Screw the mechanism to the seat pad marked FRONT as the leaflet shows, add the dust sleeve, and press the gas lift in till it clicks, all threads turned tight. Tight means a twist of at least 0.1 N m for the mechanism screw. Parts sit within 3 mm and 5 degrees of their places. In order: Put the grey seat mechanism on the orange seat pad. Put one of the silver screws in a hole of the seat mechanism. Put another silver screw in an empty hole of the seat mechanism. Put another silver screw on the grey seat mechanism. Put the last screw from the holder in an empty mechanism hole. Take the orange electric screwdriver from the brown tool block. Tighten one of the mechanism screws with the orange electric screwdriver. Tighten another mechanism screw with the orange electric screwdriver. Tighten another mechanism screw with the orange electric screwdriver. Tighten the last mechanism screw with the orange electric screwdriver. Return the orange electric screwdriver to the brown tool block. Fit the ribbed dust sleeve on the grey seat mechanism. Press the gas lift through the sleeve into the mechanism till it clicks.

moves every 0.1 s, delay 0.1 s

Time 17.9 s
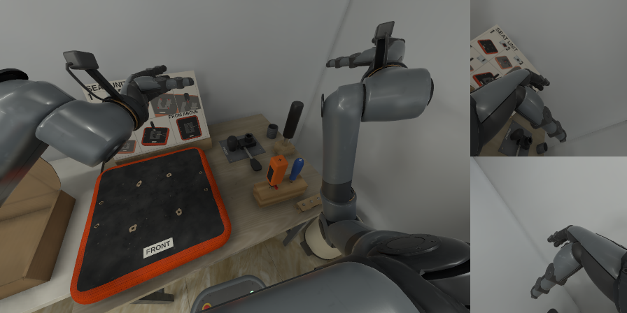C546 R575526364479519596593473526096t517487622i529606624m506607625r482607621e572611289 L465533349572500569569489428096t517513622i529394624m506393625r482393621e382573257

hold
R500499500 L500499500
R500495500e500495500 L500495500e500495500
R500490500e500490499 L500490500e500490500
R500486499e500486499 L500486499e500486499
R500483499e500483499 L500483499e500483500
R500478500e500479502 L500478500e500479501
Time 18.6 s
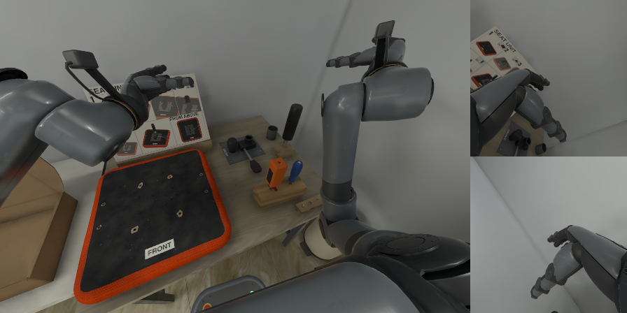C546 R575525364479519596593473526096t517487622i529606624m506607625r482607621e572609290 L465533349572500569569489428096t517513622i529394624m506393625r482393621e382571257

R500475500e500476505 L500475500e500477502
R500476500e500477504 L500476500e500478502
R500477500e500478502 L500477500e500478501
R500479500e500479500 L500479500e500479500
R500480500e500480500 L500480500e500480500
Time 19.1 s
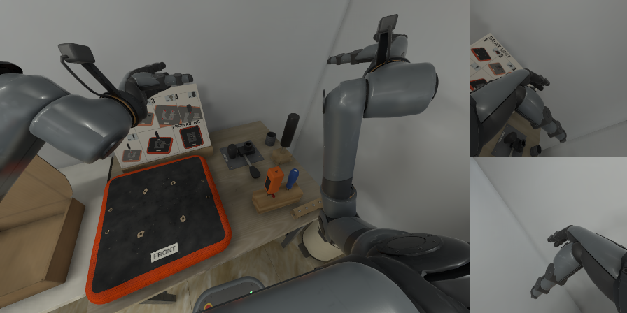C546 R575524364479519596593473526096t517487622i529606624m506607625r482607621e572608291 L465531349572500569569489428096t517513622i529394624m506393625r482393621e382570257

R500481500e500481499 L500481500e500481500
R500480500e500480500 L500480500e500480500
R500480499e500481499 L500481499e500481500
R500479499e500480500 L500479499e500480500
R500480500e500480499 L500480500e500480500
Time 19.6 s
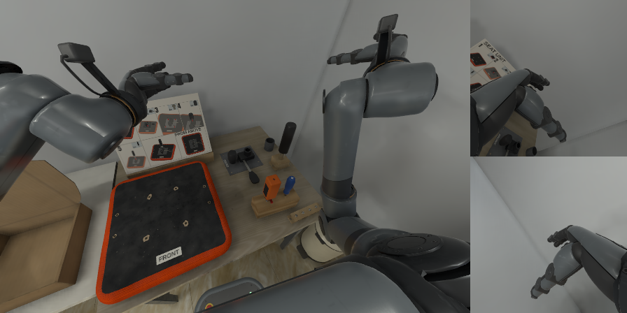C546 R575524364479519596593473526096t517487622i529606624m506607625r482607621e572608291 L465531348572500569569489428096t517513622i529394624m506393625r482393621e382571257

R500480500e500480500 L500479500e500479500
R500480500e500480500 L500480500e500480500
R500479500e500480500 L500480500e500480500
R500481500e500481498 L500481500e500480499
R500481499e500481498 L500480500e500480500
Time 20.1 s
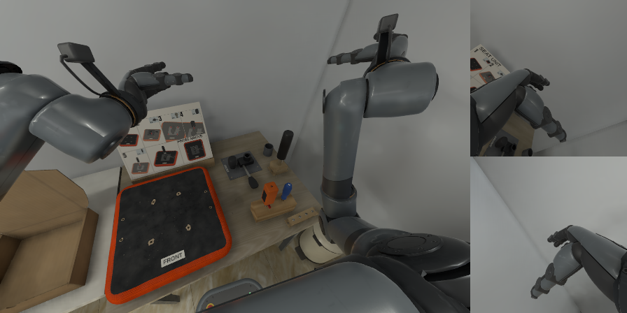C546 R575524364479519596593473526096t517487622i529606624m506607625r482607621e572608291 L465531349572500569569489428096t517513622i529394624m506393625r482393621e382571257

R500480499e500480500 L500480500e500480500
R500480500e500480501 L500480500e500480500
R500480500e500480500 L500481500e500481500
R500480500e500480499 L500481500e500480500
R500479500e500480500 L500479499e500479500
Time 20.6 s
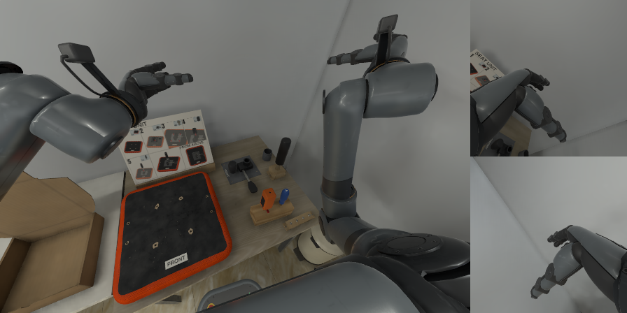C546 R575524364479519596593473526096t517487622i529606624m506607625r482607621e572608291 L465531349572500569569489428096t517513622i529394624m506393625r482393621e382571257

R500480500e500480500 L500480499e500480500
R500480500e500480500 L500480500e500480500
R500482500e500482498 L500482500e500481499
R500485500e499484494 L500485500e500483498
R500490499e500489493 L500490500e500488498
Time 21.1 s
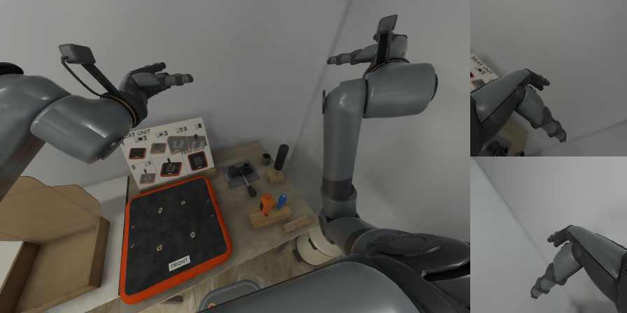C546 R575524364479519596593473526096t517487622i529606624m506607625r482607621e572609290 L465532349572500569569489428096t517513622i529394624m506393625r482393621e382571257

R500495499e500494497 L500494499e500493499
hold
R500499501
hold
hold
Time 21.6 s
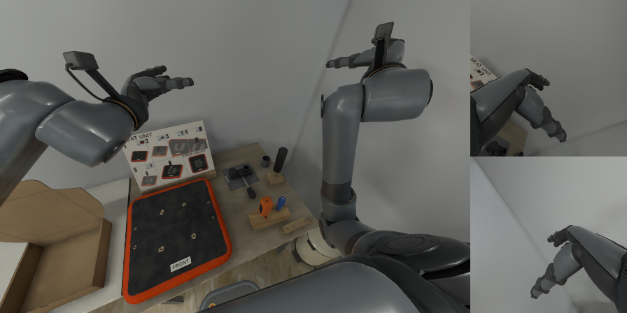C546 R575526364479519596593473526096t517487622i529606624m506607625r482607621e572611289 L465533348572500569569489428096t517513622i529394624m506393625r482393621e382572257

hold
B499500505
B495500518
B490500536
R498498498 B486499552
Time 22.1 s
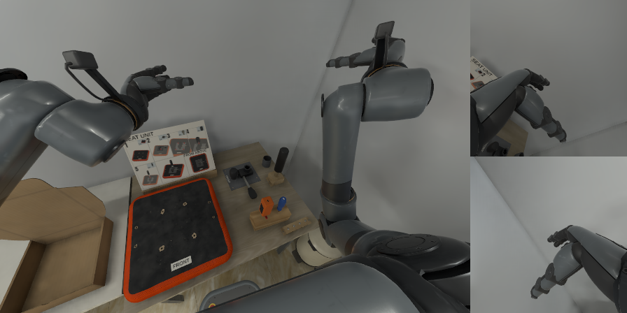C546 R575526364479519596593473526096t517487622i529606623m506607625r482607621e571611289 L465533348572500569569489428096t517513622i529394624m506393625r482393621e381572253

L497499496 B484499562
R497498497 L497499496 B484499564
B485499558
B487499546
B491500530
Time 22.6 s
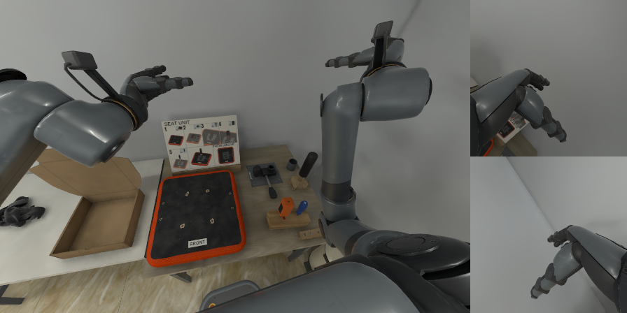C546 R575525364479519596593472526096t517487622i529606623m506607625r482607621e572611290 L465533348572500569569489428096t517513622i529394623m506393625r482393621e382573254

R504501501 L503500502 B497500511
R503501501 L503500503
hold
hold
hold
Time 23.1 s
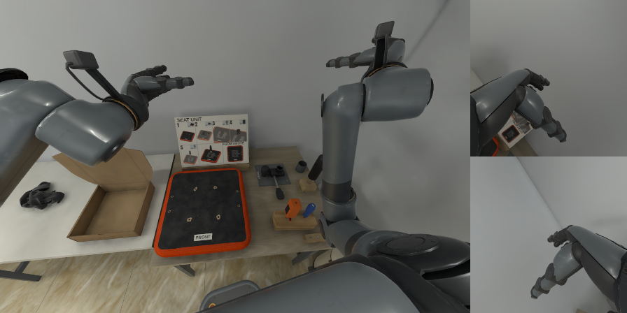C546 R575526364479519596593473526096t517487622i529606623m506607625r482607621e572611289 L465533349572500569569489428096t517513622i529394623m506393625r482393621e382572256

hold
hold
hold
hold
R501504503500499498500t500502501i500498501m500497500r500497500 L496502498
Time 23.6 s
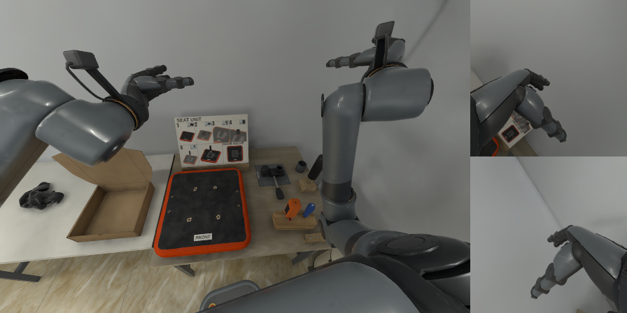C546 R575525364479519596593473526096t517487622i529606623m506607625r482607621e572611289 L465533349572500569569489428096t517513622i529394623m506393625r482393621e382572257

R501508503500498496500t500508502i499492501m500492500r501492500 L489503494499499501500
R502513505499496493500t500511501i499489501m500488500r501488500 L479506488497497502500
R503520508499494489500t500508501i499494500m500490500r501490500 L471508483496496503500
R504526512499492486500t500505500i500496500m500495500r500495500 L464511479496495504500
R505529514499491484500t500503500m500499500r500498500e518508461 L460513477495495504500
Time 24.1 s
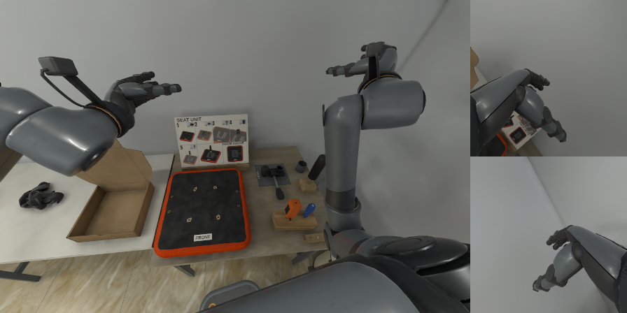C546 R576533368475524594586461533080t517498624i528596625m506595625r483594621e577615277 L455536343569506573573489432096t517513622i529394623m506393625r482393621e375569241

R505531514499491484500t500512501i499493501m500497500e520504462 L459514477494495504500e491487442
R505531513499492484500t500502500i500499500m500499500e520500467 L459514477494494504500e497492444
R504531514499492484500t500498500e521497470 L458514478494494504500e503499446
R503530513499491484500e521493474 L459513478495495504500e508509451
R502530513499491484500e522491478 L458514478495495504500e513518455
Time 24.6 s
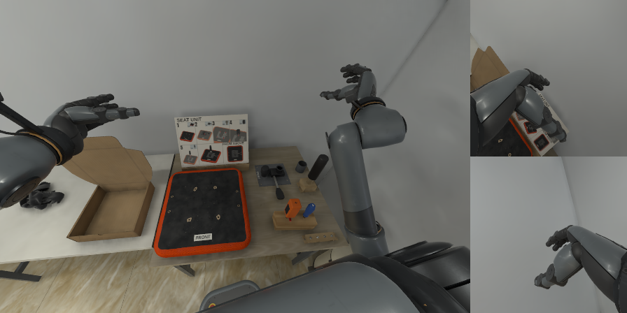C546 R578551376469535588563438547074t517502624i528593625m506593625r483593621e588615259 L431545331560519578580488442096t517513622i529394623m506393625r482393621e374567211

R501531512499491484500 L457514478495494504500
R500531512499491484500 L456514477495494504500
R500531512499491484500 L455514477494494504500
R500530511498491484500 L457514477494494504500
R499530511498492484500 L457514478494494504500
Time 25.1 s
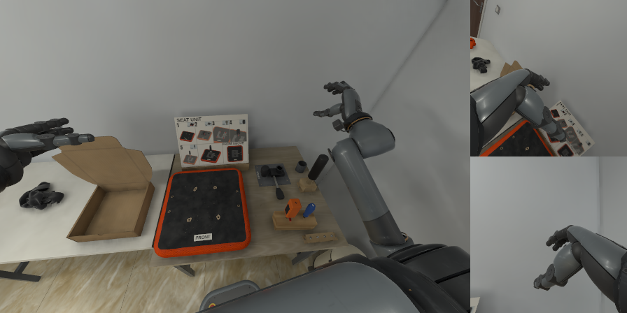C546 R578568382467547582532424557075t517501624i528593625m506593625r483593621e601606251 L407553319549531581587489452096t517513622i529394623m506393625r482393621e384577190

R499531511499492483500 L457515478494494504500
R497530510499491483500 L457514478495494504500
R496530509498491484500 L457514478495494504500
R496530508498491484500 L458514478494494505500
R496531508499491484500 L457514478494494505500
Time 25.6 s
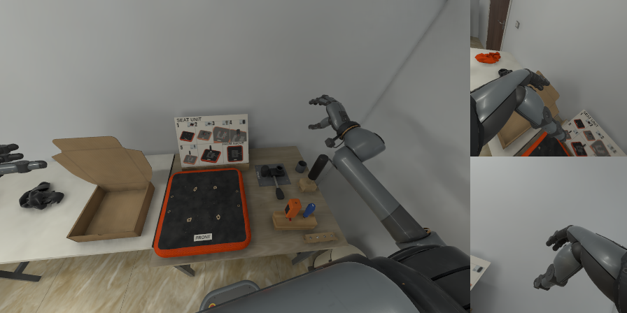C546 R577585387471559575497421561075t517501624i528593625m506593625r483593621e612594253 L383561307537543582592492463096t517513622i529394623m506393625r482393621e394580178

R496531508499491484500 L457514478495494504500
R495530508498491483500 L458514478495494504500
R494530507498491483500 L458514478494494504500
R493530506499491484500 L458514478494494504500
R492530506499491484500 L458514478495495504500
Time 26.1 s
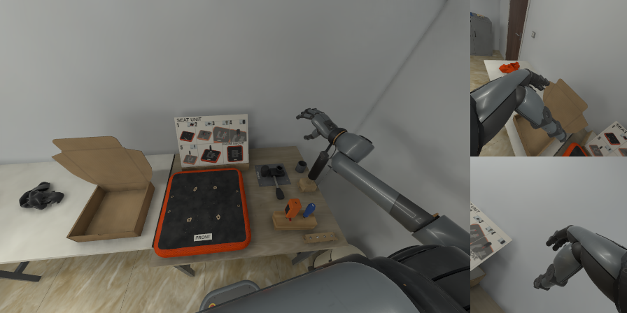C546 R574603391479569569462429560075t517501624i528593625m506593625r483593621e617584260 L359569295524554580596496474096t517513622i529394623m506393625r482393621e399581173

R491530506498492484500 L462512480495495504500
R491531505498492484500 L468511483495495503500
R491531505498491484500 L478508489497497502500
R491531504499491483500 L487505493499498502500
R490531504499491483500 L494502497499499501500
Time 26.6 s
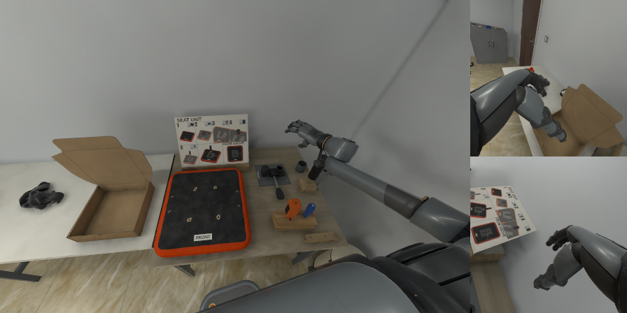C546 R570620394491576565433447553076t517501624i528593625m506593625r483593621e617578271 L342575286515561578598500481096t517513622i529394623m506393625r482393621e400580171

R489531503498491484500
R488530502498491484500
R488531501498491484500
R488531501499491484500
R487530501499492484500
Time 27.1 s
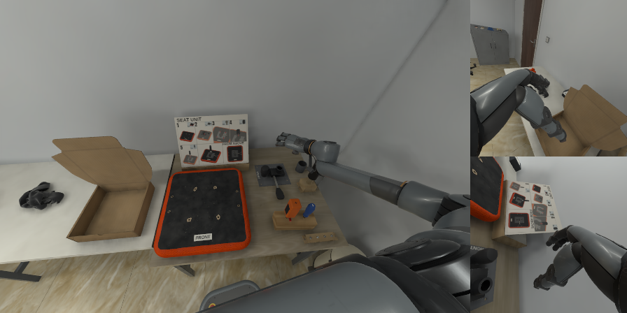C546 R564638396505578562412473540076t517501624i528593625m506593625r483593621e614574283 L341576285514562577598500482096t517513622i529394623m506393625r482393621e399580171

R486531500498492484500
R486531500498491484500
R485531499498491484500
R484532498498491484500
R483532498499491483500
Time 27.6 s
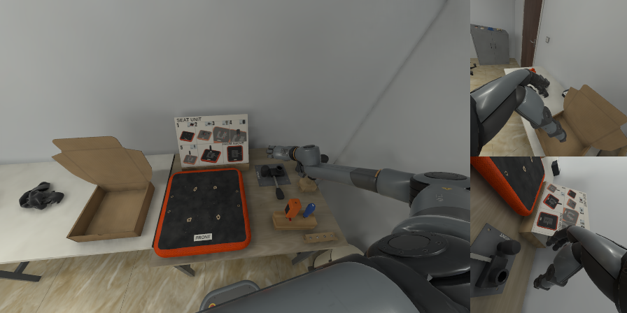C546 R556655396518576562403503525076t517501624i528593625m506593625r483593621e606572296 L341575285514562577598500482096t517513622i529394623m506393625r482393621e399580171

R483532498499492484500
R486531499498492486500
R489530500498493488500
R492526502499496491500
R495522503499498495500
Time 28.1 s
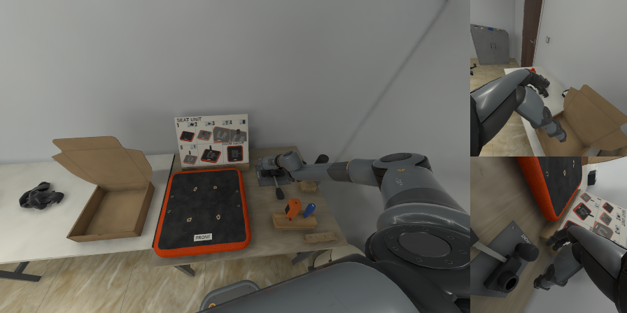C546 R549672396529571564405530510076t517501624i528593625m506593625r483593621e594574308 L341576285514562577598500482096t517513622i529394623m506393625r482393621e400580171

R499514503500499498500
R500508503
hold
hold
hold
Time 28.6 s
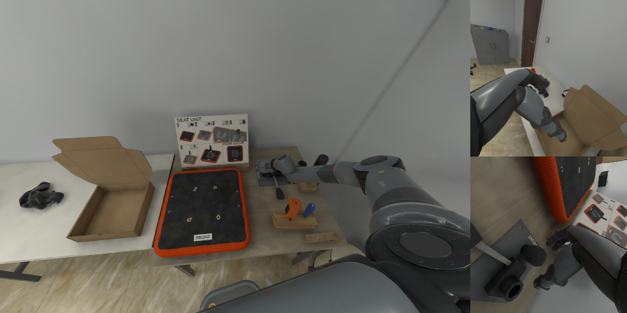C546 R549678397531570564406533509076t517501624i528593625m506593625r483593621e591578308 L341575285514562577598500482096t517513622i529394623m506393625r482393621e399580171

R500502501t500499500r500498500
R499505502t500506500i500496500m500498500
R498510503t500500499i500498500
R497514505t500503500i500497500m500498500
R496517507t500499500i500501500
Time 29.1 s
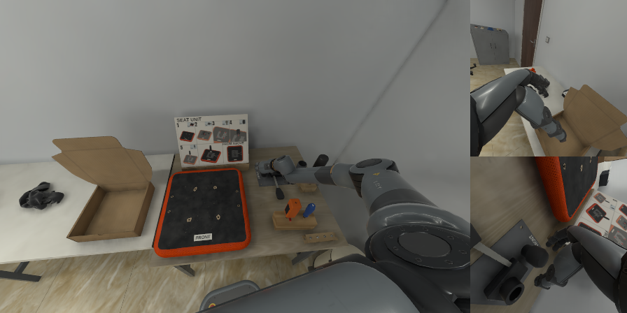C546 R548682399531570564406532509071t517503624i528590625m506591625r483591621e587582308 L341575285514562577598500482096t517513622i529394623m506393625r482393621e399580171

R497517508i500501500
R499515507i500501500
R500514506
R500511506
R500510504
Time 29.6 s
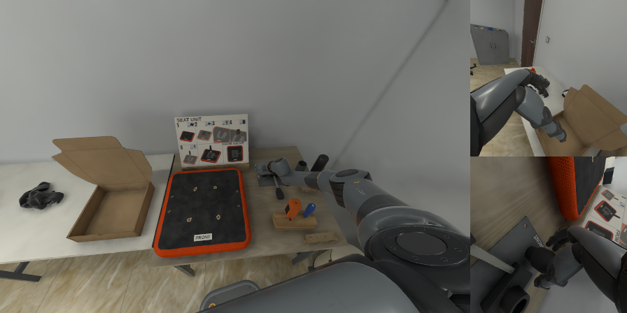C546 R547690403530570564406532509072t517503624i528591625m506591625r483591621e578592308 L341575285514562577598500482096t517513622i529394623m506393625r482393621e399580171

R501507503
R501504501
hold
R500500500
hold
hold
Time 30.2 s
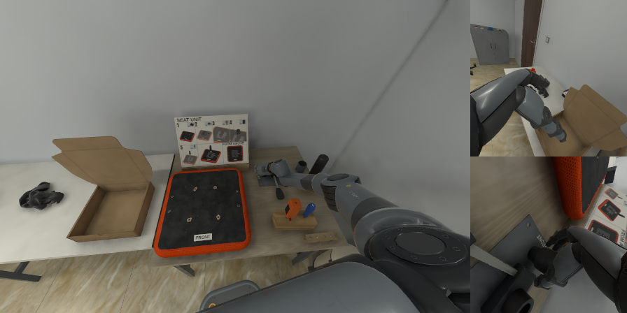C546 R547692404531570564406532509072t517503624i528591625m506591625r483591621e574594307 L341575285514562577598500482096t517513622i529394623m506393625r482393621e399580171

Rt500504500i500495500m500495500r500495500
hold
Ri500495500m500495500r500495500
Rt500503500i500495500m500495500r500495500
Rt500503500i500495500m500495500r500495500
Rt500503500i500495500m500495500r500495500
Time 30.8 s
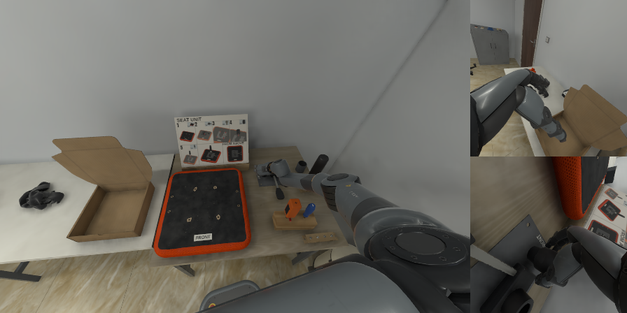C546 R547692404531570564406532509059t517508624i527584625m506583625r484583621e574594307 L341575285514562577598500482096t517513622i529394623m506393625r482393621e399580171

Rt500503500i500501500m500495500r500495500
Rt500504500i500501500m500495500r500495500
R501500500t500504500m500498500r500495500
Rt500504500m500500499r500495500
R501500500t500514499i499492500m500495499r500499500
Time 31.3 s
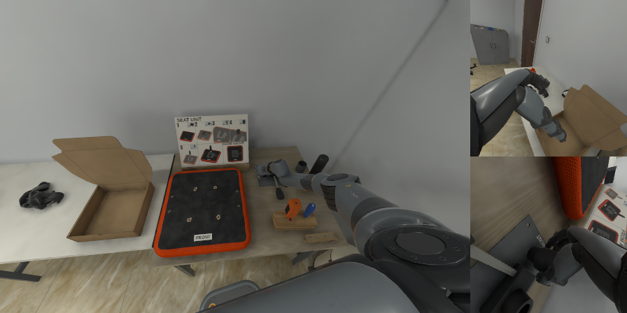C546 R547692404531570564406532509054t517512624i527584625m506580625r485575621e574594307 L341576285514562577598500482096t517513622i529394623m506393625r482393621e400580171

R501500500t502529494i499483498m500489498 L501500501
Rt503541488i498475496m500485497
Rt503539488m500485496
R499500500t504540487i498473494m500481495r500497500 L499500499
hold
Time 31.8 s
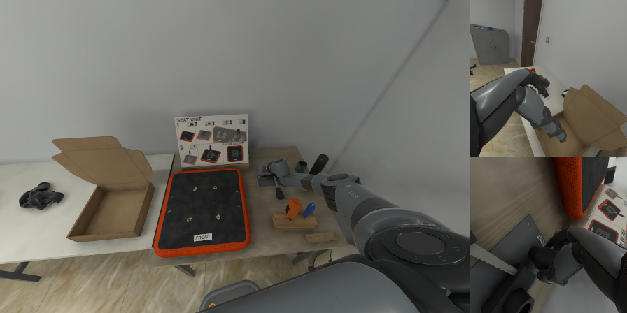C546 R547693404530570564406532509048t517516624i527582625m506580624r485575621e574594307 L341576285514562577598500482096t517513622i529394623m506393625r482393621e399580171

R499499500 L500500499
R499497500
R499493501
R499488501
R499480501
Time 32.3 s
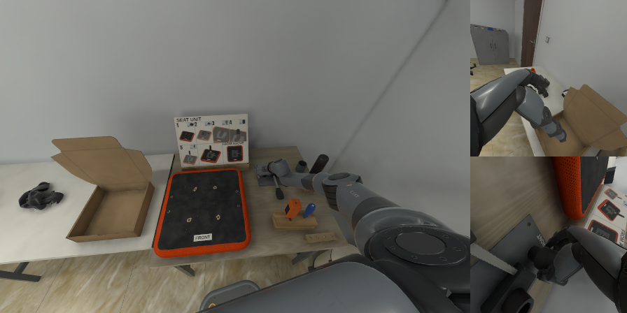C546 R547691403530570564406532509048t519516624i527582625m506579624r485573621e576592307 L341575285514562577598500482096t517513622i529394623m506393625r482393621e399580170

R499475499
R500475499500500499500
R500478498t496540487m500483496
R500484498
Rt494540487
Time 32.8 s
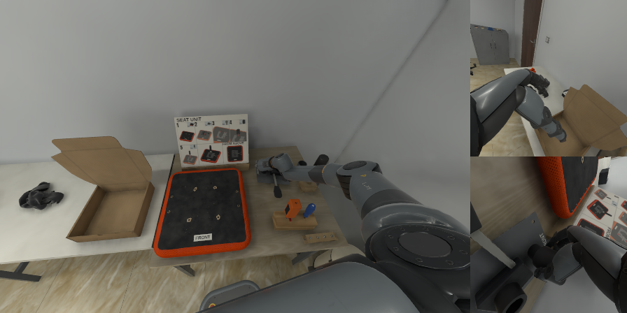C546 R547681404529571564405531509048t523516624i527582625m506578625r485573621e583583310 L341575285514562577598500482096t517513622i529394623m506393625r482393621e399580171

L499500498
L499500498
Rt494540487
R499496498500500497500
R499495498
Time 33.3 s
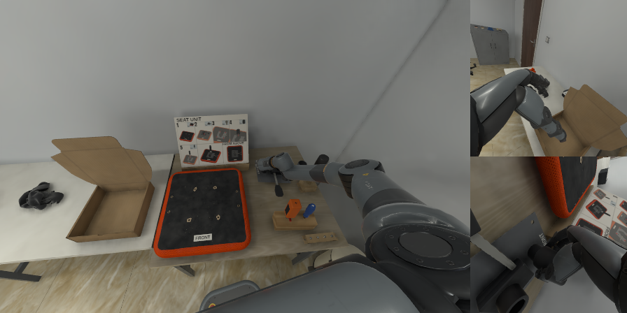C546 R547682403530571564406532509048t521516624i527582625m506579625r485573621e583583310 L341575285514562577598500482096t517513622i529394623m506393625r482393621e399580171

R499490499
R500485500500500499500
R500473499t495540487i498474495
R498460498
R498449496500499498500
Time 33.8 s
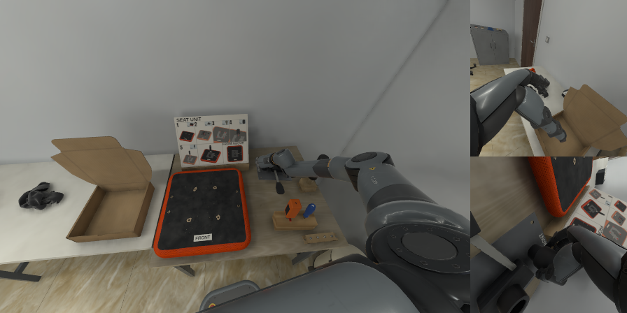C546 R547671404529571564405531509048t519516624i527582625m506579625r485573621e587573311 L341575285514562577598500482096t517513622i529394623m506393625r482393621e399580170

R498445493499498498500
R498444491499498498500
R497444489500497498500
R496447486500496498500t495540487i498474495m500481495
R494451482500494498500
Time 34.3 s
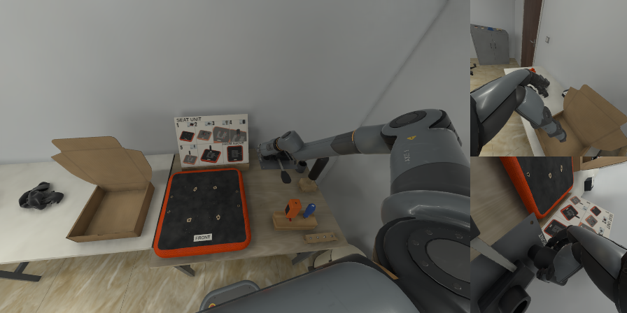C546 R546643400526571566405531504048t518516624i527582625m506580625r485573621e594545312 L341576285514562577598500482096t517513622i529394623m506393625r482393621e399580171

R490461475500491498500
R486470467500487497500
R483478460501484497500
R481484458501482497500
R478489458501481497500
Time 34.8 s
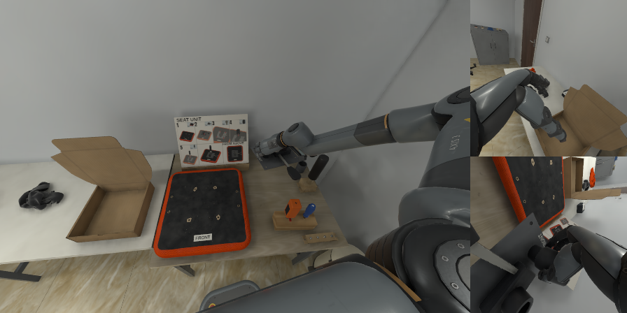C546 R538629383509570571407532480048t515516624i527582625m506580625r485573621e601532303 L341576285514562577598500482096t517513622i529394623m506393625r482393621e399580171

R476490460501481497500e512501488
R475494462501482498500t500539487i498474495e508504492
R477498463501481496500e502500497
R473497465501480497500e497498502
R472496469502481498500e496497504
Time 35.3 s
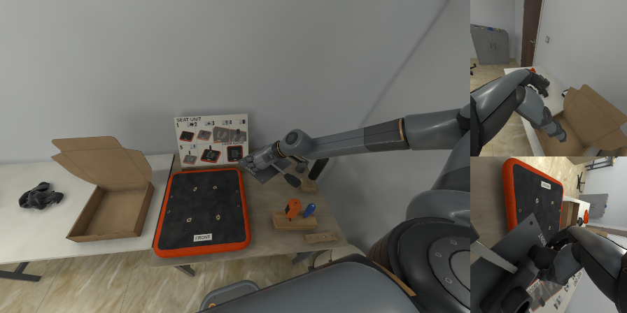C546 R523627363485569571420534450048t517516624i527582625m506580625r485573621e605534300 L341575285514562577598500482096t517513622i529394623m506393625r482393621e399580171

R470499470502482498500e493498508
R469501472502482498500e489497512
R468507475503482498500e486502516
R467513477503481498500e482507520
R466521479502482497500e477513524
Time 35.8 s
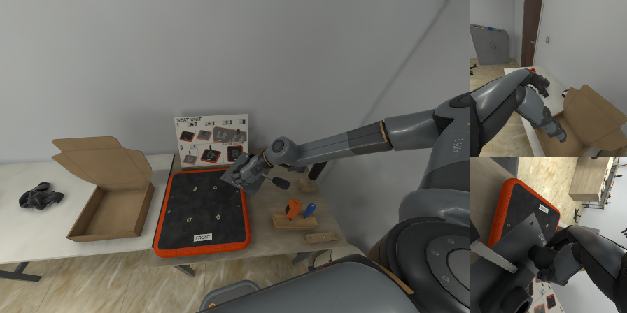C546 R505632349461567563442536426048t517516624i527582625m506580625r485573621e599537307 L341576285514562577598500482096t517513622i529394623m506393625r482393621e399580171

R465526481502483498500e475518524
R464529483503483498500e470524524 Le500501500
R463529484503483498500e467526522 L500499498
R463529486503483499500e463526520
R463529487503483499500e461524517
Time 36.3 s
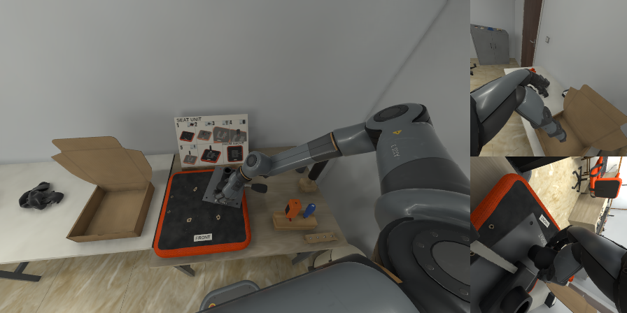C546 R484649340444567548470538412048t517516624i527582625m506580625r485573621e583553319 L341576285514562577598500482096t517513622i529394623m506393625r482393621e400580171

R462527489503483499500e458524514
R462526491503484498500e457524510
R467525492503487499500e460523506
R475522494503490499500e469519502
R486518496503494499500e478515500
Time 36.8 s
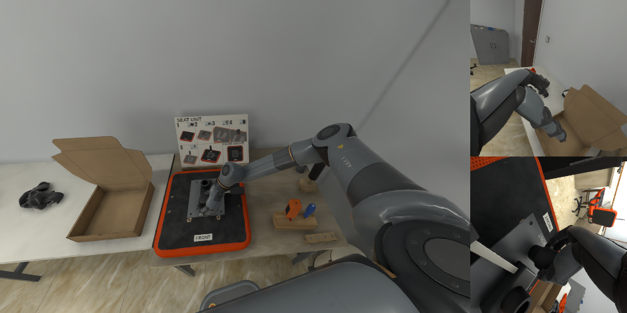C546 R465665336433567532495539408048t517516624i527582625m506580625r485573621e562568323 L341576285514562577598500482096t517513622i529394623m506393625r482393621e400580171

R495512498503497500500e489509499
R500506499e496504499 L502498499
R502502498e499501500 L502499499
Re501498501
Re502498501
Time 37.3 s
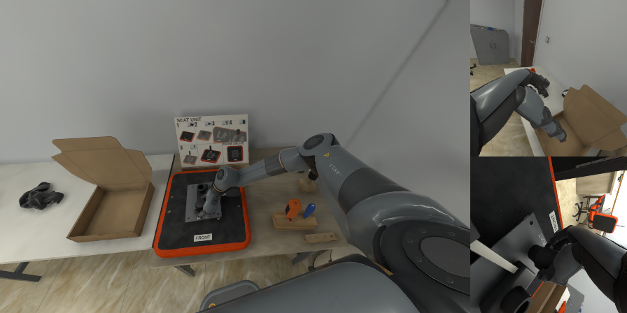C546 R462671336432567530498539408048t517516624i527582625m506580625r485573621e558573323 L341576285514562577598500482096t517513622i529394623m506393625r482393621e399580171

Re500496502 L500499497
R501497499e499496502
Re501497501
Re501497501
R501496499e500496502
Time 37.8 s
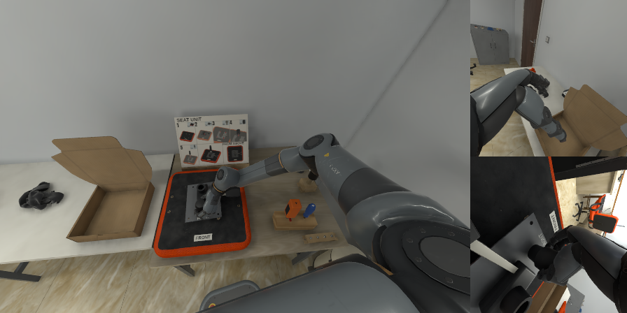C546 R462671336432567530497539408048t517516624i527582625m506580625r485573621e558573322 L341576285514562577598500482096t517513622i529394623m506393625r482393621e400580171

Re500496502
Re501497501
R502498500500501500500e502500500
R503501501498503501500e504505498
R504504500499503502500e505507497
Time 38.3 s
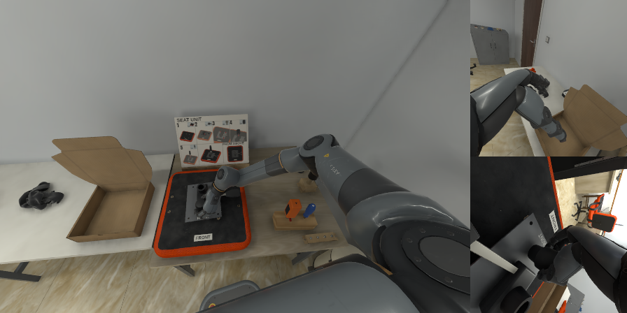C546 R463672336433568529495536407048t517516624i527582625m506580625r485573621e559574322 L341576285515562577598500482096t517513622i529394623m506393625r482393621e400580171

R504503500500503502500e506506497
R503502498501502502500e504503499
R502500498e502501500
R501498499504500500500e501500501
R501497499e500499502
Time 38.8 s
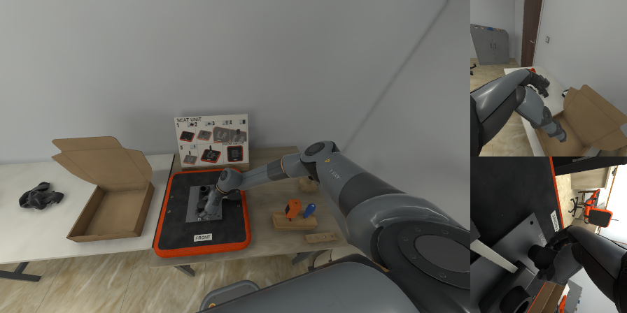C546 R463674336432566530492534406048t517516624i527582625m506580625r485573621e560578320 L341576285514562577598500482096t517513622i529394623m506393625r482393621e400580171

R501496499503500501500e500496503
Re499496502
hold
hold
hold
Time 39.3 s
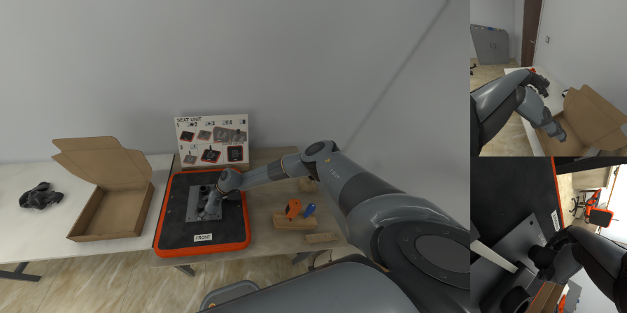C546 R463674336431566531491535407048t517516624i527582625m506580625r485573621e560577321 L341576285514562577598500482096t517513622i529394623m506393625r482393621e400580171

hold
hold
hold
hold
hold
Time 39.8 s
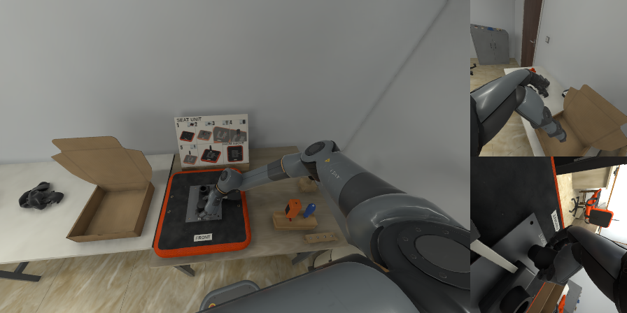C546 R463674336431566531491535407048t517516624i527582625m506580625r485573621e560577321 L341576285514562577598500482096t517513622i529394623m506393625r482393621e400580171

hold
hold
R501496499503500500500
Rt500539487i498474495
hold
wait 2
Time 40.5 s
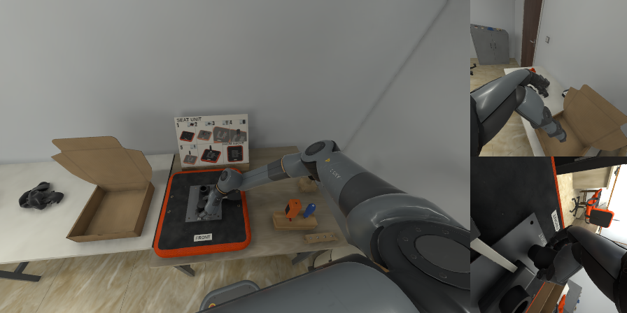C546 R463674336431565531491535407048t518516624i527582625m506580625r485573621e560577321 L341576285514562577598500482096t517513622i529394623m506393625r482393621e400580171

hold
hold
hold
hold
hold
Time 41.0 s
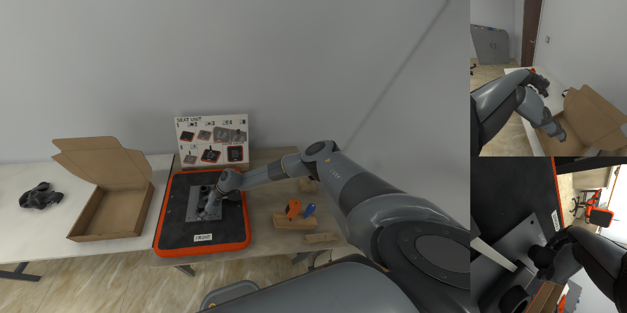C546 R463674336431565531491535407048t518516624i527582625m506580625r485573621e560577321 L341576285514562577598500482096t517513622i529394623m506393625r482393621e400580171

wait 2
R502497498
R502498498502500500500
R501499498
R501500498502500501500
R501500498t497539487i498474495
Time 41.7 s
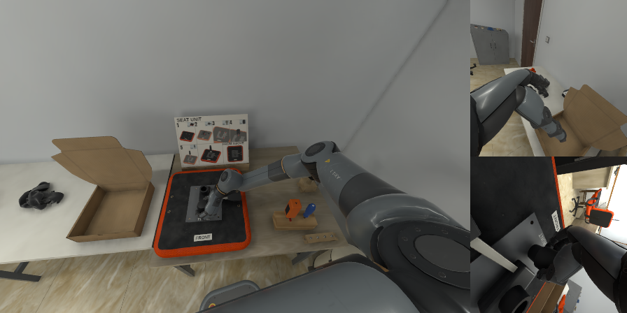C546 R463675336430565531491535407048t518516624i527582625m506580625r485573621e560578320 L341576285514562577598500482096t517513622i529394623m506393625r482393621e400580171

R501501499
R501501499
R501502499
R501503499
R501496499
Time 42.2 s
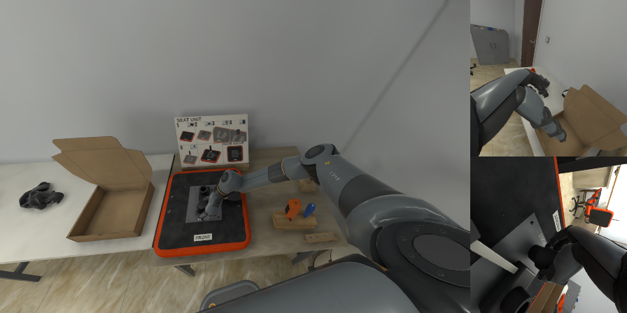C546 R463676336430564531491535407048t516516623i527581625m506580625r485573621e560579320 L341576285514562577598500482096t517513622i529394623m506393625r482393621e399580171

R501496499
hold
hold
hold
Rt500540487i499475495
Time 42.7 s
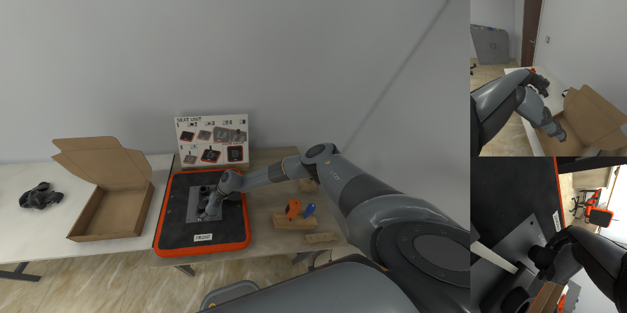C546 R463675336430565531491535407048t516516623i527582625m506580625r485573621e560579320 L341576285514562577598500482096t517513622i529394623m506393625r482393621e400580171

R500499500500500500500t499521496i500487499m500490498
Rt499500500i500499500m500499500
Rt500499500i500501500m500501500r500501500
Rt500499500i500501500m500501500r500502500
R501500499t500499500i500501500m500502500r500503500
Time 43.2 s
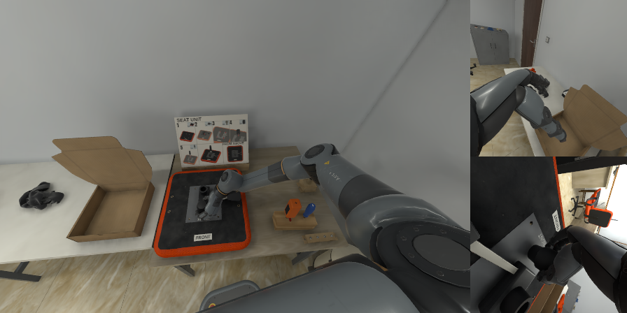C546 R463675336430565531491535407053t516513624i527584625m506582625r485574621e560579320 L341576285514562577598500482096t517513622i529394623m506393625r482393621e400580171

Rt500498500i500502500m500502500r500504500
Rt500490500i501508500m500508500r499512500
Rt500487500i501512500m500510500r499514500
Rt500492500i501507500m500506500
Rt501498500i500500499m500501500
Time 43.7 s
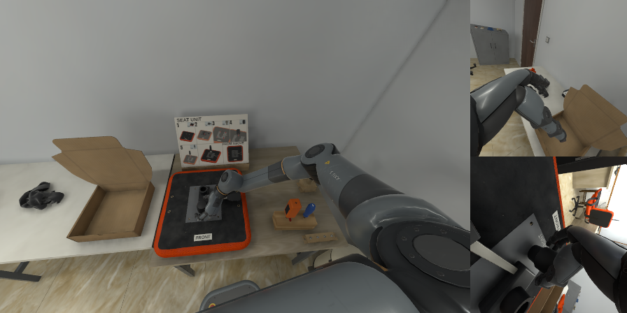C546 R463675336430565531491535407075t516502624i528595625m506592625r484589621e560579320 L341576285514562577598500482096t517513622i529394623m506393625r482393621e400580171

Rt501502500i500496500
Ri500496500
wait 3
R501497500
R503494500
R506490500
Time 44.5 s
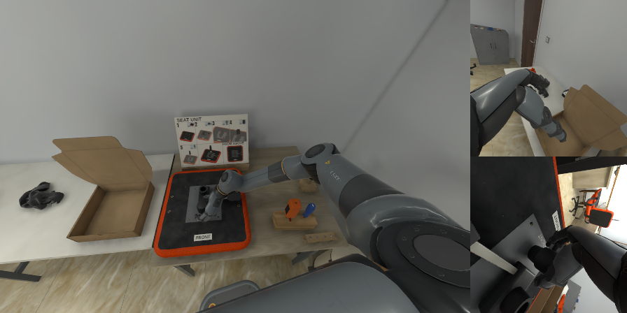C546 R464674336430565531491535407070t517503624i528590625m506591625r484590621e561578321 L341576285514562577598500482096t517513622i529394623m506393625r482393621e400580171

R509485499
R512479499
R514474498
R515473499
R515475499
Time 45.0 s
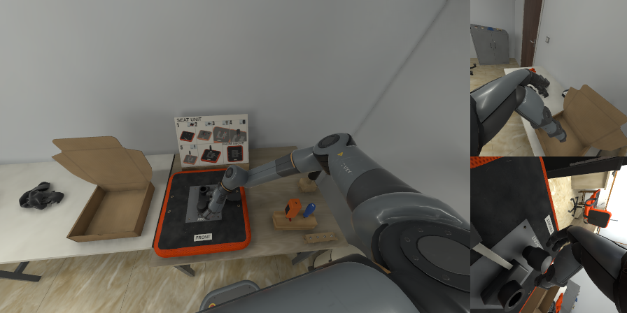C546 R470664335430565531491535407070t517503624i528590625m506591625r484590621e570568322 L341575285514562577598500482096t517513622i529394623m506393625r482393621e400580171

R511481499
R506488499
R502494500
hold
R500500500
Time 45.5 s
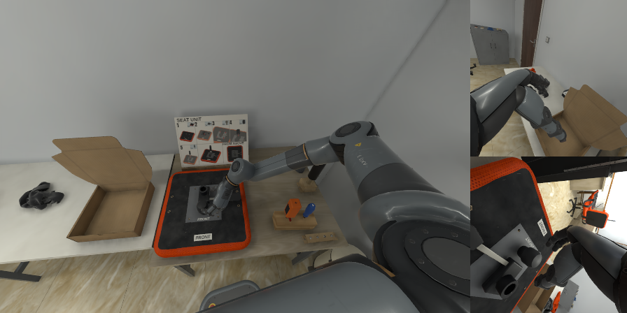C546 R474656335430565531491535407070t517503624i528590625m506591625r484590621e574563322 L341575285514562577598500482096t517513622i529394623m506393625r482393621e399580171

hold
hold
Rt500498500i500502500m500494498r500499500
Rt500493500i501507501m500479491r501484497
Rt500488499i501512500m500460472r503460480
Rt500487498i501511498m500462457r503455457
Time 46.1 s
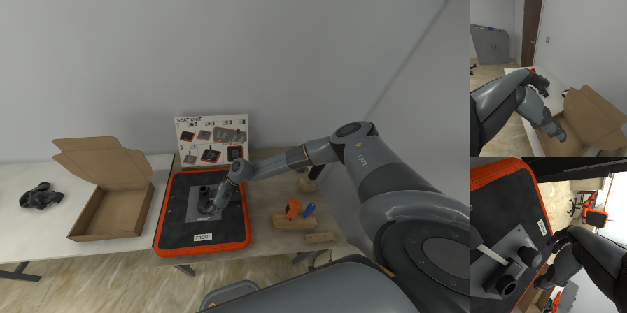C546 R474656335430565531491535407069t517496624i528599625m506565613r485569615e574563322 L341575285514562577598500482096t517513622i529394623m506393625r482393621e400580171

Rt500491498r502472453
Rr500490472
Rm500498493
Rm500500495r500500495
hold
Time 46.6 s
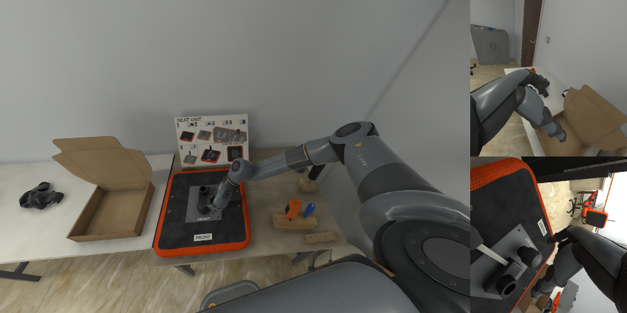C546 R474656335430565531491535407068t517487622i529601625m506543576r487539570e574563322 L341575285514562577598500482096t517513622i529394623m506393625r482393621e399580171

hold
hold
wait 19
R504500496499501499500t500512502i500497500
R510500492498503499500t500517500i499491500
R519499485496506498500t500516496i499491499
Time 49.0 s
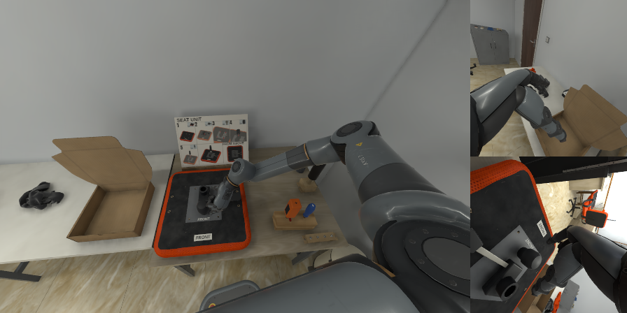C546 R476657333432566532489534406055t517498623i528595627m506544575r487540567e576562322 L341576285514562577598500482096t517513622i529394623m506393625r482393621e400580171

R528499477494508496500t500513489
R535499472493510495500t501513486i500494492
R539499471493512495500t500511490i499489486
R542499471492513495500t500510495i499489486
R543499473491513495500t500509498i500490491
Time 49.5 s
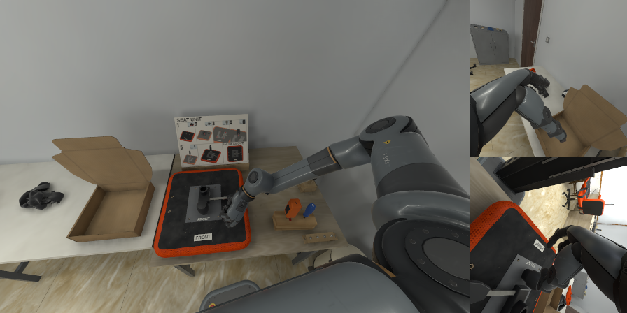C546 R496656319445576535472523407026t517518609i527578612m506544575r487540567e591555315 L341575285515562577598500482096t517513622i529394623m506393625r482393621e399580171

R545500475491513494500t500506499i499490497
R546500478491512494500i499490499
R547499481491513494500i500495500
R548500483491514494500i500495500
R548500486491513494500
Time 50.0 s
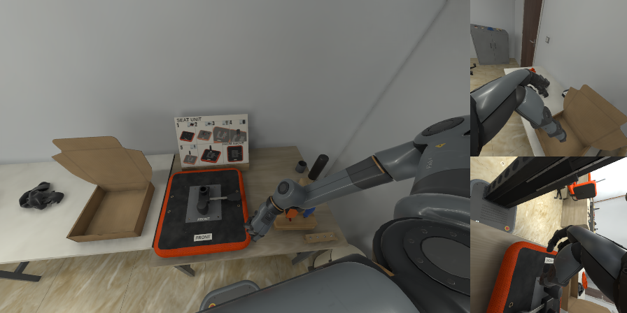C546 R522656307462586533451512414014t517525608i526567609m506544575r487540567e607546301 L341575285515562577598500482096t517513622i529394623m506393625r482393621e399580171

R549500489491513494500t500502500
R550500493491513494500t500504500e521487466
R551500496491513494500t500501499i500498499
R551500499491513494500t501504498i500495497m500500497r500500498
R550500501491513494500t500499500i500499500m500501500r500500499
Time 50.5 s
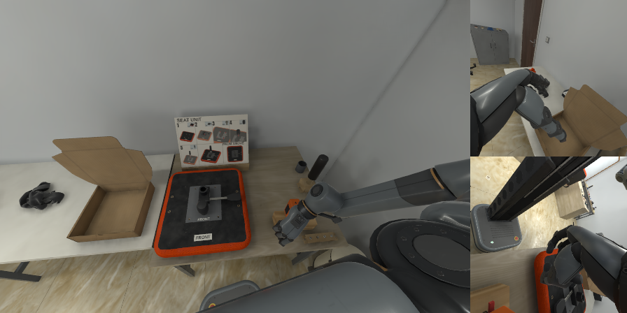C546 R550657303480595525431504427009t518528607i525562608m506544574r487540566e617539283 L341576285514562577598500482096t517513622i529394623m506393625r482393621e399580172

R550500504491513494500t500502500i500498500m500500499
R550500507492513494500t499500501i500503502m500500502r500500501
R550501509492513494500
R548502511492512494500m500500501
R541509511493510495500i500501500
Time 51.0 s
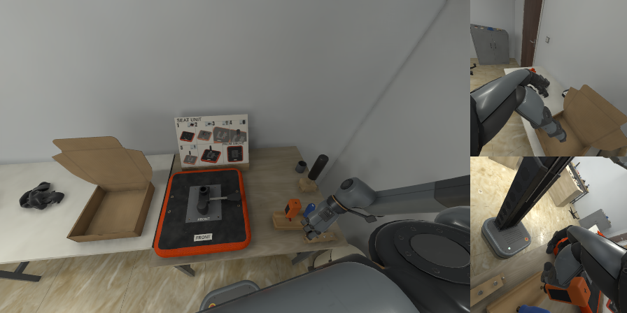C546 R578657306495599512416502446009t517528607i525564609m506544575r487540566e619535276 L341576285514562577598500482096t517513622i529394623m506393625r482393621e400580172

R533518509495508496500
R520530506497505497500
R511541504499503498500
R504548501500501499500
R501549500
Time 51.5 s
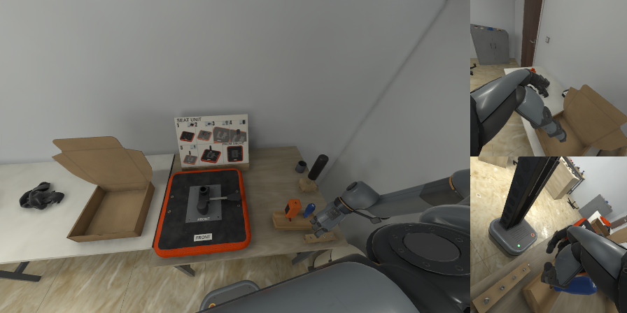C546 R589675309500600506412503453009t517528607i525564609m506544575r487540567e616547286 L341576285514562577598500482096t517513622i529394623m506393625r482393621e400580171

R500545499
R500539499
R500529500
R499520500
R499512500
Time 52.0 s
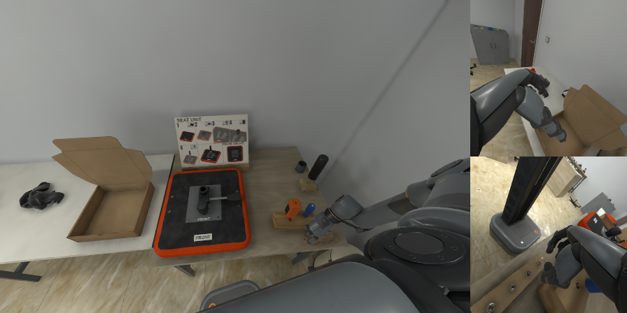C546 R589695309500600507412503453009t517528607i525564609m506544575r487540567e612564291 L341576285514562577598500482096t517513622i529394623m506393625r482393621e399580171

R500506500
hold
hold
hold
R499501500
R499503500
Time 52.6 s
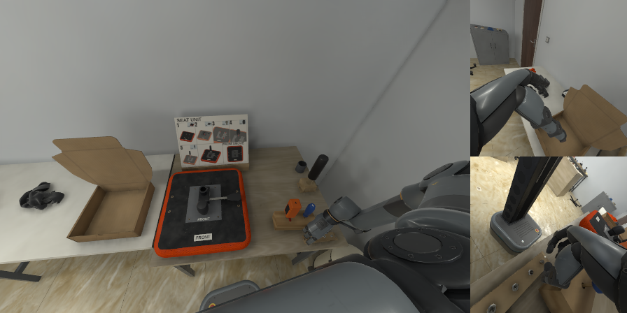C546 R589696309500600507412503453009t517528607i525564609m506544575r487540567e612565292 L341576285514562577598500482096t517513622i529394623m506393625r482393621e400580171

R500507499
R500509500
R500509500
R499508500
R500506500
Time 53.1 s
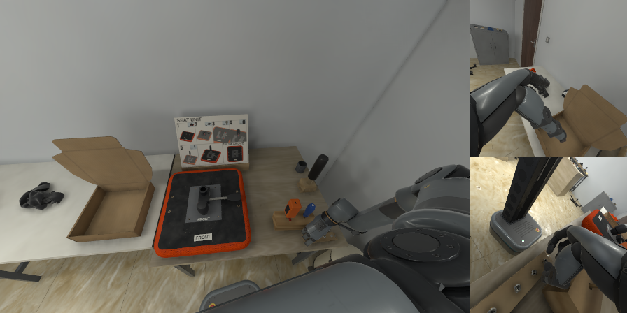C546 R588701309500600507412503453009t517528607i525564609m506544575r487540567e610569292 L341576285514562577598500482096t517513622i529394623m506393625r482393621e400580171

R500503500
hold
hold
Rt501503500i500497500
R500500500t500505500i499495500
hold
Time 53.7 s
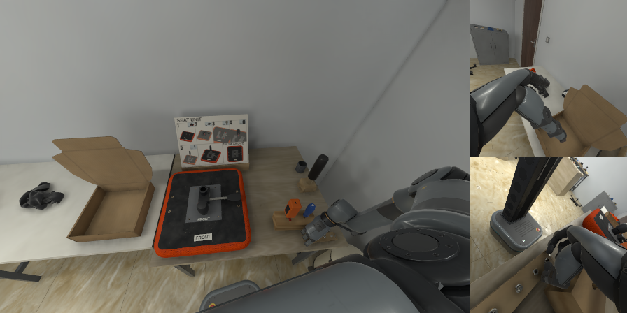C546 R588701309500600507412503453005t517531607i525561609m506544575r487540567e610570292 L341576285514562577598500482096t517513622i529394623m506393625r482393621e400580171

Ri500495500
Rt500502500i499495500
Rt500502500i499495500
Rt500503500i499495500
Rt500499500i500499500
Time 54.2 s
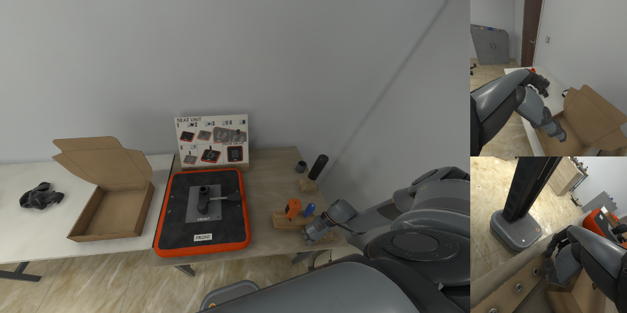C546 R588701309500600507412503453000t517534608i525555610m506544575r487540567e610570292 L341576285514562577598500482096t517513622i529394623m506393625r482393621e400580171

Rt501502499i500498498m500500499r500500499
Rt501503498i500497497m500500497r500500497
Rt501504498i500496498
R500499500m500500497r500500497
R500498500m500500497r500500497
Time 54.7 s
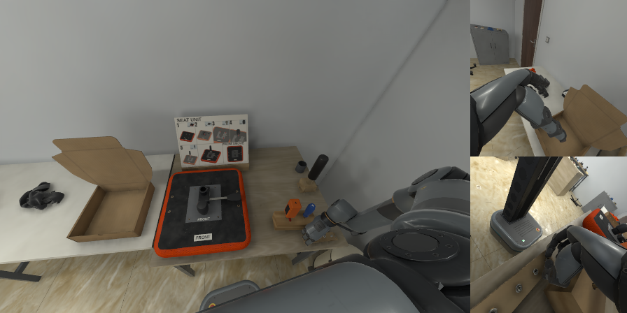C546 R588701309500600507412503453000t517534608i525554609m506544572r487540563e610570292 L341576285514562577598500482096t517513622i529394623m506393625r482393621e400580171

R501495500m500500497
R501492500m500500497r500501498
R500489500
R500488500
R500489500
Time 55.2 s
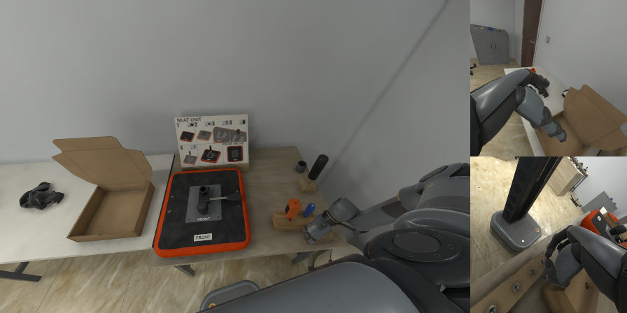C546 R589697309500600507412503453000t517534608i525554609m506544568r487541560e612566291 L341576285514562577598500482096t517513622i529394623m506393625r482393621e400580171

R500493500
R499497500
hold
hold
R500494500
R500486500
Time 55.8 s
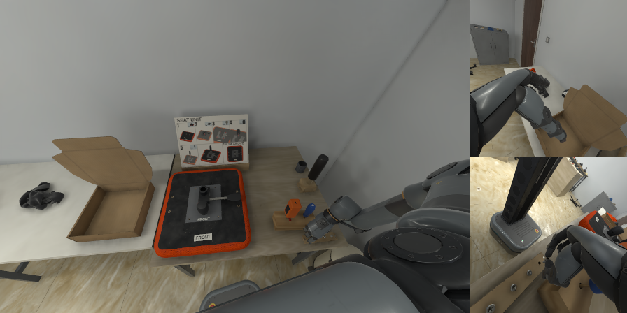C546 R588695309500600507412503453000t517534608i525554609m506544568r487541560e612563291 L341576285514562577598500482096t517513622i529394623m506393625r482393621e400580171

R500475500
R500464500
R500455500
R499450500
R496451499
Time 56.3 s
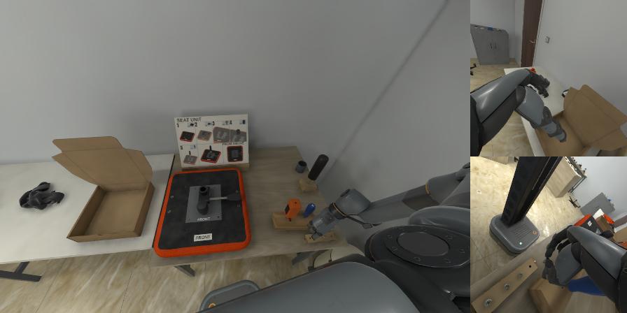C546 R589676309500600507412504453000t517534608i525554609m506544568r487541560e617546284 L341576285514562577598500482096t517513622i529394623m506393625r482393621e400580171

R492456498499501500500
R481467496499504501500
R470480493499506501500
R460492490499507500500
R452499489499508501500
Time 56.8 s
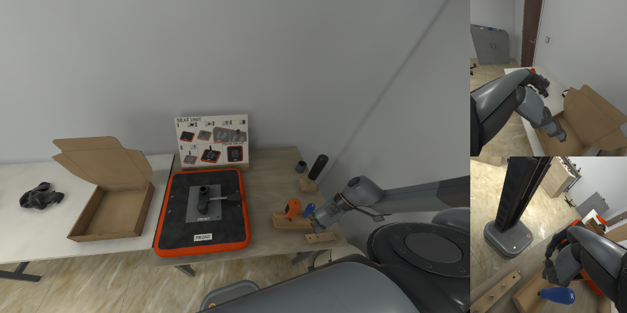C546 R578658307501600507409503459000t517534608i525554609m506544568r487541560e619536276 L341576285514562577598500482096t517513622i529394623m506393625r482393621e400580172

R448503489499508501500
R448503490499509501500
R448503491499509501500e494510519
R448503493500509500500
R447503497500509500500
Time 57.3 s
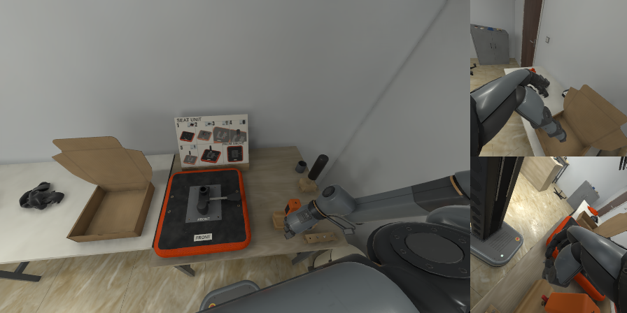C546 R550659301501600505403502474000t517534608i525554609m506544568r487541560e616541285 L341575285514562577598500482096t517513622i529394623m506393625r482393621e399580172

R447503497499510501500
R447503500500510501500
R447503501500509501500
R447503504500509501500
R447503505500510501500
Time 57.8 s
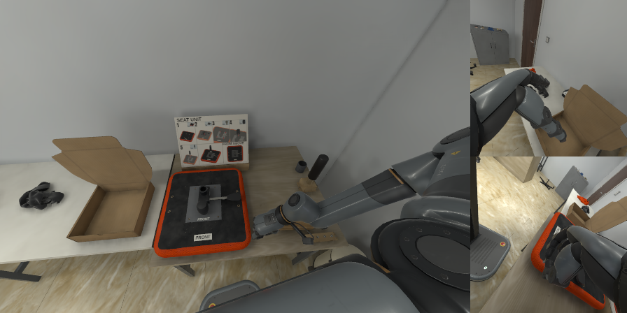C546 R521661301501600503400502492000t517534608i525554609m506544568r487541560e603551305 L341575285514562577598500482096t517513622i529394623m506393625r482393621e399580171

R447502508500510501500
R447502510500510501500
R448503512500509501500
R449503513500509501500
R450503515500510501500
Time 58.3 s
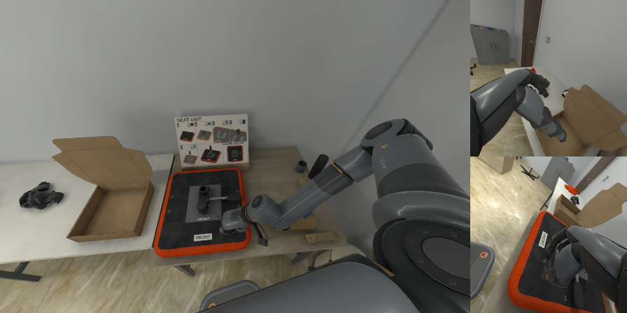C546 R492663306501600502401501511000t517534608i525554609m506544568r487541560e582561319 L341575285514562577598500482096t517513622i529394623m506393625r482393621e399580171

R450502518500510501500
R450502520500509501500
R451502521500509501500e455506509
R452503522500509501500e456505506
R454503524500509501500e460508502
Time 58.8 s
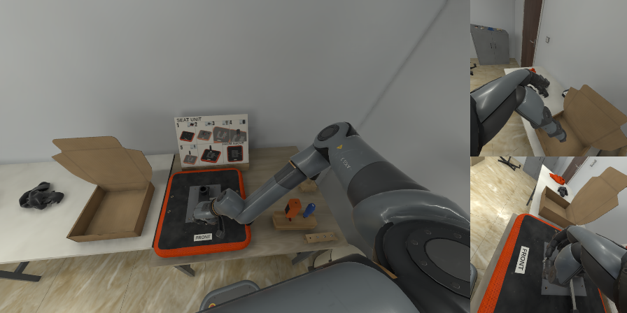C546 R464665316501600501404501528000t517534608i525554609m506544568r487541560e558566325 L341575285514562577598500482096t517513622i529394623m506393625r482393621e399580171

R459507522500508501500
R465512520500507501500
R475520514500505500500
R485524508
R495525504500501501500
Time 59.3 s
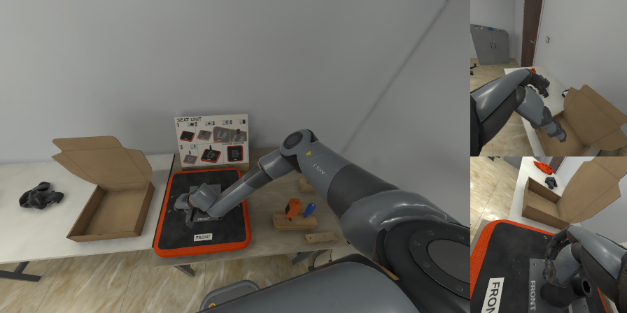C546 R446672326501600499408501540000t517534608i525554609m506544568r487541560e542574322 L341575285514562577598500482096t517513622i529394623m506393625r482393621e400580171

R500521501
R502515500
R501509500501500500500
hold
hold
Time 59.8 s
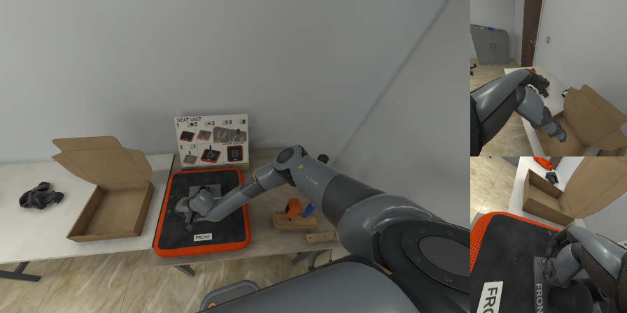C546 R445680327500600500409500541000t517534608i525554609m506544568r487541560e541581319 L341575285514562577598500482096t517513622i529394623m506393625r482393621e399580171

hold
hold
hold
R500501500
R500502499
R500504499
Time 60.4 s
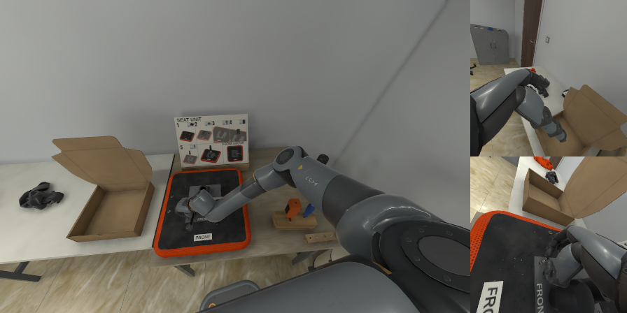C546 R445681327500600500409500541000t517534608i525554609m506544568r487541560e541581319 L341575285514562577598500482096t517513622i529394623m506393625r482393621e399580171

R500505499
R500505499
R500504499
R500504500
R500505500
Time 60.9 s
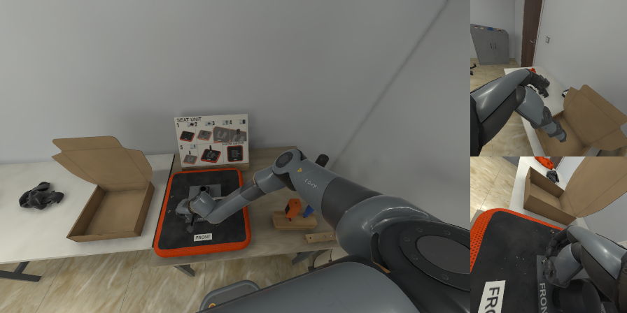C546 R445683327500600500409500541000t517534608i525554609m506544568r487541560e541584318 L341575285514562577598500482096t517513622i529394623m506393625r482393621e399580171

R500505500
R500505499
R501504500
R501503500
hold
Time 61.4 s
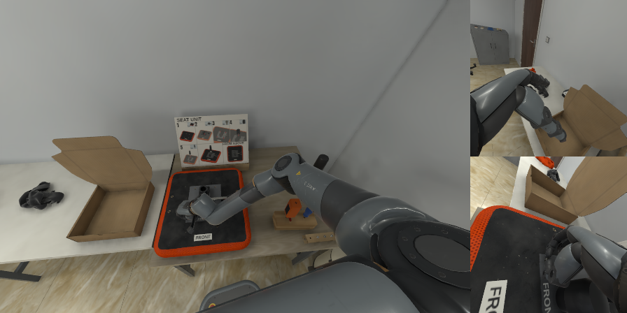C546 R445686327500600500409500541000t517534607i525554610m506544568r487541560e540586317 L341575285514562577598500482096t517513622i529394623m506393625r482393621e400580171

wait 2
Rt501503500i500495497m500500499r500500499
Rt501501500i500498499
Rt500500499i500499500m500500501r500500501
Rt500499500i500501500m500500501r500500501
Rt500498500i500502500
R500500500t500497500i500503500
Rt500496500i500504500
Rt500494500i501509499m500500502r500499502
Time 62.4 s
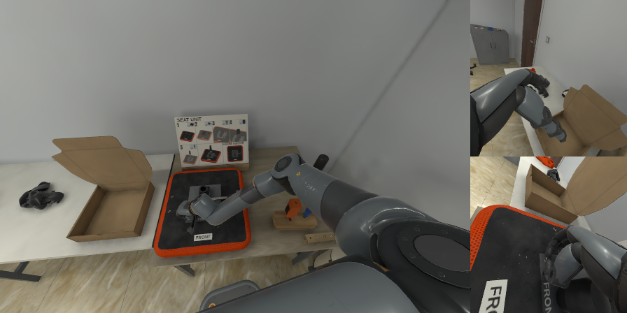C546 R445686327500600500409500541002t517532607i525557610m506544568r487541561e540586317 L341575285514562577598500482096t517513622i529394623m506393625r482393621e399580171

Rt500497500i501507499m500500504r500499504
Rm500500505r500499504
Rm500500504r500500503
R500499500r500500502
R500498500
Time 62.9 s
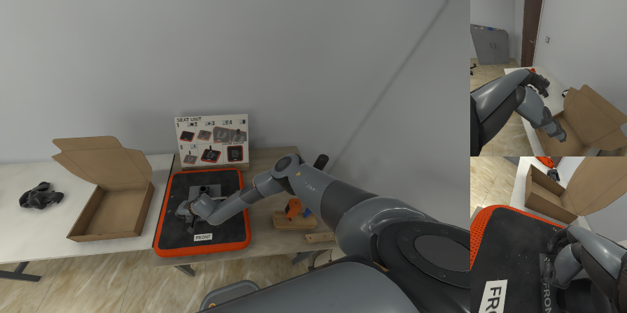C546 R445686327500600500409500541009t517528607i526564609m506544574r487540565e540586317 L341575285514562577598500482096t517513622i529394623m506393625r482393621e399580171

R500495500m500500501r500500501e498493503
R500492500
R500489501
R501484500
R502477499
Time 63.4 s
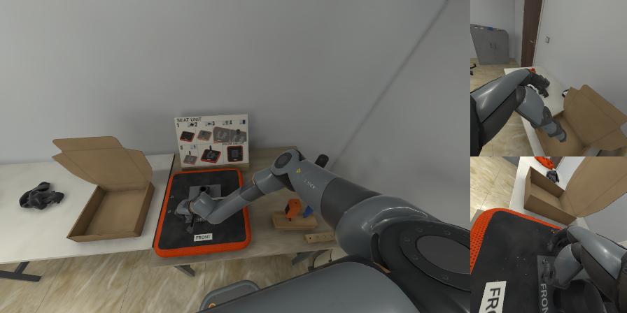C546 R445682327500600500409500541009t517528607i526564609m506544575r487540566e541581319 L341576285514562577598500482096t517513622i529394623m506393625r482393621e400580171

R503470498500499500500
R510469496500497500500
R520473490500495499500e518471512
R530482485500493499500
R539491480500490500500
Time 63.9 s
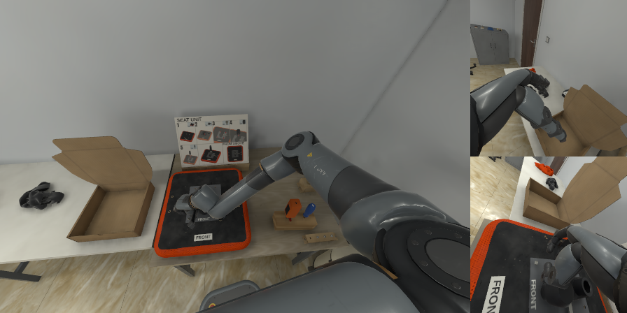C546 R451667323500600501407500536009t517528607i526565609m506544575r487540566e550568325 L341575285515562577598500482096t517513622i529394623m506393625r482393621e400580171

R545496478500488500500
R548499478500488499500
R549500479499488499500
R549499481500488499500e537487493
R549499483500488499500
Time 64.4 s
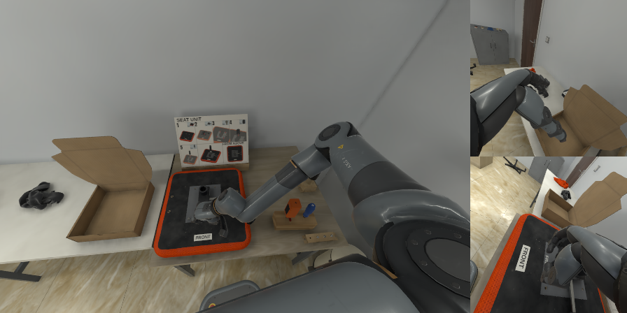C546 R476665312500600501401500515009t517528607i526565609m506544575r487540566e572563323 L341575285515562577598500481096t517513622i529394623m506393625r482393621e399580171

R550500484500488499500
R552500485500488499500
R552499487500488499500
R552499489500487499500
R552500490500487499500
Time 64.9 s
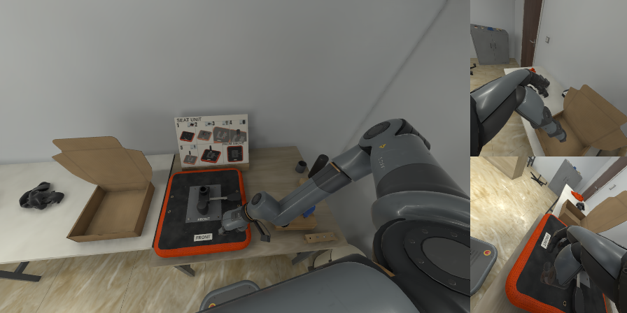C546 R504664304501600503400501492009t517528607i526565609m506544575r487540566e594555313 L341576285515562577598500481096t517513622i529394623m506393625r482393621e399580171

R551500493500488499500
R552499495500488499500
R552499496500488499500
R552499498500488499500e521484474
R552499500500488499500e521488471
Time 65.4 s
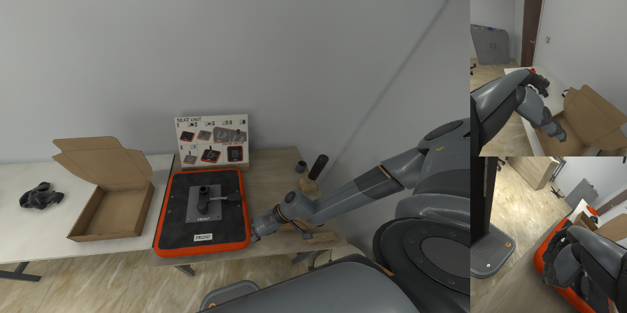C546 R532663300500600504405502469009t517528607i526565609m506544575r487540566e609546298 L341576285515562577598500482096t517513622i529394623m506393625r482393621e399580171

R553500502500488499500e520493469
R554501503500488498500e515492474
R554502505500488498500e510493480
R552504507500488499500e506495487
R550507509500488499500
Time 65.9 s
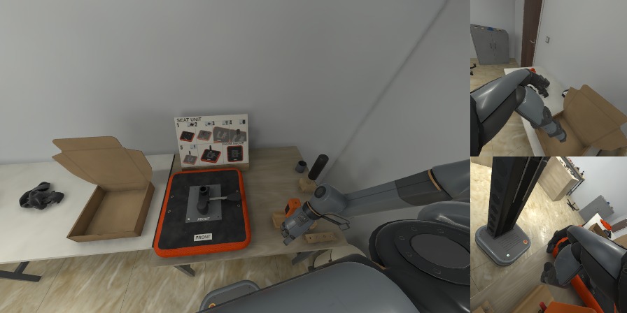C546 R561663301501600506415504448009t517528607i526565609m506544575r487540566e616541285 L341575285514562577598500482096t517513622i529394623m506393625r482393621e399580172

R549510511500489499500
R549513512500489499500
R546518511500489499500
R541524510501490499500
R534531509501493499500
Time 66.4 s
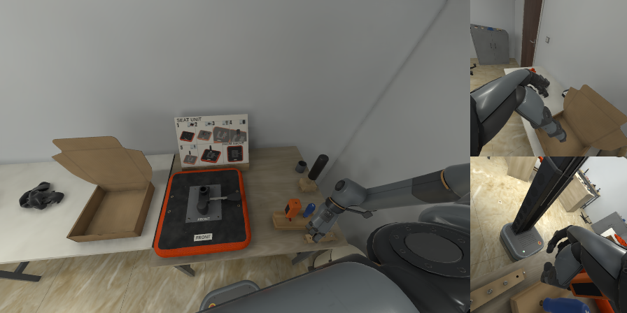C546 R587671307500600506428504431009t517528607i526565609m506544575r487540566e616546287 L341575285514562577598500482096t517513622i529394623m506393625r482393621e399580171

R525538507500495499500
R516541505500496499500
R508539503e488533513
R503532501
R501524500
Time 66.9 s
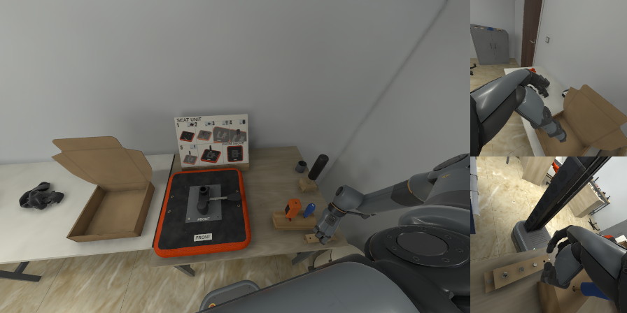C546 R597691309500600506433504426009t517528607i526565609m506544575r487540566e610564294 L341576285514562577598500482096t517513622i529394623m506393625r482393621e399580171

R500515500501499500500
R500508500
R500504499
hold
hold
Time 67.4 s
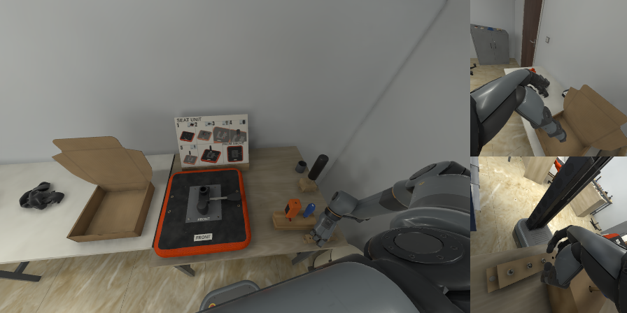C546 R597698309500600507433505426009t517528607i526565609m506544575r487540566e609569294 L341576285514562577598500482096t517513622i529394623m506393625r482393621e399580171

hold
R500501500
R500504500500501500500
R500507500
R500508500
R500506499
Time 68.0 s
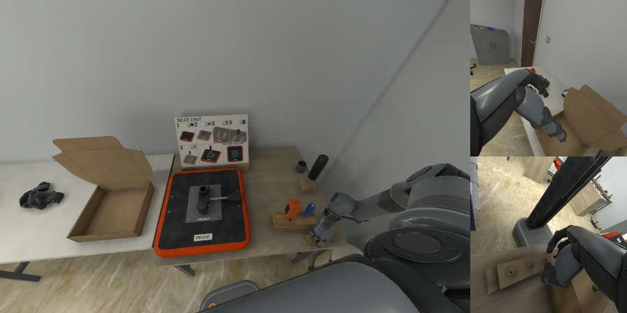C546 R597700309500600507433505426009t517528607i526565609m506544575r487540566e608571294 L341576285514562577598500482096t517513622i529394623m506393625r482393621e400580171

R500504500
hold
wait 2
Rt500505500i499495500
hold
Ri499495500
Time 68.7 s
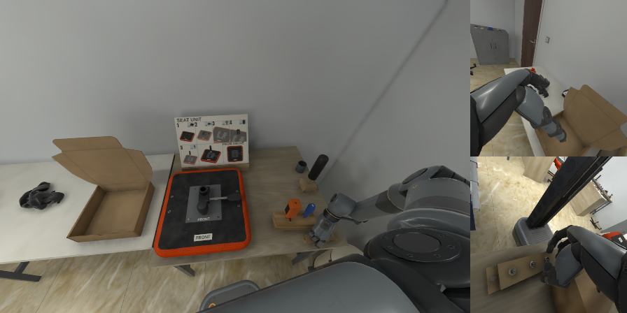C546 R597701309500600507433505426006t517531607i525562609m506544575r487540566e608572294 L341576285514562577598500482096t517513622i529394623m506393625r482393621e400580171

Ri499495500
Ri499495500
Rt500502500i499495500
Rt500503500i500495500
Rt500499500i500499500
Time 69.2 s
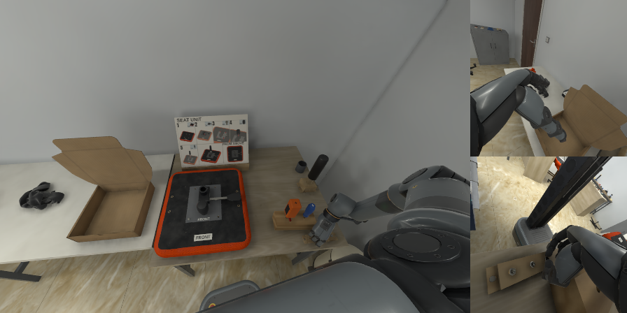C546 R597701309500600507433505426000t517534608i525555609m506544575r487540566e608572294 L341576285514562577598500482096t517513622i529394623m506393625r482393621e400580171

Rt501502499i500498498m500500499r500500499
Rt501503498m500500497r500500497
Rt501504498i500497498
R500499499i500497499m500500497r500500497
R500496499m500500497r500500497
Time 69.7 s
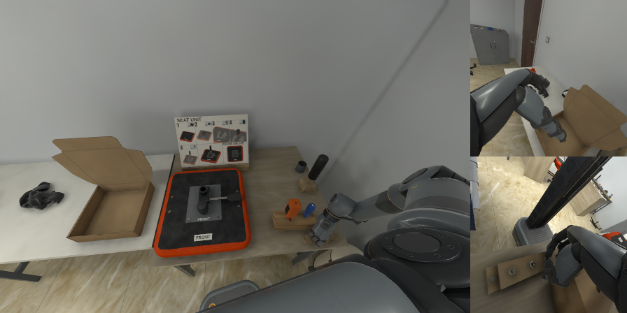C546 R597701309500600507433505426000t517534607i525554609m506544572r487540564e608572294 L341576285514562577598500482096t517513622i529394623m506393625r482393621e399580171

R500493499t500504499m500500497
R500490499m500500497r500501498
R499488499
R500488500
R500491500
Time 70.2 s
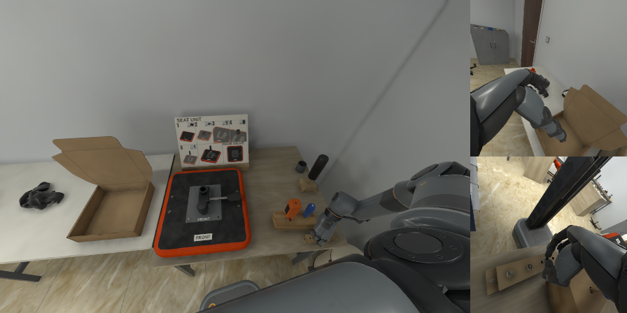C546 R597696309500600507433505426000t517534608i525554609m506544568r487541560e610567294 L341576285514562577598500482096t517513622i529394623m506393625r482393621e400580171

R500495500
R500498500500500500500
R500500500
hold
hold
R500494500
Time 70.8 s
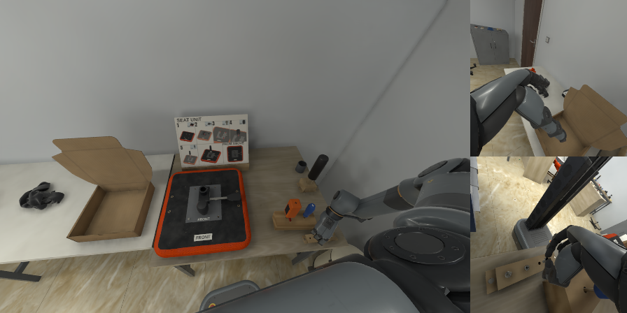C546 R597695309500600507433505426000t517534608i525554609m506544568r487541560e610565293 L341576285514562577598500482096t517513622i529394623m506393625r482393621e400580171

R499487500
R497476500500501500500
R494466500500502500500
R489458500500504500500
R482453500500506500500
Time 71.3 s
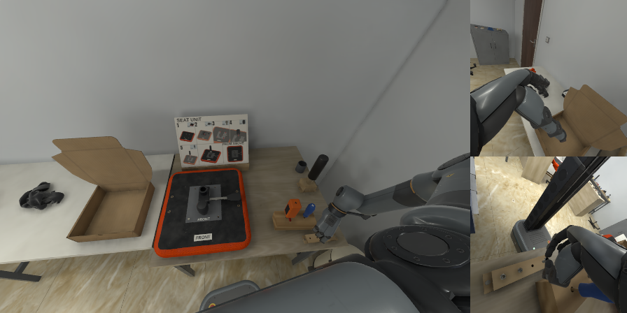C546 R595682309501600507431506428000t517534608i525554609m506544568r487541560e614552289 L341576285514562577598500482096t517513622i529394623m506393625r482393621e399580171

R476453501499508501500
R473455501499510501500
R471456501499511501500
R469458502499511501500
R465464502499513501500
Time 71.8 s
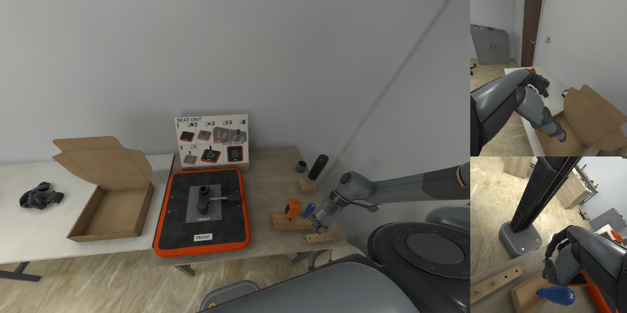C546 R581657310501600507420505441000t517534608i525554609m506544568r487541560e618536278 L341576285514562577598500482096t517513622i529394623m506393625r482393621e400580171

R461470503499515501500
R456478504499516501500
R453486506500517501500
R452494507500518501500
R452500508500518501500
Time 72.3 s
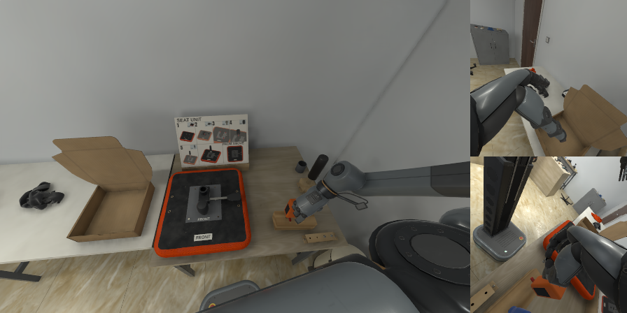C546 R558644312502600506406504467000t517534608i525554609m506544568r487541560e618533276 L341576285514562577598500482096t517513622i529394623m506393625r482393621e400580172

R452504509500518502500e493509524
R453507511500519502500
R454508513500519501500
R454509513500518501500
R452509515500519501500
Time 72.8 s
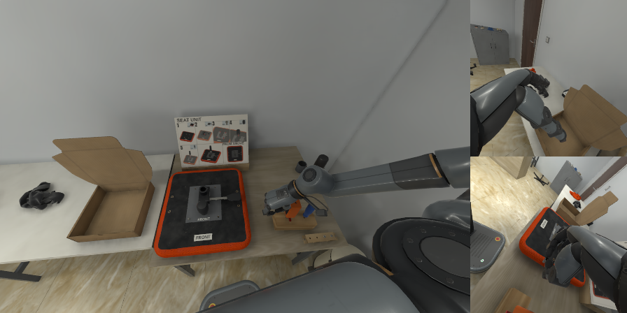C546 R532647318502600504400502502000t517534608i525554609m506544568r487541560e611539294 L341576285514562577598500482096t517513622i529394623m506393625r482393621e399580171

R453508515500519501500
R455507516500518501500
R456508518500518501500
R457508520501518501500
R458508520501519500500e450504526
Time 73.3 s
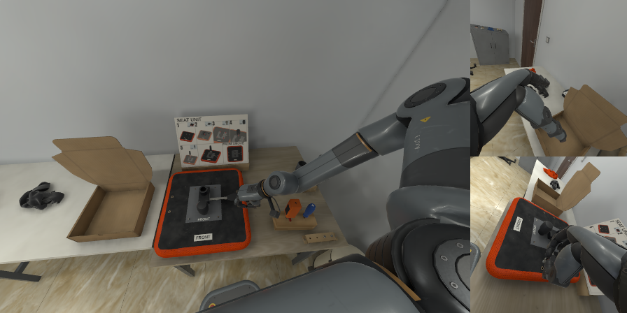C546 R507652327502600502407501536000t517534608i525554609m506544568r487541560e583536319 L341576285514562577598500482096t517513622i529394623m506393625r482393621e400580171

R458508521500519500500e461515518
R458509522500518501500e470523513
R458509524500518501500e472524511
R459509525500519501500
R459509526500519501500
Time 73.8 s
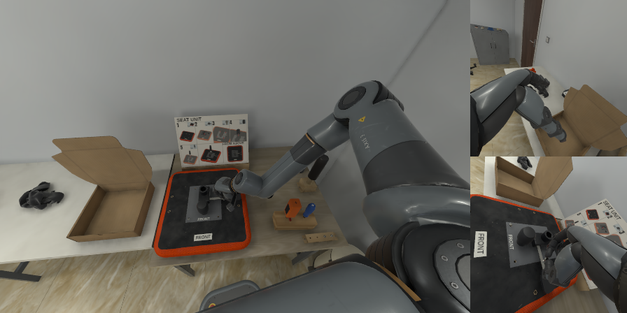C546 R484656340502600501425501566000t517534608i525554609m506544568r487541560e562546327 L341576285514562577598500482096t517513622i529394623m506393625r482393621e400580171

R459508526500518501500
R459508528500518501500
R460508530500519501500e454517498
R461509531500519501500e454517494
R462511531500518501500e456522490
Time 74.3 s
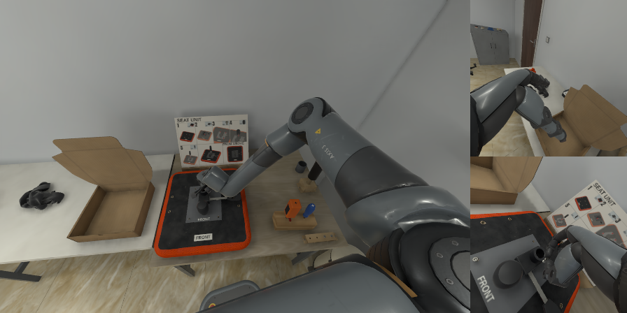C546 R462661356502600500452501588000t517534608i525554609m506544568r487541560e538553327 L341576285514562577598500482096t517513622i529394623m506393625r482393621e400580171

R466517528500516501500e459530486
R471523525500514501500e467540481
R480528518500510501500e477546479
R490532511500506501500
R497529505501503501500
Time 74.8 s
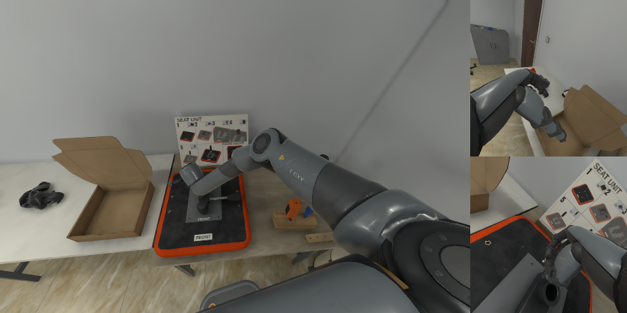C546 R447672368501600499475501597000t517534608i525554609m506544568r487541560e521573317 L341576285514562577598500482096t517513622i529394623m506393625r482393621e400580171

R501523501e496529485
R502516500e500521489
R502510500500500500500
R501505501
hold
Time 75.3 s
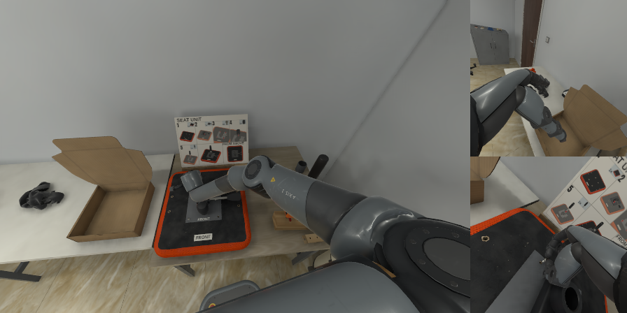C546 R446682369500600500477501597000t517534608i525554609m506544568r487541560e519583311 L341576285514562577598500482096t517513622i529394623m506393625r482393621e400580171

hold
hold
hold
R500501500
R500503500
R499505499
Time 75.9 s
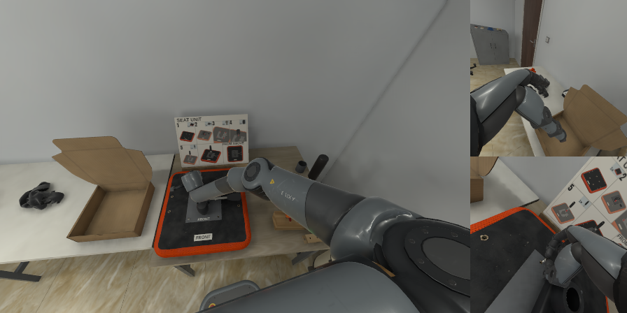C546 R446682369500600500477500597000t517534608i525554609m506544568r487541560e519583310 L341576285514562577598500482096t517513622i529394623m506393625r482393621e400580171

R500505500
R500505500
R500505500
R500505500
R501505501
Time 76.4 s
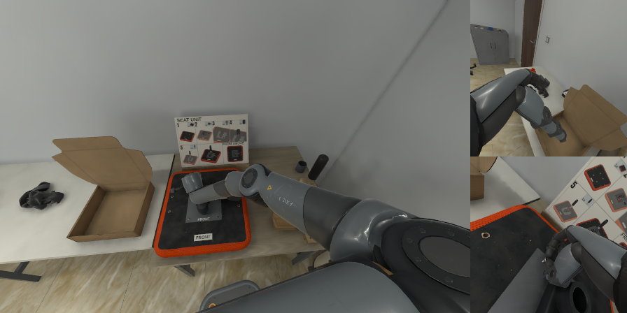C546 R445685370500600500477500597000t517534607i525554609m506544568r487541560e517586308 L341576285514562577598500482096t517513622i529394623m506393625r482393621e400580172

R500500499
R500499498
hold
Rt502503499i500496498m500500499r500500499
hold
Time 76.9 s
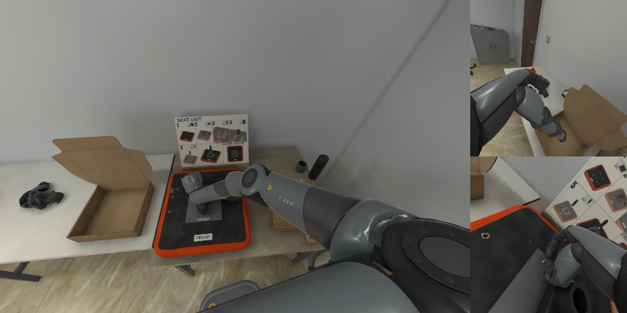C546 R445685369500600500477500597000t517534608i525554609m506544567r487541560e518586308 L341576285514562577598500482096t517513622i529394623m506393625r482393621e400580171

hold
hold
R500499500
R501498500
R502498501
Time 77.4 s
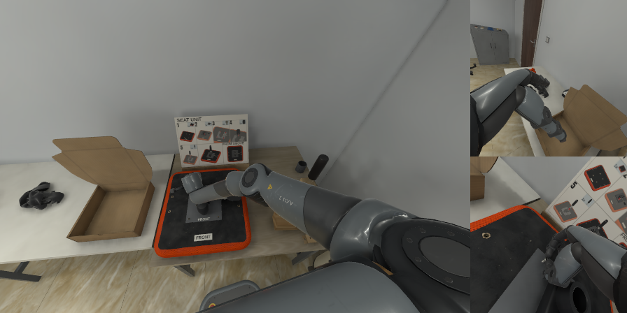C546 R446684369500600500477500597000t517534608i525554609m506544567r487541559e518585309 L341576285514562577598500482096t517513622i529394623m506393625r482393621e400580171

hold
hold
R500500501
hold
R500500500
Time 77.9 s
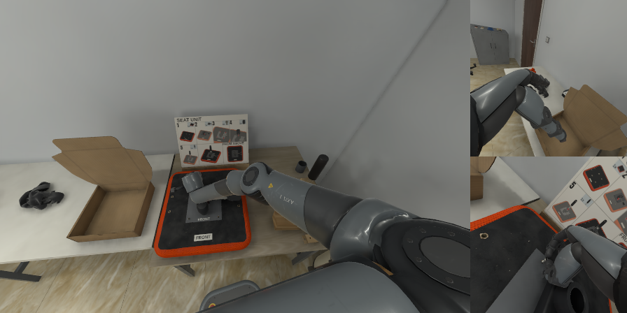C546 R446684369500600500477500597000t517534608i525554609m506544567r487541559e518585309 L341576285514562577598500482096t517513622i529394623m506393625r482393621e400580171

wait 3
R501501500
R501503500
R500504500
R500504500
R500504500
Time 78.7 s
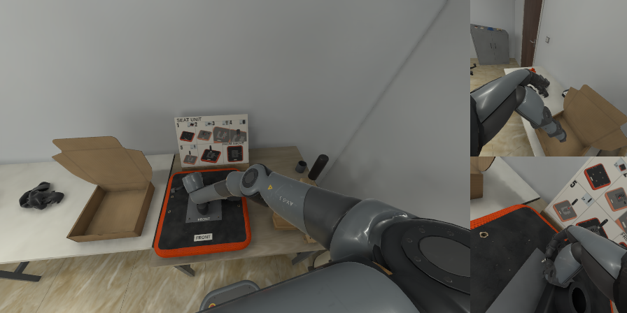C546 R446685369500600499477501597000t517534608i525554609m506544567r487541559e517587307 L341576285514562577598500482096t517513622i529394623m506393625r482393621e400580171

R500503500
R500502500e500507495
hold
R500500500
hold
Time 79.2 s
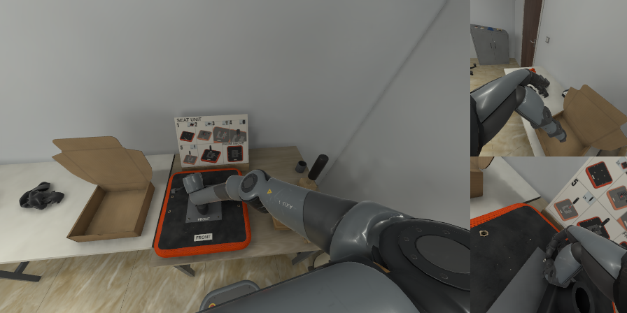C546 R446686370500600500477500597000t517534608i525554609m506544567r487541559e517589306 L341575285514562577598500482096t517513622i529394623m506393625r482393621e399580172

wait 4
Ri500497498
Rt500502499i500499499
Rt500499500i500501500
hold
Rt500498500i500502500
Rt500495500i501507500m500500502r500500502
R501500500t500494500i501509500m500500505r500499504
Rt500497500m500500506r500499505
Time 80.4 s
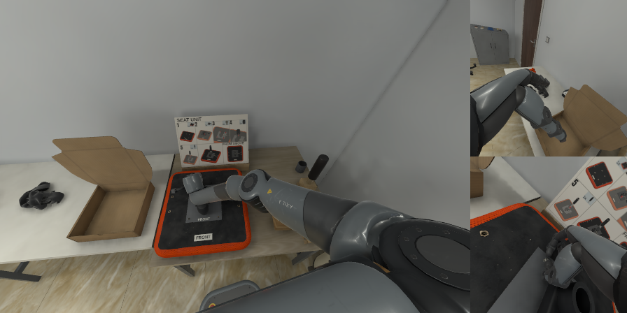C546 R446686370500600500477500597005t517530608i525559609m506544568r487541561e517589306 L341576285514562577598500482096t517513622i529394623m506393625r482393621e400580171

Rm500500505r500499504
Rm500500503r500500503
Rm500500502
R500499500
R500497500r500500501
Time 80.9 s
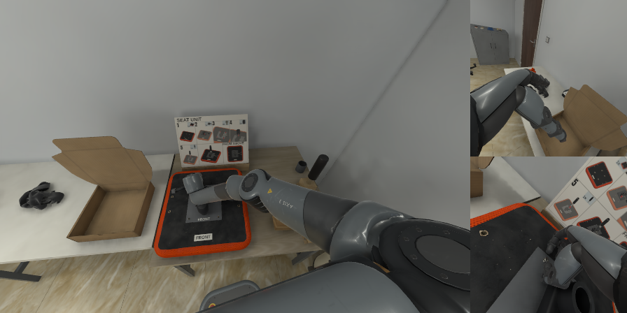C546 R446686370500600500477500597009t517528608i525564609m506544575r487540566e517589306 L341576285514562577598500482096t517513622i529394623m506393625r482393621e400580171

R500495500
R500492500
R500486500
R500480500e510480518
R504474501e515474522
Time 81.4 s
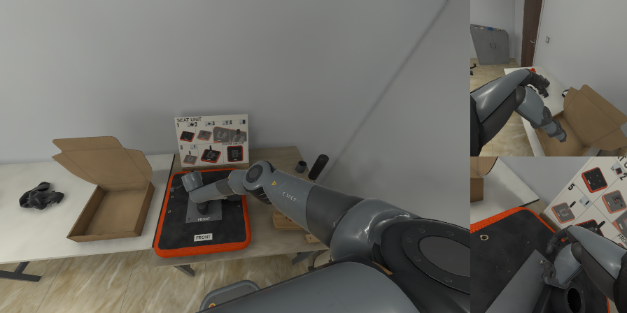C546 R446680370500600500477500597009t517528608i525564609m506544575r487540567e521583312 L341576285514562577598500482096t517513622i529394623m506393625r482393621e400580171

R510470500500499500500e522471524
R520469500500497500500
R532473500499495500500
R542480500499493500500
R550486499499492500500e551475514
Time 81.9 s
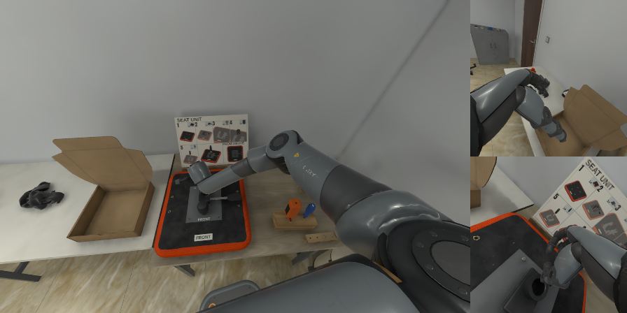C546 R459665369500600500470500595009t517528608i525564609m506544575r487540567e541568324 L341576285515562577598500481096t517513622i529394623m506393625r482393621e400580171

R554489498499492500500e550477509
R555489497500492500500e552479503
R553490495500492500500
R553490494499491499500
R554490493499491499500
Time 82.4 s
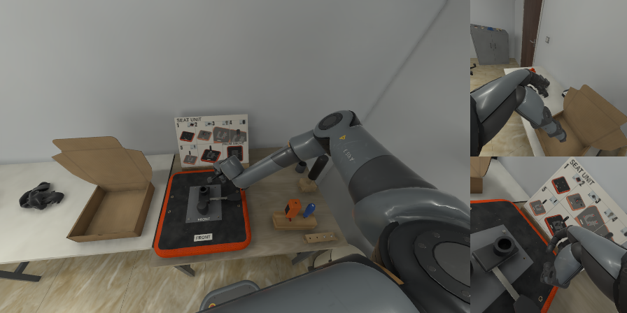C546 R488659367500600501456500590009t517528608i525564609m506544575r487540567e569556325 L341576285515562577598500481096t517513622i529394623m506393625r482393621e400580171

R553489492499492500500e547480485
R553489490499492500500e544480482
R553489489499492500500e544481477
R552490487499491500500e542484473
R551489486500491500500e539483470
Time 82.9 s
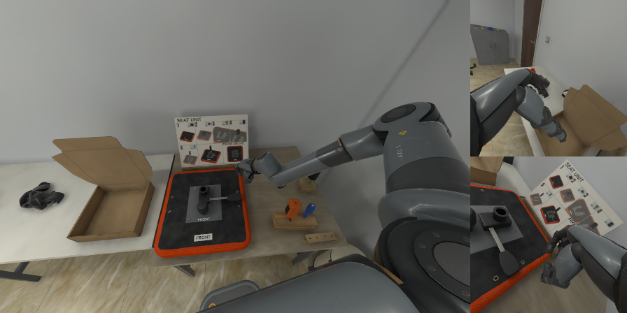C546 R517653361500600500442500581009t517528608i525564609m506544575r487540567e594547313 L341576285515562577598500481096t517513622i529394623m506393625r482393621e400580171

R551488485500492500500e536483467
R551489483499492499500
R550489482499492499500
R549490481499491500500
R549491479499491500500
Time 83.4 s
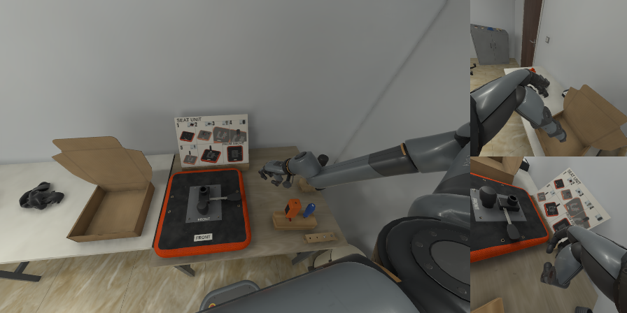C546 R544646351500600500429500571009t517528608i525564609m506544575r487540567e612538292 L341576285515562577598500481096t517513622i529394623m506393625r482393621e400580171

R550493478500492500500
R548496476500492500500
R549499474499491500500
R547500474499491500500
R546502473500492500500
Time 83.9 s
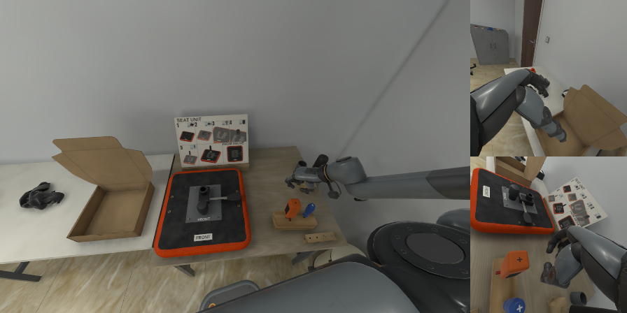C546 R571643338500600500419500558009t517528608i525564609m506544575r487540567e619531272 L341576285514562577598500482096t517513622i529394623m506393625r482393621e399580172

R545507471500492500500
R543512471500492500500
R541518471499492499500
R538523472499493499500
R533530474500494500500
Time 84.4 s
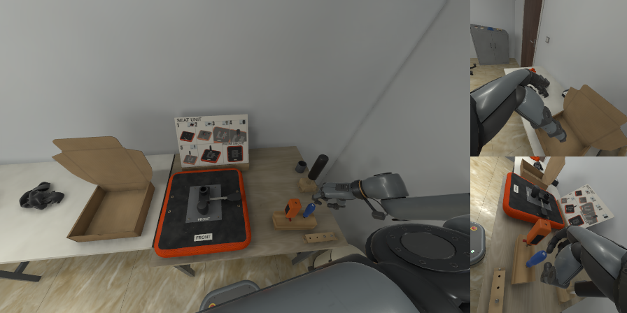C546 R594651322500600500411500546009t517528608i525564609m506544575r487540567e619529267 L341576285514562577598500482096t517513622i529394623m506393625r482393621e399580172

R527536478500494500500
R521542483499495499500
R516548487500497499500
R512551490500498499500
R509551493500498499500
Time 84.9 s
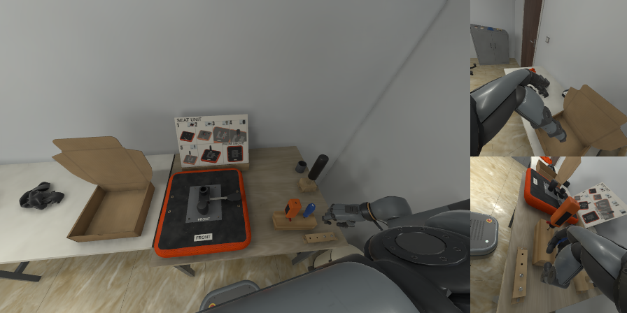C546 R605675313499600500408500539009t517528608i525564609m506544575r487540567e619545279 L341576285515562577598500482096t517513622i529394623m506393625r482393621e400580171

R505547495
R503543496e491539516
R501534499e491532512
R500523501
R500514500
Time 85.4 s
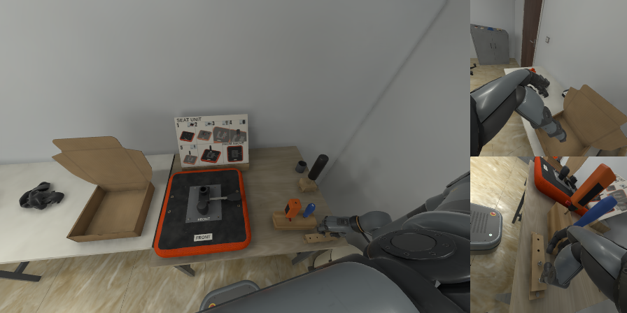C546 R607696311500600500407500538009t517528608i525564609m506544575r487540567e615564286 L341576285514562577598500482096t517513622i529394623m506393625r482393621e399580171

R500508500
hold
hold
R500502499
R500504499
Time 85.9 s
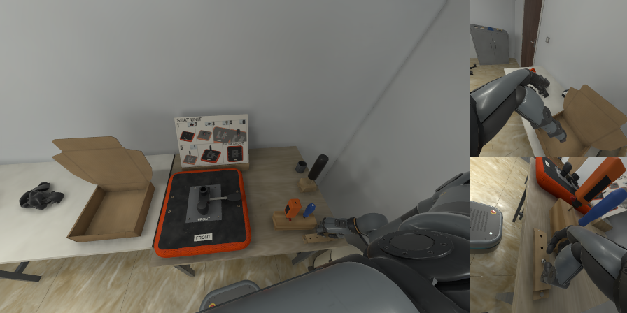C546 R607699311500600500407500538009t517528608i525564609m506544575r487540567e615566286 L341576285514562577598500482096t517513622i529394623m506393625r482393621e400580171

R500506499
R500507499500499500500
R500506500
R499504500
hold
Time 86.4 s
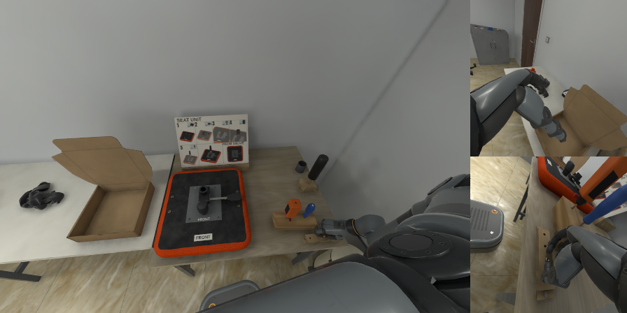C546 R607702311500600500407500537009t517528608i525564609m506544575r487540567e614570286 L341576285514562577598500482096t517513622i529394623m506393625r482393621e399580171

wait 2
Rt500505500i500495500
hold
Ri500495500
Ri500494500
Rt500502500i500495500
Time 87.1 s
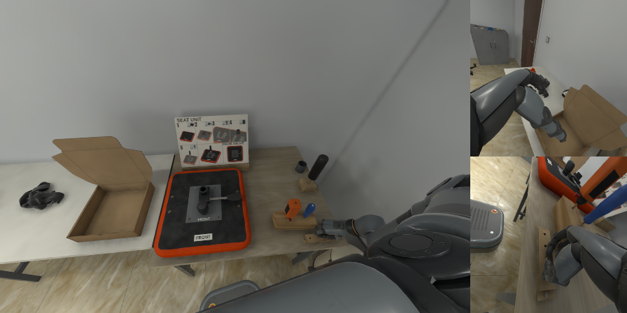C546 R607702311500600500407500537002t517533608i525558609m506544575r487540567e614570286 L341576285514562577598500482096t517513622i529394623m506393625r482393621e400580171

Rt500503500i500494500
Rt500499499i500499499
Rt501501498i500497497m500500499r500500499
Rt501502498m500500497r500500497
Rt500503499i500497499
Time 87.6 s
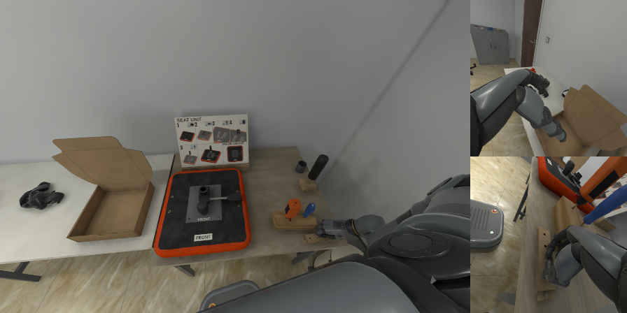C546 R607702311500600500407500537000t517533607i525554608m506544574r487540566e614569286 L341576285514562577598500482096t517513622i529394623m506393625r482393621e400580171

Rm500500497r500500497
R501499500i500498500m500500497r500500497
R501496500500501500500i500498499m500500497
R500493501r500501498
R500490501i500497498
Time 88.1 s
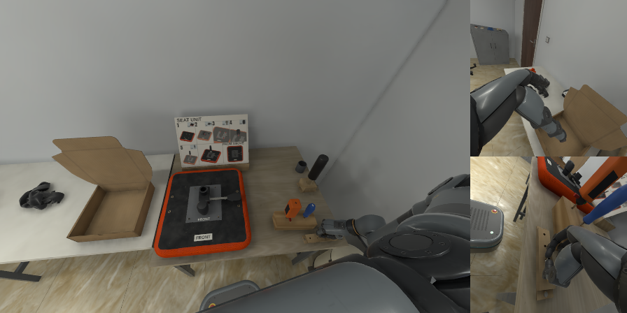C546 R607701311500600500407500538000t517534607i525554609m506544569r487540562e614568286 L341576285514562577598500482096t517513622i529394623m506393625r482393621e400580171

R500488500
R500488500
R500491500
R500495500
hold
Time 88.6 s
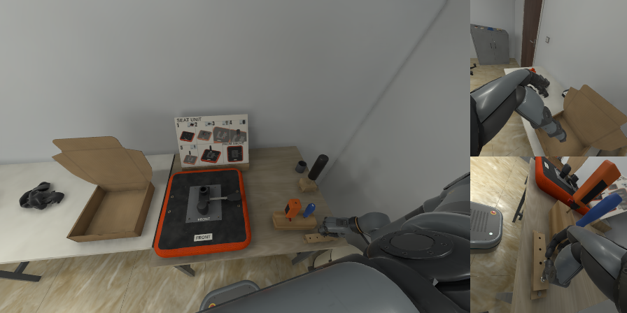C546 R607695311500600500408500538000t517534607i525553609m506544569r487541561e616563285 L341576285514562577598500482096t517513622i529394623m506393625r482393621e400580171

hold
R500494500
R500487500
R499475501
R497465503500501501500
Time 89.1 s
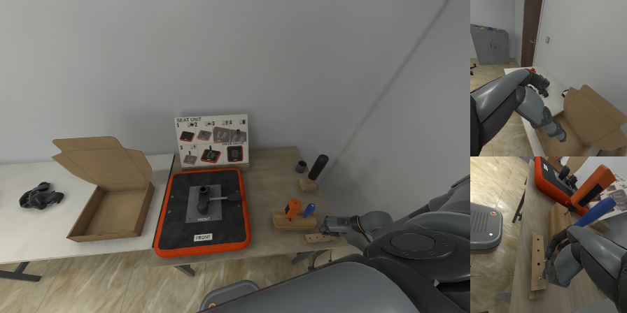C546 R607691311500600500407500538000t517534607i525553609m506544569r487541561e617557283 L341576285514562577598500482096t517513622i529394623m506393625r482393621e399580171

R494457506
R491453509499502500500t501503499
R488451512499503500500i499496498
R486452514m500500499
R484455517500502501500r500500499
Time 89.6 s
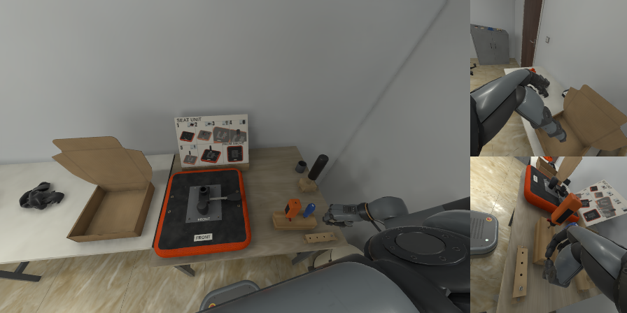C546 R602666316500600500409500541000t517534607i524553609m506544569r487541561e620536273 L341576285514562577598500482096t517513622i529394623m506393625r482393621e400580171

R482459519500504501500m500500499
R476466524500505500500
R471473528500505500500
R466482531500506501500
R462491533500506501500
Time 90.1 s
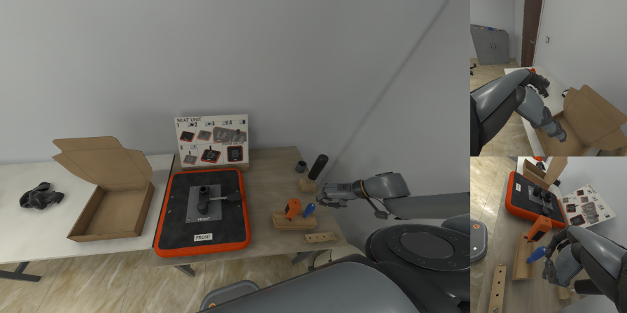C546 R590647329501600500412501548000t517534608i524553609m506544568r487541560e619529268 L341576285514562577598500482096t517513622i529394623m506393625r482393621e400580172

R458498533500506501500
R458502531500507500500
R457506529500507500500
R457510528501507500500
R456512526501507500500
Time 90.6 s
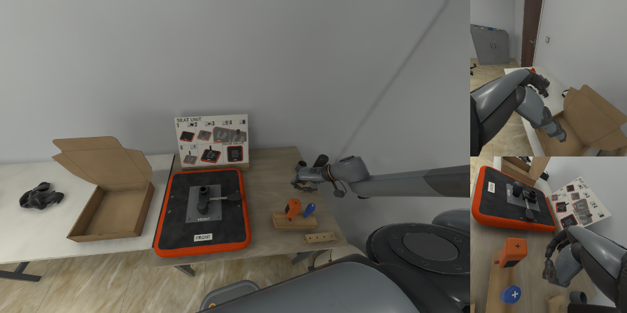C546 R567648346500600499419501558000t517534608i524553609m506544568r487541560e617538282 L341576285514562577598500482096t517513622i529394623m506393625r482393621e399580171

R454512525501507500500
R453511523500507500500
R453511521500507501500
R453512520501507500500e481522529
R452513517501507500500
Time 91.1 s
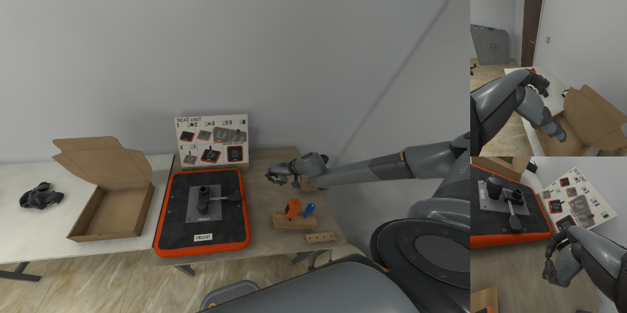C546 R541654359500600500427500569000t517534608i524553609m506544568r487541560e607548300 L341576285514562577598500482096t517513622i529394623m506393625r482393621e400580171

R451512514500507500500
R451512514500507500500
R451512512501507500500
R449512511501507500500
R449512509501507500500
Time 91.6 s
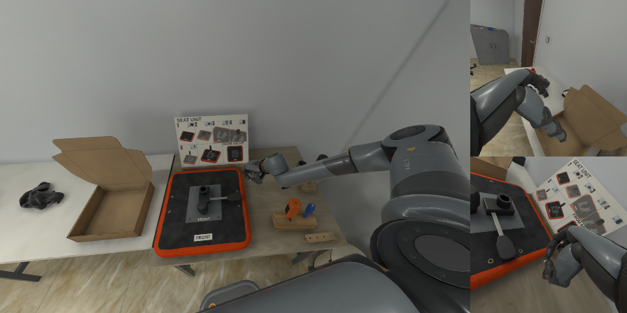C546 R514661367500600500437500578000t517534608i524553609m506544568r487541560e591561314 L341576285514562577598500482096t517513622i529394623m506393625r482393621e400580171

R448511507501506500500e461521517
R449512505500506500500e458520515
R449511504501507500500e457520511
R452513502501506500500
R456515501500505501500
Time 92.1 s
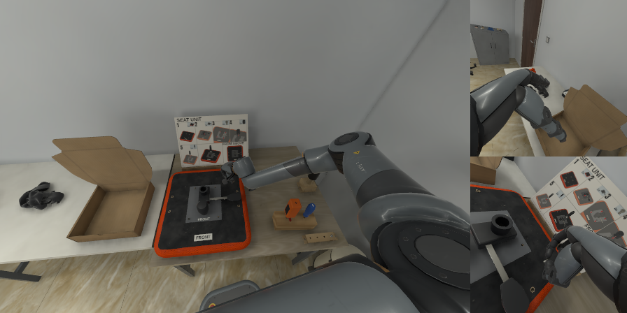C546 R486668370500600500447500585000t517534608i524553609m506544568r487541560e568573321 L341576285514562577598500482096t517513622i529394623m506393625r482393621e400580171

R467519501500504501500
R478522501501503500500
R488522500501502500500
R496520499
R501514500e494507496
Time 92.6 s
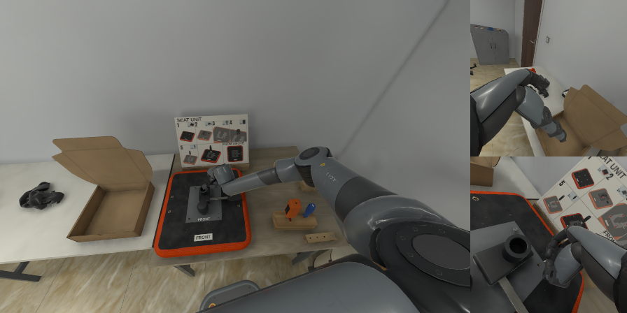C546 R472679371500600500453500588000t517534608i524553609m506544568r487541560e554584319 L341576285514562577598500482096t517513622i529394623m506393625r482393621e400580171

R501508500
R500503501
hold
hold
Rt502504499m500500499
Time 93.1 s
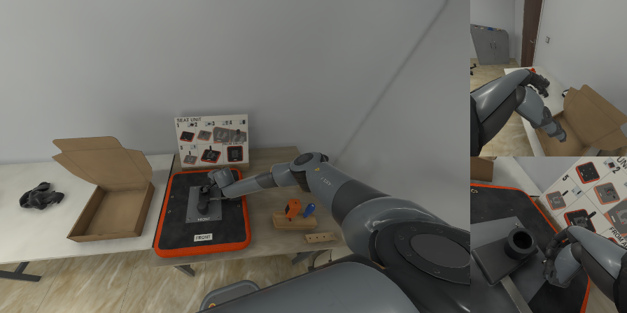C546 R472682371500600500453500588000t517534608i524553609m506544568r487541560e553585318 L341576285514562577598500482096t517513622i529394623m506393625r482393621e400580171

hold
hold
R500502500
R500503501
R500504501
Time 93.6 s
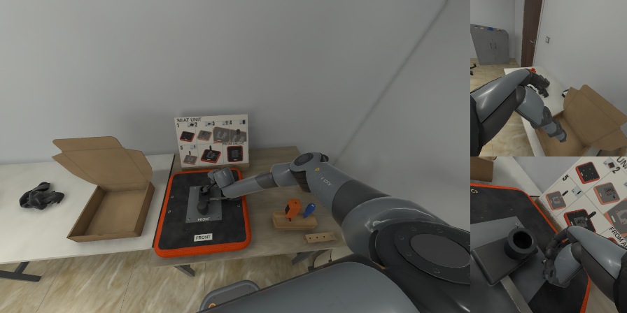C546 R472683371500600500453500588000t517534608i524553609m506544567r487541560e553585318 L341576285514562577598500482096t517513622i529394623m506393625r482393621e400580171

R501504501
R501505500
R500505500
R499504499
R499503499
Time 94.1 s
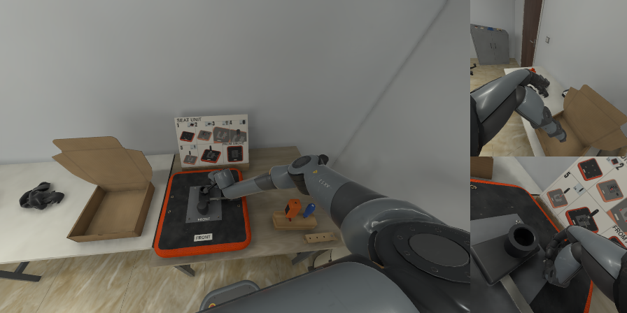C546 R472686371500600500453500588000t517534608i524553609m506544567r487541560e551587317 L341576285514562577598500482096t517513622i529394623m506393625r482393621e400580171

R499502500
Rt500503499
Ri500499500
hold
Ri500498500
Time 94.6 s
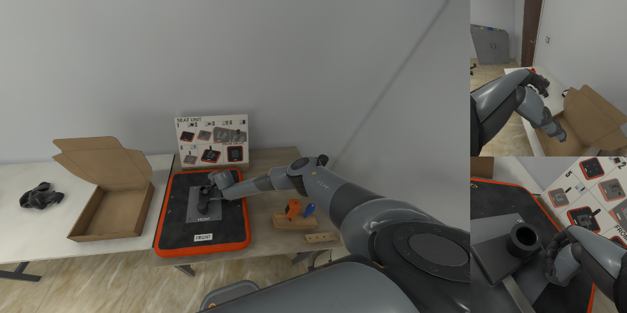C546 R472686371500600500453500588000t518537607i524550608m506544567r487541560e551588316 L341576285514562577598500482096t517513622i529394623m506393625r482393621e400580171

hold
Rt500502499
Rt500501500m500500501
Rr500500501
Rm500500501
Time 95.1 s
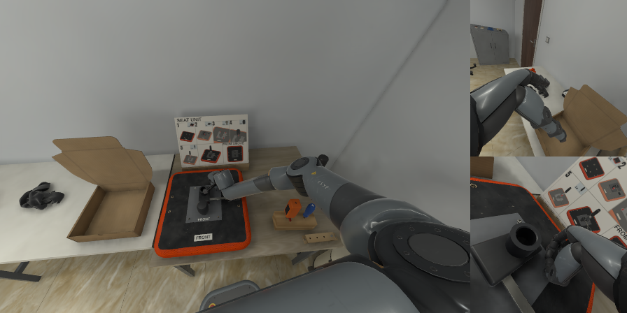C546 R472686371500600500453500588000t518537607i524549608m506544567r487541560e551588317 L341576285514562577598500482096t517513622i529394623m506393625r482393621e400580171

Rt500502499m500500501
hold
Rm500500501
R500499500t500500499i500501500m500500502r500500501
R500498500t500495500i501508501m500500504r500499504
R500495500t500492502i501513501m500500506r500499505
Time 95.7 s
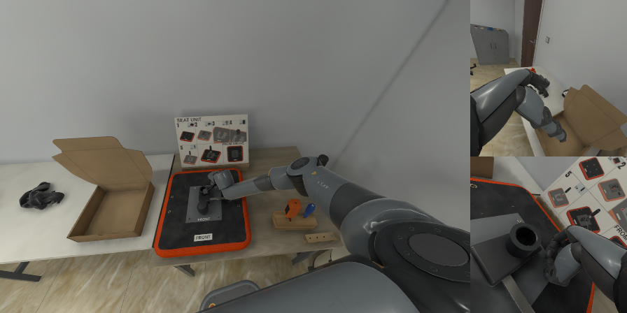C546 R472686371500600500453500588000t517536607i524552608m506544570r487541562e551587317 L341576285514562577598500482096t517513622i529394623m506393625r482393621e400580171

R500492500t500492501i501512501r500499505
R500489499
R500488499r500500501
R500489500
R500492500
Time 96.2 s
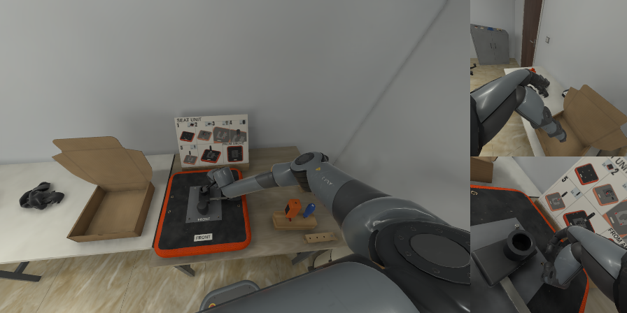C546 R472680371500600500453500588009t517528608i525564609m506544575r487540567e554584319 L341576285514562577598500482096t517513622i529394623m506393625r482393621e400580171

R500496500
hold
hold
R502496500
R505491500
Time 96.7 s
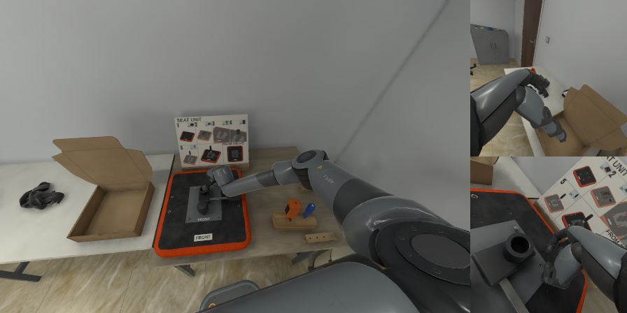C546 R472679371500600500453500588009t517528608i525564609m506544575r487540567e555583319 L341576285514562577598500482096t517513622i529394623m506393625r482393621e400580171

R515486500500499500500
R525484499500497500500e527482505
R537485499500496500500e535479503
R546487498499496500500e542480498
R551488497499496500500e544481493
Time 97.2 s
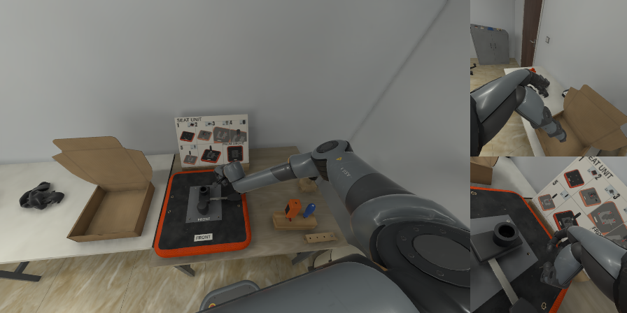C546 R488671371500600500448500585009t517528608i525564609m506544575r487540567e571574320 L341576285515562577598500482096t517513622i529394623m506393625r482393621e400580171

R552489496500495500500e543480490
R552489495500495500500e541479487
R551490493499495500500e539480484
R551490492499495500500e537480481
R551490490500495500500e534480479
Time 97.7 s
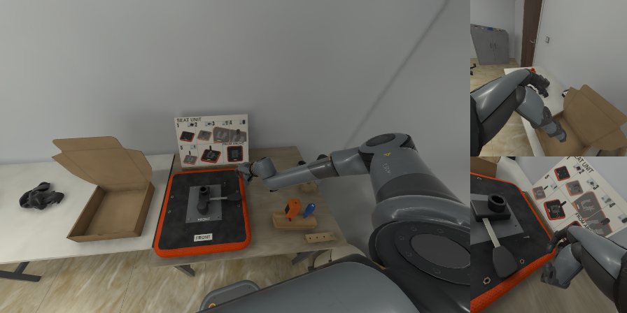C546 R516665367500600500440500580009t517528608i525564609m506544575r487540567e594563312 L341576285515562577598500482096t517513622i529394623m506393625r482393621e400580171

R550489489500496500500
R550489487499496500500
R550488485499495500500
R549489484499495500500
R549490482500495500500
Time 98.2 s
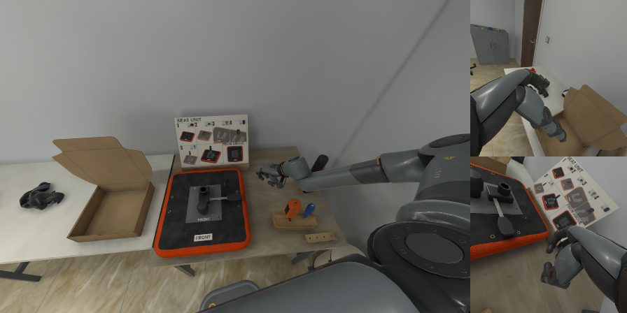C546 R544659360500600500434500575009t517528608i525564609m506544575r487540567e610552296 L341576285515562577598500482096t517513622i529394623m506393625r482393621e400580171

R547489481500495500500
R547489479499495499500
R547490478499495500500
R546491476500495500500
R544492475500495500500
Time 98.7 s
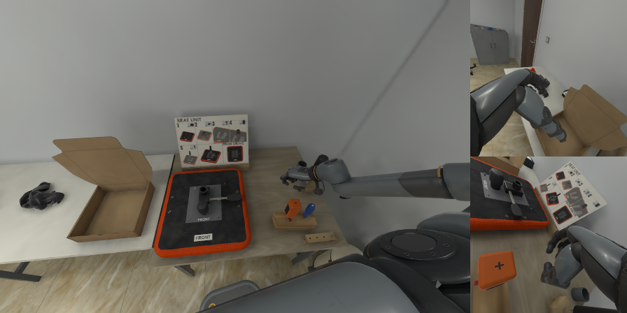C546 R570653348500600501427500568009t517528608i525564609m506544575r487540567e619543278 L341576285515562577598500482096t517513622i529394623m506393625r482393621e400580171

R543495474499495500500
R544497472499495500500
R543499470500495500500
R541502469500495500500
R540509468500496499500
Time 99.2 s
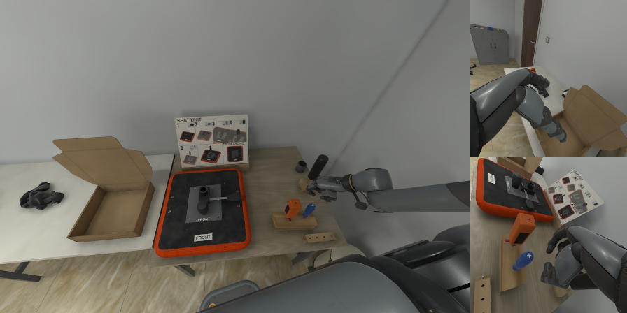C546 R593651332499600500420499561009t517528608i525564609m506544575r487540567e619530271 L341576285514562577598500482096t517513622i529394623m506393625r482393621e400580171

R537516470500496499500
R531526474499496500500
R525536478499497500500
R519544482
R515548485500498499500
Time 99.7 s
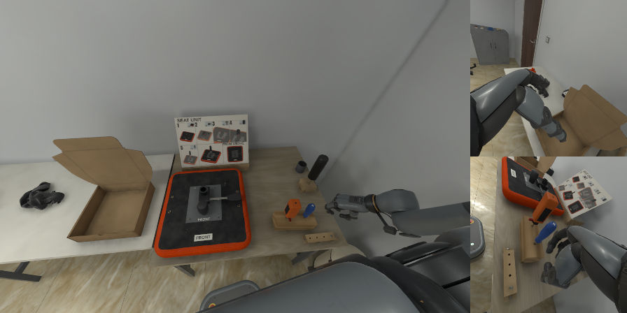C546 R609667319499600500417499556009t517528608i525564609m506544575r487540567e622541270 L341576285514562577598500482096t517513622i529394623m506393625r482393621e400580171

R513549487500498499500
R512547488
R511544489500499500500
R508538492
R505529495500499499500
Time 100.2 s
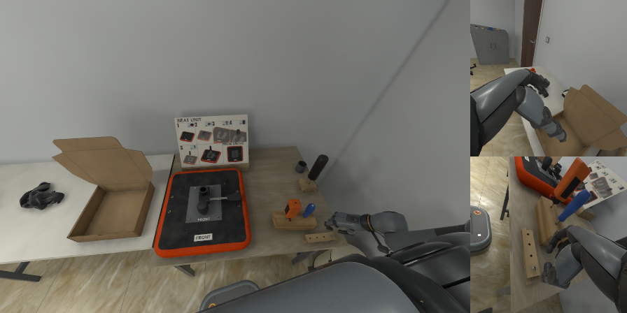C546 R615692312499600500416499554009t517528608i525564609m506544575r487540567e622565268 L341576285514562577598500482096t517513622i529394623m506393625r482393621e400580171

R503520497
R502512498
R500506500
hold
hold
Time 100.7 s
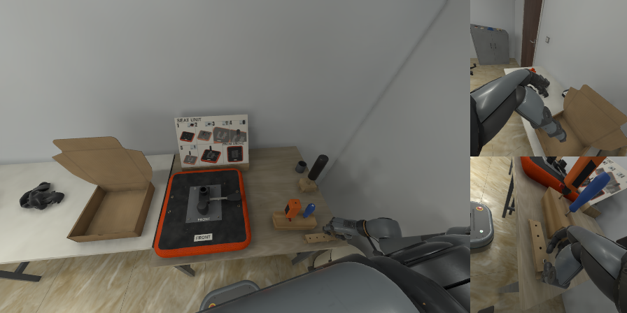C546 R616699312500600500415500553009t517528608i525564609m506544575r487540567e620572268 L341576285514562577598500482096t517513622i529394623m506393625r482393621e400580171

R501500500
hold
R500500500
R499501500
R500503501
R500505501
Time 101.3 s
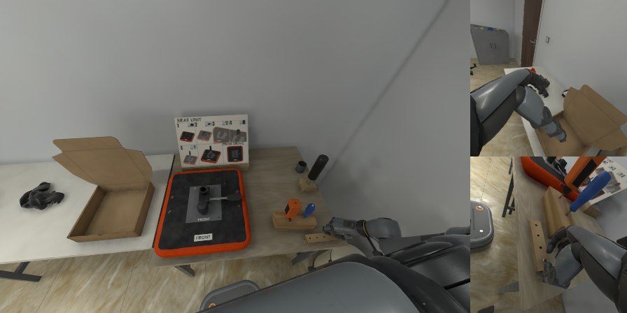C546 R616699312500600500415500553009t517528608i525564609m506544575r487540567e620573268 L341576285514562577598500482096t517513622i529394623m506393625r482393621e400580171

R499507501
R500506500
R500504500
hold
hold
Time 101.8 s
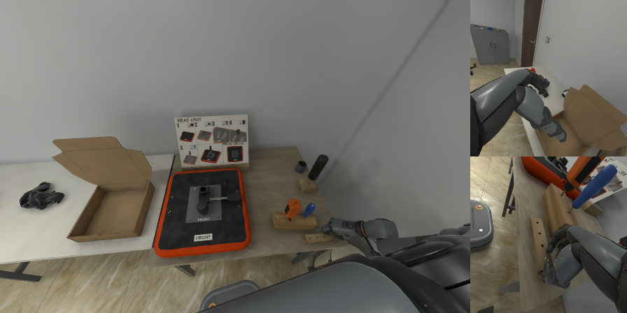C546 R615702312500600500415500553009t517528608i525564609m506544575r487540567e619575268 L341576285514562577598500482096t517513622i529394623m506393625r482393621e400580171

hold
Rt500505500i499494500
hold
Ri499494500
Rt500502500i499494500
Rt500502500i499494500
Rt500503500i499494499
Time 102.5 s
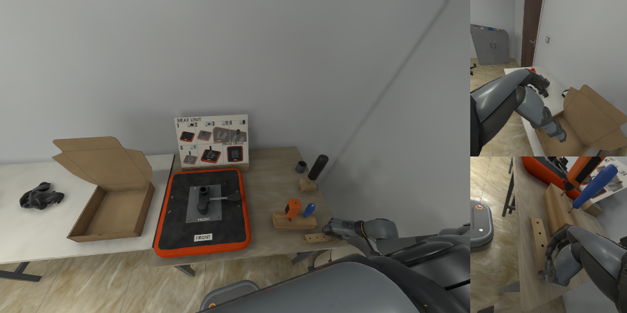C546 R615702312500600500415500553000t517534608i525555610m506544575r487540567e619575268 L341576285514562577598500482096t517513622i529394623m506393625r482393621e400580171

Rt500499500i500498499
Rt501502498i500497497m500500498r500500498
Rt501503498m500500497r500500497
R501499500t501505498i500496498m500500497r500500497
R501496500m500500497r500500497
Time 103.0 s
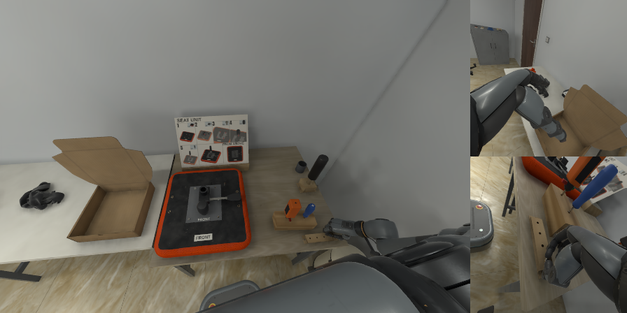C546 R616702312500600500415500553000t517533608i524553609m506544573r487540565e619575268 L341576285514562577598500482096t517513622i529394623m506393625r482393621e400580171

R500493499m500500497r500500497
R500490499m500500497e503487503
R500488500
R500488501m500500498r500501498
R500490500
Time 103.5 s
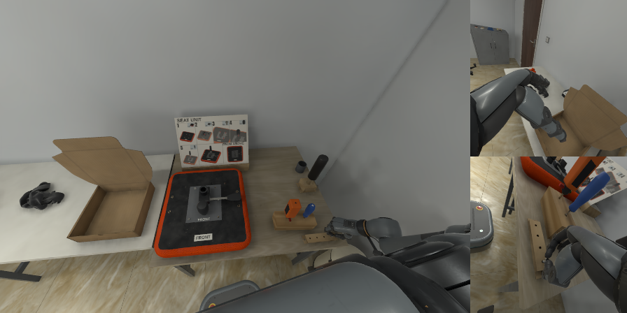C546 R616697312500600500415500553000t517533608i524553610m506544568r487540561e621569269 L341576285514562577598500482096t517513622i529394623m506393625r482393621e400580171

R500494500
hold
hold
R500494501
R498487502
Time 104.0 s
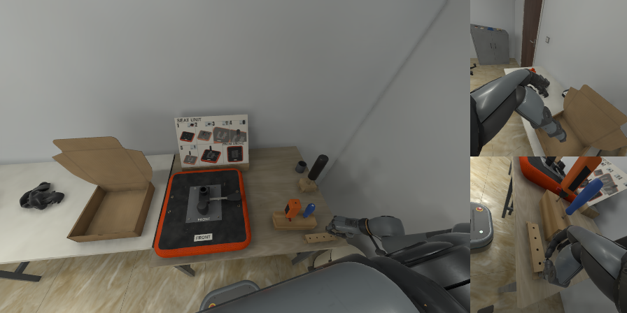C546 R616695312500600500415500553000t517533608i524553610m506544567r487541560e621567269 L341576285514562577598500482096t517513622i529394623m506393625r482393621e400580171

R495476504500501500500
R492466507500502501500
R490457511500502501500
R487453512499502500500
R485451514500502500500
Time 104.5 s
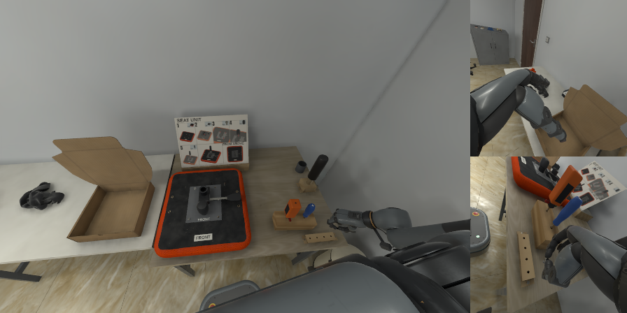C546 R612677316500600500417500555000t517533608i524553610m506544567r487541560e623547269 L341576285514562577598500482096t517513622i529394623m506393625r482393621e400580171

R484452516500503500500
R481457518500504500500
R476462521500504501500
R471470525500505501500
R466477529500506500500
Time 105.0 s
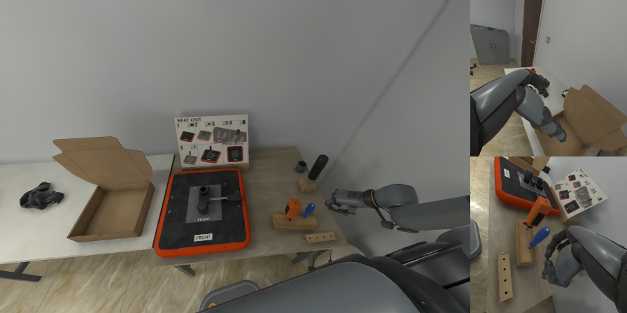C546 R601653326500600500421500561000t517533608i524553610m506544567r487541560e618528270 L341576285514562577598500482096t517513622i529394623m506393625r482393621e400580171

R462486531500507500500
R460494531500507500500
R458500529501507501500
R459505528501507501500
R457508527500507500500
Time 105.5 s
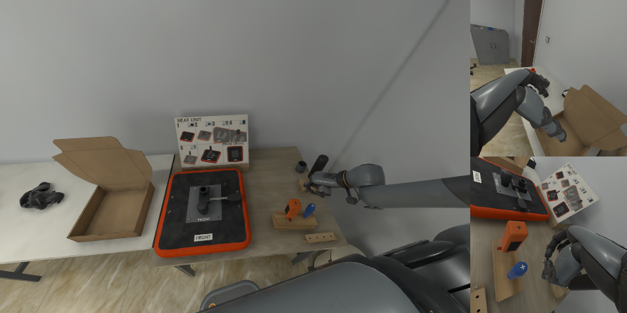C546 R579649342500600500429500571000t517533608i524553610m506544567r487541560e620536273 L341576285514562577598500482096t517513622i529394623m506393625r482393621e400580171

R455509527500507500500e500537517
R453510526500507500500
R454510524501508500500
R453510522501508500500
R453511520501508500500
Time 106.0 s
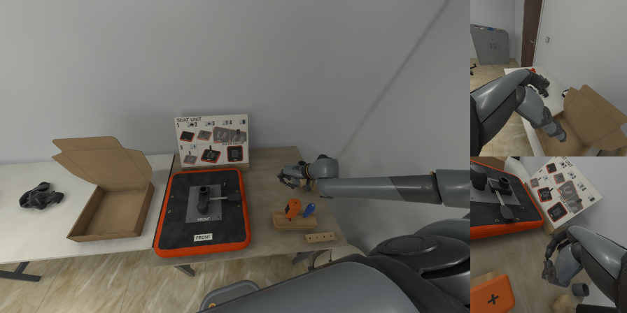C546 R554654355500600500440500580000t517533608i524553610m506544567r487541560e618558282 L341576285514562577598500482096t517513622i529394623m506393625r482393621e400580171

R451510518501507500500
R451510516500507500500
R450510515500508500500
R449511513501508500500e468538519
R448511511501507500500
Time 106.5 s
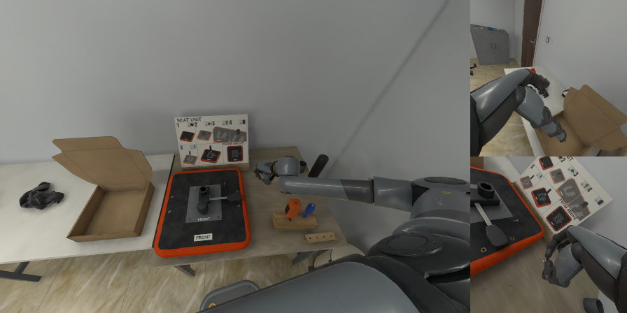C546 R527660365500600499453500588000t517533608i524553610m506544567r487541560e604581293 L341576285514562577598500482096t517513622i529394623m506393625r482393621e400580171

R449510509500507500500
R449510508500507500500
R449510507501507500500
R448510505501507500500
R449510503501507500500e452518511
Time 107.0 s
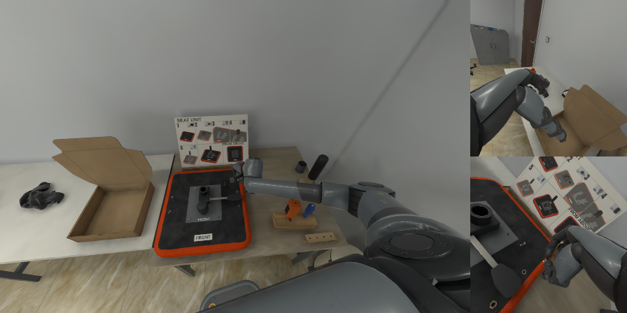C546 R499666370500600500465500594000t517533608i524553610m506544567r487541560e580597301 L341576285514562577598500482096t517513622i529394623m506393625r482393621e400580171

R451511502501507500500e452513509
R454513501501506500500
R464517500500505500500
R476521500500503500500
R488522500
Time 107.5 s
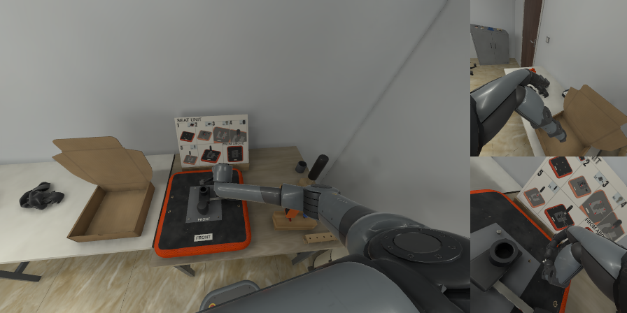C546 R475674371500600499476501597000t517533608i524553610m506544567r487541560e556603304 L341576285514562577598500482096t517513622i529394623m506393625r482393621e400580171

R496520500501501501500
R500514500
R501509500500500500500
hold
R500501500
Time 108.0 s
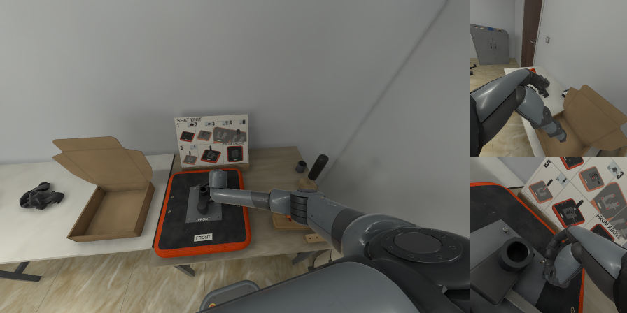C546 R473682372500600500477500597000t517533608i524553610m506544567r487541560e552605302 L341576285514562577598500482096t517513622i529394623m506393625r482393621e400580171

hold
hold
hold
R500501500
R500502500
R499503501
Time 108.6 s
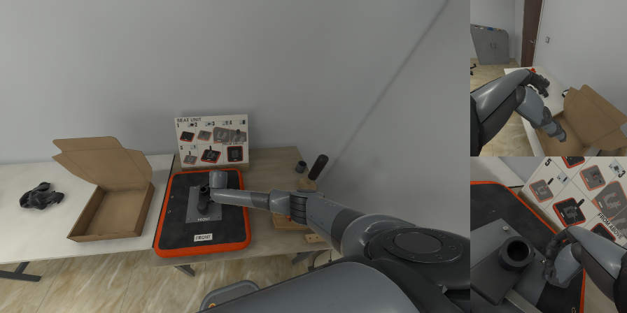C546 R473682372500600500477500597000t517533608i524553610m506544567r487541560e552605302 L341576285514562577598500482096t517513622i529394623m506393625r482393621e400580171

R499504501
R500505501
R500505501
R500505500
R500504500
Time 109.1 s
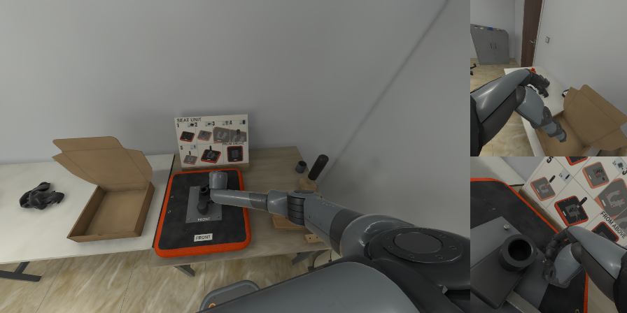C546 R472685372500600500477500597000t517533608i524553610m506544567r487541560e550605302 L341576285514562577598500482096t517513622i529394623m506393625r482393621e400580171

R500503500
R500503501i500497499r500501500
hold
R500500500
hold
hold
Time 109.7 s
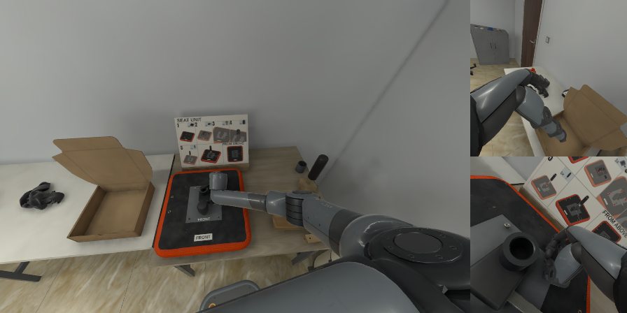C546 R472686372500600500477500597000t517533608i524553610m506544567r487542560e549606301 L341576285514562577598500482096t517513622i529394623m506393625r482393621e400580171

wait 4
Rt500502499i500499499
R501500501t500499500i500501500
hold
Rt500498500i500502500
R500500500t500497500i500503500
Rt500496500i500506500m500500501r500500501
Rt500494500i501509499m500500504r500499504
Rt500497500m500500506r500499505
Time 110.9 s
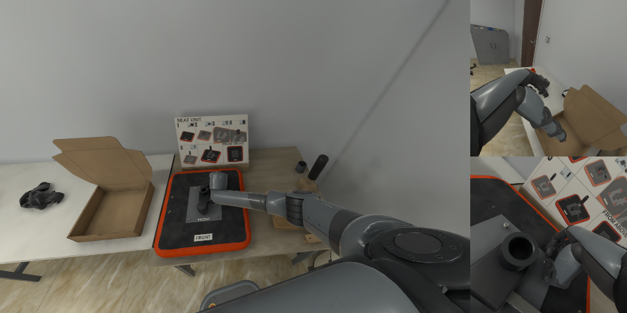C546 R473686372500600500477500597005t517529608i525559610m506544568r487542560e549606301 L341576285514562577598500482096t517513622i529394623m506393625r482393621e400580171

Rt501500500m500500505r500499505
Rt500502500m500500503
R500499500t500501500m500500502
R500497500r500500501
R500494500
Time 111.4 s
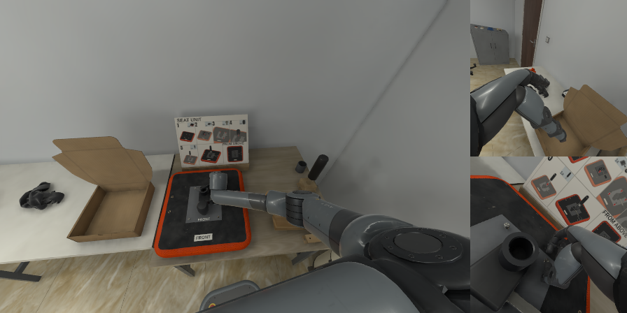C546 R472686372500600500477500597009t517528608i526564609m506544574r487541566e549605301 L341576285514562577598500482096t517513622i529394623m506393625r482393621e400580171

R500492500
R500490500
R500487500
R500485500
R501484500
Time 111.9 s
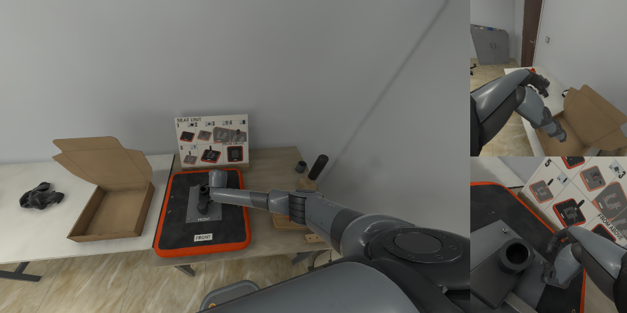C546 R472680372500600500477500597009t517528608i526564609m506544575r487541566e552605302 L341576285514562577598500482096t517513622i529394623m506393625r482393621e400580171

R500486500
R500491500
R500495500
hold
hold
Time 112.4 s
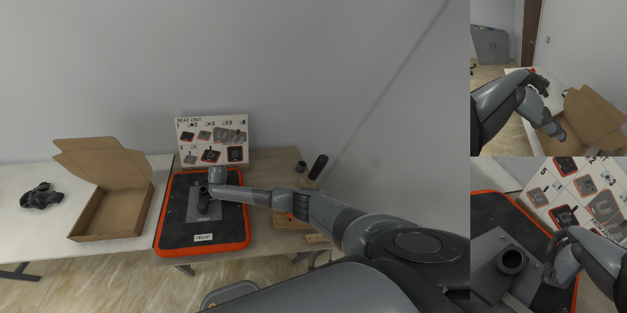C546 R472675372500600500477500597009t517528608i526564609m506544575r487541566e554604303 L341576285514562577598500482096t517513622i529394623m506393625r482393621e400580171

hold
L500501500
R500499500 L500503500
Re503503503 L500505500e500506500
Re505507503 L500507500e499509500
Re505509503 L500509500e499511500
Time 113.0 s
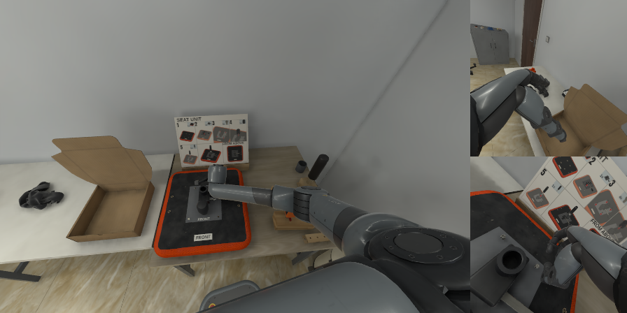C546 R472672372500600500477500597009t517528608i526564609m506544575r487541566e555603304 L341576285514562577598500482096t517513622i529394623m506393625r482393621e400580171

Re505509503 L500512500e500512500
Re505511503 L501515500e500515500
Re505513503 L501516500e500517500
R500499500e505514503 L500517500e500518500
Re505515504 L500518500e500519500
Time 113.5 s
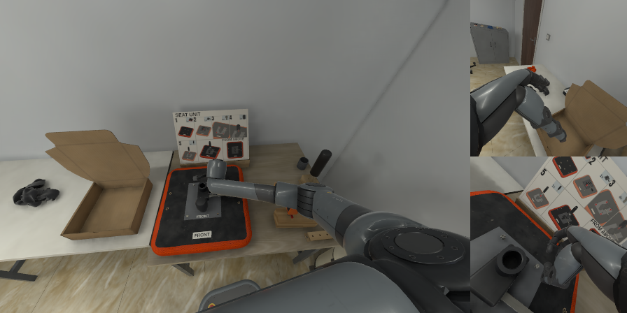C546 R473664372500600500477500597009t517528608i526564609m506544575r487541566e558601306 L341576285514562577598500482096t517513622i529394623m506393625r482393621e400580171

Re505515504 L500520500e500520500
Re504515504 L500521500e500521500
Re504515504 L500521500e501520500
Re503515504 L500521500e501520500
Re503514504 L500521499e501520500
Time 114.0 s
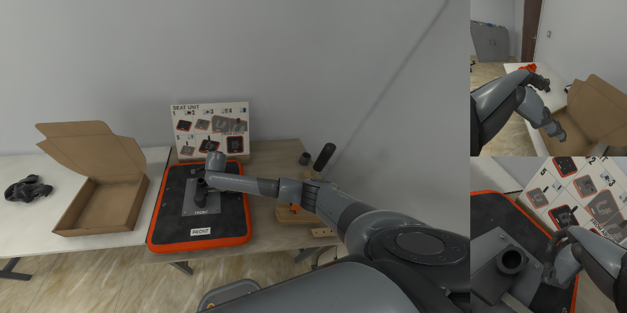C546 R472653372500600500477500597009t517528608i526564609m506544575r487541566e560599308 L341577285514562577598500482096t517513622i529394623m506393625r482393621e400580171

Re503514504 L500521499e501520500
Re502514504 L500519500e500519500
Re502514504 L501518500e499519500
R499500500e502514504 L500517500e499519500
Re501515504 L500516500e498518500
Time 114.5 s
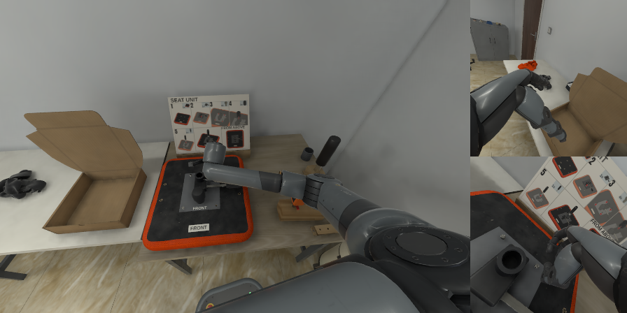C546 R472642372500600500477500597009t517528608i526564609m506544575r487541566e561596310 L341577285514562577598500482096t517513622i529394623m506393625r482393621e400580171

R500500500e501512504 L500513500e499516500
Re501509503 L501512500e500513500
Re500507502 L501509500e500510500
L500508500e500507500
R500501500 L500505500e500504500
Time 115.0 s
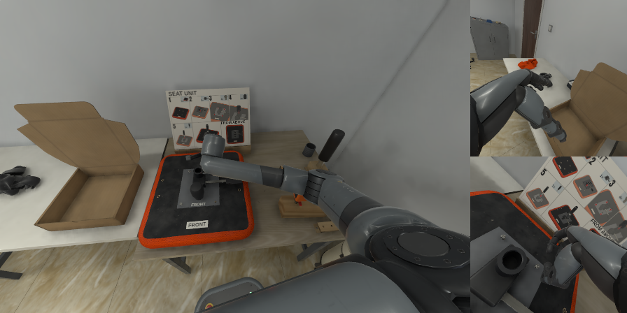C546 R472635372500600500477500597009t517528608i526564609m506544575r487541566e562594311 L341576285514562577598500482096t517513622i529394623m506393625r482393621e400580171

hold
hold
hold
R500500500e504491506
Re507479514
Re508472517
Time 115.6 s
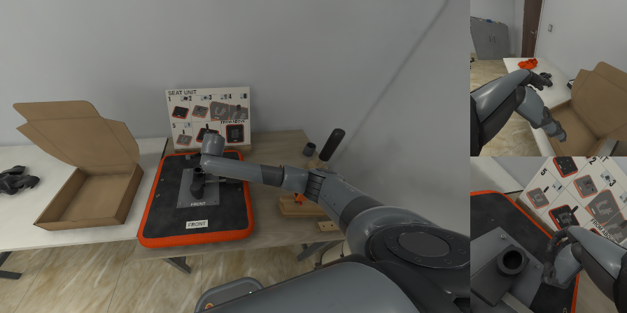C546 R472635372500600500477500597009t517528608i526564609m506544575r487541566e563589314 L341576285514562577598500482096t517513622i529394623m506393625r482393621e400580171

Re507469516
Re504468515
Re502477510
hold
R500500500
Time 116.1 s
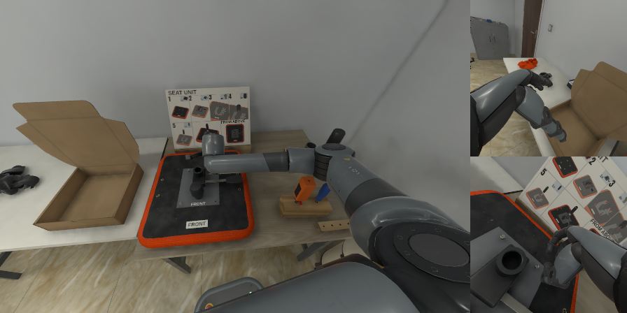C546 R473635372500600500477500597009t517528608i526564609m506544575r487541566e565577320 L341576285514562577598500482096t517513622i529394623m506393625r482393621e400580171

hold
hold
Rt500499500i500501500
R500499500500499501500t500498500i500502500
R501499501499496501500
R504499503498493502500
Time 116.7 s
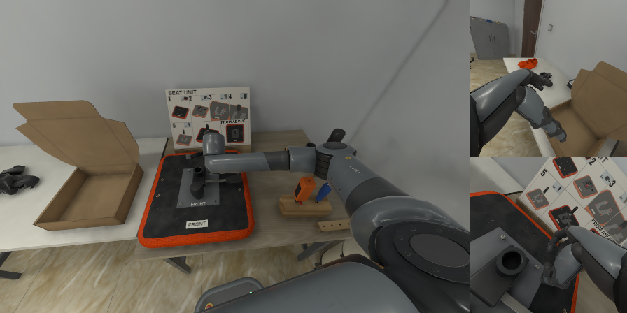C546 R473635372500600499474501597011t517527608i526566609m506544575r487541566e566576320 L341576285514562577598500482096t517513622i529394623m506393625r482393621e400580171

R506499504497490504500
R506500504495487504500
R507500505495485504500
R507500505495484505500e513489500
R507501505494484505500e510488501
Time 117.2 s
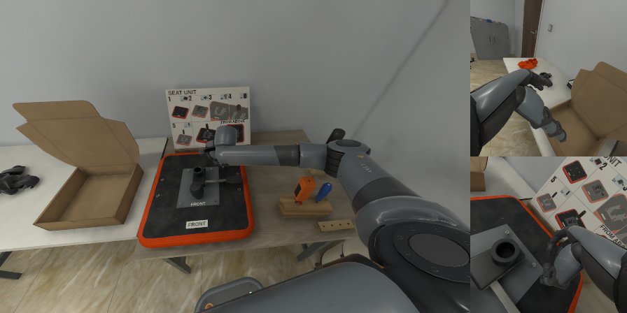C546 R476635374493599490451505587012t517526608i526566609m506544575r487541566e573573320 L341576285514562577598500482096t517513622i529394623m506393625r482393621e400580171

R507500505494484505500e508488501
R507499506495484506500
R507500506495484505500 L500500500
R507501506495485505500
R507500505495484505500
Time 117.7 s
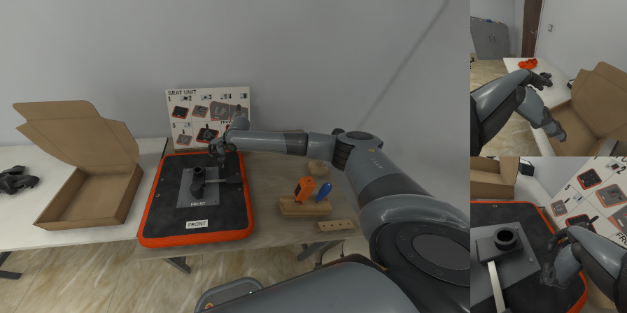C546 R479635377489597478427507568012t517526608i526566609m506544575r487541566e575568321 L341576285514562577598500482096t517513622i529394623m506393625r482393621e400580171

R507500505495484505500
R506500505495484505500
R506501504494484504500
R506501504495484504500
R506501504495484505500
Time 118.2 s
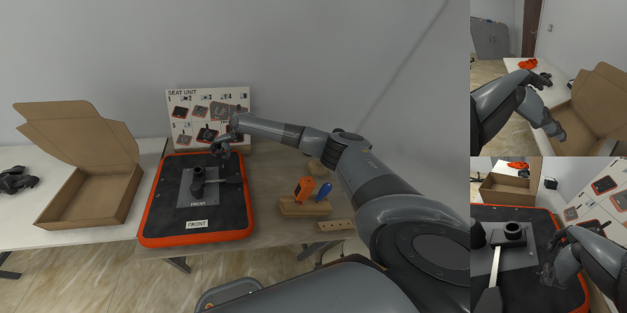C546 R483635379489593465409505542012t517526608i526566609m506544575r487541566e568571322 L341576285514562577598500482096t517513622i529394623m506393625r482393621e400580171

R506502505495484505500
R505504505495485504500
R504509504496489503500
R503512502498492502500
R503514500499495501500
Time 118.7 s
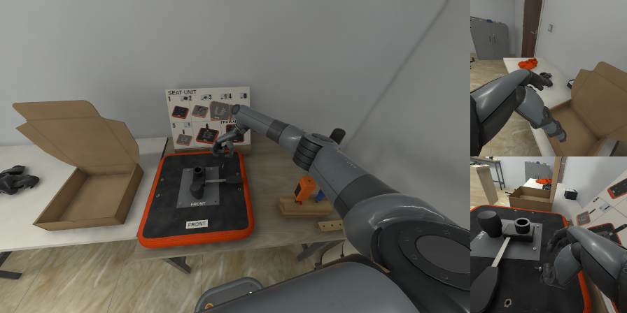C546 R485638381491589455402500519012t517526608i526566609m506544575r487541566e549572323 L341576285514562577598500482096t517513622i529394623m506393625r482393621e400580171

R501513500
R501511500
R501506501
hold
R500501500
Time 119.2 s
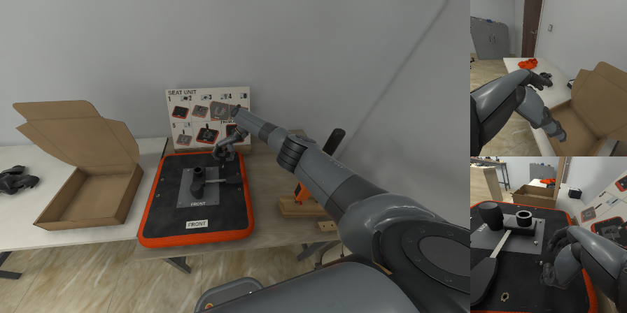C546 R486643381492589455402500518012t517526608i526566609m506544575r487541566e542573323 L341576285514562577598500482096t517513622i529394623m506393625r482393621e400580171

hold
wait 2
R500500499
R500501497500501500500
R500503496500502500500
R501504496500502500500
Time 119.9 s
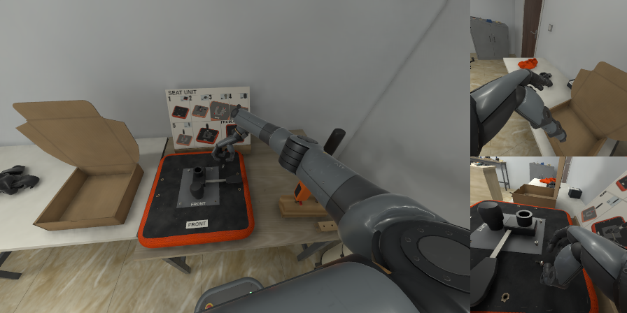C546 R486643380492589455402500519012t517526608i526566609m506544575r487541566e547574323 L341576285515562577598500482096t517513622i529394623m506393625r482393621e400580171

R500503496499502500500
R500504495499502500500e512500499
R500504496500502500500e512501500
R500504498e505502498
R500505499
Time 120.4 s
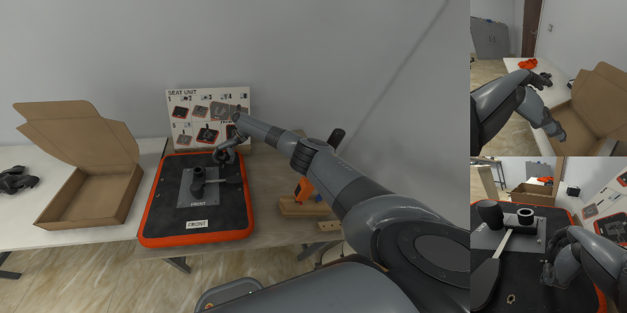C546 R485645378490589455402500522012t517526608i526566609m506544575r487541566e552576322 L341576285514562577598500482096t517513622i529394623m506393625r482393621e400580171

R500505500
R500504500
R500503500
R500503500
R500503500
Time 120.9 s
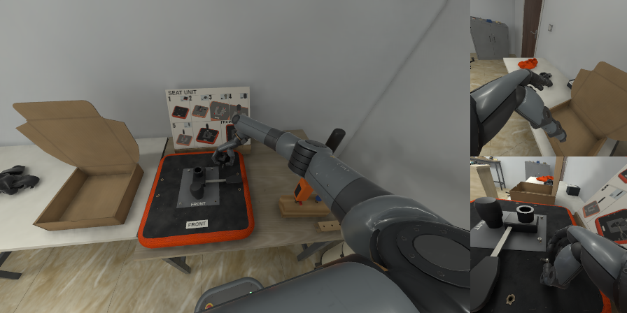C546 R485648378490589455402500522012t517526608i526566609m506544575r487541566e550577322 L341576285514562577598500482096t517513622i529394623m506393625r482393621e400580171

R500503500
R500503500
R500503500
R500500500
hold
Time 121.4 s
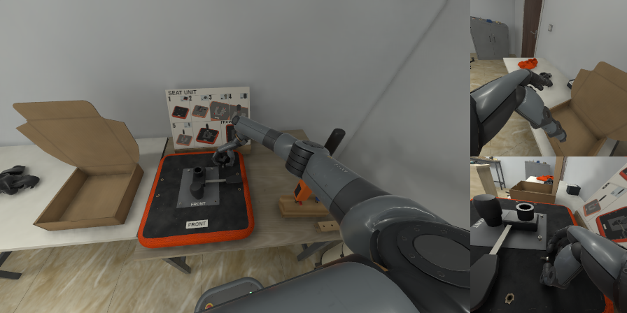C546 R485649378490589455402500522012t518526607i526566609m506544575r487541566e548577322 L341576285514562577598500482096t517513622i529394623m506393625r482393621e400580172

hold
hold
hold
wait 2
R500499499
R500499499500501501500
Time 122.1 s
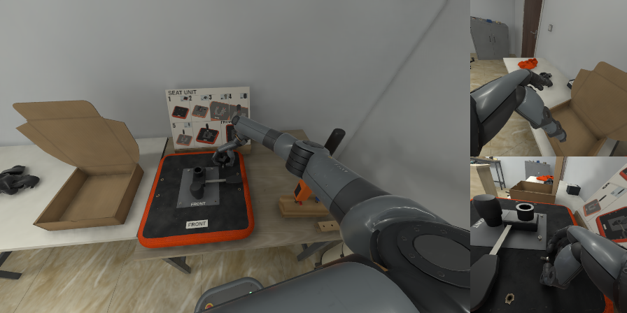C546 R485649378490589455402500522012t517526608i526566609m506544575r487541566e549577322 L341576285514562577598500482096t517513622i529394623m506393625r482393621e400580171

hold
hold
hold
Rt500503500i500497500
Rt500505500i500495500
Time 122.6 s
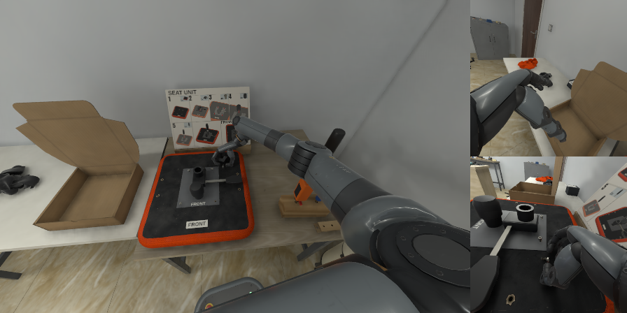C546 R485649378489588455403499523011t517527608i526566609m506544575r487541566e550577322 L341576285514562577598500482096t517513622i529394623m506393625r482393621e400580171

Ri500495500
Ri500495500
Ri500495500
Rt500501500i500495500
Rt500502500i500495500
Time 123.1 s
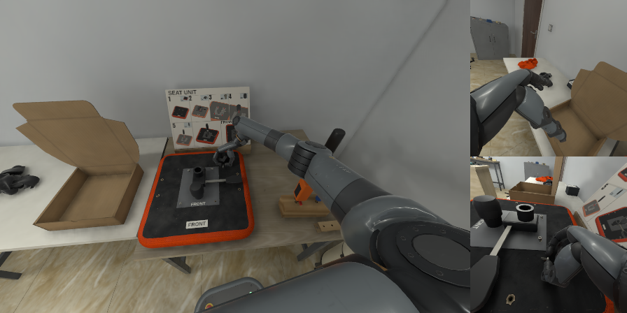C546 R485649378489589455403499523002t517532608i525557609m506544575r487541566e550577322 L341576285514562577598500482096t517513622i529394623m506393625r482393621e400580171

Rt500504500i500495500
Rt500504500i500495500
Rt500500499i500499499
Rt501502498i500497497m500500498r500500498
Rm500500497r500500497
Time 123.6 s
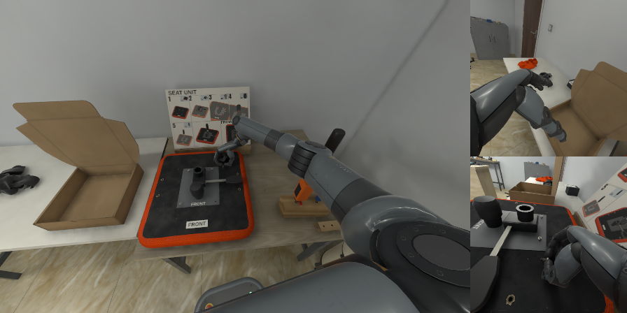C546 R485649378489589455403499523000t517533608i525554609m506544574r487541566e550577322 L341576285514562577598500482096t517513622i529394623m506393625r482393621e400580171

Rt501504499i500496498m500500497r500500497
R500498500t500504499m500500497r500500497
R500497500m500500497r500500497
R500495500500499500500m500500497
R500492499
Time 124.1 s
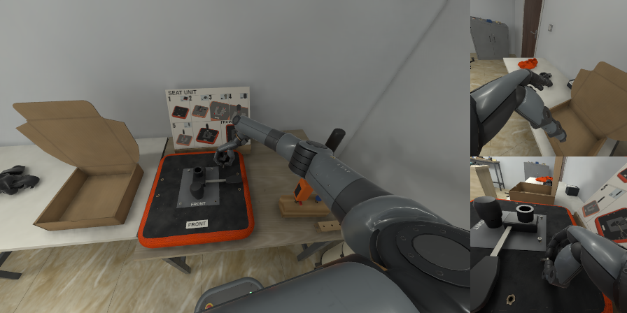C546 R485647378489589455403500522000t517533608i525554609m506544569r487541561e551577322 L341576285514562577598500482096t517513622i529394623m506393625r482393621e400580171

R500487500m500500498r500501498
R500486500500500499500
R500488500
R500492500
R500496500
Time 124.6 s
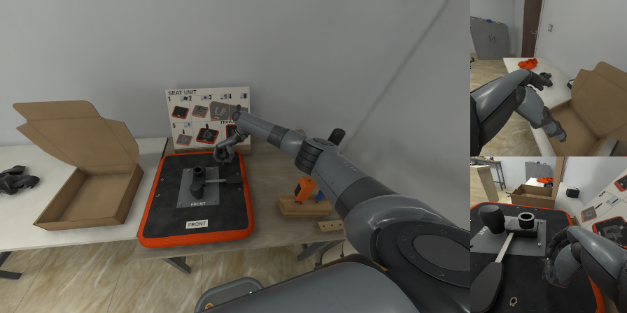C546 R485641378490589455402500522000t517533608i525554609m506544567r487542559e555575323 L341576285514562577598500482096t517513622i529394623m506393625r482393621e400580171

hold
hold
hold
R500498497502499501500
R500496494504499501500
R500494490507498501500
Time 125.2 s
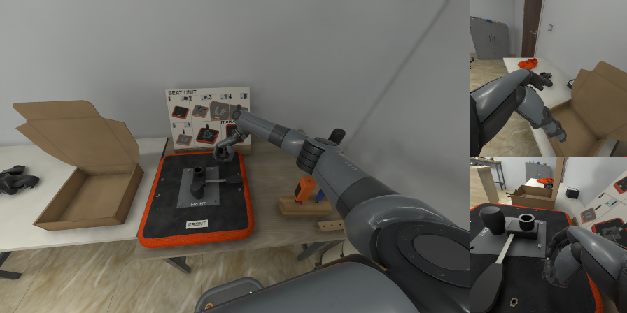C546 R485641377490589457402499521000t517533608i525554609m506544567r487542559e559575322 L341576285514562577598500482096t517513622i529394623m506393625r482393621e400580171

R499490484511497502500
R498488479514496503500
R497487476515496504500e539492491
R497488475516496504500
R497489475516495503500
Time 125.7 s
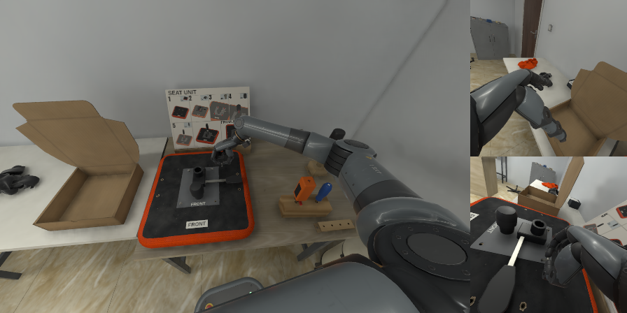C546 R484635368487597479401490514000t517533608i525554609m506544567r487542559e580572317 L341576285515562577598500482096t517513622i529394623m506393625r482393621e399580171

R496490475516495503500
R497491475516495504500
R497492475516495504500
R497493475516495503500
R497493475516495503500
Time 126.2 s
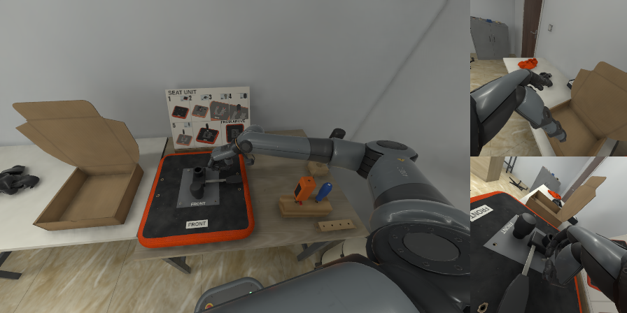C546 R482630355482598508402482501000t517533608i525554609m506544567r487542559e592569311 L341576285515562577598500482096t517513622i529394623m506393625r482393621e400580171

R497493476516495504500
R497494475516495504500
R498494475516496503500
R498497476517496503500
R497501477517495503500
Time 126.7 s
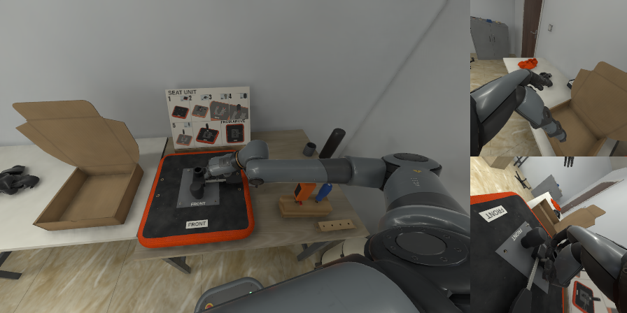C546 R480626342474590535403478486000t517533608i525554609m506544567r487542559e600576301 L341576285515562577598500482096t517513622i529394623m506393625r482393621e400580171

R497509477516495503500
R497517478515496503500
R498524482513496503500
R499528486510497502500t502503499
R500525492506498501500
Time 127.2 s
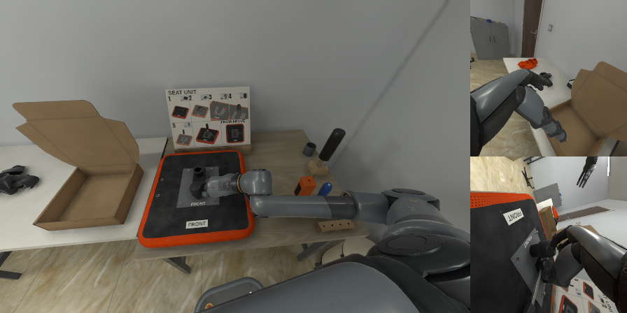C546 R479633332466576556406478473000t517533608i525554609m506544567r487542559e601592287 L341576285514562577598500482096t517513622i529394623m506393625r482393621e400580171

R500520497
R500514499501500500500
R500508500
hold
R500500500
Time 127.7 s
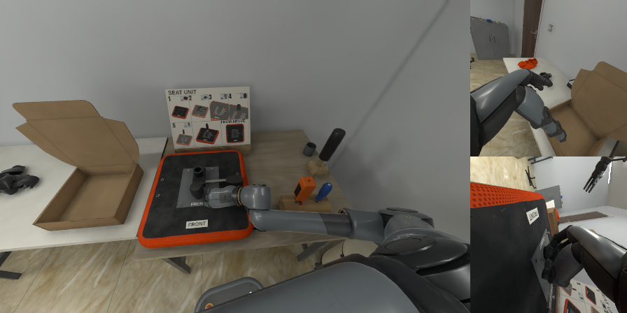C546 R479641330465573559407479471000t518533608i525554609m506544567r487542559e600596283 L341576285514562577598500482096t517513622i529394623m506393625r482393621e400580171

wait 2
R500501500
R501502500
R501503500
R501504500
R500503500
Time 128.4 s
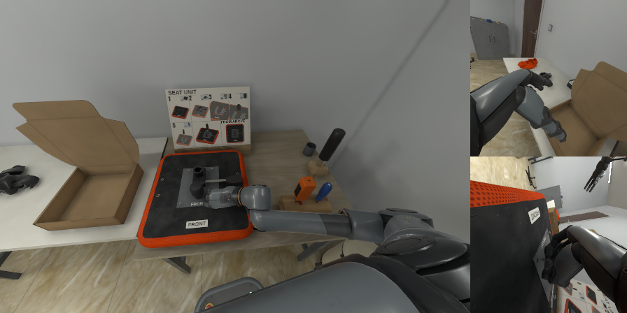C546 R479642330465573559407479471000t518533608i525554609m506544567r487542559e600597283 L341576285514562577598500482096t517513622i529394623m506393625r482393621e400580171

R500502500
hold
hold
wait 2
R500501500
hold
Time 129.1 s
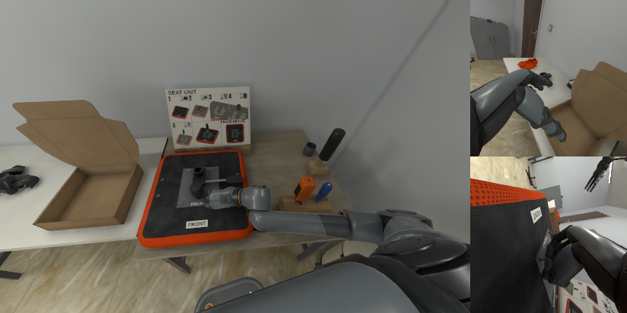C546 R479643330465573559407479471000t518533608i525554609m506544567r487542559e600597282 L341576285514562577598500482096t517513622i529394623m506393625r482393621e400580171

R501501500
R501501500
R500502500
R500502500
hold
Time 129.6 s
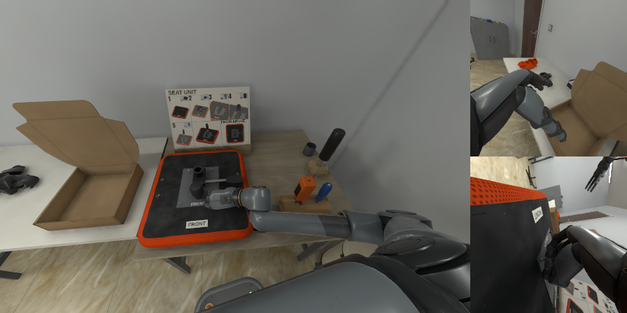C546 R479644330465573559407479471000t518533608i525554609m506544567r487542559e600597282 L341576285514562577598500482096t517513622i529394623m506393625r482393621e400580171

R500501500
R500501499
hold
hold
hold
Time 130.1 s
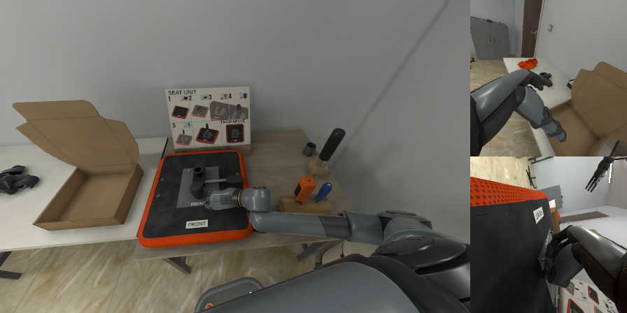C546 R479645330465573559407479471000t518533608i525554609m506544567r487542559e600598282 L341576285514562577598500482096t517513622i529394623m506393625r482393621e400580171

hold
R501500500
R501501500
R501501499
hold
R501501499
R501501499
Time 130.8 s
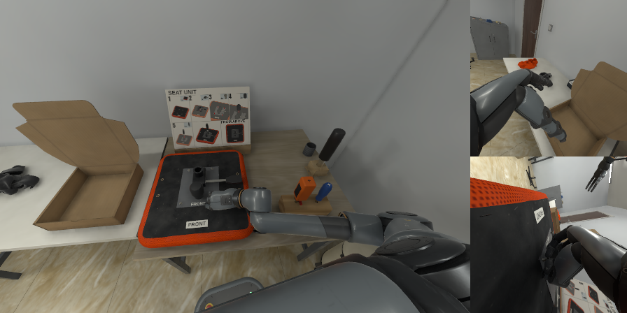C546 R479645330465573559407479471000t518533608i525554609m506544567r487542559e600598281 L341576285514562577598500482096t517513622i529394623m506393625r482393621e400580171

Rt500503499
R500499501
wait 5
Rt500502500i500498499
Rt500499500i500499500
Ri500501500
Rt500498500i500502500
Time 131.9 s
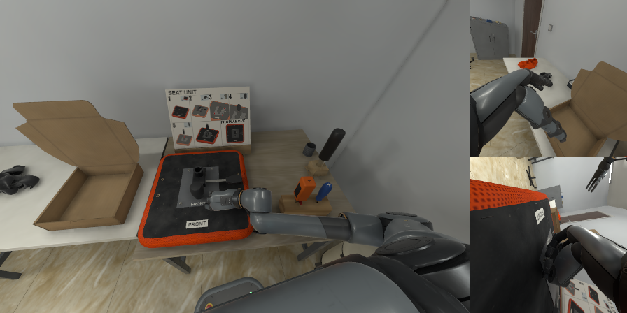C546 R479645330465573559407479471000t518534608i525555610m506544567r487542559e600598281 L341576285514562577598500482096t517513622i529394623m506393625r482393621e400580171

Rt500497500i500503500
Rt500497500i500503500
Rt500494500i501508499m500500503r500499503
Rt500497500m500500505r500499505
Rm500500506r500499505
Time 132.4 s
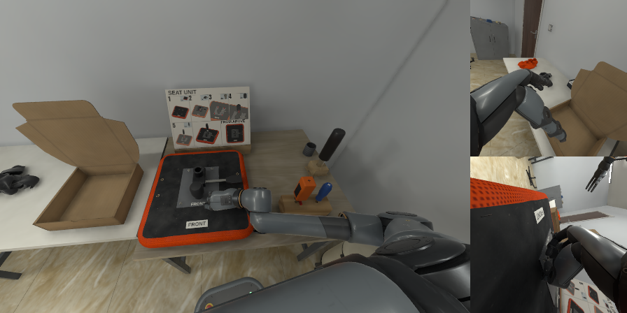C546 R479645330465573559407479471007t518528608i525562609m506544569r487541561e600598281 L341576285514562577598500482096t517513622i529394623m506393625r482393621e400580171

Rr500500504
hold
R500498500m500500501r500500502
R500496500m500500501
R500494500
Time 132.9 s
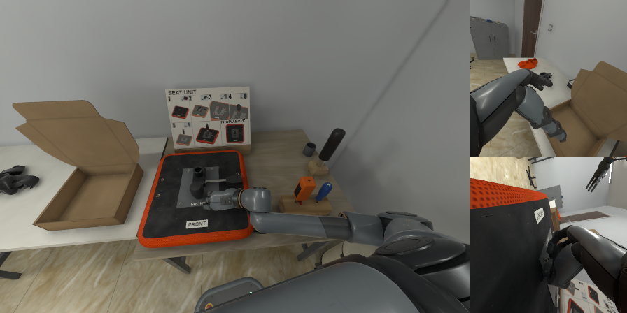C546 R479644330465573559407479471009t518528608i526565609m506544574r487540566e600597282 L341576285514562577598500482096t517513622i529394623m506393625r482393621e400580171

R501492500
R501489500
R500486500
R500485500
R500486500
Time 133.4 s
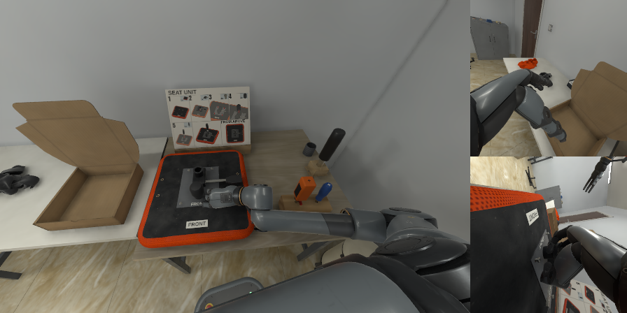C546 R479639330465573559407479471009t518528608i526565609m506544575r487540567e602594284 L341576285514562577598500482096t517513622i529394623m506393625r482393621e400580171

R500488500
R500492500
R500497500
hold
hold
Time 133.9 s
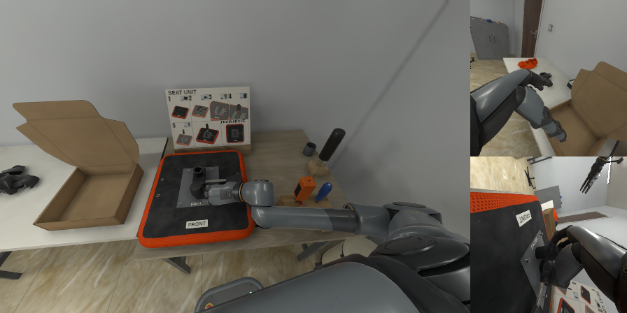C546 R479634330465573559407479471009t518528608i526565609m506544575r487540567e602593285 L341576285514562577598500482096t517513622i529394623m506393625r482393621e400580171

B496500500
B484500500
B468500501
B456500502
B449500502
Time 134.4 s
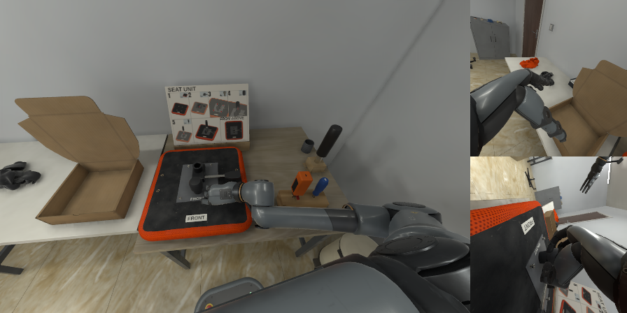C547 R479635329465574558407479471009t518528608i526565609m506544575r487540567e603592284 L341576285515562577598500482096t517513622i529394623m506393625r482393621e400580170

B450500502
B458500502
B473500501
B489500500
hold
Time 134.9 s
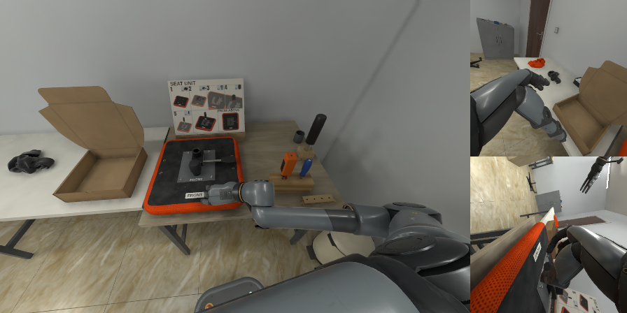C546 R479634330465573559407479471009t518528608i526565609m506544575r487540567e602593286 L341575285514562578598500482096t517513622i529394623m506393625r482393621e399580173

hold
hold
hold
hold
hold
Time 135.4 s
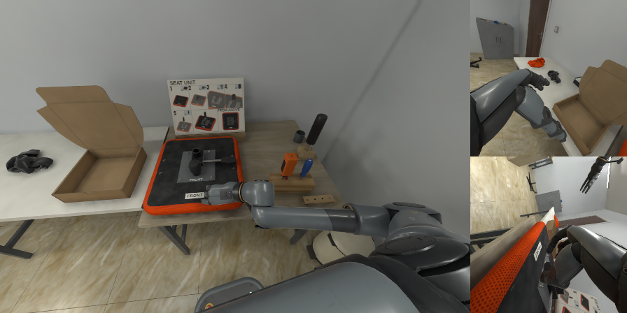C546 R479634330465573559407479471009t518528608i526565609m506544575r487540567e602593285 L341576285514562577598500482096t517513622i529394623m506393625r482393621e399580172

hold
hold
Rt499498504i500504506m500500504r500500501
Rt499487512i501517514m500506522r500499513
Rt499475516i503532515m500529543r500508537
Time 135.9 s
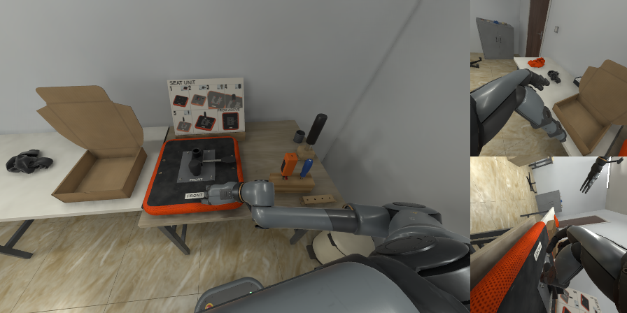C546 R479634330465573559407479471017t517524613i526572617m506544583r487539571e602593285 L341576285514562577598500482096t517513622i529394623m506393625r482393621e400580172

Rt500469510i503531507m500552542r497544551
Rt501472502i502522499m500551524r495561539
Rm500534506r496550515
Rt500492498m500517500r498525500
Rr499512497
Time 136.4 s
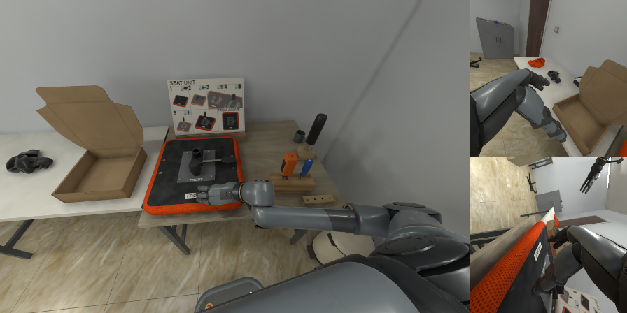C546 R479634330465573559407479471096t517488622i529606623m506604625r483600623e602593285 L341576285514562577598500482096t517513622i529394623m506393625r482393621e400580171

hold
hold
hold
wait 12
R502498503499502500500t500513502i499495502m500494500r501494500
R505496507498504501500t500518502i499489502m500489500r501488500
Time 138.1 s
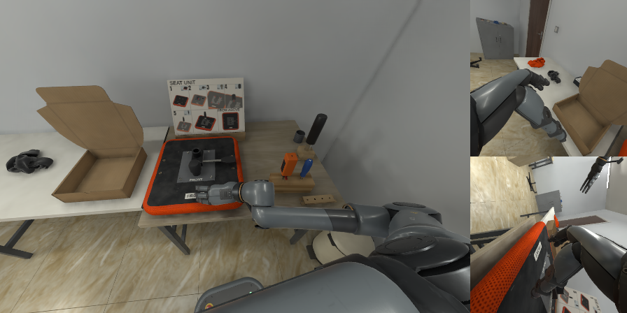C546 R479634330465573559407479471096t517487622i529606623m506607625r482606621e603593285 L341576285514562577598500482096t517513622i529394623m506393625r482393621e400580171

R508493512497507502500t500517501i499489501m500489500r501487500
R512490518495511502500t500506500i499489500m500489500r501487500
R515488522493514502500t500504500i499491499m500489500r501494500
R518486525493515502500t500505500i500501500m500499500
R519485525493516503500t500508500i500501500m500501500r500498500
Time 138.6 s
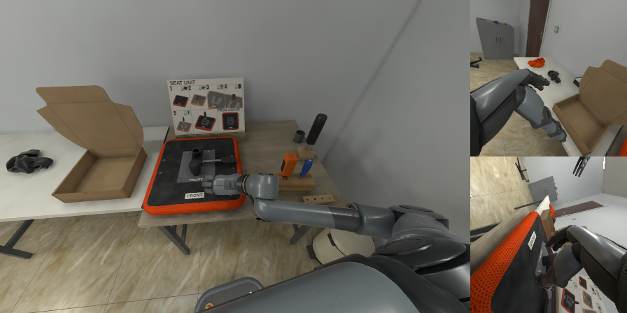C546 R486629339474578557404474492066t517506624i527589625m506589625r484589621e604592282 L341576285514562577598500482096t517513622i529394623m506393625r482393621e400580171

R519485524493517503500t500501500i500501500m500500499r500497500
R520485522493517502500t500502500i500496500m500497500
R521485521493516502500t500503500i500496500m500497500
R521485519493516503500i500496500m500497500
R521485517493516503500t500496500
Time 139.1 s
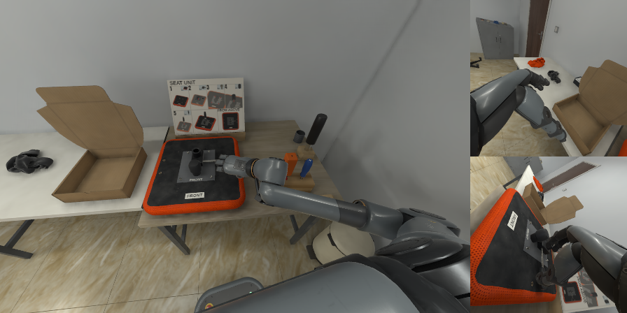C546 R498621351487585552408470525059t517512624i527588625m506588625r484586621e606592280 L341576285514562577598500482096t517513622i529394623m506393625r482393621e400580171

R522485516492516503500m500498500
R523485514493516502500
R524485513493517502500
R524485511493517503500
R525485509492516503500
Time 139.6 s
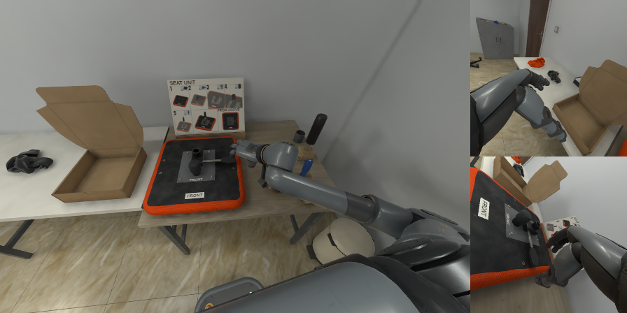C546 R511613359496591541423471557062t517508624i527586625m506586624r484586621e607591279 L341576285514562577598500482096t517513622i529394623m506393625r482393621e400580171

R525485508492516502500
R525485507493516502500
R526484506493516502500
R528485504493516502500
R528485502493516502500
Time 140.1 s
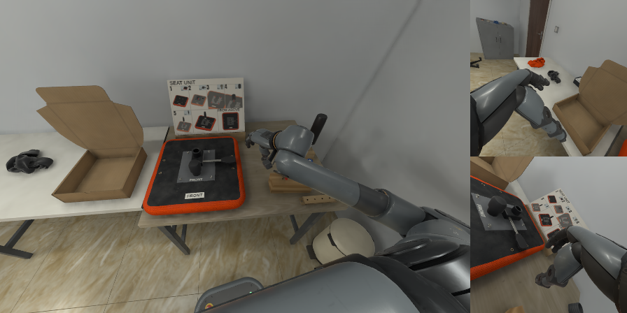C546 R525605362502596528445478581062t517507624i527586625m506586624r484586621e609588278 L341576285514562577598500482096t517513622i529394623m506393625r482393621e400580171

R528486500492516503500
R529487499492516503500
R530490497493516502500
R530492495493516502500
R531496494492516502500
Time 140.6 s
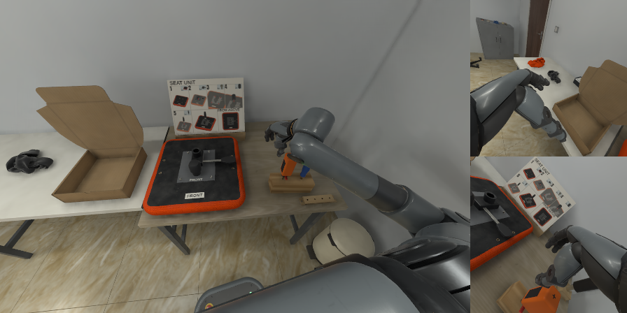C546 R541599361503599513474488596062t517507624i527586625m506586624r484586621e612586275 L341576285514562577598500482096t517513622i529394623m506393625r482393621e400580171

R530500493492516502500
R526503494494514502500
R520506495495510501500
R513509497497506500500
R506510499498503500500
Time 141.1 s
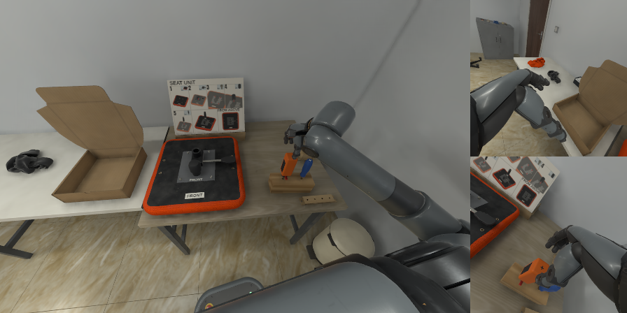C546 R555600357500600501498499600062t517507624i527586625m506586624r484586621e613587270 L341576285514562577598500482096t517513622i529394623m506393625r482393621e399580171

R502509499499501500500
R501506500
hold
hold
hold
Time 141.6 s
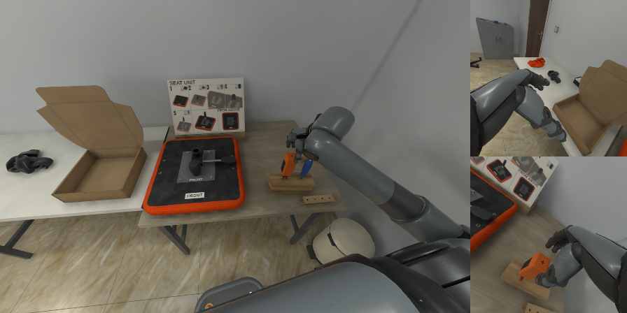C546 R556603357500600500500500600062t517507624i527586625m506586624r484586621e613588269 L341576285514562577598500482096t517513622i529394623m506393625r482393621e400580171

R499503500t500502500r500498500
R499507500t500506500i500498500m500498500
R500515500t500502500i500499500
R500522500t500502500i500499500m500499500
R500528500501499500500t500498500i500499500
R500530500e500504489
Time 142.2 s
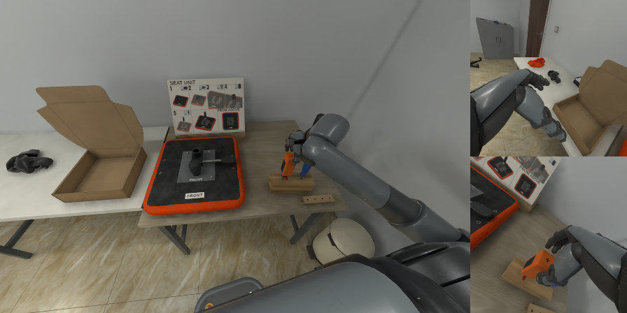C546 R556611357500600500500500600057t517511624i527585625m506584624r484584621e612590265 L341576285514562577598500482096t517513622i529394623m506393625r482393621e400580171

R500527500t500499500
R500520500
R500513500
R500507500
hold
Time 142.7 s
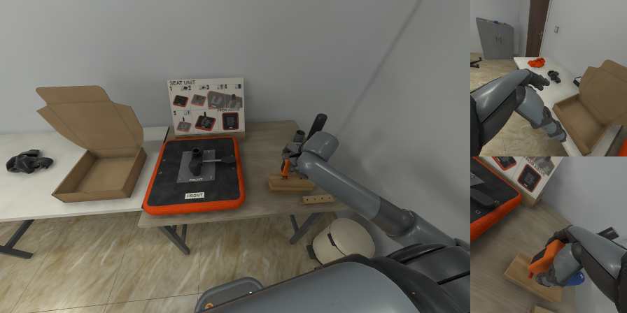C546 R556622357500600501499499600058t517510624i527584625m506584624r484584621e612592262 L341576285514562577598500482096t517513622i529394623m506393625r482393621e400580171

hold
hold
Rt500505500i500496500m500495500r500495500
hold
Rt500505500i500496500m500495500r500495500
Rt500504500i500495500m500495500r500495500
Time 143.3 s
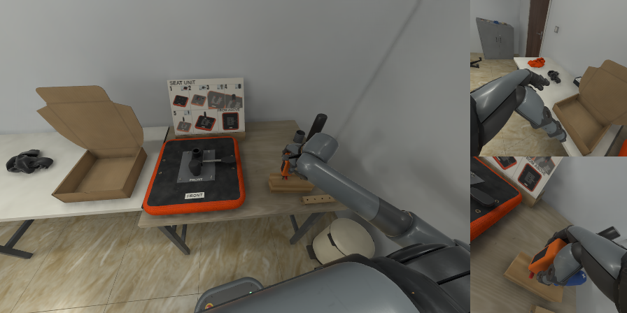C546 R556623357500600501499499600049t517514624i527580625m506580625r484580621e612592262 L341576285514562577598500482096t517513622i529394623m506393625r482393621e400580171

Rt500504500i500495500m500495500r500495500
Rt500504500i499495500m500495500r500495500
Rt500504500i499494500m500495500r500495500
Rt500504500i499494500m500500499r500495500
Rt500506499i500496499m500498499r500495500
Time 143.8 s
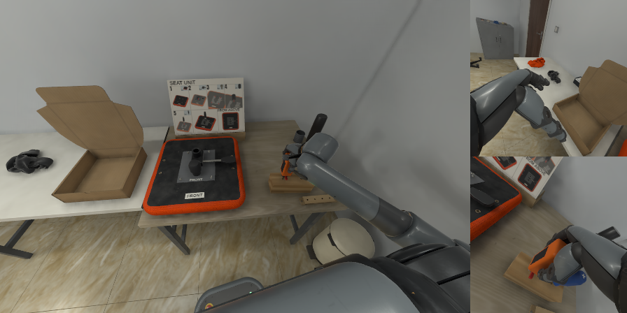C546 R556623357500600501499499600039t517518624i526573625m506574625r485572621e612592262 L341576285514562577598500482096t517513622i529394623m506393625r482393621e400580171

Rt502523495i499488497m500494498
Rt504537487i498480494m500489497
Rt504540485i498477493m500487497
R500499500t505540484i498475492m500485496r500499500
R500497499i498474492r500498500
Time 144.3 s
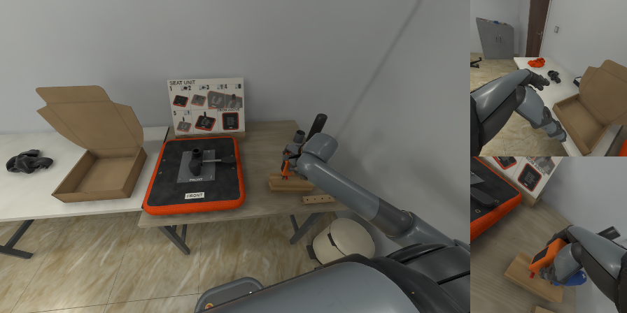C546 R556623357500600501499499600035t515522623i526573625m506575624r486568621e612592262 L341576285514562577598500482096t517513622i529394623m506393625r482393621e400580171

R500492499499500500500t506539485
R501485500
R500478500
R500470500
R500467500
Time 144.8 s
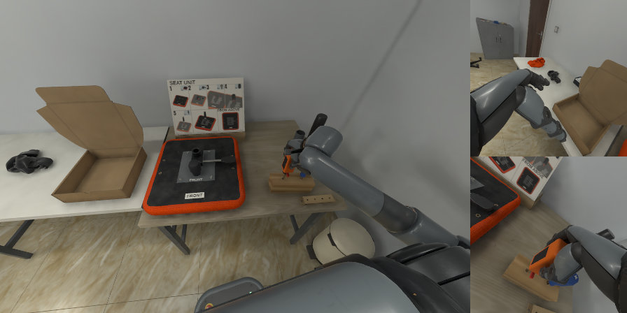C546 R556614357500600500499500600035t515522623i526573625m506575625r486567621e613590265 L341576285514562577598500482096t517513622i529394623m506393625r482393621e399580171

R500467500
R500472500t507539484
R500480500
R500488500
hold
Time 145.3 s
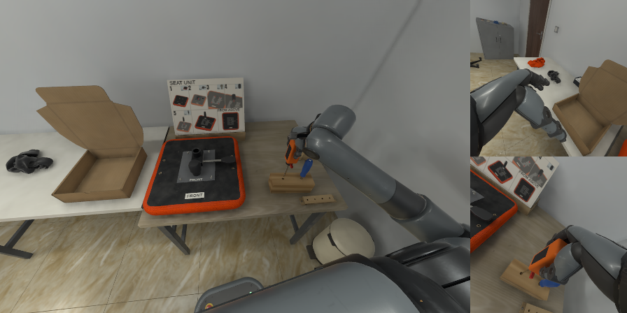C546 R556602357500600500499500600035t516522623i526573625m506575625r486567621e613587269 L341576285514562577598500482096t517513622i529394623m506393625r482393621e400580171

hold
hold
R495497502
R489495504500499500500t508539485m500484495
R480493509500497500500
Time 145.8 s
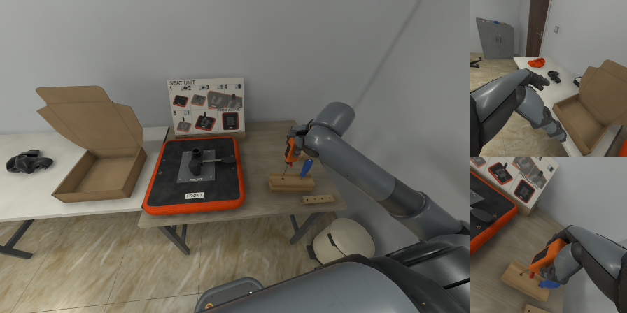C546 R554601358500600500498500600035t516522623i526573625m506575625r486567621e612587272 L341576285514562577598500482096t517513622i529394623m506393625r482393621e399580171

R470492514500496500500
R461490518500496500500
R455489519500495500500
R452489518501494500500
R451489516501494500500
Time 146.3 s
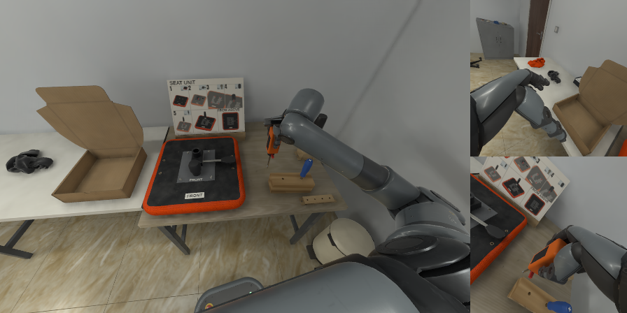C546 R533596367501600499489501599035t518522623i526573625m506574625r486567621e602584293 L341576285514562577598500482096t517513622i529394623m506393625r482393621e400580171

R450488514500494501500
R450488511500493501500
R449489508501493500500
R449489505501494500500
R450488502501494501500
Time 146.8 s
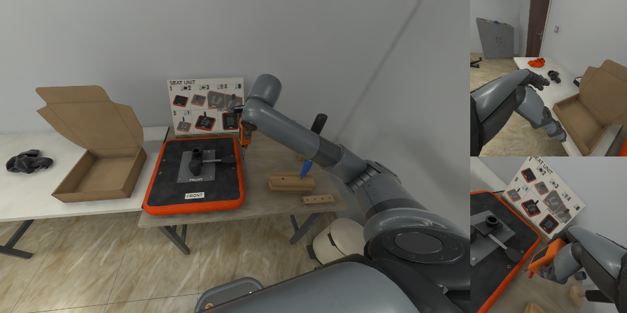C546 R505591373502600500478501597035t518522623i526573625m506574625r486567621e582582311 L341576285514562577598500482096t517513622i529394623m506393625r482393621e400580171

R450488499500494501500
R450488496500494500500
R449488494501493500500
R450488491501493501500e465488513
R451489488500494501500e465488510
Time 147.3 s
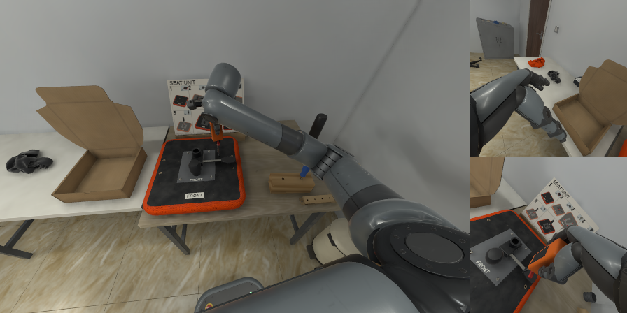C546 R477585371502600500466500594035t518522623i526573625m506574625r486567621e562577321 L341576285514562577598500482096t517513622i529394623m506393625r482393621e400580171

R452491486500494501500e464490507
R452493483500494500500e464490505
R454499482501494500500
R457506481501495501500
R463517482500496501500
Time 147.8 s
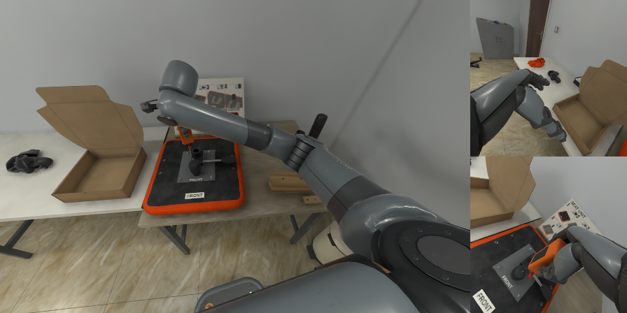C546 R451584362502600501456500590035t518522623i526573625m506574625r486567621e543573323 L341576285514562577598500482096t517513622i529394623m506393625r482393621e400580171

R469525483500496500500
R477529486500496500500t504539485
R483529489
R490523494500499501500
R495513497
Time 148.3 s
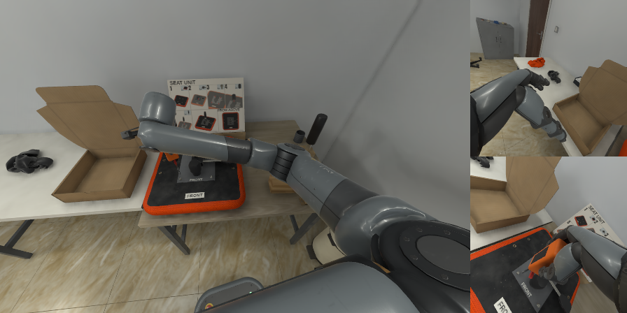C546 R438599356502600500451501587035t517522623i526573625m506574625r486567621e536578320 L341576285514562577598500482096t517513622i529394623m506393625r482393621e400580171

R499507499
R501503499
hold
R501499500
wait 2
R500500500
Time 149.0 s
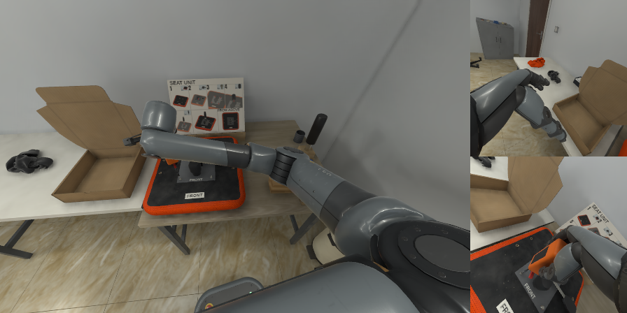C546 R438601356501600500451500587035t517522623i526573625m506574625r486567621e536580319 L341576285514562577598500482096t517513622i529394623m506393625r482393621e400580171

R501504500
R501507500
R501509500
R500510500
R500512499
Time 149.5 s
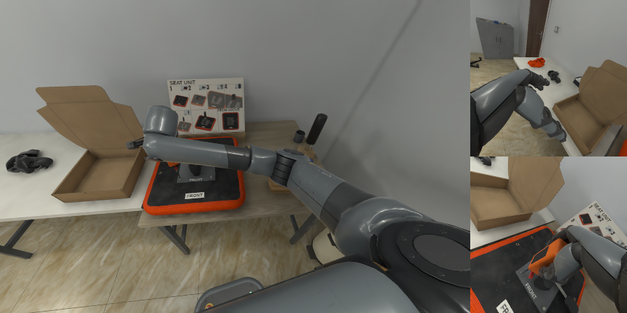C546 R438604356501600501451500587035t516522623i526573625m506574625r486567621e537581319 L341576285514562577598500482096t517513622i529394623m506393625r482393621e399580171

R501514500
R501513501
Rt505540484i498475492m500486496
hold
R501512501
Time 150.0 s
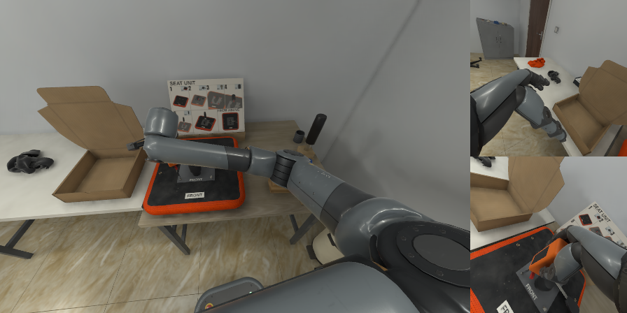C546 R438605357500600501451499587035t514522623i526573625m506575624r486567621e536582319 L341576285514562577598500482096t517513622i529394623m506393625r482393621e399580172

R501511500499501499500
hold
R501511501
hold
R501511501
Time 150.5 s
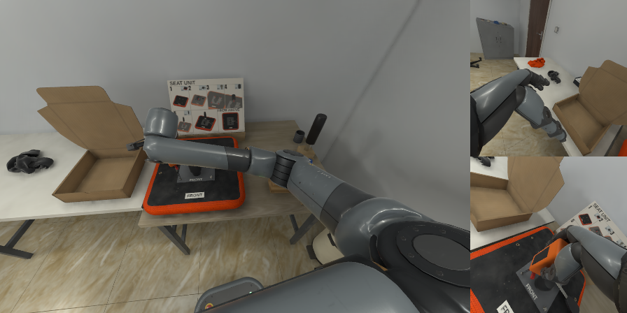C546 R438605356500600502451499587035t513522623i526573625m506575625r486567621e536582319 L341576285514562577598500482096t517513622i529394623m506393625r482393621e399580172

hold
R501511500
hold
R501511501
hold
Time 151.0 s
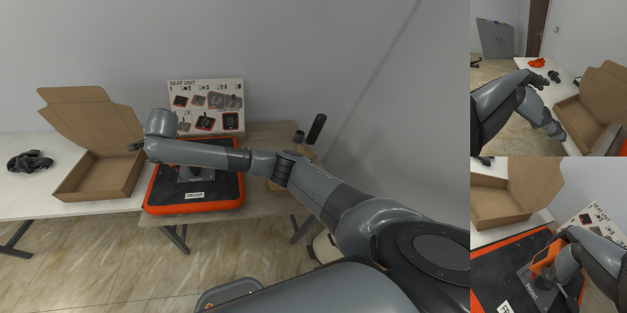C546 R438605356500600502451499587035t513523623i526573625m506575625r486567621e536582319 L341576285514562577598500482096t517513622i529394623m506393625r482393621e399580172

R501511501
hold
R501511501499501499500
hold
R501511500
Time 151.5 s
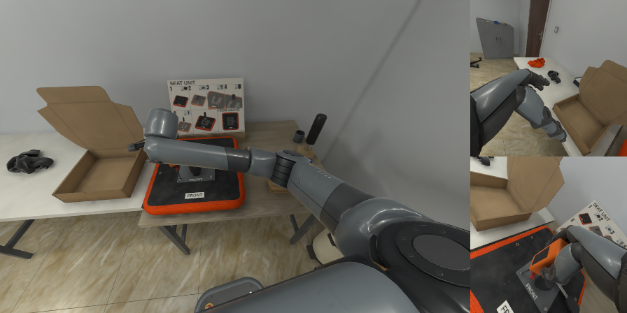C546 R438606357501600502452499588035t513523623i526573625m506576625r486567621e536582319 L341575285514562577598500482096t517513622i529394623m506393625r482393621e399580172

hold
R501511501
R501511501
hold
R500511500
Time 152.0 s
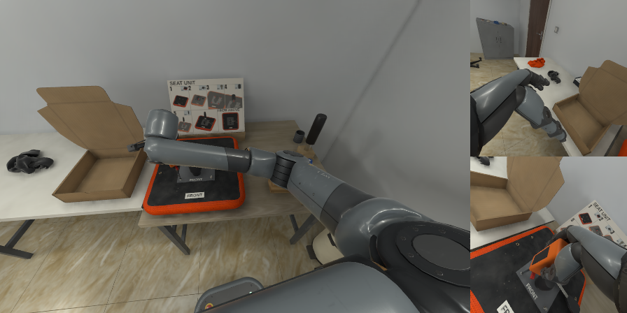C546 R438606356500600502452499588035t513523623i526573625m506576625r486567621e536582319 L341575285514562577598500482096t517513622i529394623m506393625r482393621e399580172

R500511501
R501511501
hold
R501511501
hold
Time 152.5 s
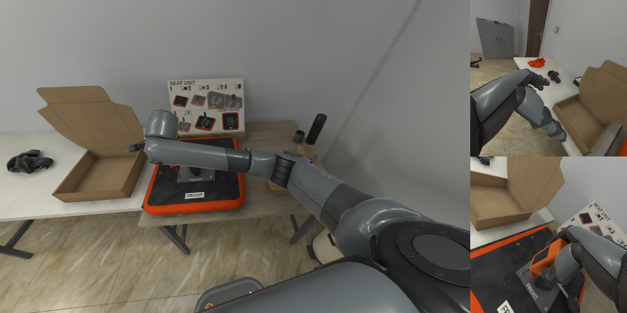C546 R438606357500600502452499588035t513523623i526573625m506576625r486567621e536582319 L341575285514562577598500482096t517513622i529394623m506393625r482393621e399580172

R501511500499501499500
hold
R500511500
R500511501
Rt512539485m500483496
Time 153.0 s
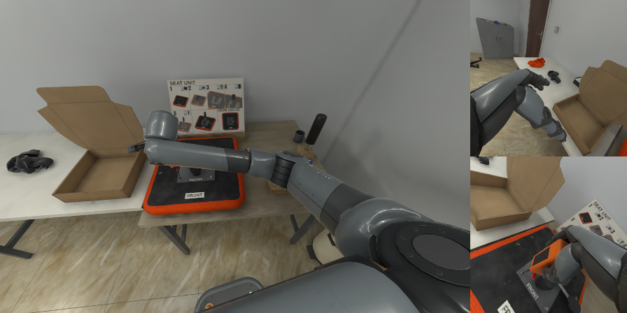C546 R438607356500600502452499588035t510523622i526572624m506576625r486567621e536582318 L341575285514562577598500482096t517513622i529394623m506393625r482393621e399580172

hold
R499500502500500500500
hold
hold
Rt518541485i498480494m500483495
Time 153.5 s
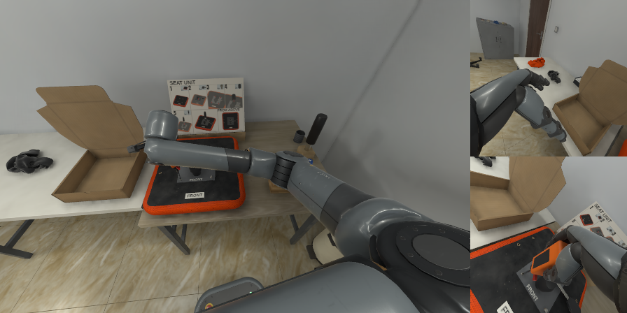C546 R438606356500600502450498587034t506522622i526569624m506576625r486567621e537582318 L341576285514562577598500482096t517513622i529394623m506393625r482393621e400580171

hold
Rt520541484
R501501501500500500500
R501501500500497500500i498478493
R501501499500492500500
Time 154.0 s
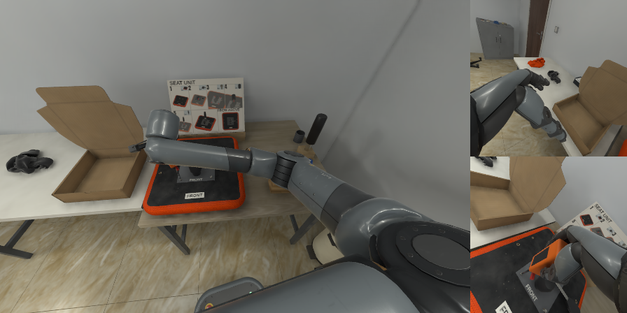C546 R438606356500600502448499585035t515522623i526573625m506575625r486567621e538582318 L341576285514562577598500482096t517513622i529394623m506393625r482393621e399580171

R501500500500488500500t510540484i498475492
R502499500500487500500
R503498500500487500500
R502495500500489500500t504540484m500487496
R501490499500492501500
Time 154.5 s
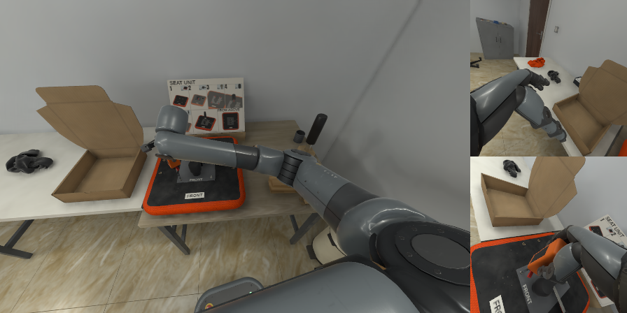C546 R439606356500600502429499571035t520521623i526573625m506573625r486567621e542582319 L341576285514562577598500482096t517513622i529394623m506393625r482393621e400580171

R501485500500496501500
R501481502
R500477506500502500500t503540484
R499472514500505500500
R499467523500509500500
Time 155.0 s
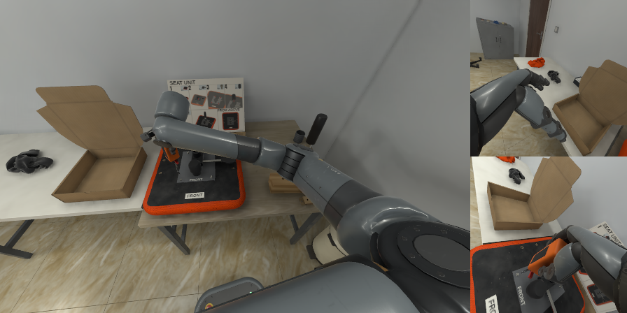C546 R439595359500600502429499571035t516522623i526573625m506574625r486567621e541577321 L341576285514562577598500482096t517513622i529394623m506393625r482393621e400580171

R500466531500512500500
R500471536500514500500
R500480540500516499500e481473503
R500494542500516499500
R500507542500516500500
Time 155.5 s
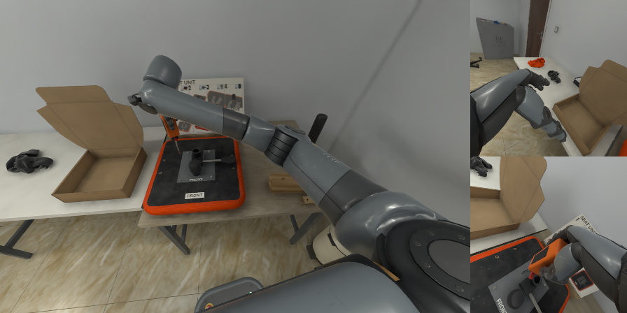C546 R439583380501600500451500587035t515522623i526573625m506575625r486567621e530563323 L341576285514562577598500482096t517513622i529394623m506393625r482393621e400580171

R500521540501516500500
R500529536501514500500
R500531529501511500500t505539484m500485495
R500527521501509500500
R500520512
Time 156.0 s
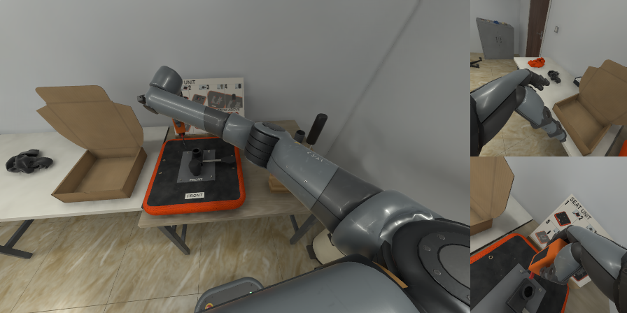C546 R439597397502600499473501596035t514522623i526573625m506575625r486567621e517560318 L341576285514562577598500482096t517513622i529394623m506393625r482393621e400580171

R500513505501502500500
R500507502501501500500
R501503501
hold
R500500499
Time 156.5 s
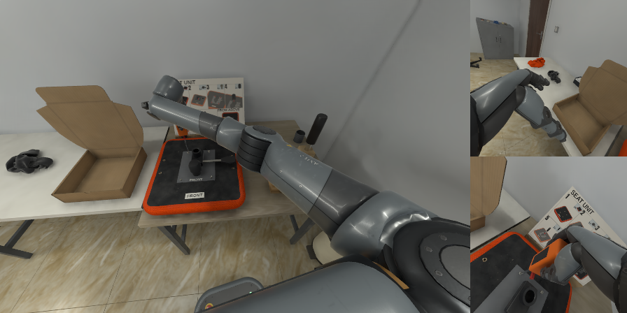C546 R439601399502600500475500597035t514522623i526573625m506575625r486567621e514561317 L341576285514562577598500482096t517513622i529394623m506393625r482393621e400580171

R500499499
hold
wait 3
R501498499
hold
hold
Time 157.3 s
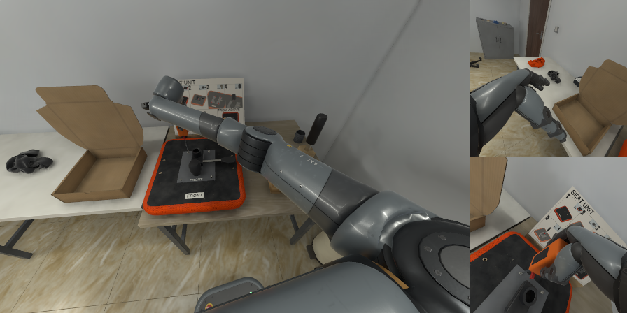C546 R439601399501600500475500597035t514522623i526573625m506575625r486567621e515562317 L341576285514562577598500482096t517513622i529394623m506393625r482393621e400580171

R499498499501500500500
R497499499502500500500
R497499498
R499500498
R500499499
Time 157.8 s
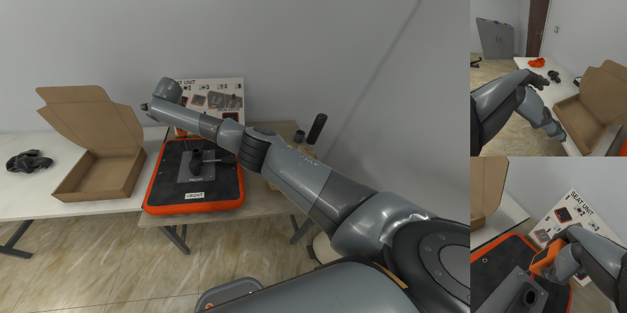C546 R438602398501600502475499597035t514522623i526573625m506575625r486567621e515562317 L341576285514562577598500482096t517513622i529394623m506393625r482393621e400580171

hold
hold
hold
R500500500
R500504500
R500507500
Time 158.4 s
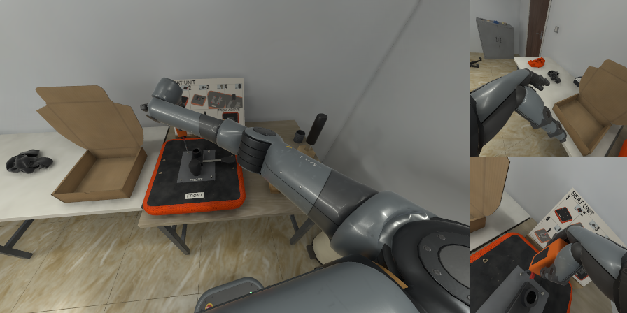C546 R438603398501600502475498597035t514522623i526573625m506575625r486567621e514562316 L341576285514562577598500482096t517513622i529394623m506393625r482393621e400580171

R500509499
R500510499
R501512499
R501513500
R501512501
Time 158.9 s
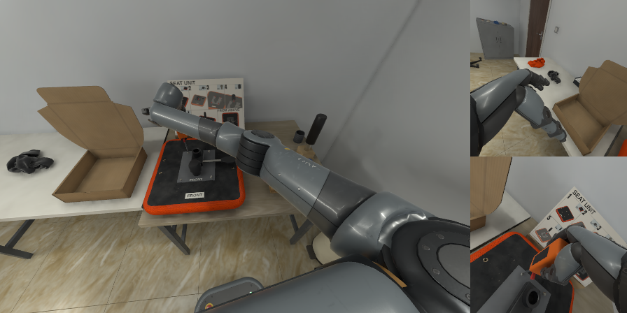C546 R437605399501600503475497597035t512523623i526573625m506576625r486567621e513564317 L341575285514562577598500482096t517513622i529394623m506393625r482393621e399580172

R501512502499501499500
hold
R502512501
hold
R502512501
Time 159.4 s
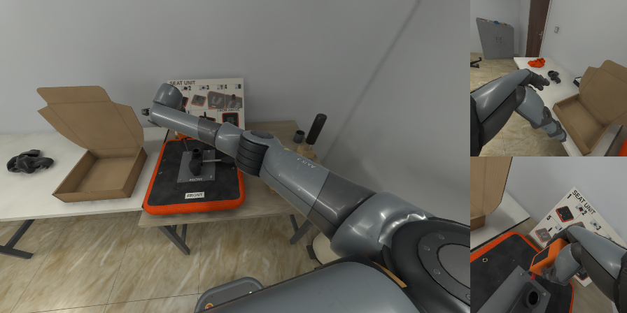C546 R437605399502600504475497597035t512523622i526573625m506576625r486567621e513564317 L341575285514562577598500482096t517513622i529394623m506393625r482393621e399580172

hold
hold
R502512501
hold
R502512502
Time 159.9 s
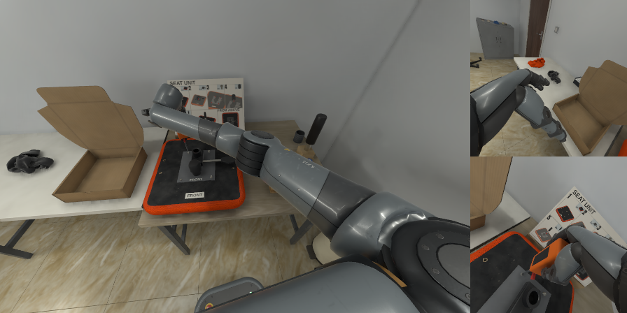C546 R437605399502600504475497597035t512523622i526573625m506576625r486567621e513564317 L341575285514562577598500482096t517513622i529394623m506393625r482393621e399580172

R501512502499501500500
R501512501t509538485m500483494
hold
hold
R502512502
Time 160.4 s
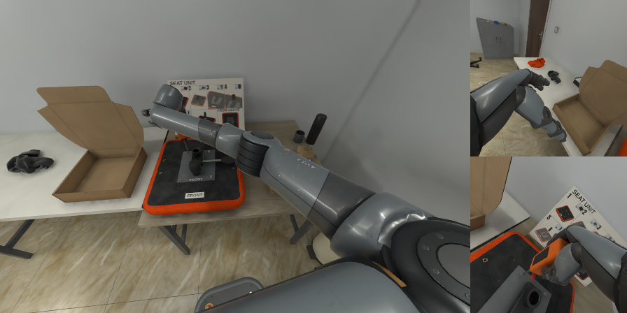C546 R437606399501600504475497597035t512522622i526573625m506576624r486567621e513564317 L341575285514562577598500482096t517513622i529394623m506393625r482393621e399580172

hold
hold
hold
R501512501
hold
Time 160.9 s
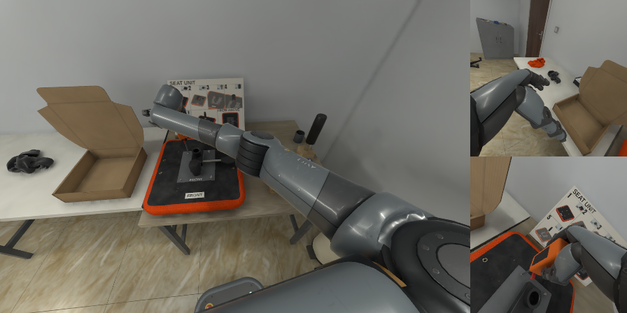C546 R437606399501600504475497597035t512522622i526573625m506576624r486567621e513564316 L341575285514562577598500482096t517513622i529394623m506393625r482393621e399580172

R502512502
R502512502
Rt510539485m500483495
hold
R502512502
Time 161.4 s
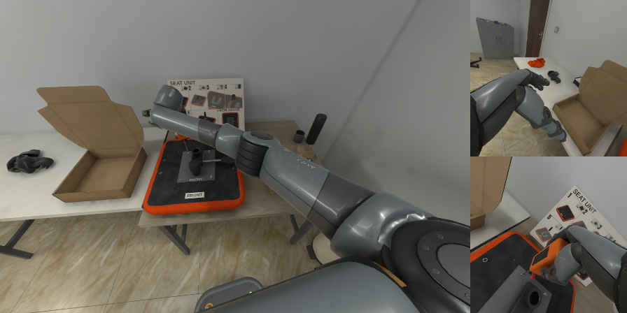C546 R437606399501600504475497597035t514522623i526573625m506575624r486567621e513564316 L341575285514562577598500482096t517513622i529394623m506393625r482393621e399580172

R502512502499501500500
hold
hold
R502512502499501499500
hold
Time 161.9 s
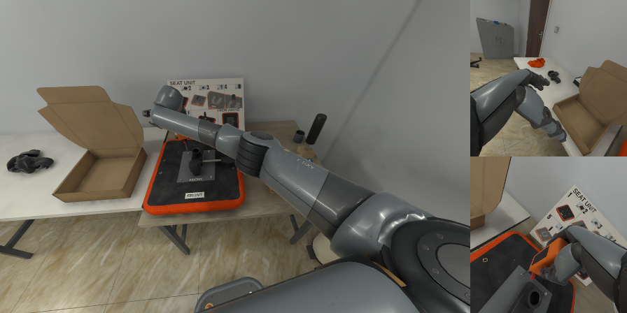C546 R437607399501600503476497597035t514522623i526573625m506575624r486567621e513564316 L341575285514562577598500482096t517513622i529394623m506393625r482393621e399580172

R501512501
R502512501499501500500
R500501502500500500500
hold
hold
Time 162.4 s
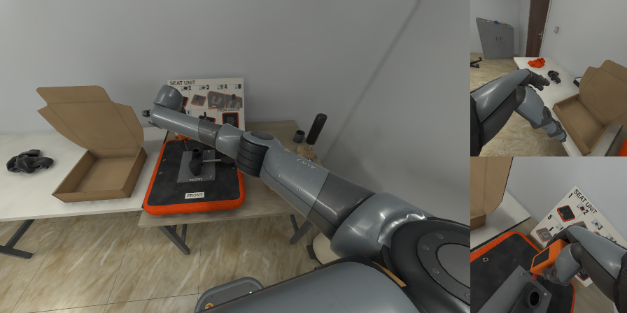C546 R437606399501600504474497597035t507522622i526570624m506577625r486567621e514564316 L341576285514562577598500482096t517513622i529394623m506393625r482393621e399580171

Rt517539485i498478493
hold
Rt521540485i498479493m500481494
R502501501500502500500
R502501501500500500500
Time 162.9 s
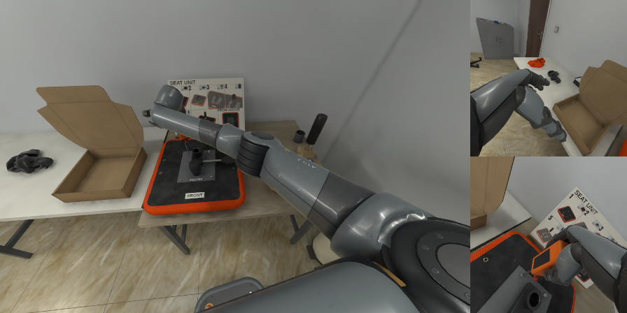C546 R437606399501600504473497596035t506522622i526570624m506577625r486567621e514564316 L341576285514562577598500482096t517513622i529394623m506393625r482393621e400580172

R502501500500498500500
R502501500500494500500t521540484
R502500500500490500500
R503500499500488500500
R502498499500488500500
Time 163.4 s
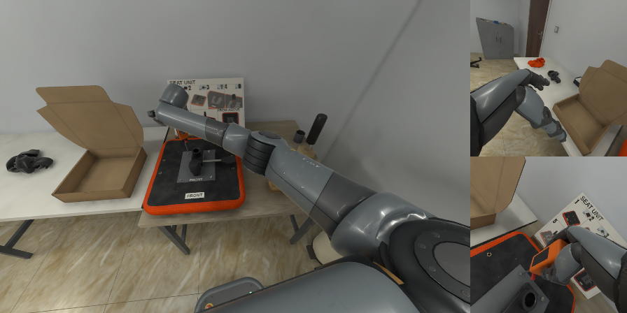C546 R438606398501600503456497590035t514522623i526572625m506576625r486567621e519566318 L341576285514562577598500482096t517513622i529394623m506393625r482393621e400580171

R502496499500490500500t513540484i498475492m500483494
R501492498500493501500
R500487498501497501500
R501480499501500500500t507540484m500485495
R506473499501503500500t503540484i498475492m500486496
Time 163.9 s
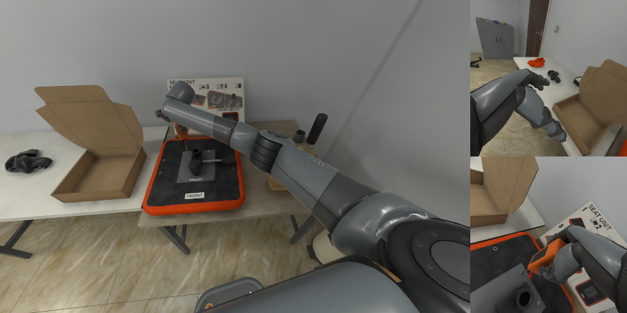C547 R439605397501600502445499584035t519521623i526573625m506574624r486567621e523566319 L341576285515562577598500482096t517513622i529394623m506393625r482393621e400580170

R514467500501506501500
R527481499499509500500
R536493503499512499500
R541500507499515499500e531509506
R541505506499515500500e530511504
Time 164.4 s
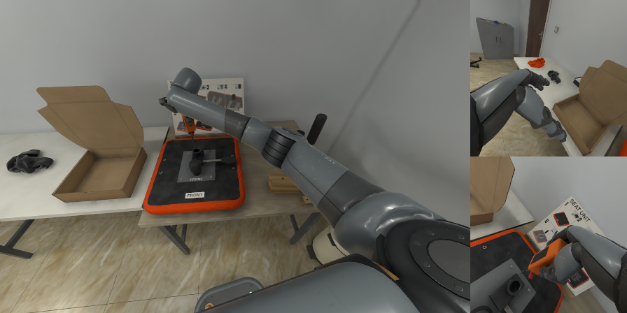C546 R454595400501600503462498592035t516522623i526573625m506574625r486567621e535567323 L341576285515562577598500482096t517513622i529394623m506393625r482393621e400580171

R535508503499512500500e524510502
R525509501499508500500
R514510500499505499500
R505509500t507540484m500485495
R501506500
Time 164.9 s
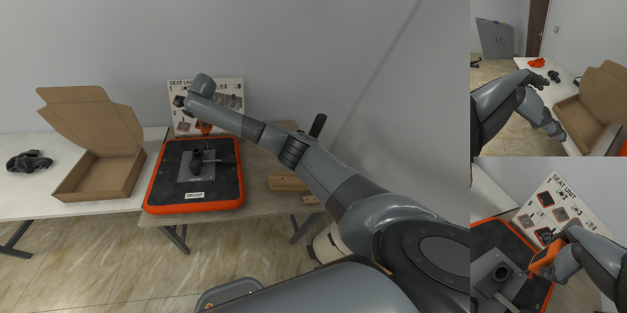C546 R465601401502600502475499597035t516522623i526573625m506574625r486567621e543572323 L341576285514562577598500482096t517513622i529394623m506393625r482393621e400580171

R500503500500500500500
hold
hold
hold
hold
R501498499501500499500
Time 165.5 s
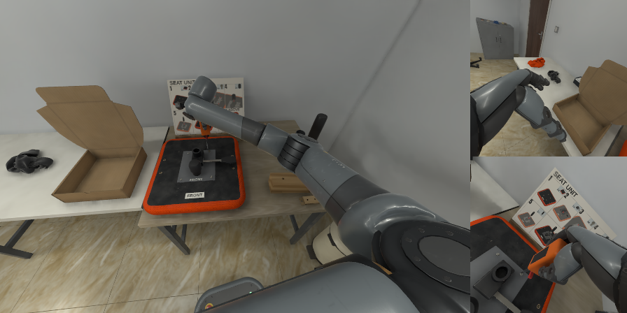C546 R465602401502600501475499597035t517522623i526573625m506574625r486567621e543572323 L341576285514562577598500482096t517513622i529394623m506393625r482393621e400580171

R502498498
R502499498501500499500t507540484
hold
R501500500
hold
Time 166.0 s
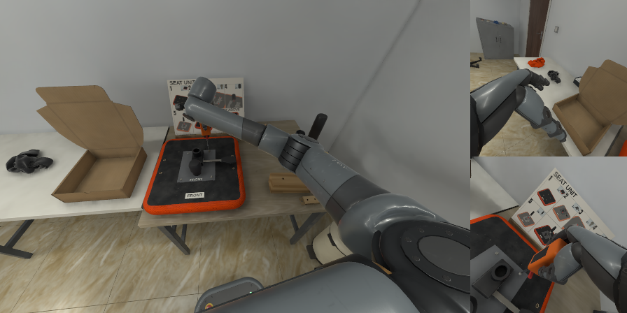C546 R466602401503600503475498597035t518521623i526573625m506574625r486567621e543573323 L341576285514562577598500482096t517513622i529394623m506393625r482393621e400580171

hold
R500498499
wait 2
R501500499
R501503499
R501507499
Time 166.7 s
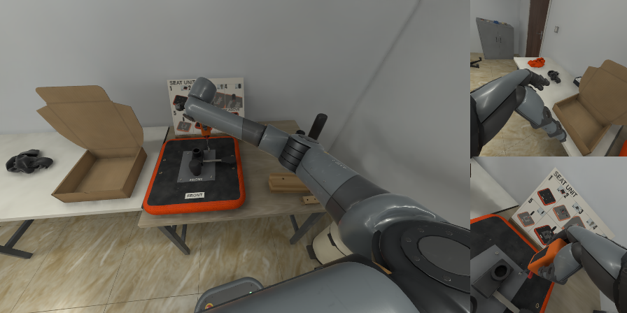C546 R466603401503600503475498597035t519521623i526573625m506574625r486567621e544573323 L341576285514562577598500482096t517513622i529394623m506393625r482393621e400580171

R501509499
R501509500
R501512500
R501513500
hold
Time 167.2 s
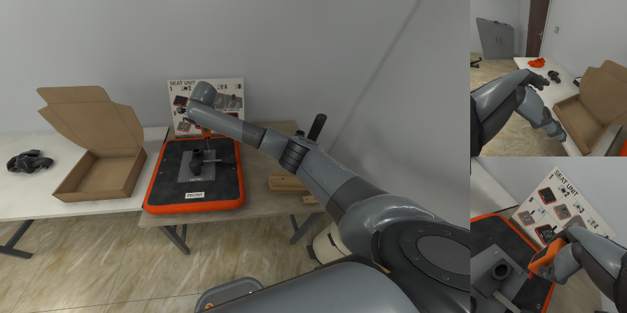C546 R466605401503600504475497597035t519522623i526573625m506574625r486567621e544574323 L341576285514562577598500482096t517513622i529394623m506393625r482393621e399580172

hold
R502513502
R502513501499501499500
hold
Rt507540484i498474492
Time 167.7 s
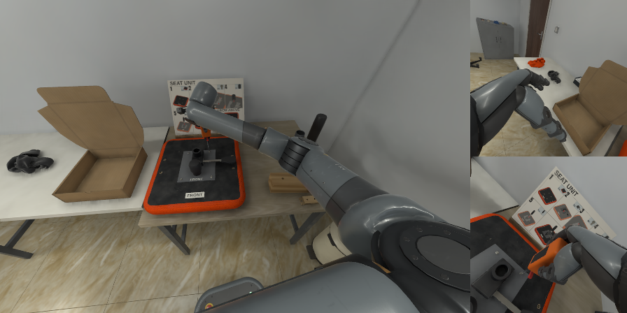C546 R466605401503600504475496597035t519522623i526573625m506574624r486567621e544575323 L341576285514562577598500482096t517513622i529394623m506393625r482393621e399580172

hold
hold
hold
R501513501
hold
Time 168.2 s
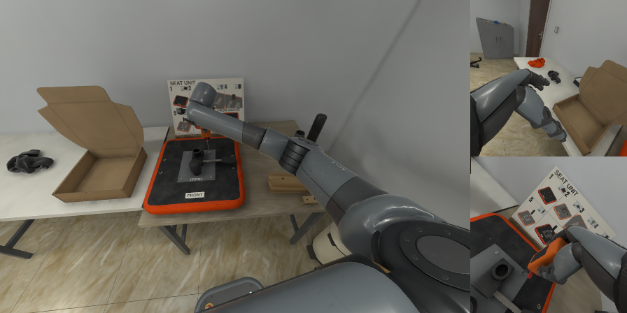C546 R466605401503600504475497597035t520522623i526573625m506573624r486567621e543575323 L341576285514562577598500482096t517513622i529394623m506393625r482393621e399580172

R502512501498501499500
hold
R501513502
hold
hold
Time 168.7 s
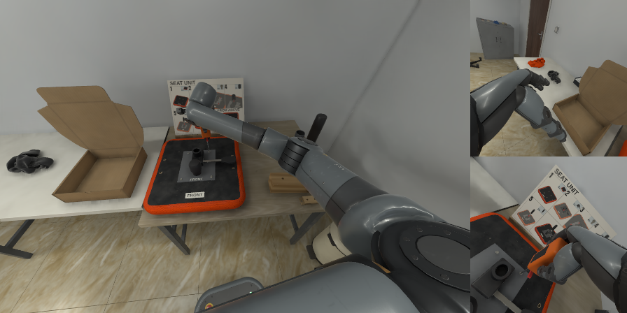C546 R466605401503600504476497597035t520522623i526573625m506573624r486567621e543574323 L341575285514562577598500482096t517513622i529394623m506393625r482393621e399580172

hold
hold
R502512500499501500500
R502513500
hold
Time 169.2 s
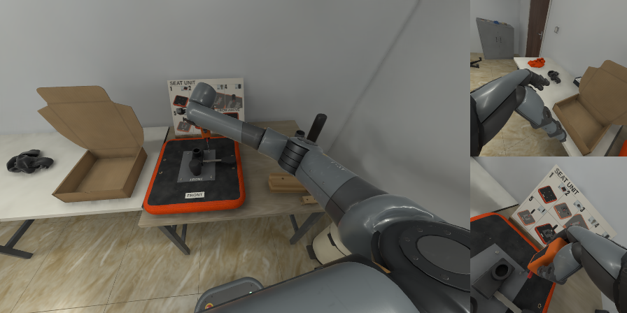C546 R466606401502600504477497597035t520522623i526573625m506573624r486567621e543575323 L341575285514562577598500482096t517513622i529394623m506393625r482393621e399580172

Rt504540484
hold
hold
R501512501
R501513501
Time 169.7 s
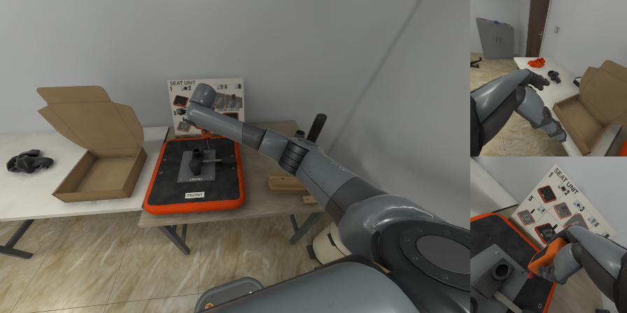C546 R466606401502600504477497597035t520522623i526573625m506573624r486567621e543575323 L341575285514562577598500482096t517513622i529394623m506393625r482393621e399580172

hold
hold
hold
hold
R502513501499501499500
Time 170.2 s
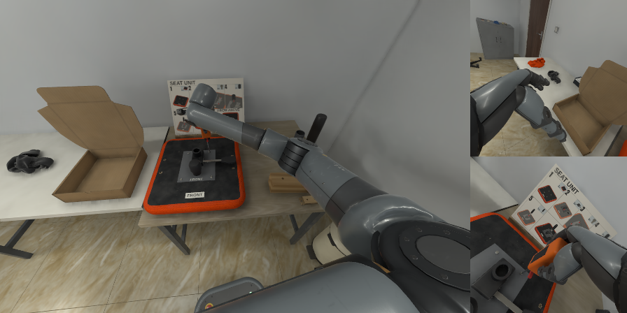C546 R466606401502600504477497597035t519522623i526573625m506573624r486567621e543575323 L341575285514562577598500482096t517513622i529394623m506393625r482393621e399580172

hold
Rt502540484i498475492m500486496
hold
R501501503500501500500t511539485m500482495
R503500503t518539485i498478493
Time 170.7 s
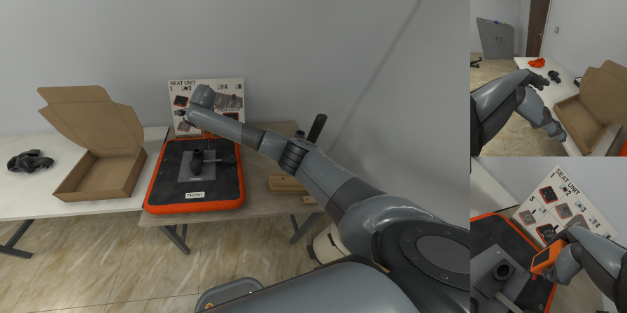C546 R466607401503600504475496597035t506523622i526571624m506577625r486567621e544575323 L341576285515562577598500482096t517513622i529394623m506393625r482393621e400580172

hold
R502501501499502500500t520540485i498479494
hold
R502501501500502500500t520541484
R502501501500500500500
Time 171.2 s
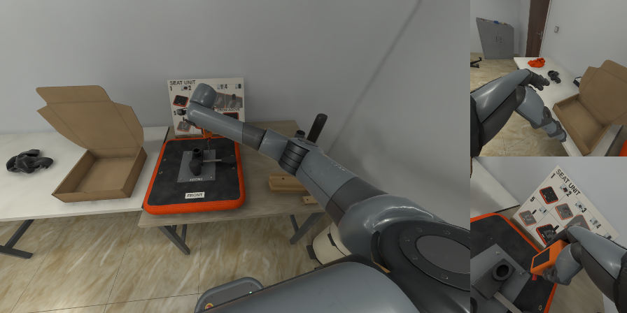C546 R466606401502600504474497597035t508522622i526571624m506577625r486567621e544575322 L341576285514562577598500482096t517513622i529394623m506393625r482393621e400580172

R502501500500498500500t521541483i498478493
R503500500500495500500
R503500500500491500500
R503499499500488500500t519541483
R503498499500488500500
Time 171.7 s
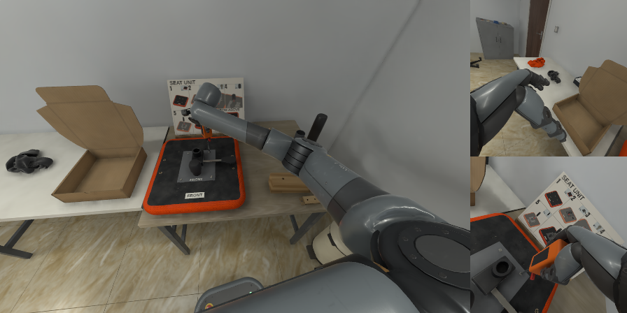C546 R467606401502600504460497591035t515522623i526572625m506575625r486567621e548575322 L341576285514562577598500482096t517513622i529394623m506393625r482393621e400580171

R502496499500490500500i498475492m499483495
R501492498500493500500
R500487498
R500481496501500500500t508540484i497473492m499485495
R501475491
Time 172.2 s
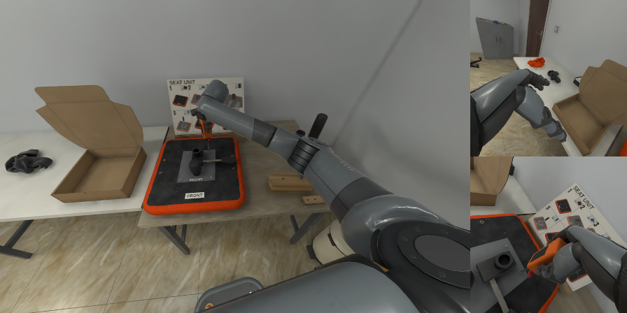C547 R468606400502600503445498584035t522522623i526574625m506574625r486567621e551574322 L341576285515562577598500482096t517513622i529394623m506393625r482393621e400580170

R501471483501502501500t500540484i498474492m500486495
R502472470
R505480458500503500500e520504497
R508500453
R508504453498502499500
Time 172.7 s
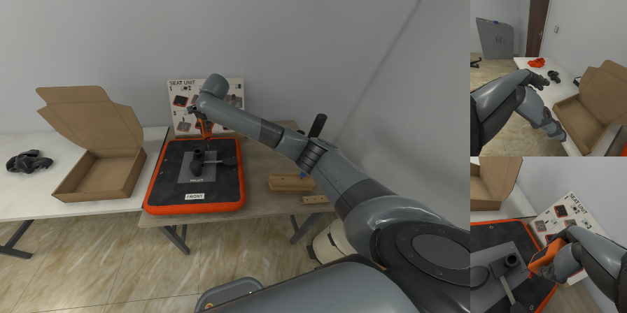C546 R469596387501600505447496585035t518522623i526574625m506575625r486567621e559577322 L341575285514562577598500482096t517513622i529394623m506393625r482393621e400580172

R508506452498502499500
R508504452498502499500
R507504459t506539484m500484495
R505506469
R503509482498501499500
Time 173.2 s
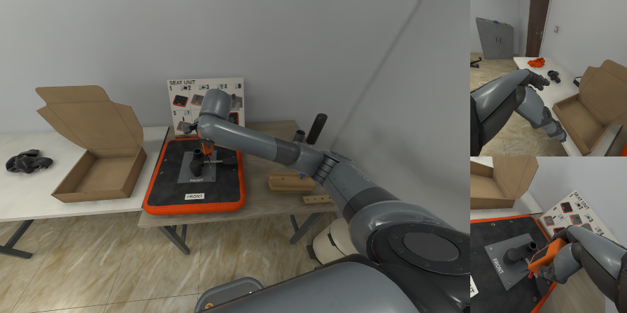C546 R473598363502600504450497586035t518522623i526574625m506575625r486567621e567584317 L341575285515562577598500482096t517513622i529394623m506393625r482393621e399580172

R501510492
R500507497t506539484
R500503498
R500501499
hold
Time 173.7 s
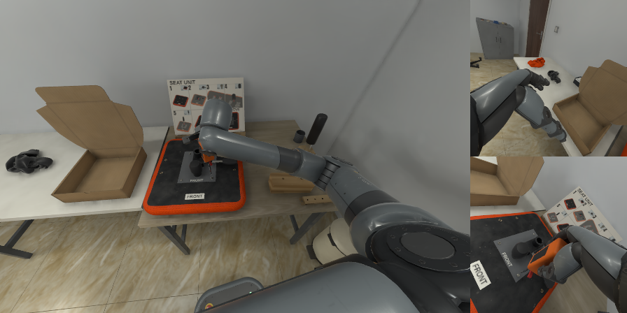C546 R473602359502600502451499587035t520522624i526574625m506574625r486567621e568586315 L341576285514562577598500482096t517513622i529394623m506393625r482393621e400580171

hold
Rt506540483
hold
R501498499
R501498496
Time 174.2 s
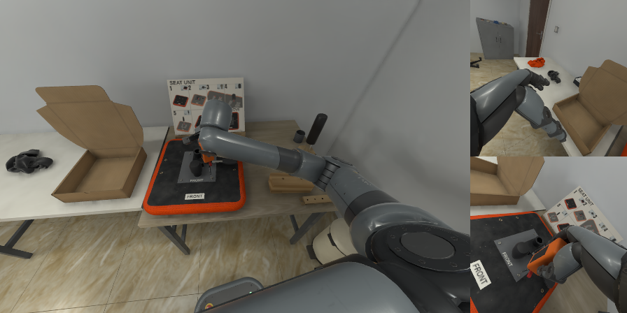C546 R473602359502600502450499587035t521522624i526574625m506574625r486567621e568586315 L341576285514562577598500482096t517513622i529394623m506393625r482393621e400580171

R502499495
R502500495
R502500497500500499500
R501500498
hold
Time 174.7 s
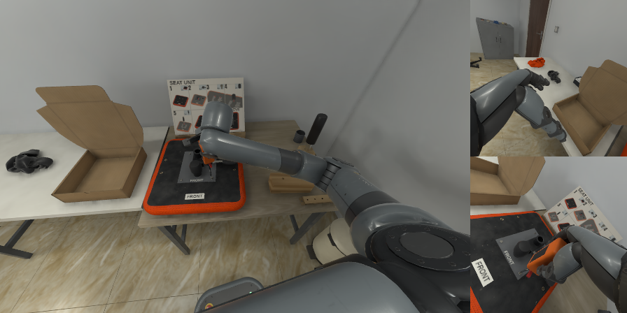C546 R474602357503600502451500587035t522522624i526574625m506573625r486567621e568586315 L341576285514562577598500482096t517513622i529394623m506393625r482393621e400580171

hold
hold
R500501500
R500504500
R501507500
R501508500
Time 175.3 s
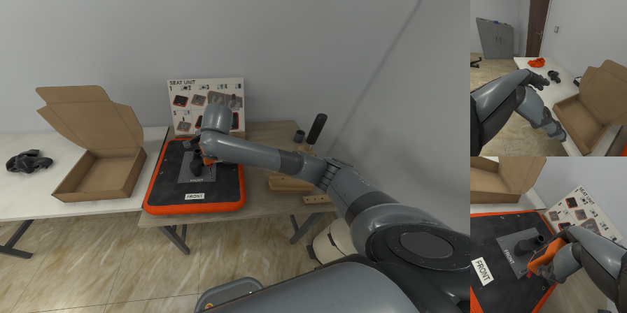C546 R474604357503600502450500587035t522522624i526574625m506573625r486567621e569587314 L341576285514562577598500482096t517513622i529394623m506393625r482393621e400580171

R501510499
R501512499500500500500
R501512500
hold
hold
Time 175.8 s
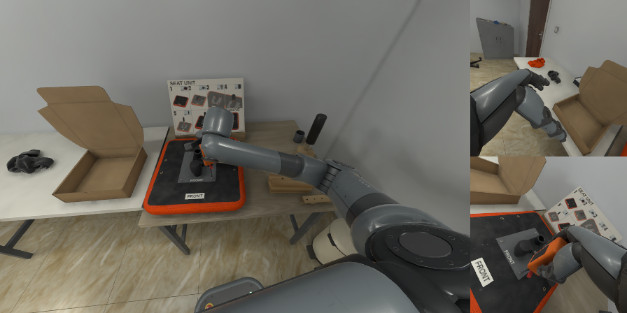C546 R474604358502600504450498587035t522522623i526574625m506574625r486567621e569588315 L341576285514562577598500482096t517513622i529394623m506393625r482393621e399580172

R501512501t500539484m500486496
hold
R501511500
hold
hold
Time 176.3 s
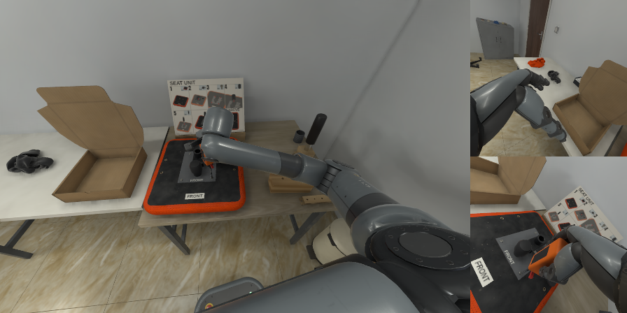C546 R474605358502600504450498587035t516523623i526574625m506575625r486567621e569588314 L341575285514562577598500482096t517513622i529394623m506393625r482393621e399580172

R501511500t508539484m500483495
R501511500499501499500
hold
hold
R501511501
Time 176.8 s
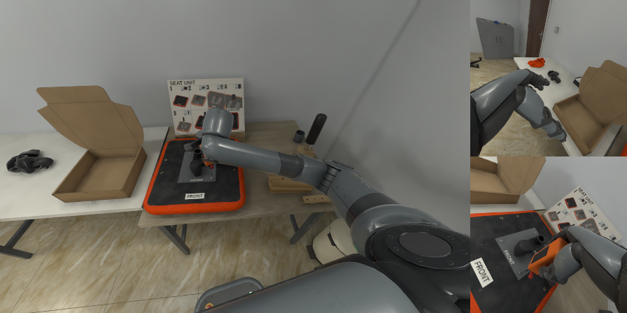C546 R474605358502600504451497587035t517522623i526574625m506575625r486567621e569588314 L341575285514562577598500482096t517513622i529394623m506393625r482393621e399580172

hold
R501511500t508539484m500484495
R501511500
hold
R501511501
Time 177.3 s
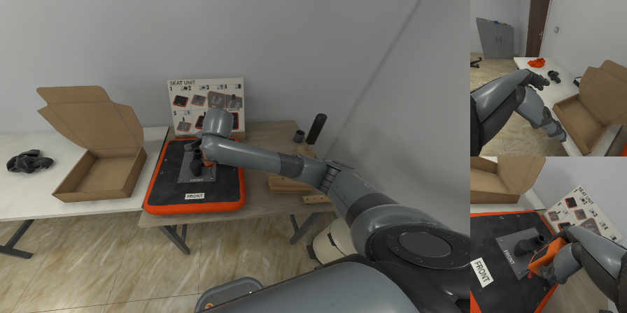C546 R474605358502600504451498587035t520522623i526574625m506574625r486567621e569588314 L341575285514562577598500482096t517513622i529394623m506393625r482393621e399580172

R501511501
hold
R501511500
R501511500499501499500
R501511501
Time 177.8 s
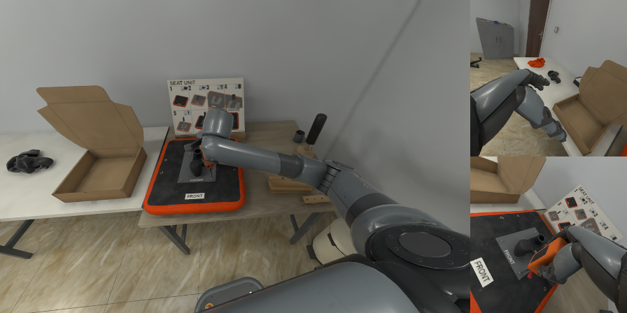C546 R474606358502600504451498587035t520522623i526574625m506574625r486567621e569588314 L341575285514562577598500482096t517513622i529394623m506393625r482393621e399580172

R501511501
hold
R501512501
hold
R502511500
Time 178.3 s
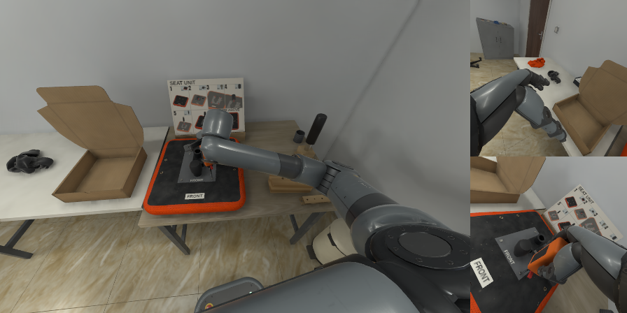C546 R474606358502600504452498587035t520522623i526574625m506574625r486567621e569588314 L341575285514562577598500482096t517513622i529394623m506393625r482393621e399580172

hold
R501511501
R501511501
Rt507539484
R501511501
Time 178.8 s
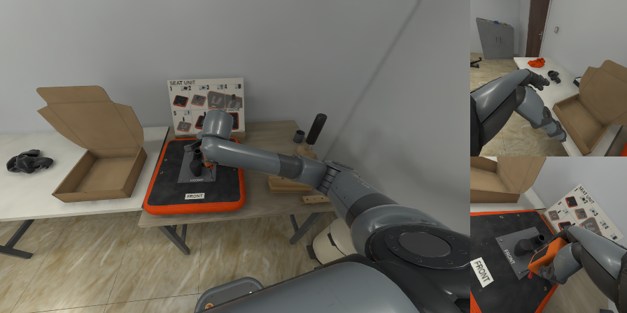C546 R474606358502600504451498587035t517522623i526573625m506575625r486567621e569588314 L341575285514562577598500482096t517513622i529394623m506393625r482393621e399580172

R502511501
Rt513540484
R502512502
R500500502500500500500
Rt507539485
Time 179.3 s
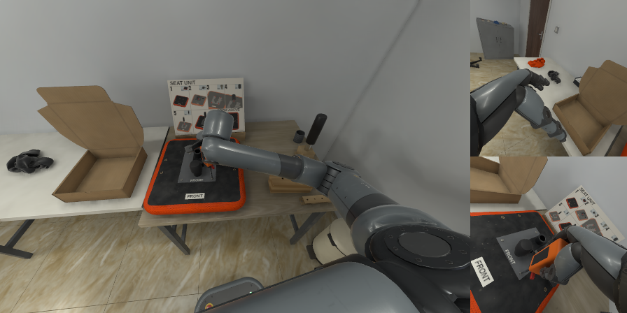C546 R474606358502600504449498586035t515522623i526573625m506576625r486567621e569588314 L341575285514562577598500482096t517513622i529394623m506393625r482393621e399580172

hold
hold
hold
R500500500500500500500
R500499500500498500500
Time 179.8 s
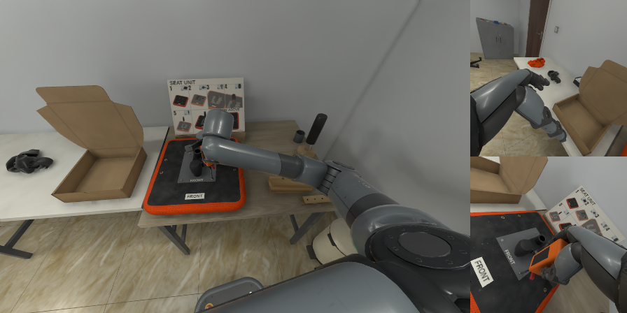C546 R474606358502600504449498586035t513522623i526572625m506576625r486567621e569588314 L341575285514562577598500482096t517513622i529394623m506393625r482393621e399580171

R500497500500497500500
R500493500500496500500
R500488500
R501483500
R506484503
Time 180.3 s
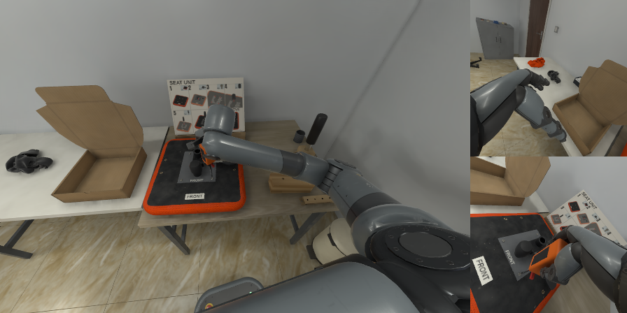C546 R474602358502600504445498584035t514522623i526573625m506576625r486567621e570586314 L341575285514562577598500482096t517513622i529394623m506393625r482393621e400580171

R512485508500502500500
R522488515500505500500
R531491520500508500500
R540494523500510500500
R545496523501511500500
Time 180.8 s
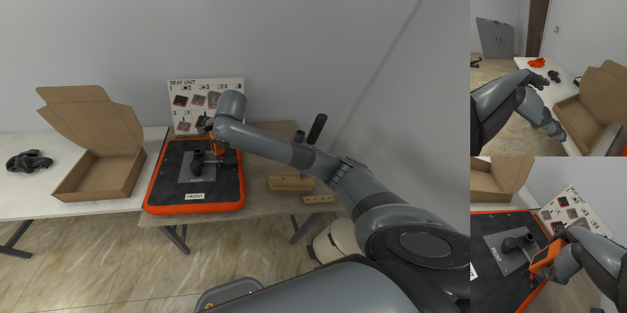C546 R488597366502600503455498589035t514522623i526573625m506576625r486567621e577584313 L341576285515562577598500482096t517513622i529394623m506393625r482393621e400580171

R548498520501512500500e528496488
R550499515500513500500e529495486
R551500509500513500500e530497483
R552501504500513499500e530498480
R551502497500513499500e530498477
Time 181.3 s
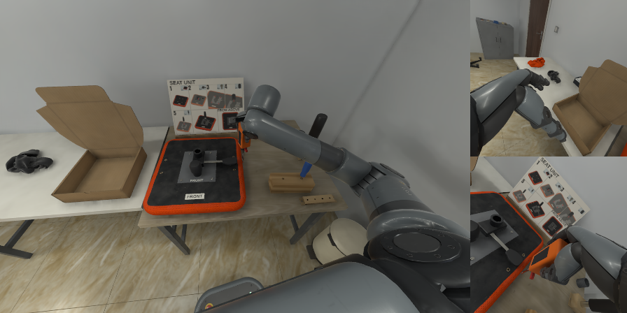C546 R515597373503600503477498597035t514522623i526573625m506576625r486567621e593582304 L341576285515562577598500482096t517513622i529394623m506393625r482393621e400580171

R551502491500514500500e531497473
R550502486500513499500
R548502482500512499500
R546502477500512499500
R543503474500512499500
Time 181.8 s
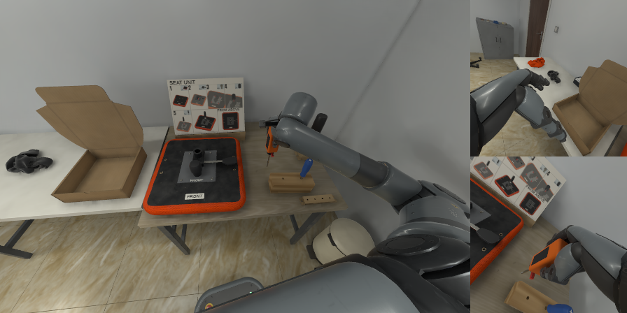C546 R542599365504600503501497600035t514522623i526573625m506576625r486567621e609580286 L341575285515562577598500481096t517513622i529394623m506393625r482393621e399580171

R536505476500510499500
R527507480500507500500
R516509488500504500500
R509510494
R503508497499501499500
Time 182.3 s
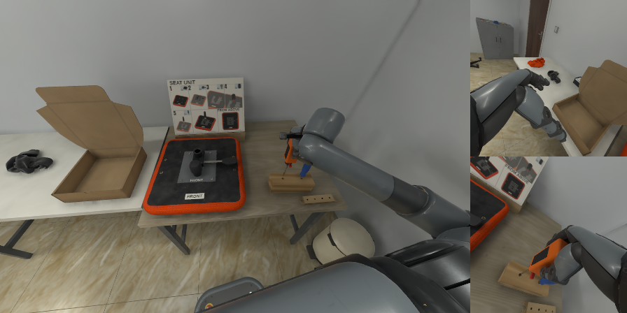C546 R555603356504600503513497599035t514522623i526573625m506576625r486567621e616581271 L341575285514562577598500482096t517513622i529394623m506393625r482393621e399580171

R500504499
R499501500
R500500500
Rt509539484m500484495
hold
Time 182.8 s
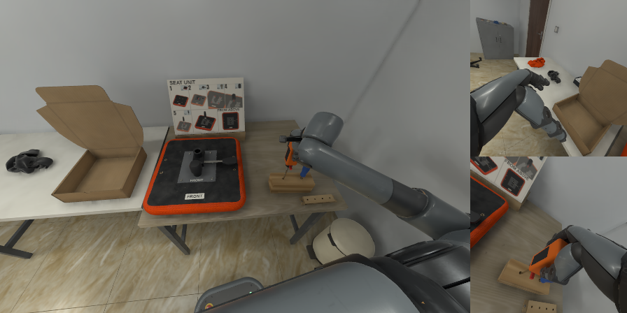C546 R556605356505600502513497599035t515522623i526573625m506576625r486567621e616581271 L341575285514562577598500482096t517513622i529394623m506393625r482393621e399580171

hold
R499499500
R499500500
R499501501500500501500
R500503502t505540484
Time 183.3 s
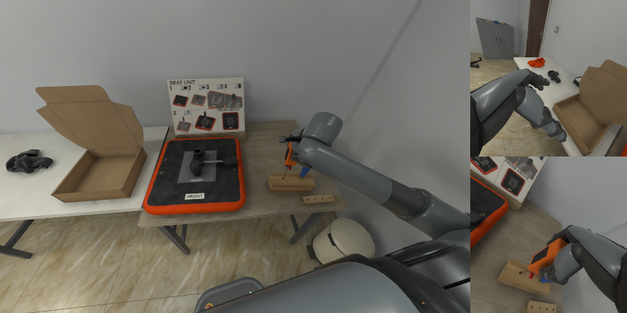C546 R555605356504600502513497599035t516522623i526573625m506575625r486567621e615582271 L341575285514562577598500482096t517513622i529394623m506393625r482393621e399580171

R500505501
R500508500
R500513499
R500517499
R500521499
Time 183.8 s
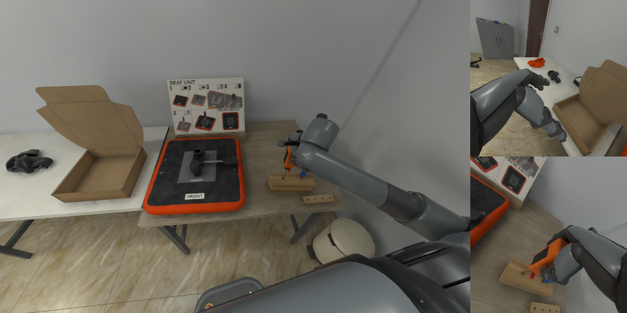C546 R555610357504600503513497599035t515522623i526573625m506575625r486567621e615583270 L341575285514562577598500482096t517513622i529394623m506393625r482393621e400580172

R500528500
R500521501
R500515499e500501497
R500509498
R500504499
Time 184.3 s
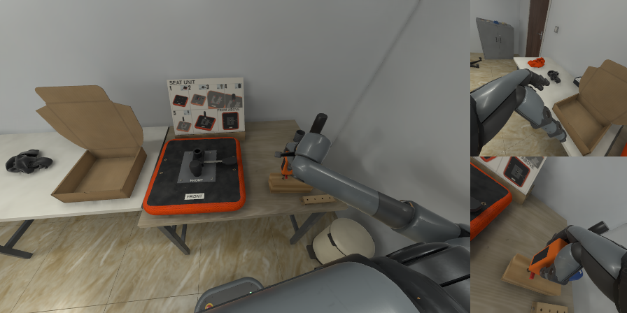C546 R555621357504600502513497599035t515522623i526573625m506575625r486567621e615585267 L341575285514562577598500482096t517513622i529394623m506393625r482393621e399580171

hold
hold
hold
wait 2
R500499500499500500500
R500500500t503521495i499487497m500492498
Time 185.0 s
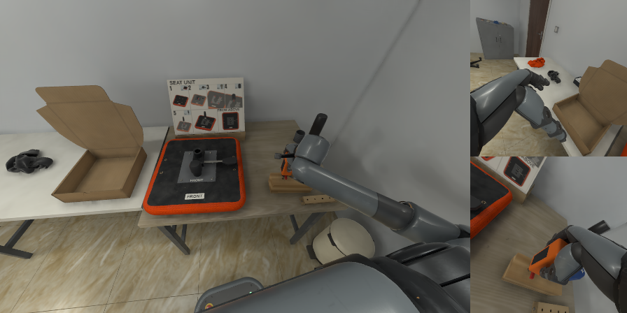C546 R555622357504600502513497599035t515522623i526573625m506575625r486567621e615585267 L341575285514562577598500482096t517513622i529394623m506393625r482393621e399580171

R500500499500500500500t500499500i500499500m500499500
R500500499i500501500m500501500r500501500
Rt500500499i500502500m500502500r500502500
R500501500t500500499i500502500m500502500r500503500
Rt500499500i500502500m500503500r500504500
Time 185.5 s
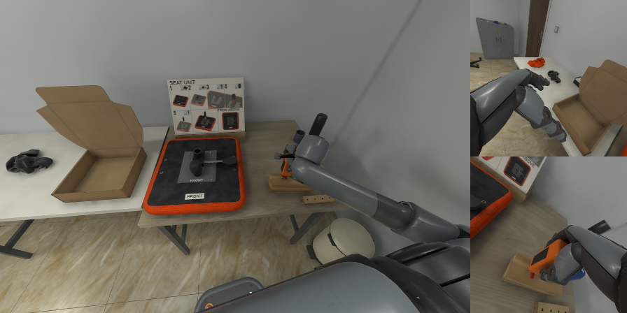C546 R555622357504600502513498599041t514519623i526575625m506578625r486568621e615586267 L341575285514562577598500482096t517513622i529394623m506393625r482393621e399580171

R500500500t501490501i501508500m500507500r499512500
R500498500t502487501i501512500m500512500r499516500
R500494500t502488500i501511499m500511499r499515500
R500490500t501494500i500505500m500505499
R500485500i500501500m500499500
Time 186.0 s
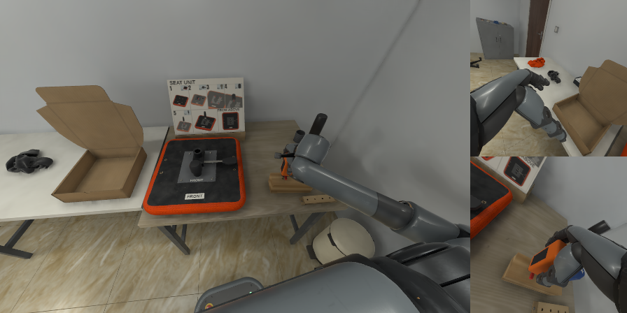C546 R555621357504600502513498599066t516506623i527588625m506590625r484586621e615585268 L341575285514562577598500482096t517513622i529394623m506393625r482393621e399580171

R500478500
R500472500
R500467500
R500467500
R500469500e501490510
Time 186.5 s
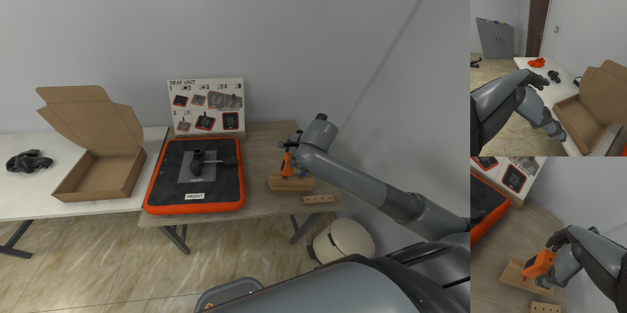C546 R555607357504600502513498599066t516505623i527588625m506588625r484588621e615582272 L341575285514562577598500482096t517513622i529394623m506393625r482393621e399580171

R500476499
R500484500
R500492500
hold
hold
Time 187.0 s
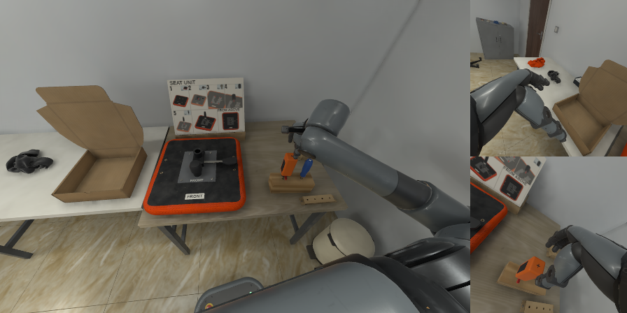C546 R555597357504600502513498599066t516505623i527588625m506588625r484588621e615579274 L341576285514562577598500482096t517513622i529394623m506393625r482393621e400580171

hold
hold
hold
R500500501
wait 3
B500500497
B500500489
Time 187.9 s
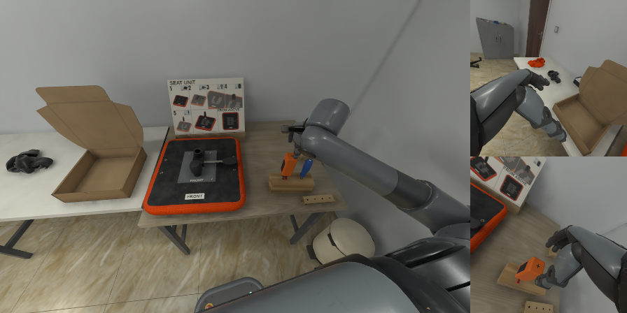C546 R555597357504600502513498599066t516505623i527588625m506588625r484588621e615579275 L341576285514562577598500482096t517513622i529394623m506393625r482393621e400580171

B500500476
L501500501 B500500462
R502501500 B500500450
L501499502 B500500441
B500500435
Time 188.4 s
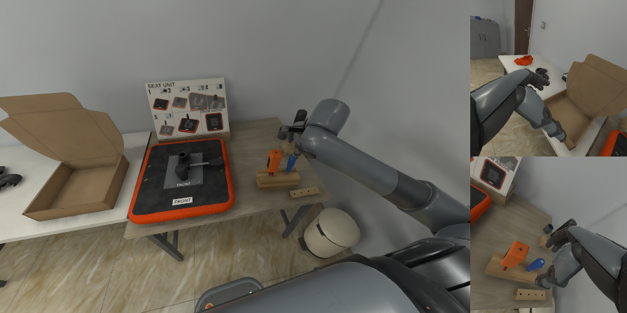C546 R555598357504600502513498599066t516505623i527588625m506588625r484588621e616579274 L341576286515562577598500481096t517513622i529394623m506393625r482393621e399580172

R500499499500501500500 B500500430
L501500500 B500500426
R501500500 B500500424
B500500424
B500500427
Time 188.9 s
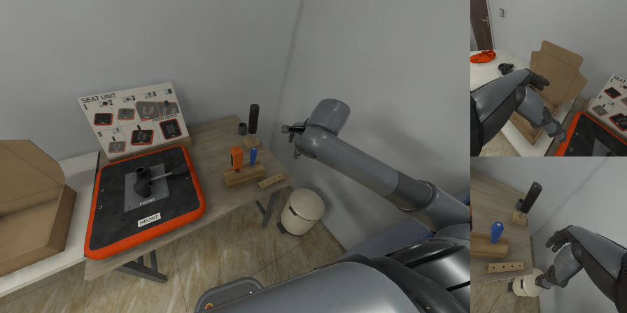C546 R556597357504600502514498599066t516505623i527588625m506588625r484588621e616580274 L341576286515562577598500482096t517513622i529394623m506393625r482393621e399580172

L500500500 B500500433
B500500441
L499500499 B500500450
R499499500 B500500460
B500500471
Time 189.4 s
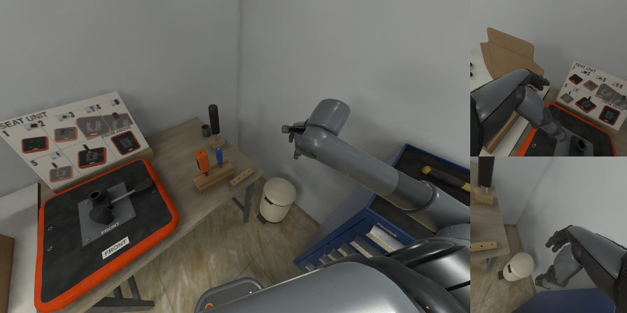C546 R556597357504600502514498599066t516505623i527588625m506588625r484588621e615580274 L341575286514562577598500482096t517513622i529394623m506393625r482393621e399580172

R499500500 L499500499 B500500484
R498500500500499500500 L499500498 B502500495
B512500501
R499500501500500500500 B527500501
B541500500
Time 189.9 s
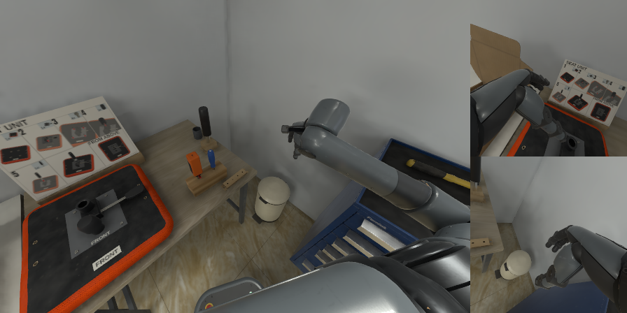C546 R555597358503600503513497599066t516505623i527588625m506588625r484588621e615580277 L341575286514561578598500482096t517513622i529394623m506393625r482393621e399580174

B551500499
B555500499
B554500499
B547500499
B535500499
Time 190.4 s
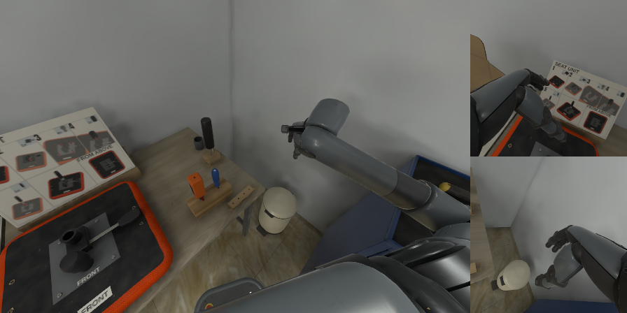C546 R555598357504600501514498599066t516505623i527588625m506588625r484588621e616579274 L341576285515562577598500482096t517513622i529394623m506393625r482393621e400580170

B521500500
B507500502
B500500508
B499500519
L499500498 B500500532
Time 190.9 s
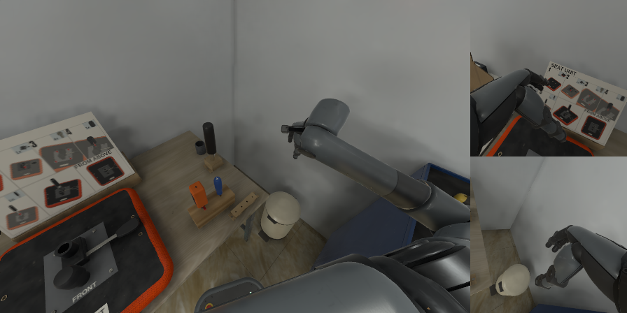C546 R555597357503600502514498599066t516505623i527588625m506588625r484588621e615580275 L341575285514562577598500482096t517513622i529394623m506393625r482393621e399580172

R498501502 B500500543
R498501502 L499501501 B500500551
L500500498 B500500558
R500499498 L500499497 B500500565
R499499499 B500500571
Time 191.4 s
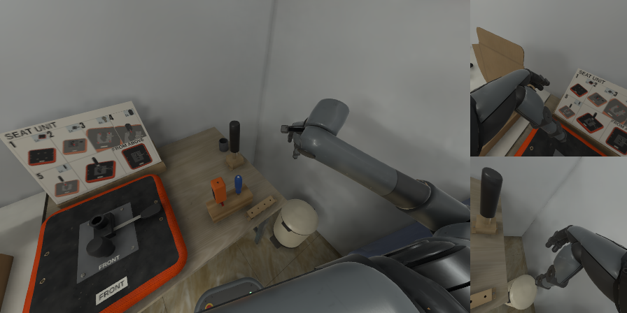C546 R555597357503600502514498599066t516505623i527588625m506588625r484588621e615580275 L341575285514562577598500482096t517513622i529394623m506393625r482393621e400580171

B500500575
B500500577
L500500499 B500500578
B500500578
B500500576
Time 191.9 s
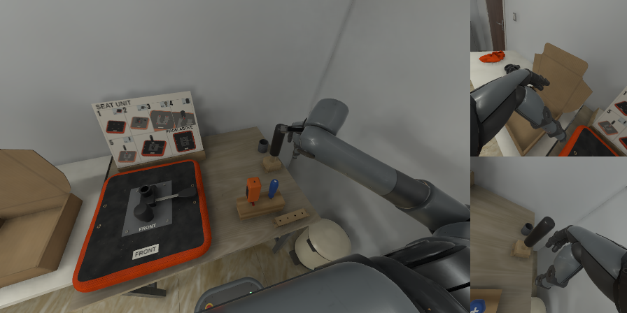C546 R555597357504600502514498599066t516505623i527588625m506588625r484588621e615579275 L341576285515562577598500482096t517513622i529394623m506393625r482393621e400580171

B500500572
B500500566
B500500559
B500500551
R501500500 L501500501 B500500542
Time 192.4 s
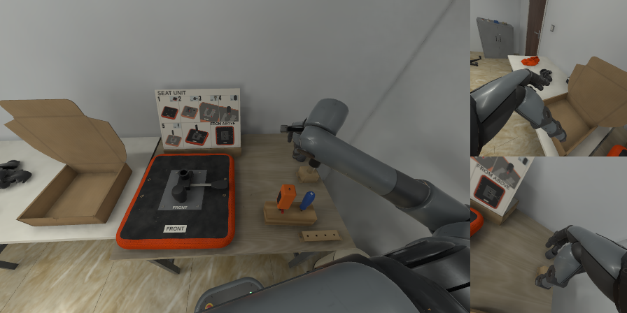C546 R555597357504600502514498599066t516505623i527588625m506588625r484588621e615579275 L341576285515562577598500482096t517513622i529394623m506393625r482393621e400580171

B500500532
B500500522
R501501500 B500500511
R502500499 L501499502
hold
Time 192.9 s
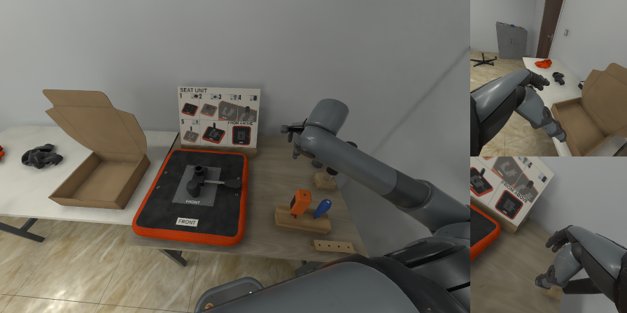C546 R555597357504600502514498599066t516505623i527588625m506588625r484588621e615580275 L341576285514562577598500482096t517513622i529394623m506393625r482393621e400580171

hold
hold
hold
R501500500i500501500m500501500r500501500
R505499502500500502500t501498500i500503500m500503500r500503500
R511498505501500504500
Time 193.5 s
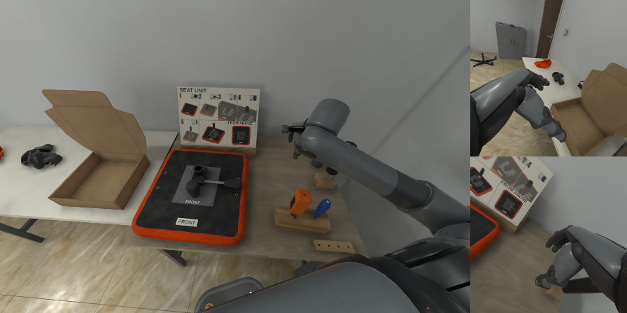C546 R556597357503600502514498599067t516505623i527588625m506589625r484588621e616580274 L341575285514562577598500482096t517513622i529394623m506393625r482393621e400580171

R522496508502501508500
R532493512502502512500t500499500
R541492515502502514500
R546491518503502516500
R547491518503502517500
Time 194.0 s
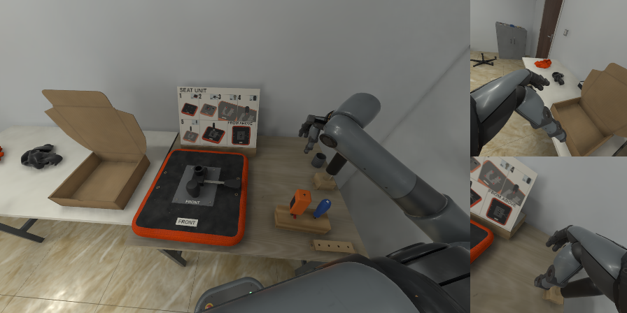C546 R571594363483598505516498599071t517503624i528591625m506591625r483591621e614588264 L341575285515562577598500482096t517513622i529394623m506393625r482393621e399580172

R548491518503503517500
R547492518503503517500
R546493518504502517500
R547495518504502516500
R547497519503503516500
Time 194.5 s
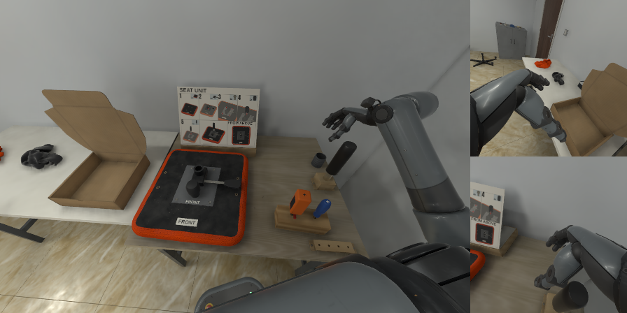C546 R596589373452587512521498598071t517503624i528591625m506591625r483591621e611592265 L341575285515562577598500482096t517513622i529394623m506393625r482393621e399580171

R545501518503503516500
R542505517503502516500
R535515514502502513500
R528525511502502509500
R518537507502502506500
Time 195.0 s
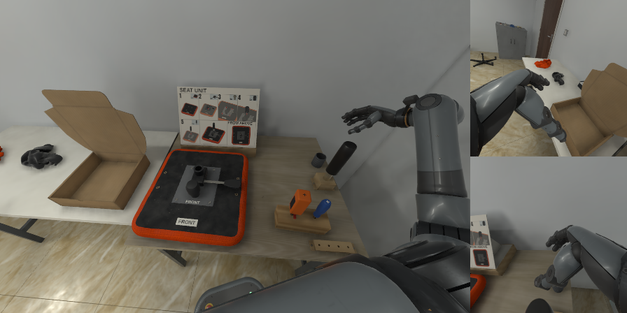C546 R617593382430569518525500597071t517503624i528591625m506591625r483591621e609591274 L341575285514562577598500482096t517513622i529394623m506393625r482393621e399580171

R511545504501501504500
R507549502500501502500
R506550502500501502500
R506551502500501502500
R506549503500501502500
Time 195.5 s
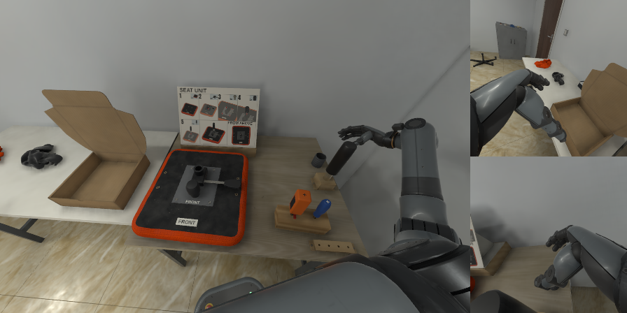C546 R623618385425564520526500597071t517503624i528591625m506591625r483591621e604596278 L341575285514562577598500482096t517513622i529394623m506393625r482393621e399580171

R503545503
R501540504500500501500
R498530504
R496521505
R496513503
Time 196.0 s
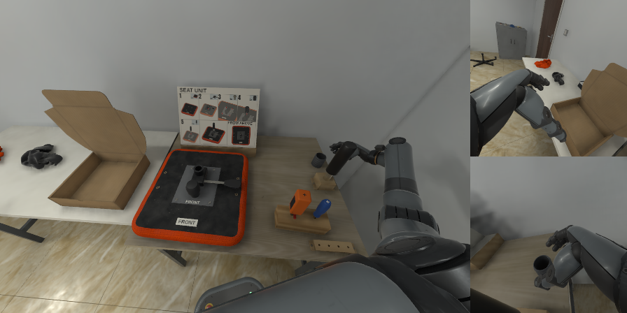C546 R624639387424561521526500596071t517503624i528591625m506591625r483591621e600595286 L341575285514562577598500482096t517513622i529394623m506393625r482393621e399580171

R497506502
R498503501
hold
hold
hold
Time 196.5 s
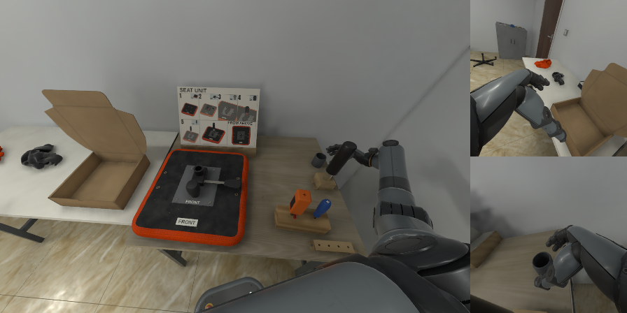C546 R622642388424562521526500596071t517503624i528591625m506591625r483591621e599595286 L341575285514562577598500482096t517513622i529394623m506393625r482393621e399580171

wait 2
Re494503504
Re487505510
Re483504515
Re483502516
R499500500e485499517
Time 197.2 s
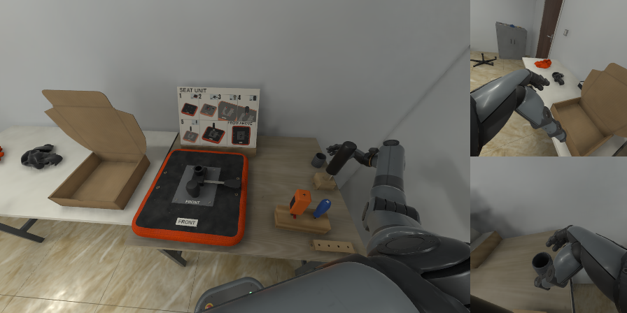C546 R623642388424562521527500596071t517503624i528591625m506591625r483591621e593597292 L341575285514562577598500482096t517513622i529394623m506393625r482393621e399580171

Re486495518
Re488492518
Re490490518
R499500501e492488517
R499500501500499500500e495486515
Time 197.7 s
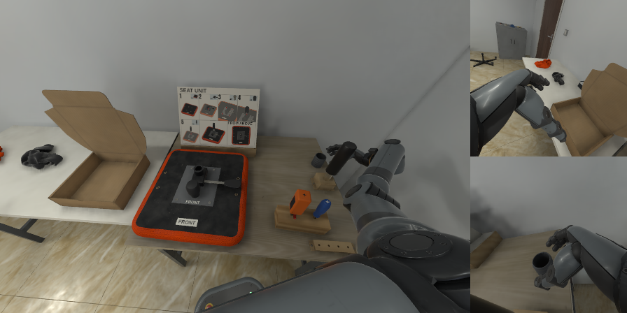C546 R623642388424562521527500596071t517503624i528591625m506591625r483591621e586592302 L341576285514562577598500482096t517513622i529394623m506393625r482393621e400580171

R500499500e497485515
Re498484513
Re500483511
Re503483508
Re504483506
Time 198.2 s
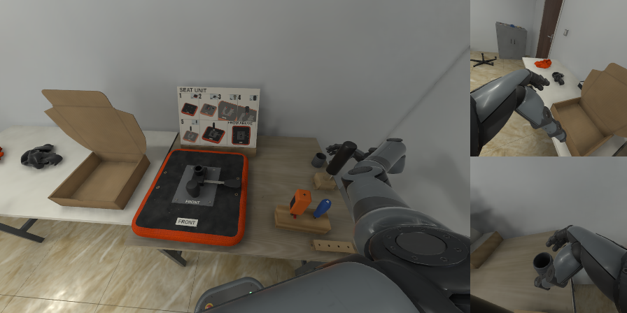C546 R623642388424561521527500596071t517503624i528591625m506591625r483591621e586584308 L341575285514562577598500482096t517513622i529394623m506393625r482393621e399579171

R500499501e506485505
R498502502e505491502
R497505503
R495509506501500500500
R494512508
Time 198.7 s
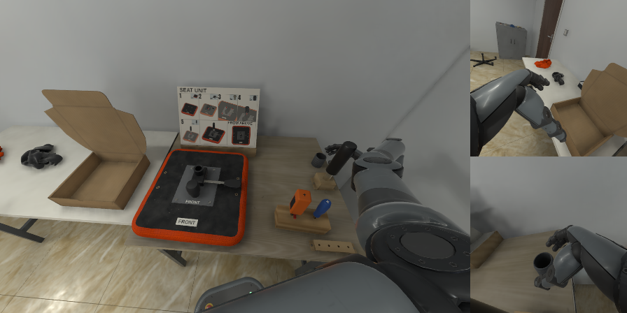C546 R621643389424561521527500596071t517503624i528591625m506591625r483591621e590579308 L341575285514562577598500482096t517513622i529394623m506393625r482393621e399580171

R494510508e515498490
R495508505e509499493
R499510501500501499500e506502494
R502510500500502499500e500508496
R497509502500501500500e495513496
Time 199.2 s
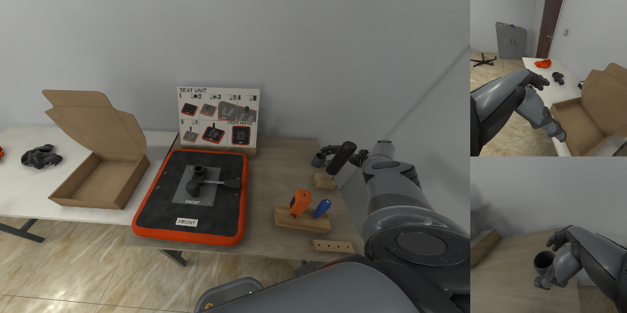C546 R620649392425562521527499596071t517503624i528591625m506591625r483591621e595580304 L341575285514562577598500482096t517513622i529394623m506393625r482393621e399580171

R495505505e497513495
R494505504e501511494
R497505502e504511490
R496505501e505512487
R494505501500500501500e503509490
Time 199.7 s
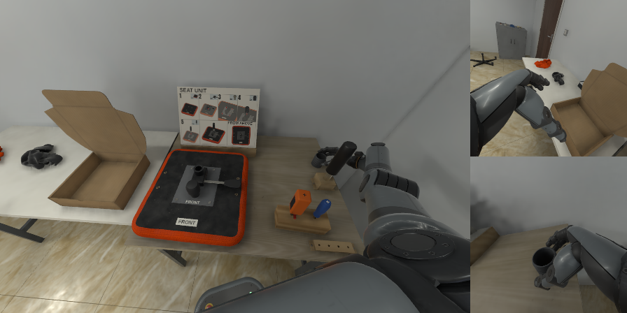C546 R617652393425562521527499596071t517503624i528591625m506591625r483591621e595586300 L341575285514562577598500482096t517513622i529394623m506393625r482393621e400580171

R494504501e500502498
R497502501e499498502
Re499498502
hold
hold
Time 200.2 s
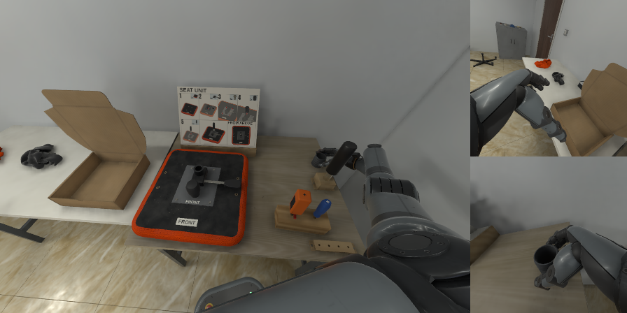C546 R615653394424561521527500596071t517503624i528591625m506591625r483591621e595587299 L341575285514562577598500482096t517513622i529394623m506393625r482393621e399580171

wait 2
Rt500504500i500497500m500497500r500497500
Rt500505500i500496500m500495500r500495500
Rt500505500i500495500r500495500
Rt500505500i500495500m500495500r500495500
Rt500505500i500495500m500495500r500495500
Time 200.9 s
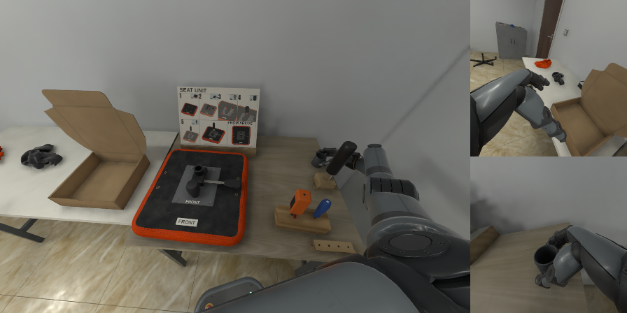C546 R615653394424561521527500596062t517508624i527586625m506586625r484586621e595587299 L341575285514562577598500482096t517513622i529394623m506393625r482393621e399580171

Rt500505500i500495500m500495500r500495500
Rt500504500i500495500m500495500r500495500
Rt500504500i500495500m500494500r500495500
Rt500499500i500495500m500500499r500495500
Rt500503500i500499500m500499499r500496500
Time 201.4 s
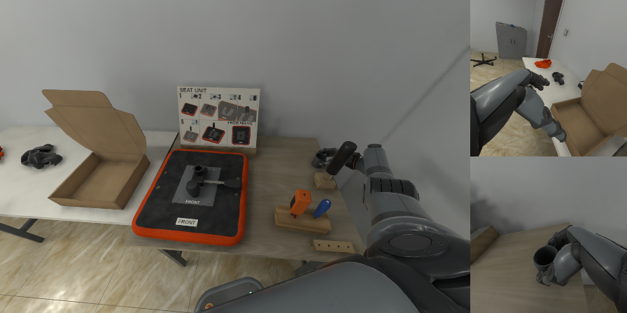C546 R615653394424561521527499596052t517511624i526579625m506580625r485578621e595587299 L341575285514562577598500482096t517513622i529394623m506393625r482393621e399580171

Rt500509499i500498499m500498499
Rt501514499i500496500m500496500
Ri500495500r500498500
Rt500513499i499493499m500495499
Rt500512499m500494499
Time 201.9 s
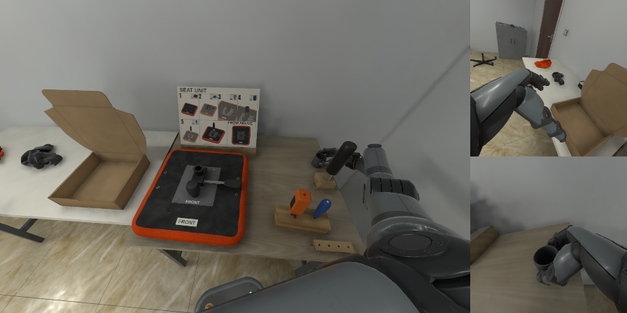C546 R615653394424561521527499596050t517513624i526579625m506581625r485576621e595587300 L341575285514562577598500482096t517513622i529394623m506393625r482393621e399580171

hold
hold
R500499500e501507493
R500497500e501513486
R500493499e503516482
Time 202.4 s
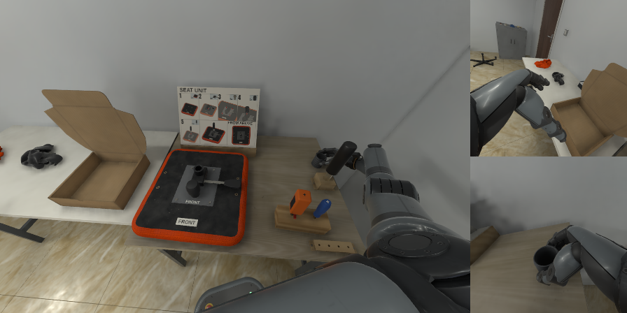C546 R615653394424562521527500596050t517513624i526578624m506580625r485575621e595589297 L341575285514562577598500482096t517513622i529394623m506393625r482393621e399580171

R500488498e505516479
R499485497e504514477
R498483496
R498485497
R499489498
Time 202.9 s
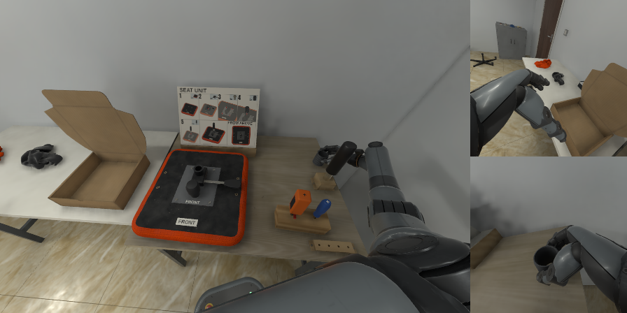C546 R615646392424562521527500596050t517513624i526578624m506580625r485575621e598597286 L341575285514562577598500482096t517513622i529394623m506393625r482393621e399580171

hold
hold
R500500500
hold
R500499499
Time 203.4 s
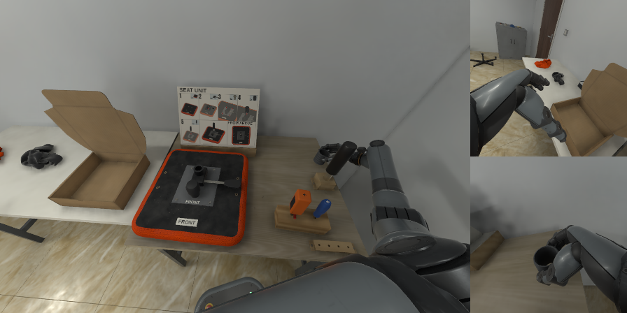C546 R614644392424561521527500596050t517513624i526578624m506580625r485575621e598597285 L341575285514562577598500482096t517513622i529394623m506393625r482393621e399580171

R500494500
R500487500
R500476500
R500465500
R499455499
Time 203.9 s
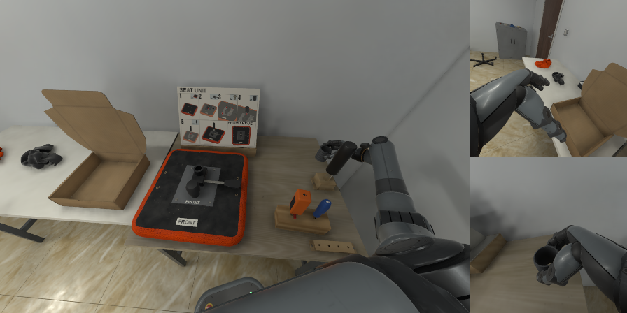C546 R614634392424562521527500596050t517513624i526578624m506580625r485575621e600597281 L341575285514562577598500482096t517513622i529394623m506393625r482393621e399580171

R497449498
R494448496
R492449495
R488452493
R484457490500500500500e511494486
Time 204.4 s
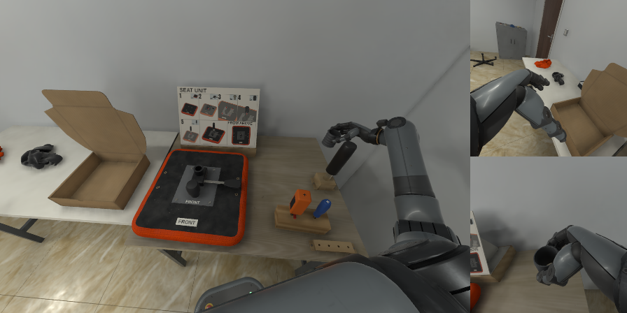C546 R610606389424562522527500596050t517513624i526578624m506580625r485575621e606595274 L341575285514562577598500482096t517513622i529394623m506393625r482393621e399580171

R477466486
R470475481
R463486477
R458494476
R454497475500499500500
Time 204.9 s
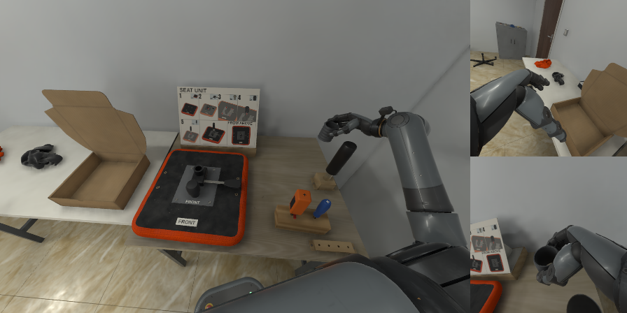C546 R593595379425562522528500596050t517513624i526578624m506580625r485575621e608598261 L341575285514562577598500482096t517513622i529394623m506393625r482393621e399580171

R453499476
R452502478
R452505480500500499500
R451507481
R451507483
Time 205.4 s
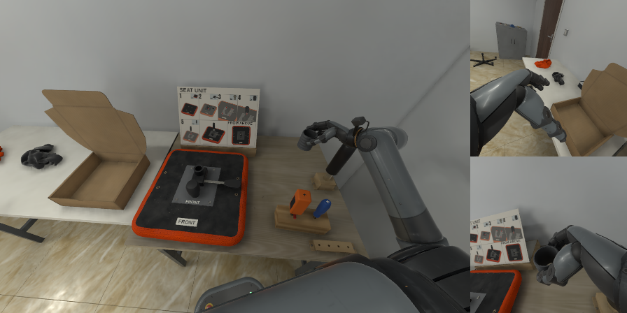C546 R566596367426563522528499596050t517513624i526578624m506580625r485575621e603604250 L341575285514562577598500482096t517513622i529394623m506393625r482393621e399580171

R451508485
R450508486500499500500
R450509487
R449509488
R449508490499499500500
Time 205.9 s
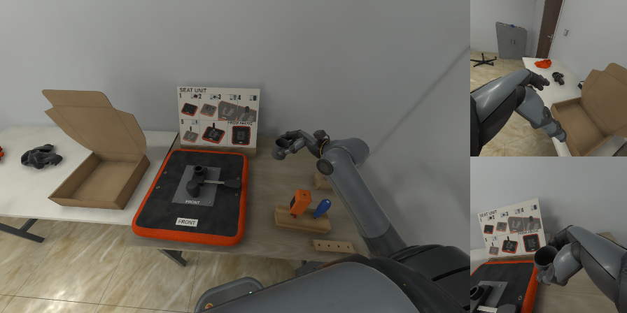C546 R539601359425563522527499596050t517513624i526578624m506580625r485575621e595611248 L341575285514562577598500482096t517513622i529394623m506393625r482393621e399580171

R449508492
R448508494500500499500
R448509495
R449508497i500495500r500497499
R449508498
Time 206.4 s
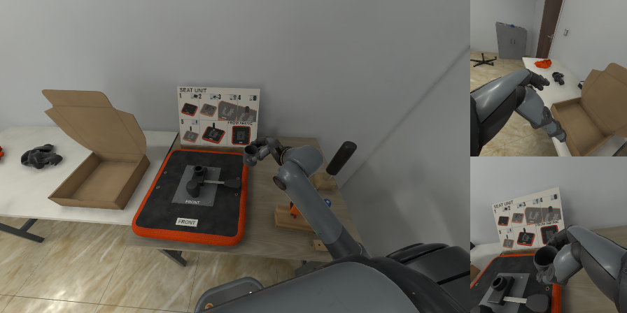C546 R510605356426564521527499596050t517513624i526578624m506580625r485575621e581619254 L341575285514562577598500482096t517513622i529394623m506393625r482393621e399580171

R449508500
R448508501500499499500e469507519
R448508503e469505520
R449508505e467504518
R449508506e473500523
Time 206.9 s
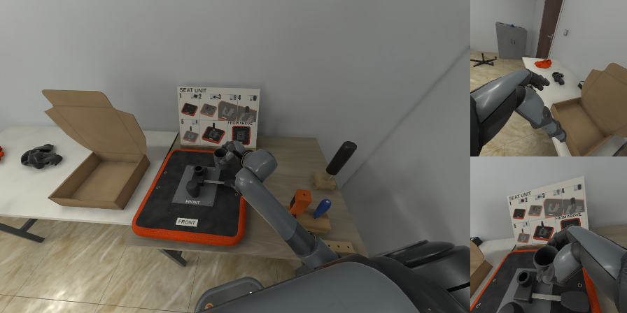C546 R482609358427565521526499596050t517513624i526578625m506580625r485574621e563622264 L341575285514562577598500482096t517513622i529394623m506393625r482393621e399580171

R451508506e481495529
R459509506e490493530
R468511505500500500500e491494522
R481512503e493497510
R491511501500500500500
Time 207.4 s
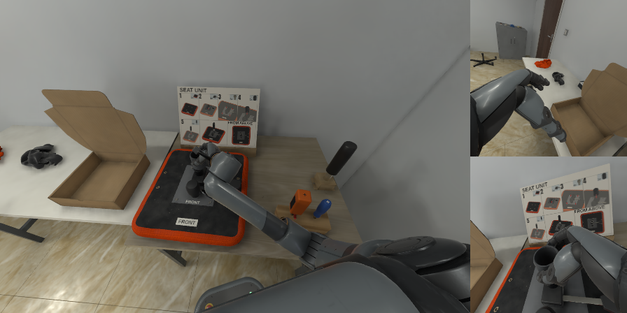C546 R461615360427565521526499596050t517513624i526578625m506580625r485574621e556620276 L341575285514562577598500482096t517513622i529394623m506393625r482393621e400580171

R498508500r500499500
R500505500
hold
hold
hold
R500500500
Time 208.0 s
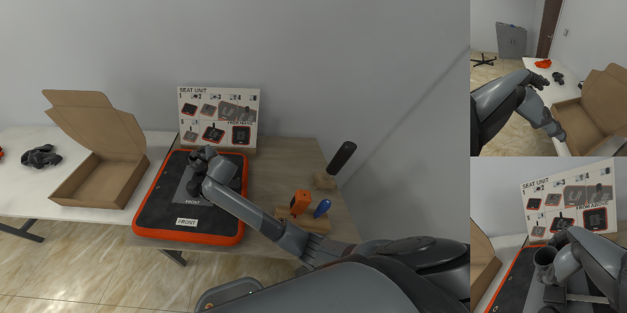C546 R460618361427565521526499596050t517513624i526578625m506580625r485575621e556620276 L341575285514562577598500482096t517513622i529394623m506393625r482393621e400580171

R501501500
R501503500501501501500
R501505500
R500506499501500501500
R501507499
R501509500
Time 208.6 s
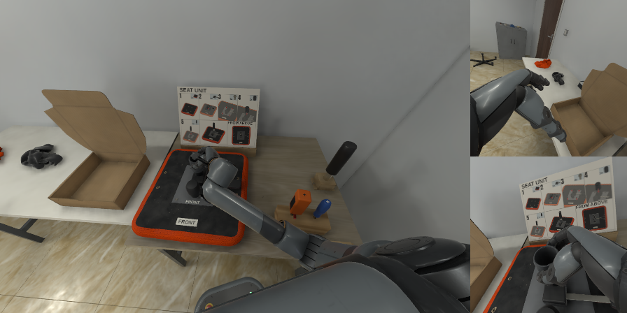C546 R461620361426564522527498596050t517513624i526578625m506580625r485575621e557621274 L341575285514562577598500482096t517513622i529394623m506393625r482393621e400580171

R500511500
R500512500
R500511500
R501509500
R500505500
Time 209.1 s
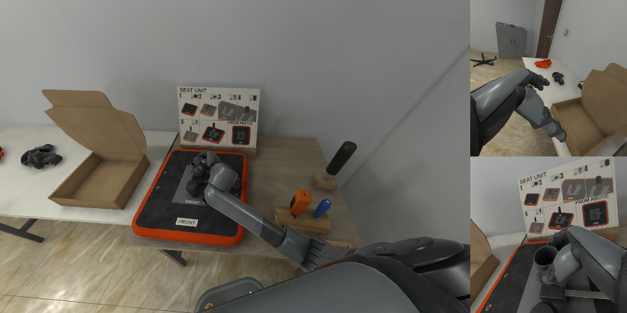C546 R461626361426564522527498596050t517513624i526578625m506580625r485575621e557622272 L341575285514562577598500482096t517513622i529394623m506393625r482393621e400580171

R500502500
hold
hold
R501500500t500507500i500497500m500497500r500499500
R501501500t500499500i500499500m500499500r500499500
Ri500501500m500501500r500501500
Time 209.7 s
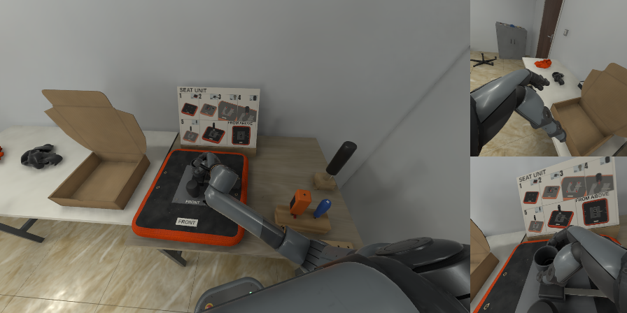C546 R461627361426564522527498596051t517512624i526579625m506580625r485575621e557622271 L341575285514562577598500482096t517513622i529394623m506393625r482393621e400580171

R500501500t500499500i500502500m500502500r500502500
R500501500t500499500i500503500m500503500r500503500
R500501500t500498500i500503500m500503500r500503500
R501500500t500493500i501509500m500508500r499512500
R502497499m500506500r499512500
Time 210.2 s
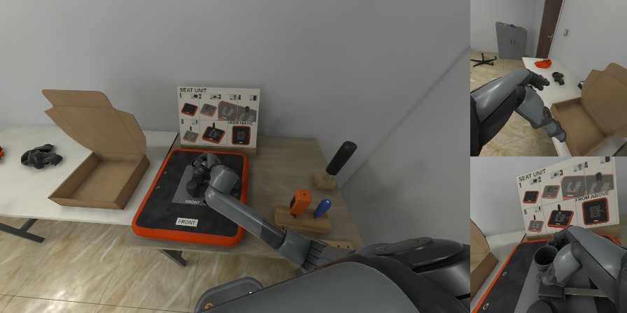C546 R461628361426564522527498596060t517508624i527584625m506585625r484581621e557622271 L341575285514562577598500482096t517513622i529394623m506393625r482393621e400580171

R504493497t500496500
R506488495e507499502
R509481493
R513475491
R520473490
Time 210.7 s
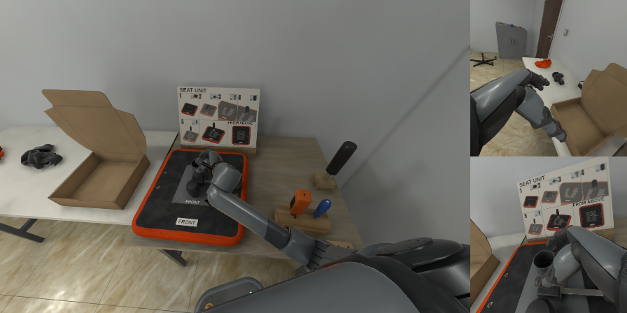C546 R465619358426564522527498596069t517504624i527589625m506589625r484589621e561621271 L341575285514562577598500482096t517513622i529394623m506393625r482393621e400580171

R525473490500499500500
R534476493500498500500e527496496
R541481497499498501500e533493494
R547485500500498501500e537491490
R550488501500498501500e539489486
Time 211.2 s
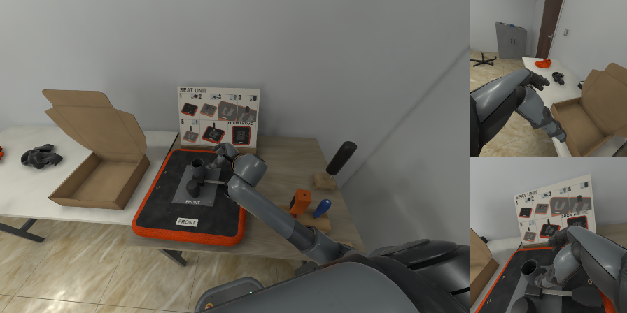C546 R485608354425563520525498597069t517504624i527589625m506589625r484589621e576619267 L341575285515562577598500481096t517513622i529394623m506393625r482393621e400580171

R551489500500498501500e540486485
R551488500500498501500
R551489501500497501500
R551489501
R552488500500498501500
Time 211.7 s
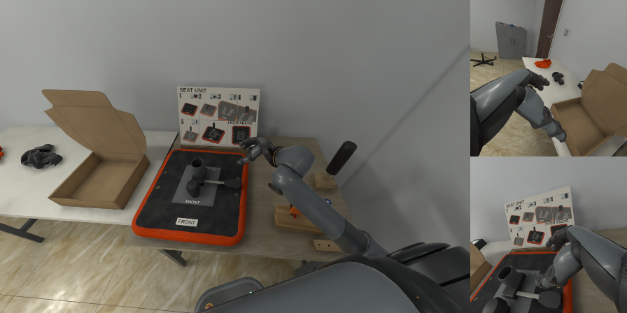C546 R513601354423562517520499598069t517504624i527589625m506589625r484589621e597609256 L341575285515562577598500481096t517513622i529394623m506393625r482393621e399580171

R551488500500498501500
R551488500500498501500
R550489500500497501500
R551489501
R551488501499498501500
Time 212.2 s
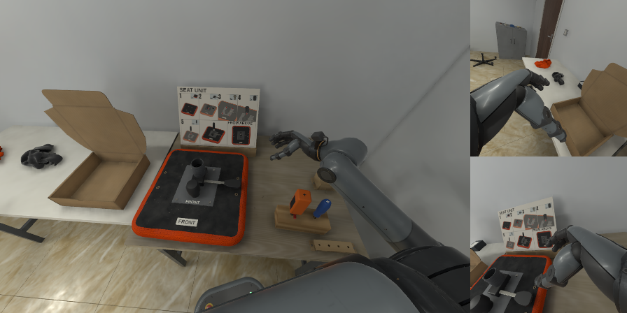C546 R541595354421560513516499599069t517504624i527589625m506589625r484589621e611594244 L341575285515562577598500482096t517513622i529394623m506393625r482393621e399580171

R551488500499497501500
R551488500
R550488500500498501500
R551488500500497501500
R551488500500497501500
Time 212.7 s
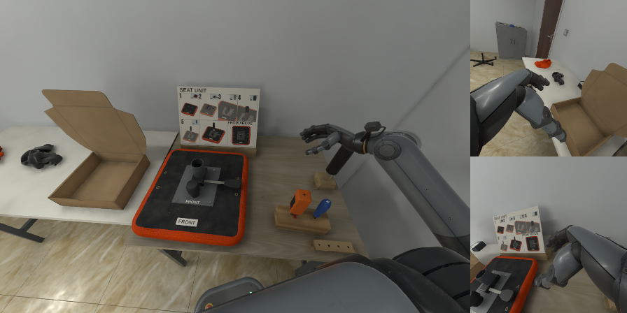C546 R569588354420559509511499599069t517504624i527589625m506589625r484589621e615588239 L341575285515562577598500482096t517513622i529394623m506393625r482393621e399580171

R550489500500497501500
R551490500499498501500
R551490501499498501500
R551492500500497501500
R551496500500497501500
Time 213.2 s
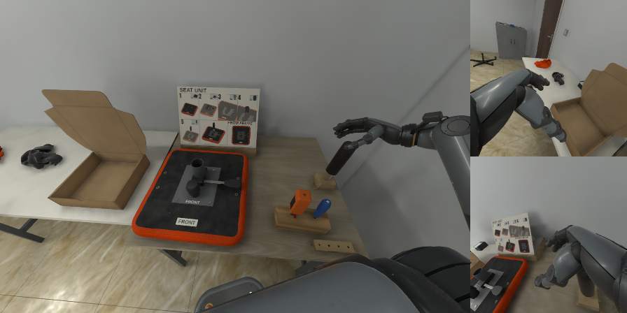C546 R598583353418557505506500600069t517504624i527589625m506589625r484589621e616587244 L341575285514562577598500482096t517513622i529394623m506393625r482393621e399580171

R550502501500498501500
R548508501500498500500
R541518500500498500500e504492515
R534529500
R526539500500499500500
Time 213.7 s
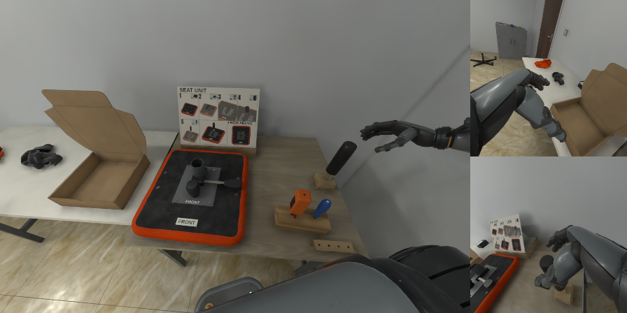C546 R622590353417556502502499600069t517504624i527589625m506589625r484589621e618584253 L341575285514562577598500482096t517513622i529394623m506393625r482393621e399580171

R518544500499499500500
R510543501
R503537502500500500500
R497526503
R492516504
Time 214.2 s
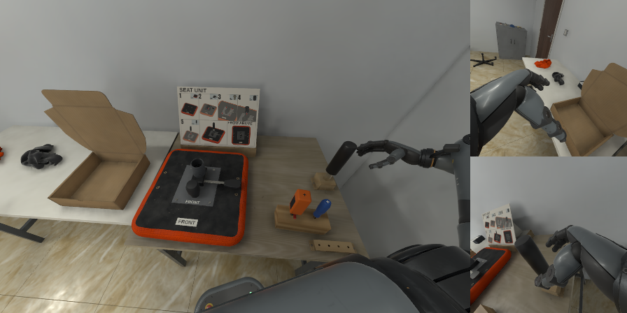C546 R626611354417555501501500600069t517504624i527589625m506589625r484589621e615589257 L341575285514562577598500482096t517513622i529394623m506393625r482393621e399580171

R491509503
R494503502
R497501501
hold
hold
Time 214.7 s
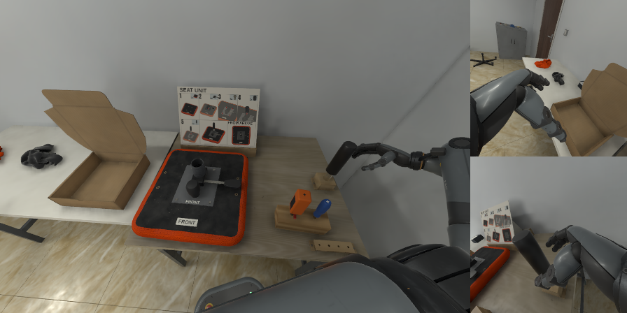C546 R624613355417556501501500600069t517504624i527589625m506589625r484589621e614590257 L341575285514562577598500482096t517513622i529394623m506393625r482393621e399580171

hold
R498500501
R494501503
R489503505500499500500
R485505507
R481506508
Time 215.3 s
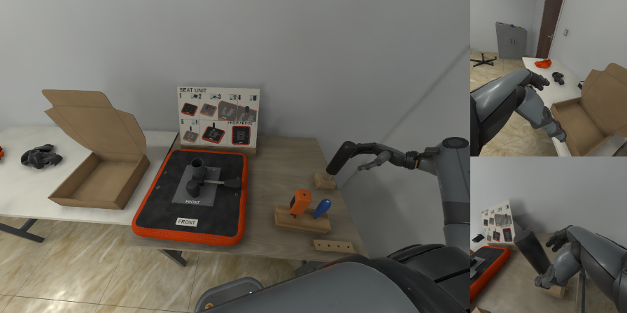C546 R619615357417556500500500600069t517504624i527589625m506589625r484589621e613592257 L341575285514562577598500482096t517513622i529394623m506393625r482393621e399580171

R480507507e498504497
R483506506
R487504505
R492504503
R496502502
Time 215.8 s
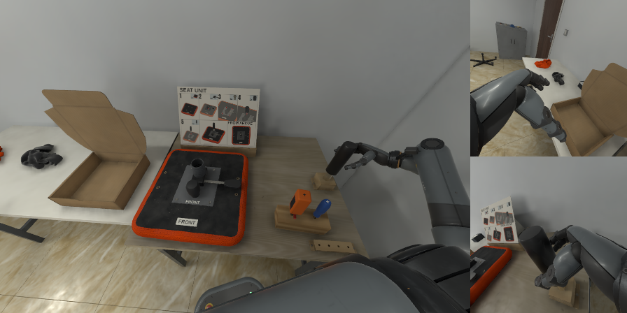C546 R611617360417556500500500600069t517504624i527589625m506589625r484589621e612594256 L341575285514562577598500482096t517513622i529394623m506393625r482393621e399580171

hold
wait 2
Rt500504500i500496500m500495500r500495500
hold
Rt500504500i500496500m500495500r500495500
Rt500504500i500496500m500495500r500495500
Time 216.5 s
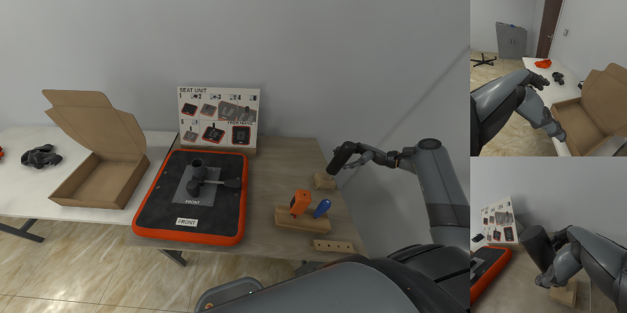C546 R611618361417556500500500600062t517507624i527586625m506585625r484585621e612594256 L341575285514562577598500482096t517513622i529394623m506393625r482393621e399580171

Rt500504500i500495500m500495500r500495500
Rt500504500i500495500m500494500r500495500
Rt500504500i500495500m500494500r500495500
Rt500504500i500495500m500499500r500495500
Rt500504500i500495500r500495500
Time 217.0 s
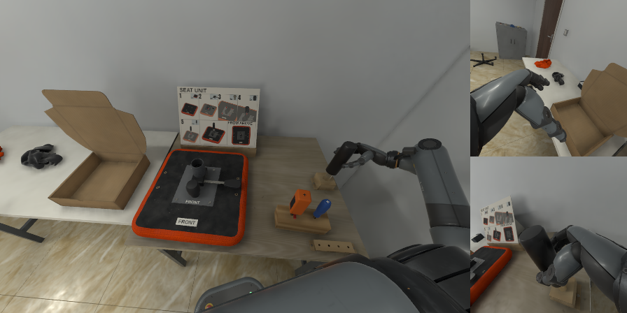C546 R611618361417556500500500600049t517513624i526579625m506577625r485578621e612594256 L341575285514562577598500482096t517513622i529394623m506393625r482393621e399580171

Rt500504500i500495500r500495500
Rt500504500i500499500r500495500
Rt500508499i500495499m500497499r500497500
Rt502524495i499486497m500492498
Rt503537488i498477494m500487496r500495499
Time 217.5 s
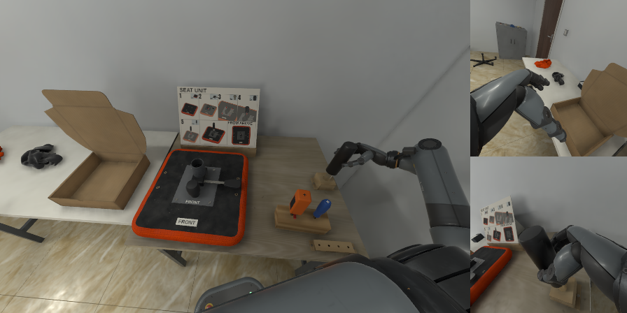C546 R611618361417556500500500600042t517518623i526576625m506577625r485572621e612594256 L341575285514562577598500482096t517513622i529394623m506393625r482393621e399580171

R500499499t504540486i498476493m500487496r500494499
R500498499t505541485i498473492m500485496r500493498
R499493500
R499487500
R500479500500500500500i498474493
R500473499
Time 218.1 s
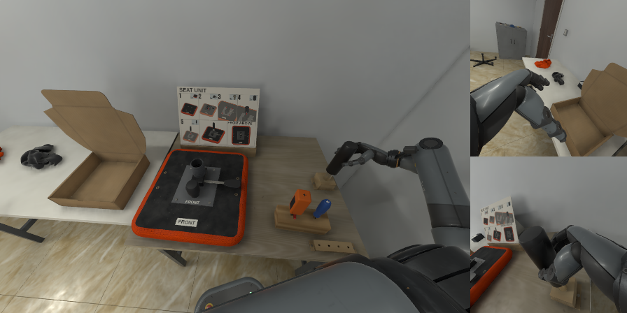C546 R610615360417556500500501600041t515518624i526574625m506576624r485571621e612593255 L341575285514562577598500482096t517513622i529394623m506393625r482393621e399580171

R499471499
R500469500
R501474500
R500482500
R500490499
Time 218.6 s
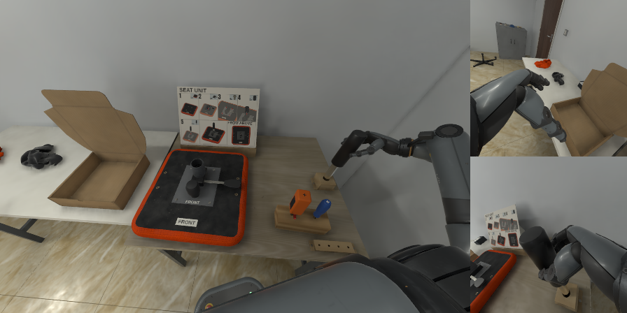C546 R611602360417556500500501600041t515518624i526574625m506576624r485571621e614589255 L341575285514562577598500482096t517513622i529394623m506393625r482393621e399580171

Rt508542485r500494499
hold
hold
hold
hold
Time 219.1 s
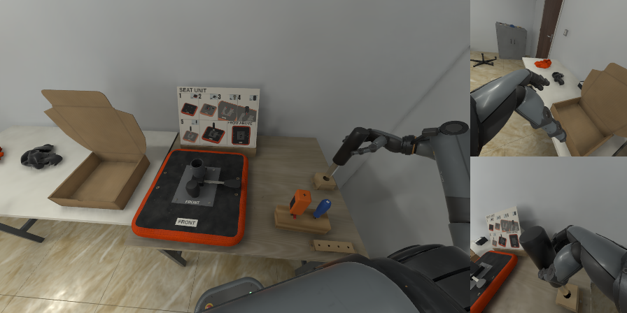C546 R611601360417556500500501600041t516518624i526574625m506576624r485570621e615589255 L341575285514562577598500482096t517513622i529394623m506393625r482393621e399580171

R499497499
R499496498
hold
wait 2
R494497500500499500500
R487495500500497500500
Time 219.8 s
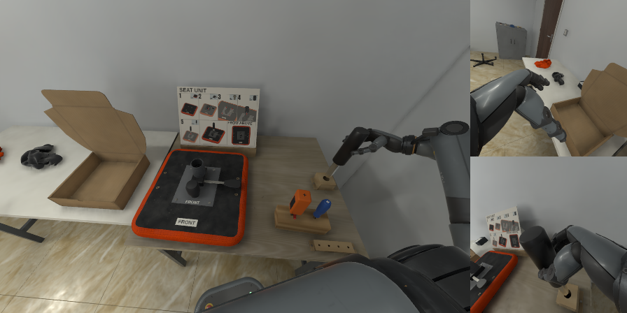C546 R610600360417556500500501600041t516518624i526574625m506576624r485570621e614589255 L341575285514562577598500482096t517513622i529394623m506393625r482393621e399580171

R476492500500494500500
R466490500500491500500
R458488501501489500500
R452487501501488500500t508542484m500487497e500498508
R450487501500488500500
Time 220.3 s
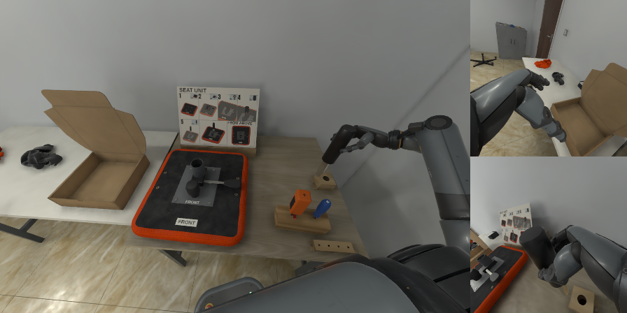C546 R593597360418556487485500599041t516518624i526574625m506576624r485570621e614589258 L341575285514562577598500482096t517513622i529394623m506393625r482393621e399580171

R450486501500488500500
R451487501500488500500
R450487501500488500500
R450487501500488500500
R450487501500488500500
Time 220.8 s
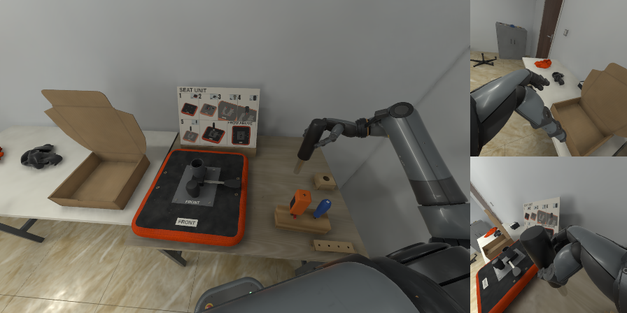C546 R565591361424556468462501593041t517518624i526575625m506576625r485570621e612589268 L341575285514562577598500482096t517513622i529394623m506393625r482393621e399580171

R451487501500488500500
R450487501500488500500
R450487502501488500500
R450487502501488500500
R450487501500488500500
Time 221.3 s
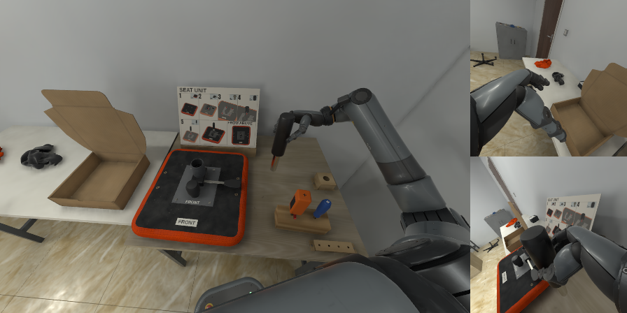C546 R538585361434557451441501581041t517518624i526575625m506576625r485570621e606587285 L341575285514562577598500482096t517513622i529394623m506393625r482393621e399580171

R449486501500488500500
R450487501500488500500
R450487501500488501500
R449487501500488501500
R449486500501489500500
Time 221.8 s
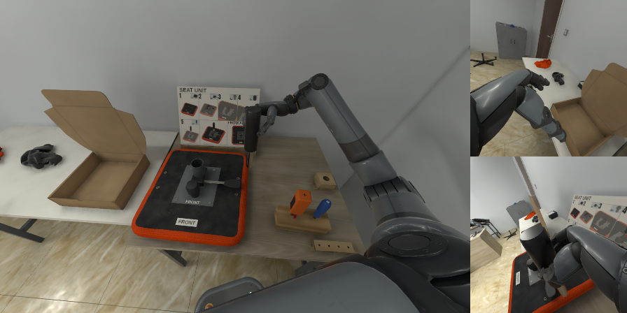C546 R510579361448556436423501564041t517518624i526575625m506576625r485570621e590585304 L341575285514562577598500482096t517513622i529394623m506393625r482393621e399580171

R449486500501489500500
R449487500500488500500
R449487500500488500500
R449487500501488500500
R450487500501488500500
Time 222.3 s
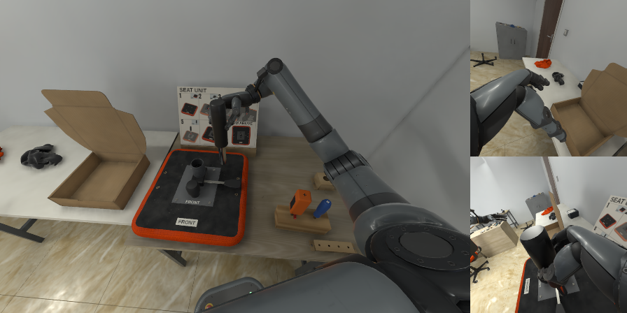C546 R483573362464557426411502545041t517518624i526575625m506576625r485570621e567578319 L341575285514562577598500482096t517513622i529394623m506393625r482393621e400580171

R452487500500489500500
R460491499500491501500
R469497499501493501500
R482502500501496500500
R493505500500498500500
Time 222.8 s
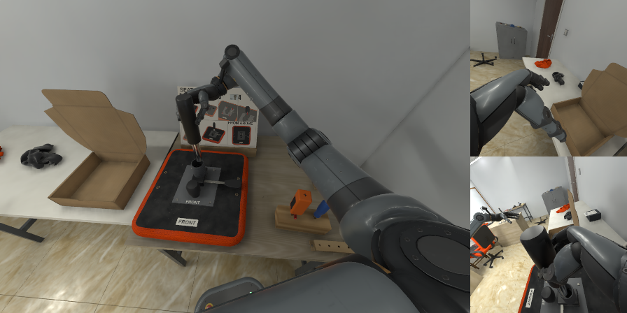C546 R461571362478557421404502527041t517518624i526575625m506576625r485570621e545568324 L341576285514562577598500482096t517513622i529394623m506393625r482393621e400580171

R499505500
R500502500
hold
hold
hold
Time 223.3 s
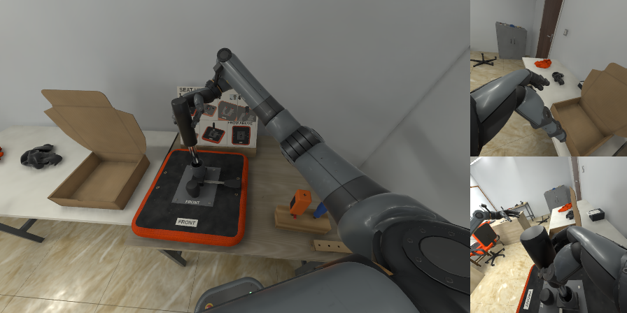C546 R460573362479557420404502526041t517518624i526575625m506576625r485570621e544568324 L341575285514562577598500482096t517513622i529394623m506393625r482393621e400580171

hold
hold
hold
R502498499
hold
R502497499
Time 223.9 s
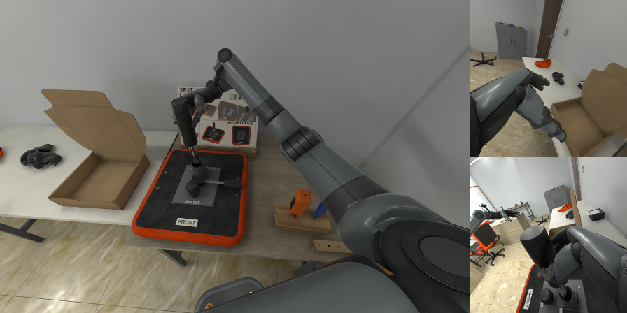C546 R460574362479557421404502526041t517518624i526575625m506576625r485570621e545569324 L341575285514562577598500482096t517513622i529394623m506393625r482393621e400580171

hold
hold
Rt505542485i498474492r500494499
hold
R501498499501500500500
R502500499501500501500
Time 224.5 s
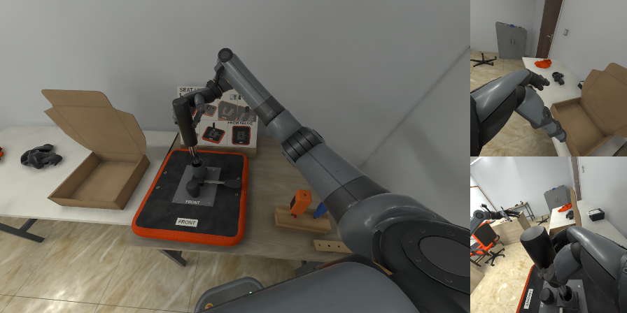C546 R460573362479557421404501526041t516518624i526575625m506576625r485570621e545569324 L341575285514562577598500482096t517513622i529394623m506393625r482393621e400580171

R503503499502500502500
R502506499
R502511499e504504499
R501514499e504504498
R501514500
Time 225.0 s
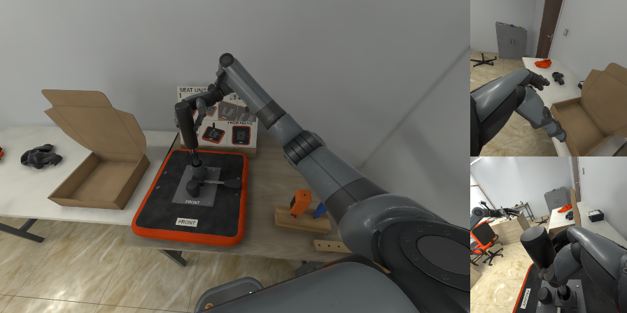C546 R461578362478558422404499527041t516518624i526575625m506576625r485570621e547572323 L341575285514562577598500482096t517513622i529394623m506393625r482393621e400580171

R500512499
R501508499
R501503499t508542485r500493498
hold
hold
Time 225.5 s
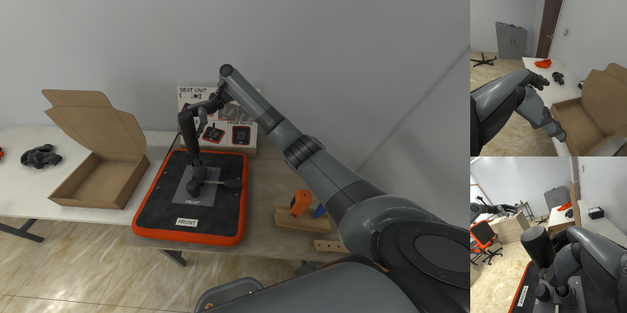C546 R461584361478558422404499526041t517518624i526575625m506576625r485570621e547574323 L341576285514562577598500482096t517513622i529394623m506393625r482393621e400580171

hold
R500497500501500500500
R500496500
hold
R501496499501500499500
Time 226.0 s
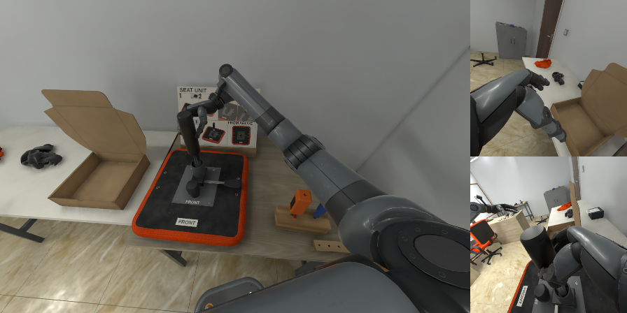C546 R461584362478559422404499526041t518518624i526575625m506576625r485569621e547574323 L341576285514562577598500482096t517513622i529394623m506393625r482393621e400580171

hold
hold
R500498500
hold
hold
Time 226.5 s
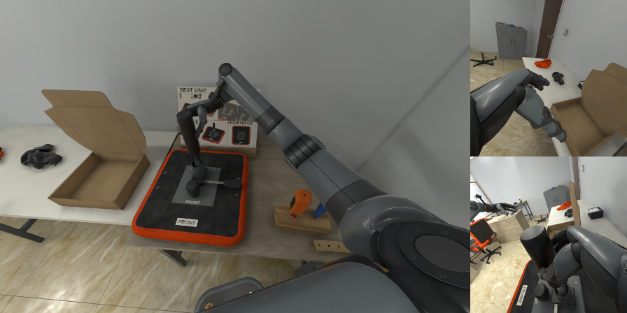C546 R461584362479560423404500526041t518518624i526575625m506576625r485569621e547573323 L341576285514562577598500482096t517513622i529394623m506393625r482393621e400580171

hold
Rt505542485
hold
R501498499500500501500
hold
R501498500500500501500
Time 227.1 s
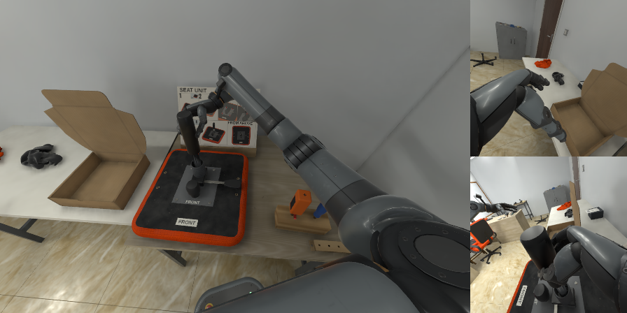C546 R461584361478560423404499526041t517518624i526575625m506576625r485570621e547574323 L341576285514562577598500482096t517513622i529394623m506393625r482393621e400580171

hold
hold
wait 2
R500499499
R501501499499500500500
R501502499
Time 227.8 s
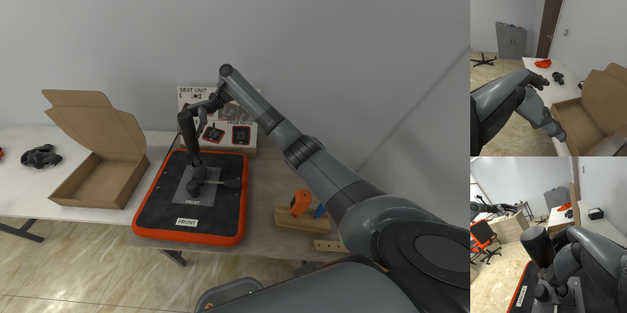C546 R461585362478559423404499526041t517518624i526575625m506576625r485570621e547574323 L341576285514562577598500482096t517513622i529394623m506393625r482393621e400580171

R501503500
R500503500
R500503499
R500503499
R501503499
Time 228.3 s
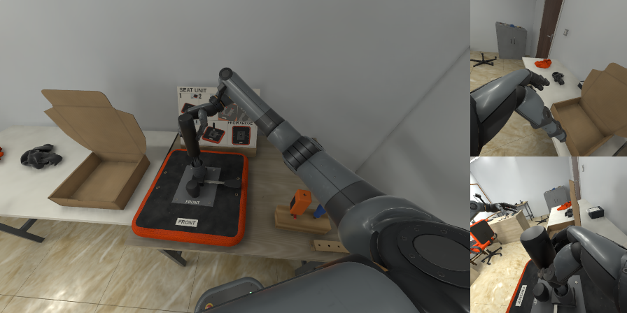C546 R461587362478559422404499526041t517518624i526575625m506576625r485570621e546575322 L341576285514562577598500482096t517513622i529394623m506393625r482393621e400580171

R501503499
R501503499
R500503499
R500503499
R500503499
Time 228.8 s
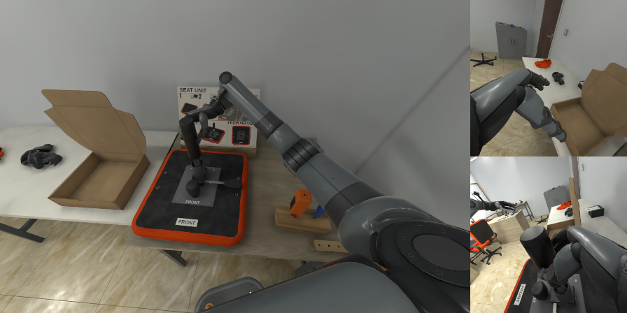C546 R461590361478559422404499526041t517518624i526575625m506576625r485570621e546576322 L341576285514562577598500482096t517513622i529394623m506393625r482393621e400580171

R501503500
R501503500
R501503499
R501503499
R501506499
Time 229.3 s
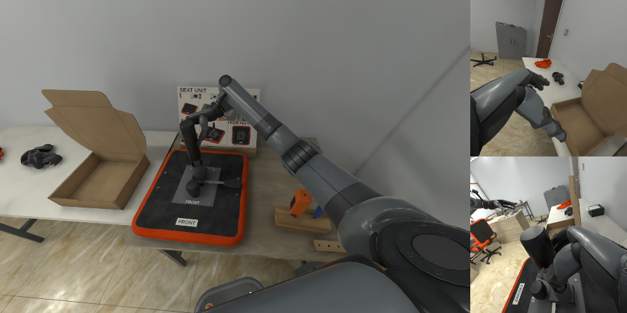C546 R461593362478559422404499526041t517518624i526575625m506576625r485570621e546577322 L341576285514562577598500482096t517513622i529394623m506393625r482393621e400580171

R501508500
R501510500
R501512500
R501514500
R501516501t502542485m500487496r500495499
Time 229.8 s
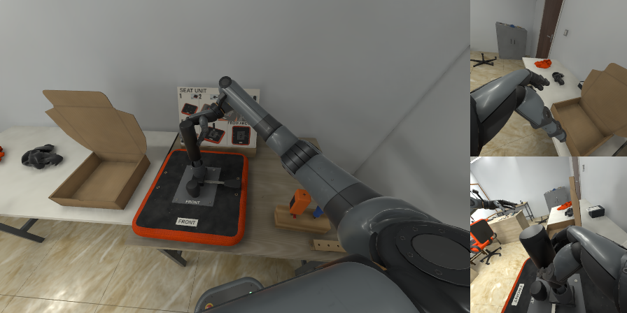C546 R460594362477559423404497526041t519518624i526575625m506575625r485569621e545577322 L341575285514562577598500482096t517513622i529394623m506393625r482393621e399580172

R500499502500500500500
R500499502 L499501502
hold
hold
hold
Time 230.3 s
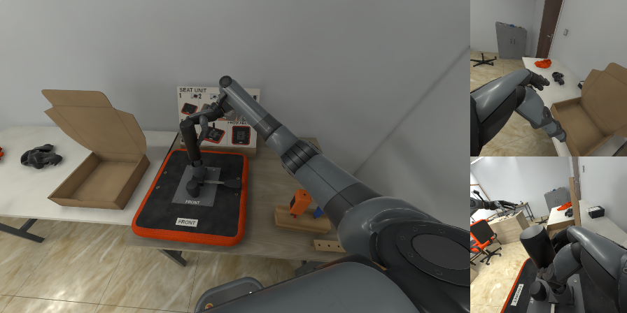C546 R460593362477559423404497526040t519518624i526575625m506575625r485569621e545577322 L341575285514562577598500482096t517513622i529394623m506393625r482393621e399580171

hold
hold
R500498501
R500496501
R500494501
R500492501t504542484i498475493
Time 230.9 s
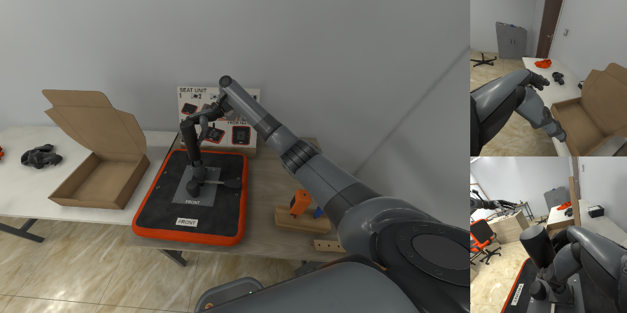C546 R461593362477559422404498526041t518517624i526574625m506575625r485569621e546577322 L341576285514562577598500482096t517513622i529394623m506393625r482393621e400580171

hold
R500492501
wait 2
R500494500t502523495i499487497m500493498r500497499
R500495500t501500500i500500501m500499500r500500501
Rt500499500i500501500m500501500r500501500
R500497500t500499500i500502500m500502500r500503500
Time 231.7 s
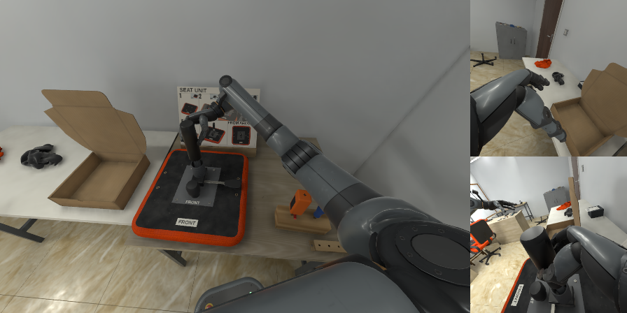C546 R460592362477559423404497527044t517515624i526576626m506576625r485569621e546577322 L341576285514562577598500482096t517513622i529394623m506393625r482393621e400580171

Rt501499500m500503500r500503500
R500502500t501499500i500503500m500503500r500503500
R501501501t500493499i501507500m500508500r499510500
R502499502t499488499i501512500m500512500r499514500
R504497505i501512500m500512500r499515500
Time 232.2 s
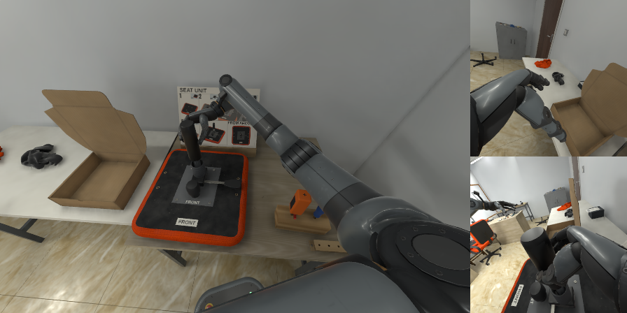C546 R461592363477559422404497526060t517508623i527584625m506585625r484580621e545576322 L341576285514562577598500482096t517513622i529394623m506393625r482393621e400580171

R507495508t499495500i501506499m500506499r499510500
R512494514m500501499
R519493520500502500500m500499500
R528493522500505500500t500501500
R537494521500508500500
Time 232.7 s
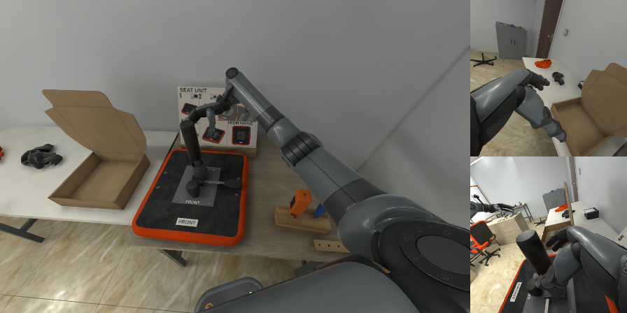C546 R469588371474559423405497530071t517503623i528590624m506590624r484590621e547571324 L341576285514562577598500482096t517513622i529394623m506393625r482393621e400580171

R546496518500513499500
R550497514500516499500e550517491
R547498511499515500500e546514488
R540499509499513500500e537510488
R527500506500509500500e525506491
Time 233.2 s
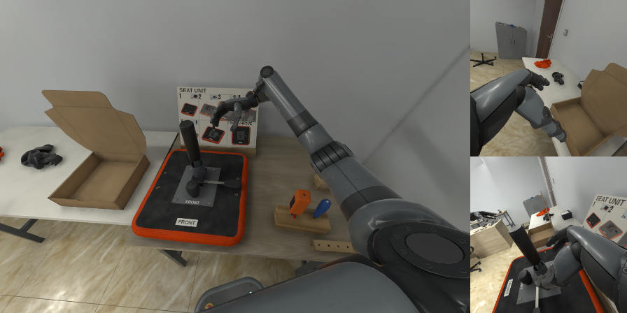C546 R493587379456559432416498554070t517503623i528590624m506590625r484590621e569578319 L341575285514562577598500481096t517513622i529394623m506393625r482393621e399580171

R516499504500505500500
R507500502500503500500
R502500500500501500500
hold
hold
hold
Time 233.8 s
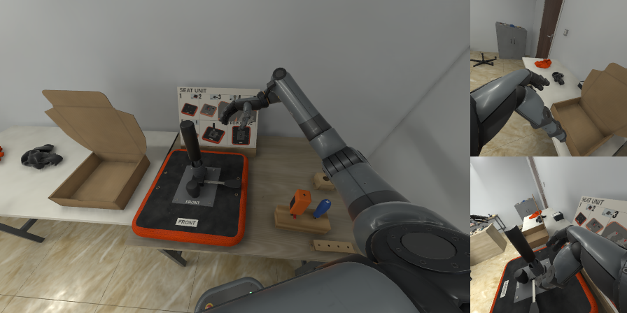C546 R497587380452559435419498558070t517503623i528590624m506590625r484590621e573579317 L341576285514562577598500482096t517513622i529394623m506393625r482393621e400580171

hold
R500501501
hold
R500500501
hold
hold
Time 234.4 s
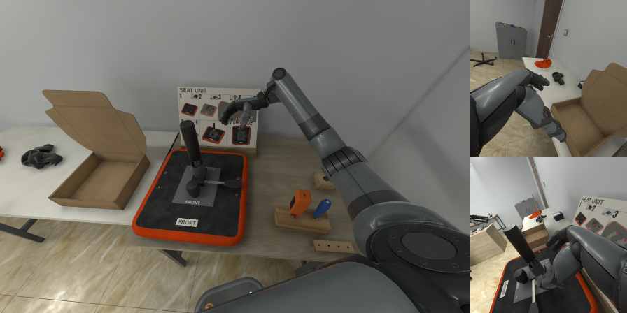C546 R497587381452559435419498558070t517503623i528590624m506590625r484590621e573579317 L341576285514562577598500482096t517513622i529394623m506393625r482393621e400580171

hold
hold
R500500500
hold
hold
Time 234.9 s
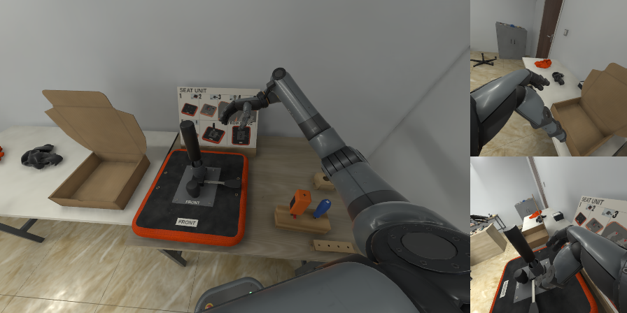C546 R497587381452559435419498558070t517503623i528590624m506590625r484590621e573579317 L341576285514562577598500482096t517513622i529394623m506393625r482393621e400580171

hold
hold
hold
hold
hold
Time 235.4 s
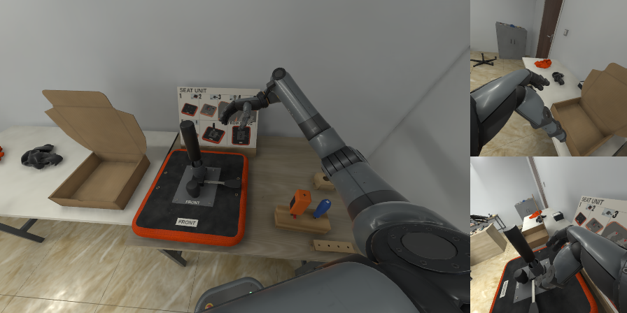C546 R497587381452559435419498558070t517503623i528590624m506590625r484590621e573579317 L341576285514562577598500482096t517513622i529394623m506393625r482393621e400580171

done
